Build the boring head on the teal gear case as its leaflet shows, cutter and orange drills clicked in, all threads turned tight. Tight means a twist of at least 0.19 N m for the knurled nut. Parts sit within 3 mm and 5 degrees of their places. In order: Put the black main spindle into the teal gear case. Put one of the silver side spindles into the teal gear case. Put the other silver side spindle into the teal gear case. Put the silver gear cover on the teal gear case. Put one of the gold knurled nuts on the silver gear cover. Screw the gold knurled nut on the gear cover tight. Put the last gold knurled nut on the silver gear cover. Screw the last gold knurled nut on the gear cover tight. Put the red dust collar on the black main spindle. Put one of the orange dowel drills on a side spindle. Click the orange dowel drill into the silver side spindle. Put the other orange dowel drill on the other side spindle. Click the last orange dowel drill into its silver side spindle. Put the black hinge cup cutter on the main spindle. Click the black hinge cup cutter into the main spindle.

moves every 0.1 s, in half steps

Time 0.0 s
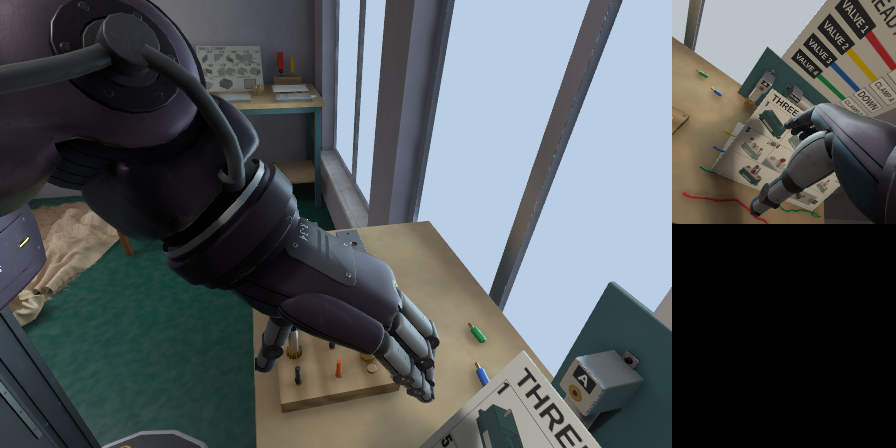C533 R507553290500600500600500504080t513490603i518589604m503590605r489590602l476588586e438511238

R498498501
B500504502
B499514506
R498500507 B498527512
B496540517
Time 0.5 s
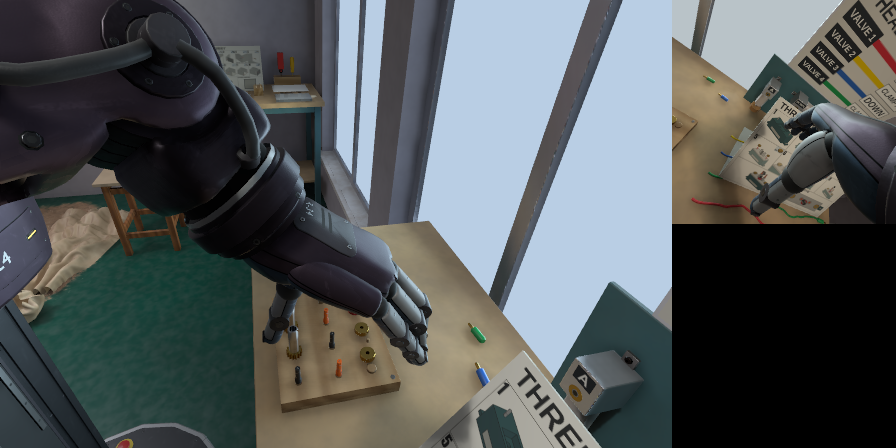C533 R507553299500600501600500507080t513490603i518589604m503590605r489590602l476588586e439511244

B495551522
B494558525
B494563528
B493564528
B494562527
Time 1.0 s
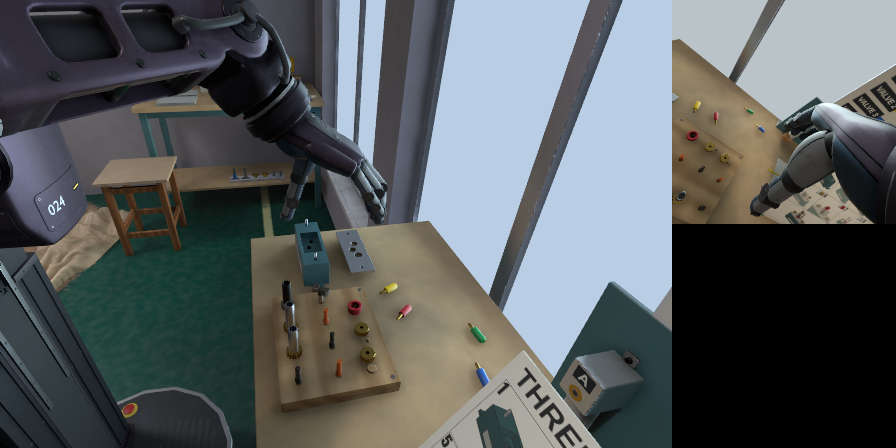C533 R504553344500600500599500516080t513490603i518589604m503590605r489590602l476588586e442511280

B494555524
B495547521
B497537516
B498524510
hold
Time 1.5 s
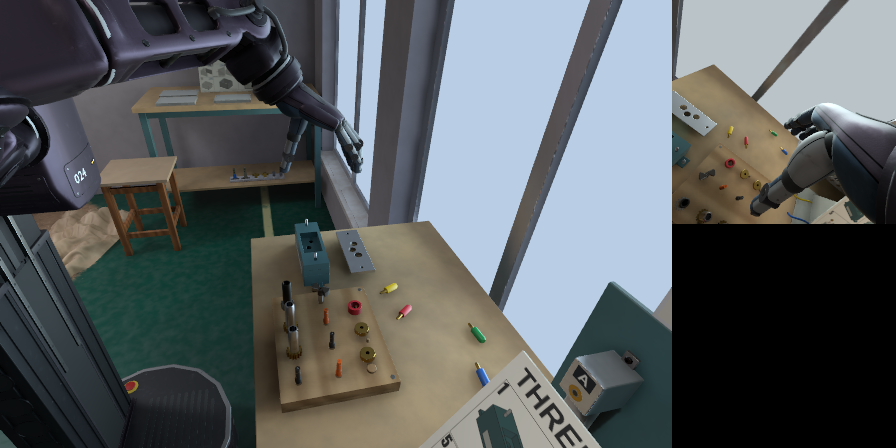C533 R500552372500600500598500522080t513490603i518589604m503590605r489590602l476588586e442512307

R501500494
hold
hold
hold
hold
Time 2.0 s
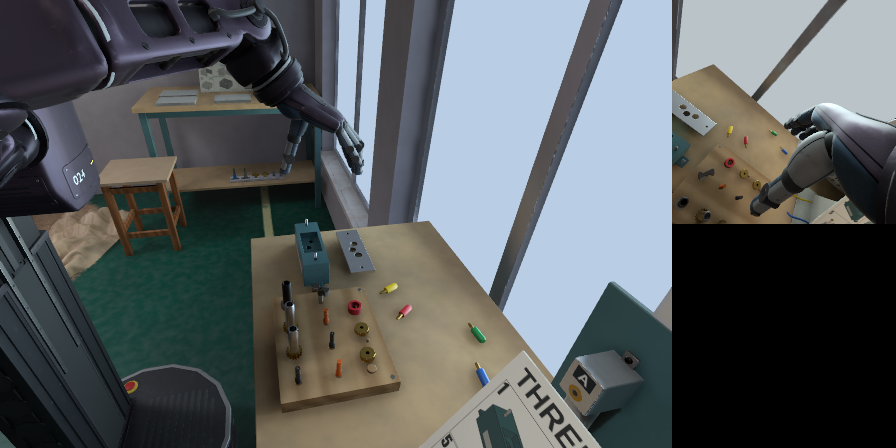C533 R500553371500600500598500522080t513490603i518589604m503590605r489590602l476588586e442512307

hold
hold
hold
hold
hold
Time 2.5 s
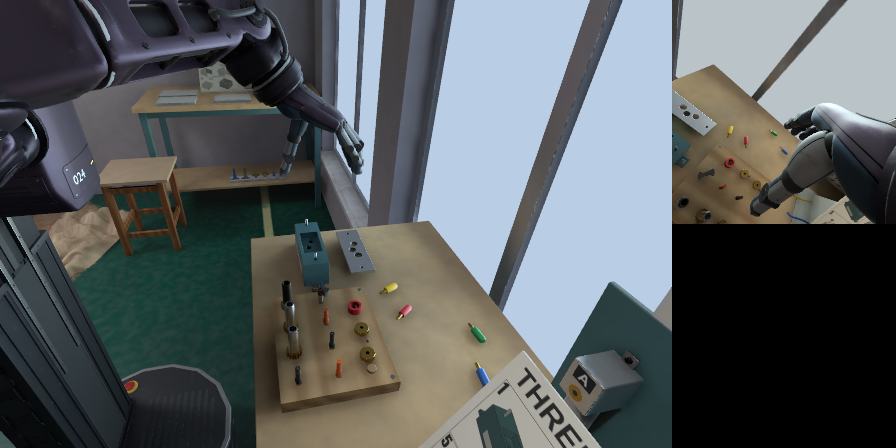C533 R500553371500600500598500522080t513490603i518589604m503590605r489590602l476588586e442512307

hold
Rr500499500
Ri501500500m501500500r500483501l501493503
Ri502500500r501456489l503469505
Rm502500500r502447464l506449488
Rr502464455l505454464
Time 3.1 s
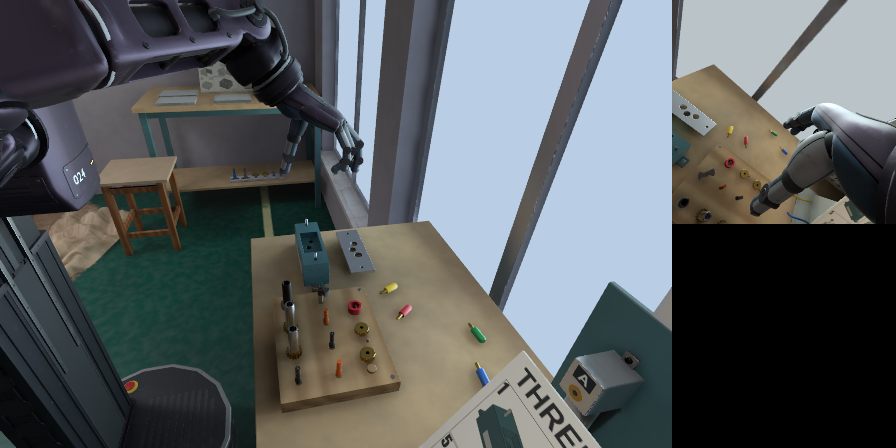C533 R500553371500600500598500522080t513490603i519589604m504590605r490546590l477555590e442512308

Rr501488466l505478461
Rl501497476
Rr500500496l500500494
R497502503t500505501i500493501m500494500l500500497
R491522505t500512501i500485501m500488500r500500499l500500498
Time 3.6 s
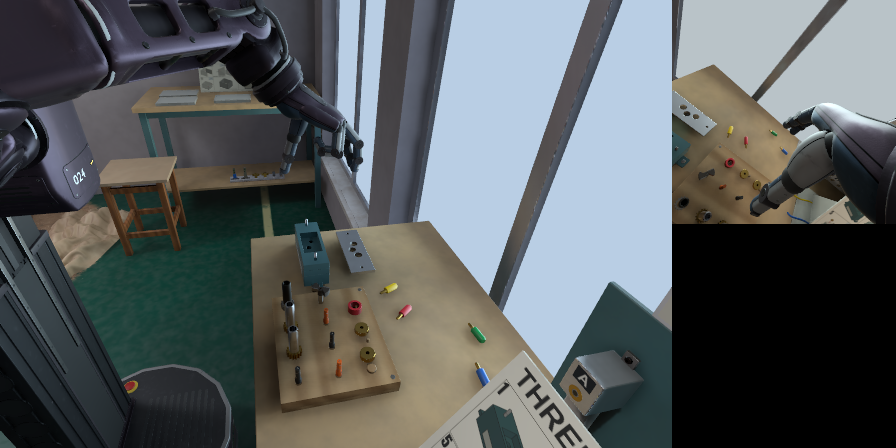C533 R500553371500600500598500522080t513490604i520587605m505588605r492534556l482532552e442512307

R485546507t500513501m500488500
R481564508t500512500i500489500m500488500
R478570508t500512500i500489500m500488500
R476574509t500513500i500488500m500488500
R476576509t500513500i500488500m500488500e509524498
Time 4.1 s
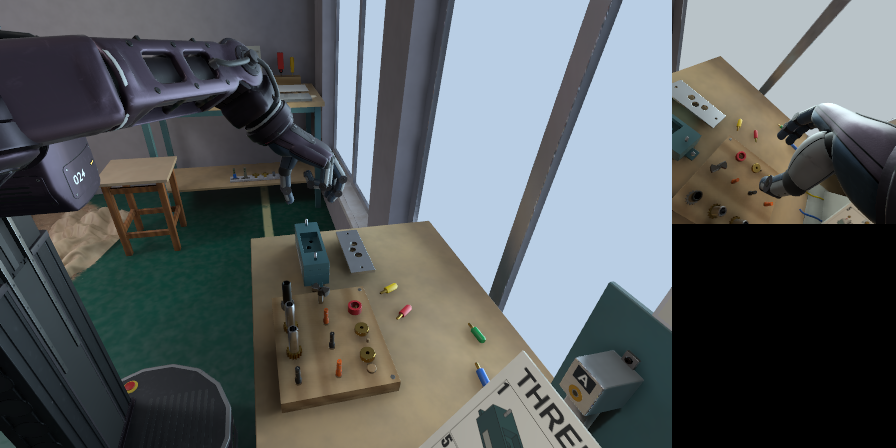C533 R496567372500600500598500522044t513510605i520566606m505568605r491534556l482533550e444517306

R476576509t500511500i500495500m500489500e511524501
R476576509t500503500i500495500m500495500e513526503
R476574509t500503500m500496500
R476576509t500504499i500496499m500497499
R478574510t501519495i499490498m500490497r500500498l500500498
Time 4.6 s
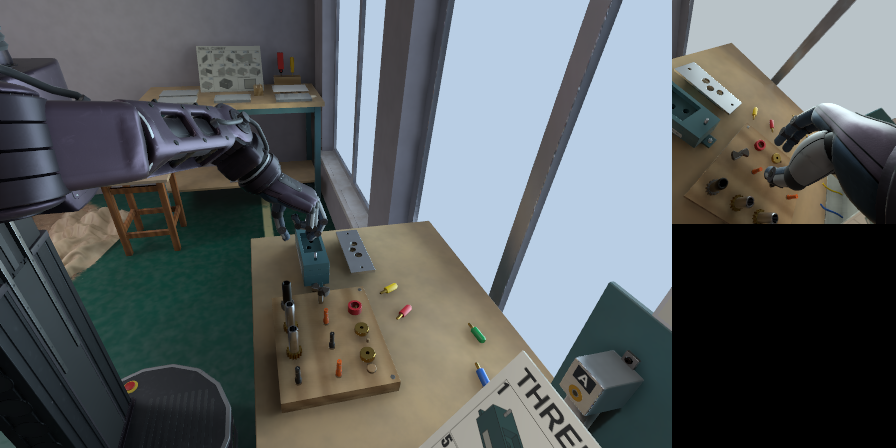C533 R491586374500600500598500522025t513520604i520557605m505558605r491534556l482533550e447524307

R478576510t500506499i500496499m500497499r500500499l500500499
R476576509t500497501i501502501m500502501r500500501l500500501e517552505
R476574509r500500501l500500501
R479566506
R484552505
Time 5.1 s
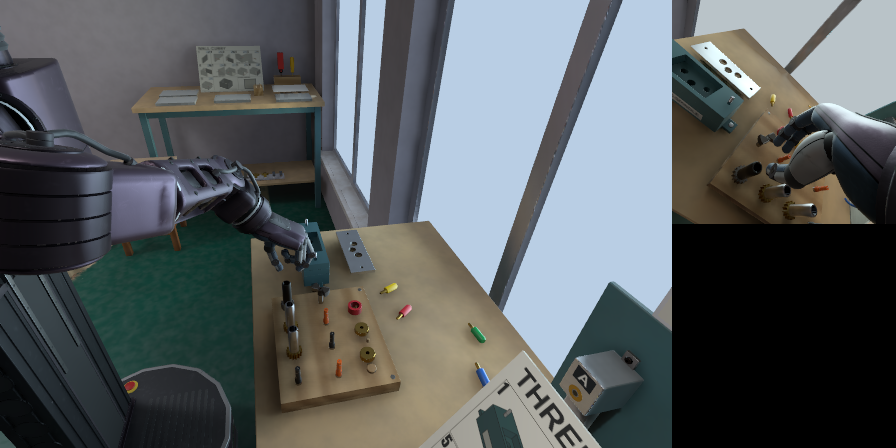C533 R486604376500600500598500522021t513523604i520556606m505557605r492534555l482533550e451535309

R488530504
hold
hold
hold
R500500503
R500502503
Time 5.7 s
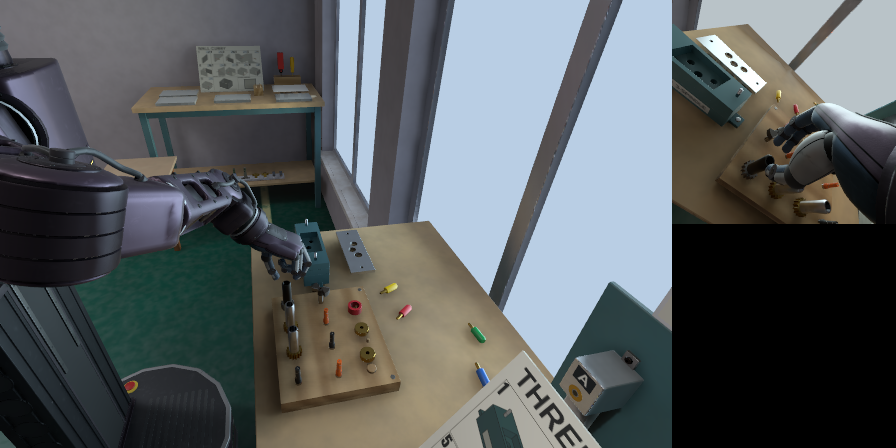C533 R484608376500600500598500522022t513522604i520557606m505557605r492534555l482533550e452538309

R498518501
R500536500
R499548498
R500548500
R498544501e509522511
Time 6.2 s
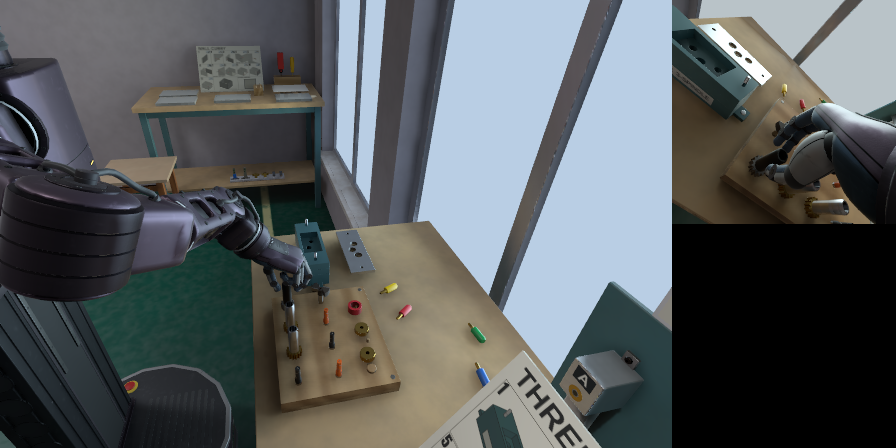C533 R485617376500600500598500522022t513522604i520557606m505557605r492534555l482533550e453543310

R498538501
R497524503
hold
hold
Rt500505500i500494500m500495500
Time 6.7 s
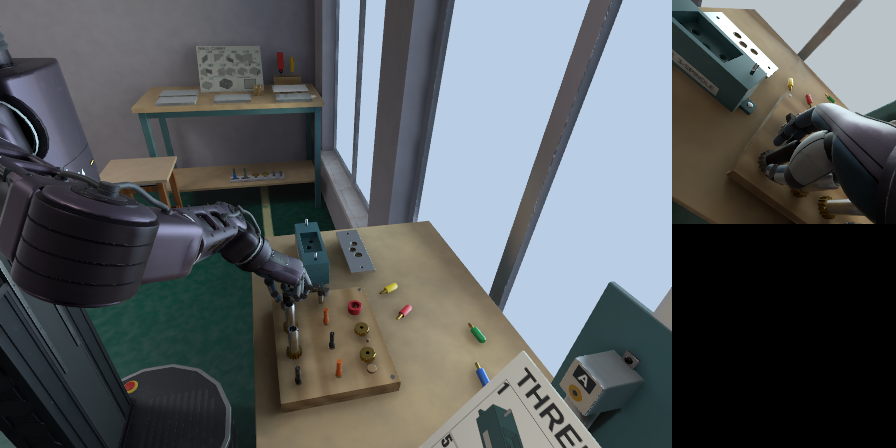C533 R484622376500600500598500522022t513522604i520557606m505557605r492534555l482533550e454545312

R498500501
Rt500505500i499493500m500495500
Rt500505500i499493500m500495500
Rt500499500i500493500m500495500
Rt500502499i500497499m500499499
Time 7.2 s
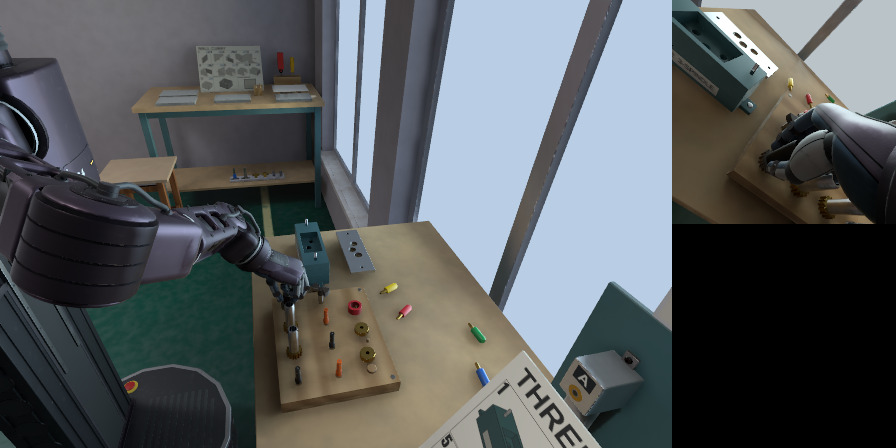C533 R484622376500600500598500522012t513525605i520549607m505550606r492534555l482533550e454545312

Rt500507498i499496498m500498499
Rt501512497m500498498r500500497l501500498
R498496501
R498484501t501509498i499495499
R500470503i499494498m499496499r500500498l501500498
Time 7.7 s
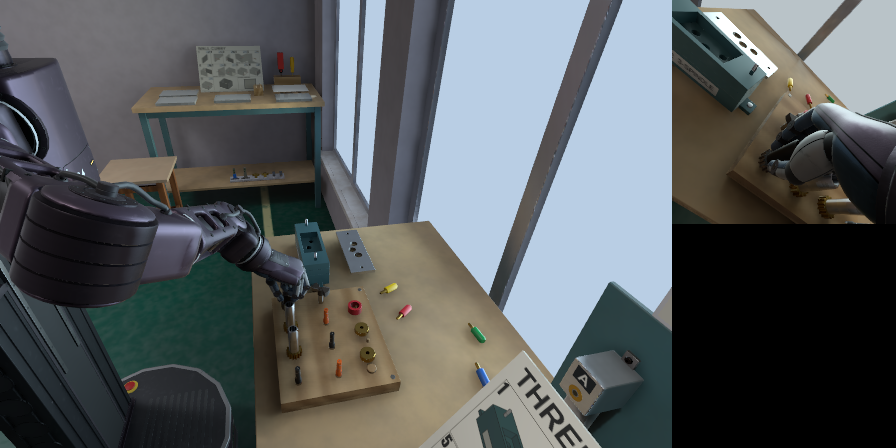C533 R484622376500600500598500522010t513527605i520549606m506551605r492534553l482533548e454545311

R498454504r500500498
R499444508
R502432524i499495498r500500498l500500498
R506428546e517450530
R510436574
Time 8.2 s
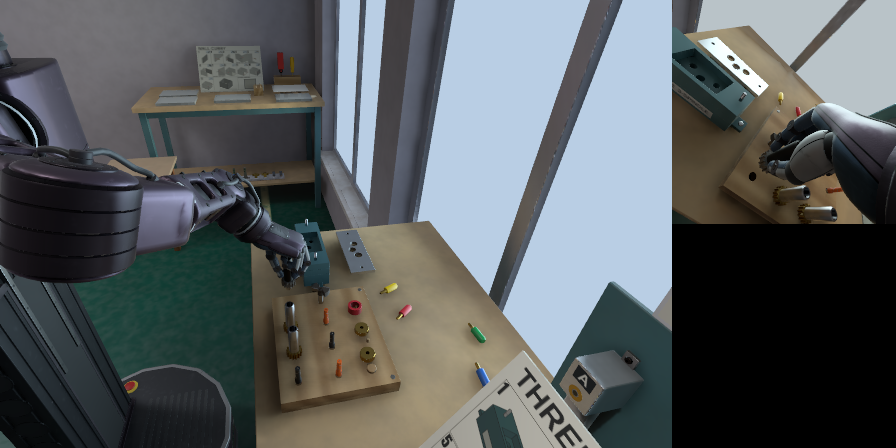C533 R485607380500600501598500522010t512527605i520548606m505550605r492533550l482533545e455537313

R514454591
R514474604
R515488608
R515502608e534500609
R514512604
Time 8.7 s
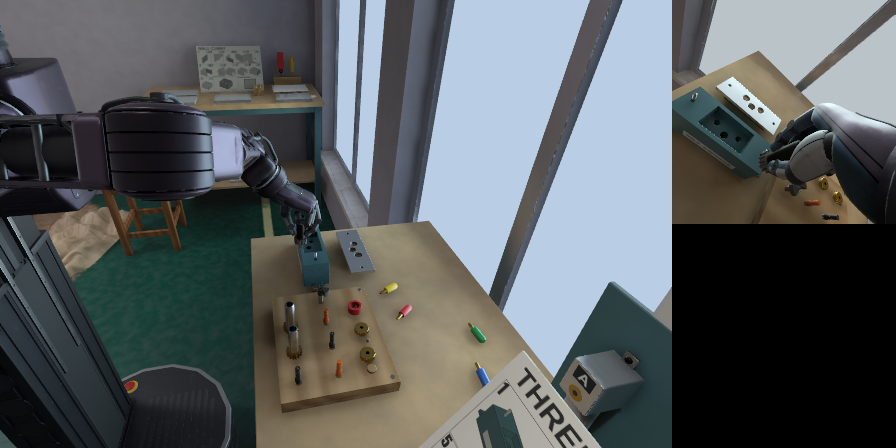C533 R490602404500600500598501522010t512527605i521548605m505550606r492533550l482533545e465533336

R512528588
R508542568t502509498r500501499l500501499
R506548539
R501544517
R498528504
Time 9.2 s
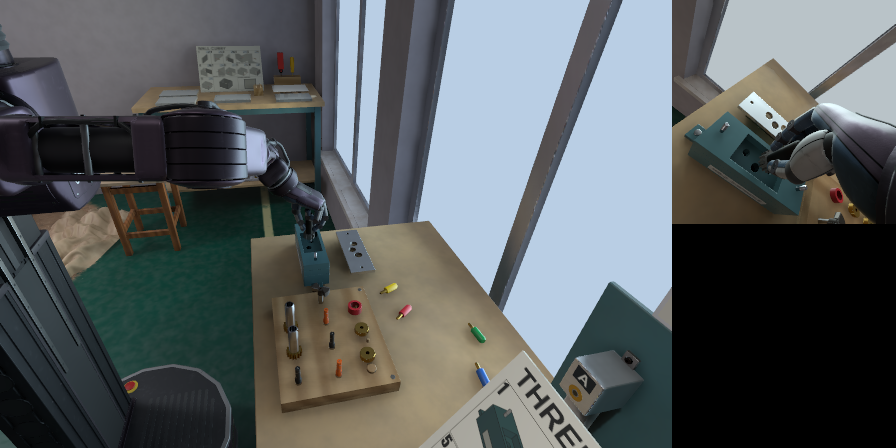C533 R492610419499600500598501522010t513527605i521548606m505551606r492534549l482534544e468540351

R496512501r500501499l500501500
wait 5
R497498503
hold
hold
R496502501
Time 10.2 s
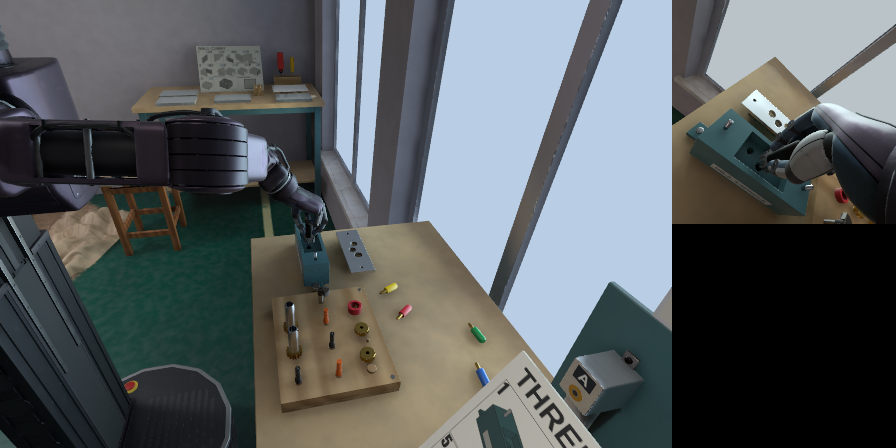C533 R492613419500600500598500522010t513527605i521548606m505551606r492535548l482535544e468542351

R496508501
R496512501e501504507
R496514501
R497516503
R497518500
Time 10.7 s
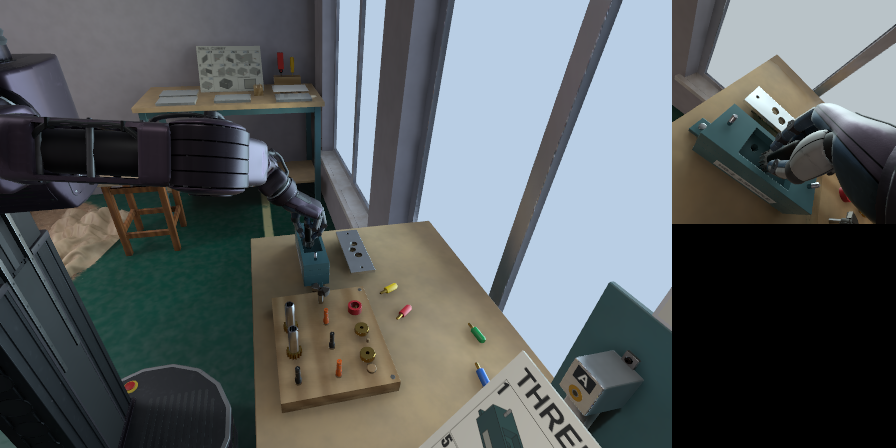C533 R492616419500600500598500522010t513527605i521548606m505551606r492535548l482535544e468543352

R498512501
hold
hold
hold
Rt501504499i499498499m500498499
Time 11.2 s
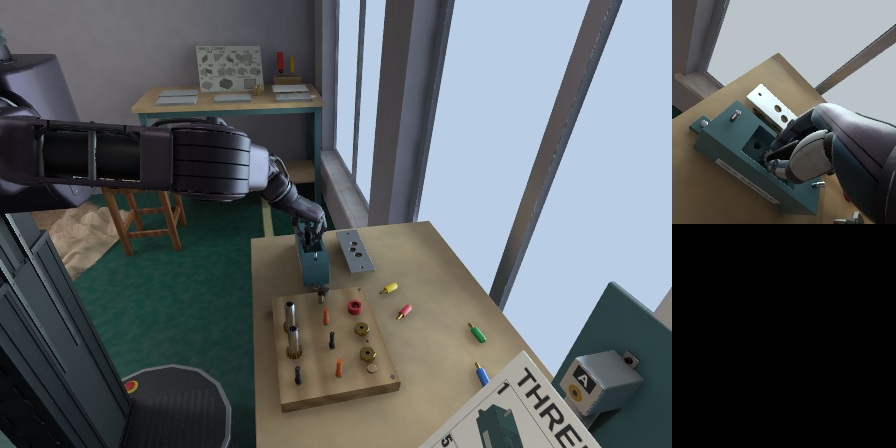C533 R492618419500600500598500522010t513527605i521548606m505551606r492535548l482535544e468544352

Rt499500500i500499500m500499500
Rt500498500i500502500m500502500
Rt500496500i500504500m500504500
Rt500494499i500510499m500508499r500500502l500500501
Rm500505500r500498503
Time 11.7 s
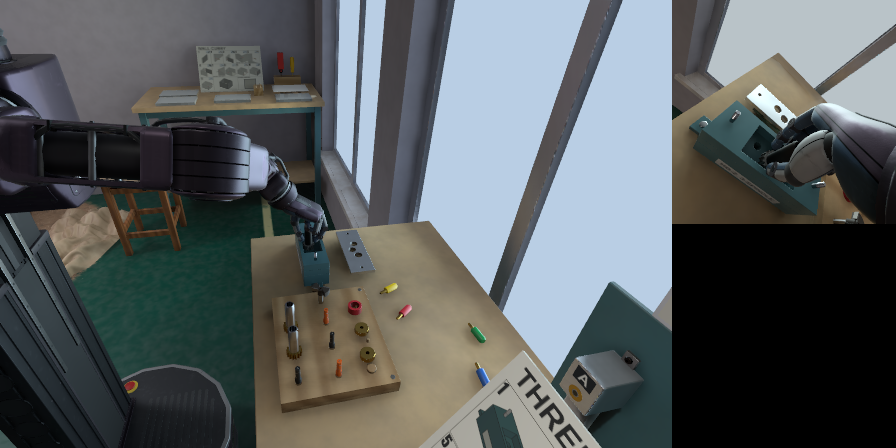C533 R492617419500600500598500522018t513523605i521553605m505555605r492535549l482535544e468544352

Rt500498500i499505500r500499505l501498503
Rm501500500
R498486501t500501500l500499502
R498460501t500501500i500499500r500500502l500500501
R497440500l500500501
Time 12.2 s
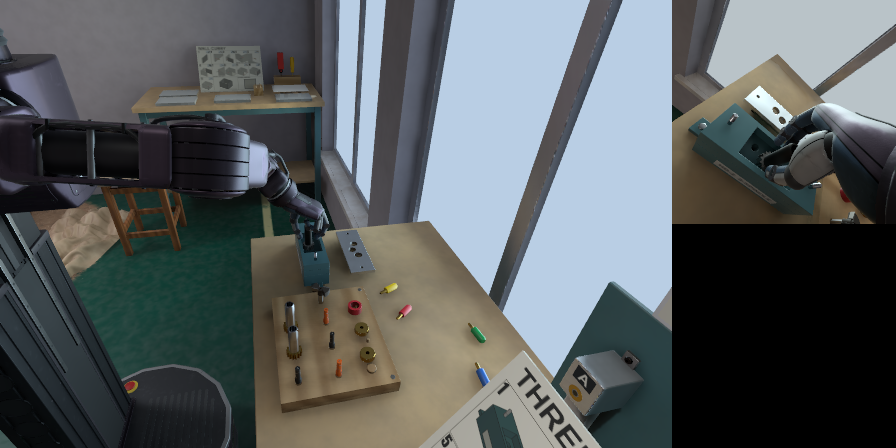C533 R492614419500600500598500522024t512521605i520558605m506557605r492534554l482533547e468542351

R496436498r500500502l500500501
R495446481l500500501
R495460455l500500501e492466452
R494474423l500500502e486472429
R491484399
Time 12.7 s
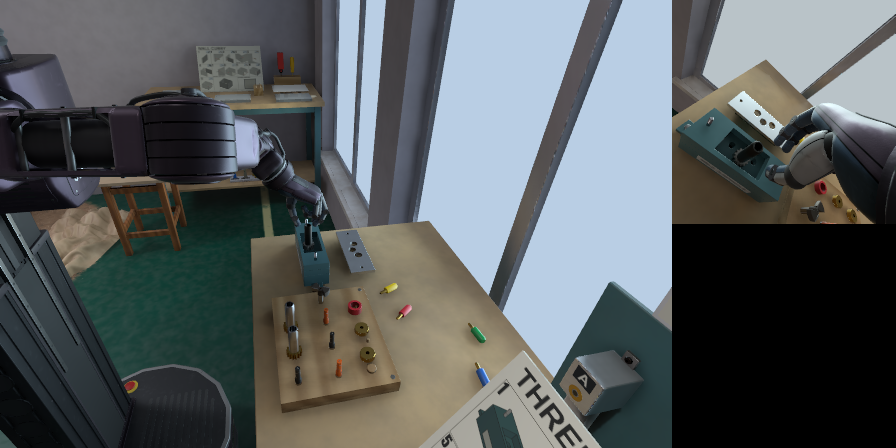C533 R491603413500600500598500522023t513521605i520557605m506557605r492534555l482533549e466534342

R490490385
R490496382
R491500384e449498389
R491504384e439500390
R491508387e433508397
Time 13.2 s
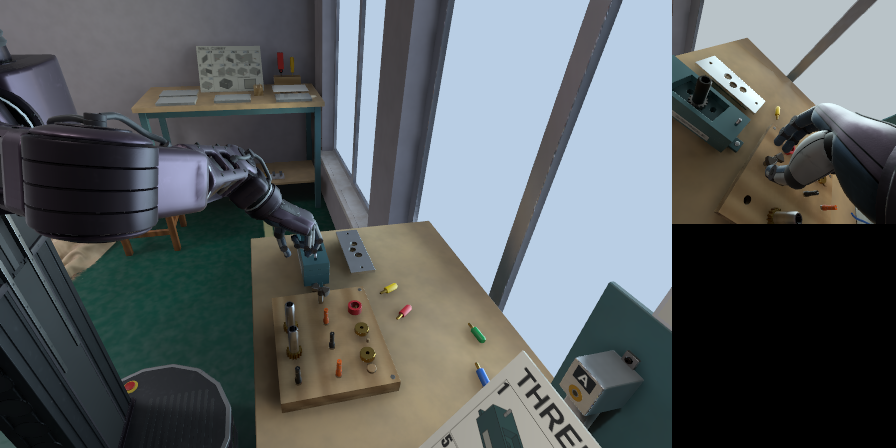C533 R489602382500600501598500522023t513521605i520557605m506557605r492534556l482533550e455533314

R490518392
R493530411e438532426
R495540443e458536451
R496534473e480526478
Re493514495
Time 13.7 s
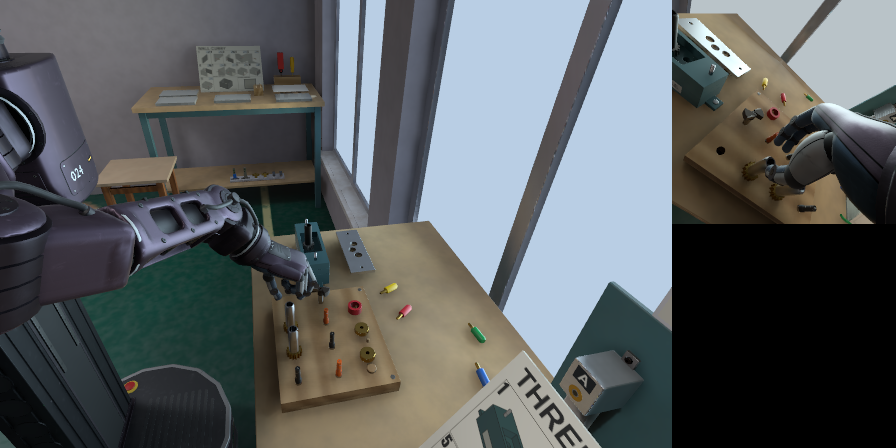C533 R487609363500600500598500522023t513521605i520557605m506557605r492534556l482533550e443540298

R500506500
hold
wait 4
R500498503
hold
hold
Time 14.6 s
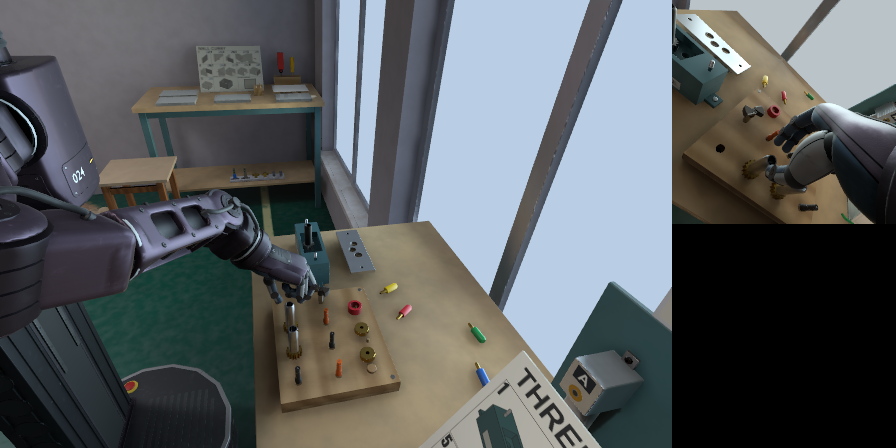C533 R487610363500600500598500522023t513521605i520557605m506557605r492534556l482533550e443540298

R500516503
R498532501
R498544501
R498544501
R498542501
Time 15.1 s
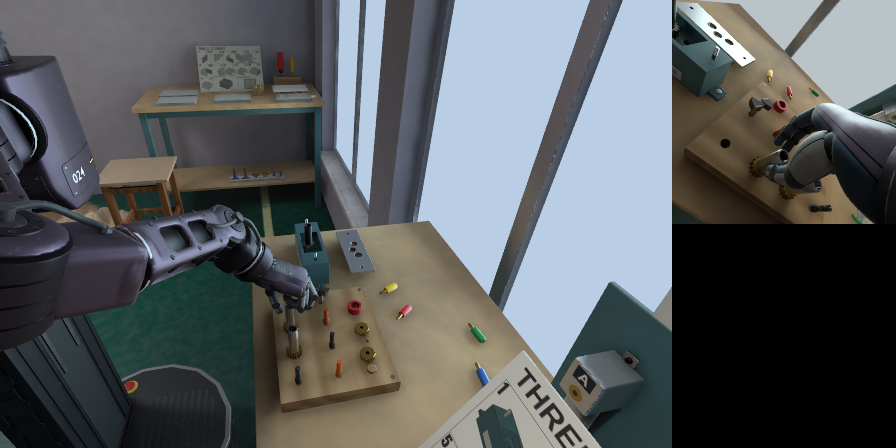C533 R488616363500600500598500522023t513521605i520557605m506557605r492534556l482533550e444544300

R498536501
R498522501
hold
hold
Rt500506500i500495500m500495500
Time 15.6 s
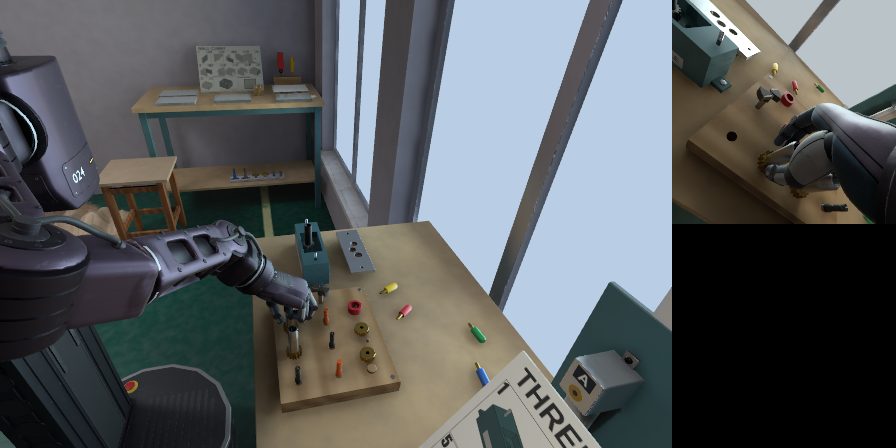C533 R488622363500600500598500522023t513521605i520557605m506557605r492534556l482533550e445546301

hold
Ri500495500m500495500
Rt500501500i500495500m500495500
Ri500495500m500495500
Ri500494500m500499500
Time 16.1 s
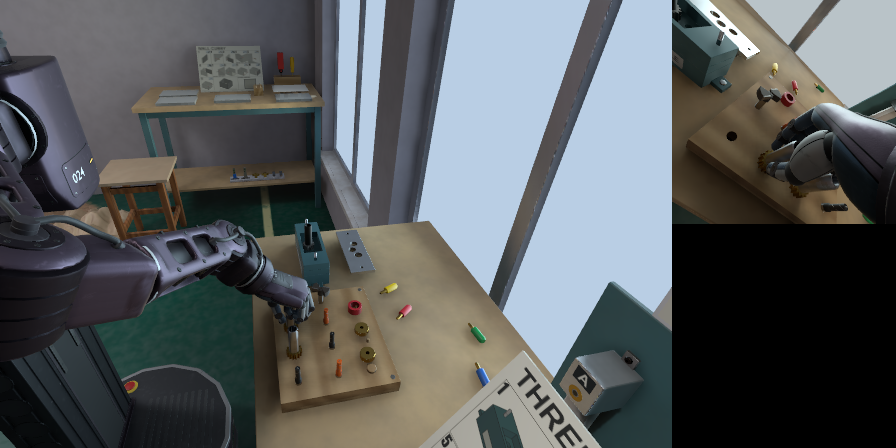C533 R488622363500600500598500522013t512524605i520549606m506550606r492534556l482533550e445546301

Ri500494500
Rt500506498i499498499m500497499
Rt501511497i499498498m499495498r500500498l501500498
Rt501508498i499499499m499497499
R498498501i499498499m500497499r500500497
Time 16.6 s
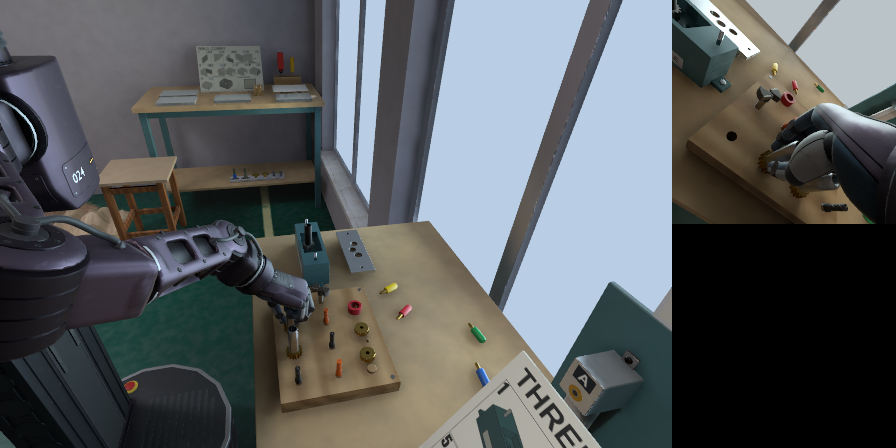C533 R488622363500600500598500522011t512526605i520549606m505550606r492534554l483533549e445546301

R498486501i499497499l500500498
R498470501r500500498l500500498
R498448504r500500498e494472492
R499432508500498500500t501507498m499496498l500501498
R501414520500496500500t501508498i500496499r500501498
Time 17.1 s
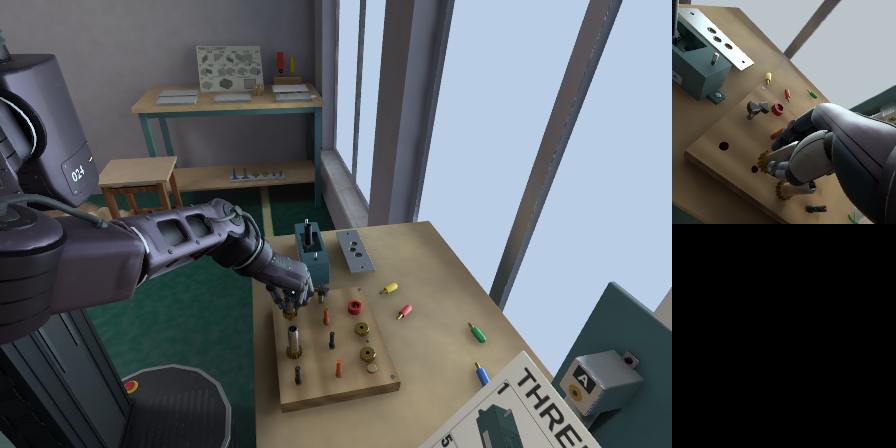C533 R488612363500600500597500522011t512526605i520549606m505550606r492534551l482534546e444542299

R502404537500494500500t501509498m500495498
R503408562500494500500l500501499
R505426586498494501500i499496498r499501498e548454559
R506454603498494501500l500500499e561462582
R509476613500494500500e562472594
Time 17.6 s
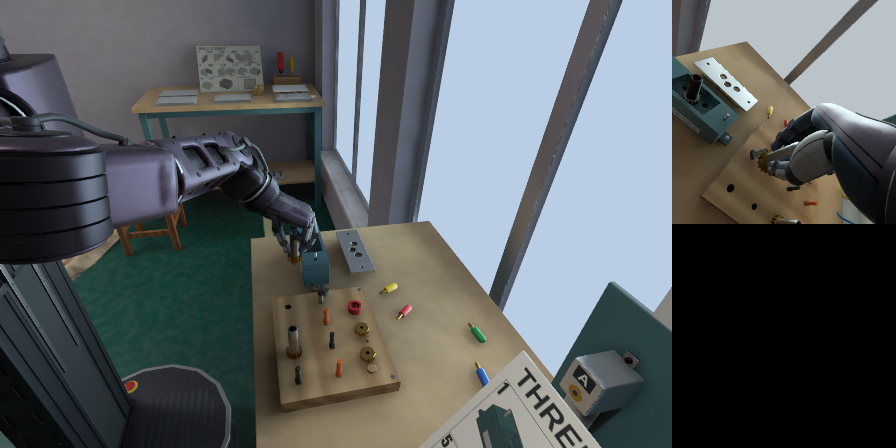C533 R489594382500600500596501527010t512526605i520548605m506550606r491535549l482535544e451532309

R509490616500494500500e559484602
R509496616500494500500e551490602
R507498617500494500500e544494606
R504500617502494499500
R506500616500494497500
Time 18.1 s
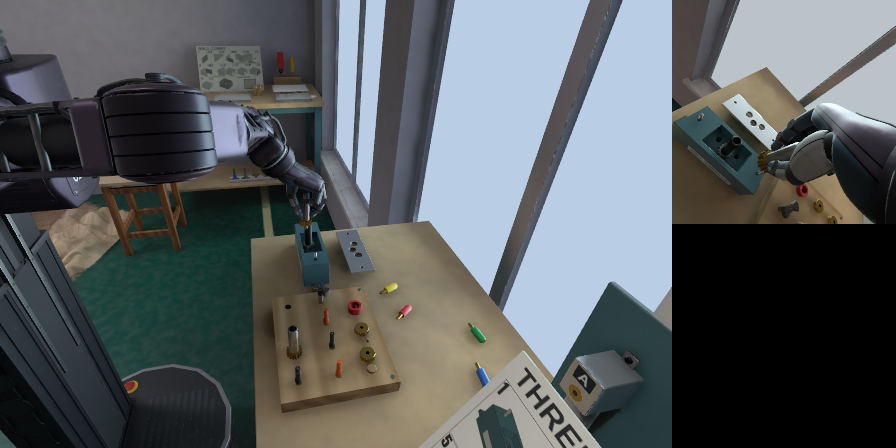C533 R492594410499600500595501532010t513526605i520548605m506550606r491535548l482534544e464529335

R505500609502494499500
R504514584502494499500
R502530557e508520558
R500560526500496497500e506536533
R499578508502494499500e505548519
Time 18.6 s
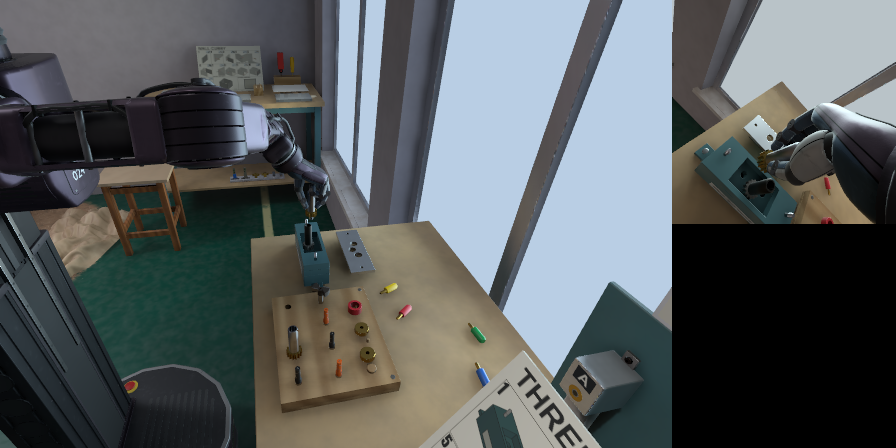C533 R493602426500600500593500536010t513526605i520548605m506550606r491535548l482534544e468534352

R496580498
R497562497500496500500
R496534498
hold
hold
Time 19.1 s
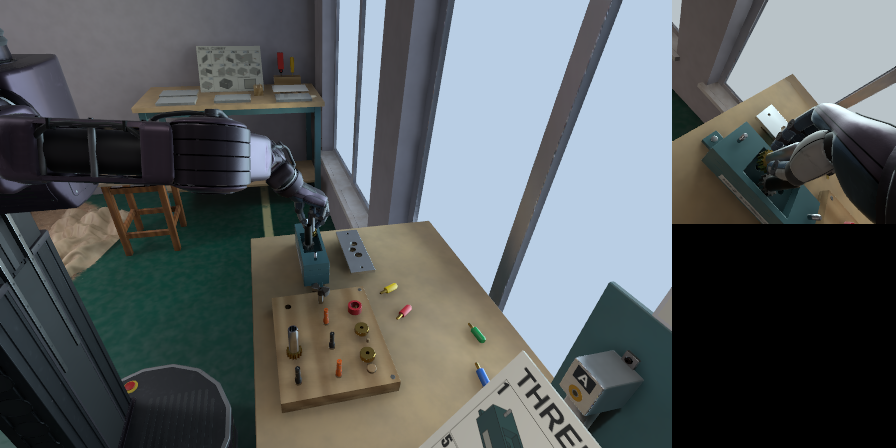C533 R493613425500600500592500538010t513526605i520548605m506550606r491535548l482534544e468542353

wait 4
R497498500
hold
hold
hold
R498504501
R497510500
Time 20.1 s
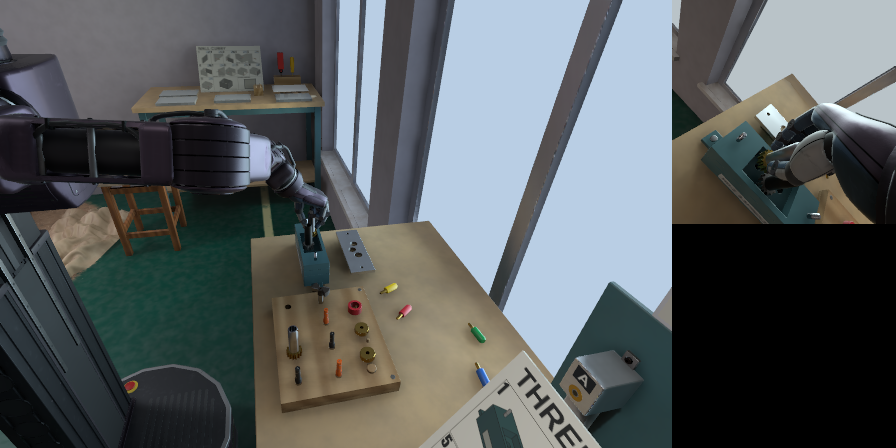C533 R493613425500600500592500538010t513526605i520548605m506550606r491535548l482534544e468543353

R497514500i499497499m499494497
R497514500
R497516503
R497516503
R497512503
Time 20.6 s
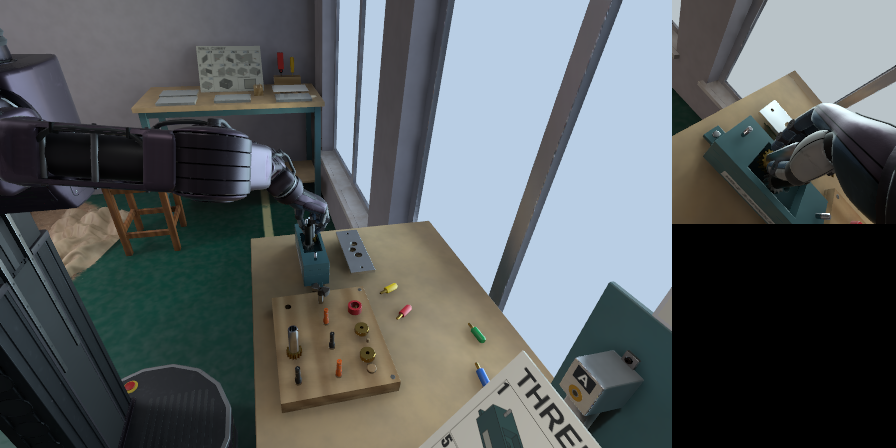C533 R493617425500600500592500538010t513526605i520548605m505549605r491535548l482534544e468545353

hold
hold
hold
Rt500504499i500498500m500497499
Rt500501500i500499500m500499500
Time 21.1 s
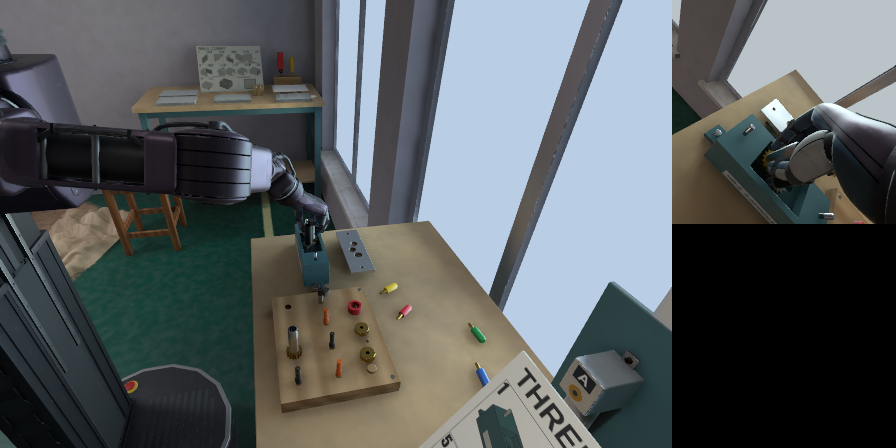C533 R493618425500600500592500538010t513526605i520549605m505549605r491535548l482534544e468546353

Rt500498500i500502500m500502500
Rt500496500i500504500m500504500
Rt500494500i500508500m500507500r500500501l500500501
Rt500496500m500506500l500500502
Rt500499500r500499505l500499503
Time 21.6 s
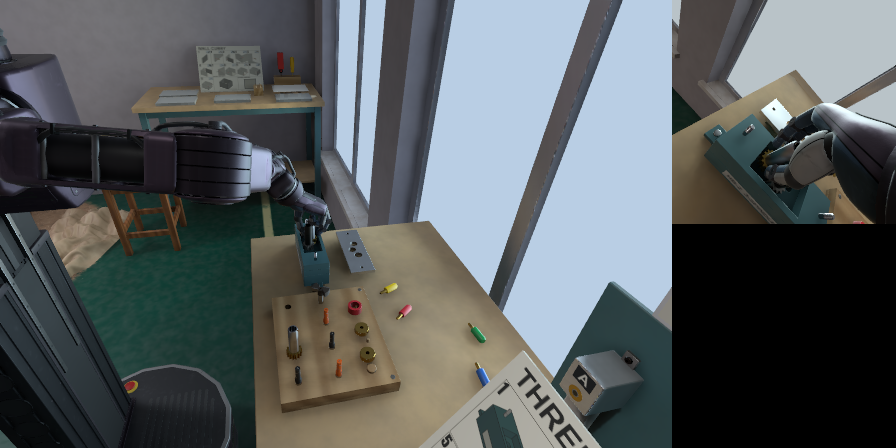C533 R493617425500600500592500538023t513520605i520555605m505556605r491535549l482534545e468546353

Rl500500503
R498488501t500501500l500500501
R498464501r500500502l500500501
R498442501r500500502l500500501
R497438500e499456493
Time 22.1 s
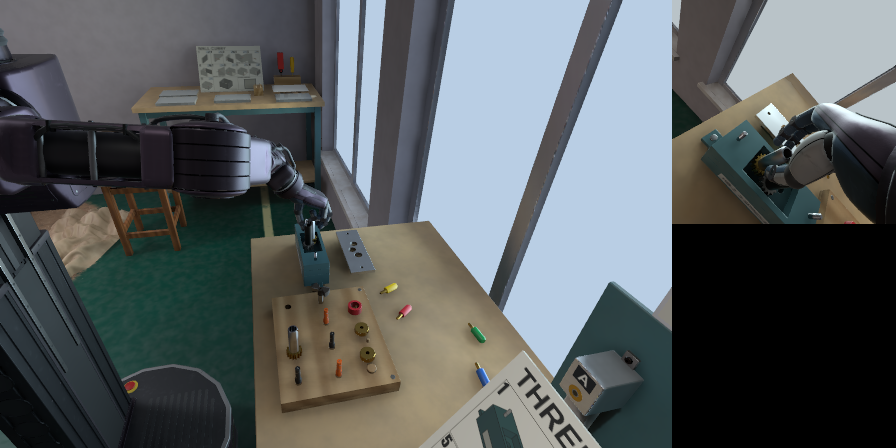C533 R493612425500600500592500538024t513521605i520557606m505557605r491534554l481534548e468542352

R496446485500502500500e498458481
R496458460500504500500l501500501e495462458
R496472431500506500500
R496482406500506500500
R495490391500506500500l500499501
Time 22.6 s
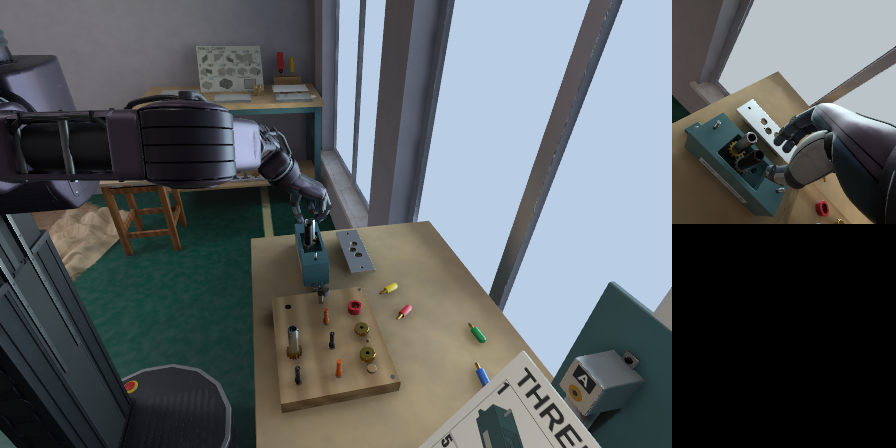C533 R493603415500600500593500536024t513521605i520557606m505557605r491534555l482534549e466535340

R495496386498506501500e469494391
R495498386498508501500e462494395
R494500387498508501500e454496398
R495500389500508500500e445500400
R497500387500508500500e438504404
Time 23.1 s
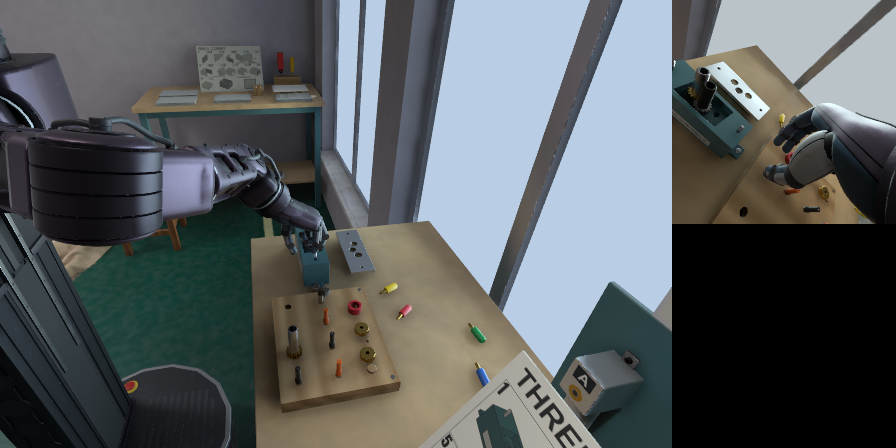C533 R492602387500600500595500530024t513521605i520557606m505557605r491534555l482533550e456534315

R497500387499508498500e432510409
R495502389497506500500e427508415
R496510393498506501500
R497520397498506501500
R498530417500506500500
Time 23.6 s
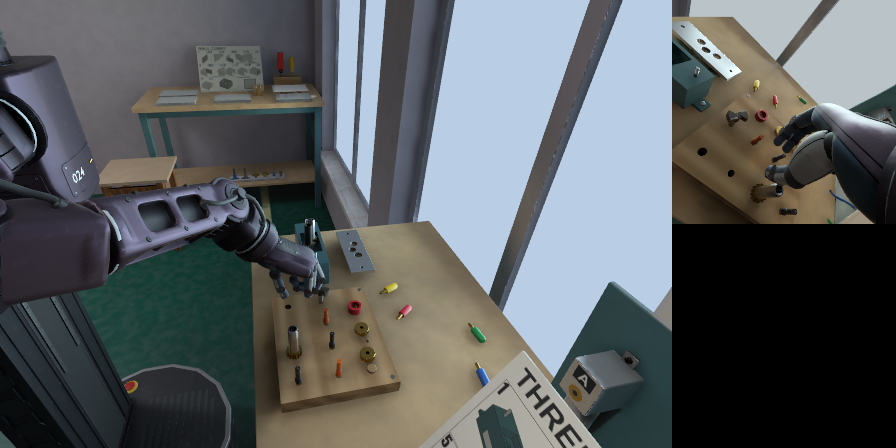C533 R491604357500600500597500524024t513521605i520557606m505557605r491534555l482533550e438538295

R497538446500506500500
R497532474
R499518493
hold
hold
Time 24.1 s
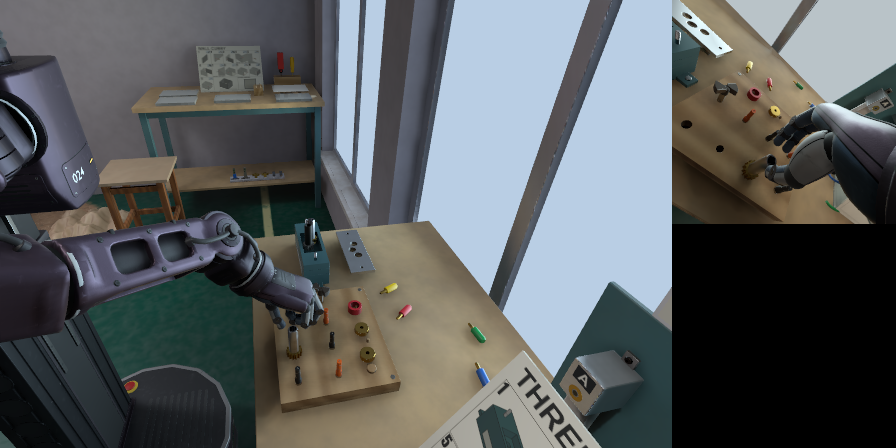C533 R490610349500600500598500521024t513521605i520557606m505557605r491534555l482533550e433541291

hold
R497514503
R496530501
R497542500
R498544501
R500542503
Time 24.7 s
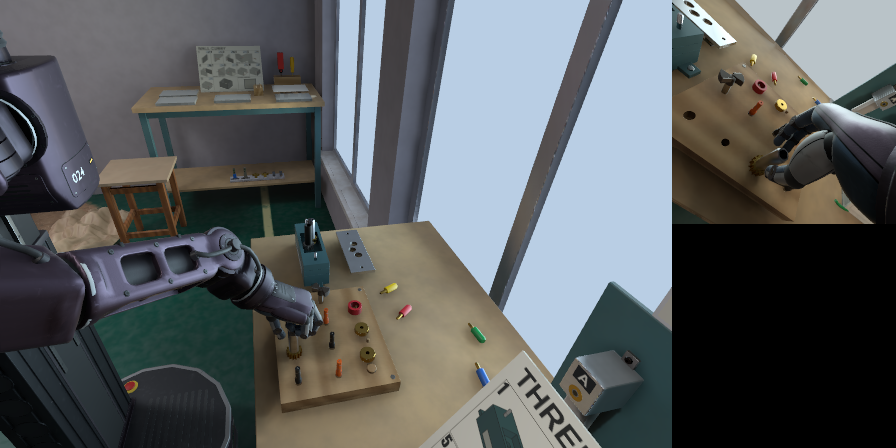C533 R490617349500600500598500521024t513521605i520557606m505557605r491534555l482533550e435543292

R500538503
R498522501
R498510501
hold
Rt500507500i500494500m500495500
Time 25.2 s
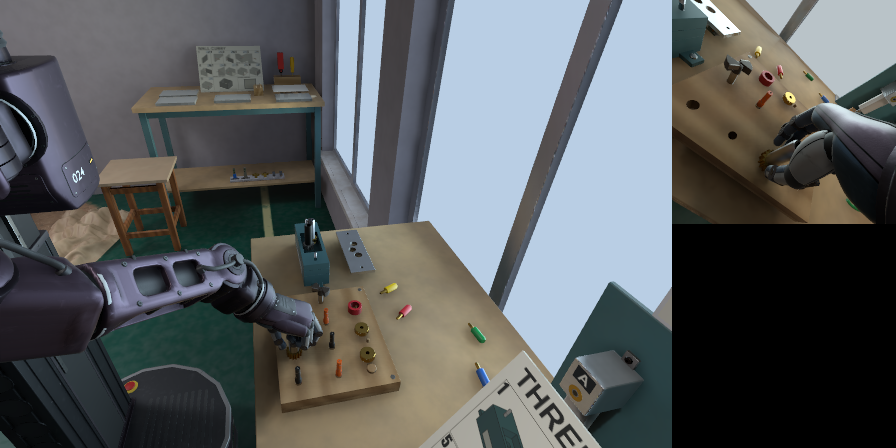C533 R490622349500600500598500521024t513521605i520557606m505557605r491534555l482533550e437545293

hold
Rt500507500i500494500m500495500
Rt500507500i499494500m500495500
Rt500501499i500494500m500495500
Rt500505498i499498499m500499499
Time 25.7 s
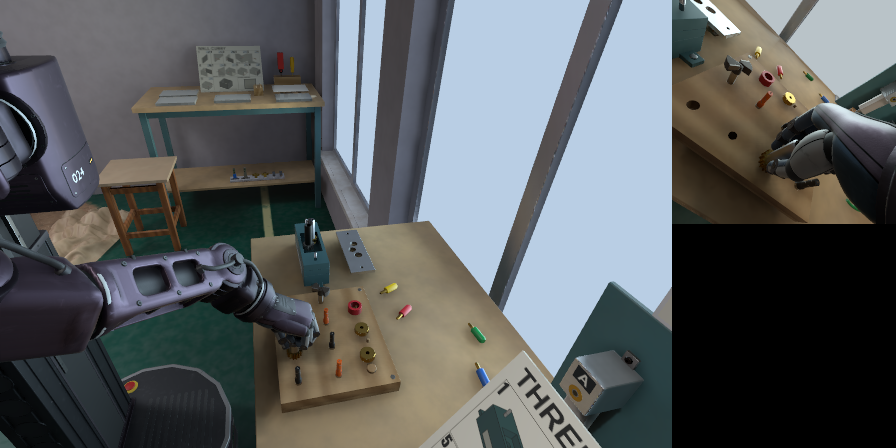C533 R490622349500600500598500521012t512527606i520550606m505552606r491534555l482533550e437545293

Rt501510497i499497498m500498498r500500499l501500499
Rt501513496m500498498r500500498l501500498
R498496501t501511497
R498484501i499495499m500496499r500500498l501500498
R500470503t501508498m500495498r500500498l500500498
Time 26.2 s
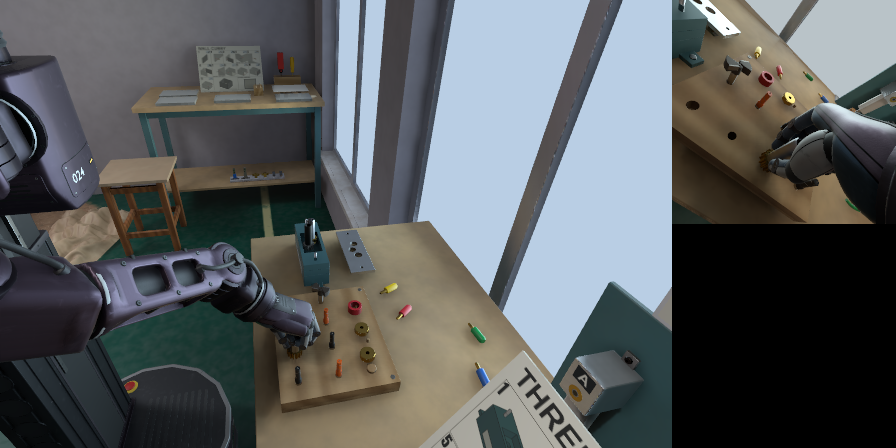C533 R490621349500600500598500521010t512529605i520550606m505552605r491534553l482533548e436545293

R498452504500498500500
R499440508500494500500i499495498r500500498l500500498
R500428528498490501500
R503426549497488500500t502509497r500500498l501501498
R506436577500488500500
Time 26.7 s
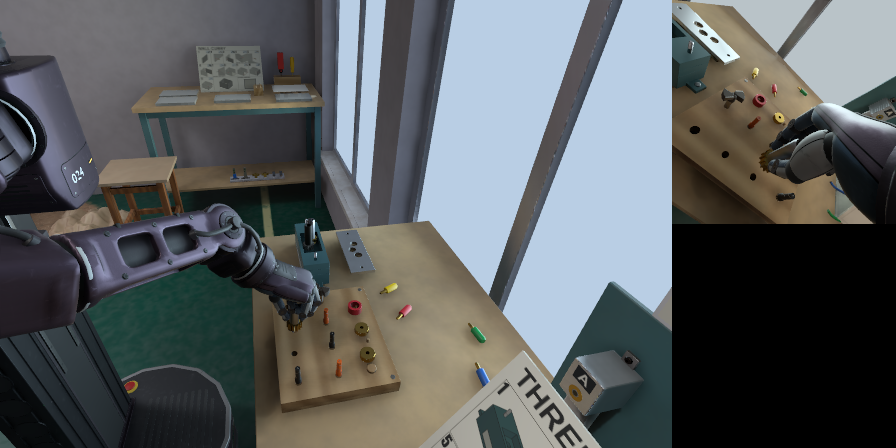C533 R490607354500600500596500527010t512528605i520550605m506552605r492534550l482533545e435540293

R506454597500488500500
R505474611500486500500t501509498r500501499l500501499
R506488613500486500500e571482576
R506496613500486500500e569486586
R506498613500486500500e563488588
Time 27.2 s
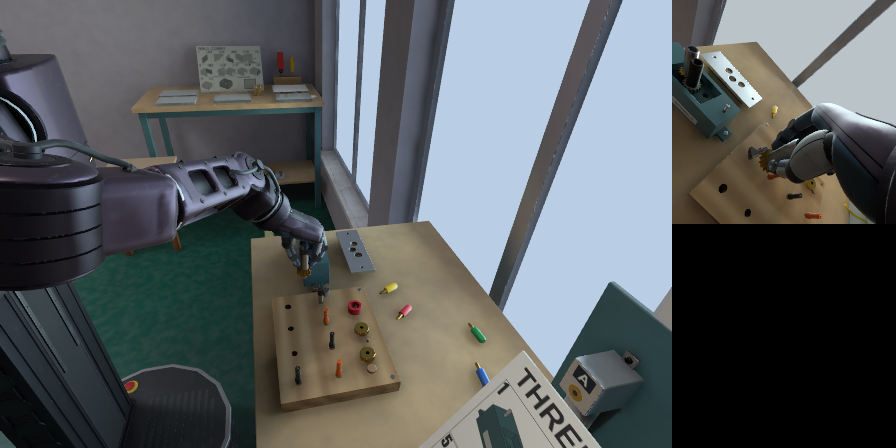C533 R493600379500600500593500537010t512528605i520550605m506552605r492535549l482535544e452535309

R505500614502486499500e556496591
R505500614502486499500
R504504610500488500500
R503508603500488500500
R502526583502488499500
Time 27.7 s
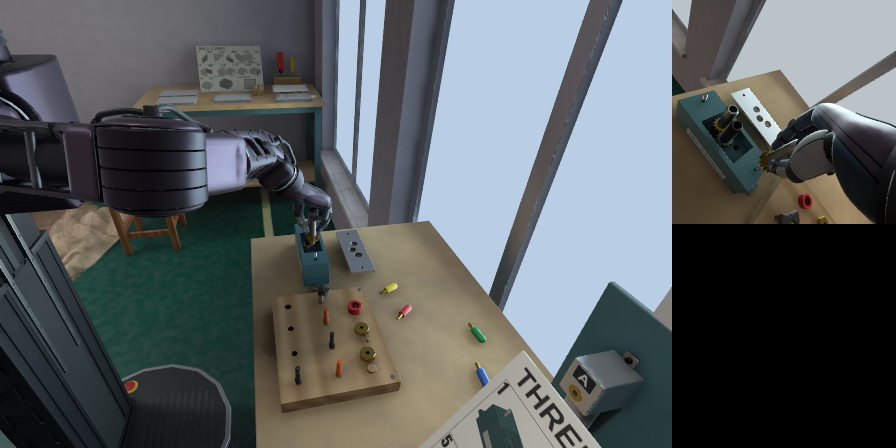C533 R495601406499600499588501547010t512528605i520550605m506552605r492535549l482535544e464536331

R501546558502490499500
R501554530502492499500e509534531
R499550511502494499500e504528515
R497530503
R496512501500498500500
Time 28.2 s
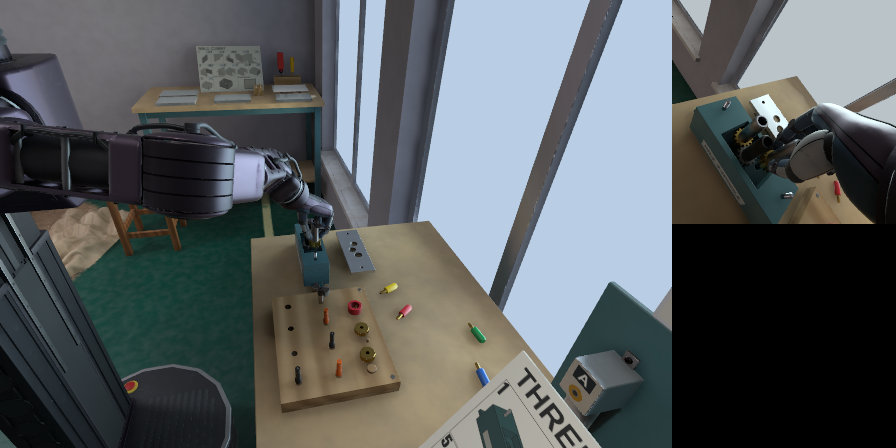C533 R495613414500600500585500553010t512528605i520550605m506552605r492535549l482535544e466543339

R498498501
hold
hold
R498504501
R497510500
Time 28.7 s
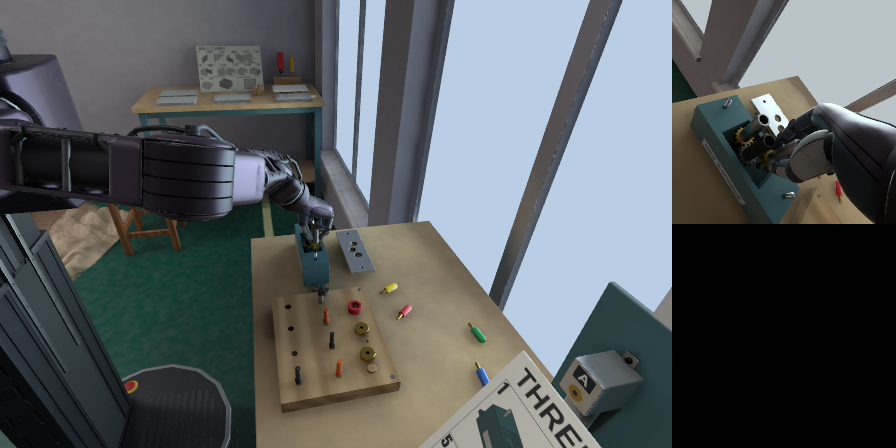C533 R495613414499600500585500553010t512528605i520550605m506552605r492535549l482535544e466543339

R497514500
R498514501
R498516501
R497518503
hold
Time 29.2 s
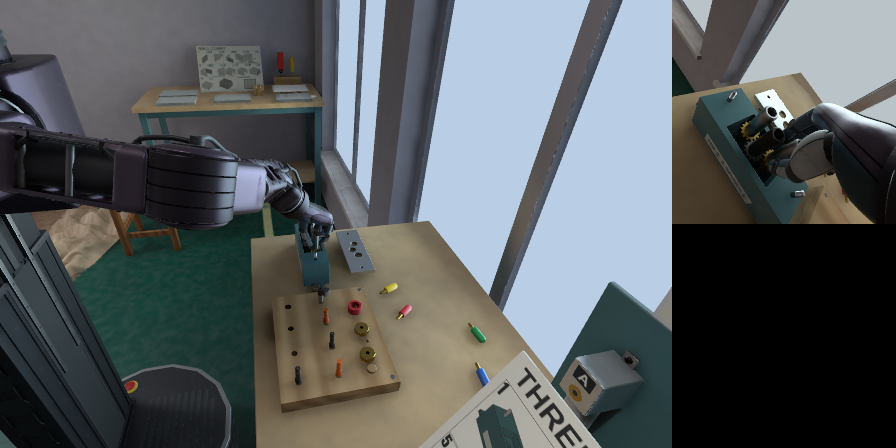C533 R495617414499600500585501553010t512528605i520550605m506552605r492535549l482535544e466546340

R498504501
hold
hold
Rt501505499i500498499m500498499
Rt501500500i500499500m500499500
Rt500498500i500502500m500502500
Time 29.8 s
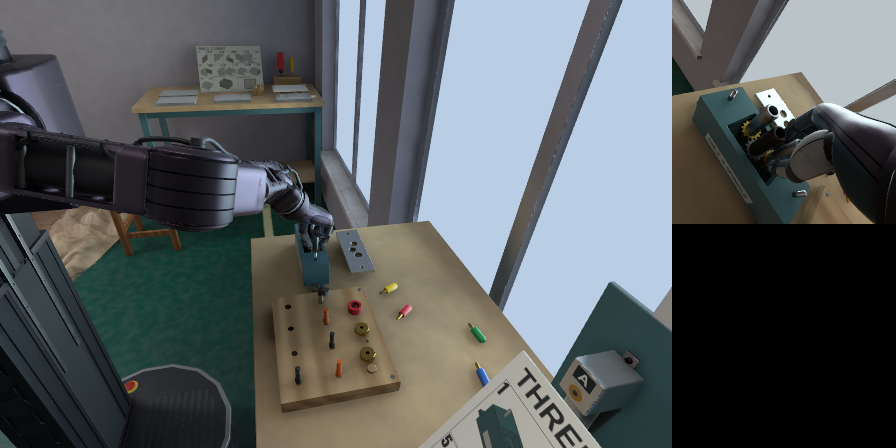C533 R495618414499600500585500553011t513527605i520550605m506552605r492535549l482535544e466546340

Rt500496500i500504500m500504500
Rt500493500i500508500m500507500r500500502l500500501
Rt500495499i500506500m500504500r500500503
Rt500498499r500500503l500498505
Rr500500503
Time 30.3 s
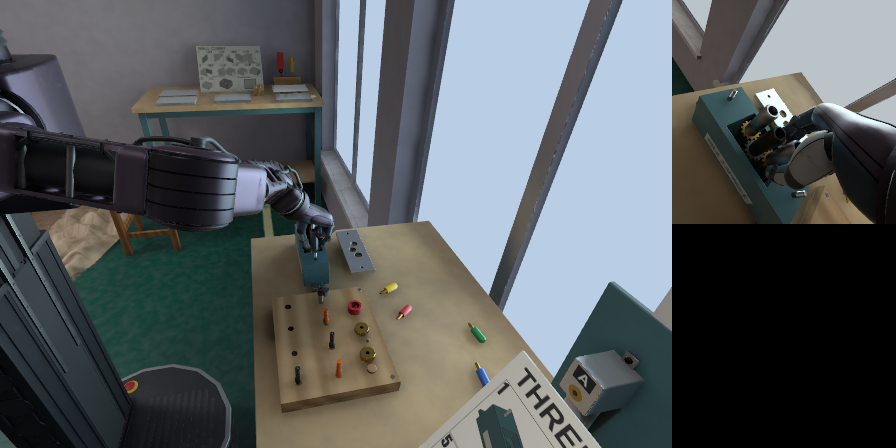C533 R496618414499600500585500553024t512521605i520557605m506558605r492535551l482534546e466546340

R497486503l500499503
R497462503r500500502l500500501
R498442501l500500501
R498438501r500500501
R512448508499504498500e501464507
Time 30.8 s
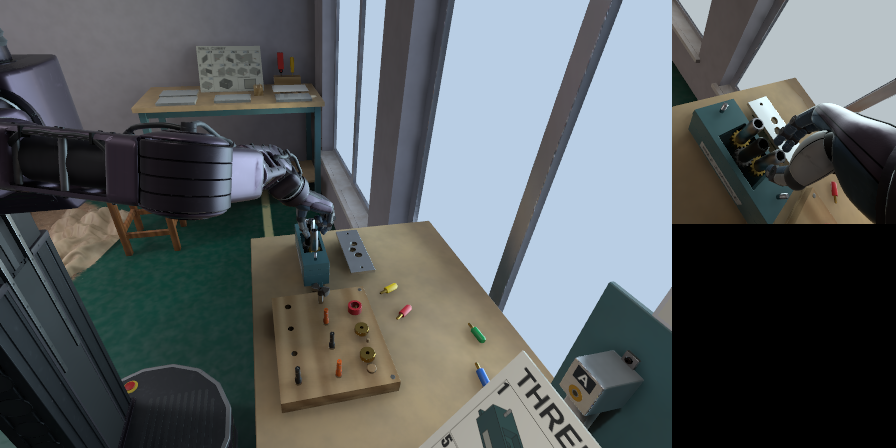C533 R496609414500600500585500553024t513521604i520557605m506558605r492535554l482533549e466541338

R535462521499512498500r500499501e504472527
R563478534500518500500t500492500i500508500m500508500e509488552
R584492543500524500500e510506569
R588504545500524500500e507516576
R578524540500524500500
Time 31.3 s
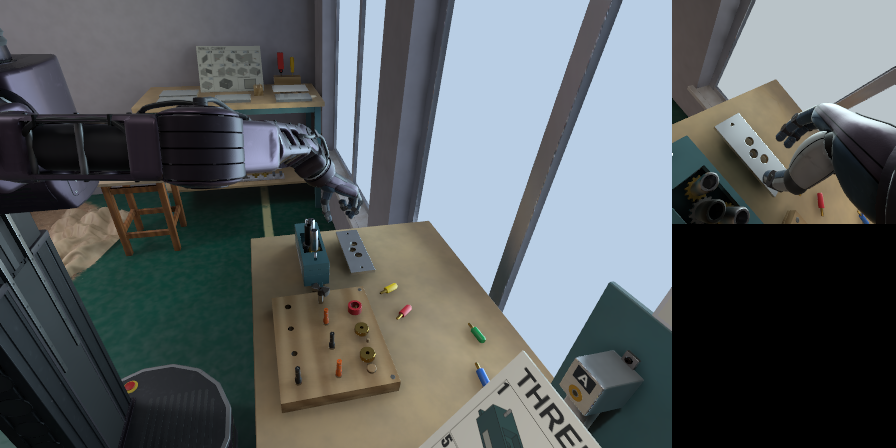C533 R511604421499600500592501540038t512514604i520565605m506565605r492534555l482533549e468539351

R554546529500522497500
R528568516500522497500
R509576505500520497500
R500570500499516498500e495542529
R497548500499512498500
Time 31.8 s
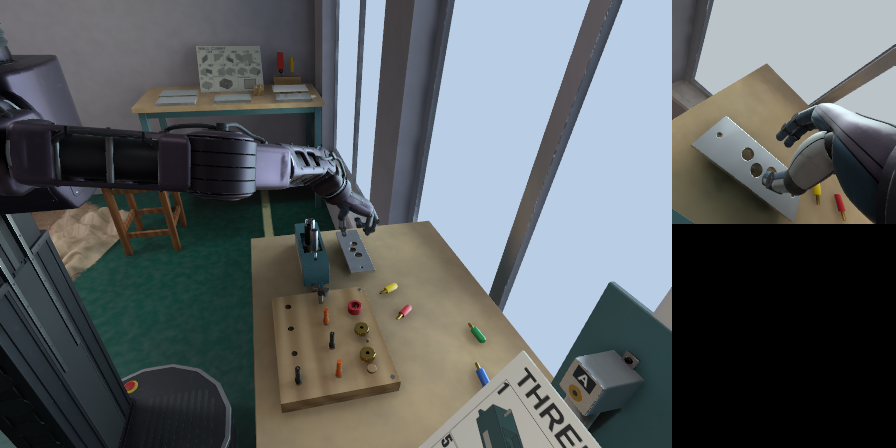C533 R519619425499600500597501524039t512513604i520565605m506566605r492534555l482533549e467550362

hold
hold
R498498501
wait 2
Rt500497501i499504501m499501500r500500501
Rt500490501i499511501m499507501r500498510l501498505
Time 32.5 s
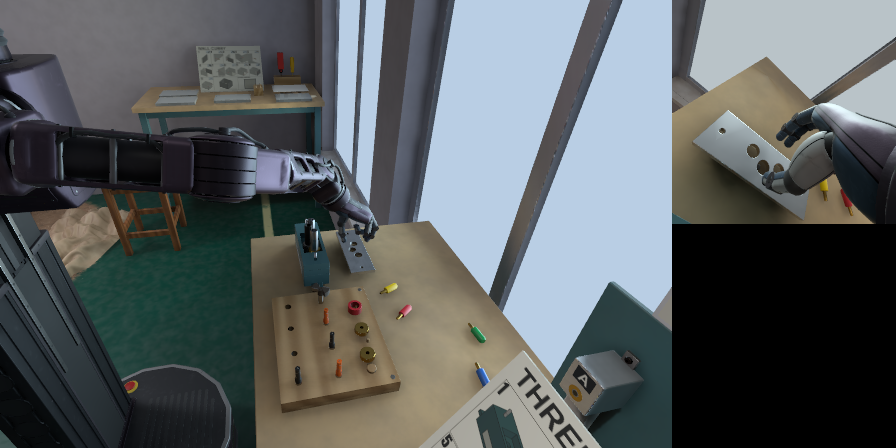C533 R519622425500600500598500521040t512513604i520566605m506566605r492534555l482533549e467551364

Rt500482500i498516500m499516501r499506532l501500522
Rt500480498i498519498m498520500r498533545l498520539
Rm498517499r498555535l493550532
Rr499544516l493553514
Rm500504499r500524501l496533499
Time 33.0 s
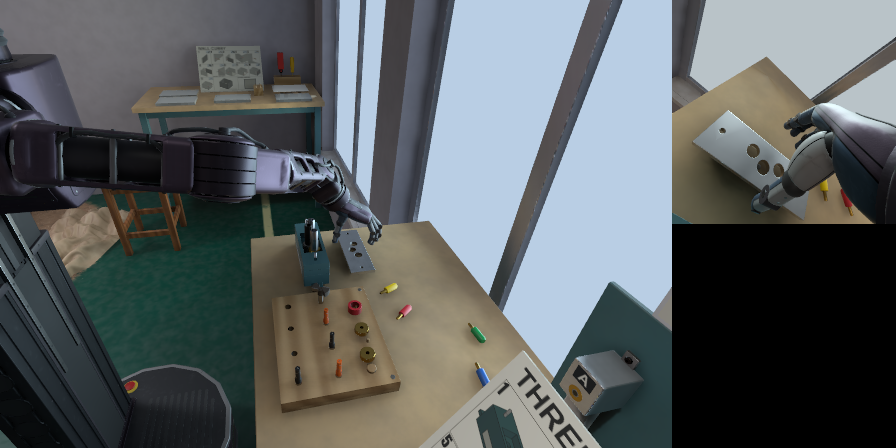C533 R519622425500600500598500521080t512491604i518589604m503588606r490572604l478564592e467551364

Rr500511498l500512496
R498500501t500509501i500495501m500494500r500500498l501498501
R498510501t500510501i500489501m500489500r500498499
R497520503t500506501i500496501m500499500r500496500l500499501
R497526503t500510501i500498501m500498500r500495500l500498501
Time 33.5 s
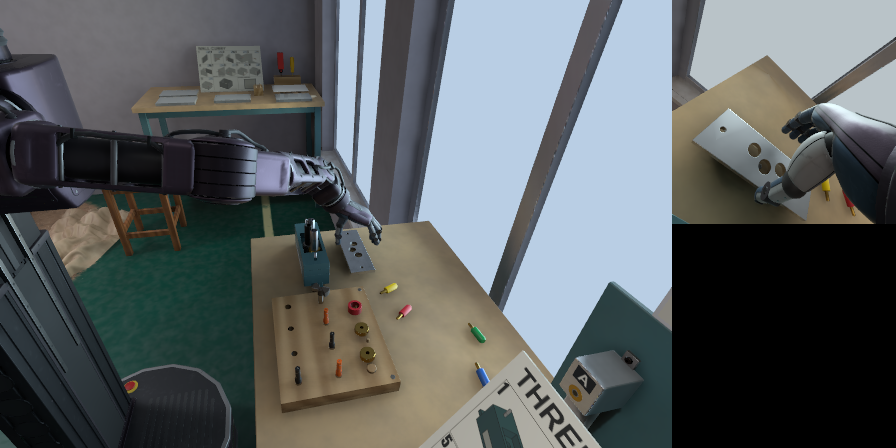C533 R519623425500600500598500521070t512499604i518581606m503582605r490583602l477581589e467553364

R495526504t500504501i500499500m500499500
R497526503t500510500i500494500m500495500
R497524503t501514500i500491500m500494500
R498516501t500496499i500500499m500497500
Rt500491499
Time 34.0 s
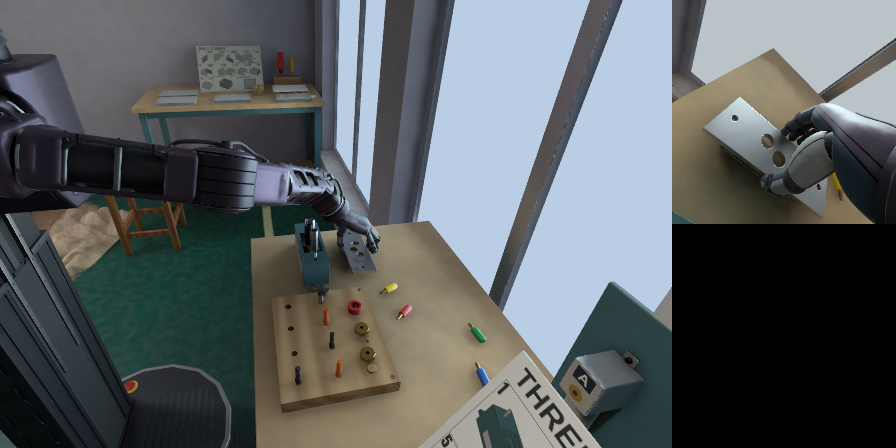C533 R519629425500600500598500521055t513509605i518576606m503578605r490579602l477580590e466557366

Rt500488499
Rt500503500i500494500m500494500r500494500l500495502
Rt500506500i500494500m500489500r500489500l500490502
Rt500511500i500494500m500495500r500494500l500492502
Rt500504500i500501500m500502500r500495500l500495500
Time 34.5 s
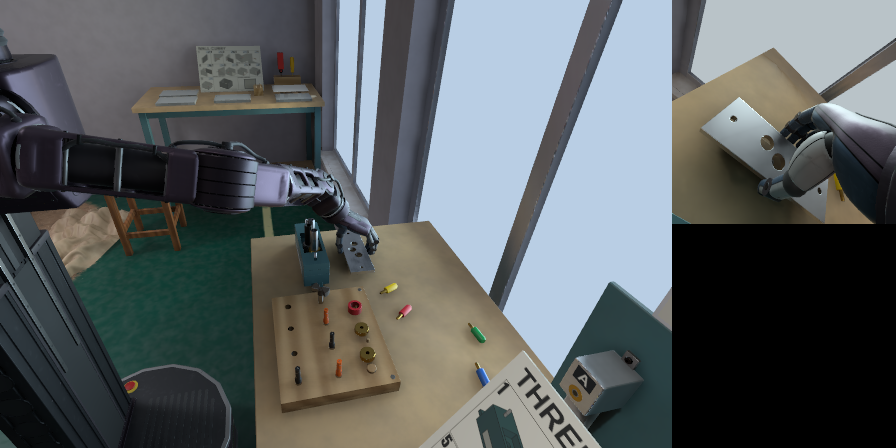C533 R519630425500600500598500521054t513505604i518573605m503571605r490571602l477571592e466557366

Rt500503500i500498500m500499499r499500500l500497500
Rt500510500i500494500m500496499r500499500
Rt501517499i500490500m500493500r500498500
Rt501519499i500491500r500497500
R497498500t501519498i500490500m500494500l500499500
R497490500
R498480501m500493499l500499500
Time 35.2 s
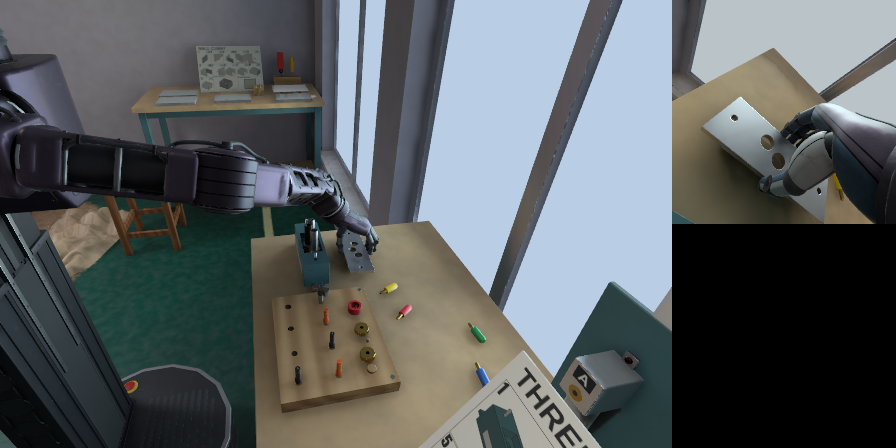C533 R519629425500600500598500521051t513508605i518571606m503571606r489571602l477568592e466557365

R498460501
R498442501
R497418503e507446484
R496408501e506436482
R486412498e507438479
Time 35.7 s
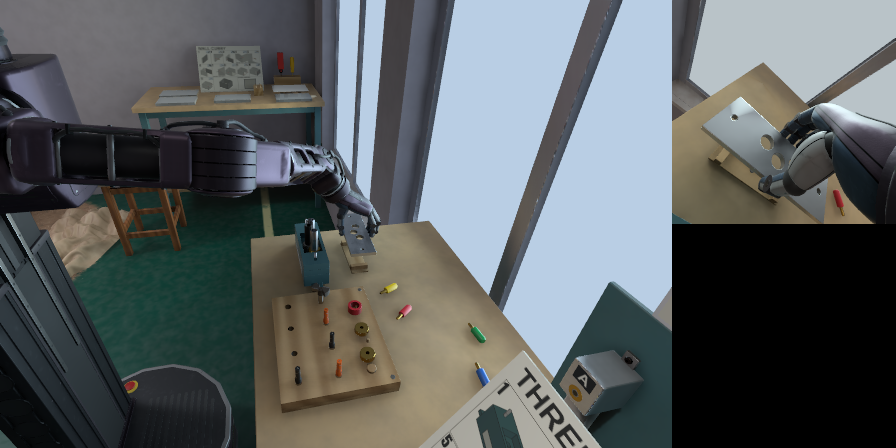C533 R519614425500600500598500521051t513508605i518571606m503571606r489571602l477567592e468547362

R468430495
R443450490
R421466484
R405484481
R404496480t499518498e499484470
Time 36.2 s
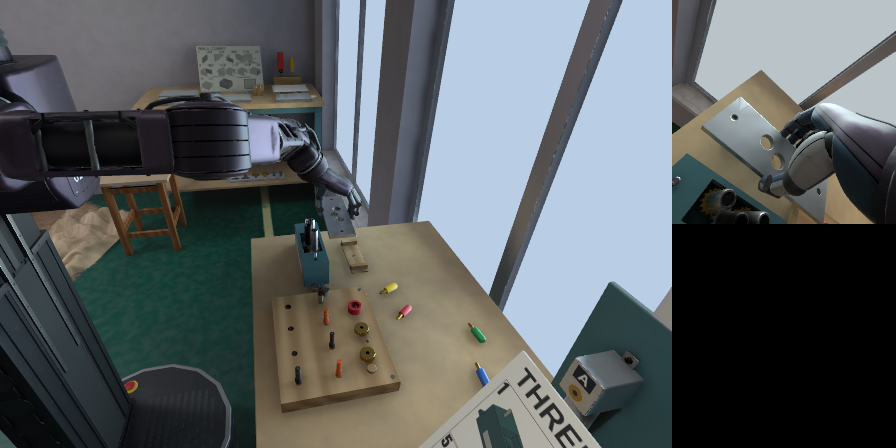C533 R505603422500600500598500521051t513508605i518571606m503571606r489571602l477567592e468538353

R422508486
R446514490
R471514495
hold
hold
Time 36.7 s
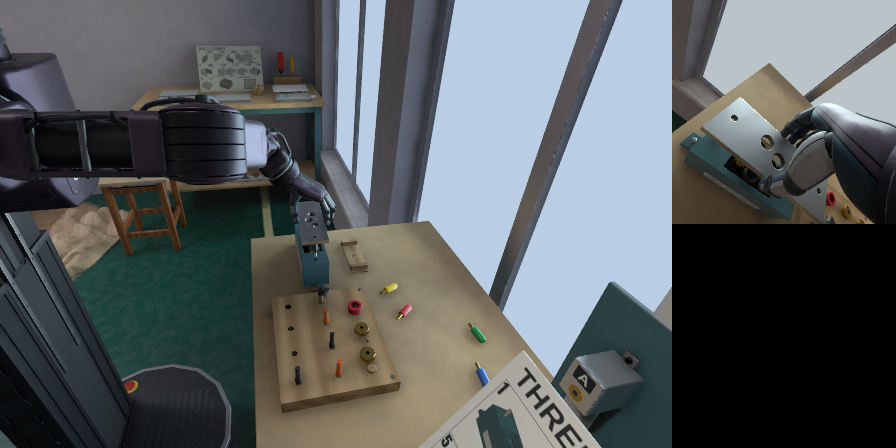C533 R493605419500600500598500521051t513508605i518571606m503571606r489571602l477567592e468538350

hold
hold
hold
R497502503500496500500
R496508501500494500500
R496514501500494500500
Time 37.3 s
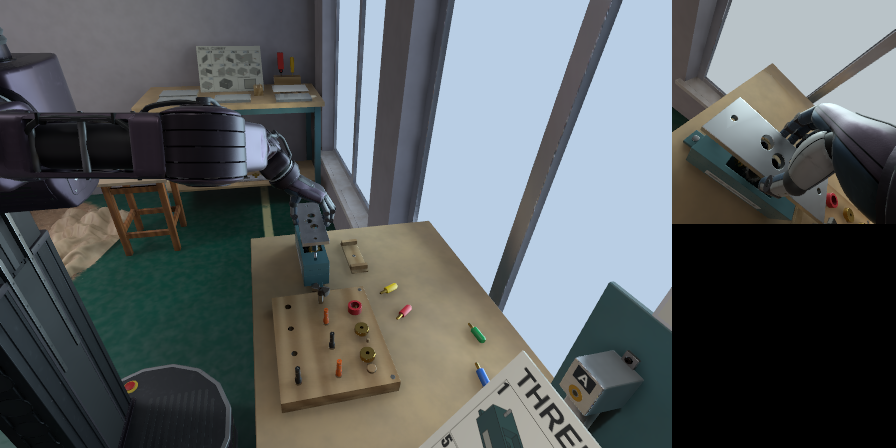C533 R493607420500600500597500524051t513508605i518571606m503571606r489571602l477567592e468538350

R496518501
R497522503
R497526503
R498526501
R498522501
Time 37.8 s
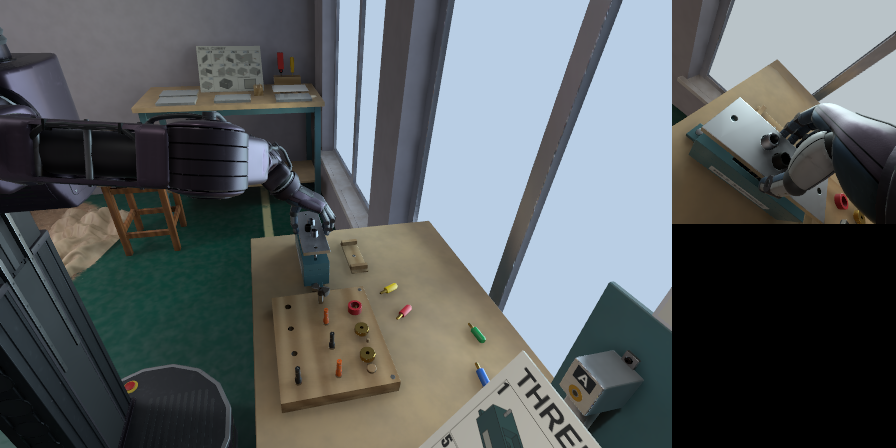C533 R493613420500600500597500525051t513508605i518571606m503571606r489571602l477567592e468542351

R496520501
R496520501e500508510
R496522501
R498518501
R498512501
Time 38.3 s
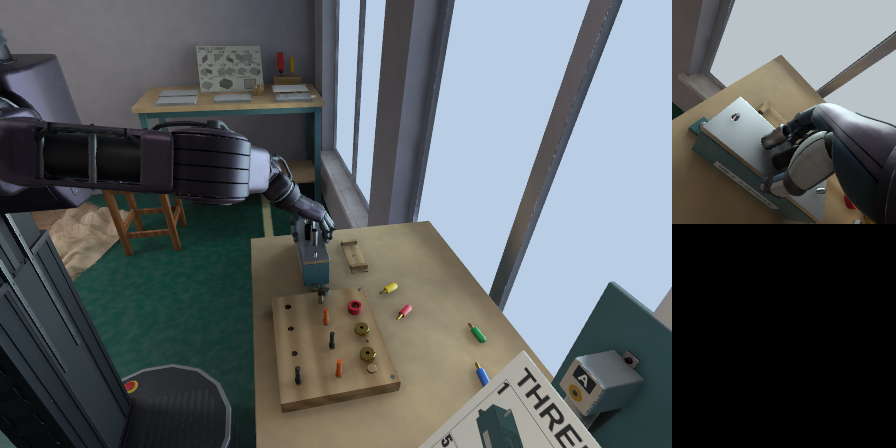C533 R493618420500600500597500525051t513508605i518571606m503571606r489571602l477567592e468545352

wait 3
Rt500509500i500495500m500497500r500498500
Rt501500500i500499500m500499500r500499500
Rt500498500i500502500m500502500r500502500l500502500
Rt500496500i500505500m500504500r500505500
Rt500495500i500506500m500507500r500508500l500508499
Ri500504500m500505500r500505500l501508499
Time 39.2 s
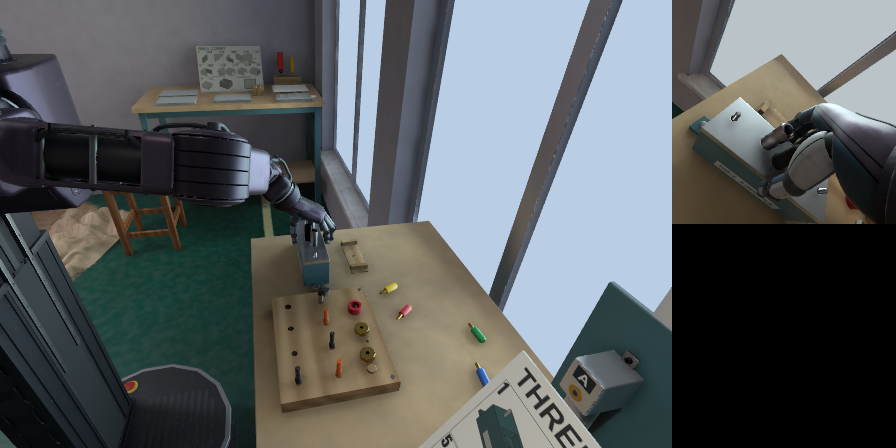C533 R493618420500600500597500525060t513503605i518576606m503575606r489576602l476571592e468546352

hold
hold
R498490501l500502499
R498476501
R497458503
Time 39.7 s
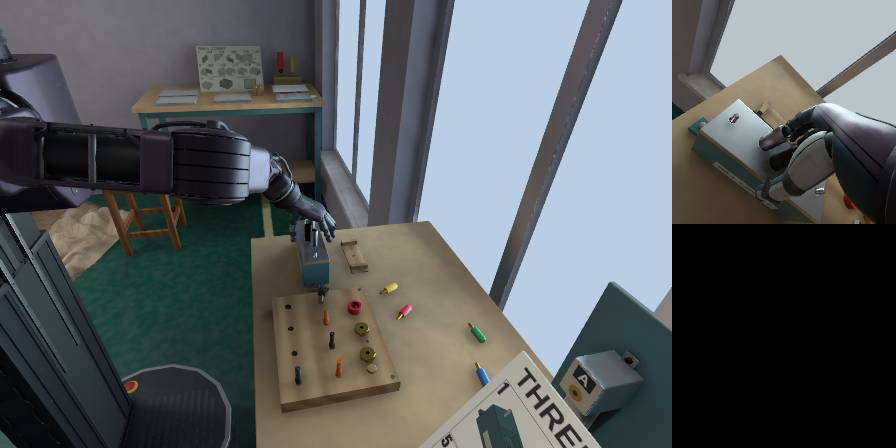C533 R493617420500600500597500525065t513500605i518577606m503578606r489578602l477576591e468545351

R497444503t500501500
R498442501l499503499
R498454501
R497470503
hold
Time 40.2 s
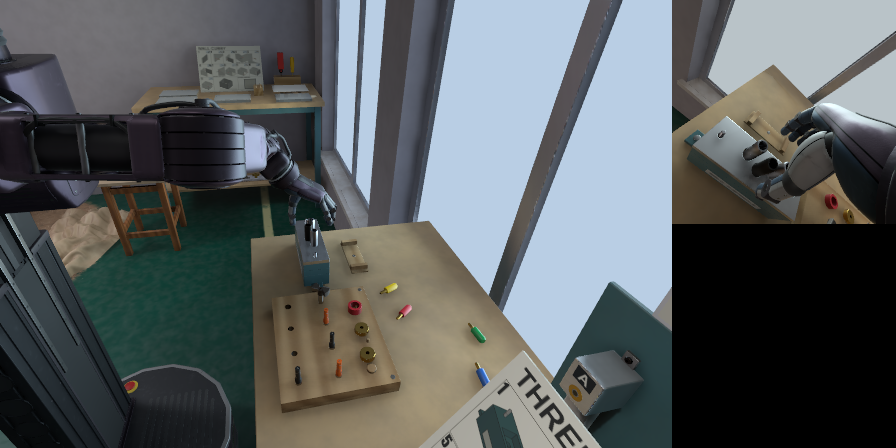C533 R493605420500600500597500525064t513501605i518577606m503578606r489578602l477578591e468538349

hold
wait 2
Rt500498500i500502500r500499500
Rt500495500i501506500m501503500r500486498l501495502
Rt500491499i502509499m502508500r501467485l503472499
Rt500491499i502509499m502510500r502460465l506455482
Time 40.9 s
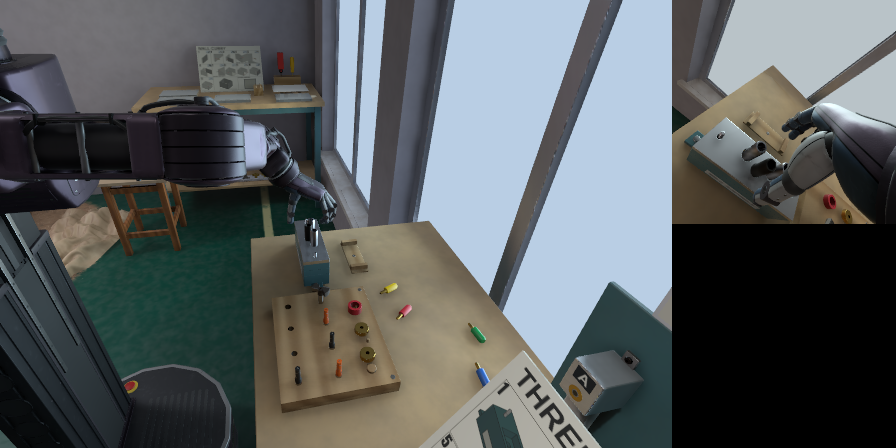C533 R493605420500600500597500525077t513495604i519585605m504583606r490553594l479559593e468538349

Rt500493499m501508500r502472457l504463463
Rl502484464
Rl500499479
hold
R500498497t500509501i500495500m500495499l500500495e499492496
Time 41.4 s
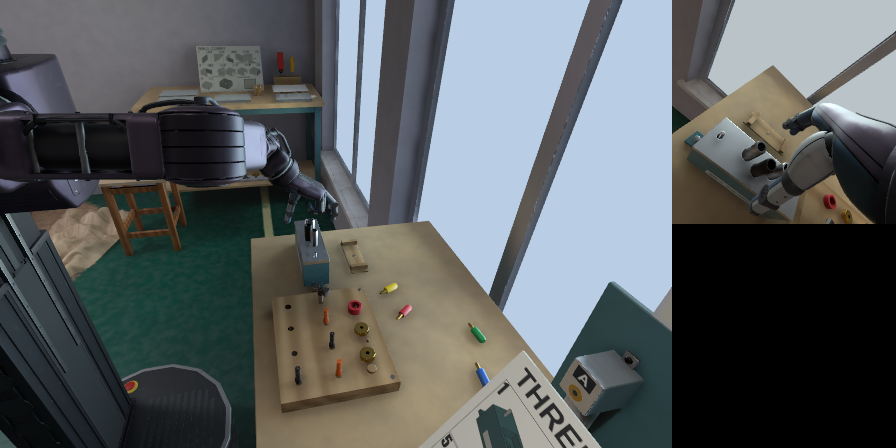C533 R493605420500600500597500525080t513490603i520587605m505589606r491534556l482533553e468538350

R507498477t500516501i500488500m500489499l500500497e498490481
R518496452t500515501i500490500m500489500
R526496430500502500500t500512500i500494499m500488500
R532498418t499513500i500492499m500488500
R534496414t500507500i500489500m500488500
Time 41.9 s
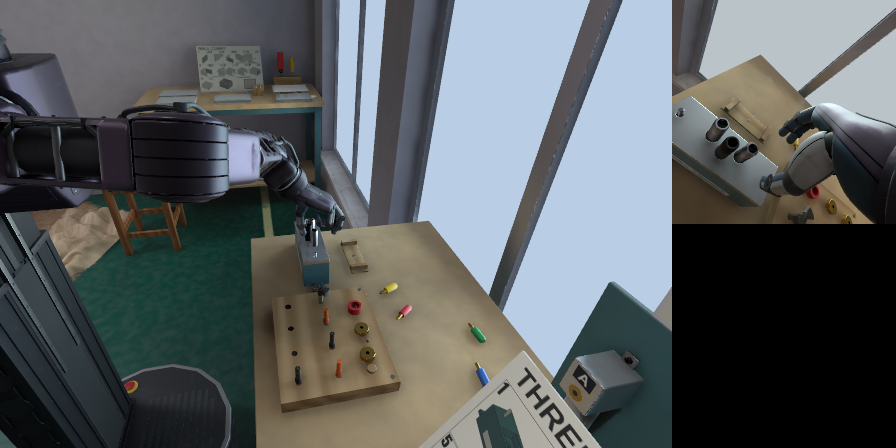C533 R499605405500600500597500524047t513512605i520571605m505570605r491534556l482533550e466537338

R535496413t500506500i500489500m500489500e477490424
R534496414t500504500i500495500m500495500
R534496414500502500500t500503500i500496500m500496500
R535494413t500501500
R537496412t500507499i500494499m500495499r500500498l501500498e471498441
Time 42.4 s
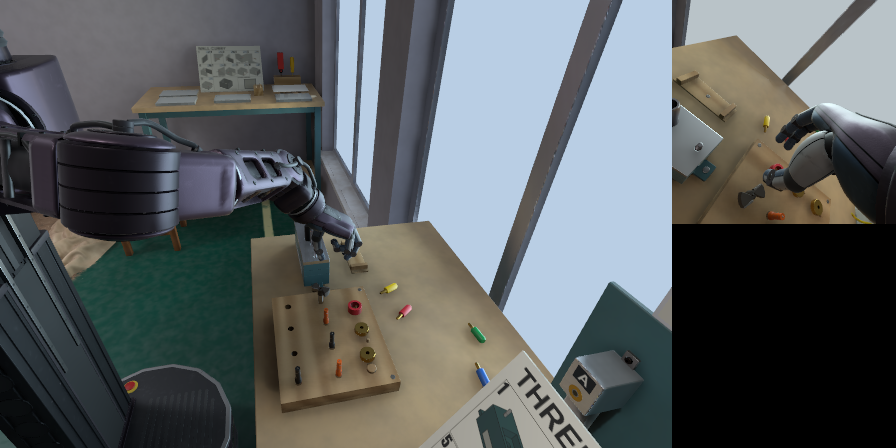C533 R507604383499600500597500523033t513516605i520562606m505562605r491534556l482533550e459536321

R535496413t500504499i500497499m500498499r500500499l501500499e470494447
R534496414t500499500i500501500m500501500e469498448
R534498414499502498500t500497501r500500501l500500501e470504453
R534502414e474504462
R534512414t500499500e476506468
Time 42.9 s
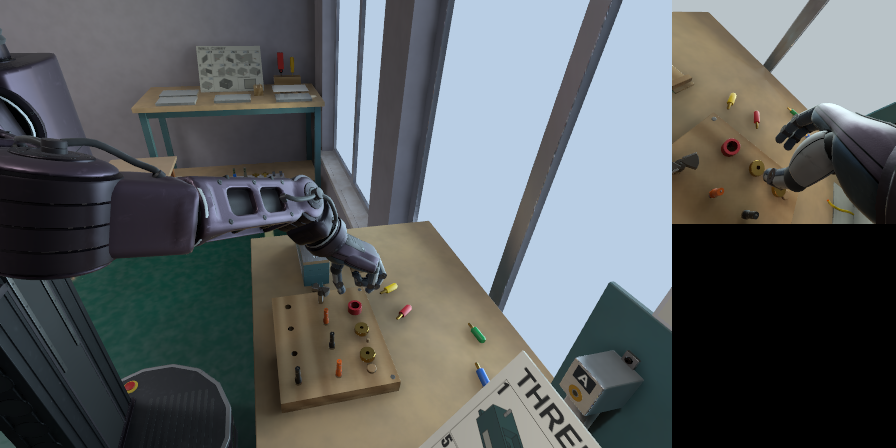C533 R516604361500600500597500522032t513517605i520562605m505562605r492533555l482533550e452536309

R532522418e483512475
R526540430500502500500e490522485
R520554448e499528496
R510562471e504528505
R504554489
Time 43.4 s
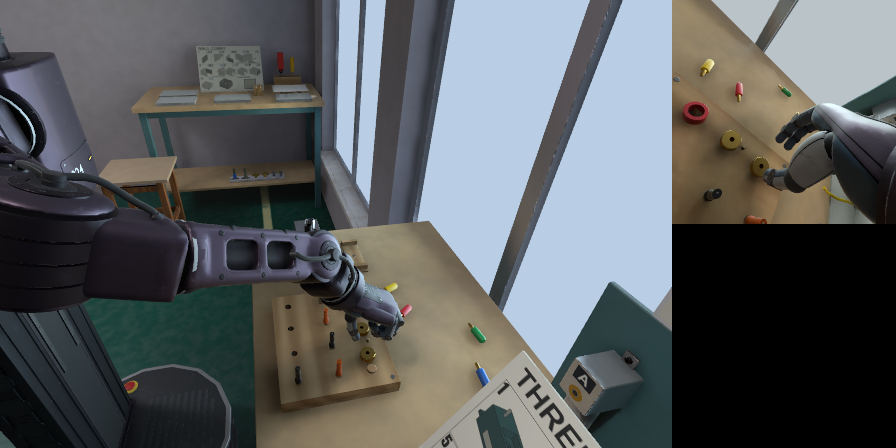C533 R521616348500600500598500522032t513517604i520562605m505562605r492533556l482533550e450540306

R500532500
hold
hold
R497498503
hold
R498506501
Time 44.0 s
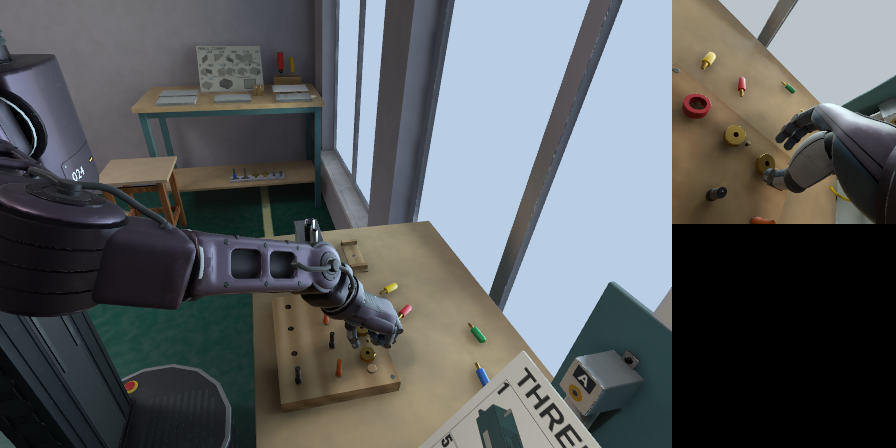C533 R521619348500600500598500522032t513517604i520562605m505562605r492533556l482533550e451543307

R497518500
R497530500
R496534501
R496526501
hold
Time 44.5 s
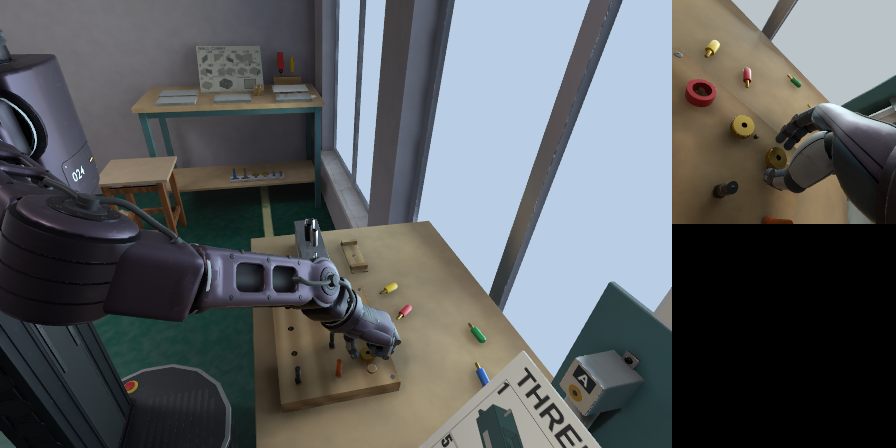C533 R521625347500600500598500522032t513517604i520562605m505562605r492533556l482533550e452546308

hold
R498498501
Rt500505500i500495500m500495500
hold
Rt500505500i500495500
Rt500504500i500495500m500495500
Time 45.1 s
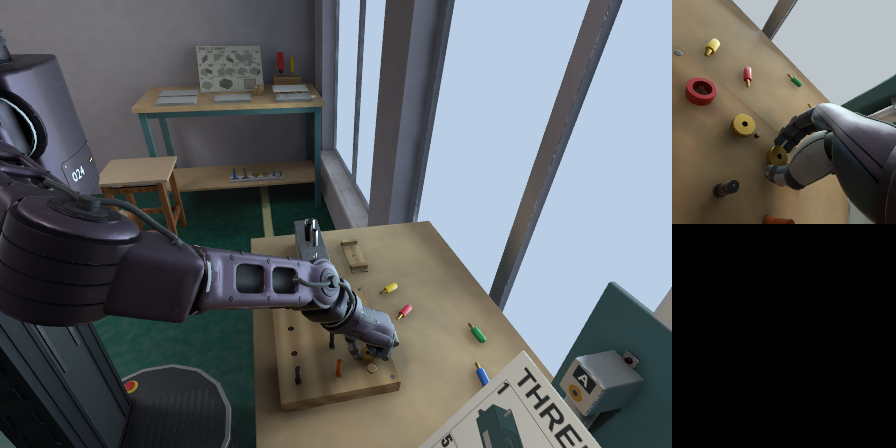C533 R521625347500600500598500522022t513522604i520557605m505557605r492533556l482533550e452546308

Rt500504500i500495500
Rt500502500i500494500m500495500
Rt500502499i500499499m500499499
Rt501508498i500497499m500498499r500501498l500501498
Rt501511497m500498498r500500497l501500498
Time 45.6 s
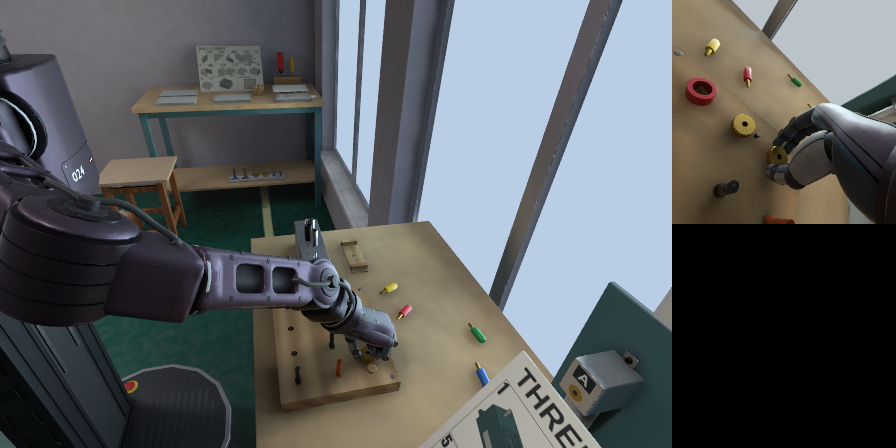C533 R521625347500600500598500522019t513523604i520554605m505555605r492534555l482533549e452546308

Rt501510498m500497499l501500498
R498488501i499495498m500495498r500500498l501500498
R498470501r500500498
R495448507r500500498l500500498
R491432515500498500500
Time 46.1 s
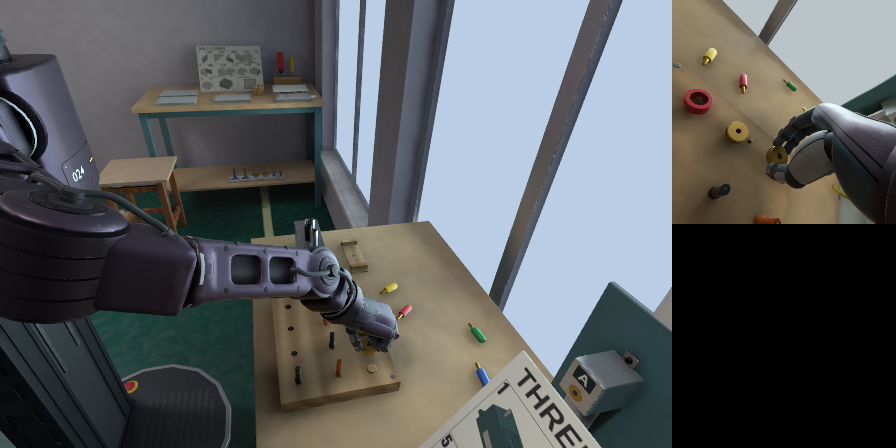C533 R521619348500600500598500522018t513523604i520554605m505554605r492534551l482533546e451544307

R482432535500496500500m500496499r500500498l500500498e496466495
R472442561500496500500e504470505
R461460585500496500500e511478517
R454476599500496500500r500501498l500501498e520486528
R450490604500496500500
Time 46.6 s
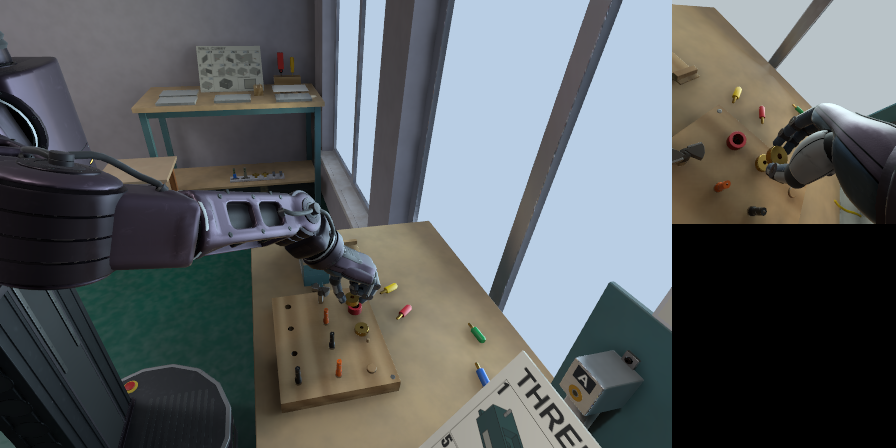C533 R513608365500600500597500525018t513523604i520554605m505555605r492534549l482534544e452538309

R452492606500496500500
R449498605500496500500
R449498605500496500500r500501499l500501499
R450500604500496500500e533500563
R452502603501494502500e533502573
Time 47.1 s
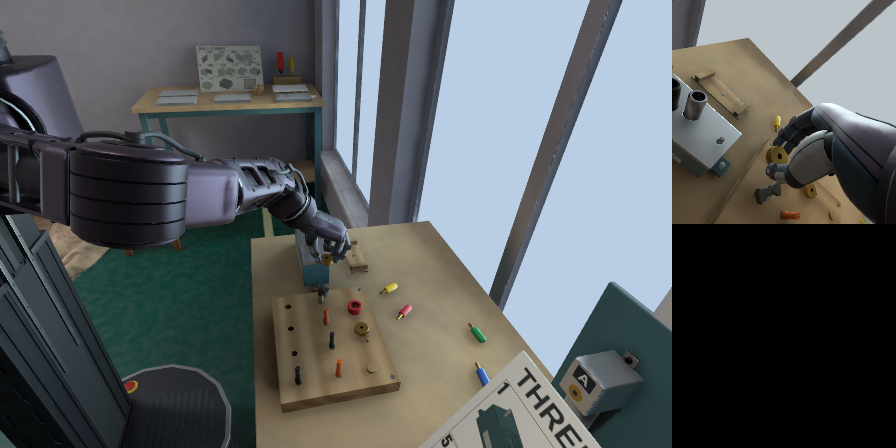C533 R502608391500600500596500528018t513523604i520554605m505554605r492535547l482535543e460539322

R458508588e527504566
R467516565
R480516539500498500500
hold
hold
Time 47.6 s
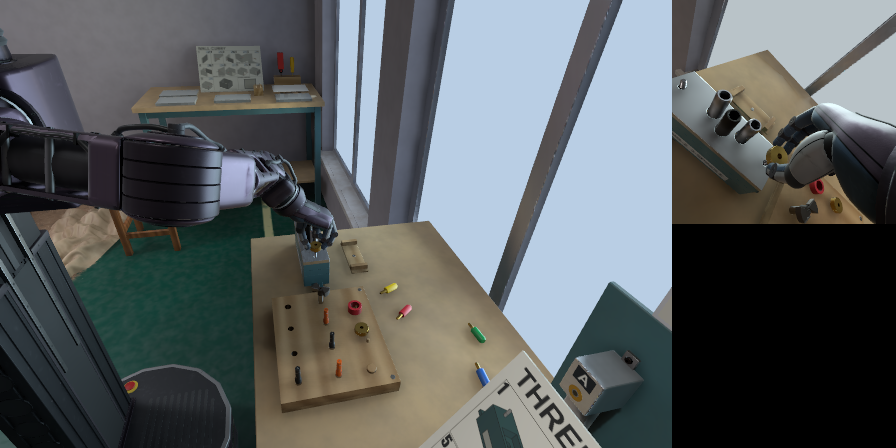C533 R497611402500600500595500530018t513523604i520554605m505554605r492535547l482535542e465540333

hold
R496504501
R496510501500502500500
R496510501500508500500
R498508501499516498500
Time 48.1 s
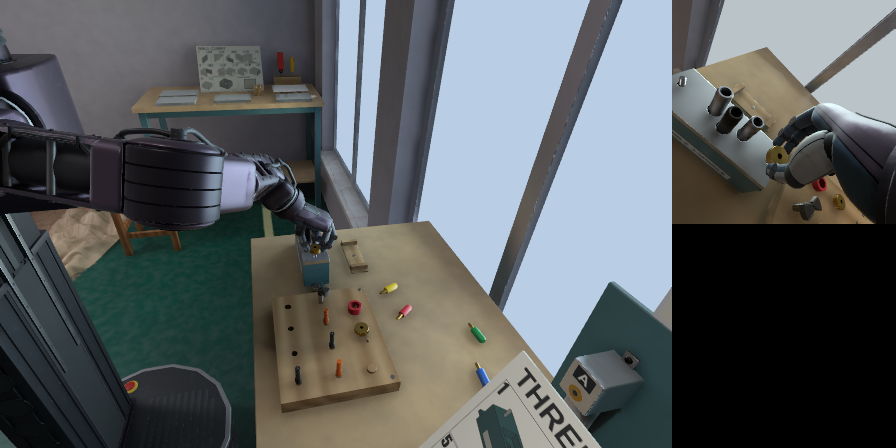C533 R496612402500600500596500527018t513523604i520554605m505555605r492535547l482535542e465542333

R498504501499526498500
R497504503500534500500
R497502503500538500500
R497502503500538500500e509494537
R498502501499540498500e509484544
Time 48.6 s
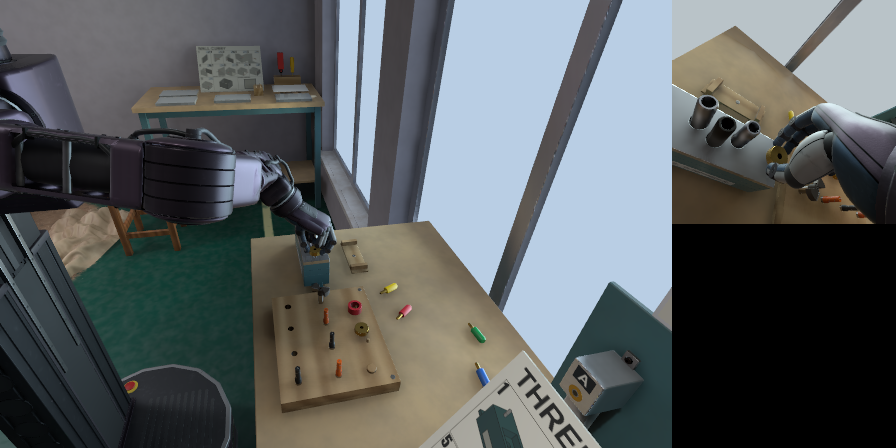C533 R496613402500600500600500498018t513523604i520554605m505555605r492535547l482535542e466544339

R497502503499538498500
R497502503500524500500
hold
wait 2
Rt501506498i499496499r500501500
Rt500502500i500499500m500499500
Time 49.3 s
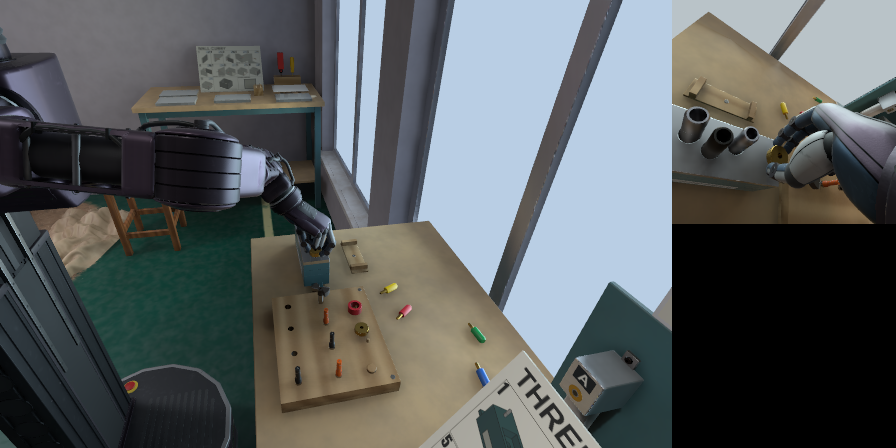C533 R496614402500600500599500484019t513523604i520555605m505555606r492536547l482535542e467543344

Rt500499500i500501500m500501500r500499500
Rt500497500i500503500m500503500r500499500
Rt500495500i500505500m500505500
Rt500494500i500506500m500506500r500500503l501498502
Rt500496500i500504500m500504500r500499503l500498505
Rr500499506l500499504
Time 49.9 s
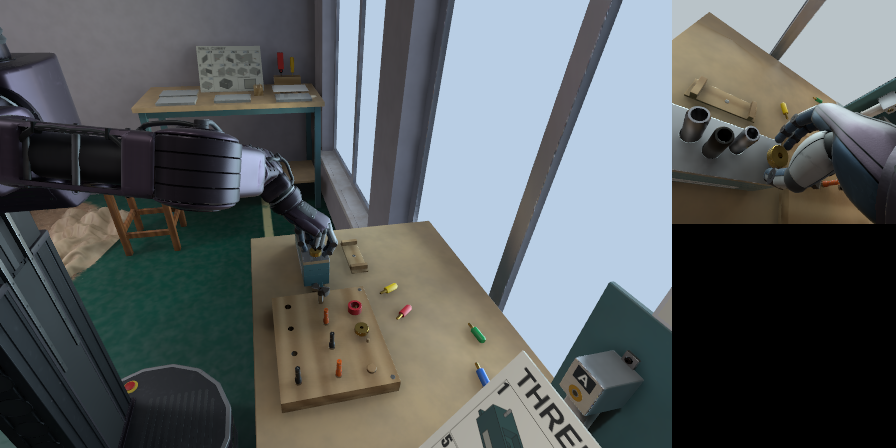C533 R496614402500600500599500484032t512517604i520561605m505562606r492534550l482533546e467543344

R501498504l500500502
R509498518l500500503
R514500533r500500502l500500502
R492500535l500500502
R468498524r500500502l501500502
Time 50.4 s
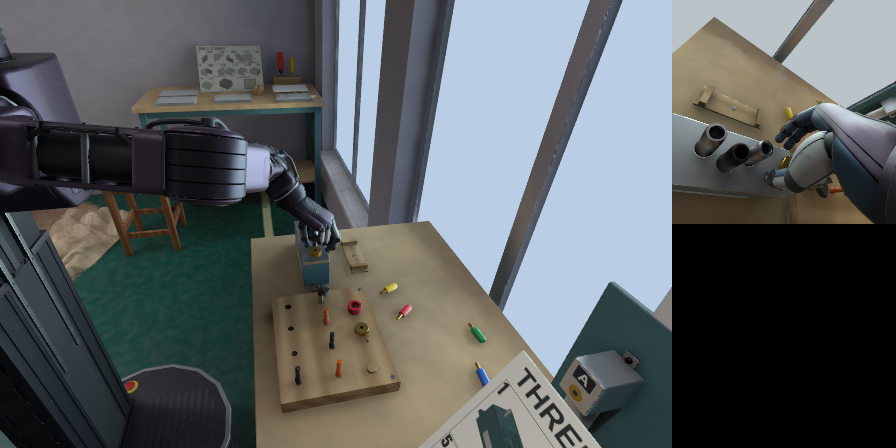C533 R498614407500600500599500484032t512517604i520561605m505562606r492534554l482533549e468544348

R463498499
R476498476
R488500463
R491500456m499494499
R486500457498502501500m499490498
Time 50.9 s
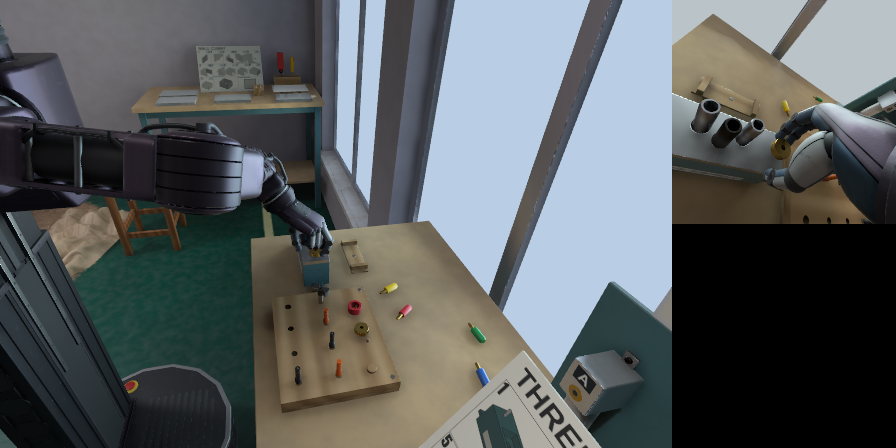C533 R493614402500600501599500484037t512517604i522567606m506566606r492534556l482533550e467543343

R490500462m499490498
R521500475i497491499
R555500495i497490499m500501500
R555500517i499496500
R530500535i500500501
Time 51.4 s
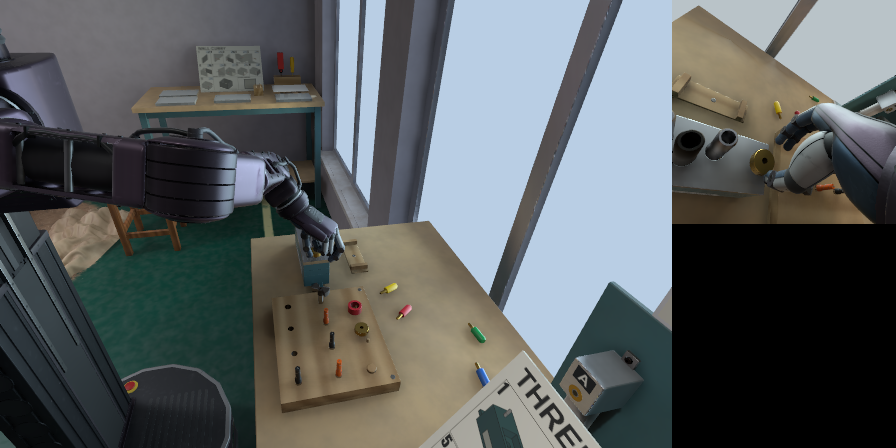C533 R500614399499600500599501483034t509514604i519560605m505561605r492534556l482533550e466544340

R511498545i501502500
R502498550t507505500
R475498546t512509501
R448500531t511513500
R447500501t503504500
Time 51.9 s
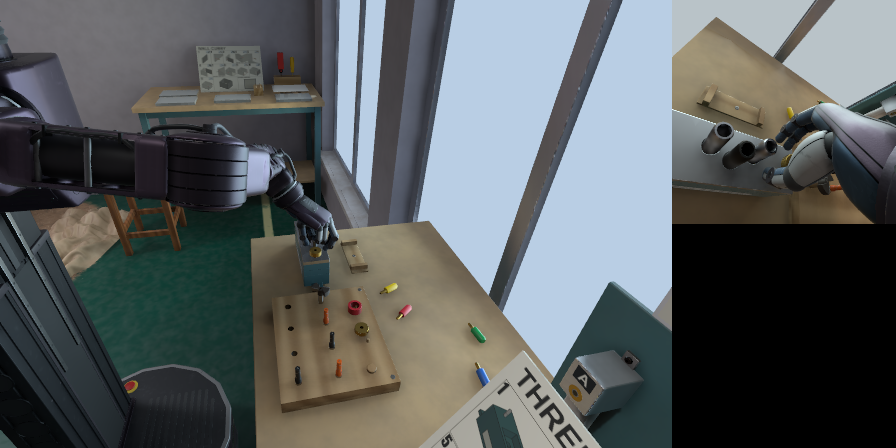C533 R495614408500600500599500483030t515519605i520562605m505561605r492534556l482533550e468545348

R468498477t499500500
R486498463
R489502458t498498500
R486502457m498491499
R490500462m498490498
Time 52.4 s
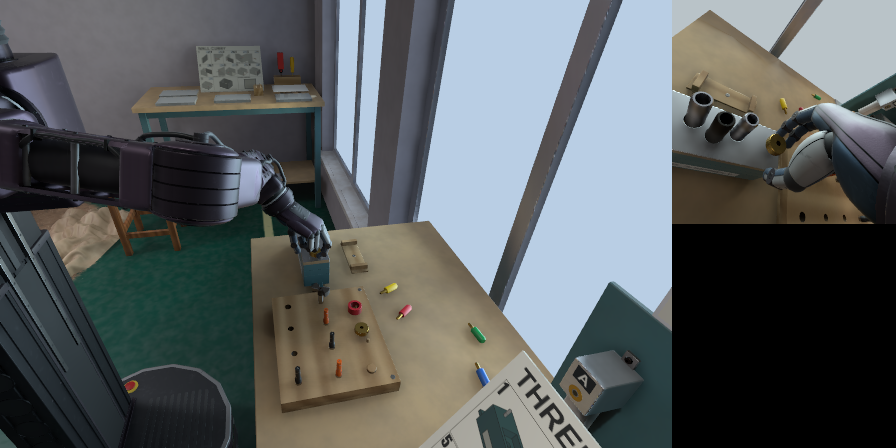C533 R493614400500600500599500483036t513517605i522569605m505562605r492534556l482533550e467545341

R521500475i497491500m499494499
R555500495i498490500m500499500
R555500517i499496500m501502501
R530500535i501500500
R511498545i500502500
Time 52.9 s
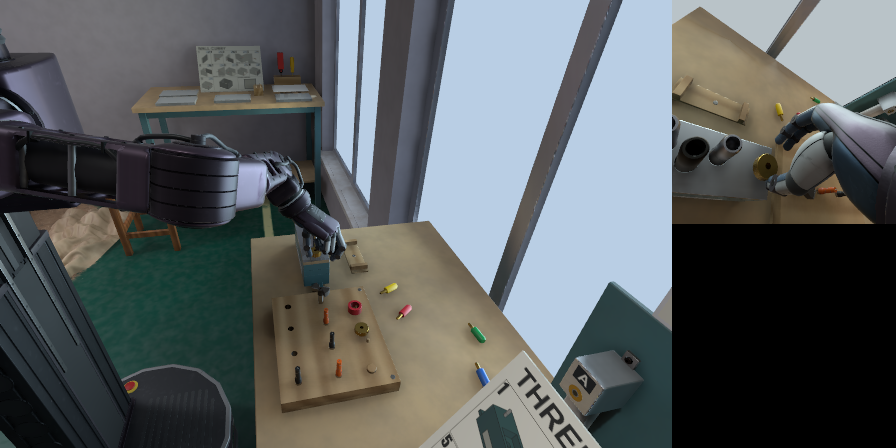C533 R501614400499600500599501483037t505511604i520560605m505561605r492534556l482533550e467546341

R502498550t506506500m500501500
R475498546t511509500i500501500
R450500530t510512500
R447500501t503504500
R467498478t499500500
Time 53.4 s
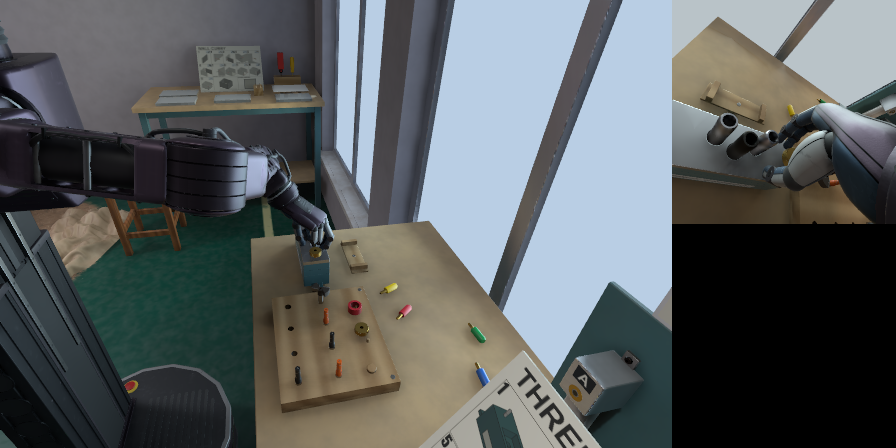C533 R494614407500600500599500484031t515519604i520562605m506564606r492534556l482533550e467546347

R485498466
R489502458t498498500m498494499
R488500456t499499500m498490498
R490500459m498489497
R521500475i498491499m499495499
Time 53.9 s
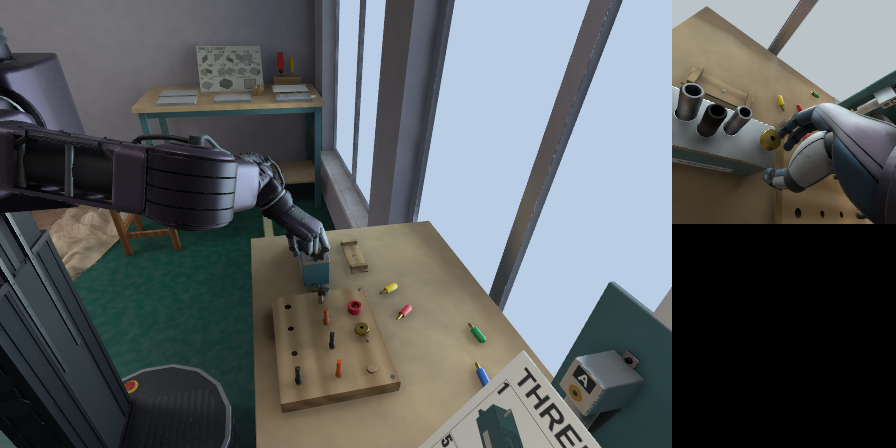C533 R492614399500600500599500483034t513517604i521568606m505560605r492534556l482533550e466545339

R554500497i498490499m500501500
R555500520i499497500m501503501
R529500536i500501500
R512498544
R503498549t507505500
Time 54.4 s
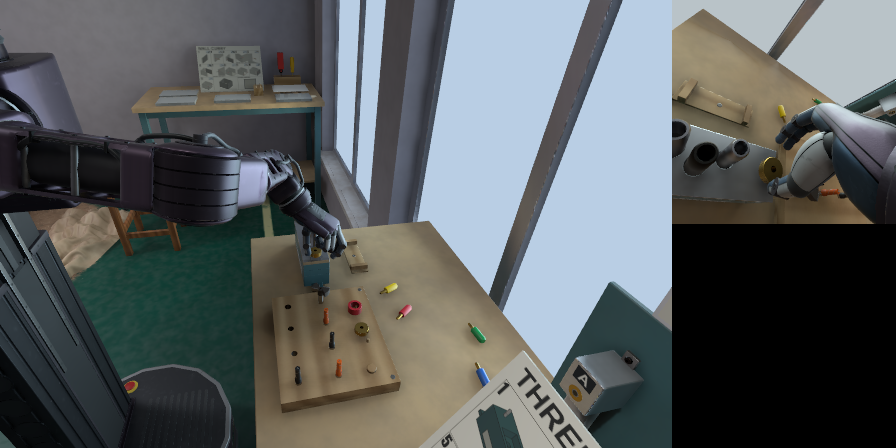C533 R501614403499600500599501483040t504508604i520561605m505562605r492534556l482533550e467546343

R475498546t511509500
R448500531t510513500
R447500501t503504500
R468498477t499500500
R487498464
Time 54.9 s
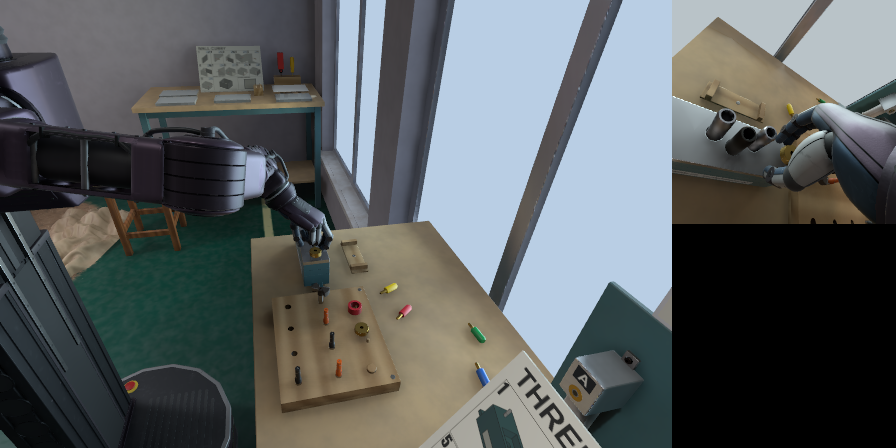C533 R493614406500600500599500484034t514518604i520562605m507568606r492534556l482533550e467546346

R489502458t498498500m498495499
R486500457m497490498
R483500460m498490498
R487500474i498491500
R492500491i498489499m501500500
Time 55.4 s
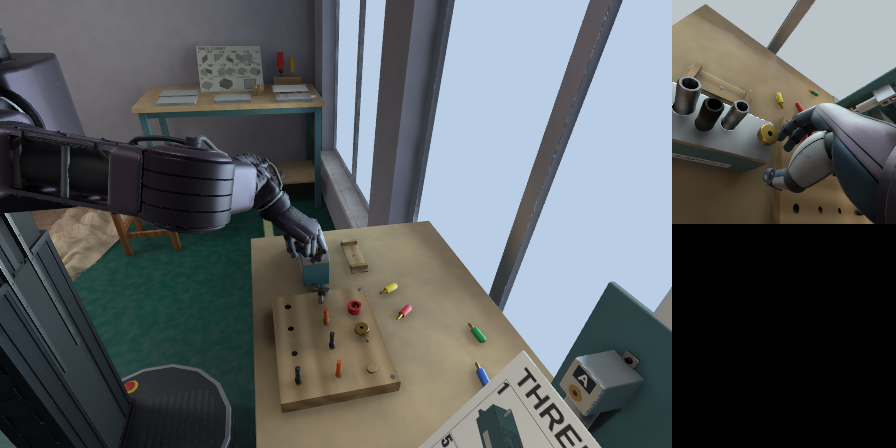C533 R491614397500600500599500483032t513517604i520563606m505559604r492534556l482533550e466545338

Ri499493499m501502500
Ri500495499m501502501
hold
R517500502i500498500e503476510
R551500505i500499500
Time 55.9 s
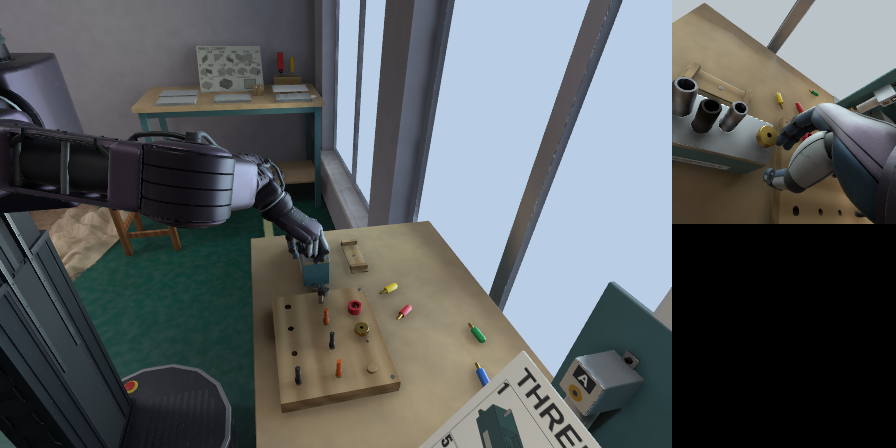C533 R493614397500600500599500483030t513517604i519557605m506561605r492534556l482533550e466544338

R562498517i500501501
R543500527i501503501
R517500537i501503500
R509498547t505506500
R493498549t509509501i500502500
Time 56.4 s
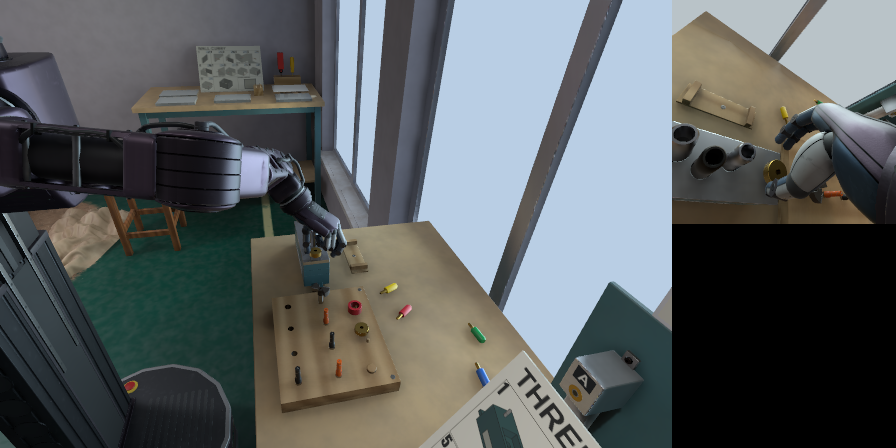C533 R501614404499600500599501484040t508508604i520561605m506561605r492534556l482533550e467544346

R461498541t511513500
R444502514t505508500
R456500487t500501500
R478498466t498498500
R489500460
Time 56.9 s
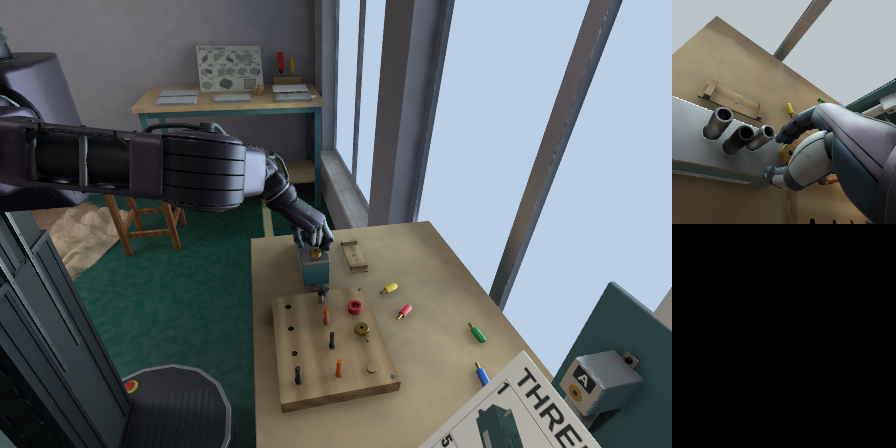C533 R494614405500600500599500484034t514518605i520562605m507568607r492534556l482533550e468544346

R489502458
R485500458m497491498
R503500469i499494499m498492498
R542500485i498491499m499498499
R559500506i499492499m501501500
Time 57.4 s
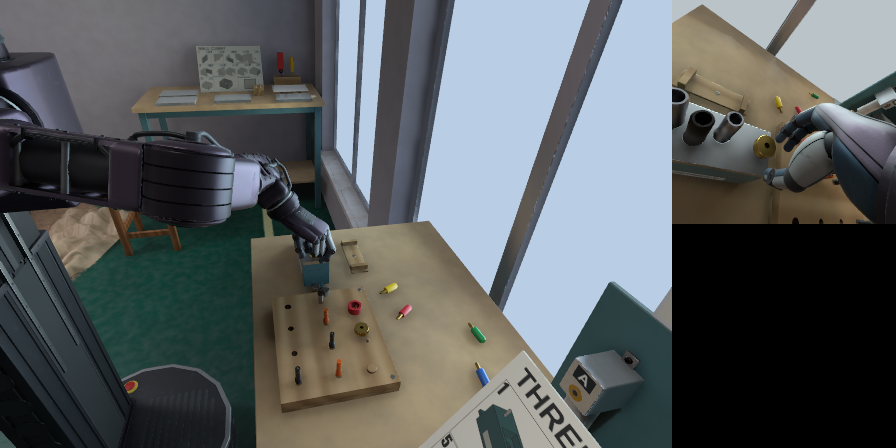C533 R498614398500600500599500483030t513517604i520561605m504560605r492534556l482533550e466544339

R541500526i500499500
R517500540i500501500
R509498549t504505500
R492498550t510507500
R461498541t512512500
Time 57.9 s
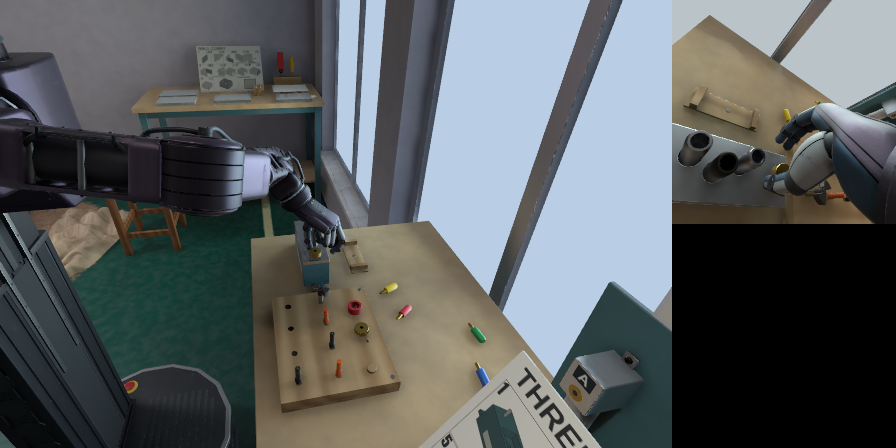C533 R500614407499600500599500483034t512514604i520561605m506561605r492534556l482533550e467546347

R446502515
R457500488t500501500
R478498469
R487500462t498498500m499499500
R489500458m498494499
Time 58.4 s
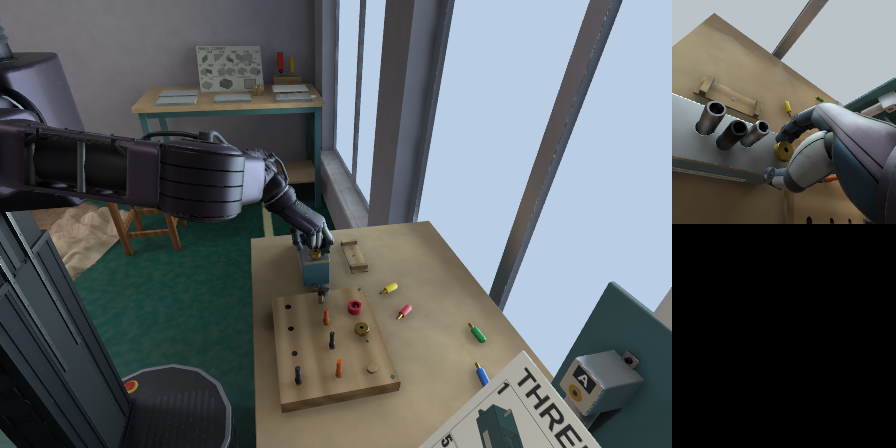C533 R494614403500600500599500484036t513517604i521564605m506568606r492534556l482533550e467546344

R486500457t499499500m498491498
R504500466m499492499
R542500485i498491500m500498500
R557500508m500501501
R543500527i500499500
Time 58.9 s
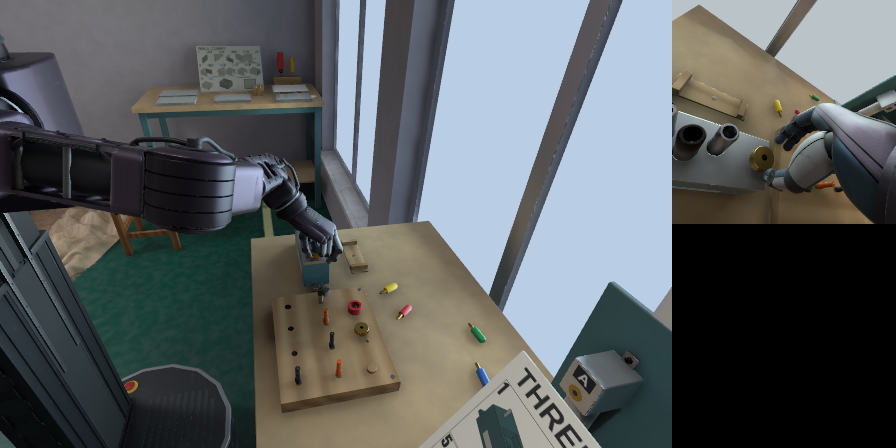C533 R500615398499600500599501483033t511515604i520560605m505561605r492534556l482533550e466546339

R517500540i500501500
R509498549t504505501
R492498550t510508501
R461498541t512513501
R446500515
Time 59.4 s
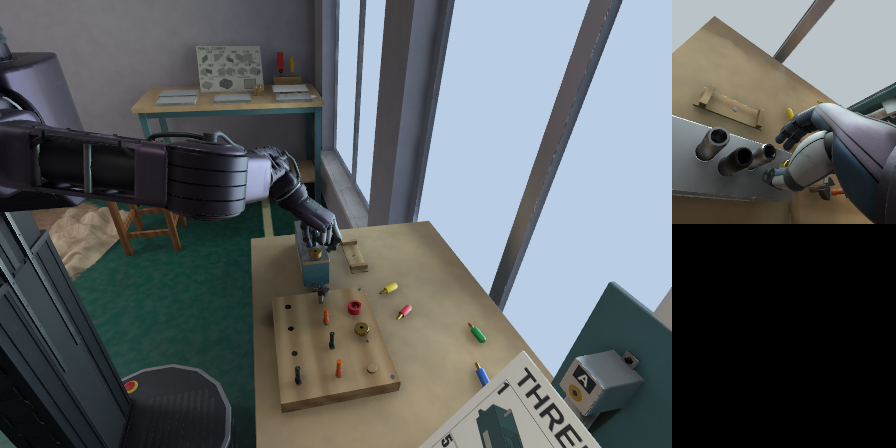C533 R497615408499600500599500483030t514518605i520561605m505561606r492534556l482533550e467548348

R457500488t500501500
R478498469
R487500462t498498500
R488500456m498494498
R486500457m498491498
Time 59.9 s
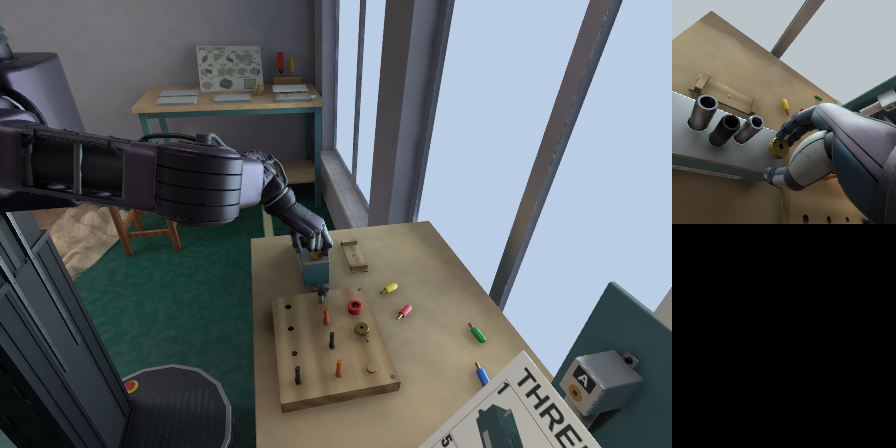C533 R493615401500600500599500484036t513518605i521568606m505564606r492534556l482533550e467546342

R505500468m499492498
R542500485i498491499m500498500
R557500508m501501500
R543502527i500499500
R517500540
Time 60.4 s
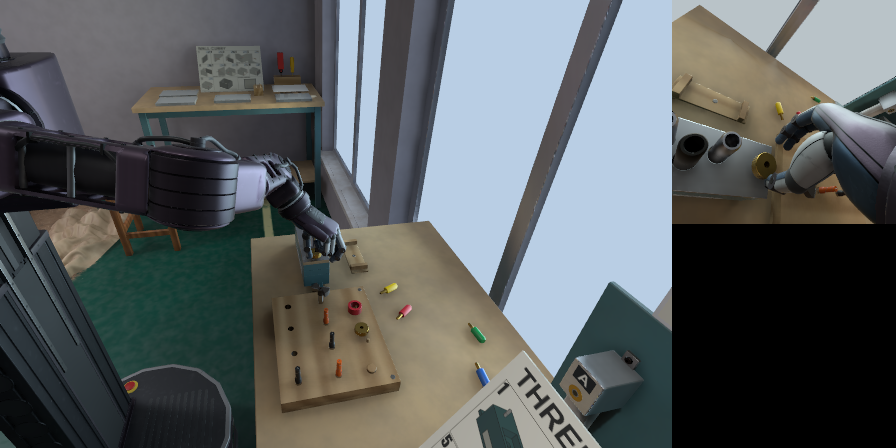C533 R501615400499600500599501483036t506512605i519561605m505561605r492534556l482533550e466546341

R509498549i501501500
R492498550t510507500
R461500541t513512500
R446502515t506509499
R457498488t500501499
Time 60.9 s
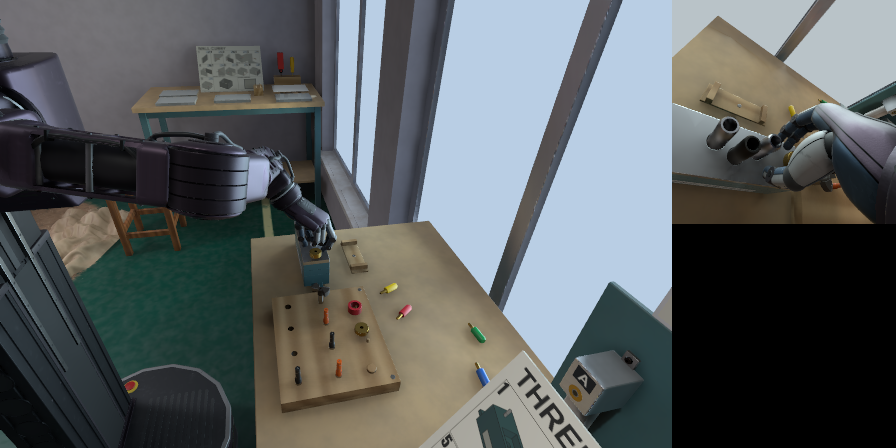C533 R495615408500600500599500483029t515519604i520561605m506561605r492534556l482533550e467548348

R478496469t498499500
R487500462t498498500
R489502458
R486500457m498491498
R485500466i498495500m498492499
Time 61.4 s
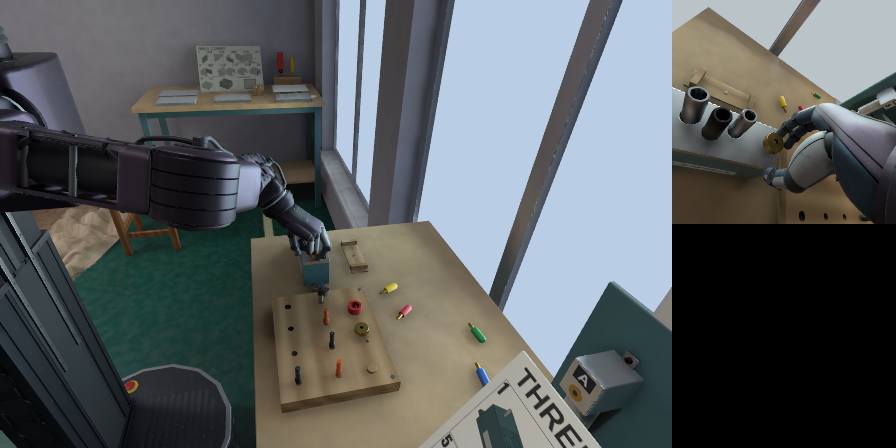C533 R493615400500600500599500483035t513517604i522568606m506563605r492534556l482533550e466546340

Ri497491499m499498500
Ri498492499m500501500
Ri499495499m501502500
hold
R503498503e502484506
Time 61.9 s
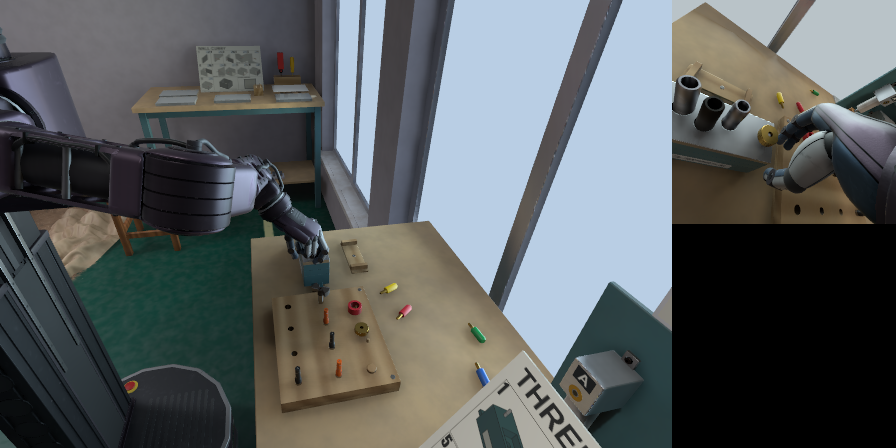C533 R492615397500600500599500483031t513517604i519560605m505561605r492534556l482533550e466546338

R531498503e505468516
R559498509i501499500e506460526
R555498520i501501501e506466536
R528498531i501503501e505478542
R511498542
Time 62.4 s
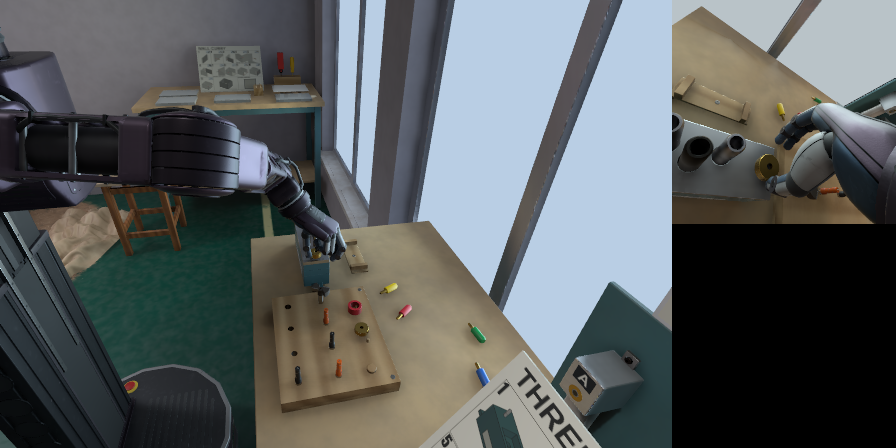C533 R501615401499600500599501483038t505511604i520560605m505561605r492534556l482533550e467539345

R504498550t507507501
R478498546t511511501e503498539
R449500529t508513500e501484530
R446500500t502503500e499478506
R466498476t499499500e498484488
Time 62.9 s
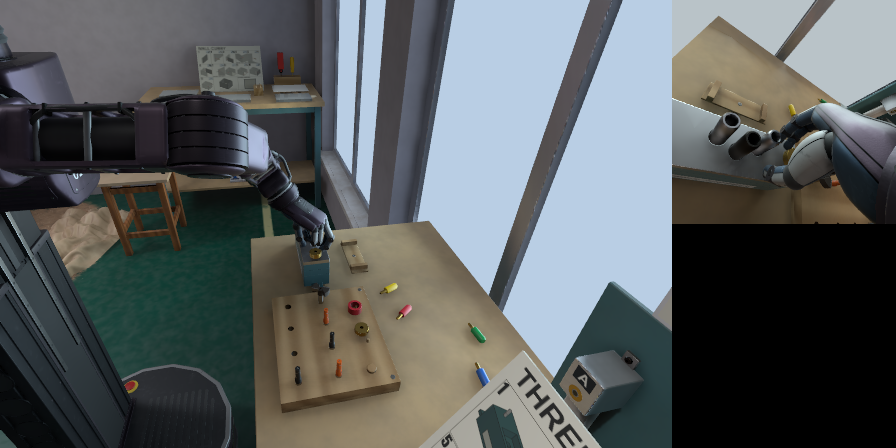C533 R494615407500600500599500483030t515519605i520561606m506564605r492534556l482533550e468537353

R487498464t498497500
R492500458t498498500
R488500456m498492499
R487500459m498490499
R507500474i497493499m498491499
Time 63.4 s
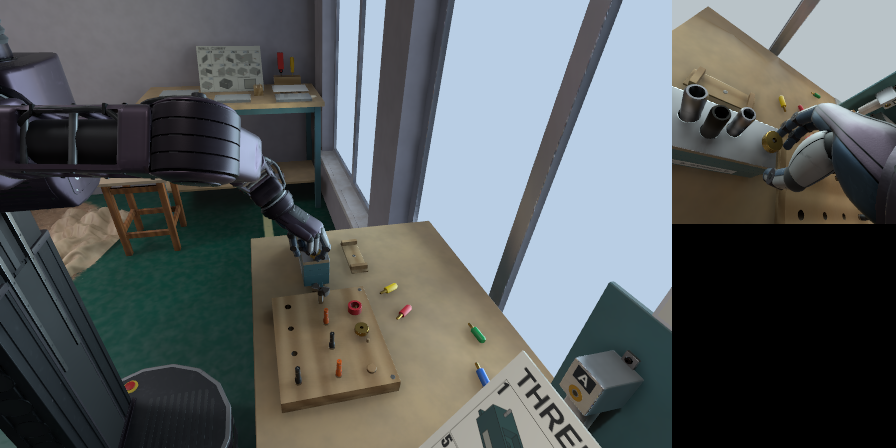C533 R493615398500600500599500483034t513517605i521567606m505560605r492534556l482533550e467536345

R527500496500498500500i497490499m499499500
R529502520500486500500m500502500
R514504533500466500500i500499500
R501504527500430500500i501502500
R497500513500398500500e487506433
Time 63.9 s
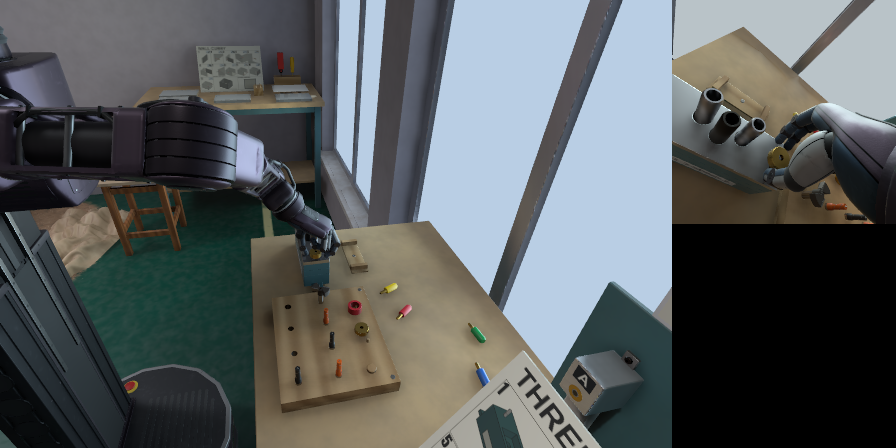C533 R497616403499600500600501506031t513517605i520560605m505561605r492534556l482533550e467536343

R497498500500380500500e482508417
R497498497502382499500
R499498498503422497500
R500496503502466499500
hold
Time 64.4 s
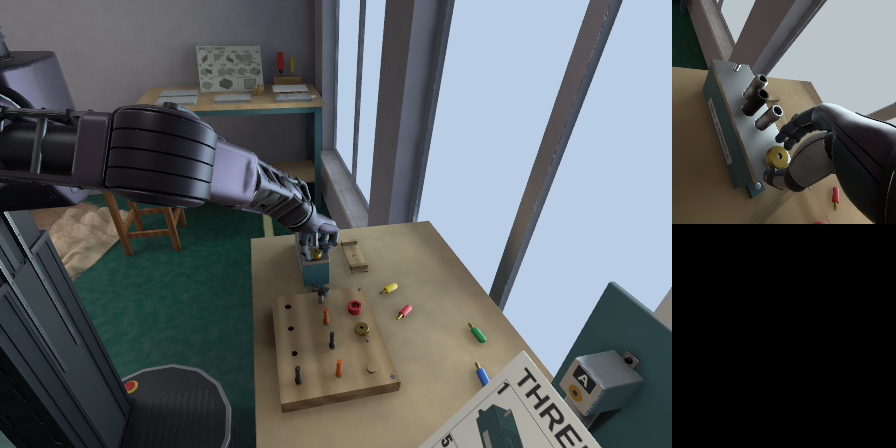C533 R497615402500600499569500572032t513517605i520562605m505561605r492534556l482533550e464535332

Rt500506500i500495500m500495500
hold
Rt500506500i500495500
Rt500500499i500495500m500495500
Ri500495500m500495500
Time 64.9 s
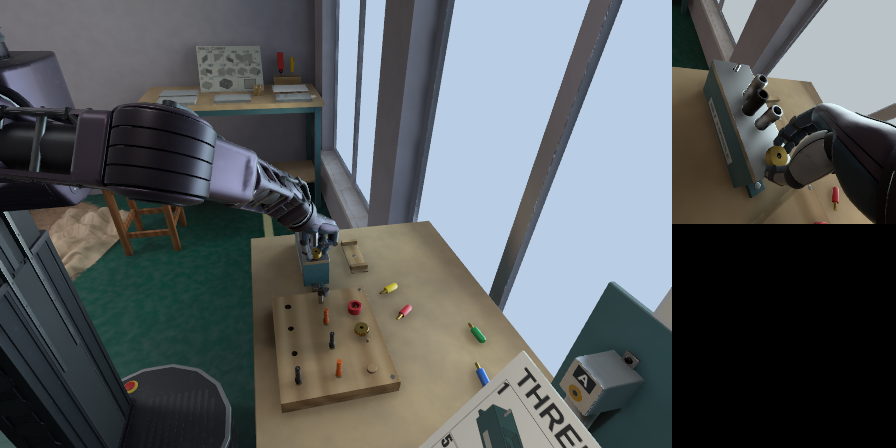C533 R497615402500600500569500572022t513520605i520555605m505555605r492534556l482533550e464534332

Ri500495500m500495500
Ri499500500m500495500
Rt500506499i499498499m500498499
Rt501517496i499493498m500494497r500500498l500500498
Rt502525492i498488496m500490495
R497500503500502500500t502519495i499490497m500492496r500500497
R497500503500516500500t502519494i498489496m500491496l500500498
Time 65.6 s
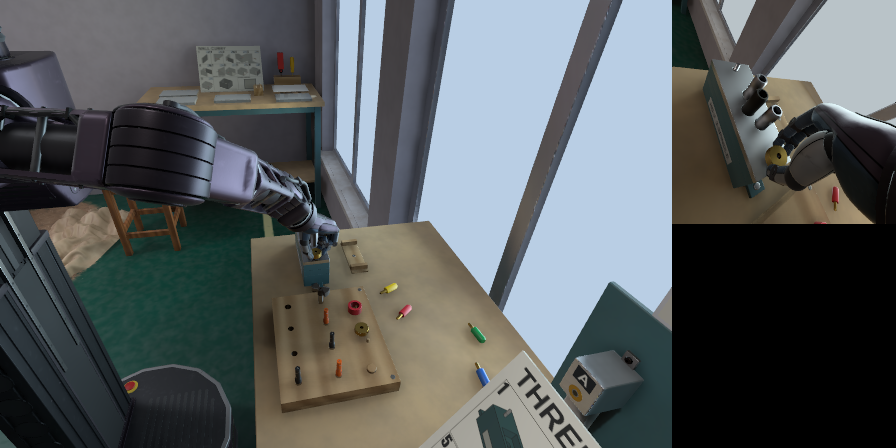C533 R497616402500600500569500572017t512522604i520553605m505552605r492534554l482533548e464534332

R497498503500530500500r500500498
R496498501500538500500t503521493r500500498l501500498
R496498501502542499500t505523492i498488496m499489495r499500498l501500498
R496498501500542497500t507525490i498487495m499488494r499500498
R497498503499542498500t509526490i498486495m499486493r500500498l500500498
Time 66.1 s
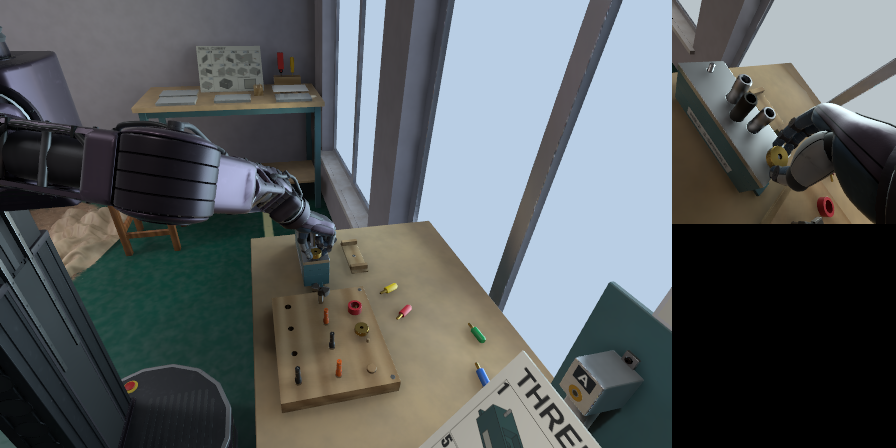C533 R497615402500600500588500548016t509523604i520552605m505552605r492534551l483533546e464540332

R498498501499542498500r500500498
R498498501500542500500r500501498l500500498
R496498501500542500500e507504525
R496498501500540500500
R496498501500540500500t510526490r500501499l500501500
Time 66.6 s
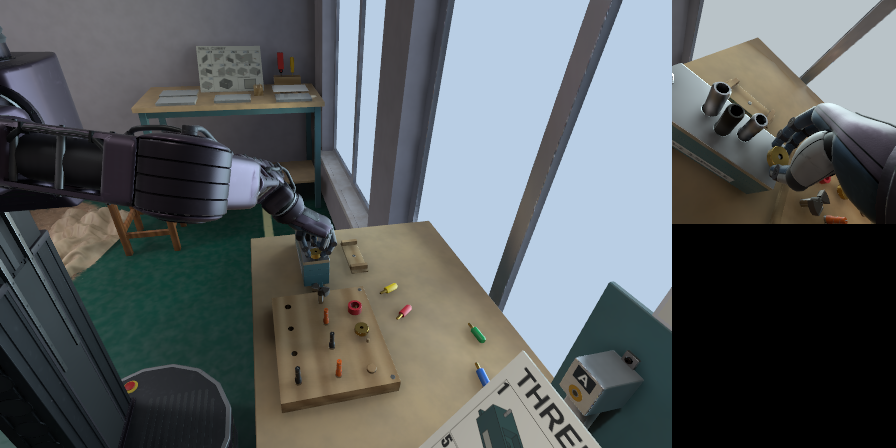C533 R497615402500600500599500516016t509523603i521551605m505553605r492534548l482533543e466542337

R496498501498542501500
R496500501498542501500e509494539
R496498501499540498500e508486542
R496498501499526498500t512526490r500501499l500501499
hold
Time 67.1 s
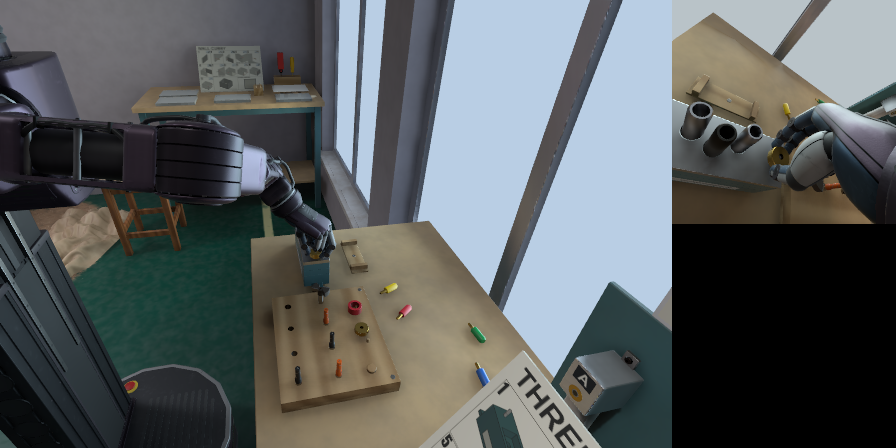C533 R497615403501600500599499485016t509524603i521551605m505553605r492535548l482534543e467541345

hold
Rt510520494i497490497m500488495
Rt503507499i499497499m500496499
Rt500499500i500501500m500501500
Rt500497500i500503500m499503500
Rt501495500i500505500m499504500
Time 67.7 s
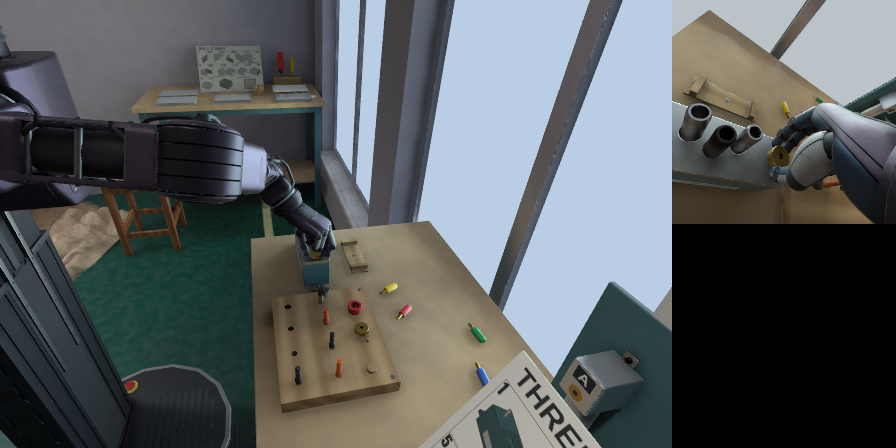C533 R497615403500600500599500484020t508522604i521553605m505556606r492536547l482535543e467541345

Rt503494500i500507499m500505499r500499504l500499501
Rt503497500i499507499r500499503l500498504
Ri499504500m501502500r500498506l500499503
R498498504500498500500l501499505
R500498503500486500500t501501501i499499501r500500503
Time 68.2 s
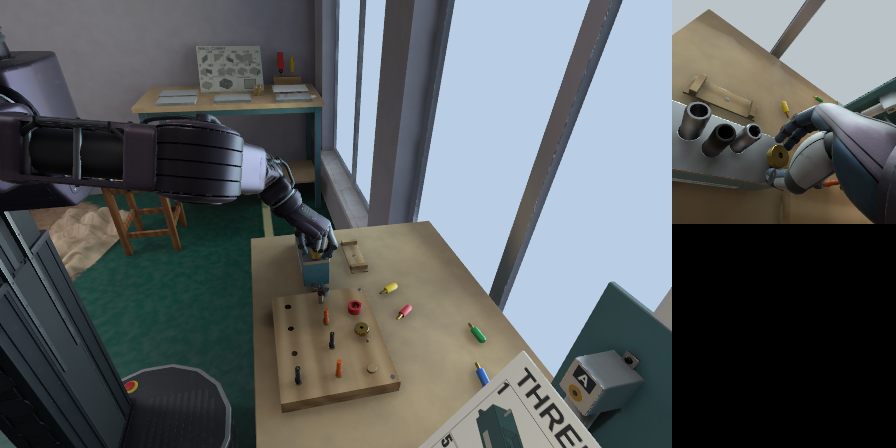C533 R496615402500600500599500484031t511518604i520561605m505561605r492534553l482533546e467541345

R501498502500466500500r500500502l500500503e497488480
R500500500500430500500r500500502
R500500500500398500500l500500501e486478434
R497498500501382502500
R497498500501386502500e486478450
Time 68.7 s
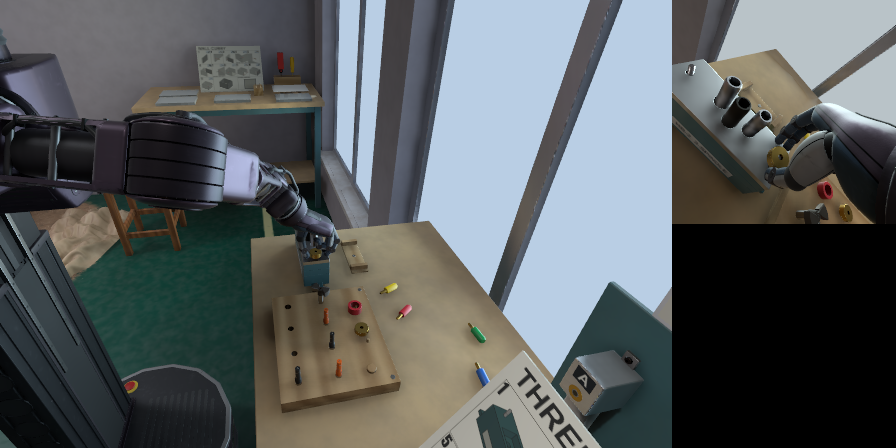C533 R497616402499600499589501545029t512518605i520560606m505561606r492534555l482533550e465537335

R498498501502424499500
R501496502502466499500
R498498501502492499500
Rt501506500i500494500m500494500
R496500501500500500500
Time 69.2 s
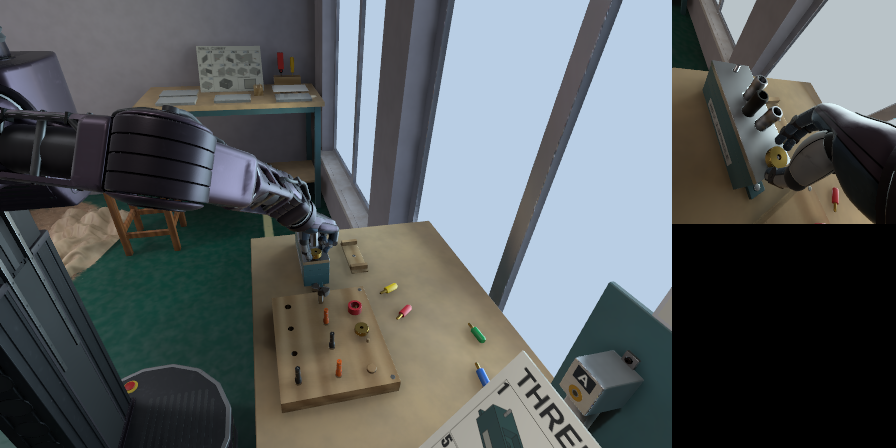C533 R497615402500600500569500572027t512519605i520559606m505560606r492534555l482533550e464535331

Rt500506500i500494500m500494500
Rt500500499i500494500m500494500
R500500503i500498499m500494499
Rt501513497i499494498m500495498r500500499
Rt503525493i499491497m500493496r500500498l500500498
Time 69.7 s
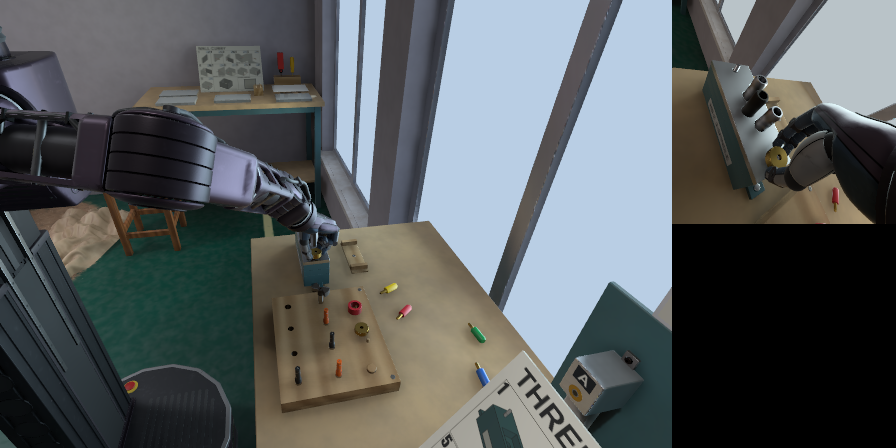C533 R497616403500600500569500572020t512520605i520553605m505552606r492534555l482533550e464535331

Rt503526492i499491497r500500497l501500498
R498498501500502500500t502523492m499493496
R500498503500516500500t502524491i498489496m499490496r500500498l501500498
R498498504500530500500t502527490i498487495m499489495r500500498
R500498503500540500500t503529488i497486494m500488494r500500498l500500498
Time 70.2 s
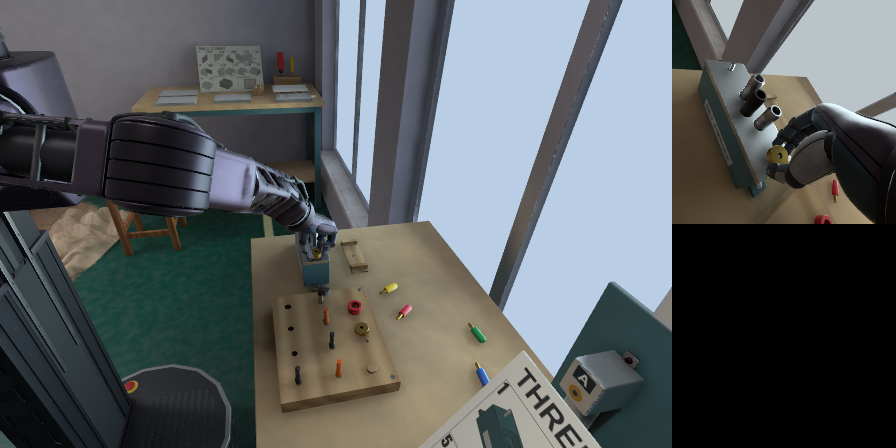C533 R497616402500600500576500565017t512523604i521553605m505553605r492534552l483533547e464537331

R498498501500540500500i497486495r500500498l500500498
R498498501499542498500r499500498
R498498501499540498500t507529488r499500498l500500498
R498498501499542498500e506510521
R500498500500542500500t511528489m499486494r500501498l500501499
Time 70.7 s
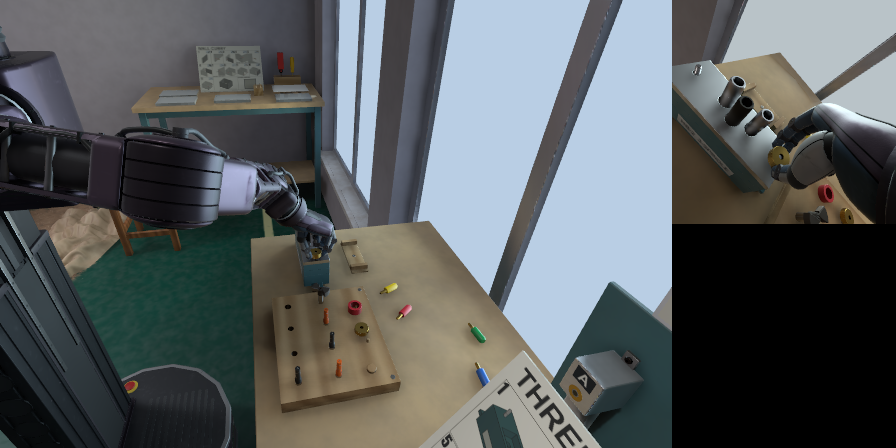C533 R496616403500600500593500536015t506524604i520551605m506554605r492533549l482533544e465542334

R500498500500542500500
R499498498500542500500t514528488e507504528
R497498500499542498500
R497498500499542498500t517528488m499485493r500501499l500501499
R497498500500542500500e507496538
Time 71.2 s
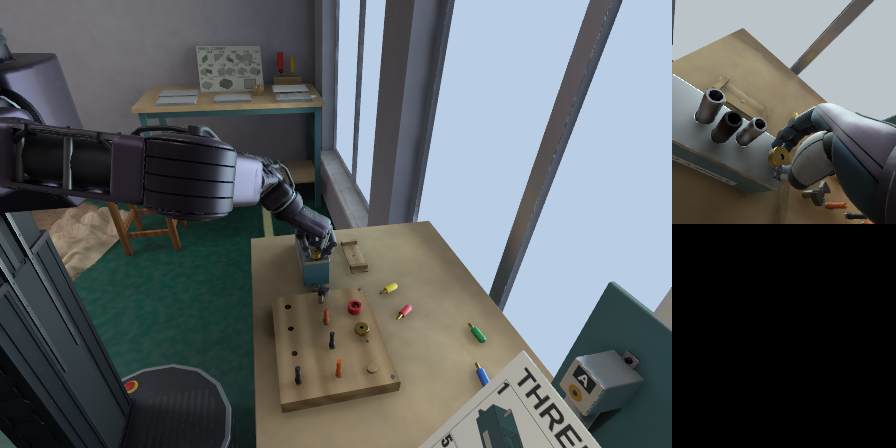C533 R497616403500600500600500502015t504525603i521551605m506555605r492535547l482534543e466543340

R497498500500540500500e509488539
R495498504500526500500t518528488i497486494r500501500
R495498507
Rt519528488i496484494
hold
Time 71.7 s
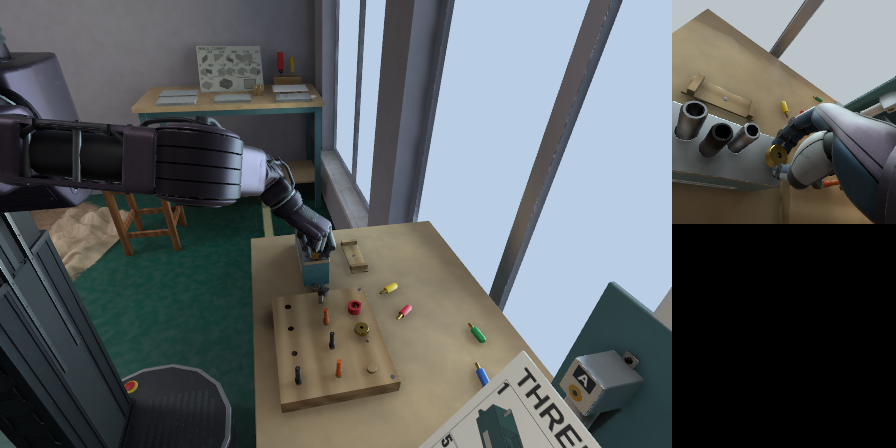C533 R497616402500600500599500483014t506526603i521552605m507552604r492536547l482535543e467542345

hold
R495498509500500500500t510515496i499491497m499494498
Rt497500500i501499500m500502501
Rt497497500i501501500m501505501
R496498511t499496499i501503499m501506500
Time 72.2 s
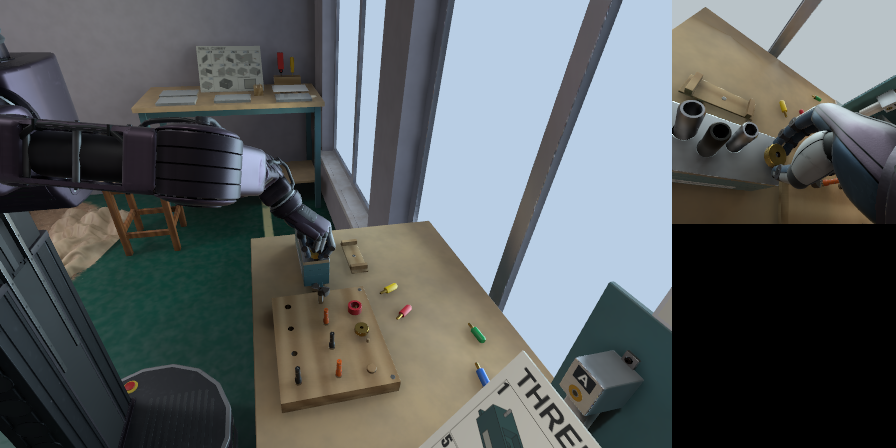C533 R497616402501600500598499483017t505524604i520555606m506553605r492536547l482535543e467542345

Rt503491500i501507499m501509500r500500501l500500501
Rt506492500i500507499m499509500r500497503l500498504
Rt506495501i500505500r500498505l500499503
Rt504499500m499501500r500499503l501498503
R498488501t502501500r500500502l501499504
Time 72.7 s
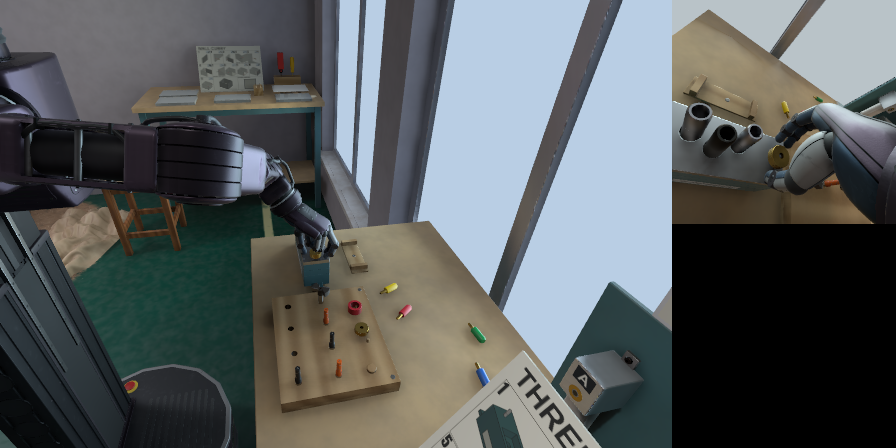C533 R496615402500600500599500483035t511516604i520562605m506564605r492534551l482533546e467542345

R498466501500498500500t501501500i500499500m499498500r500500502e498454501
R507450487500494500500e495440484
R520448464500488500500r500500502e489446458
R534460437500484500500r500500502l500500501e483472424
R548472416500482500500e475488405
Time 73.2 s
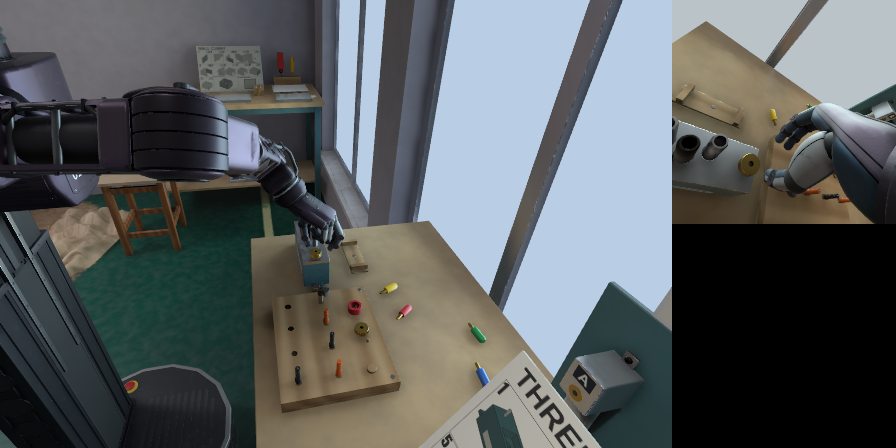C533 R500606396500600500599500490032t512517604i520561605m505562605r492534554l482532549e465532338

R555484402500480500500e468500400
R557492398500478500500r500500501e464500408
R556502401500478500500e466506422
R556514401500478500500e466520429
R548530413500480500500e474526449
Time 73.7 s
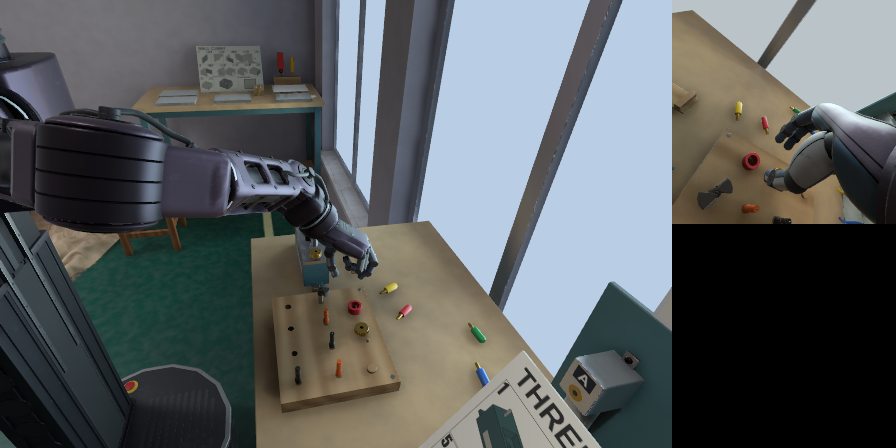C533 R514605372500600500600500508032t512517604i520561605m505562605r492533555l482532550e457533317

R537548432499482498500e481538464
R525558457499484498500
R511560478499486498500
R502544496500490500500
R497522503
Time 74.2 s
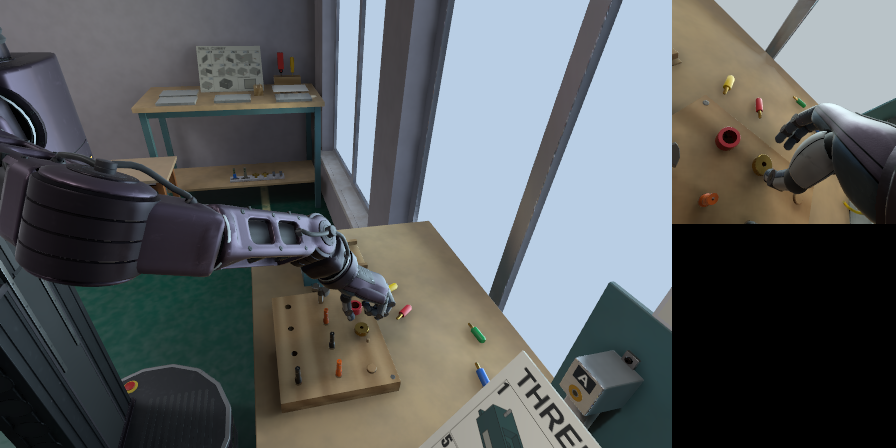C533 R520618361500600500598500521032t512517604i520561605m505562605r492533555l482532550e455542313

hold
hold
hold
R497512500
R497526500
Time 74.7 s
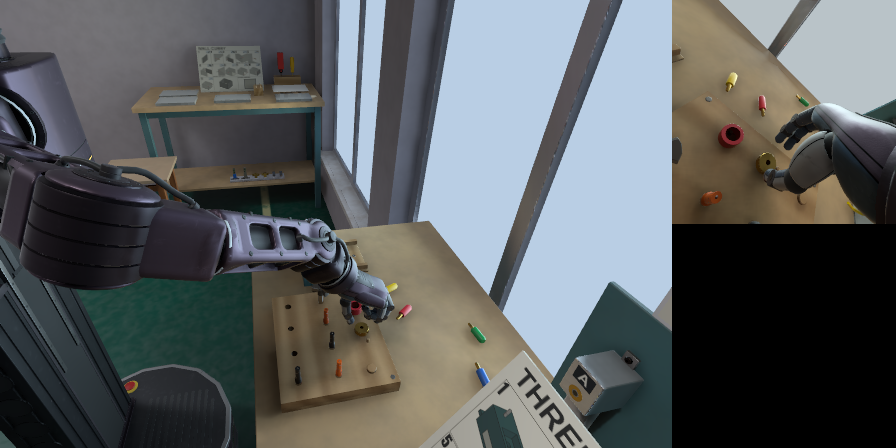C533 R520620361500600500598500521032t512517604i520561605m505562605r492533555l482532550e456542314

R497532500
R497528500
R497518500
hold
hold
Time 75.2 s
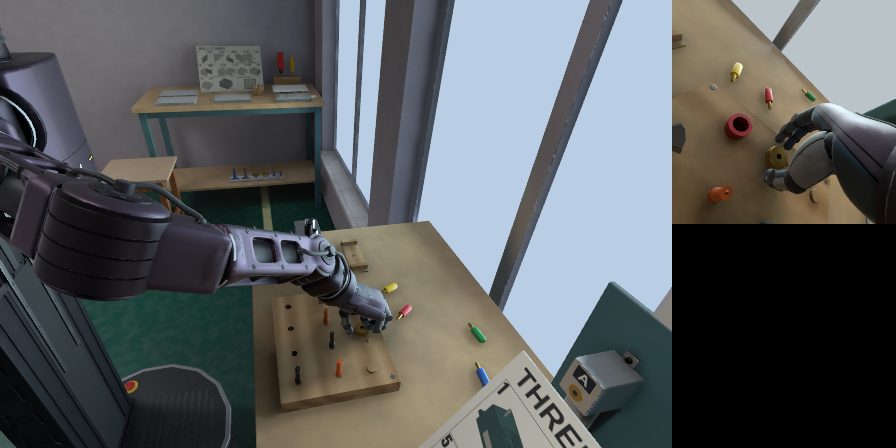C533 R519625361500600500598500521032t512517604i520561605m505562605r492533555l482532550e456546315

Rt500504500i500496500m500496500
hold
Rt500504500i500496500m500496500
Rt500503500i500496500m500496500
Rt500503500i500496500m500496500
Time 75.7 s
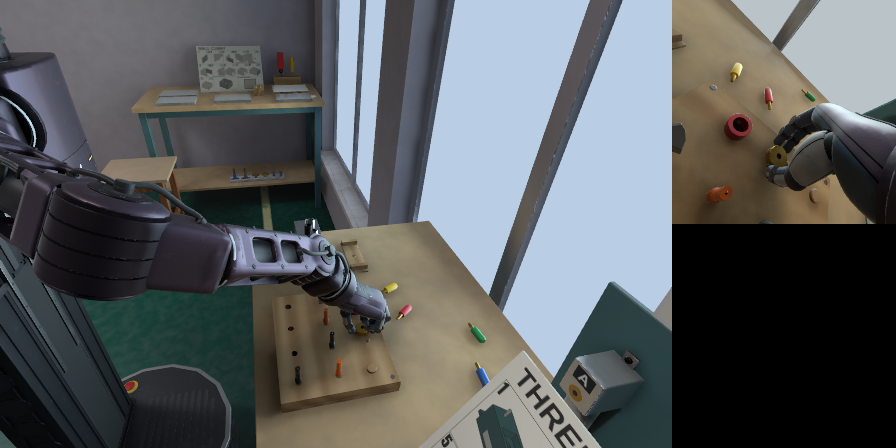C533 R519625361500600500598500521022t512521604i520556605m505556605r492533555l482532550e456546315

Rt500503500i500496500m500496500
Rt500499500i499500500m500495500
Rt500502500i499499500m500499500
Rt501507499i499497499m500498499r500500498l500501499
Rm500500499l501500498
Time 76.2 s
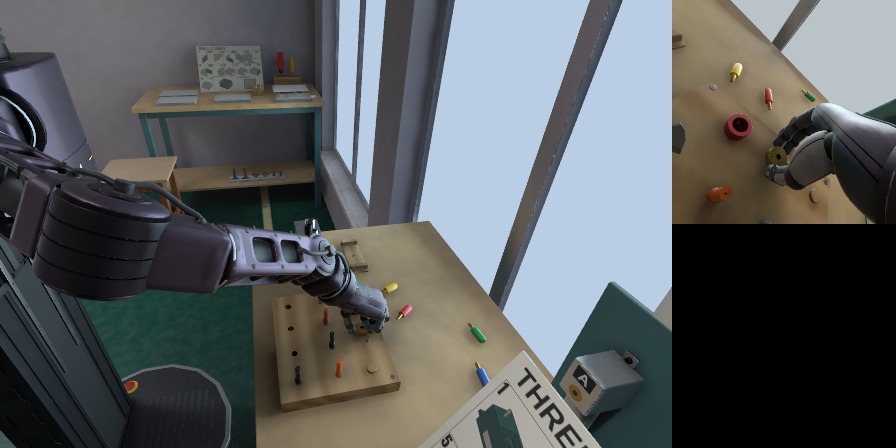C533 R519625361500600500598500521020t512522604i520554605m505554605r492534554l482533549e456546315

R497496503t501505499i500498499r500500497
R497478503t500505499i500497499m500498499l500500498
R497454503500496500500r500500498l500500498
R493426511500492500500t500506498i499496499m500496499r500500498l500500498
R489408524499490498500
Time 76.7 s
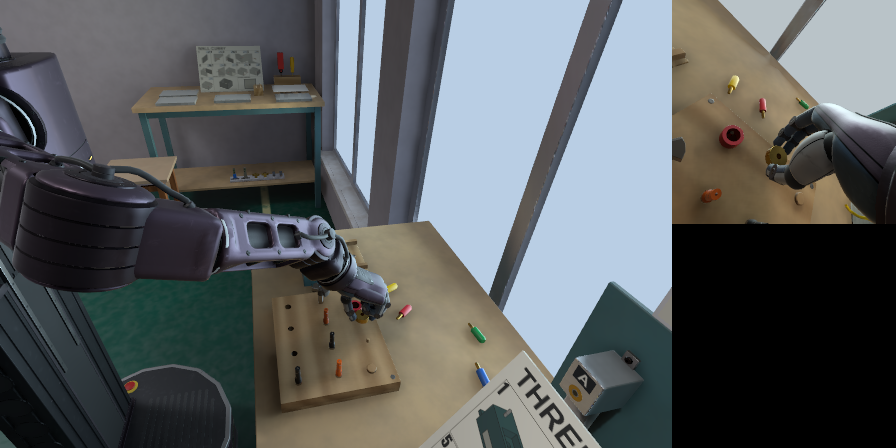C533 R519615362500600500597500525019t512522604i520555605m505554605r492533551l482533546e455542313

R477410552500488500500t501507498m500497499r500501498l500501498
R466428576500488500500t501508498i500495499m500497499e508462517
R458454598500488500500t501509498r500501498e520468538
R454476609500488500500l500501499
R452492613500486500500i499495499m500496499r499501498l500501499
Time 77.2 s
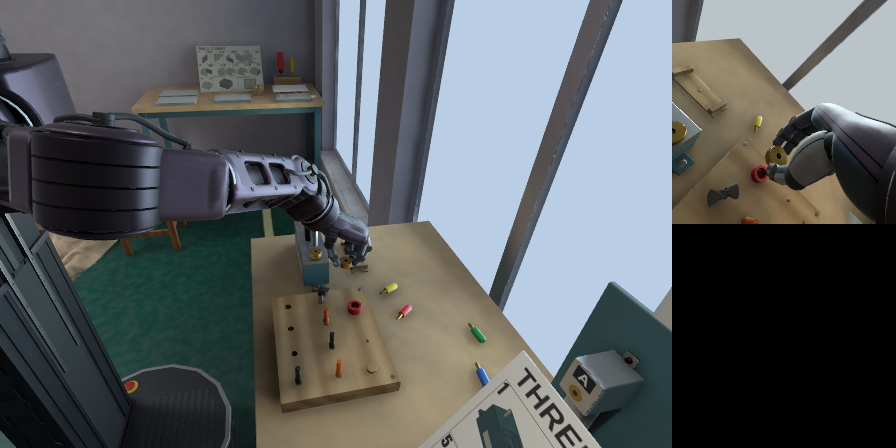C533 R511602383500600500594500534019t513523604i520554605m505554605r492534549l482534544e458533318

R452496613500486500500l500501499
R451498614501486502500
R451500614501488502500e529502577
R451500614500488500500e525498582
R452500613500486500500e521498591
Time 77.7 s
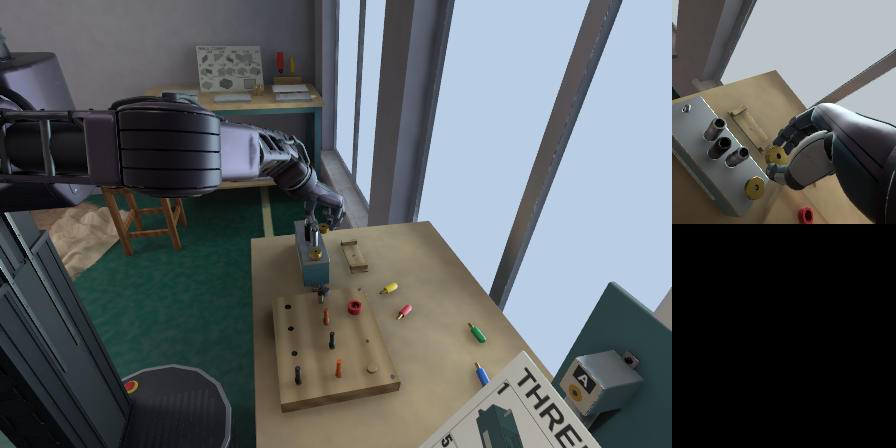C533 R500602410500600500590500544019t513523604i520554605m505554605r491535548l482535544e465534336

R451500614500486500500
R452504610500488500500
R455514598502488499500
R463526581502490499500e502520570
R476536550500492500500
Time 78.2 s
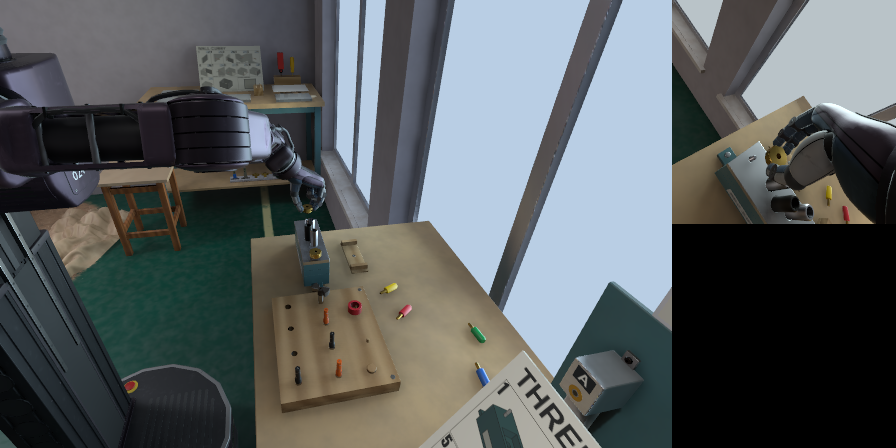C533 R490606434500600500585500553019t513523604i520554605m505554605r491535548l482535544e468537356

R489538524500494500500
R497526505
hold
hold
hold
R496504501
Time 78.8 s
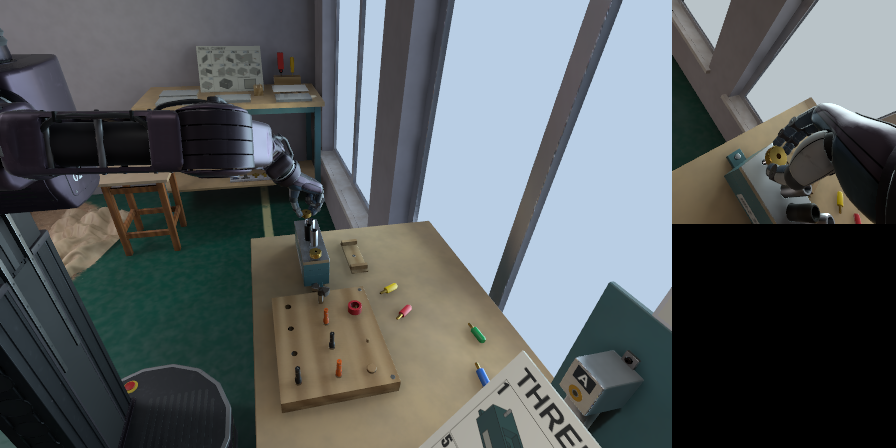C533 R489611435500600500584500555019t513523604i520554605m505554605r491535548l482535544e468540360

R496508501
R497510503500508500500
R498508501500518500500
R498506501500528500500
R498506501499534498500
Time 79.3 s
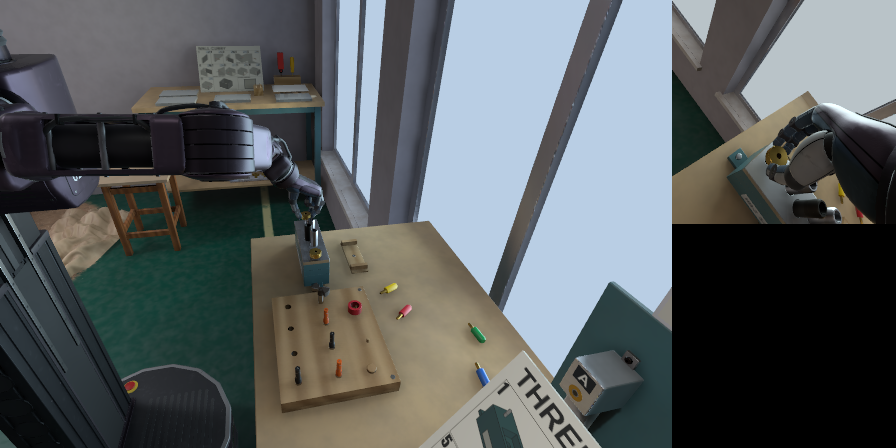C533 R489612435500600500589500546019t513523604i520554605m505554605r491535548l482535544e468543361

R497506503500538500500
R497502503500538500500
R496500501500538500500e495504529
R496502501499536498500
R496502501499524498500
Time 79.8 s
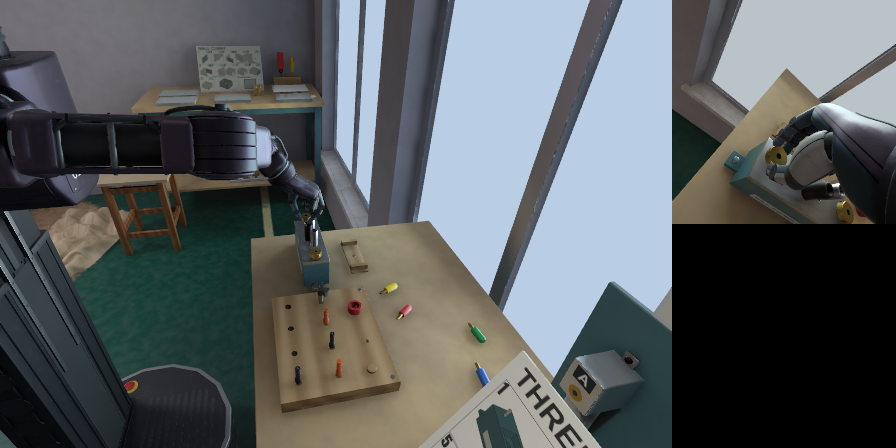C533 R489613436500600500599500516019t513523604i520554605m505554605r491535548l482535544e467545368

hold
R496498501500502500500
R497498503
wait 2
Rt500504500i499497500m500497499
Rt501500500i500500501m500499500
Rt500498500i500502500m500502500
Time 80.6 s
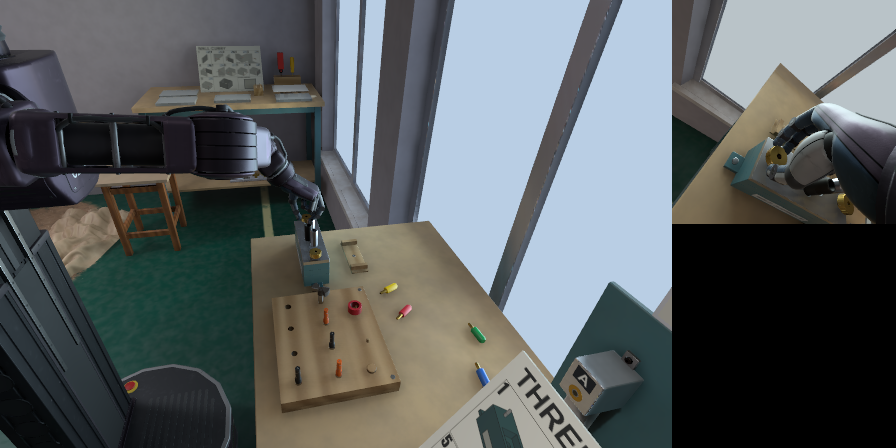C533 R489614436500600500599500511020t512522604i520555606m505555606r491535548l482535544e467545369

Rt500496500i500504500m500504500
Rt500494500i500507499m500507500r500500501l500500501
Rt500496500m500507499r500500503l500498502
Ri500503499m500503499r500499503l500499502
Rr500499505l501498503
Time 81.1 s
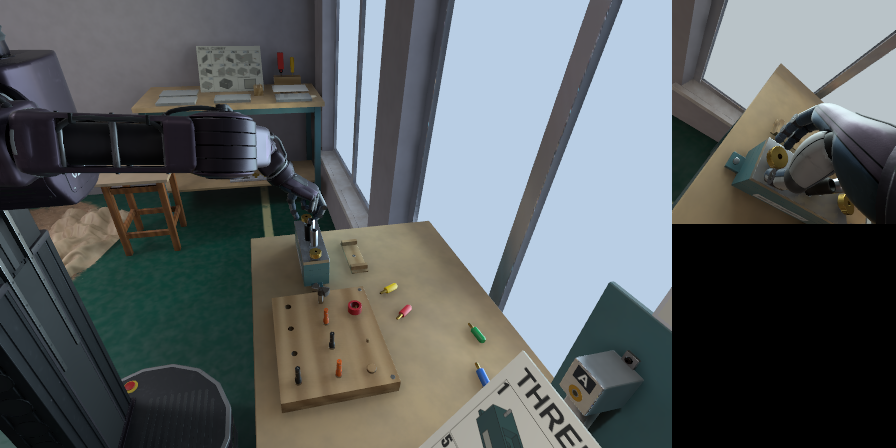C533 R489614436500600500599500511032t512517604i520562605m505562605r491535550l482534545e467545369

R497500500500476500500
R497500500500432500500r500500504l501499502e508482453
R495498509495418497500r500500502
R491496528487438493500t501500500r500500502l500500501
R479498532485470491500l500500501
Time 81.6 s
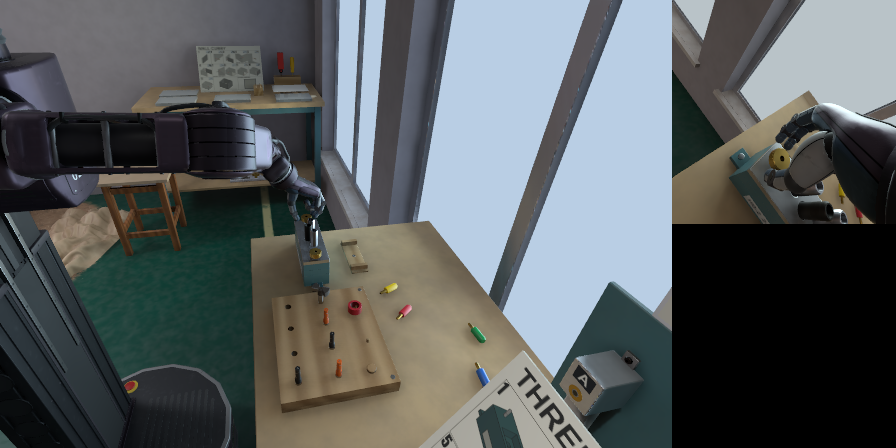C533 R489614437502600496586500551032t512517604i520562605m505562605r491534555l482532548e468542365

R463500514l500500501
R466500486l500500501
R488498469
R508500465
R520502464
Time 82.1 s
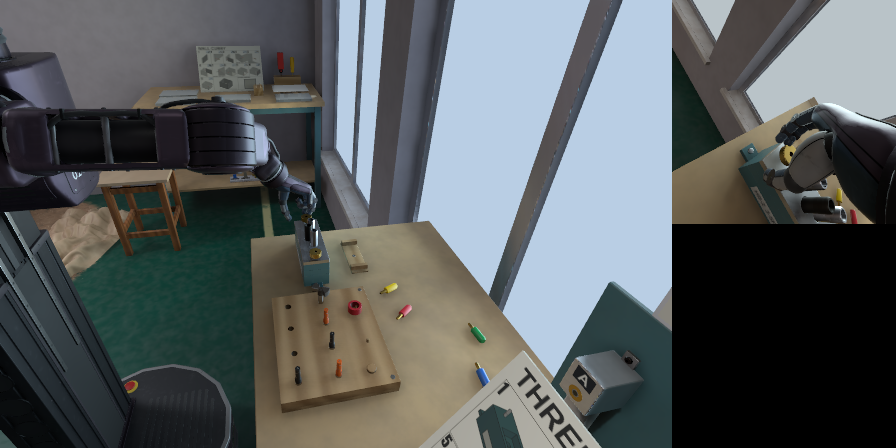C533 R484614437505600493583500555035t513517604i520562605m507566606r491534556l482532549e468542364

R523502461m498492499
R519500459m498490499e502492470
R526500479i498494500m499491499e504492489
R542500517i498490500m500498500
R539500546i498492499m501501500
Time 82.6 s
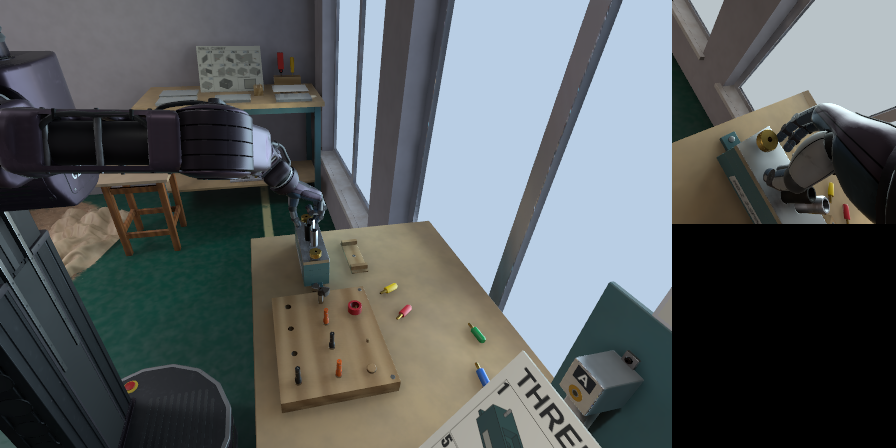C533 R492614431505600493584500555031t513517604i520562605m505559605r491534556l482532549e468541360

R513500551i500499500m501503500
R485500543
R473498543
R458498531t509507500i500501500
R441498506t511511500e501492504
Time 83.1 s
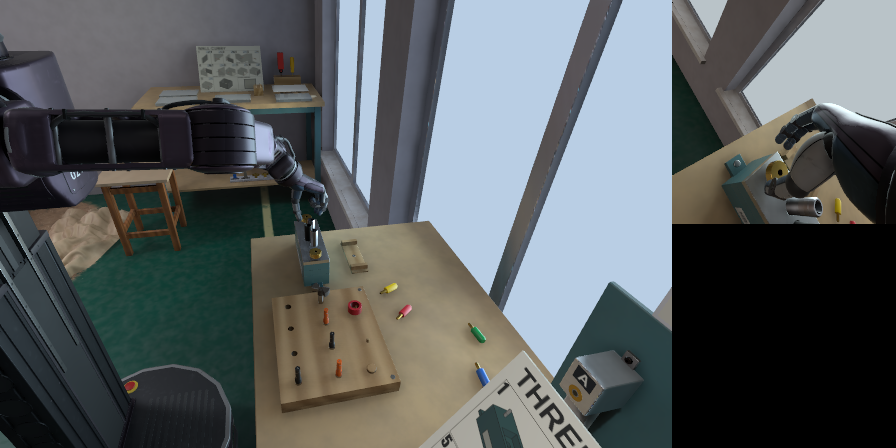C533 R490614440505600493583500555037t510511604i520561605m506562605r491534556l482532549e467543368

R448500477t505508500
R477498462t500501500
R506498462
R520500464
R521500462t499499500m498493499
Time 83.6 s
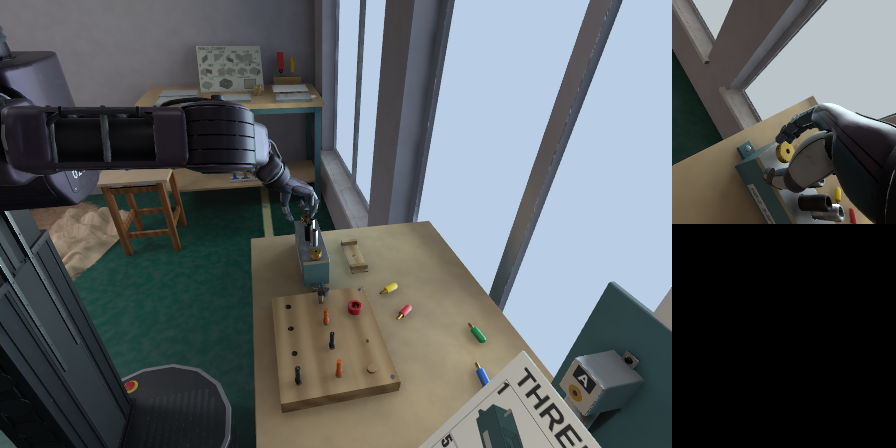C533 R485614436505600493583499555035t514518604i520561605m507569606r491534556l482532549e468541362

R519500459m497490499
R526500479m498490498
R541502516i498490499m500497499
R539500546i499493499m501501500e496502547
R513500551i500499500
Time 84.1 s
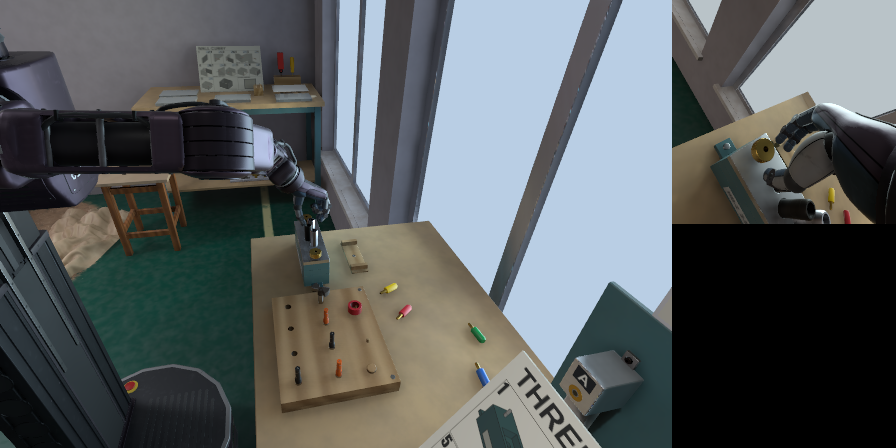C533 R493614432505600493584500555030t513517604i520561605m505559604r491534556l482532549e468541363

R487498544
R473498543
R458498531t509507500i500501500m500501500
R441498506t512512500
R448500477t506509500e505492478
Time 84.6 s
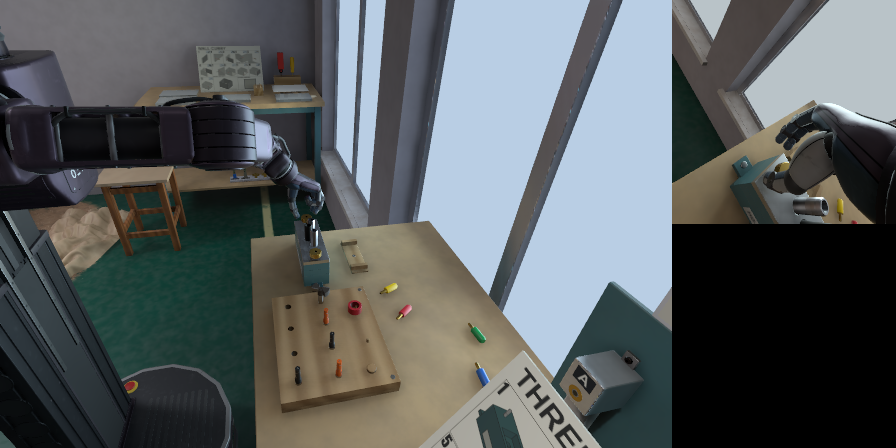C533 R487614441505600493584500555032t513516604i520561605m505562605r491534556l482532549e467542369

R477498462t500502500e503490469
R504498461t498499500e505492468
R520500464t498498500e503496469
R521502462m498493499
R519502459m498490499
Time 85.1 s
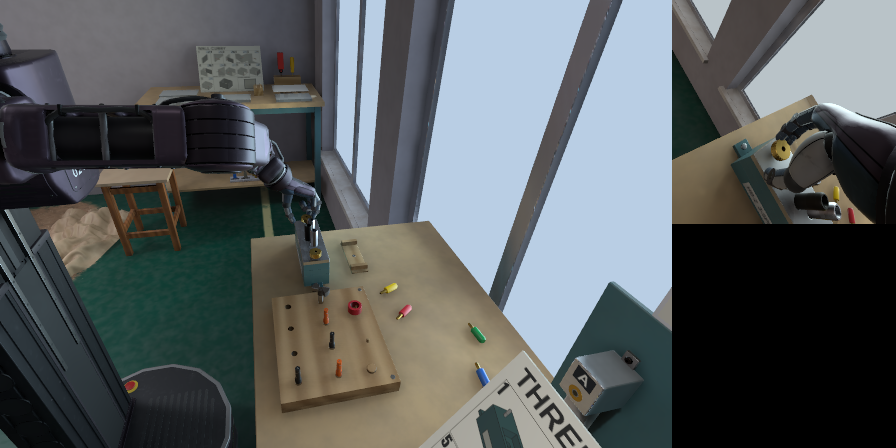C533 R487614433505600493583499555036t513518604i521566606m506567606r491534556l482532549e468540361

R525500477i499495500m499491499
R543502515i498490499m500497499
R539500546m500501500
R513500551i500499500
R485500545e496500539
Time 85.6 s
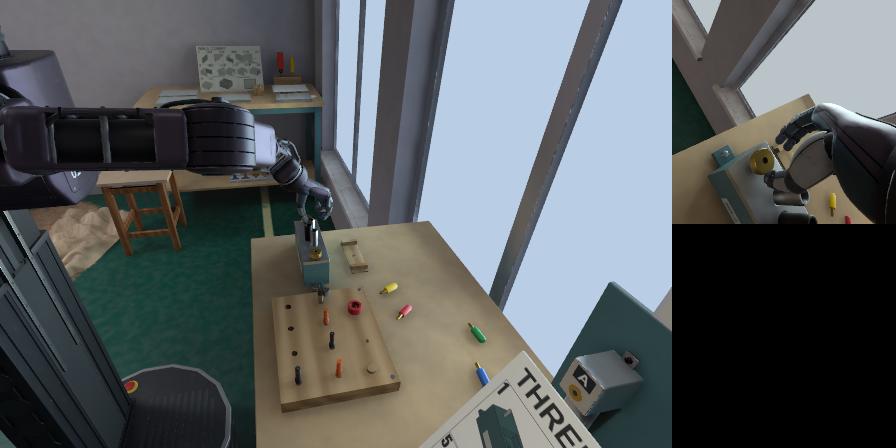C533 R494614436505600492584500555034t509514604i520560605m505560605r491534556l482532549e468542364

R473498543m500501500e493500542
R458498531t509506501i500501500
R441496506t512511501
R448498477t507509500
R477498462t501502500
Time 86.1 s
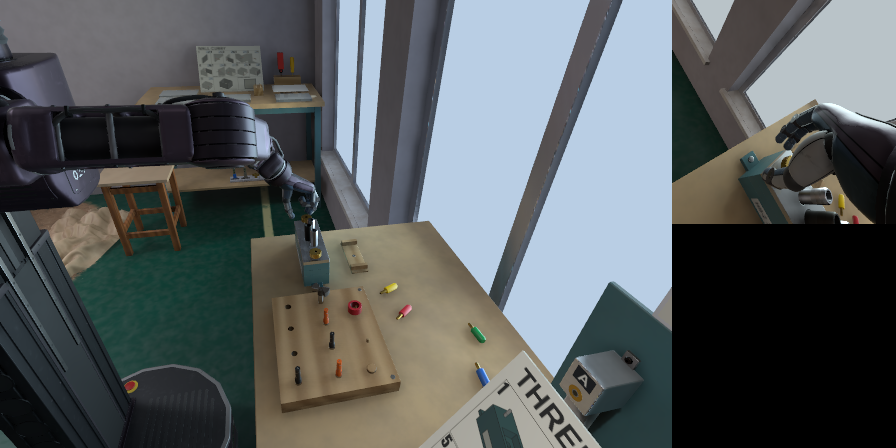C533 R485614439505600493584500555031t515518605i520562605m505561605r491534556l482532549e467541367

R506500462t498499500
R520500464
R523502461m498493499e503492472
R519502459m498490499
R514502466i498494500m499491499
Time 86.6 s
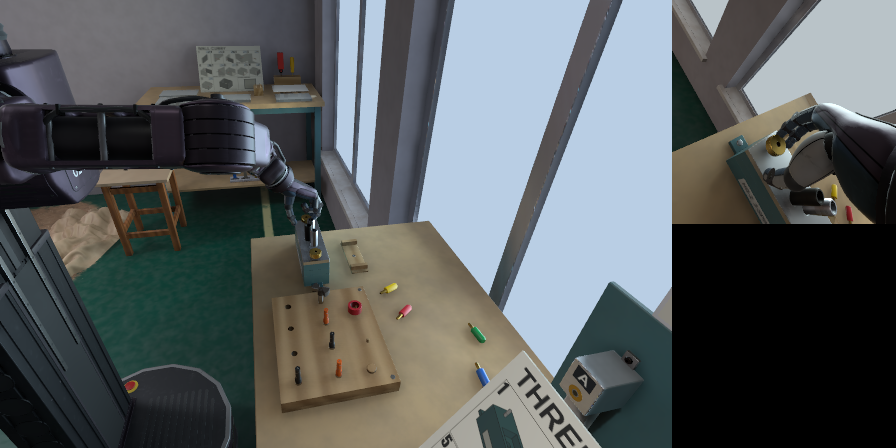C533 R488614431505600493583500555036t513517605i521569606m505562605r491534556l482532549e468540360

R505502481i498491500m500498500
Ri499490499m500501500
Rm501503500
Ri500496499
Rm500501500
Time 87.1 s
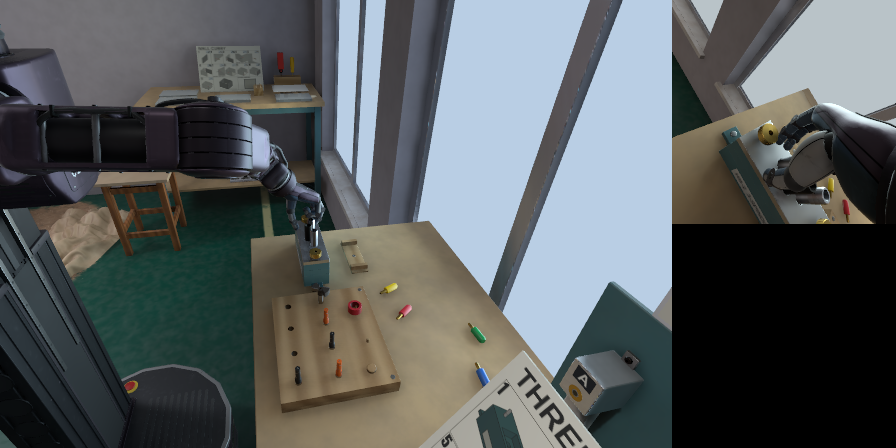C533 R489614428505600493584500555031t513517605i519559605m506562605r491534556l482532549e468540358

Ri500499500
R508498514
R531498539i501500500
R534498552i501501500
R512500550i501502500
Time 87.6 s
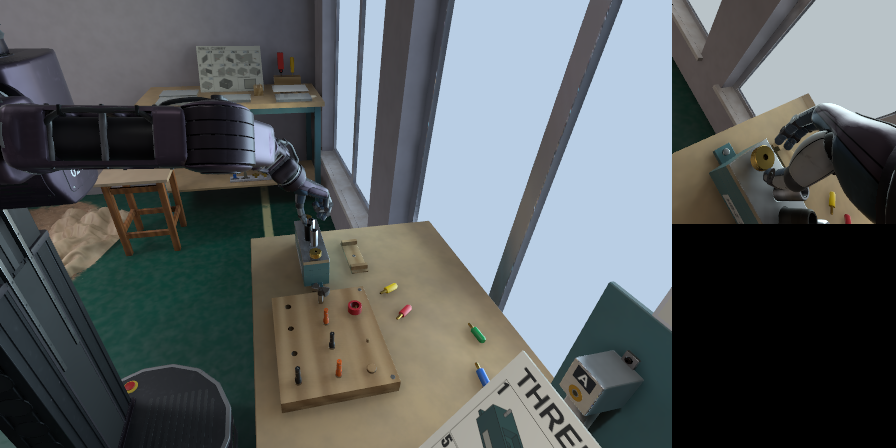C533 R494614435504600493584500555033t511515605i520559605m505562605r491534556l482532549e468541363

R487500541i500502500
R473500543i500502500
R459498533t509507500e495496529
R443498505t511512500
R449500475t505507499
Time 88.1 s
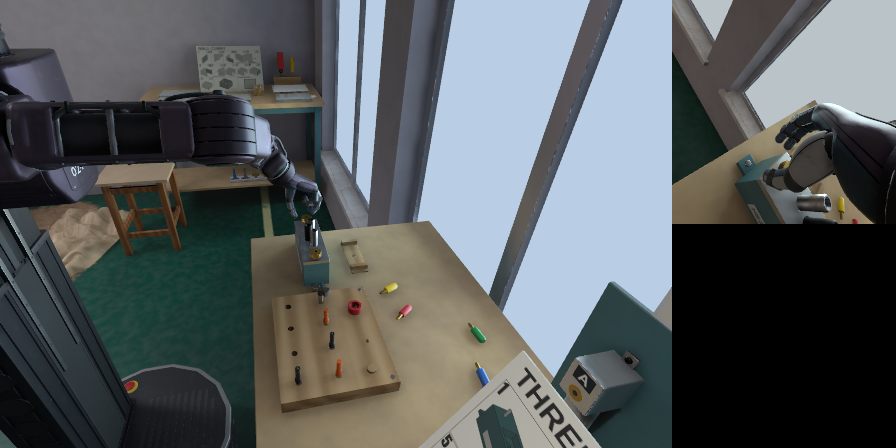C533 R485614440505600493583500555031t514518604i520561605m505562605r491534556l482532549e467541369

R476500460t500501500
R506500462
R520500464t498498500
R523502461t499499500m498493499
R519502459m498490498
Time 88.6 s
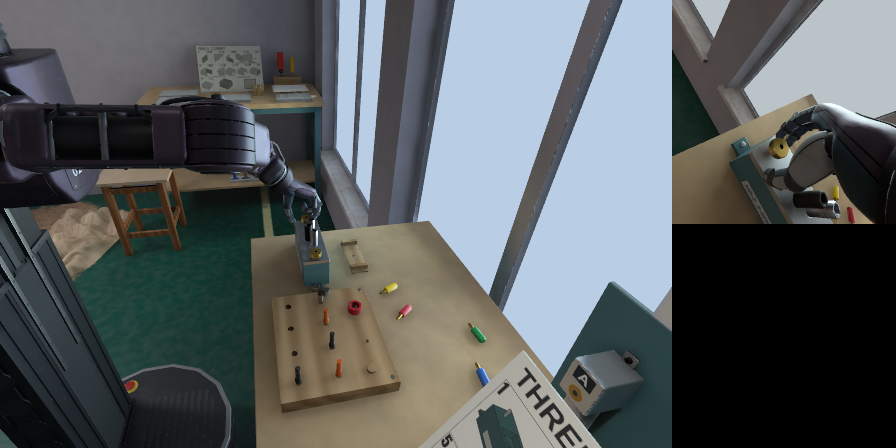C533 R487614433505600493583500555036t513517604i522568606m505565606r491534556l482532549e468540361

R526500479m499491498
R541500516i497491500m500497500e499500521
R538500544i498492500m501501501e496500547
R512500550i500498500m501503501
R487500544i501501500
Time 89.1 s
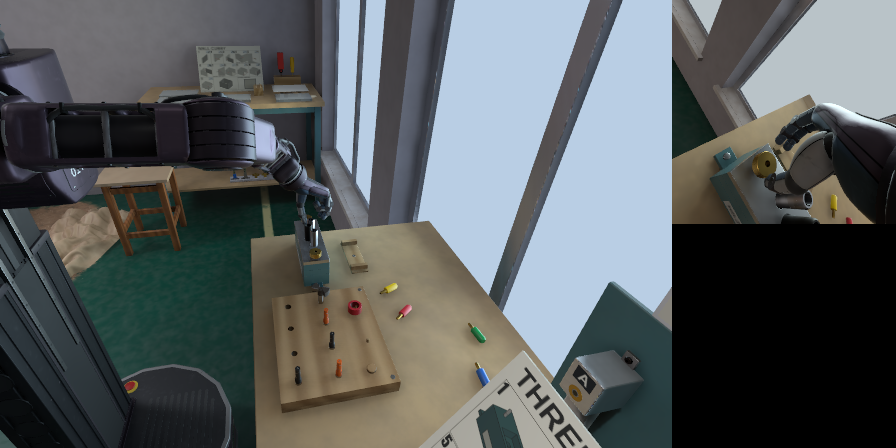C533 R494615436505600492584500555036t507512604i520560605m505561605r491534556l482532549e467540365

R473498543
R458498531t509507500i500501500
R443498505t511512500
R450500476e505492478
R477498462t500501500
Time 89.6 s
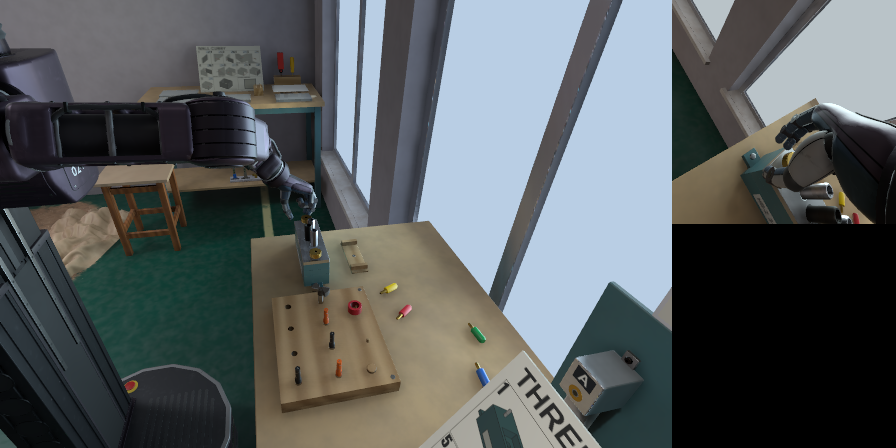C533 R484614438505600493584500555030t515519604i520561605m506562605r491534556l482532549e467541368

R506498462
R518500465
R523502461t499499500m498493498
R519502459m498490498
R525502477m498491498
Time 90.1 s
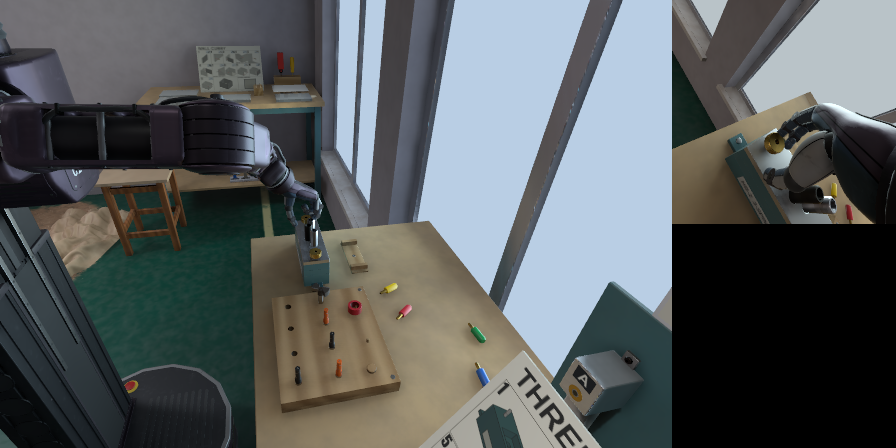C533 R488614432505600493583500555036t513518604i522569606m505563605r491534556l482532549e468540360

R541500516i498491499m499497499e498498520
R539498546i499491499m500501500
R513498551i500498500m501502501
R485500543i500501500
R473498543
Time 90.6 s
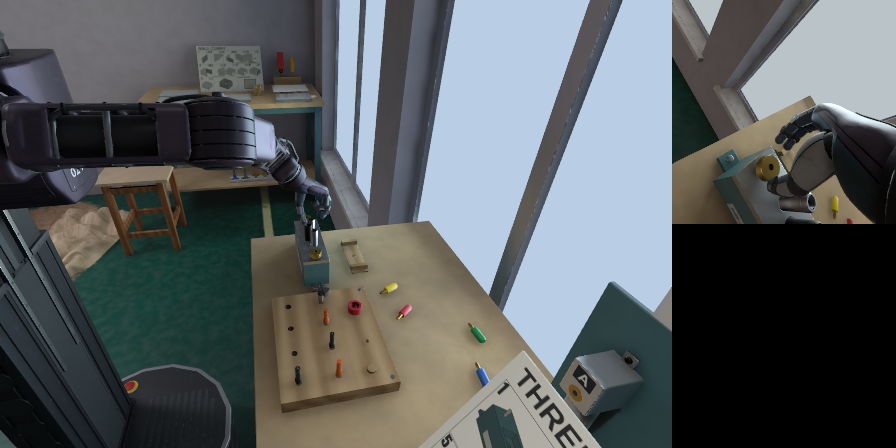C533 R493615438505600492584500555038t504510604i520561605m505561605r491534556l482532549e467541367

R459498533t509507500
R443498505t511511500e501494502
R449500475t505508500
R477500462t500501500
R506500462
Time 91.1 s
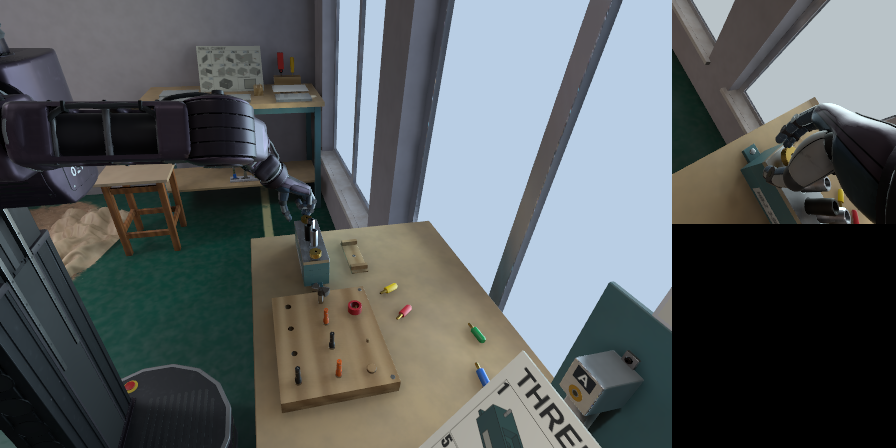C533 R484614437505600494583499555032t514519604i520561605m507565606r491534556l482532549e467540366

R520500464t498498500
R523502461
R519502459m497490498
R525500477m498491498
R543500515i498490500m499496499
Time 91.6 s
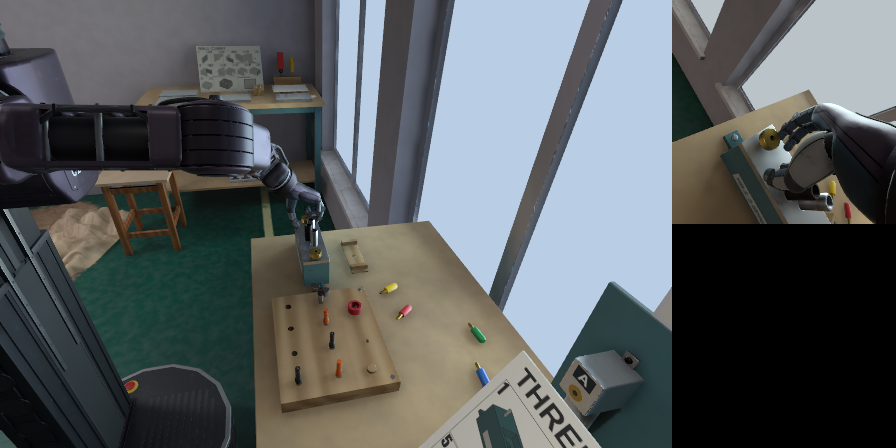C533 R490615430505600493584500555032t513517604i520564605m504559605r491534556l482532549e468540359

R538500547m501501500e496522537
R513500551i500499500
R485500543
R474498541
R459498533t509506501
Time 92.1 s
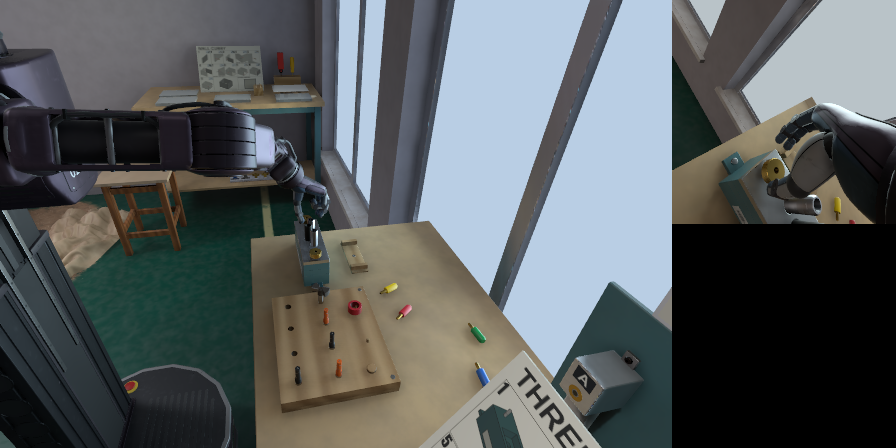C533 R491615439505600493584500555040t506508604i520561605m506561605r491534556l482532549e467543367

R441498506t512511500
R448500477
R477500462t500502500
R506500462t498499500e507490471
R520500464
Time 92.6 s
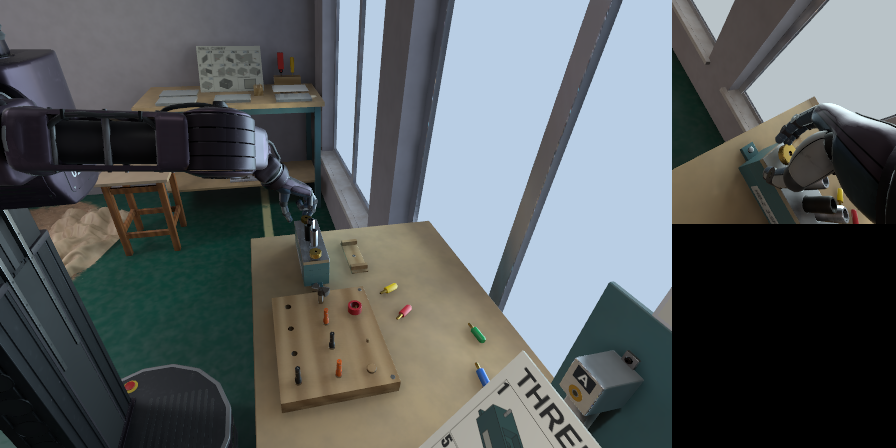C533 R485615436505600493583499556034t514518604i520561605m508568606r491534556l482532549e468543364

R523502461
R520500458t499499500m497490499
R512500464m498491499
R505500478i498491499m499497499
R498500494i498491499m500501500
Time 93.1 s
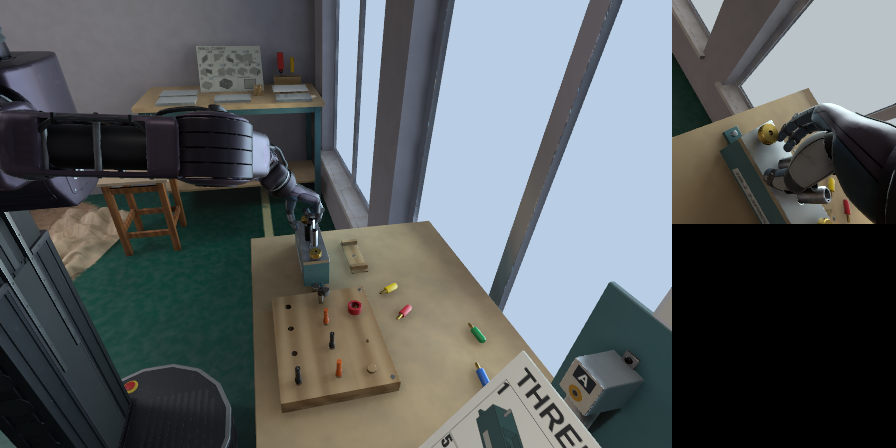C533 R489615428505600493584500555031t513517604i520563605m504559605r491534556l482532549e468542357

Ri499493499
hold
Rm501501500
Ri501499500
R510500515i501501500
R533500541
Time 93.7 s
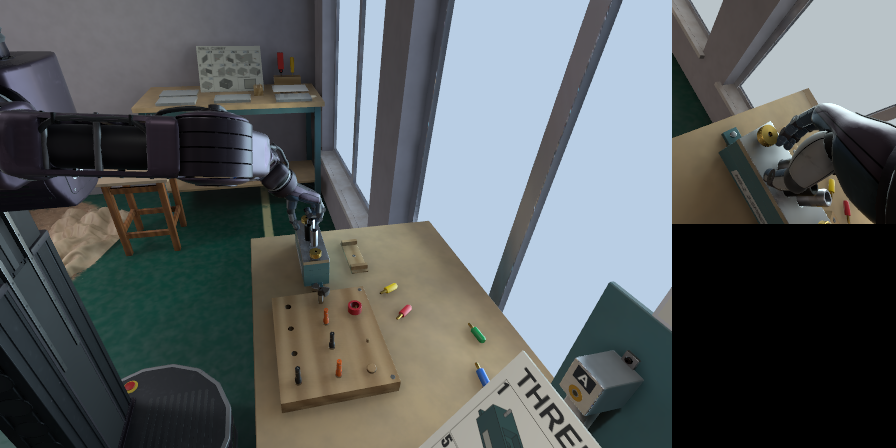C533 R490615430505600493584500555030t513517604i519557604m506562605r491534556l482532549e468542357

R535500556i501503501
R513500551i501503501
R489498540
R476496540t505506500
R461498531t509509500i500501500e496494527
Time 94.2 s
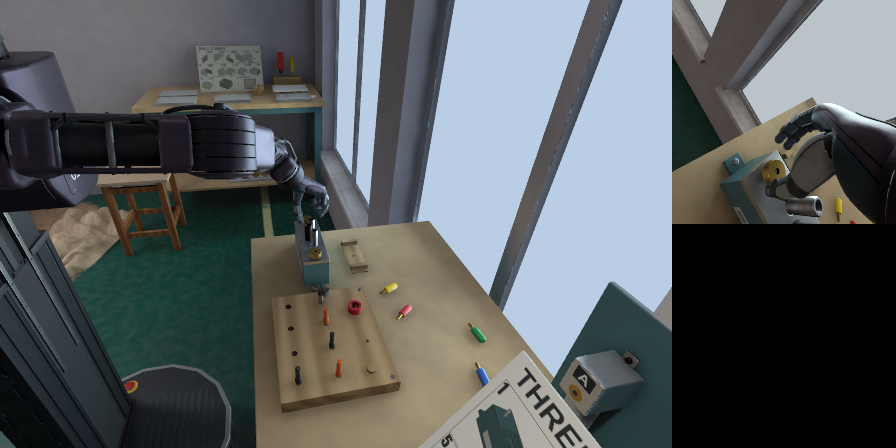C533 R491615440504600493583500555041t507508604i520561606m506562605r491534556l482532549e467544367

R443498505t511513500
R449500475t505508500
R479498461t500501500
R506498462t498498500
R518500465
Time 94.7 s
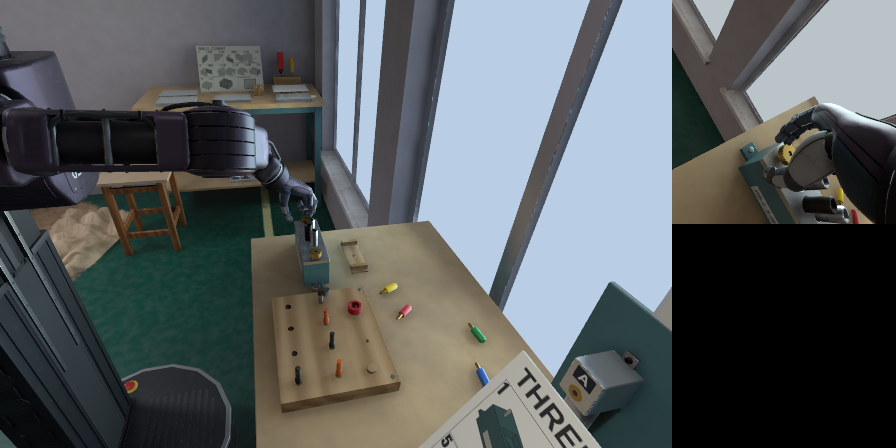C533 R485615436505600493583499555034t514518604i520562605m507568606r491534556l482532549e468543364

R523502461m498494499
R521500460m497490499
R523500471i498496499m498490498
R527500501i496491499m499495499
R517502527503494503500i497491499m500501500
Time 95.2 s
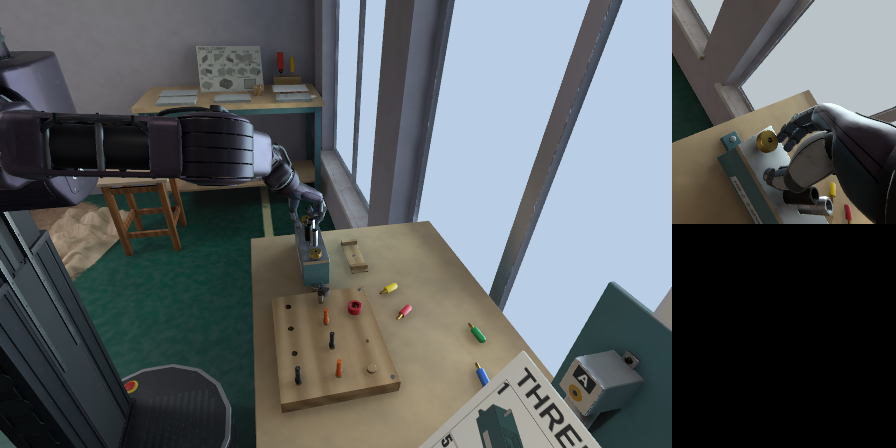C533 R491615431505600493583500555030t513517604i519561605m505559604r491534556l482532549e468543359

R497502538510482510500i499498500e499504506
R484504528512456511500i501501500e502494486
R486502511506420508500
R496500501504418502500e499454496
R502494499504450499500
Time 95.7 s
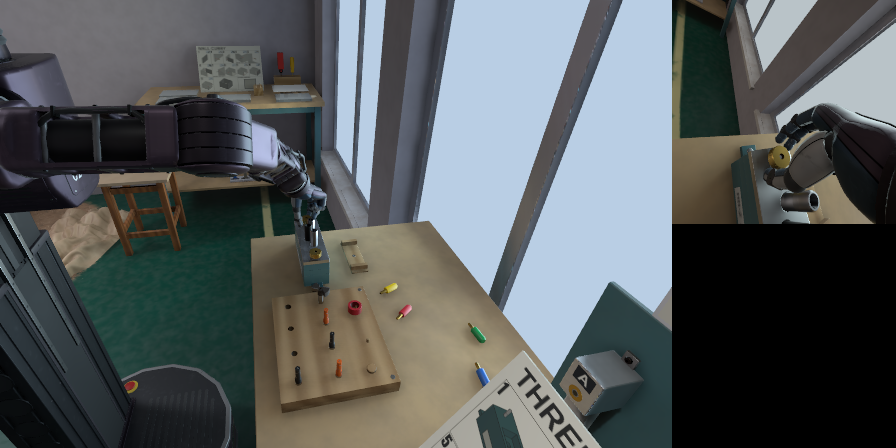C533 R489616436500600500549500587031t513517604i520561605m505561605r491534556l482532549e468539358

hold
hold
Rt500505500i500496500m501496500
hold
Ri500496500m500496500
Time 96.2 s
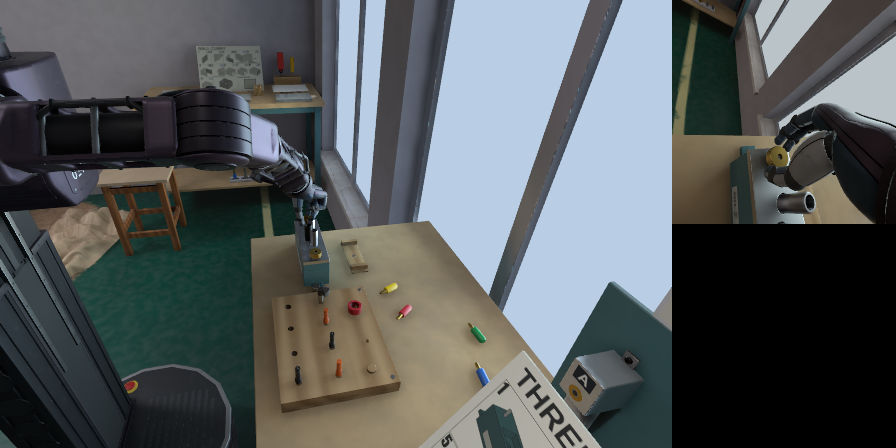C533 R490615436500600500547500588025t513520604i520558605m506558605r491534556l482532549e468537359

R497498503t499499500i500496500m500496500
Ri500496500m500496500
Ri500496500m500496500
Ri500496500m500495500
Ri500496500m499500500
Ri500497500m500501500
Rt501511498i499496499m500495498r500500499
Rt502521494i498492497m500490496r500500497l501501498
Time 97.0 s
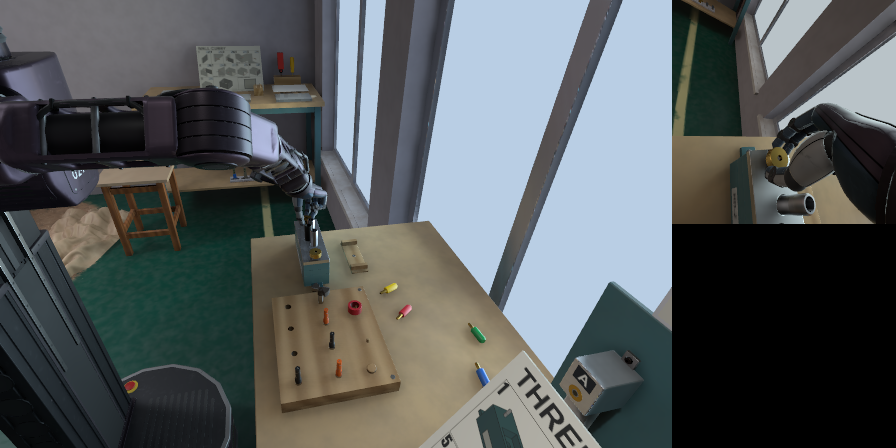C533 R489615436500600500547500588019t513521604i520552605m505553605r491534555l482532549e468537359

Rt501517496i498493497m500492497
R497500500500508500500t501517495i499492497m499491497
R497500500500522500500t501518495i499491497m499491496r500500498l500500498
R497500500500536500500r500500498
R497500500500542500500m500490496r500500498l500500498
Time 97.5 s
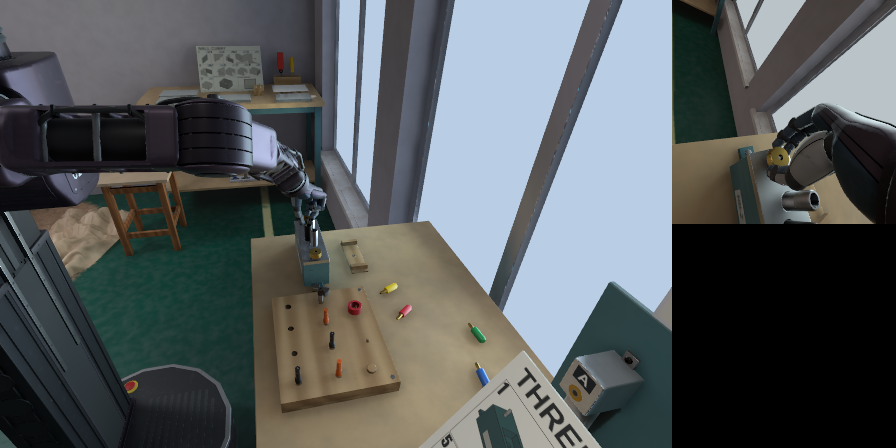C533 R489615436500600500560500580017t511522604i520551605m505553605r492534552l482533546e468539358

R497498500500542500500t503519494m500489495r500500498l500501498
R498498501499540498500t505521493i498490496m500488495r500500498
R497498500499540498500t506522492i498489496m499487494r500500498l500501498e499506518
R497498500500542500500t507525490i497489495m499485493r500501498
R497498500500542500500t508525491
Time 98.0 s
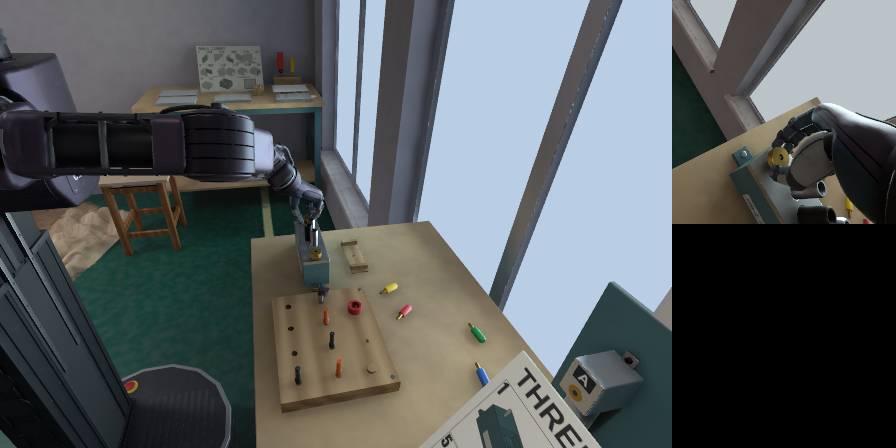C533 R489615436500600500584500554016t508523603i520551605m505553605r492534549l482534544e468543361

R497498500500542500500t509524491l500501499
R497498500499540498500r500501499
R496498498499540498500
R494498499500542500500
R494500499500542500500t511524491r500501499e494508531
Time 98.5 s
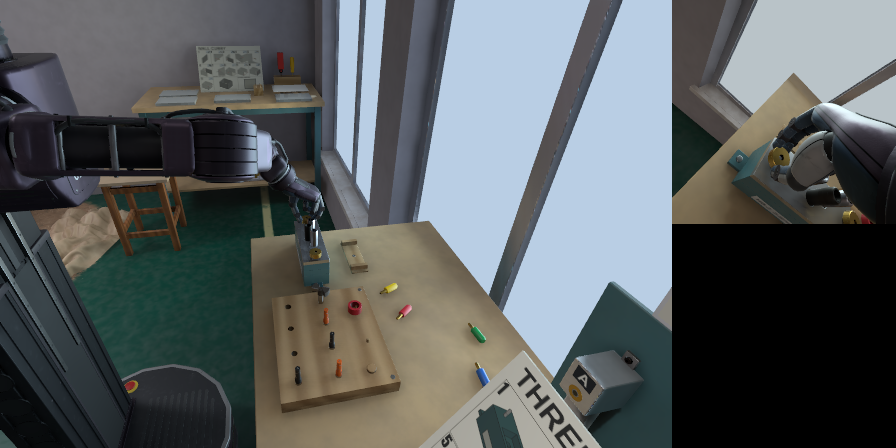C533 R489615436500600500597500522016t507524603i520551604m506554605r492536547l482535543e467545366

R494498499498534501500
Rt513524491m498483492
hold
R495498497500502500500
hold
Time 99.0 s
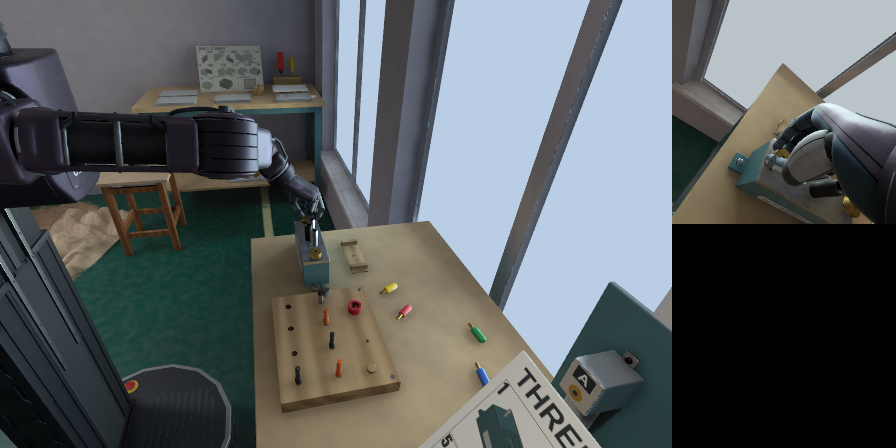C533 R489615437500600500599500511006t522533601i519549604m503554606r492536547l482535543e467546370

Rt497515494i499490496m501481490
Rt496509496i499492497m501486494
R491498492t494499501i500497499m500492496r500499501l500500501
Rt492487505i500506501m498500499r500499503l501498504
Rt491478507i501512502m499506500r500497506l501497505
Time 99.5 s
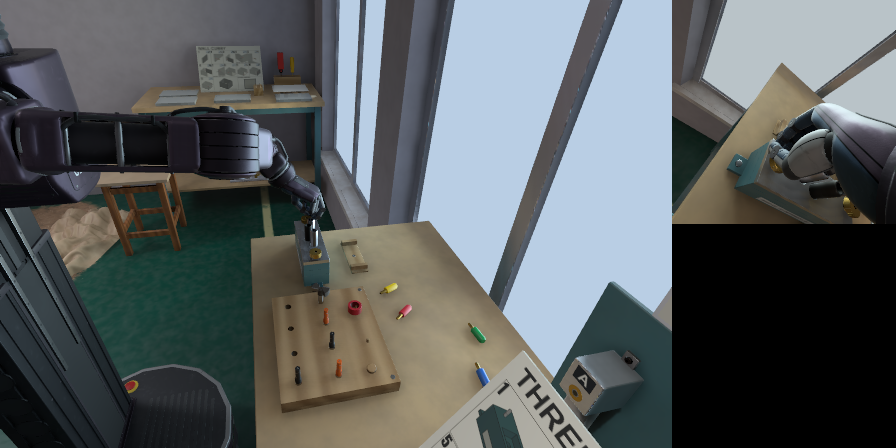C533 R490615437500600500599500510000t524541598i519551604m506554605r492535549l482534545e467546370

Rt490475507i501512502m499507500r500498507l501498505
Rt488470507m499507500r500499505
Rt486471504i500503500m500503500l500500502
Rt493491500
Rt499503500r500500501l500500501
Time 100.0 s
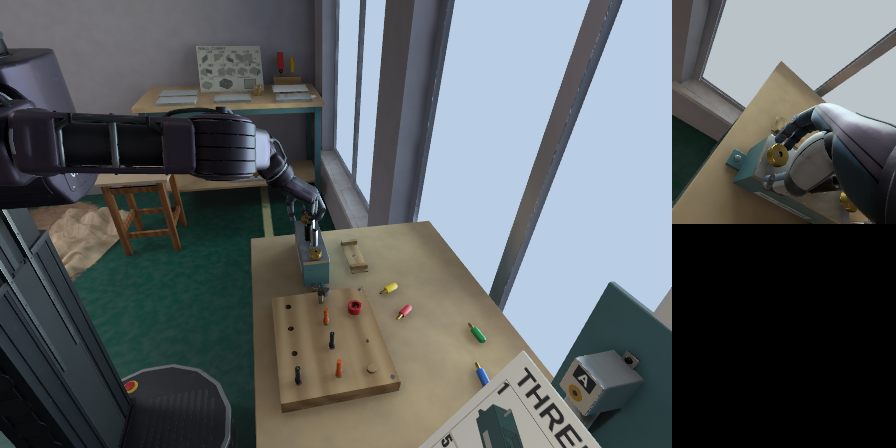C533 R489615435500600500599500511037t510511605i520561605m505561605r492534555l482533549e467546369

Rt502507500m500499500
Rt502506500
Ri500499500
hold
hold
R501500502500484500500
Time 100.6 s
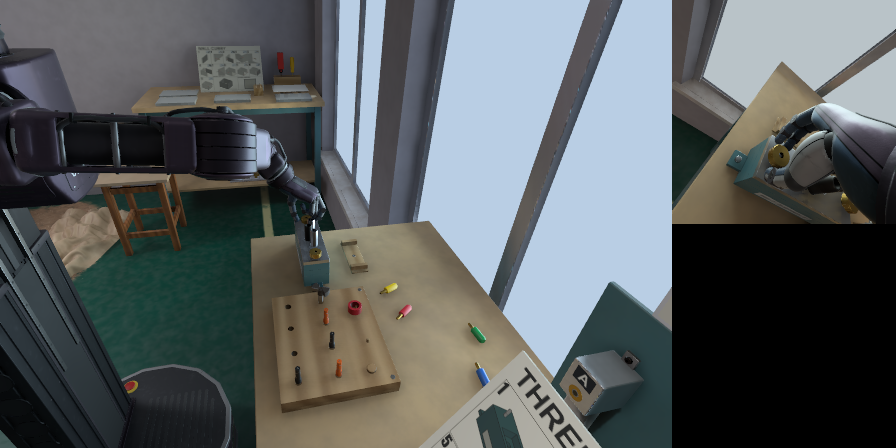C533 R489615436500600500599500511029t512518605i520560605m505560605r492534556l482533550e467546370

R503500500500464500500
R503500500500428500500
R500498500500400500500e508474440
R497500500500384500500
R496500498501384502500
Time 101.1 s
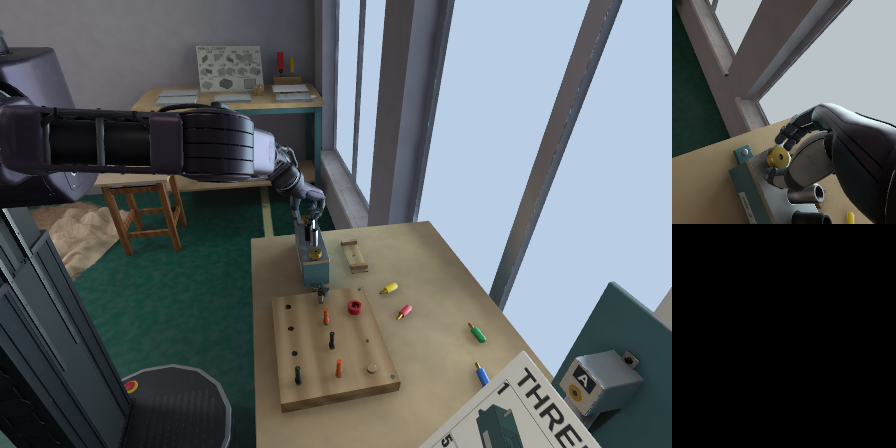C533 R489616436500600499567501574029t512518605i520560605m505560605r492534556l482533550e468542360

R498498501503422500500e500452503
hold
R500496503500492500500
Rt500505500i500495500m500496500
R497498500500500500500
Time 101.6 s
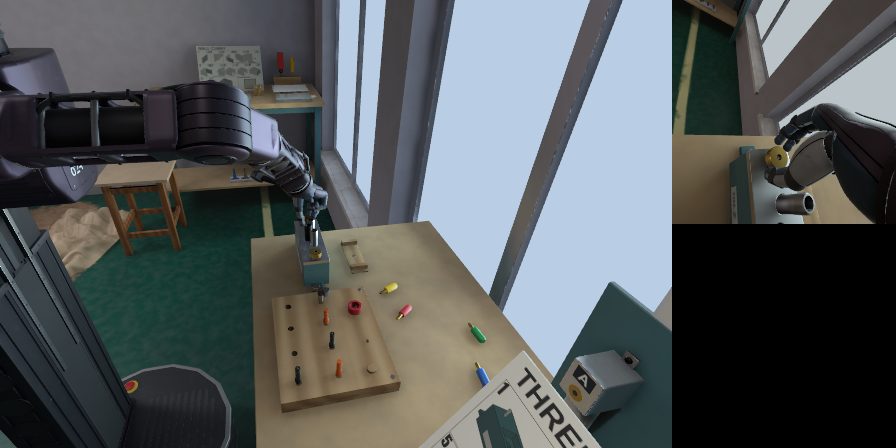C533 R490615436500600500546500589025t512520605i520557605m505558605r492534556l482533550e468535360

Rt500505500i500495500m500495500
Rt500499500i500495500m500495500
Ri500495500
Ri500499500m500495500
Rt501512497i499495498m500497498r500500499
Rt502523493i498491496m500493496r500500498l500500498
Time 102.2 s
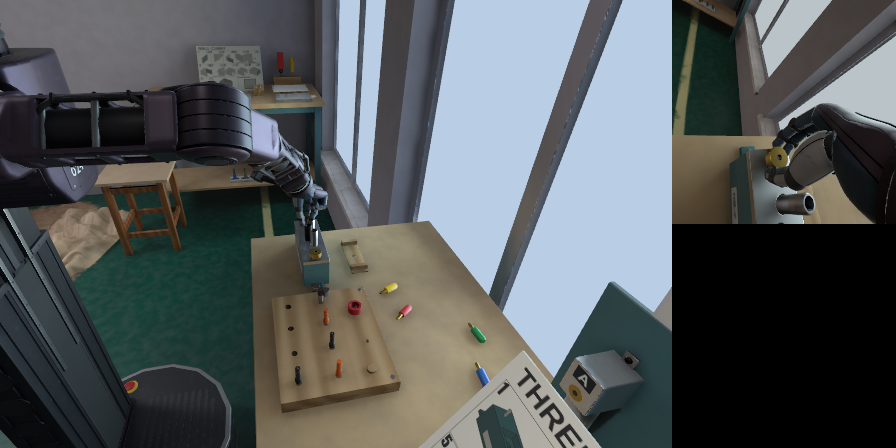C533 R490615436500600500547500588020t512520605i520553605m505553605r492534555l482533550e468535360

R497500500500502500500t503530489i498486495m500489494r500500497l501500498
R498498501500514500500t502521493i498490496m500491496
R498498501500528500500t502519494i498490497m499492497r500500498l501500498
R497498503500538500500m499492497r500500498
R498498501500542500500r500500498l500500498
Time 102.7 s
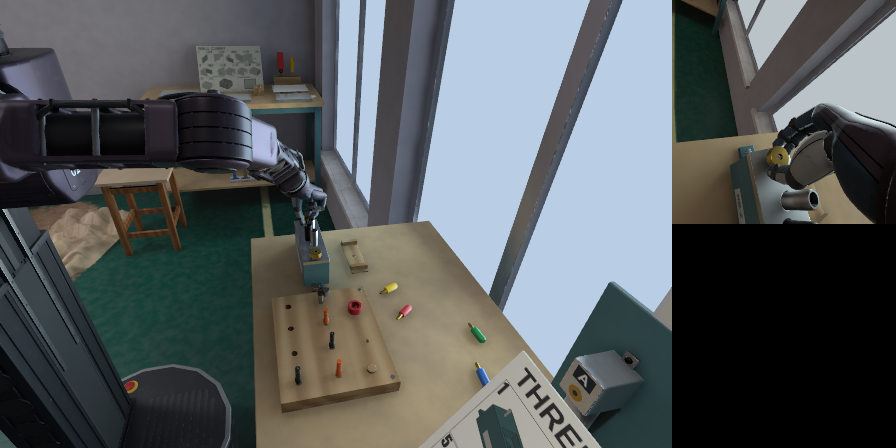C533 R489615436499600500560500580017t510523604i520552605m505553605r492533552l483533547e468539359

R498498501499542498500
R500498500500542497500t507521493i498490496m500489495r500500498l500500498
R499498498500542497500t508524491i498488495m500488494r500500498
R499498498500542500500t510527490i498487495m499486494r500500498l500501498e498506517
R499498498500542500500i498488495m499486493r500501498
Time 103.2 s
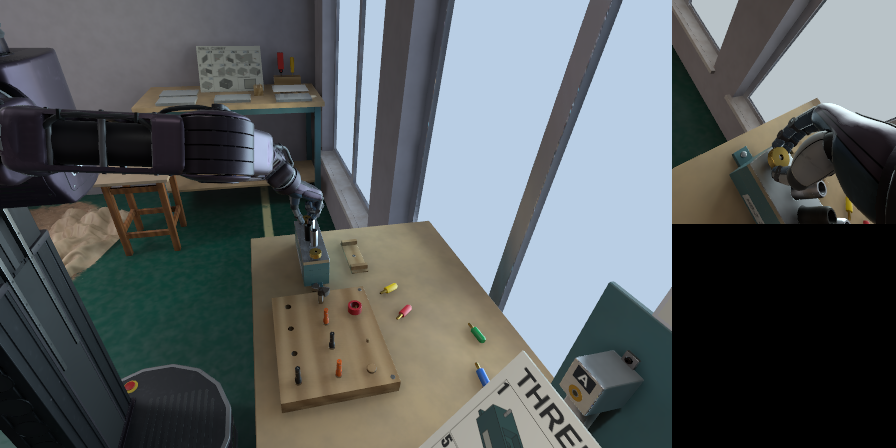C533 R489615436500600500583500555016t506524603i521551605m506554605r492533549l482533544e468543361

R499498498500542500500t513526490
R496498498499542498500t515526490m499485493l500501499
R496498498498542501500
R494498502498542501500t516526490i496487495r499501499e495504529
R493498503500540500500
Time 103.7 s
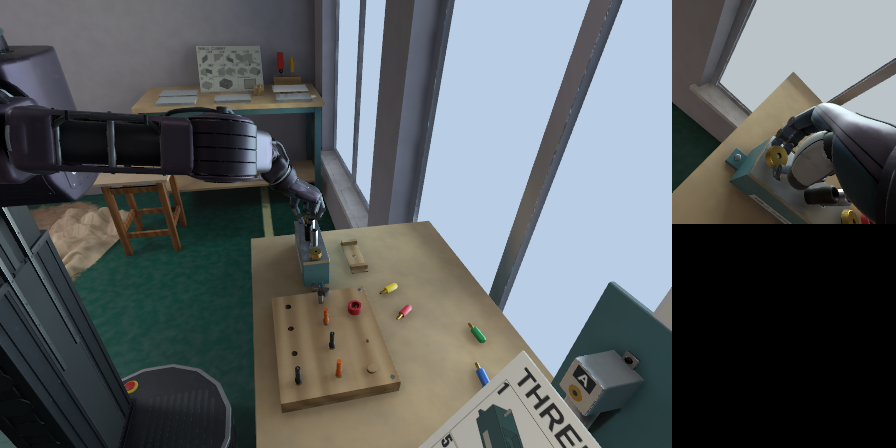C533 R490615435500600500597500523014t505525603i521552605m506552604r492534548l482534543e467545367

R493498503499526498500t518525489i496485494l500501500
R493498503498512501500
hold
Rt517525489i497483493m499492496r500501500
hold
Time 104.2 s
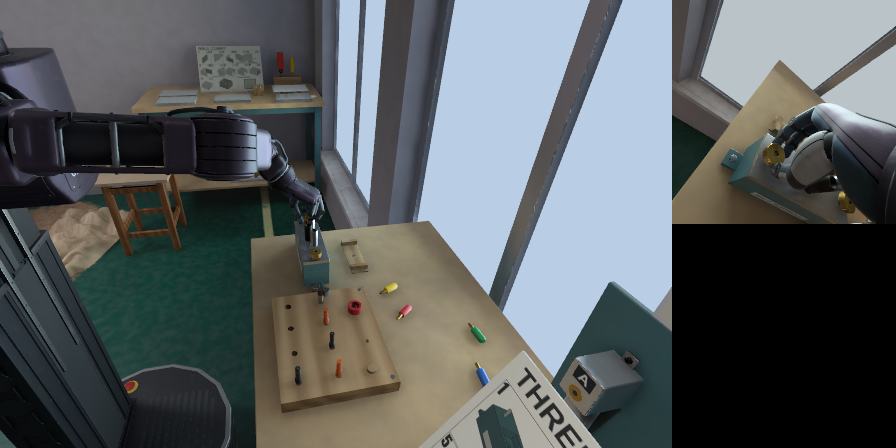C533 R490615434500600499599500510012t508526603i522553605m505549603r491535547l482535543e467546369

Rt510514496i497490497m500496498
Rt501501500i498499500m501500500r500499500
Rt500498500i499502500m501503500
Rt500496500i500504500m500504500
Rt503493500i500506499m500507500r500500501l500500501
Rt505494501i499505500m500508501r500499503l500498502
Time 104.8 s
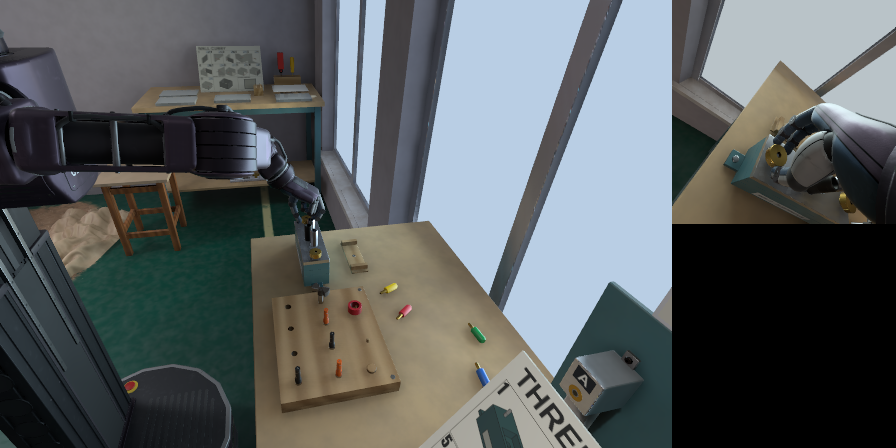C533 R489615435500600500599500510022t508522603i521558605m505555604r492535548l482535543e467546370

Rt504496501i499503500m501507501l501498505
Rt503499501m500504501r500499505l500499503
R498500501500492500500m500501501r500500504
R501500502500478500500m500499500r500500503l500500501
R501500502500452500500r500500502e506488469
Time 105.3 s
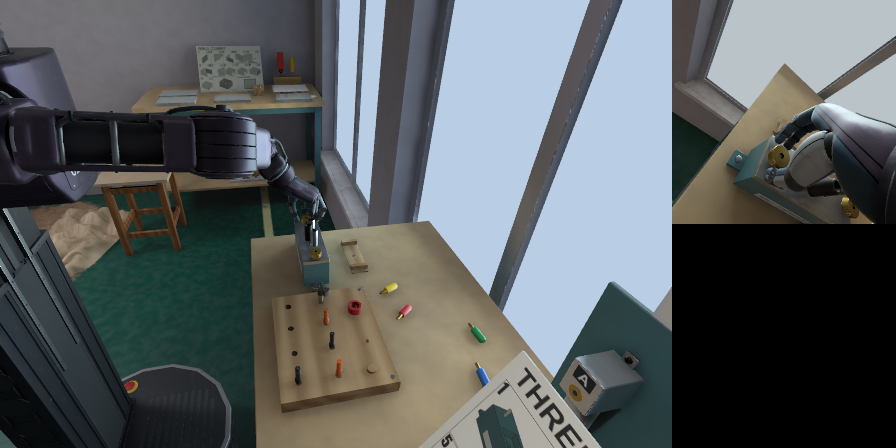C533 R489615436500600500599500517030t512518605i520561605m505561605r492534553l482534547e467545369

R500498500500416500500m500499500r500500502l500500501
R497498500500392500500l500500501e508472440
R497498500501386502500l500500501
R497500500501400502500l501499502
R500496503503438500500e499464498
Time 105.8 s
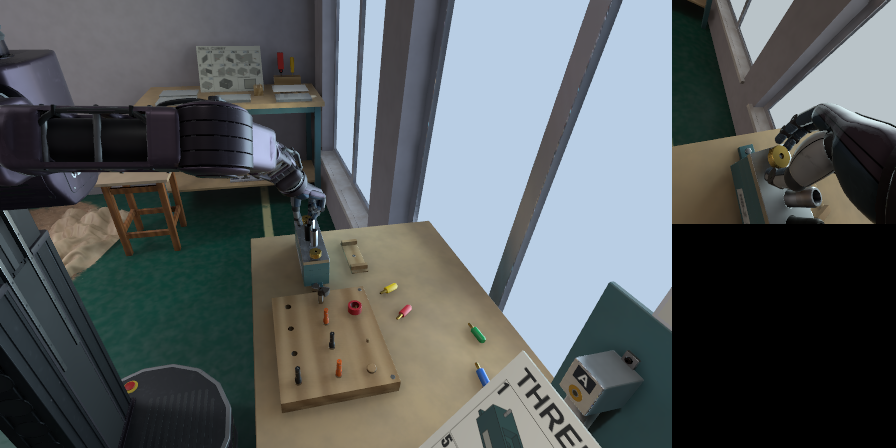C533 R489616436499600499556501583030t512518605i520561605m505560605r492534555l482533549e468539359

R500496503502474499500
hold
Rt501506500i500495500m500495500
hold
Rt500506500i500495500m500495500
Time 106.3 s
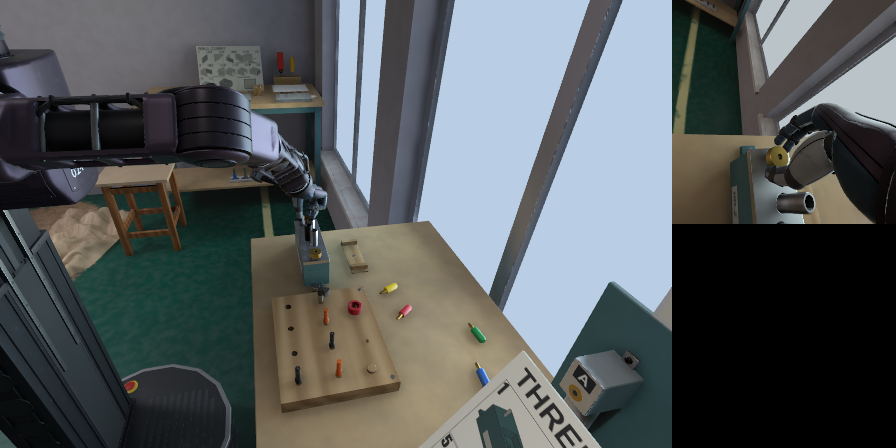C533 R490615436500600499546501589023t513521605i520557605m505557605r492534555l482533550e468536359

Rt500500499i500495500m500495500
Ri500495500m500495500
Ri500494500m500500499
Rt501509499i499497499m500497499
Rt502520495i499494497m500493497r500500498l500500498
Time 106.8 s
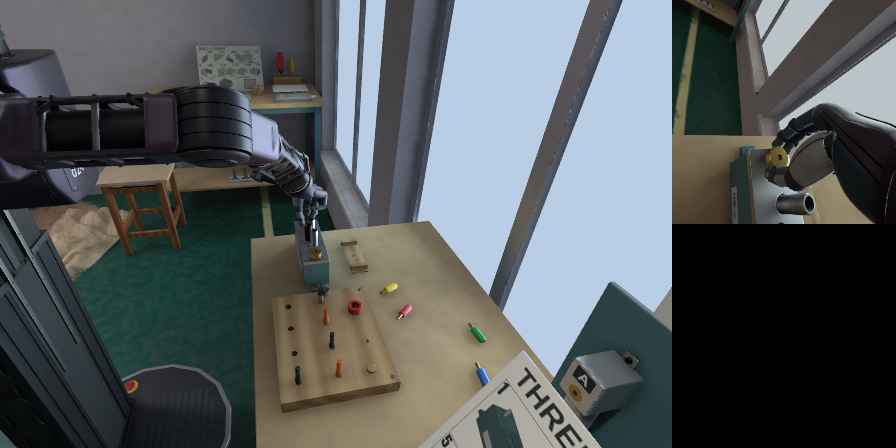C533 R490615436500600499547501589019t513521604i520553606m505554605r492534555l482533550e468536359

Rt503527491i498490496m499489495
Rt502521493i499491497m499491496r500500497l501500498
R498498501500504500500i498490497m499490496l501500498
R497498503500516500500t501520493r500500498
R497498503500530500500t501521493r500500498l500500498
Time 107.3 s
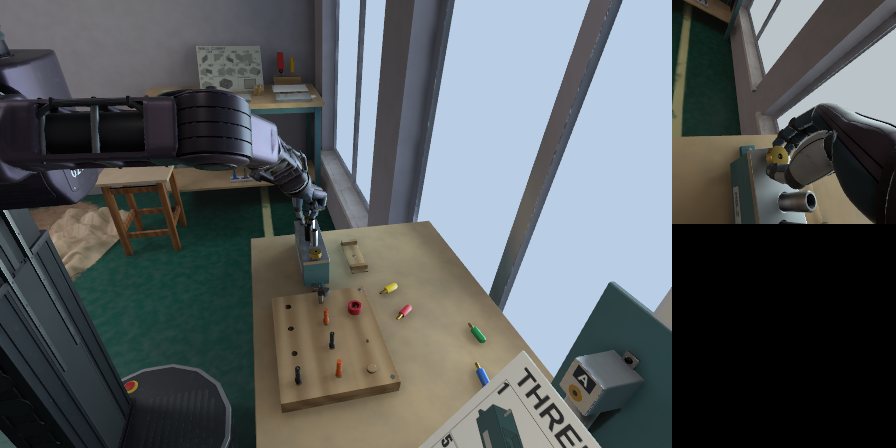C533 R489615436500600499552501585017t512523604i520553605m504553605r492533552l483533547e468537359

R498500501500540500500
R498498501502542499500t503522492i498489496m500489495r500500498l500500498
R498498501502542499500t505523492r500500498
R500498500499542498500m500488495r500500498l500501498
R500498500499542498500t508525490i498489495m500487494r500501498e498506517
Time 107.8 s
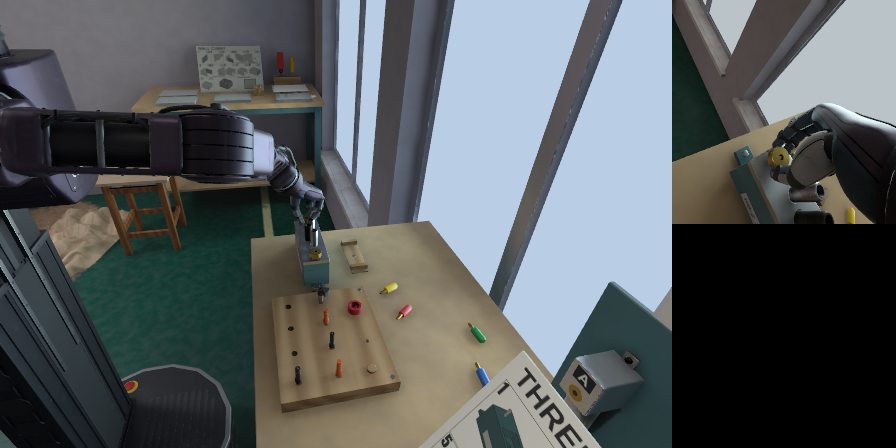C533 R489615436500600500578500562016t507524604i520551605m505554605r492533549l482533544e468542359

R499498498499542498500t510528489i498488495m500486493
R497498500500542500500l500501499
R497498500500542500500t513527489m499485493r500501499
R497498500500542500500t515527489
R497498497500542500500e497504531
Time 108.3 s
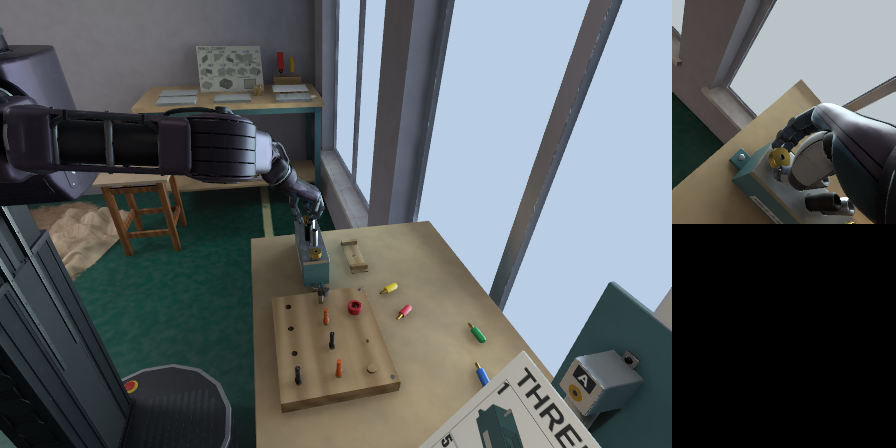C533 R489615436500600500595500532015t504525603i521550604m506555605r492535548l482534543e467545364

R496498498500542500500t518527489m499483492r499501499l500501500
R496498498497538500500
R493498503498524501500t518526489i496486495m499486494
hold
R492498506500502500500
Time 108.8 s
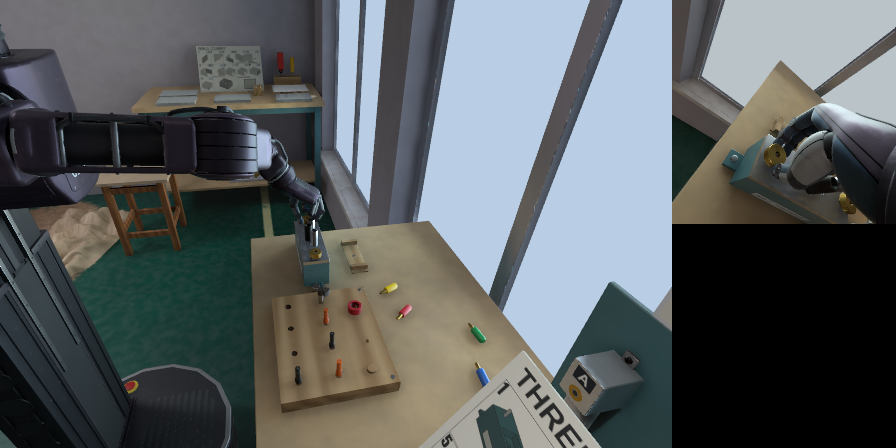C533 R490616434500600500599500511013t508526603i519554605m505550604r491535547l482535543e467546369

R492498509t517526489i498483494m499489495r500501500
Rt514525490m499492496
Rt508512496i499492497m500496498
Rt500499500i499500500m500501500r500499500
Rt500497500i499502500m501503500
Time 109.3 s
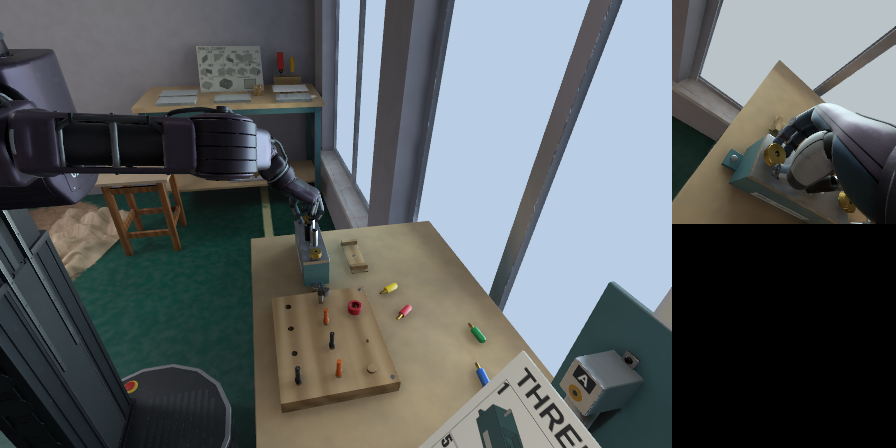C533 R490615435500600499599500510015t506525603i520555606m505550604r491536547l482535543e467546369

Rt501496500i499504500m500504500
Rt503492500i499508499m500510500r500500501l500499502
Rt505492501m500511501r500498503
Rt504495501i500503500m501510500r500499505l501498505
Rt503499501m501503500l500499502
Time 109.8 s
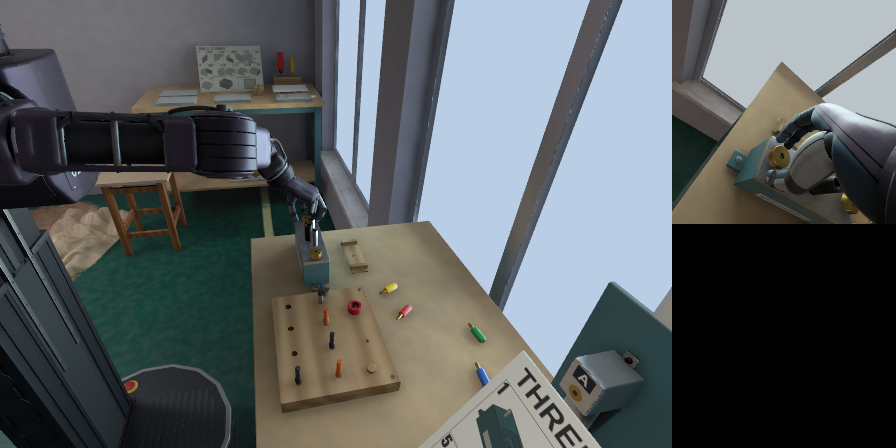C533 R489615436500600500599500511034t511516604i519562605m505564605r491534551l482534546e467546370

R497482500i501499500m500499500r500500502l501498503
R498458501r500500502l501499502e503456500
R500442497l501499502
R502446490t501499500i500502500m500501500r500500502e501446489
R512460464497498500500r500500502l500500501e504458466
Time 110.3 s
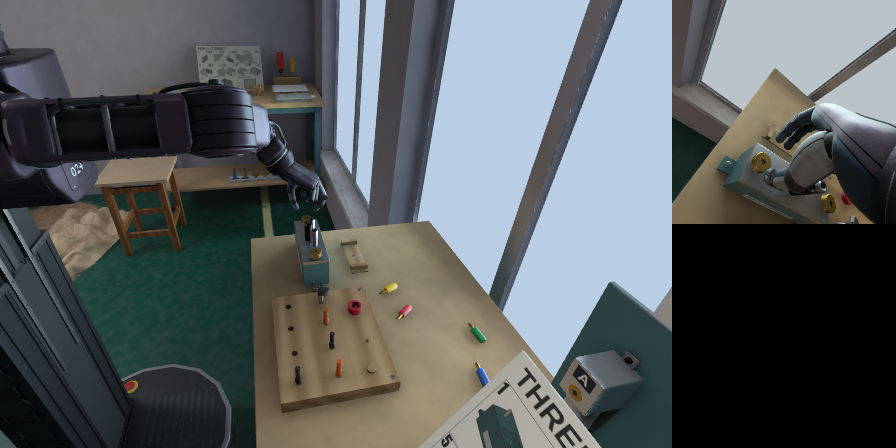C533 R490605434500600500599500511033t512516605i520562605m505562605r492534554l482532549e467537369

R531472434494496499500e505458442
R543484407494496499500e504466419
R548490394494496499500l500501501e501476409
R550494390494496499500e496484403
R550498390492494499500e492490407
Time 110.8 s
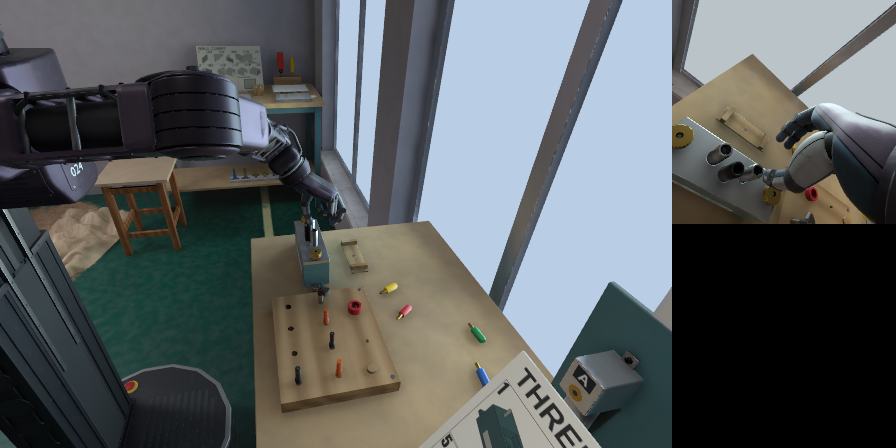C533 R501602410501600495599500515035t513516604i520563605m505563605r492534555l482533550e467530350

R550498390e487494410
R549500391493496498500e482494414
R550506393493496498500e480500421
R550516396493494498500
R544536408494496499500
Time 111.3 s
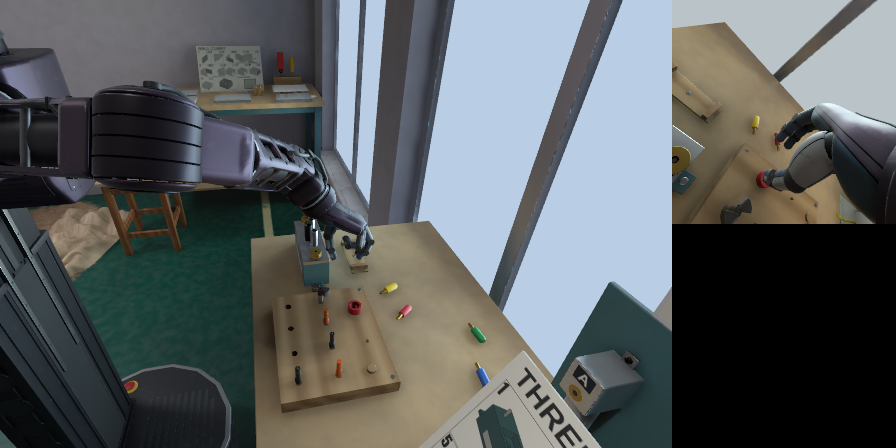C533 R513605383502599490598500519035t513516604i520563605m505563605r492534555l482533550e463530330

R532556428494496499500e491544463
R519566457494496499500e497558480
R508566481494498499500e502556493
R499546496496498498500
R498522501
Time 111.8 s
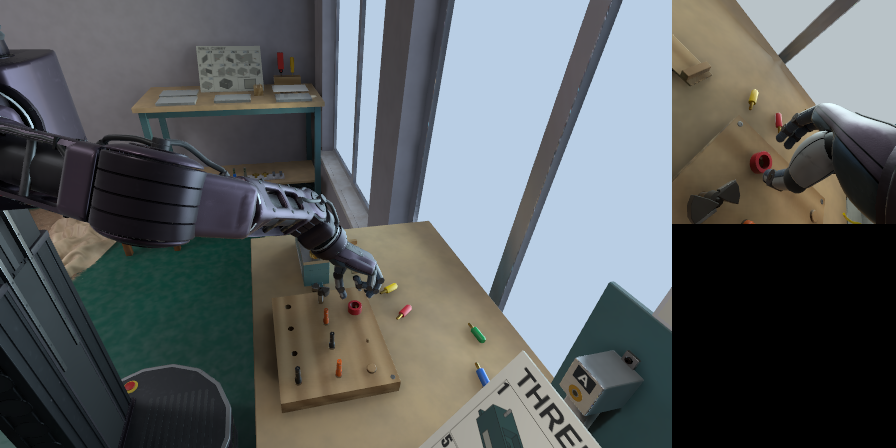C533 R517619375502599486598501522035t513516604i520563605m505563605r492534555l482533550e462541325

hold
hold
R498500501
R497512500
R497526500
R496534498
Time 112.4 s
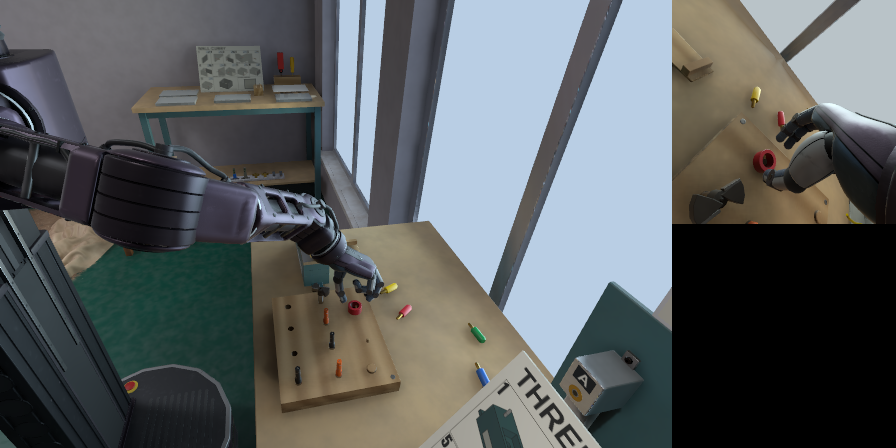C533 R517621375503599486598500522035t513516604i520563605m505563605r492534555l482533550e462543326

R497530500
R497518500
R498506501
hold
Rt500505500i500496500m500495500
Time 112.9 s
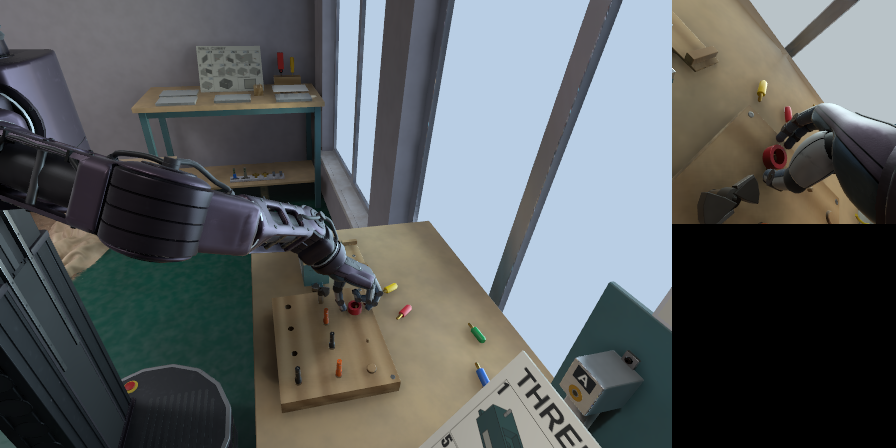C533 R517626375503599486598500522034t513516604i520563605m505563605r492534555l482533550e462546327

hold
Rt500505500i500496500m500495500
Rt500504500i500496500m500495500
Rt500504500i500496500m500495500
Rt500499500i500496500m501500500
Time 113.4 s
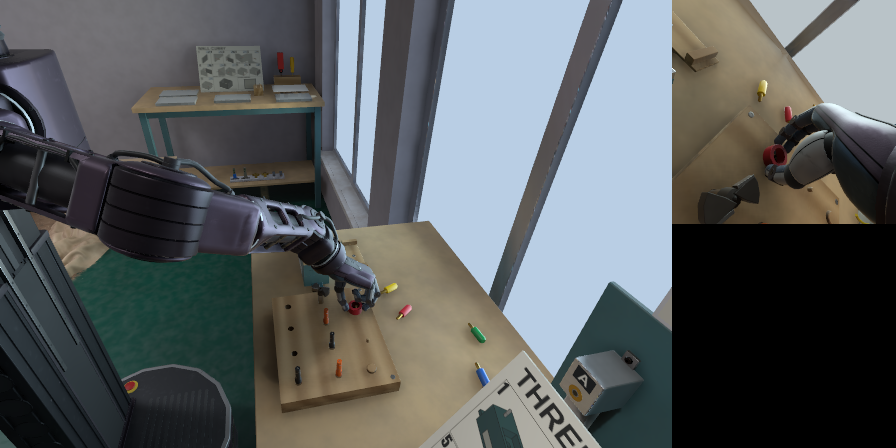C533 R517626375503599486598500522023t513521605i520557605m505556606r492534555l482533550e462546327

Ri500496500m500501500
Rt500504499i500499500m500498499
Rt501511498i500499500m499495499r500500498l500500498
Rt500508498i500500499m500496499
R498496501t500505499r500500497
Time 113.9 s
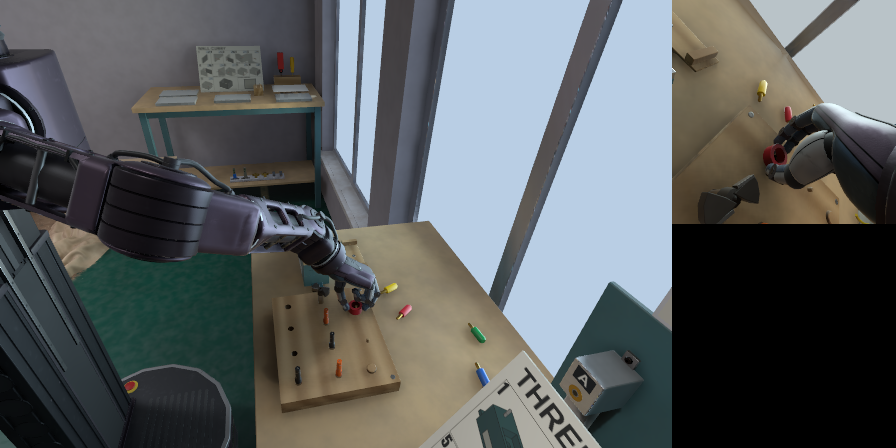C533 R517626375503599486598500522021t513522604i520557605m505556605r492534554l482533549e462546327

R498478501t500505499i499497499l501500498
R497454503t500506499m500496499r500500498
R493424508r500500498l500500498e496452485
R488404517l500500498
R476406540t501507499r500501498
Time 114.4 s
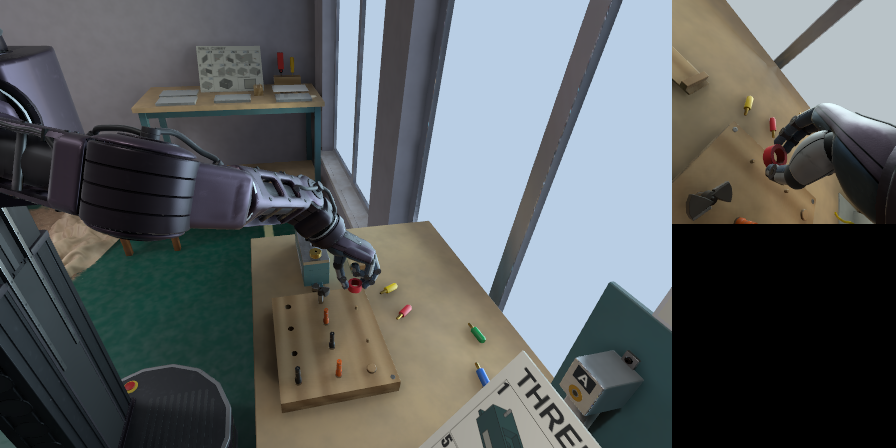C533 R516613376503599486598500522021t513522604i520556605m505556605r492534551l482533546e461538324

R460426563t501508498m500496498l500501498e506454523
R449450587t501509498i500497499m500495498
R442470598r500501498
R437486607i500496499l500501499
R437496607l500501499e521500586
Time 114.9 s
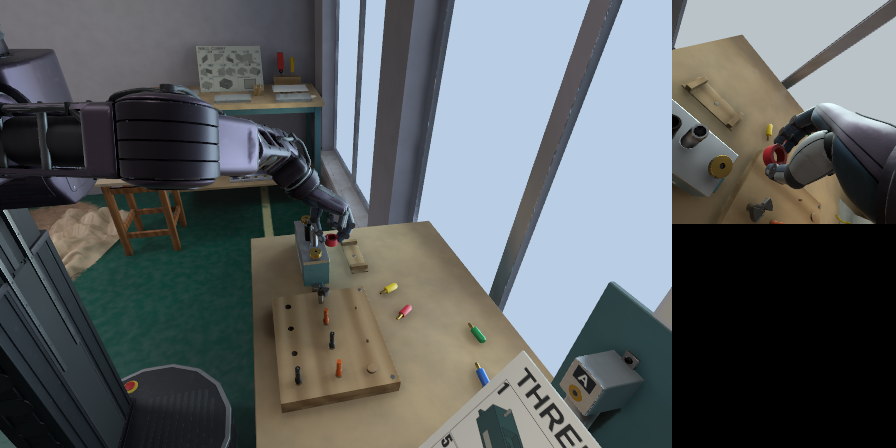C533 R503601399503599486598500522021t513522604i520556605m506556605r492535548l482535544e465532335

R437502607e516488600
R441506602r500501499l500500499e509480601
R451512580e504492584
R465516556e500500561
R480512529e499500534
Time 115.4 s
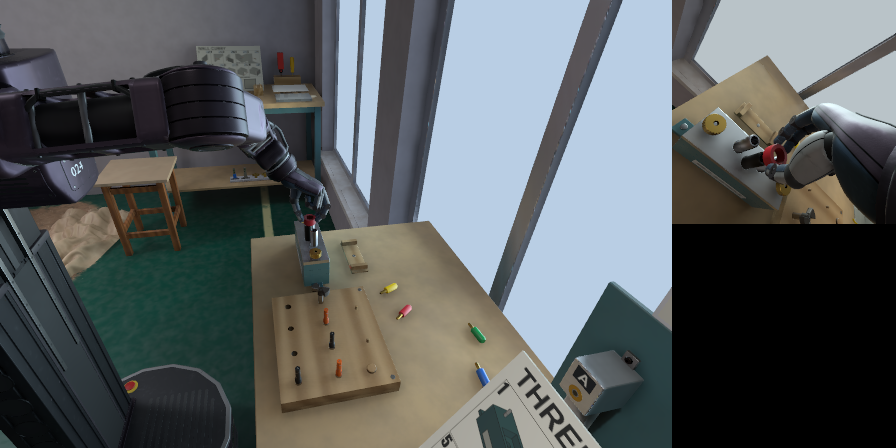C533 R492604418503599486598500522021t513522604i520556605m506556605r492536547l481535543e467530357

Re498494514
hold
hold
hold
R497504500
R499510498
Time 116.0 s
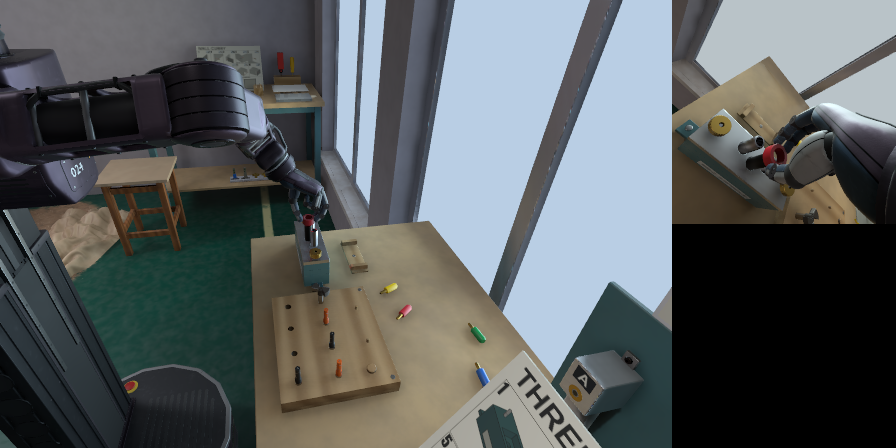C533 R492604419503599486598500522021t513522604i520556605m506556605r492536547l481535543e467529359

R499514498
R497512500
hold
hold
R498500501
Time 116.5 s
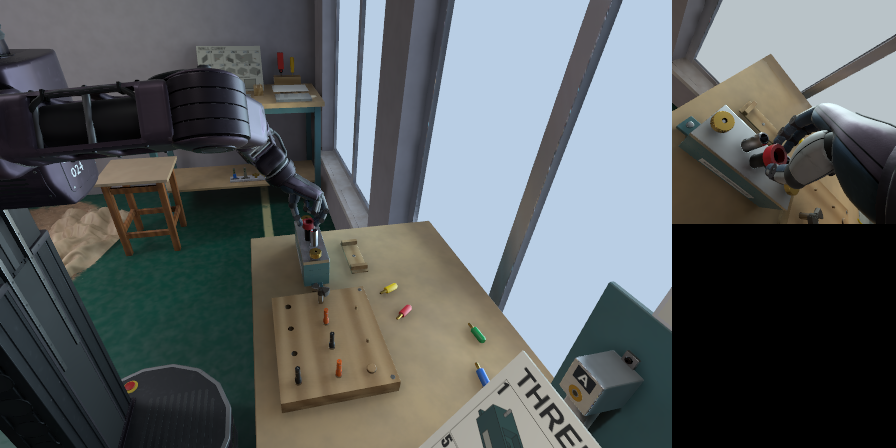C533 R492607418503599486598500522021t513522604i520556605m506556605r492536547l481535543e467531359

hold
hold
R497510503
R496522501
R497530500
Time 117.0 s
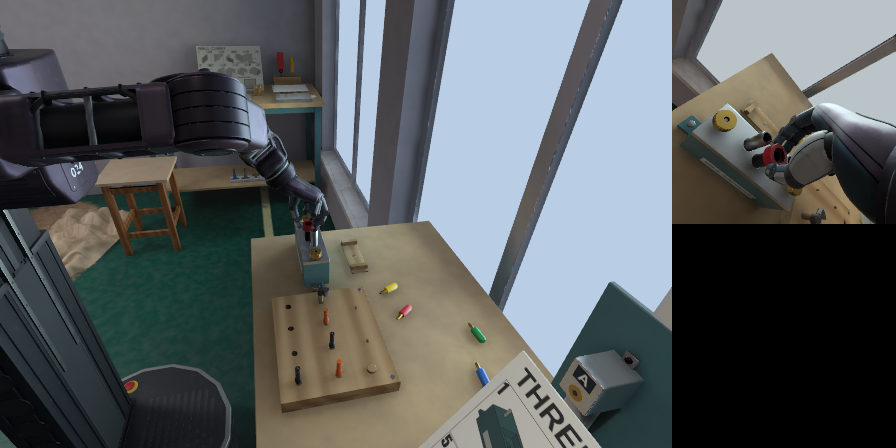C533 R492609418503599486598500522021t513522604i520556605m506556605r492536547l481535543e468533359

R498528501
R498526501
R497524503t501507499i499497500m500496499
R498516501t500502500i500499500m500499500
Rt500499500i500501500m500501500
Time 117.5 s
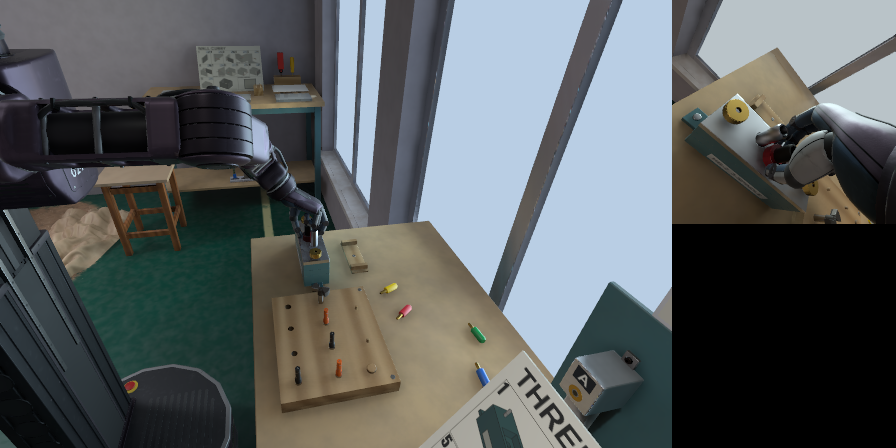C533 R492615419503599486598500522022t513522605i520556605m506556605r492536547l481535543e468537360

R497500500t500497500i500503500m500503500
Rt500496500i500505500m500505500
hold
Rt500497500m500503500r500500501l500499503
Rr500498505
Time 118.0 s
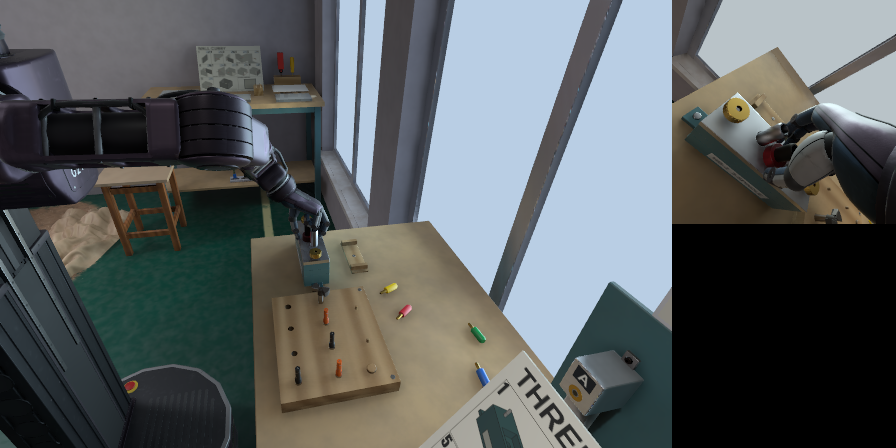C533 R492615418503599486598500522031t513518605i520561605m506561605r492536547l481535543e468538360

Rr500499504l501499505
hold
R498494501r500498503l500500502
R498474501i499501500r500498503l500500501
R498452501l500500501e498462494
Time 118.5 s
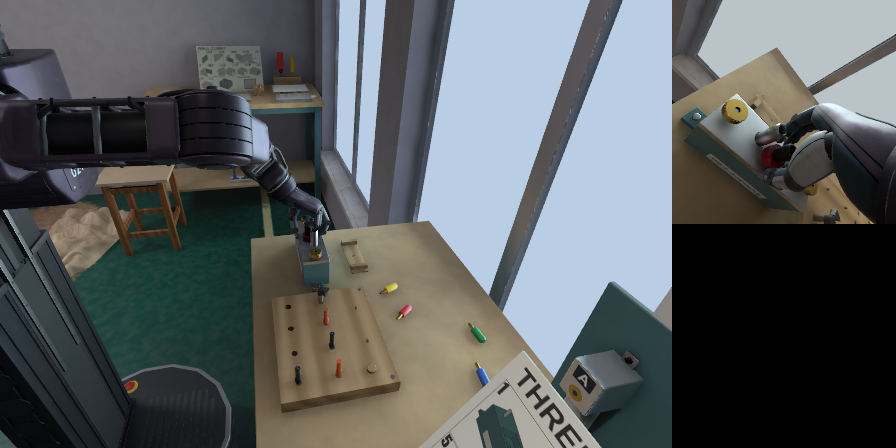C533 R492614418503599486598500522032t513517605i520562605m506562605r492533553l482534548e468537360

R499446496r500501502l501499502
R502452486503500500500
R508466455
R518478424506500501500t500506500i500496500m500495500
R524488399507502502500e488484392
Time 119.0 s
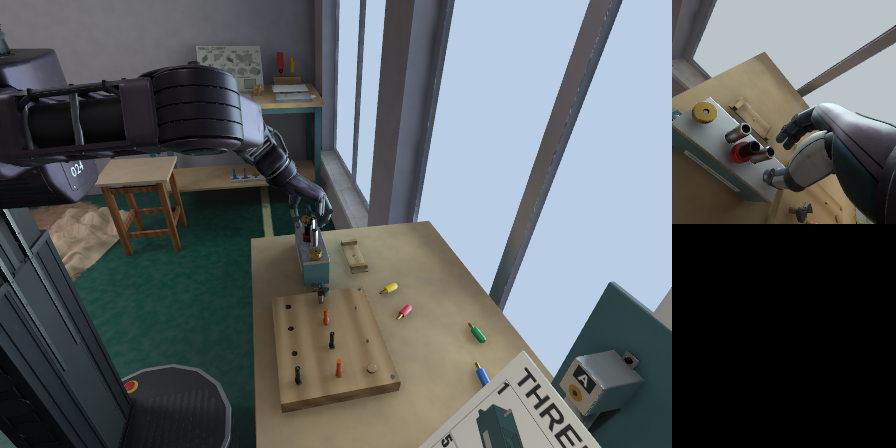C533 R494604411503599488598500522031t513518605i519562605m506561605r492534555l482533550e467529349

R523494389507502502500t500506500i500496500m500495500
R523496389507500502500i500496500m500496500
R523500389507500502500t500503499i500499500m499498499
R525504387507500502500t500508498i500497500m499496499r500500498l500500498e454526383
R525516390506500501500t500502500i500499500m500499500r499500500l500501500e452530395
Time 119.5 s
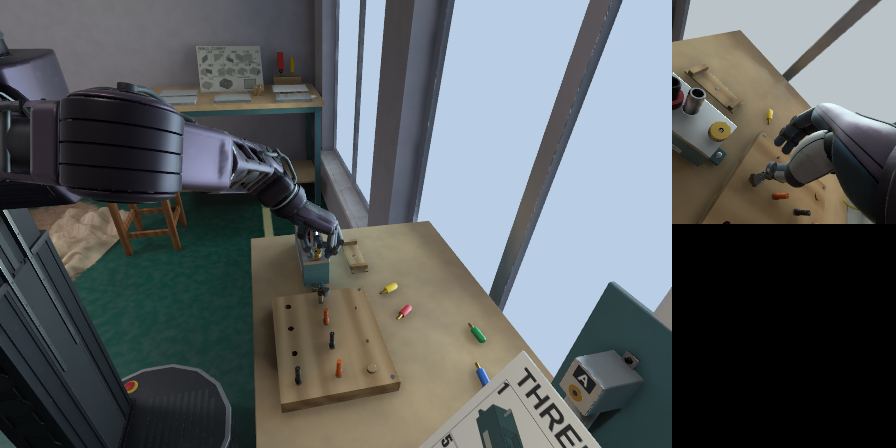C533 R500603383501600495598500521017t513526604i519556605m505554605r492534555l482533550e459530321

R522534403506500501500t500505499i500497500m500497500r500500499l500500499e455536415
R515548423506500501500t499496501i500499500m500501501r500500501l500500501e463542438
R509554454506500501500e477544462
R504550479m500502500
R501532494
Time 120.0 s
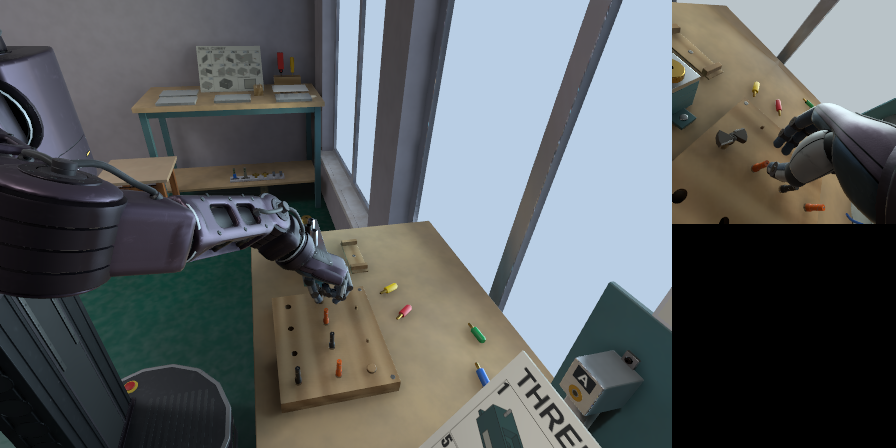C533 R503614366500600500598500522017t512525605i519554605m505554605r492534555l482533550e452540308

R498512501500500500500
hold
hold
hold
R498512501
R498526501
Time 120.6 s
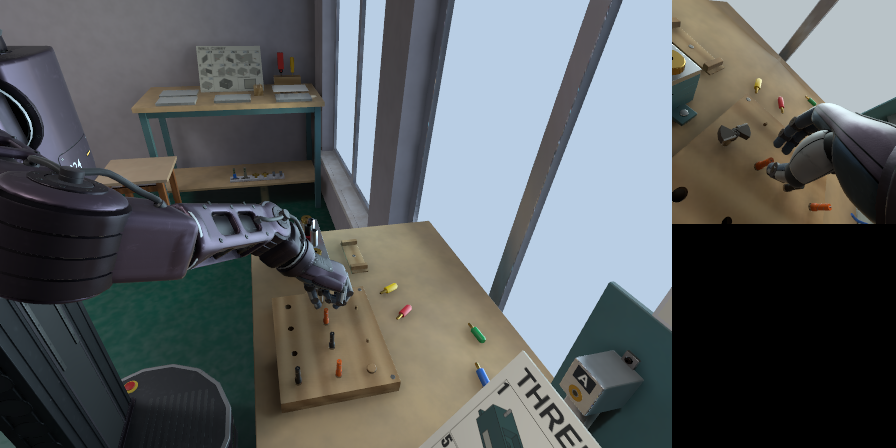C533 R503616366500600500598500522018t512524605i519554605m505555605r492534555l482533550e452541308

R498538501
R498538501
R497534500
R497528500
R498518501
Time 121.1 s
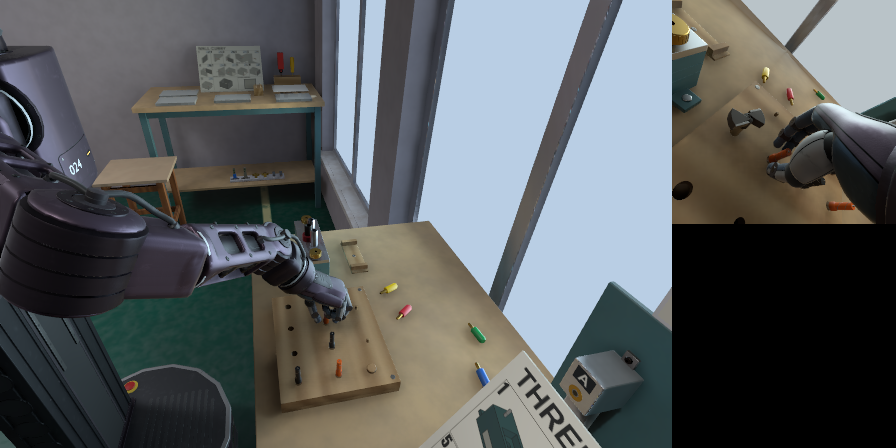C533 R503625366500600500598500522018t512524605i519554605m505555605r492534555l482533550e453546310

hold
R498500501
Rt500506500i500495500m500495500
hold
R498498501t500506500i500495500m500495500
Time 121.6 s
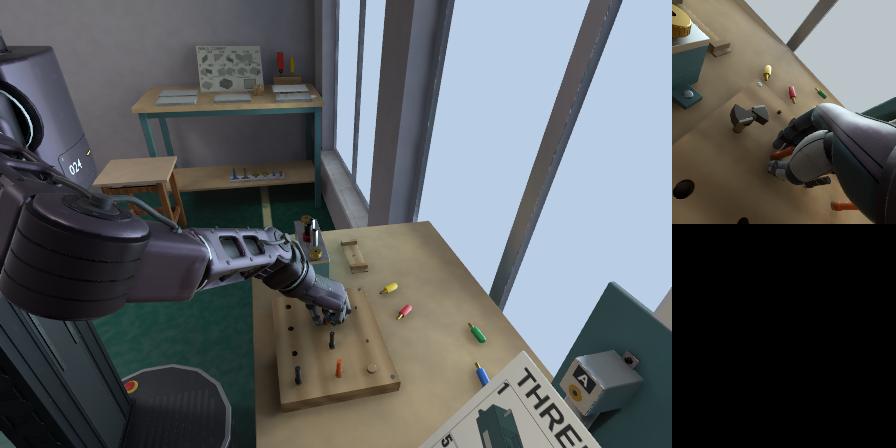C533 R503626366500600500598500522011t512528605i520551605m505551605r492534555l482533550e453547310

Rt500505500i500495500m500495500
Rt500502500i500495500m500495500
Rt500500499i500495500m500495500
Ri500499500m500495500
Rt501507498i500498499m500499499
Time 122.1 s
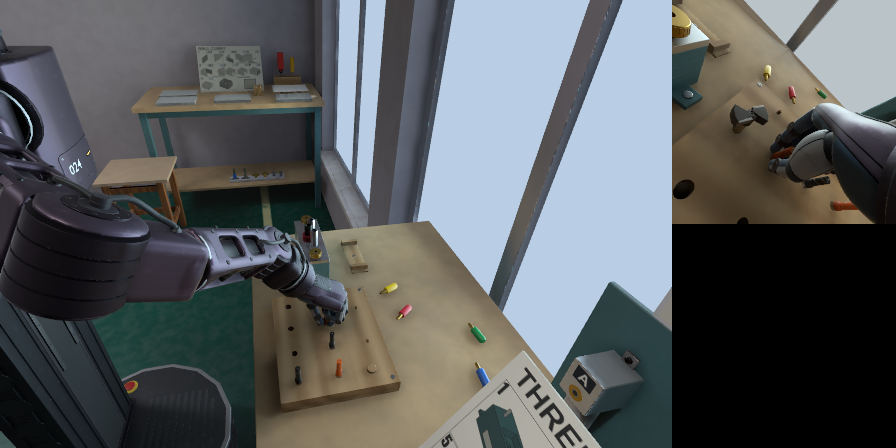C533 R503626366500600500598500522005t512528605i520546606m505545606r492534555l482533550e453547310

Rt501513497i499497498m500499498r500500498l500500498
Rt501511498m500500499
R498496501t501507498i499497499r500500497
R500482503i499496499m500498499l501500498
R501466502r500500498
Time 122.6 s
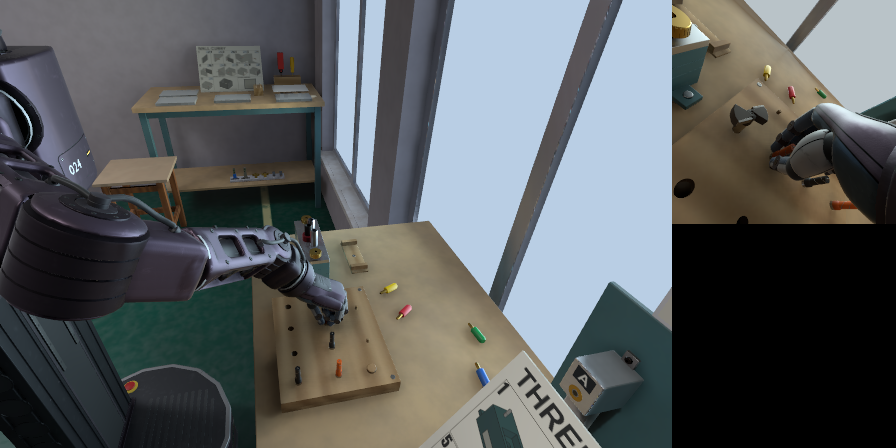C533 R503625366500600500598500522003t512531605i520547606m505546605r492534552l482533548e453546310

R500448503t501507498r500500498l500501498
R497436503i499495498e494460487
R496418508r500501498l500501499e492450491
R495404517t501508498m500497499l500501499e492448491
R491410540i499495498l500501498e503456507
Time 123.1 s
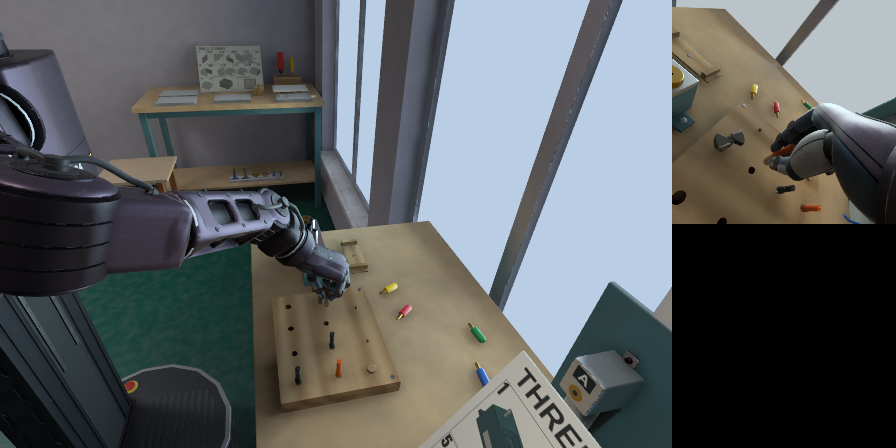C533 R503611367500600500598500521002t512531605i520547606m505546605r492534550l482534546e451537307

R484426567r500501499e519464531
R480454593e536474558
R480470609r499501499e545482579
R477488616e547488590
R476496617e543496599
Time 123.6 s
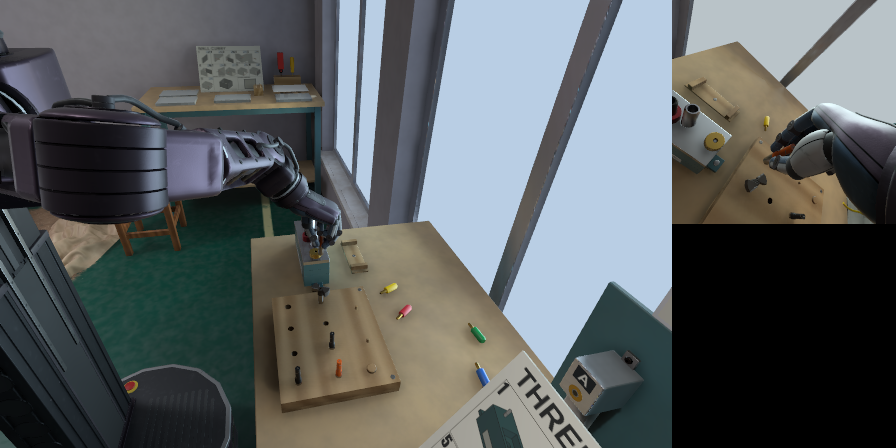C533 R499597389500600500598500522002t512532605i520547605m505546605r491536549l482535544e460530322

R476500617e537498601
R476500617e531502606
R476504614e524508606
R477508611e517514604
R481512588e510516582
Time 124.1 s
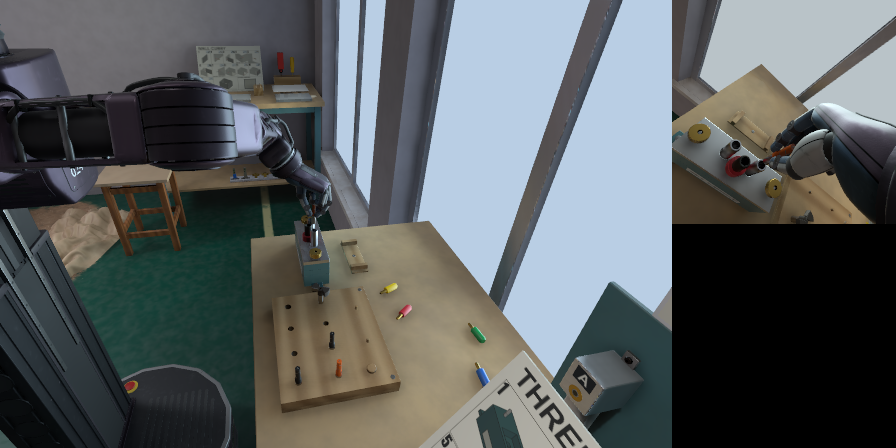C533 R495598417500600499598500522002t512532605i520547605m505546605r491536549l482535544e467531348

R485516558e504516553
R491512528e501510527
hold
hold
hold
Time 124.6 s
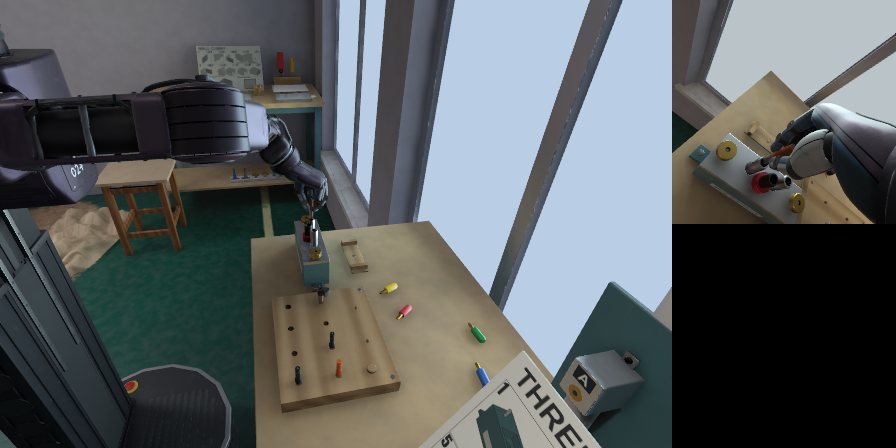C533 R493601424500600500598500522002t512532605i520547605m505546605r491536549l482535544e468534355

R498504501
R497508500
R497510500
R497508500
R498506501
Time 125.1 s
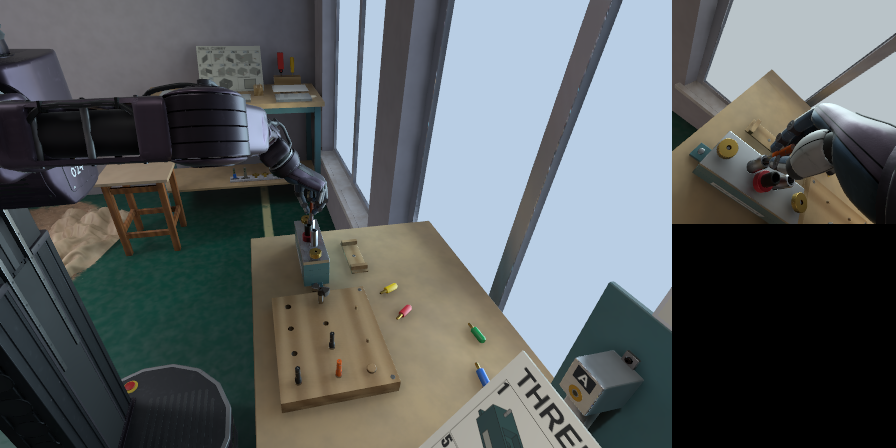C533 R493602424500600500598500522002t512532605i520547605m505546605r491536549l482535544e468535355

R497502503
hold
hold
hold
R498506501t501510497i499494498m499495497r500500499
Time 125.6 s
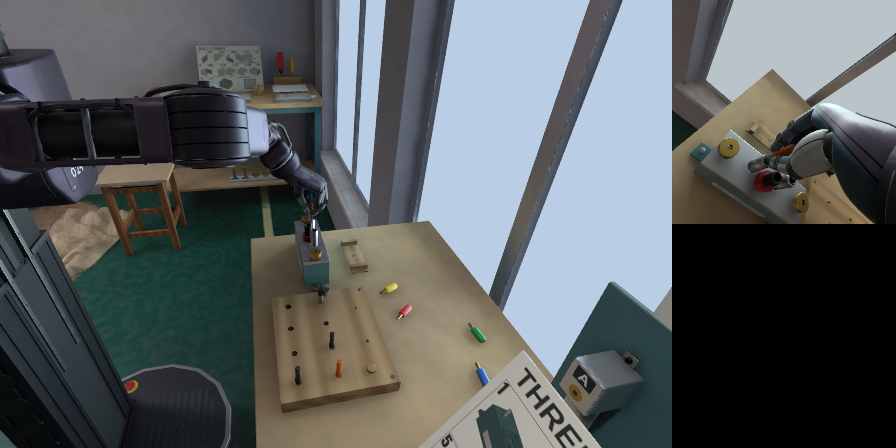C533 R493603424500600500598500522002t512532605i520547605m505546605r491536549l482535544e468535355

R498512501l500500499
R497518500i498493498
R496516501t501507498i498495499m500498499
R498510501t500502499i499498499m501500500
R498504501t500498500i500501499m500503501l500500501
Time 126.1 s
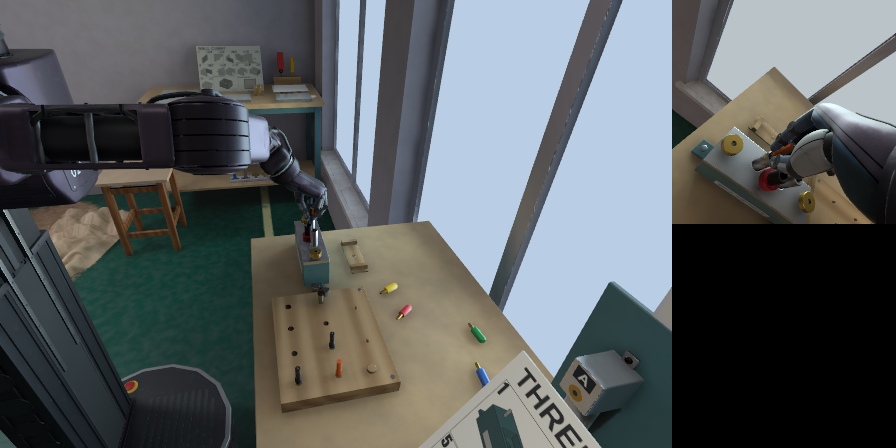C533 R493606424500600500598500522001t513532605i520548606m505544604r491536548l481535543e468537356

Rt500496500i500503499m500505501
Rt500495500i500505500m500507501
Rt500494500i500505500m500508501r500500503l501499503
Rt500497500i500503500m500505500r500499503l500499503
Rl501499504
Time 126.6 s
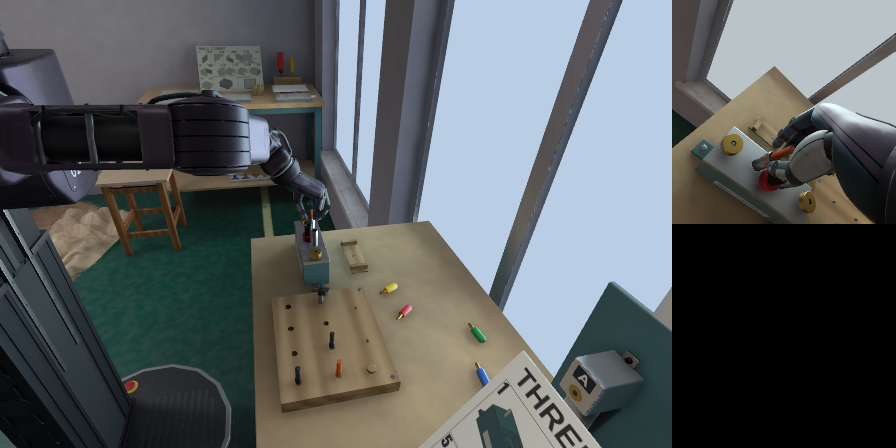C533 R493606424500600500598500522015t512526605i520553605m505553605r491535550l482534546e468538355

R497498503r500498503
R497492503r500499503l501499502
R498486504t500506500i500495500m500496500r500500504l500499502
Rr500500503
R498494501t500506500i500495500m500496501
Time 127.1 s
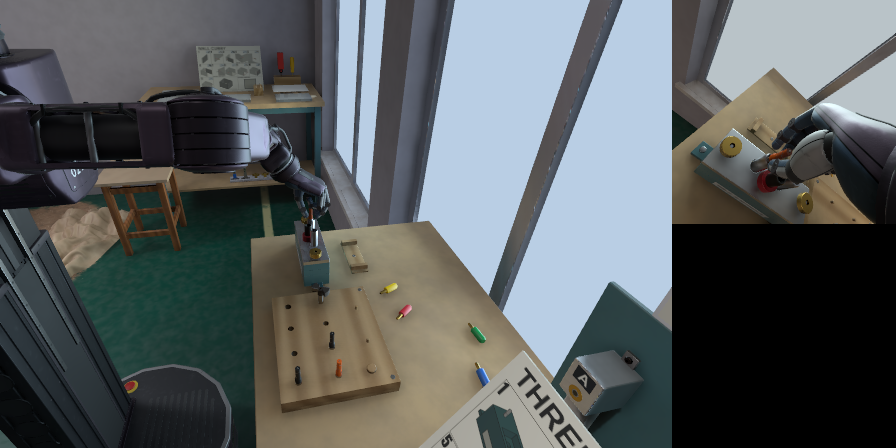C533 R493605424500600500598500522011t512528605i520551605m505551605r491534554l482533549e468537356

Rt500506500i500495500m500496501
Rt500506500i500495500m500495500
Rt500503500i500494500m500494500
Rt501504498i499498499m500498499
Rt501508497i498497498m500497498r500500499
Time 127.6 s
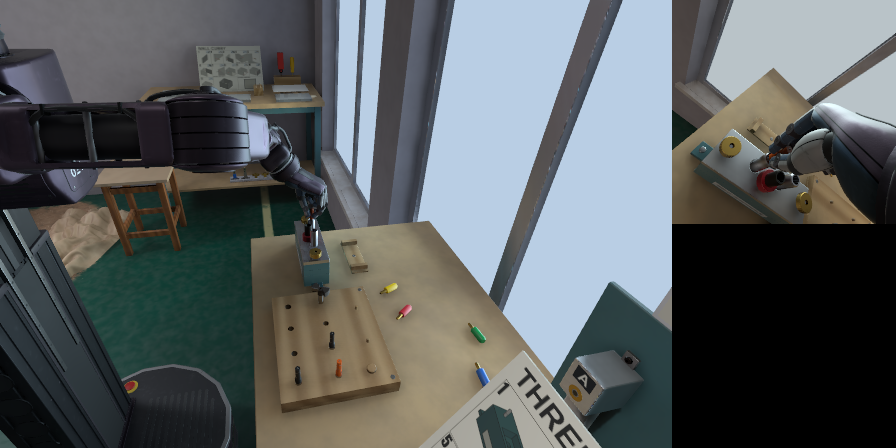C533 R493605424500600500598500522000t512532605i521545606m505545606r491534555l482533550e468537355

Rt501513495i498496497m500496497r500500497l501500498
hold
Ri499495498m500495497
R497506503t501511496r500500498l501501498
R498514501r500500498
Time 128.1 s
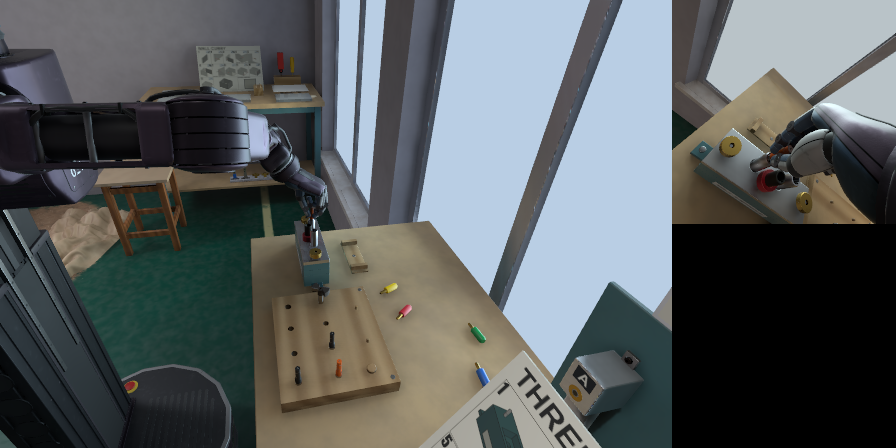C533 R493605424500600500598500522000t512534605i520545605m505546605r491534552l482533547e468537355

R498520501
R498526501t501512496r500500498l500500498
hold
hold
R501512502r500501498l500501498
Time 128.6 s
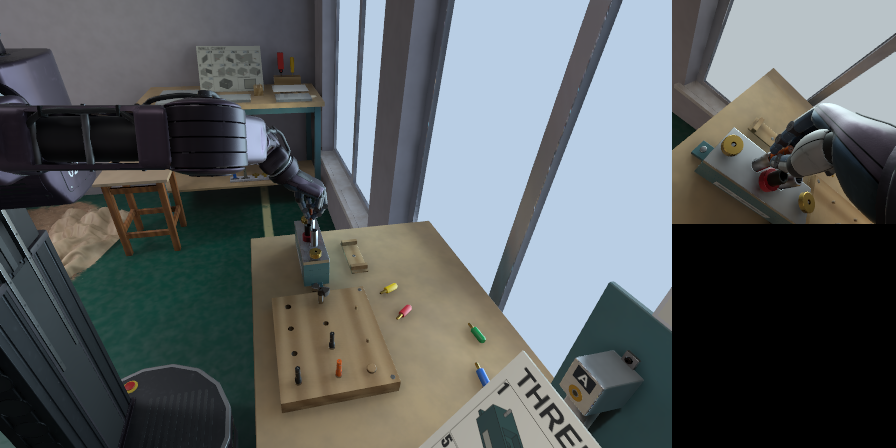C533 R493606424501600500598499522000t512533605i520544605m505545604r492533550l482533545e468538356

R501502502e500492503
R501492502
R500484503
Rr500501499l500501499
R498488501
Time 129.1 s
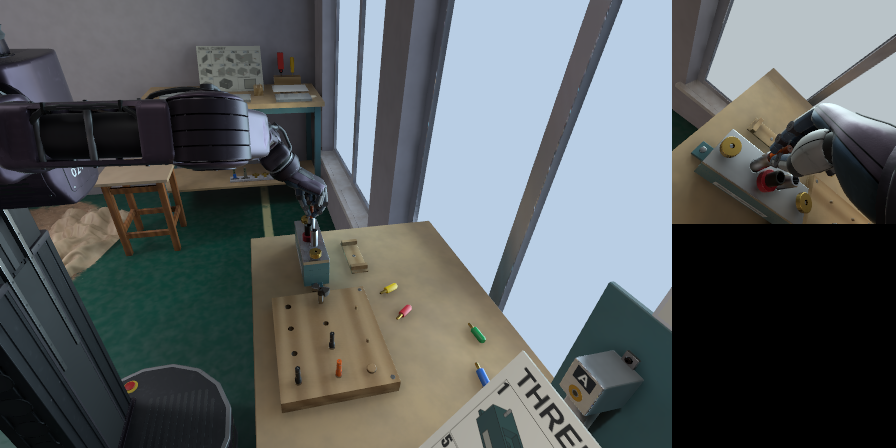C533 R493604425500600500598500522000t512534605i520545605m505546605r492535548l482535543e468536356

hold
hold
R500500503
R498506501m500496498r500501500
R498506501t501506497i499498499m500499499r500500501l500500501
Rt501497499i500505500m500506500r500499503l501498505
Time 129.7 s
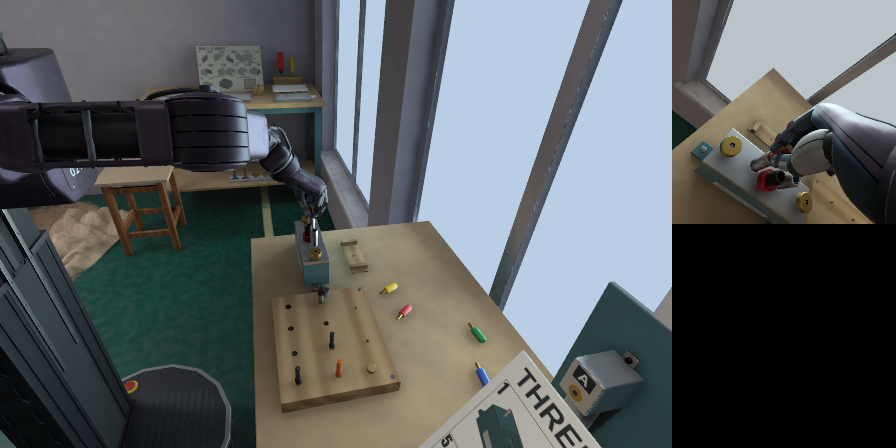C533 R493605424500600500598500522000t512534604i520546605m505545604r492535548l482535543e468536356

Rt500490500i500509500m500509501r500499505l500499505
Rt500489500i500509500m500510501r500499504l501498506
Rt500491500
Rt500497500r500500502
Rl500500501
R497494503r500500502
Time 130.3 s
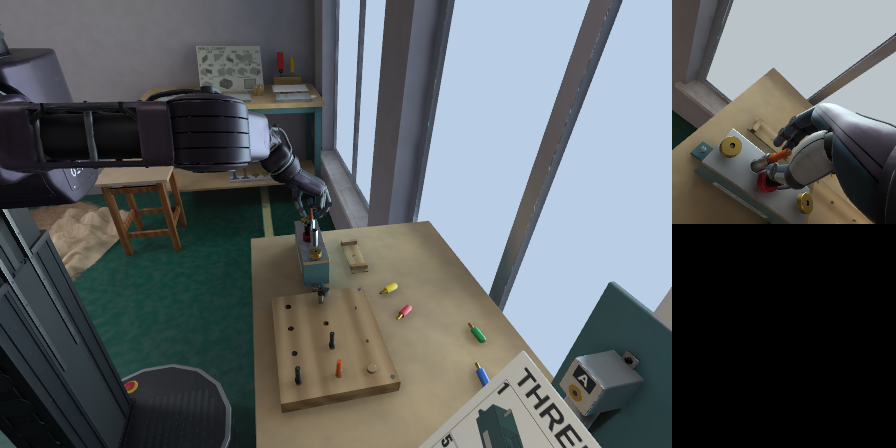C533 R493605424500600500598500522020t512523604i520555605m505555605r492534553l482533550e468537356

R498474501
R497454500
R500452490r500500501
R503462475t500501500
R510476443t501505499i499498500m500498500r499500500l500500499e494476441
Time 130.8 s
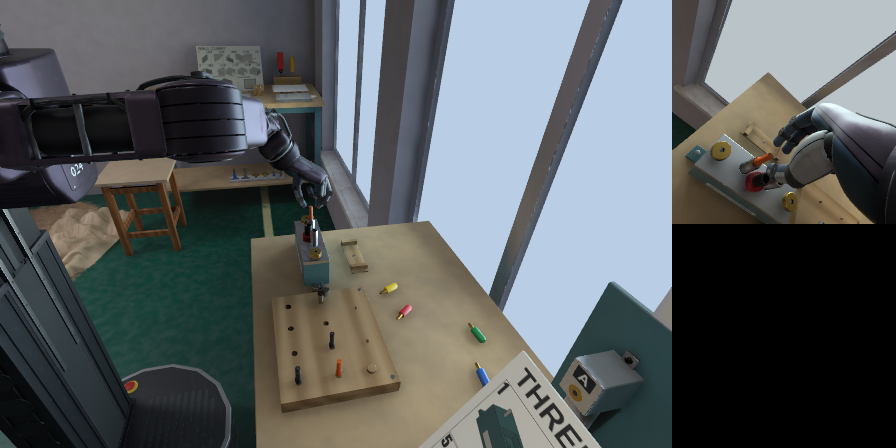C533 R493597422500600500598500522019t512523604i520555605m505555605r492534555l482533550e468532352

R518486414t500501500i499500500m500501500l501500500e489482416
R519494393i500499500m500499500l501500500e483490399
R521496386r500500501l500500501e475494392
R521498386e469500397
R522500387t500499500e461502398
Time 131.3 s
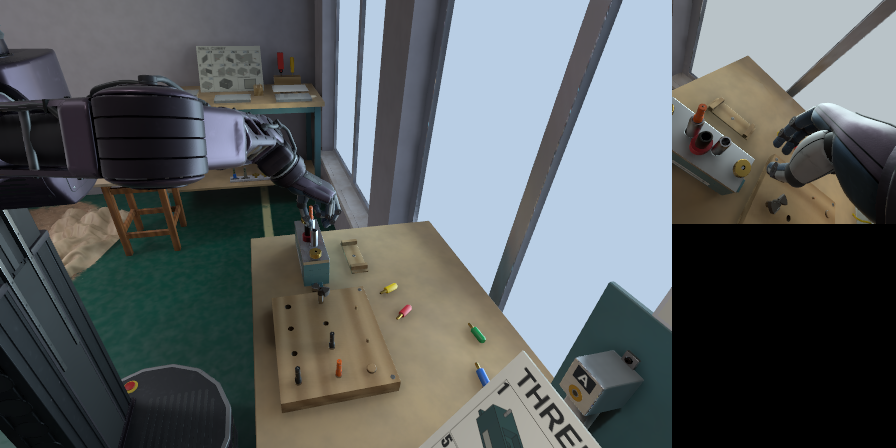C533 R498595397500600500598500522017t513525604i520554605m505554605r491534556l482533550e462529329

R521500388e456504404
R521500386l500500499e450502409
R523498384
R521498386
R522500387
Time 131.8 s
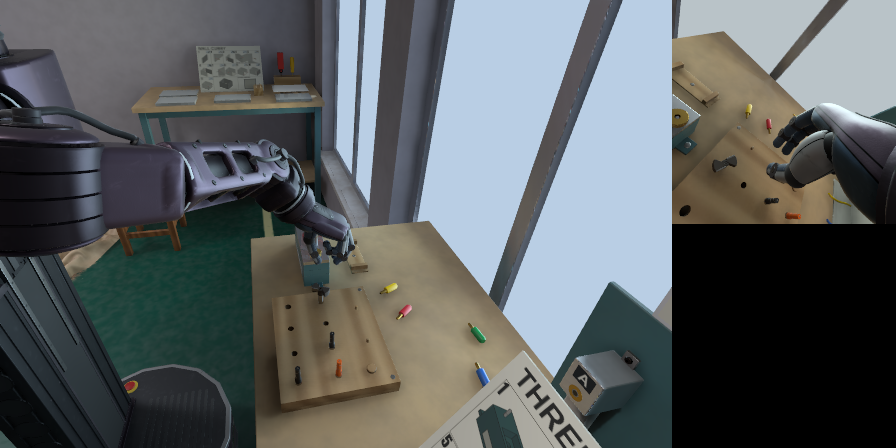C533 R504595369500600500598500522018t512524604i520554605m505554605r491534556l482533550e450531307

R522506387
R522522390e451518449
R519540400e463520463
R516566421e476530476
R510584446e491542489
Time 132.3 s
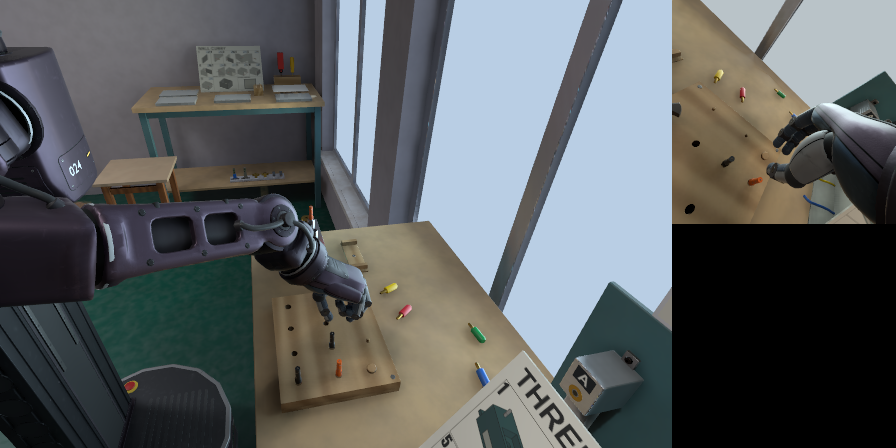C533 R509603343500600500598500522018t512524604i520554605m505554605r491534556l482533550e439536295

R505582471e506538501
R501562489
R499534498
hold
R497500503
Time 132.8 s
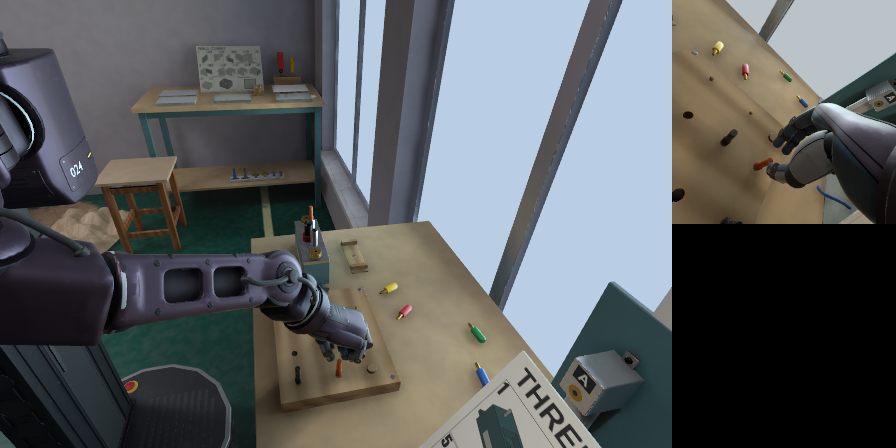C533 R509616339500600500598500522018t512524604i520554605m505554605r491534556l482533550e440541296

hold
hold
R498512501
R498526501
R498538501
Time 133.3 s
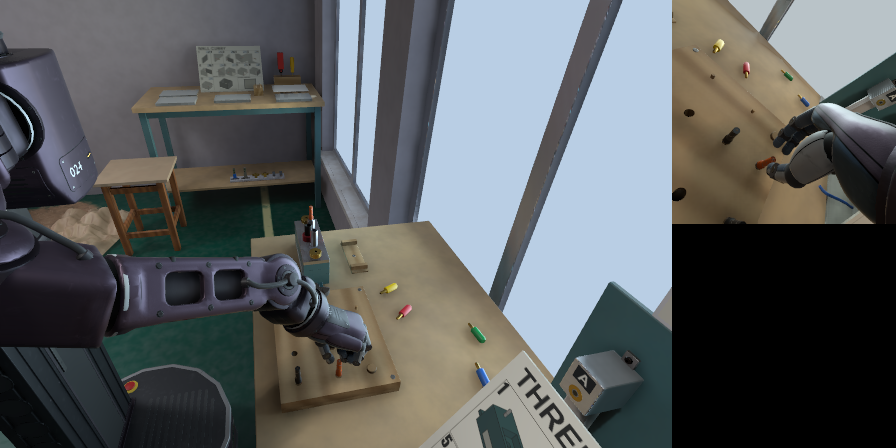C533 R509617339500600500598500522018t512524604i520554605m505554605r491534556l482533550e440542297

R498538501
R497536503
R497530503
R497518500
R498506501
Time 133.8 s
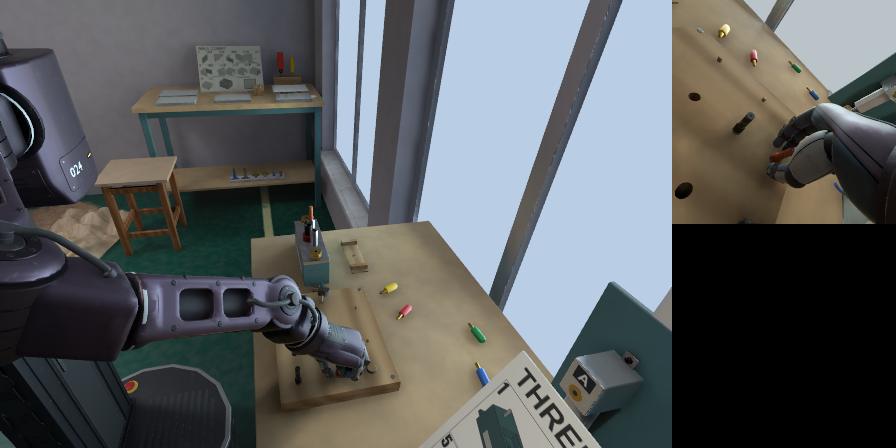C533 R509626339500600500598500522018t512524604i520554605m505554605r491534556l482533550e442546298

hold
Rt500505500i500496500m500496500
hold
Ri500495500m500496500
Rt500504500i500495500m500495500
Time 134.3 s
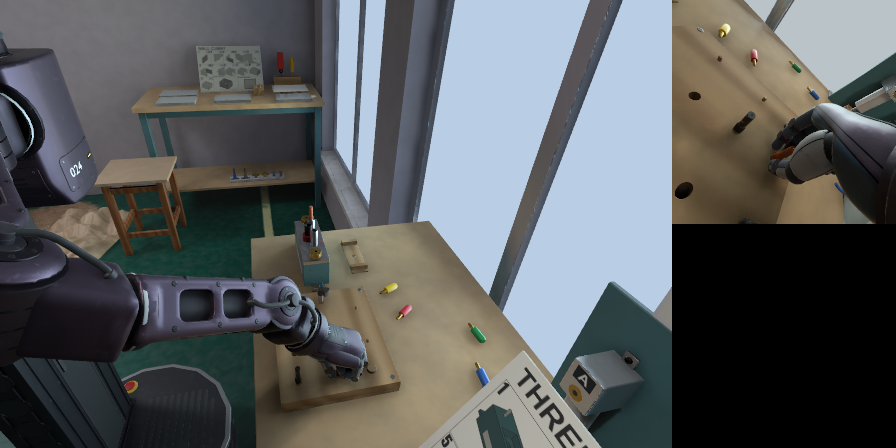C533 R509626339500600500598500522010t513528604i520550605m505550605r491534556l482533550e442546298

Rt500504500i500495500
Rt500499500i500495500m500495500
Rt500499500i500495500m500495500
Rm500497500
Rt501508498i499499499m500500499r500500499
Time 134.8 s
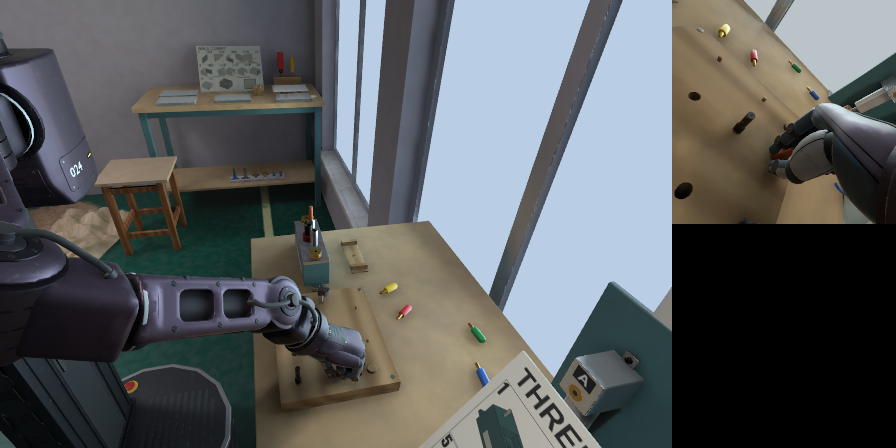C533 R509626339500600500598500522004t512527605i521544606m505544606r491534556l482533550e442546298

Rt501512497i499499499m500500499r500500497l501500498
R498496501m500499499
R498482501t500506499i499497499
R500464503r500500498l500500498
R500444503t500506498i499496498m500497498r500500498
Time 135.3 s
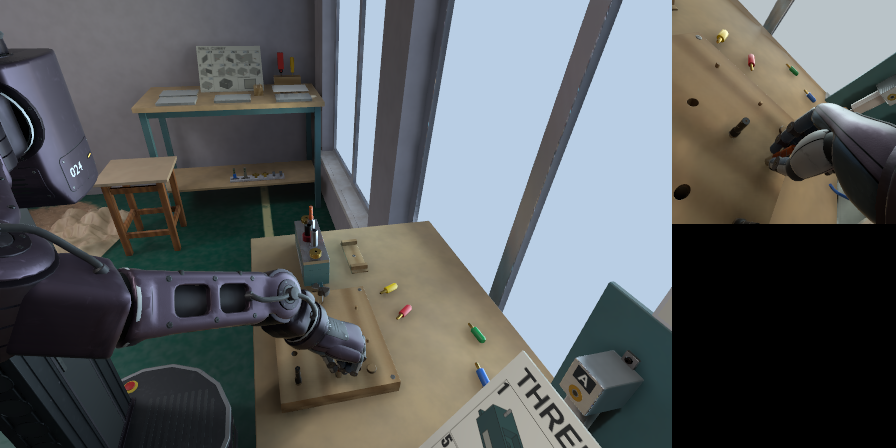C533 R509622339500600500598500522003t512530605i520545606m505546605r491534552l482533547e441545297

R497430503t501506498r500500498l500501498
R495414509i499497499r500501498
R493404521
R489410550m500497499e504464505
R484428579i499496498e519464518
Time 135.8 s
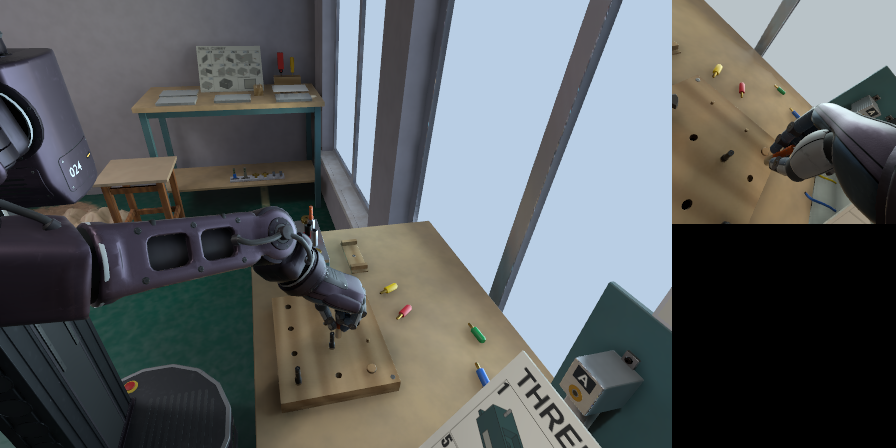C533 R508602345500600500598500522003t513531605i520545606m505546605r491535550l482534546e438538295

R480456603t501507498i499495498r500501499l500500499e539474536
R477478616m500496498l500501499e551482551
R475490623t501508498i499496499r500501498
R474496621
R472498622l500500499
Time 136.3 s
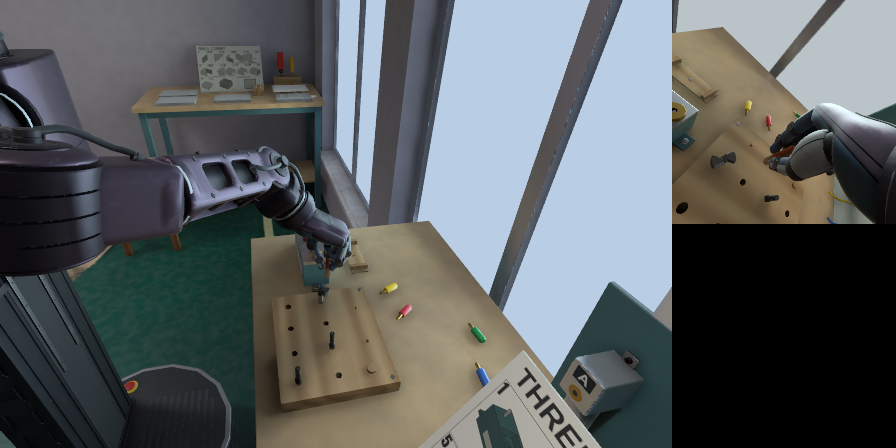C533 R503597373500600499598500521002t513531605i520545606m506546605r492536548l482535544e451533307

R474500621
R474500624e554496595
R475500623e547496600
R474504621e540500601
R475508615e533508605
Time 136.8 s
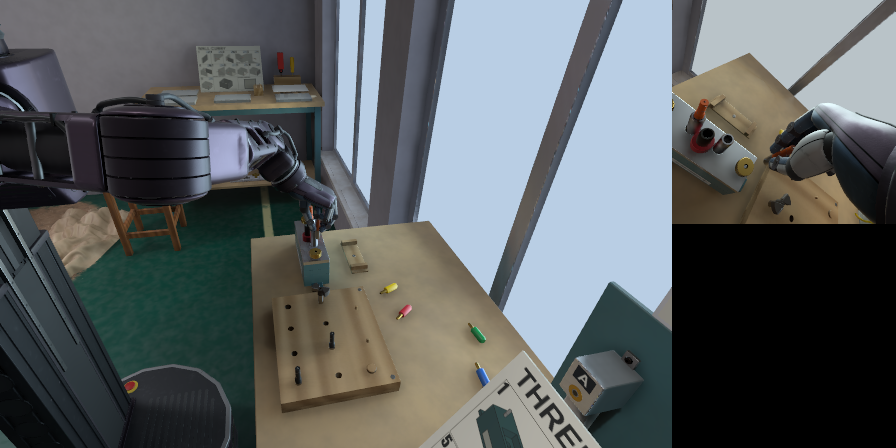C533 R497598403500600499598500522002t513531605i520545606m506546605r492536548l481535544e464533331

R479512589e521508581
R485516561
R491514530
hold
hold
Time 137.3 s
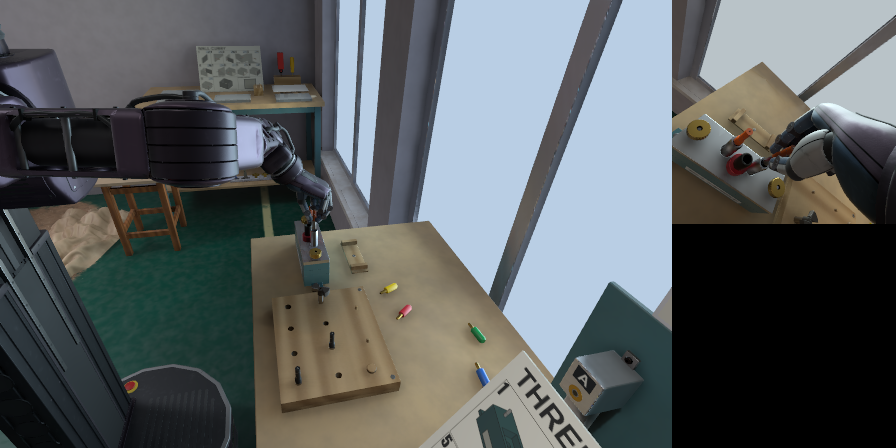C533 R495601414500600500598500521002t513531605i520545606m506546605r492536548l481535544e467535344

hold
R498502501
R498506501
R498510501
R497510503
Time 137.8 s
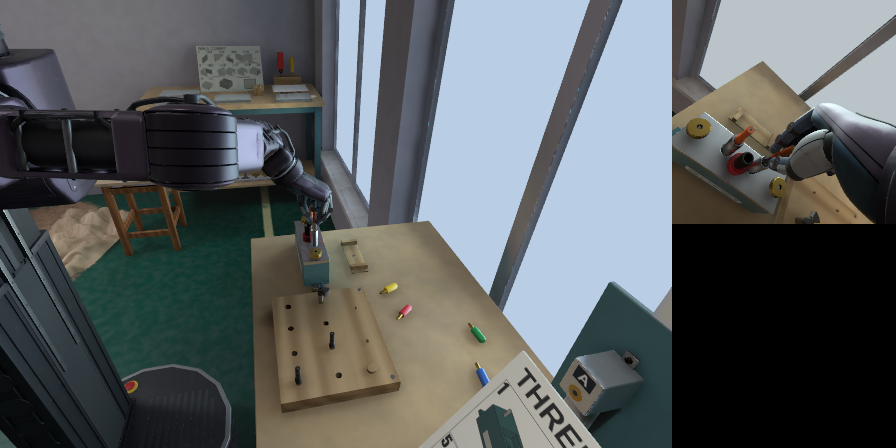C533 R495602414500600500598500522002t513531605i520545606m506546605r492536548l481535544e467536344

hold
hold
hold
R497506500t500509497m499495498
R497512500t501510497i499495498r500500499
R498518501t501510496
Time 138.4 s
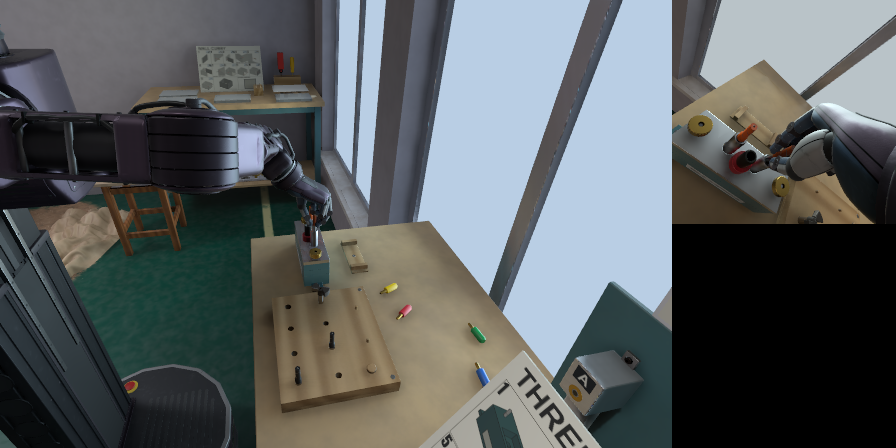C533 R495604413500600500598500522002t512531605i520545606m505546605r492536548l481535544e467538344

R498516501t501508497i499496498m500496498
Rt500502499i499499499m500499499
Rt500499500i500501500m500501500r500500501
R497500503t500497500i500503500m500504500
Rt500495500i500505500m500506500
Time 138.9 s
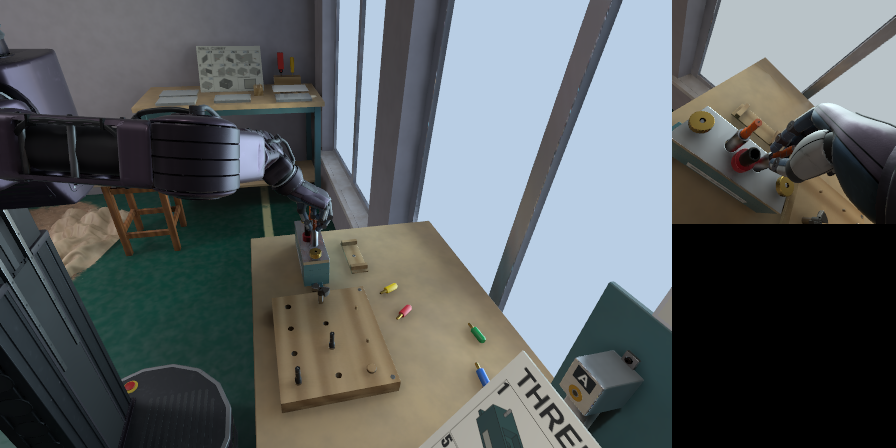C533 R495606413500600500598500522005t512529604i520547605m505547605r492536548l481535544e467539344

Rt500494500i500508500m500507500r500499503l500500501
R498498501t500497500i500506500r500499504l501498503
Ri500503500m500502500r500500503l501499504
Rt500501500r500500503l500500503
R498492501l500500503
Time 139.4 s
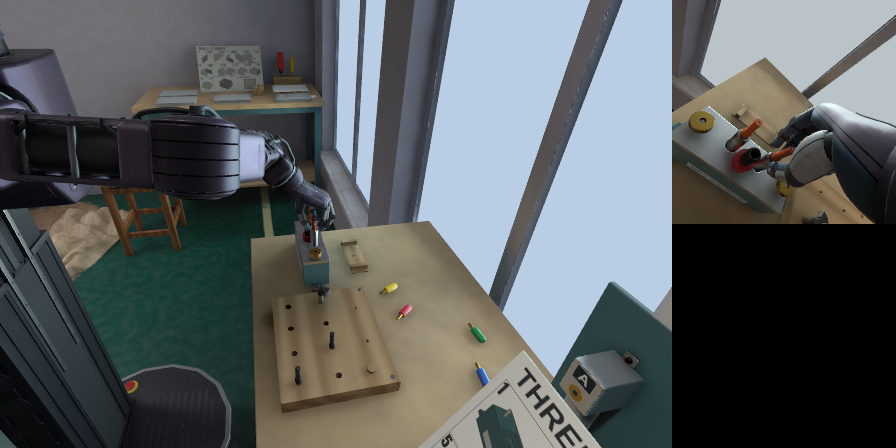C533 R495606414500600500598500522016t512525604i520554605m505554605r492535552l482533547e467539344

R498486501t500505500i500495500m500496500r500499503l500499503
hold
Rt500505500i500495500m500496500
Rt500505500i500495500m500495500
Ri500495500
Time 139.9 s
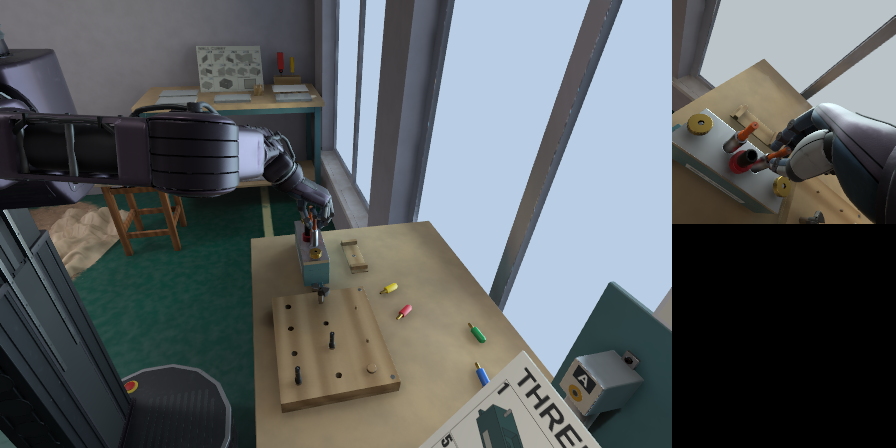C533 R496605413500600500598500522005t512531605i520548605m505549605r492534555l482532550e467538344

Rt500505500i500494500m500495500
Rt500499500i499498500m500495500
Rt501503499i499498499m500500499
Rt501508497i498496498m500499498r500500499l501501499
Rt502513496i499494498m500498498r500500497l501500498
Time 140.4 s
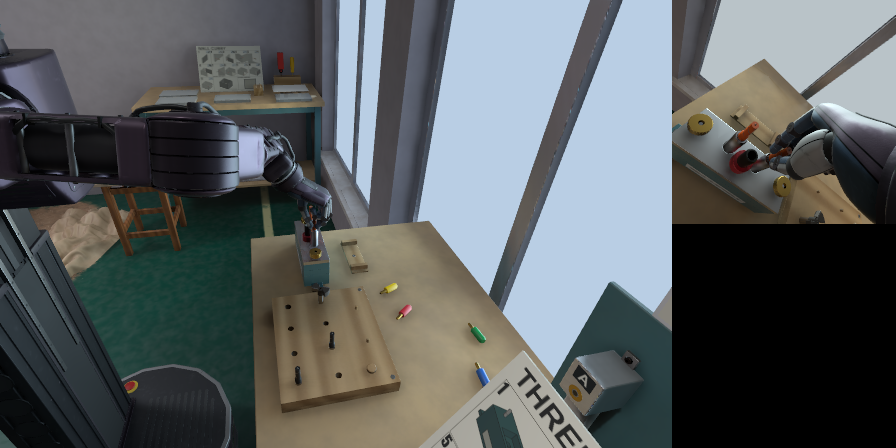C533 R495605413500600500598500522001t512532605i520545606m505545605r492534555l482533550e467538344

Rm500496498
R497506503l501500498
R498514501t501508497i498495498m500497499r500500498l501500498
R498520501t501507497i498496498m500498499r500500498
R498526501t501508497i498496498r500500498l500500498
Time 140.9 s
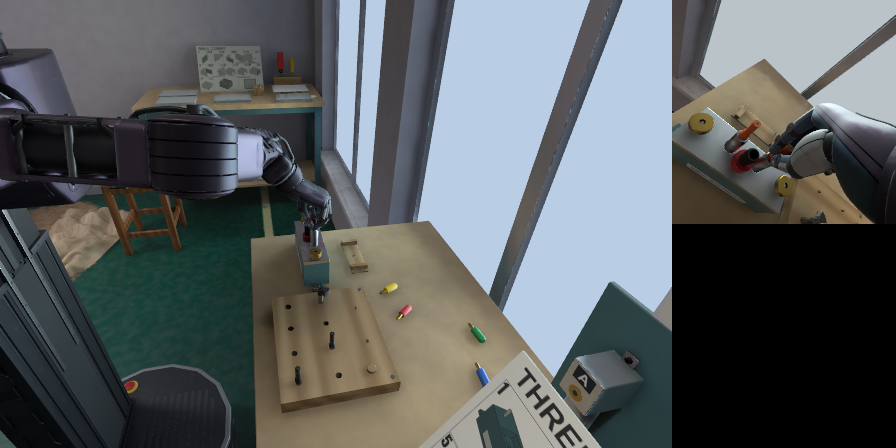C533 R495605413501600500598499522000t512534604i520544605m505543604r492534551l483533547e467539344

Rt502509497i498495498m500498500r500500498l500500498
Rt502510497r500500498
R501512502m500499500r500500498l500501498
R500502500r500501498
R501492502
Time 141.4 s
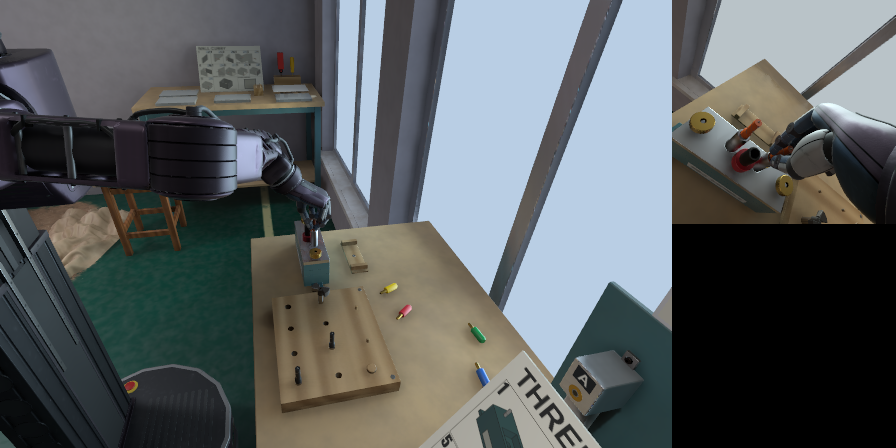C533 R495606413500600500598500522000t512534604i520544605m505543604r492534548l482533544e467539344

R501484502e500482503
R500484503
hold
R498492501r499501499l500501499
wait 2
R498500501
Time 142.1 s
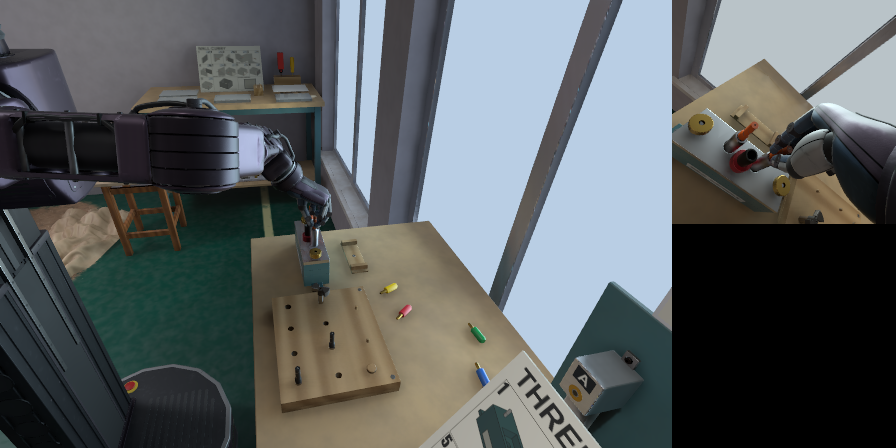C533 R495604413500600500598500522000t512534604i520545606m505544604r491535547l482535543e467537344

R498504501m500498499r500501500
R498506501t501505498i499498499m500501500r500500501l500500501
Rt501497499i500505499m501507501r500499505l501499504
Rt501491500i500510500m501511502l501498505
Rt500489501i500510500m501512502r500499506l500499505
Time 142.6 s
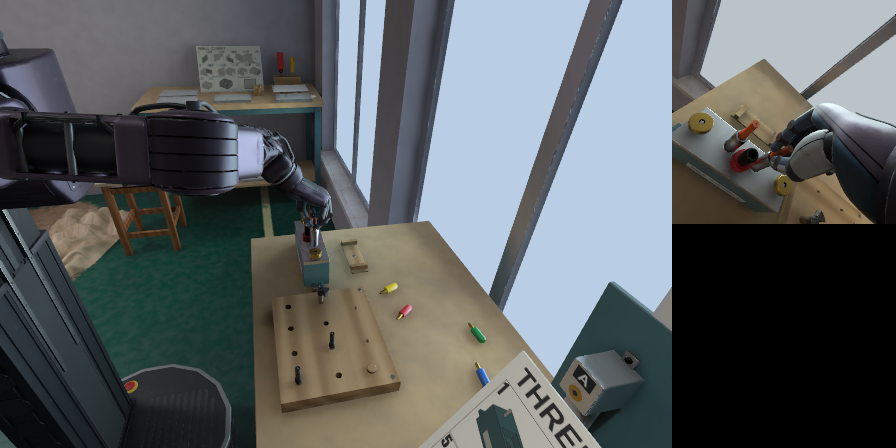C533 R495605413500600500598500522005t513531604i520549605m505548604r491535551l482533546e467538344

Rm500508501
Rt500496500i500502500m500503500r500499503
R497498503t500499500l500500501
R497494503m500499500r500500501
R497476503t500501500
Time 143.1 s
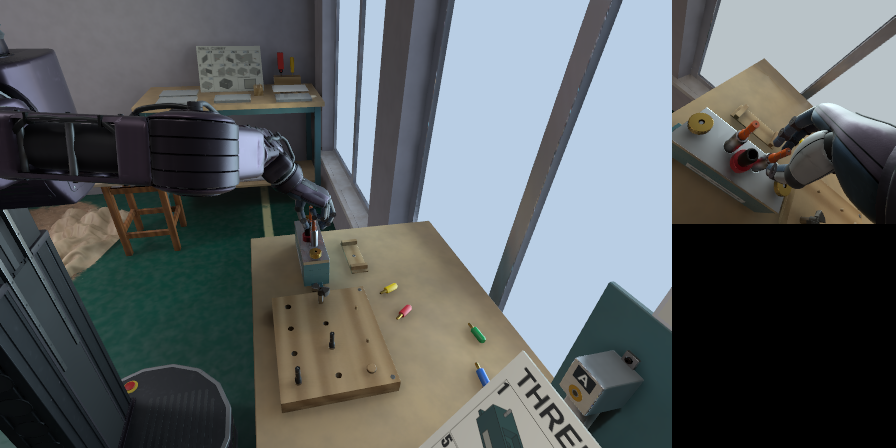C533 R495605413500600500598500522020t512523605i520555605m505556605r491534555l482533549e467538344

R497458500
R498452494500504500500
R500460484500506500500t500494500i500506500m500506500
R506472457500514500500t500487500i500513500m500513500e491462469
R511484427500522500500e486462457
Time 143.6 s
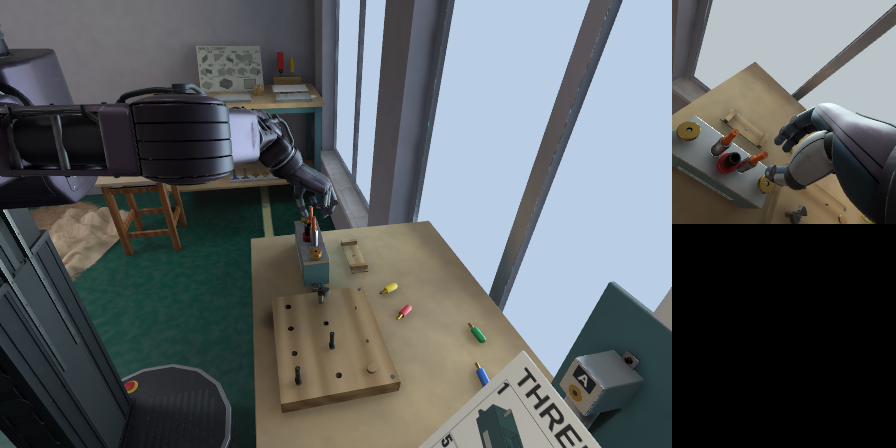C533 R496596410500600500599500517030t512518605i520561606m505561605r491534556l482533550e466532340

R513494405500530500500e481476435
R514504396500532500500e479498429
R515518401500532500500e480512437
R514538412497532500500e485524453
R510564436498530501500e495536478
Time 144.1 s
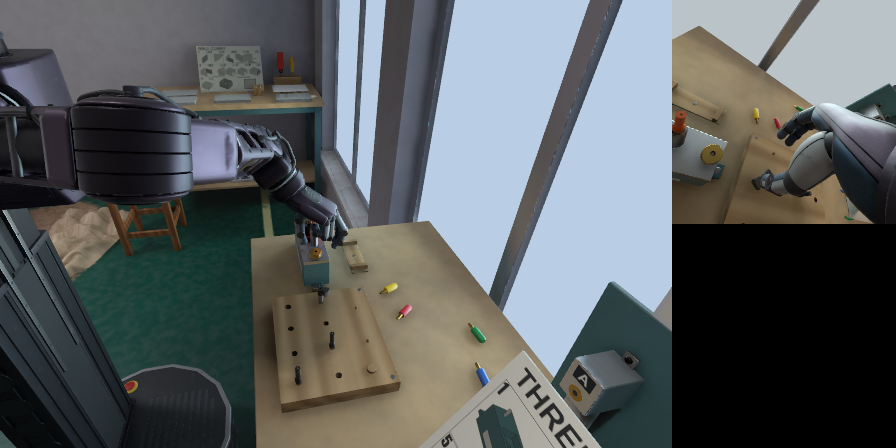C533 R500599386500600500600500491045t512511605i520568605m505568605r491534556l482533550e461531325

R506580457500528500500
R502576478499524498500
R499556493499518498500
R498530501499510498500
R497512503500504500500
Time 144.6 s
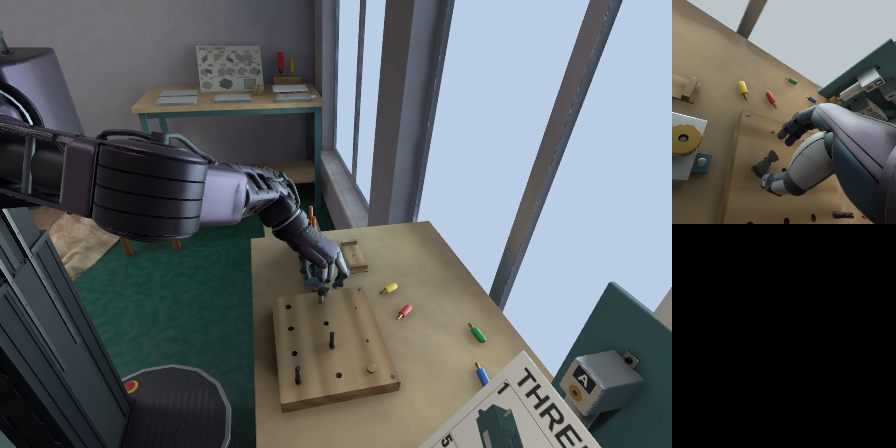C533 R501614380500600500596500473045t512511605i520568605m505568605r491534556l482533550e462540326

hold
hold
R497510503500496500500
R497520503500492500500
R496528501500490500500
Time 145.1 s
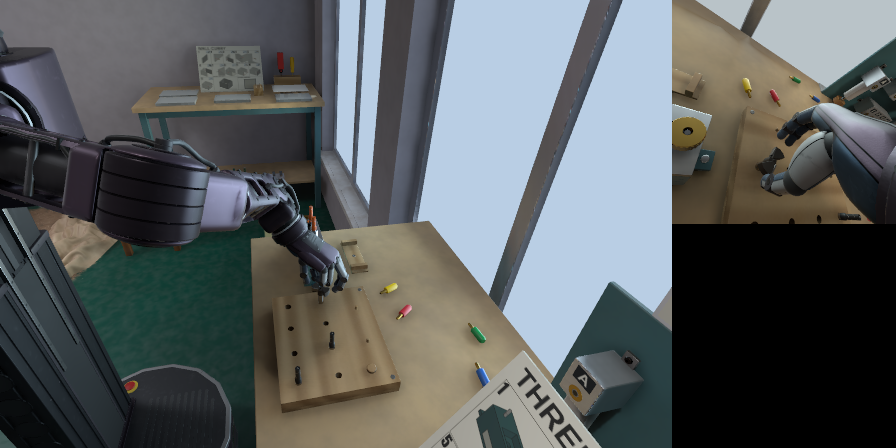C533 R500617380500600500597500476045t512511605i520568605m505568605r491534556l482533550e462542327

R496524501500492500500
R497514503
hold
R498500501
Rt500506500i500495500m500495500
hold
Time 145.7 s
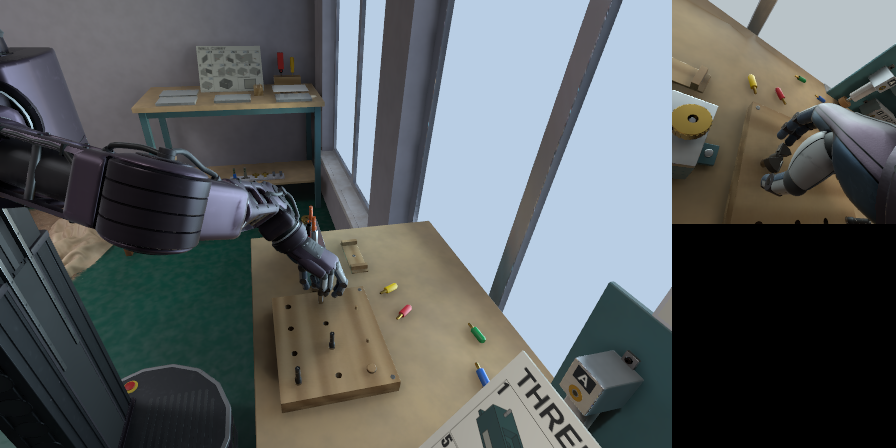C533 R500620380500600500598500479043t512512605i520567605m505567605r491534556l482533550e462544326

Ri500495500m500495500
Rt500504500i500495500m500495500
Rt500504500i500494500m500495500
Rt500504500i500495500m500495500
Rt500501500i500499500m500499500
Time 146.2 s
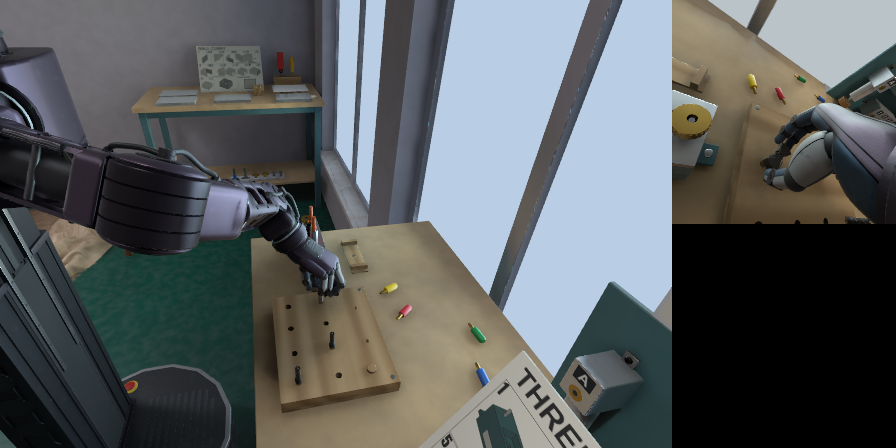C533 R500620380500600500598500479030t512517605i520560606m505560606r491534556l482533550e462544326

Rt501506499i499498499m500498499r500500499
Rt501511498i499496499m500496499r500500497l501500498
Rt501512497m500495498
R497496503i500494499m500494498
R497482503i500493499r500500498l501500498
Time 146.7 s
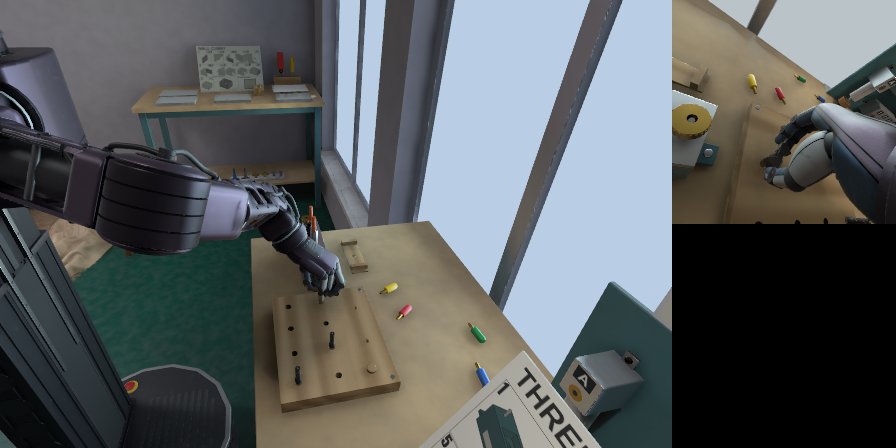C533 R500620380500600500598500479029t513518604i520560605m506560605r492534553l482533548e462544326

R498464501r500500498e501474494
R498446501499496498500r500500498l500500498
R498432501499492498500
R498410501500486500500r500500498l500500498
R498392504500482500500e481436469
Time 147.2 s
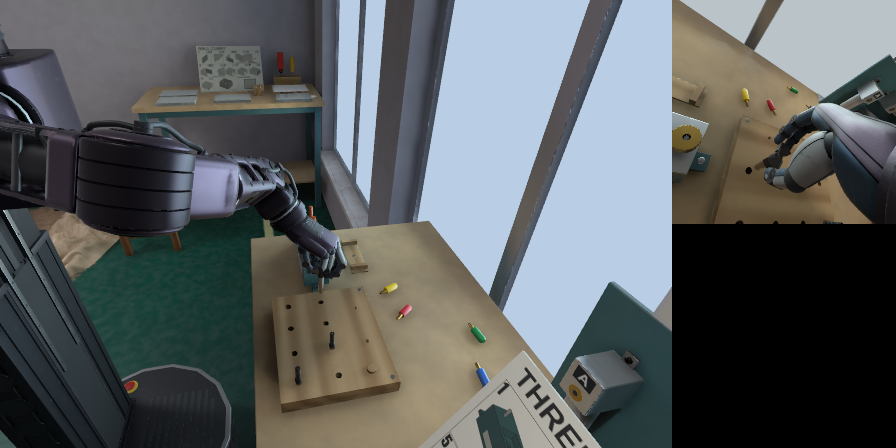C533 R500606380500600500599500484029t513518604i521559606m506559605r492534550l482533545e461536323

R493388521500480500500e485434484
R487398541500480500500r500501498l500501499e492430509
R482422571498482501500e504434540
R477446593498482501500e514448566
R474468611498480501500e519458587
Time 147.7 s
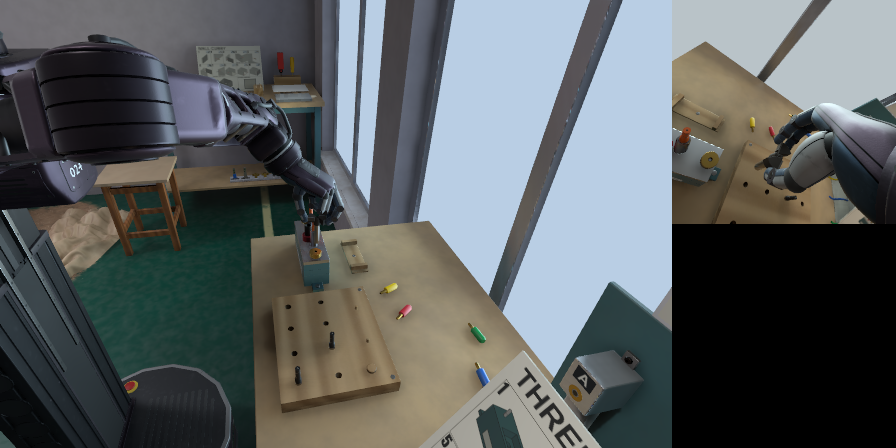C533 R498585392500600500600500500029t513518604i521559606m506559605r492534548l482534544e460520328

R472486615500480500500e517464594
R472500612500480500500e515480596
R475508603502482499500e514498584
R481522575502484499500
R488536543500488500500
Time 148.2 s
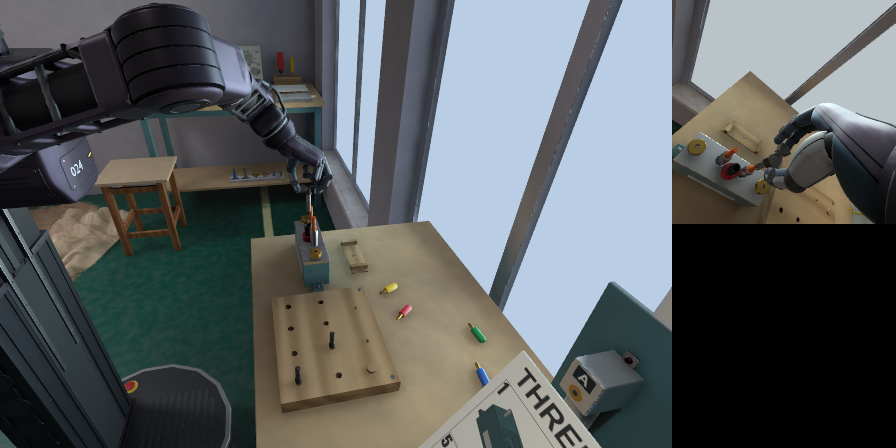C533 R492585417500600500599500516029t513518604i521559606m506559605r492534548l482534544e464516349

R493548516501490502500
R497548505501492502500
R497532500e507534497
Re503518495
hold
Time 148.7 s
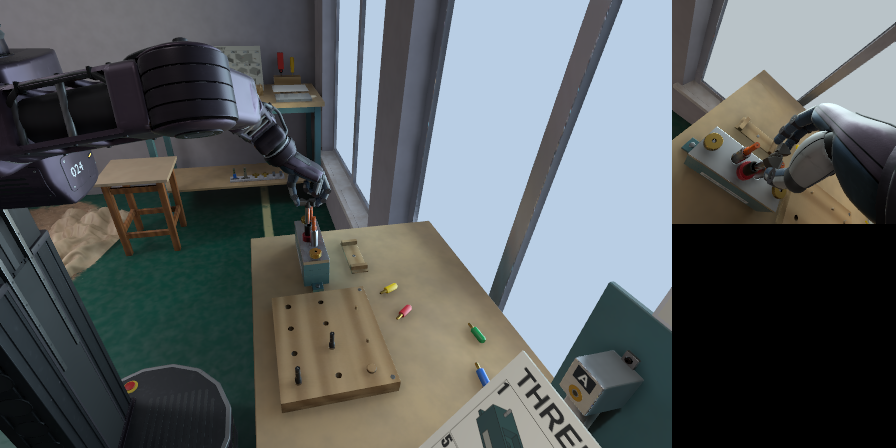C533 R492594419499600500598501521029t513518604i521559606m506559605r492534548l482534544e466524351

R498498501500500497500
hold
hold
hold
R497504503
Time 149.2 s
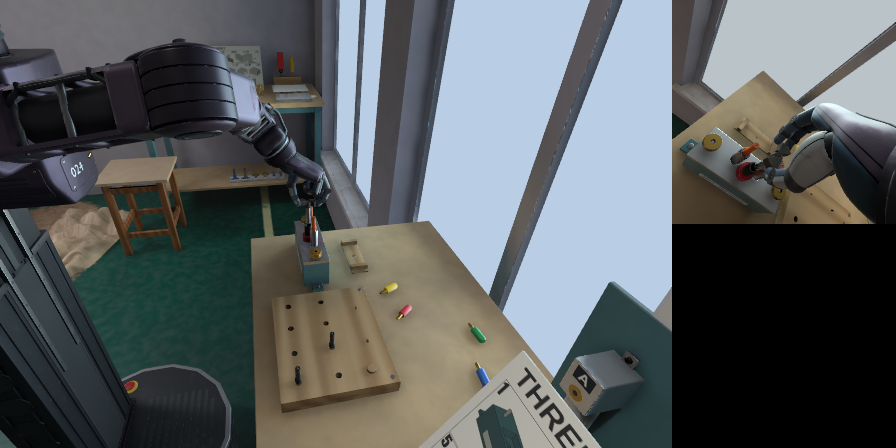C533 R492594419500600500598500521029t513518604i521559606m506559605r492534548l482534544e466524350

R495508504
R495512504
R497512503
hold
hold
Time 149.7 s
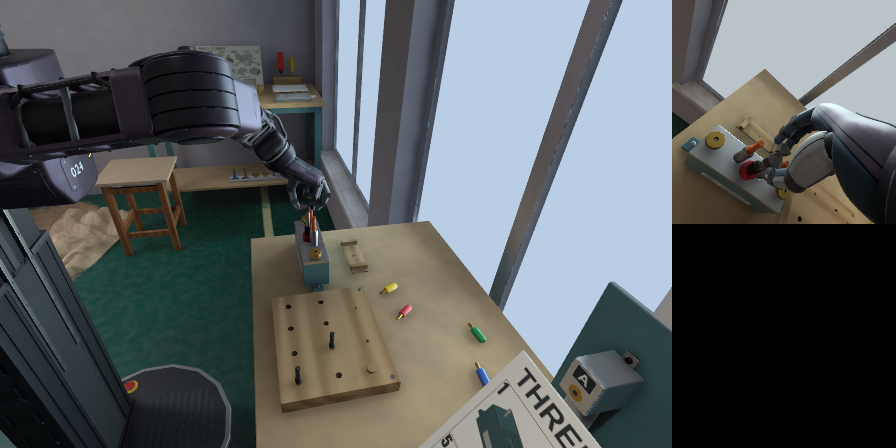C533 R492597419500600500598500521029t513518604i521559606m506559605r492534548l482534544e467526351

hold
R497506503
R497512503
R498516501
R498516501t501509499i499495499m500496499r500501499l500501499
Rt500503500i500498500m500499500r500501500l500501500
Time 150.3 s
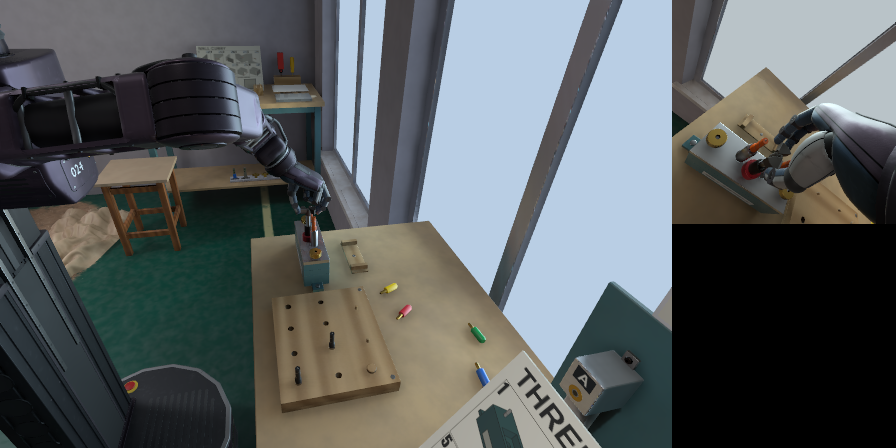C533 R492600419500600500598500521029t513518604i521559606m506559605r492535548l482534543e467528352

Rt500499500i500501500m500501500r500499500l500500501
Rt500497500i500503500m500503500r500499500l500499501
Rt500496500i500505500m500505500l500499500
hold
Rt500499500i500504500r500500501l500500501
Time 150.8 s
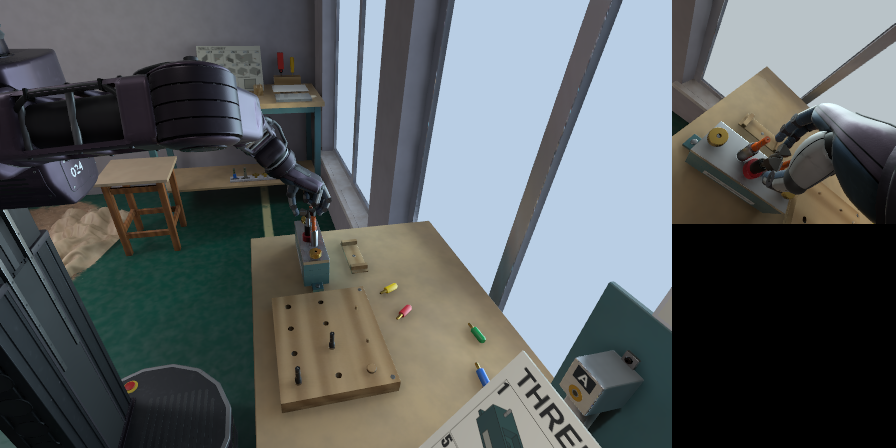C533 R492600419500600500598500521038t512514605i521564606m506564605r492534548l481534544e467528352

Rr500501504l501499503
Ri499501500r500500504
R497486500l501498503
R497474500t500507500i499493500m499494500r500499505l500500504
R497478500t500503500i500496500m499497500
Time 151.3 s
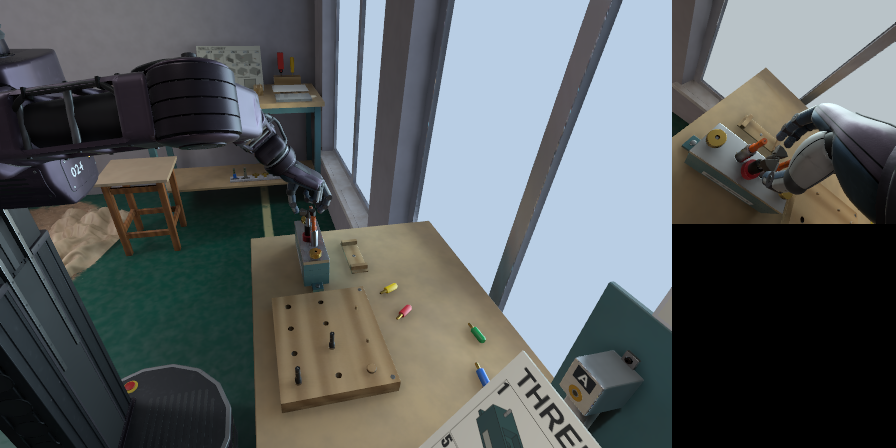C533 R492598419500600500598500521037t512515605i520564606m506564606r492534553l482532548e467527351

R497490500t500507499i500496499m500496499r500500502l500501501
Rt500504500i500493500m500494500r500500501l500500501
Ri500494500m500495500
R497500503t500503500i500495500m500495500
Rt500504500i500496500m500496500
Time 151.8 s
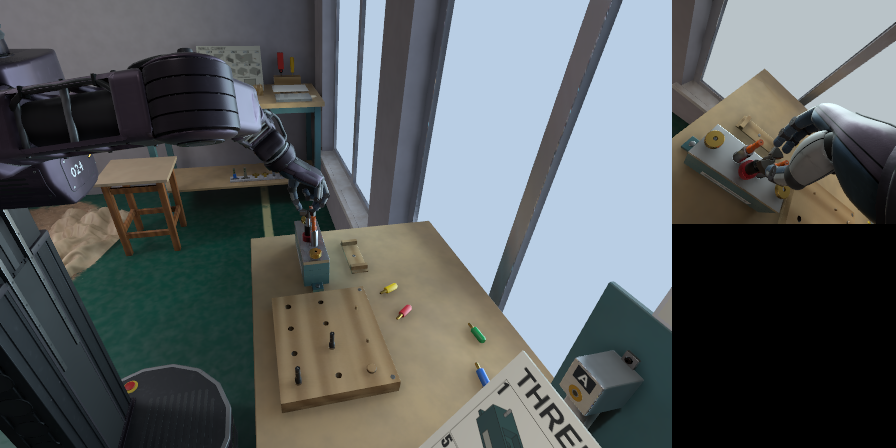C533 R492597419500600500598500521021t513521604i520555606m505556605r492533556l482533550e467526351

Rt500504500
Rt500501500i500499500m500499500
Rt500505499i500496499m500497499r500501499l500500499
Rt500499500i500499500m500499500r500501500l501500500
R498506501t500504499i500498499m500498499r500500499l500500499
R498514501t500500501i500502500m500501500r500500501l500500501
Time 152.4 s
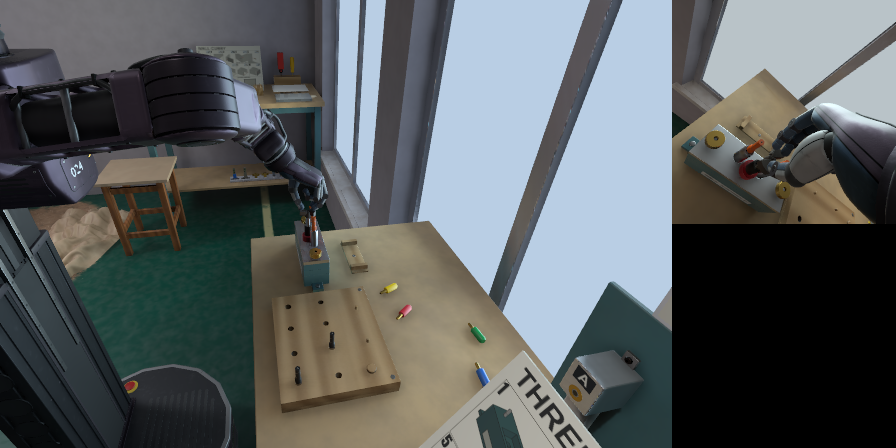C533 R492597419500600500598500521013t513526604i520551605m505552605r492534555l482533550e467526351

R498518501e501504504
R497522500
R500524500498500501500
R501520502t500498501l500500499
R501508502
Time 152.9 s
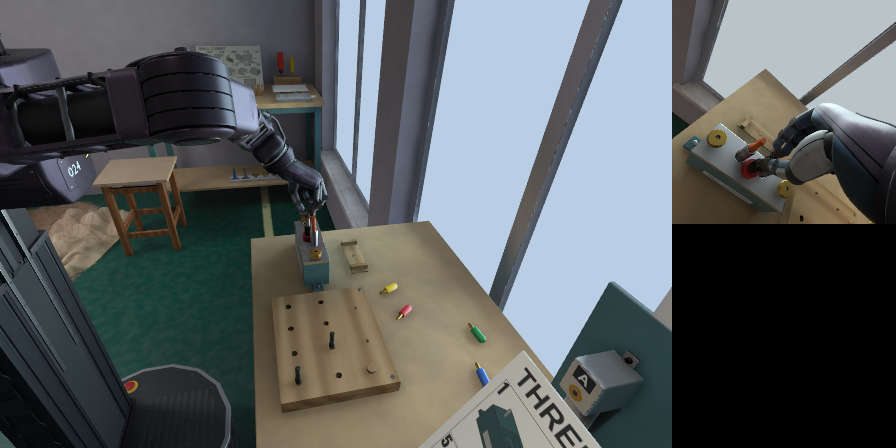C533 R491598419500600501598500521012t513528604i520552605m505553605r492534556l482533551e467526351

R501496502t500490501i500507501m500507501
R501494502t500481500i500516501m500513501
Rt500480499i500517500m500511500
Rt500491499i500507499
Rt500500499
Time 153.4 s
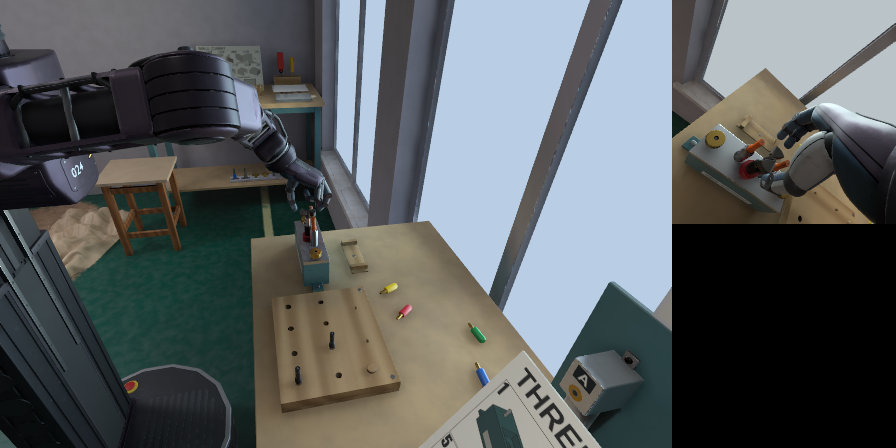C533 R492597419500600500598500521044t513510604i520568605m505564605r492534556l482533550e466526351

Rt500504500i500497500
R498502501
R498514501
R497524503
R497520503
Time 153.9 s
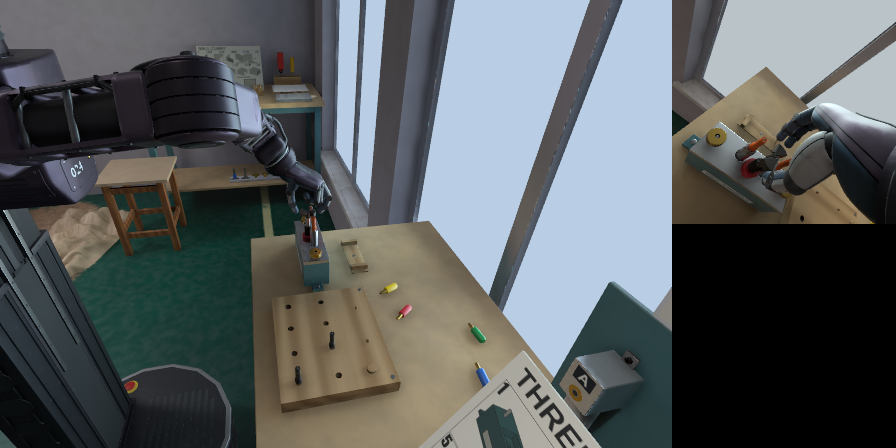C533 R492599419500600500598500521039t513513604i520565605m505565605r492534556l482533550e467527351

hold
hold
Rt500504500i500495500m500495500
hold
Rt500504500i500495500m500495500
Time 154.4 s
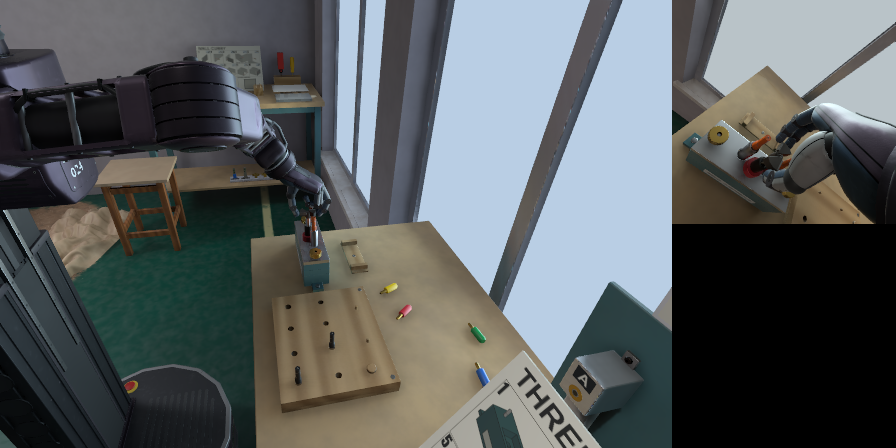C533 R492600419500600500598500521033t513516604i520562605m505561605r492534556l482533550e467528351

Rt500504500i500495500m500495500
Rt500499500i500499500m500495500
Rt500503500i500498500m500499500r500500499
Rt500509499i500497499m500498499r500500497l501500498
Rt501512498i499496499
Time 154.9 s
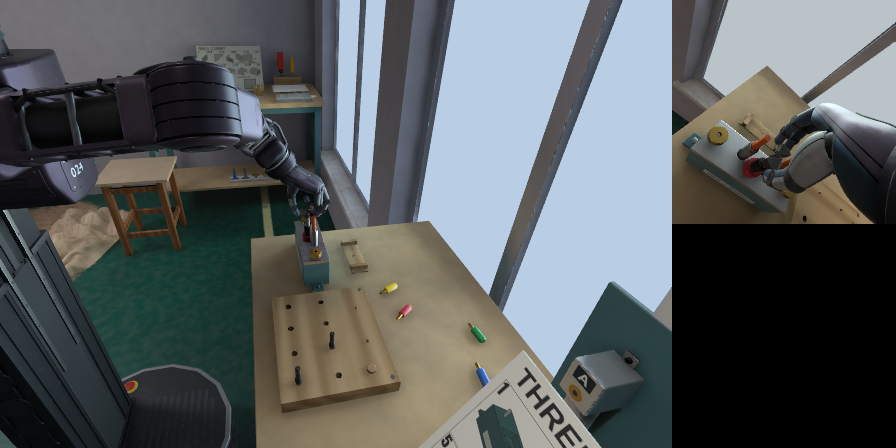C533 R492600419500600500598500521030t513517605i520559606m505559605r492534555l482533549e467528351

Rm500497498
R498492501t501511498i499493499m500494498r500500498l501500498
R498484501r500500498
R497484503r499500498l500500498
Rr499500498l500500498
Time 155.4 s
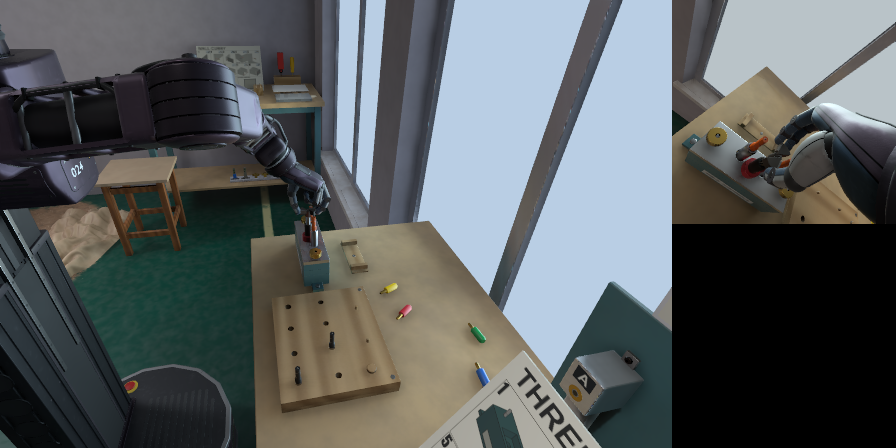C533 R492599419500600500598500521029t513518605i520560606m505559605r492534552l483533546e467527351

hold
Rr500500498l500500498
hold
R496496501
R497504500r500501498l500501499
R497506500t500505499i500496499m500497499r500500499
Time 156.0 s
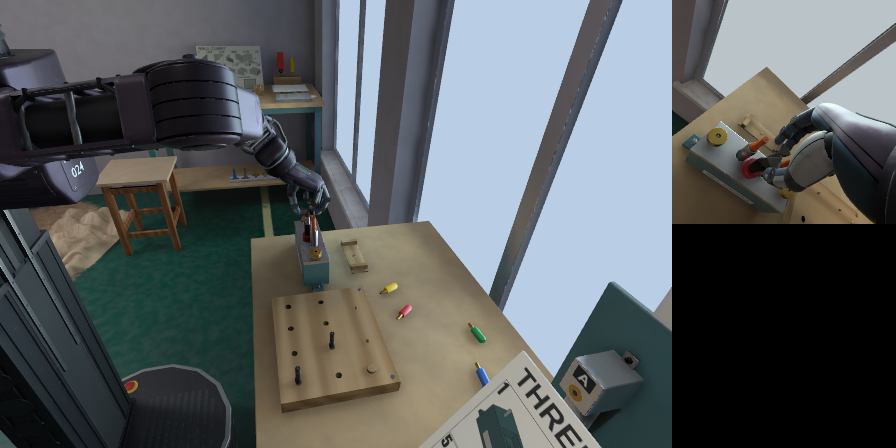C533 R492600419500600500598500521029t513518605i520559606m505559605r492534548l482533543e467527351

Rt500501500i500501500m500501500r500500501l500500501
Rt500498500i500503500m500503500l500499501
Rt500496500i500505500m500505500r500500501
R497500503t500491500i500510500m500509500r500500502l500500501
Rt500493500i500507500m500507500r500499502l501499502
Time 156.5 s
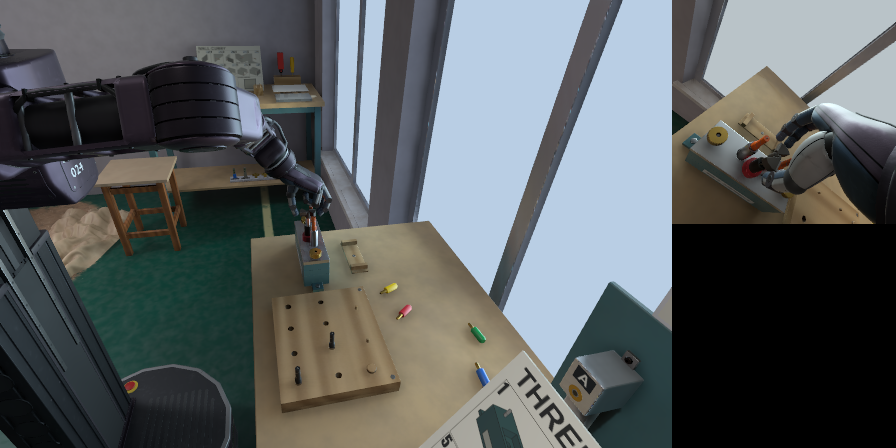C533 R492600419500600500598500521043t513511605i520567606m505566605r492534550l482533545e467528351

Rt500496500r500499503l500501503
Rr500500502l500500503
R498486501t500501500r500500502l500500502
R498462501r500500502l501499502e495470497
R494436492i500499500l501500501
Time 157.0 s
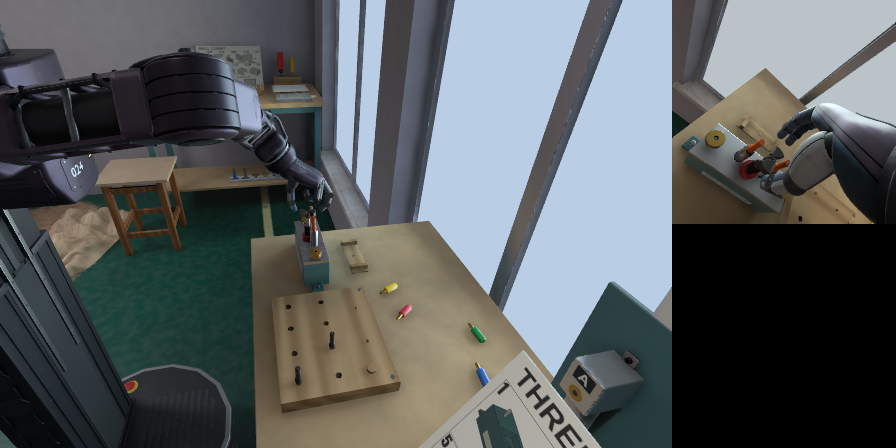C533 R492596419500600500598500521046t513510605i520569606m505569605r492533554l482532549e467526351

R488420476l500500501
R484418454r500501501
R479422435l500500501
R478438431e470458424
R479452442
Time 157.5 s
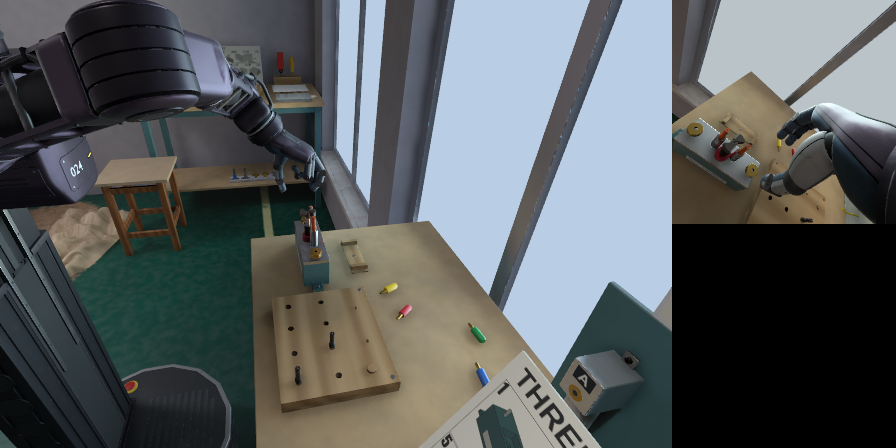C533 R488578405500600500598500521046t513510605i520568606m505569605r492534555l482532550e461514337

R485472466
R492486486
hold
hold
hold
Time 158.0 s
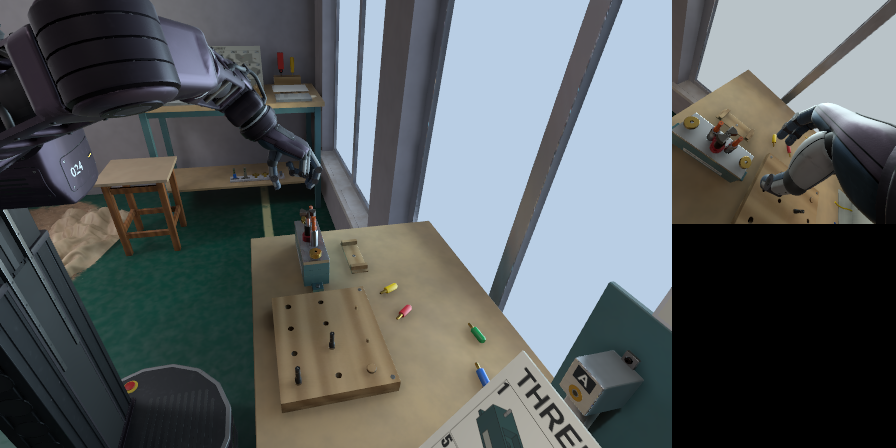C533 R487575402500600500598500521046t513510605i520568606m505569605r492534555l482532550e459512332

hold
hold
hold
hold
hold
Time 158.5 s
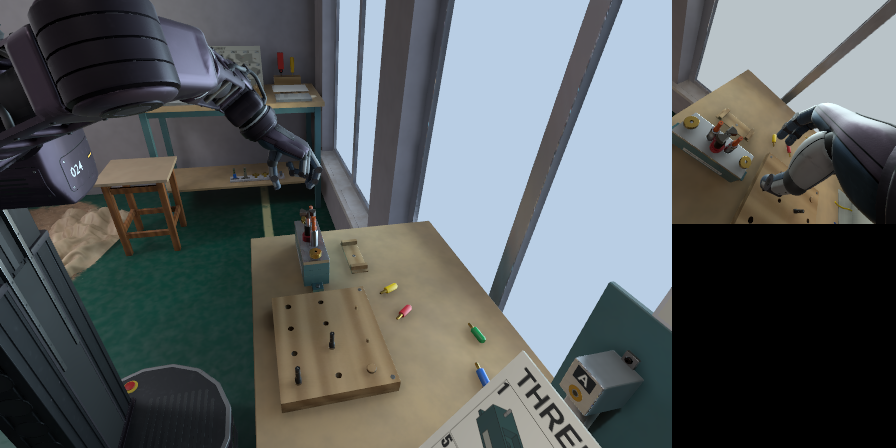C533 R487575402500600500598500521046t513510605i520568606m505569605r492534555l482532550e459512332

hold
hold
hold
hold
hold
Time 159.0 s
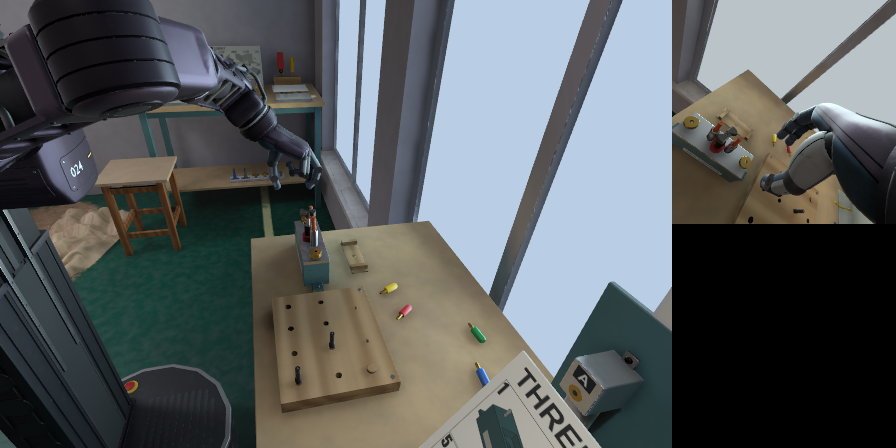C533 R486575402500600500598500521046t513510605i520568606m505569605r492534555l482532550e459512332

done
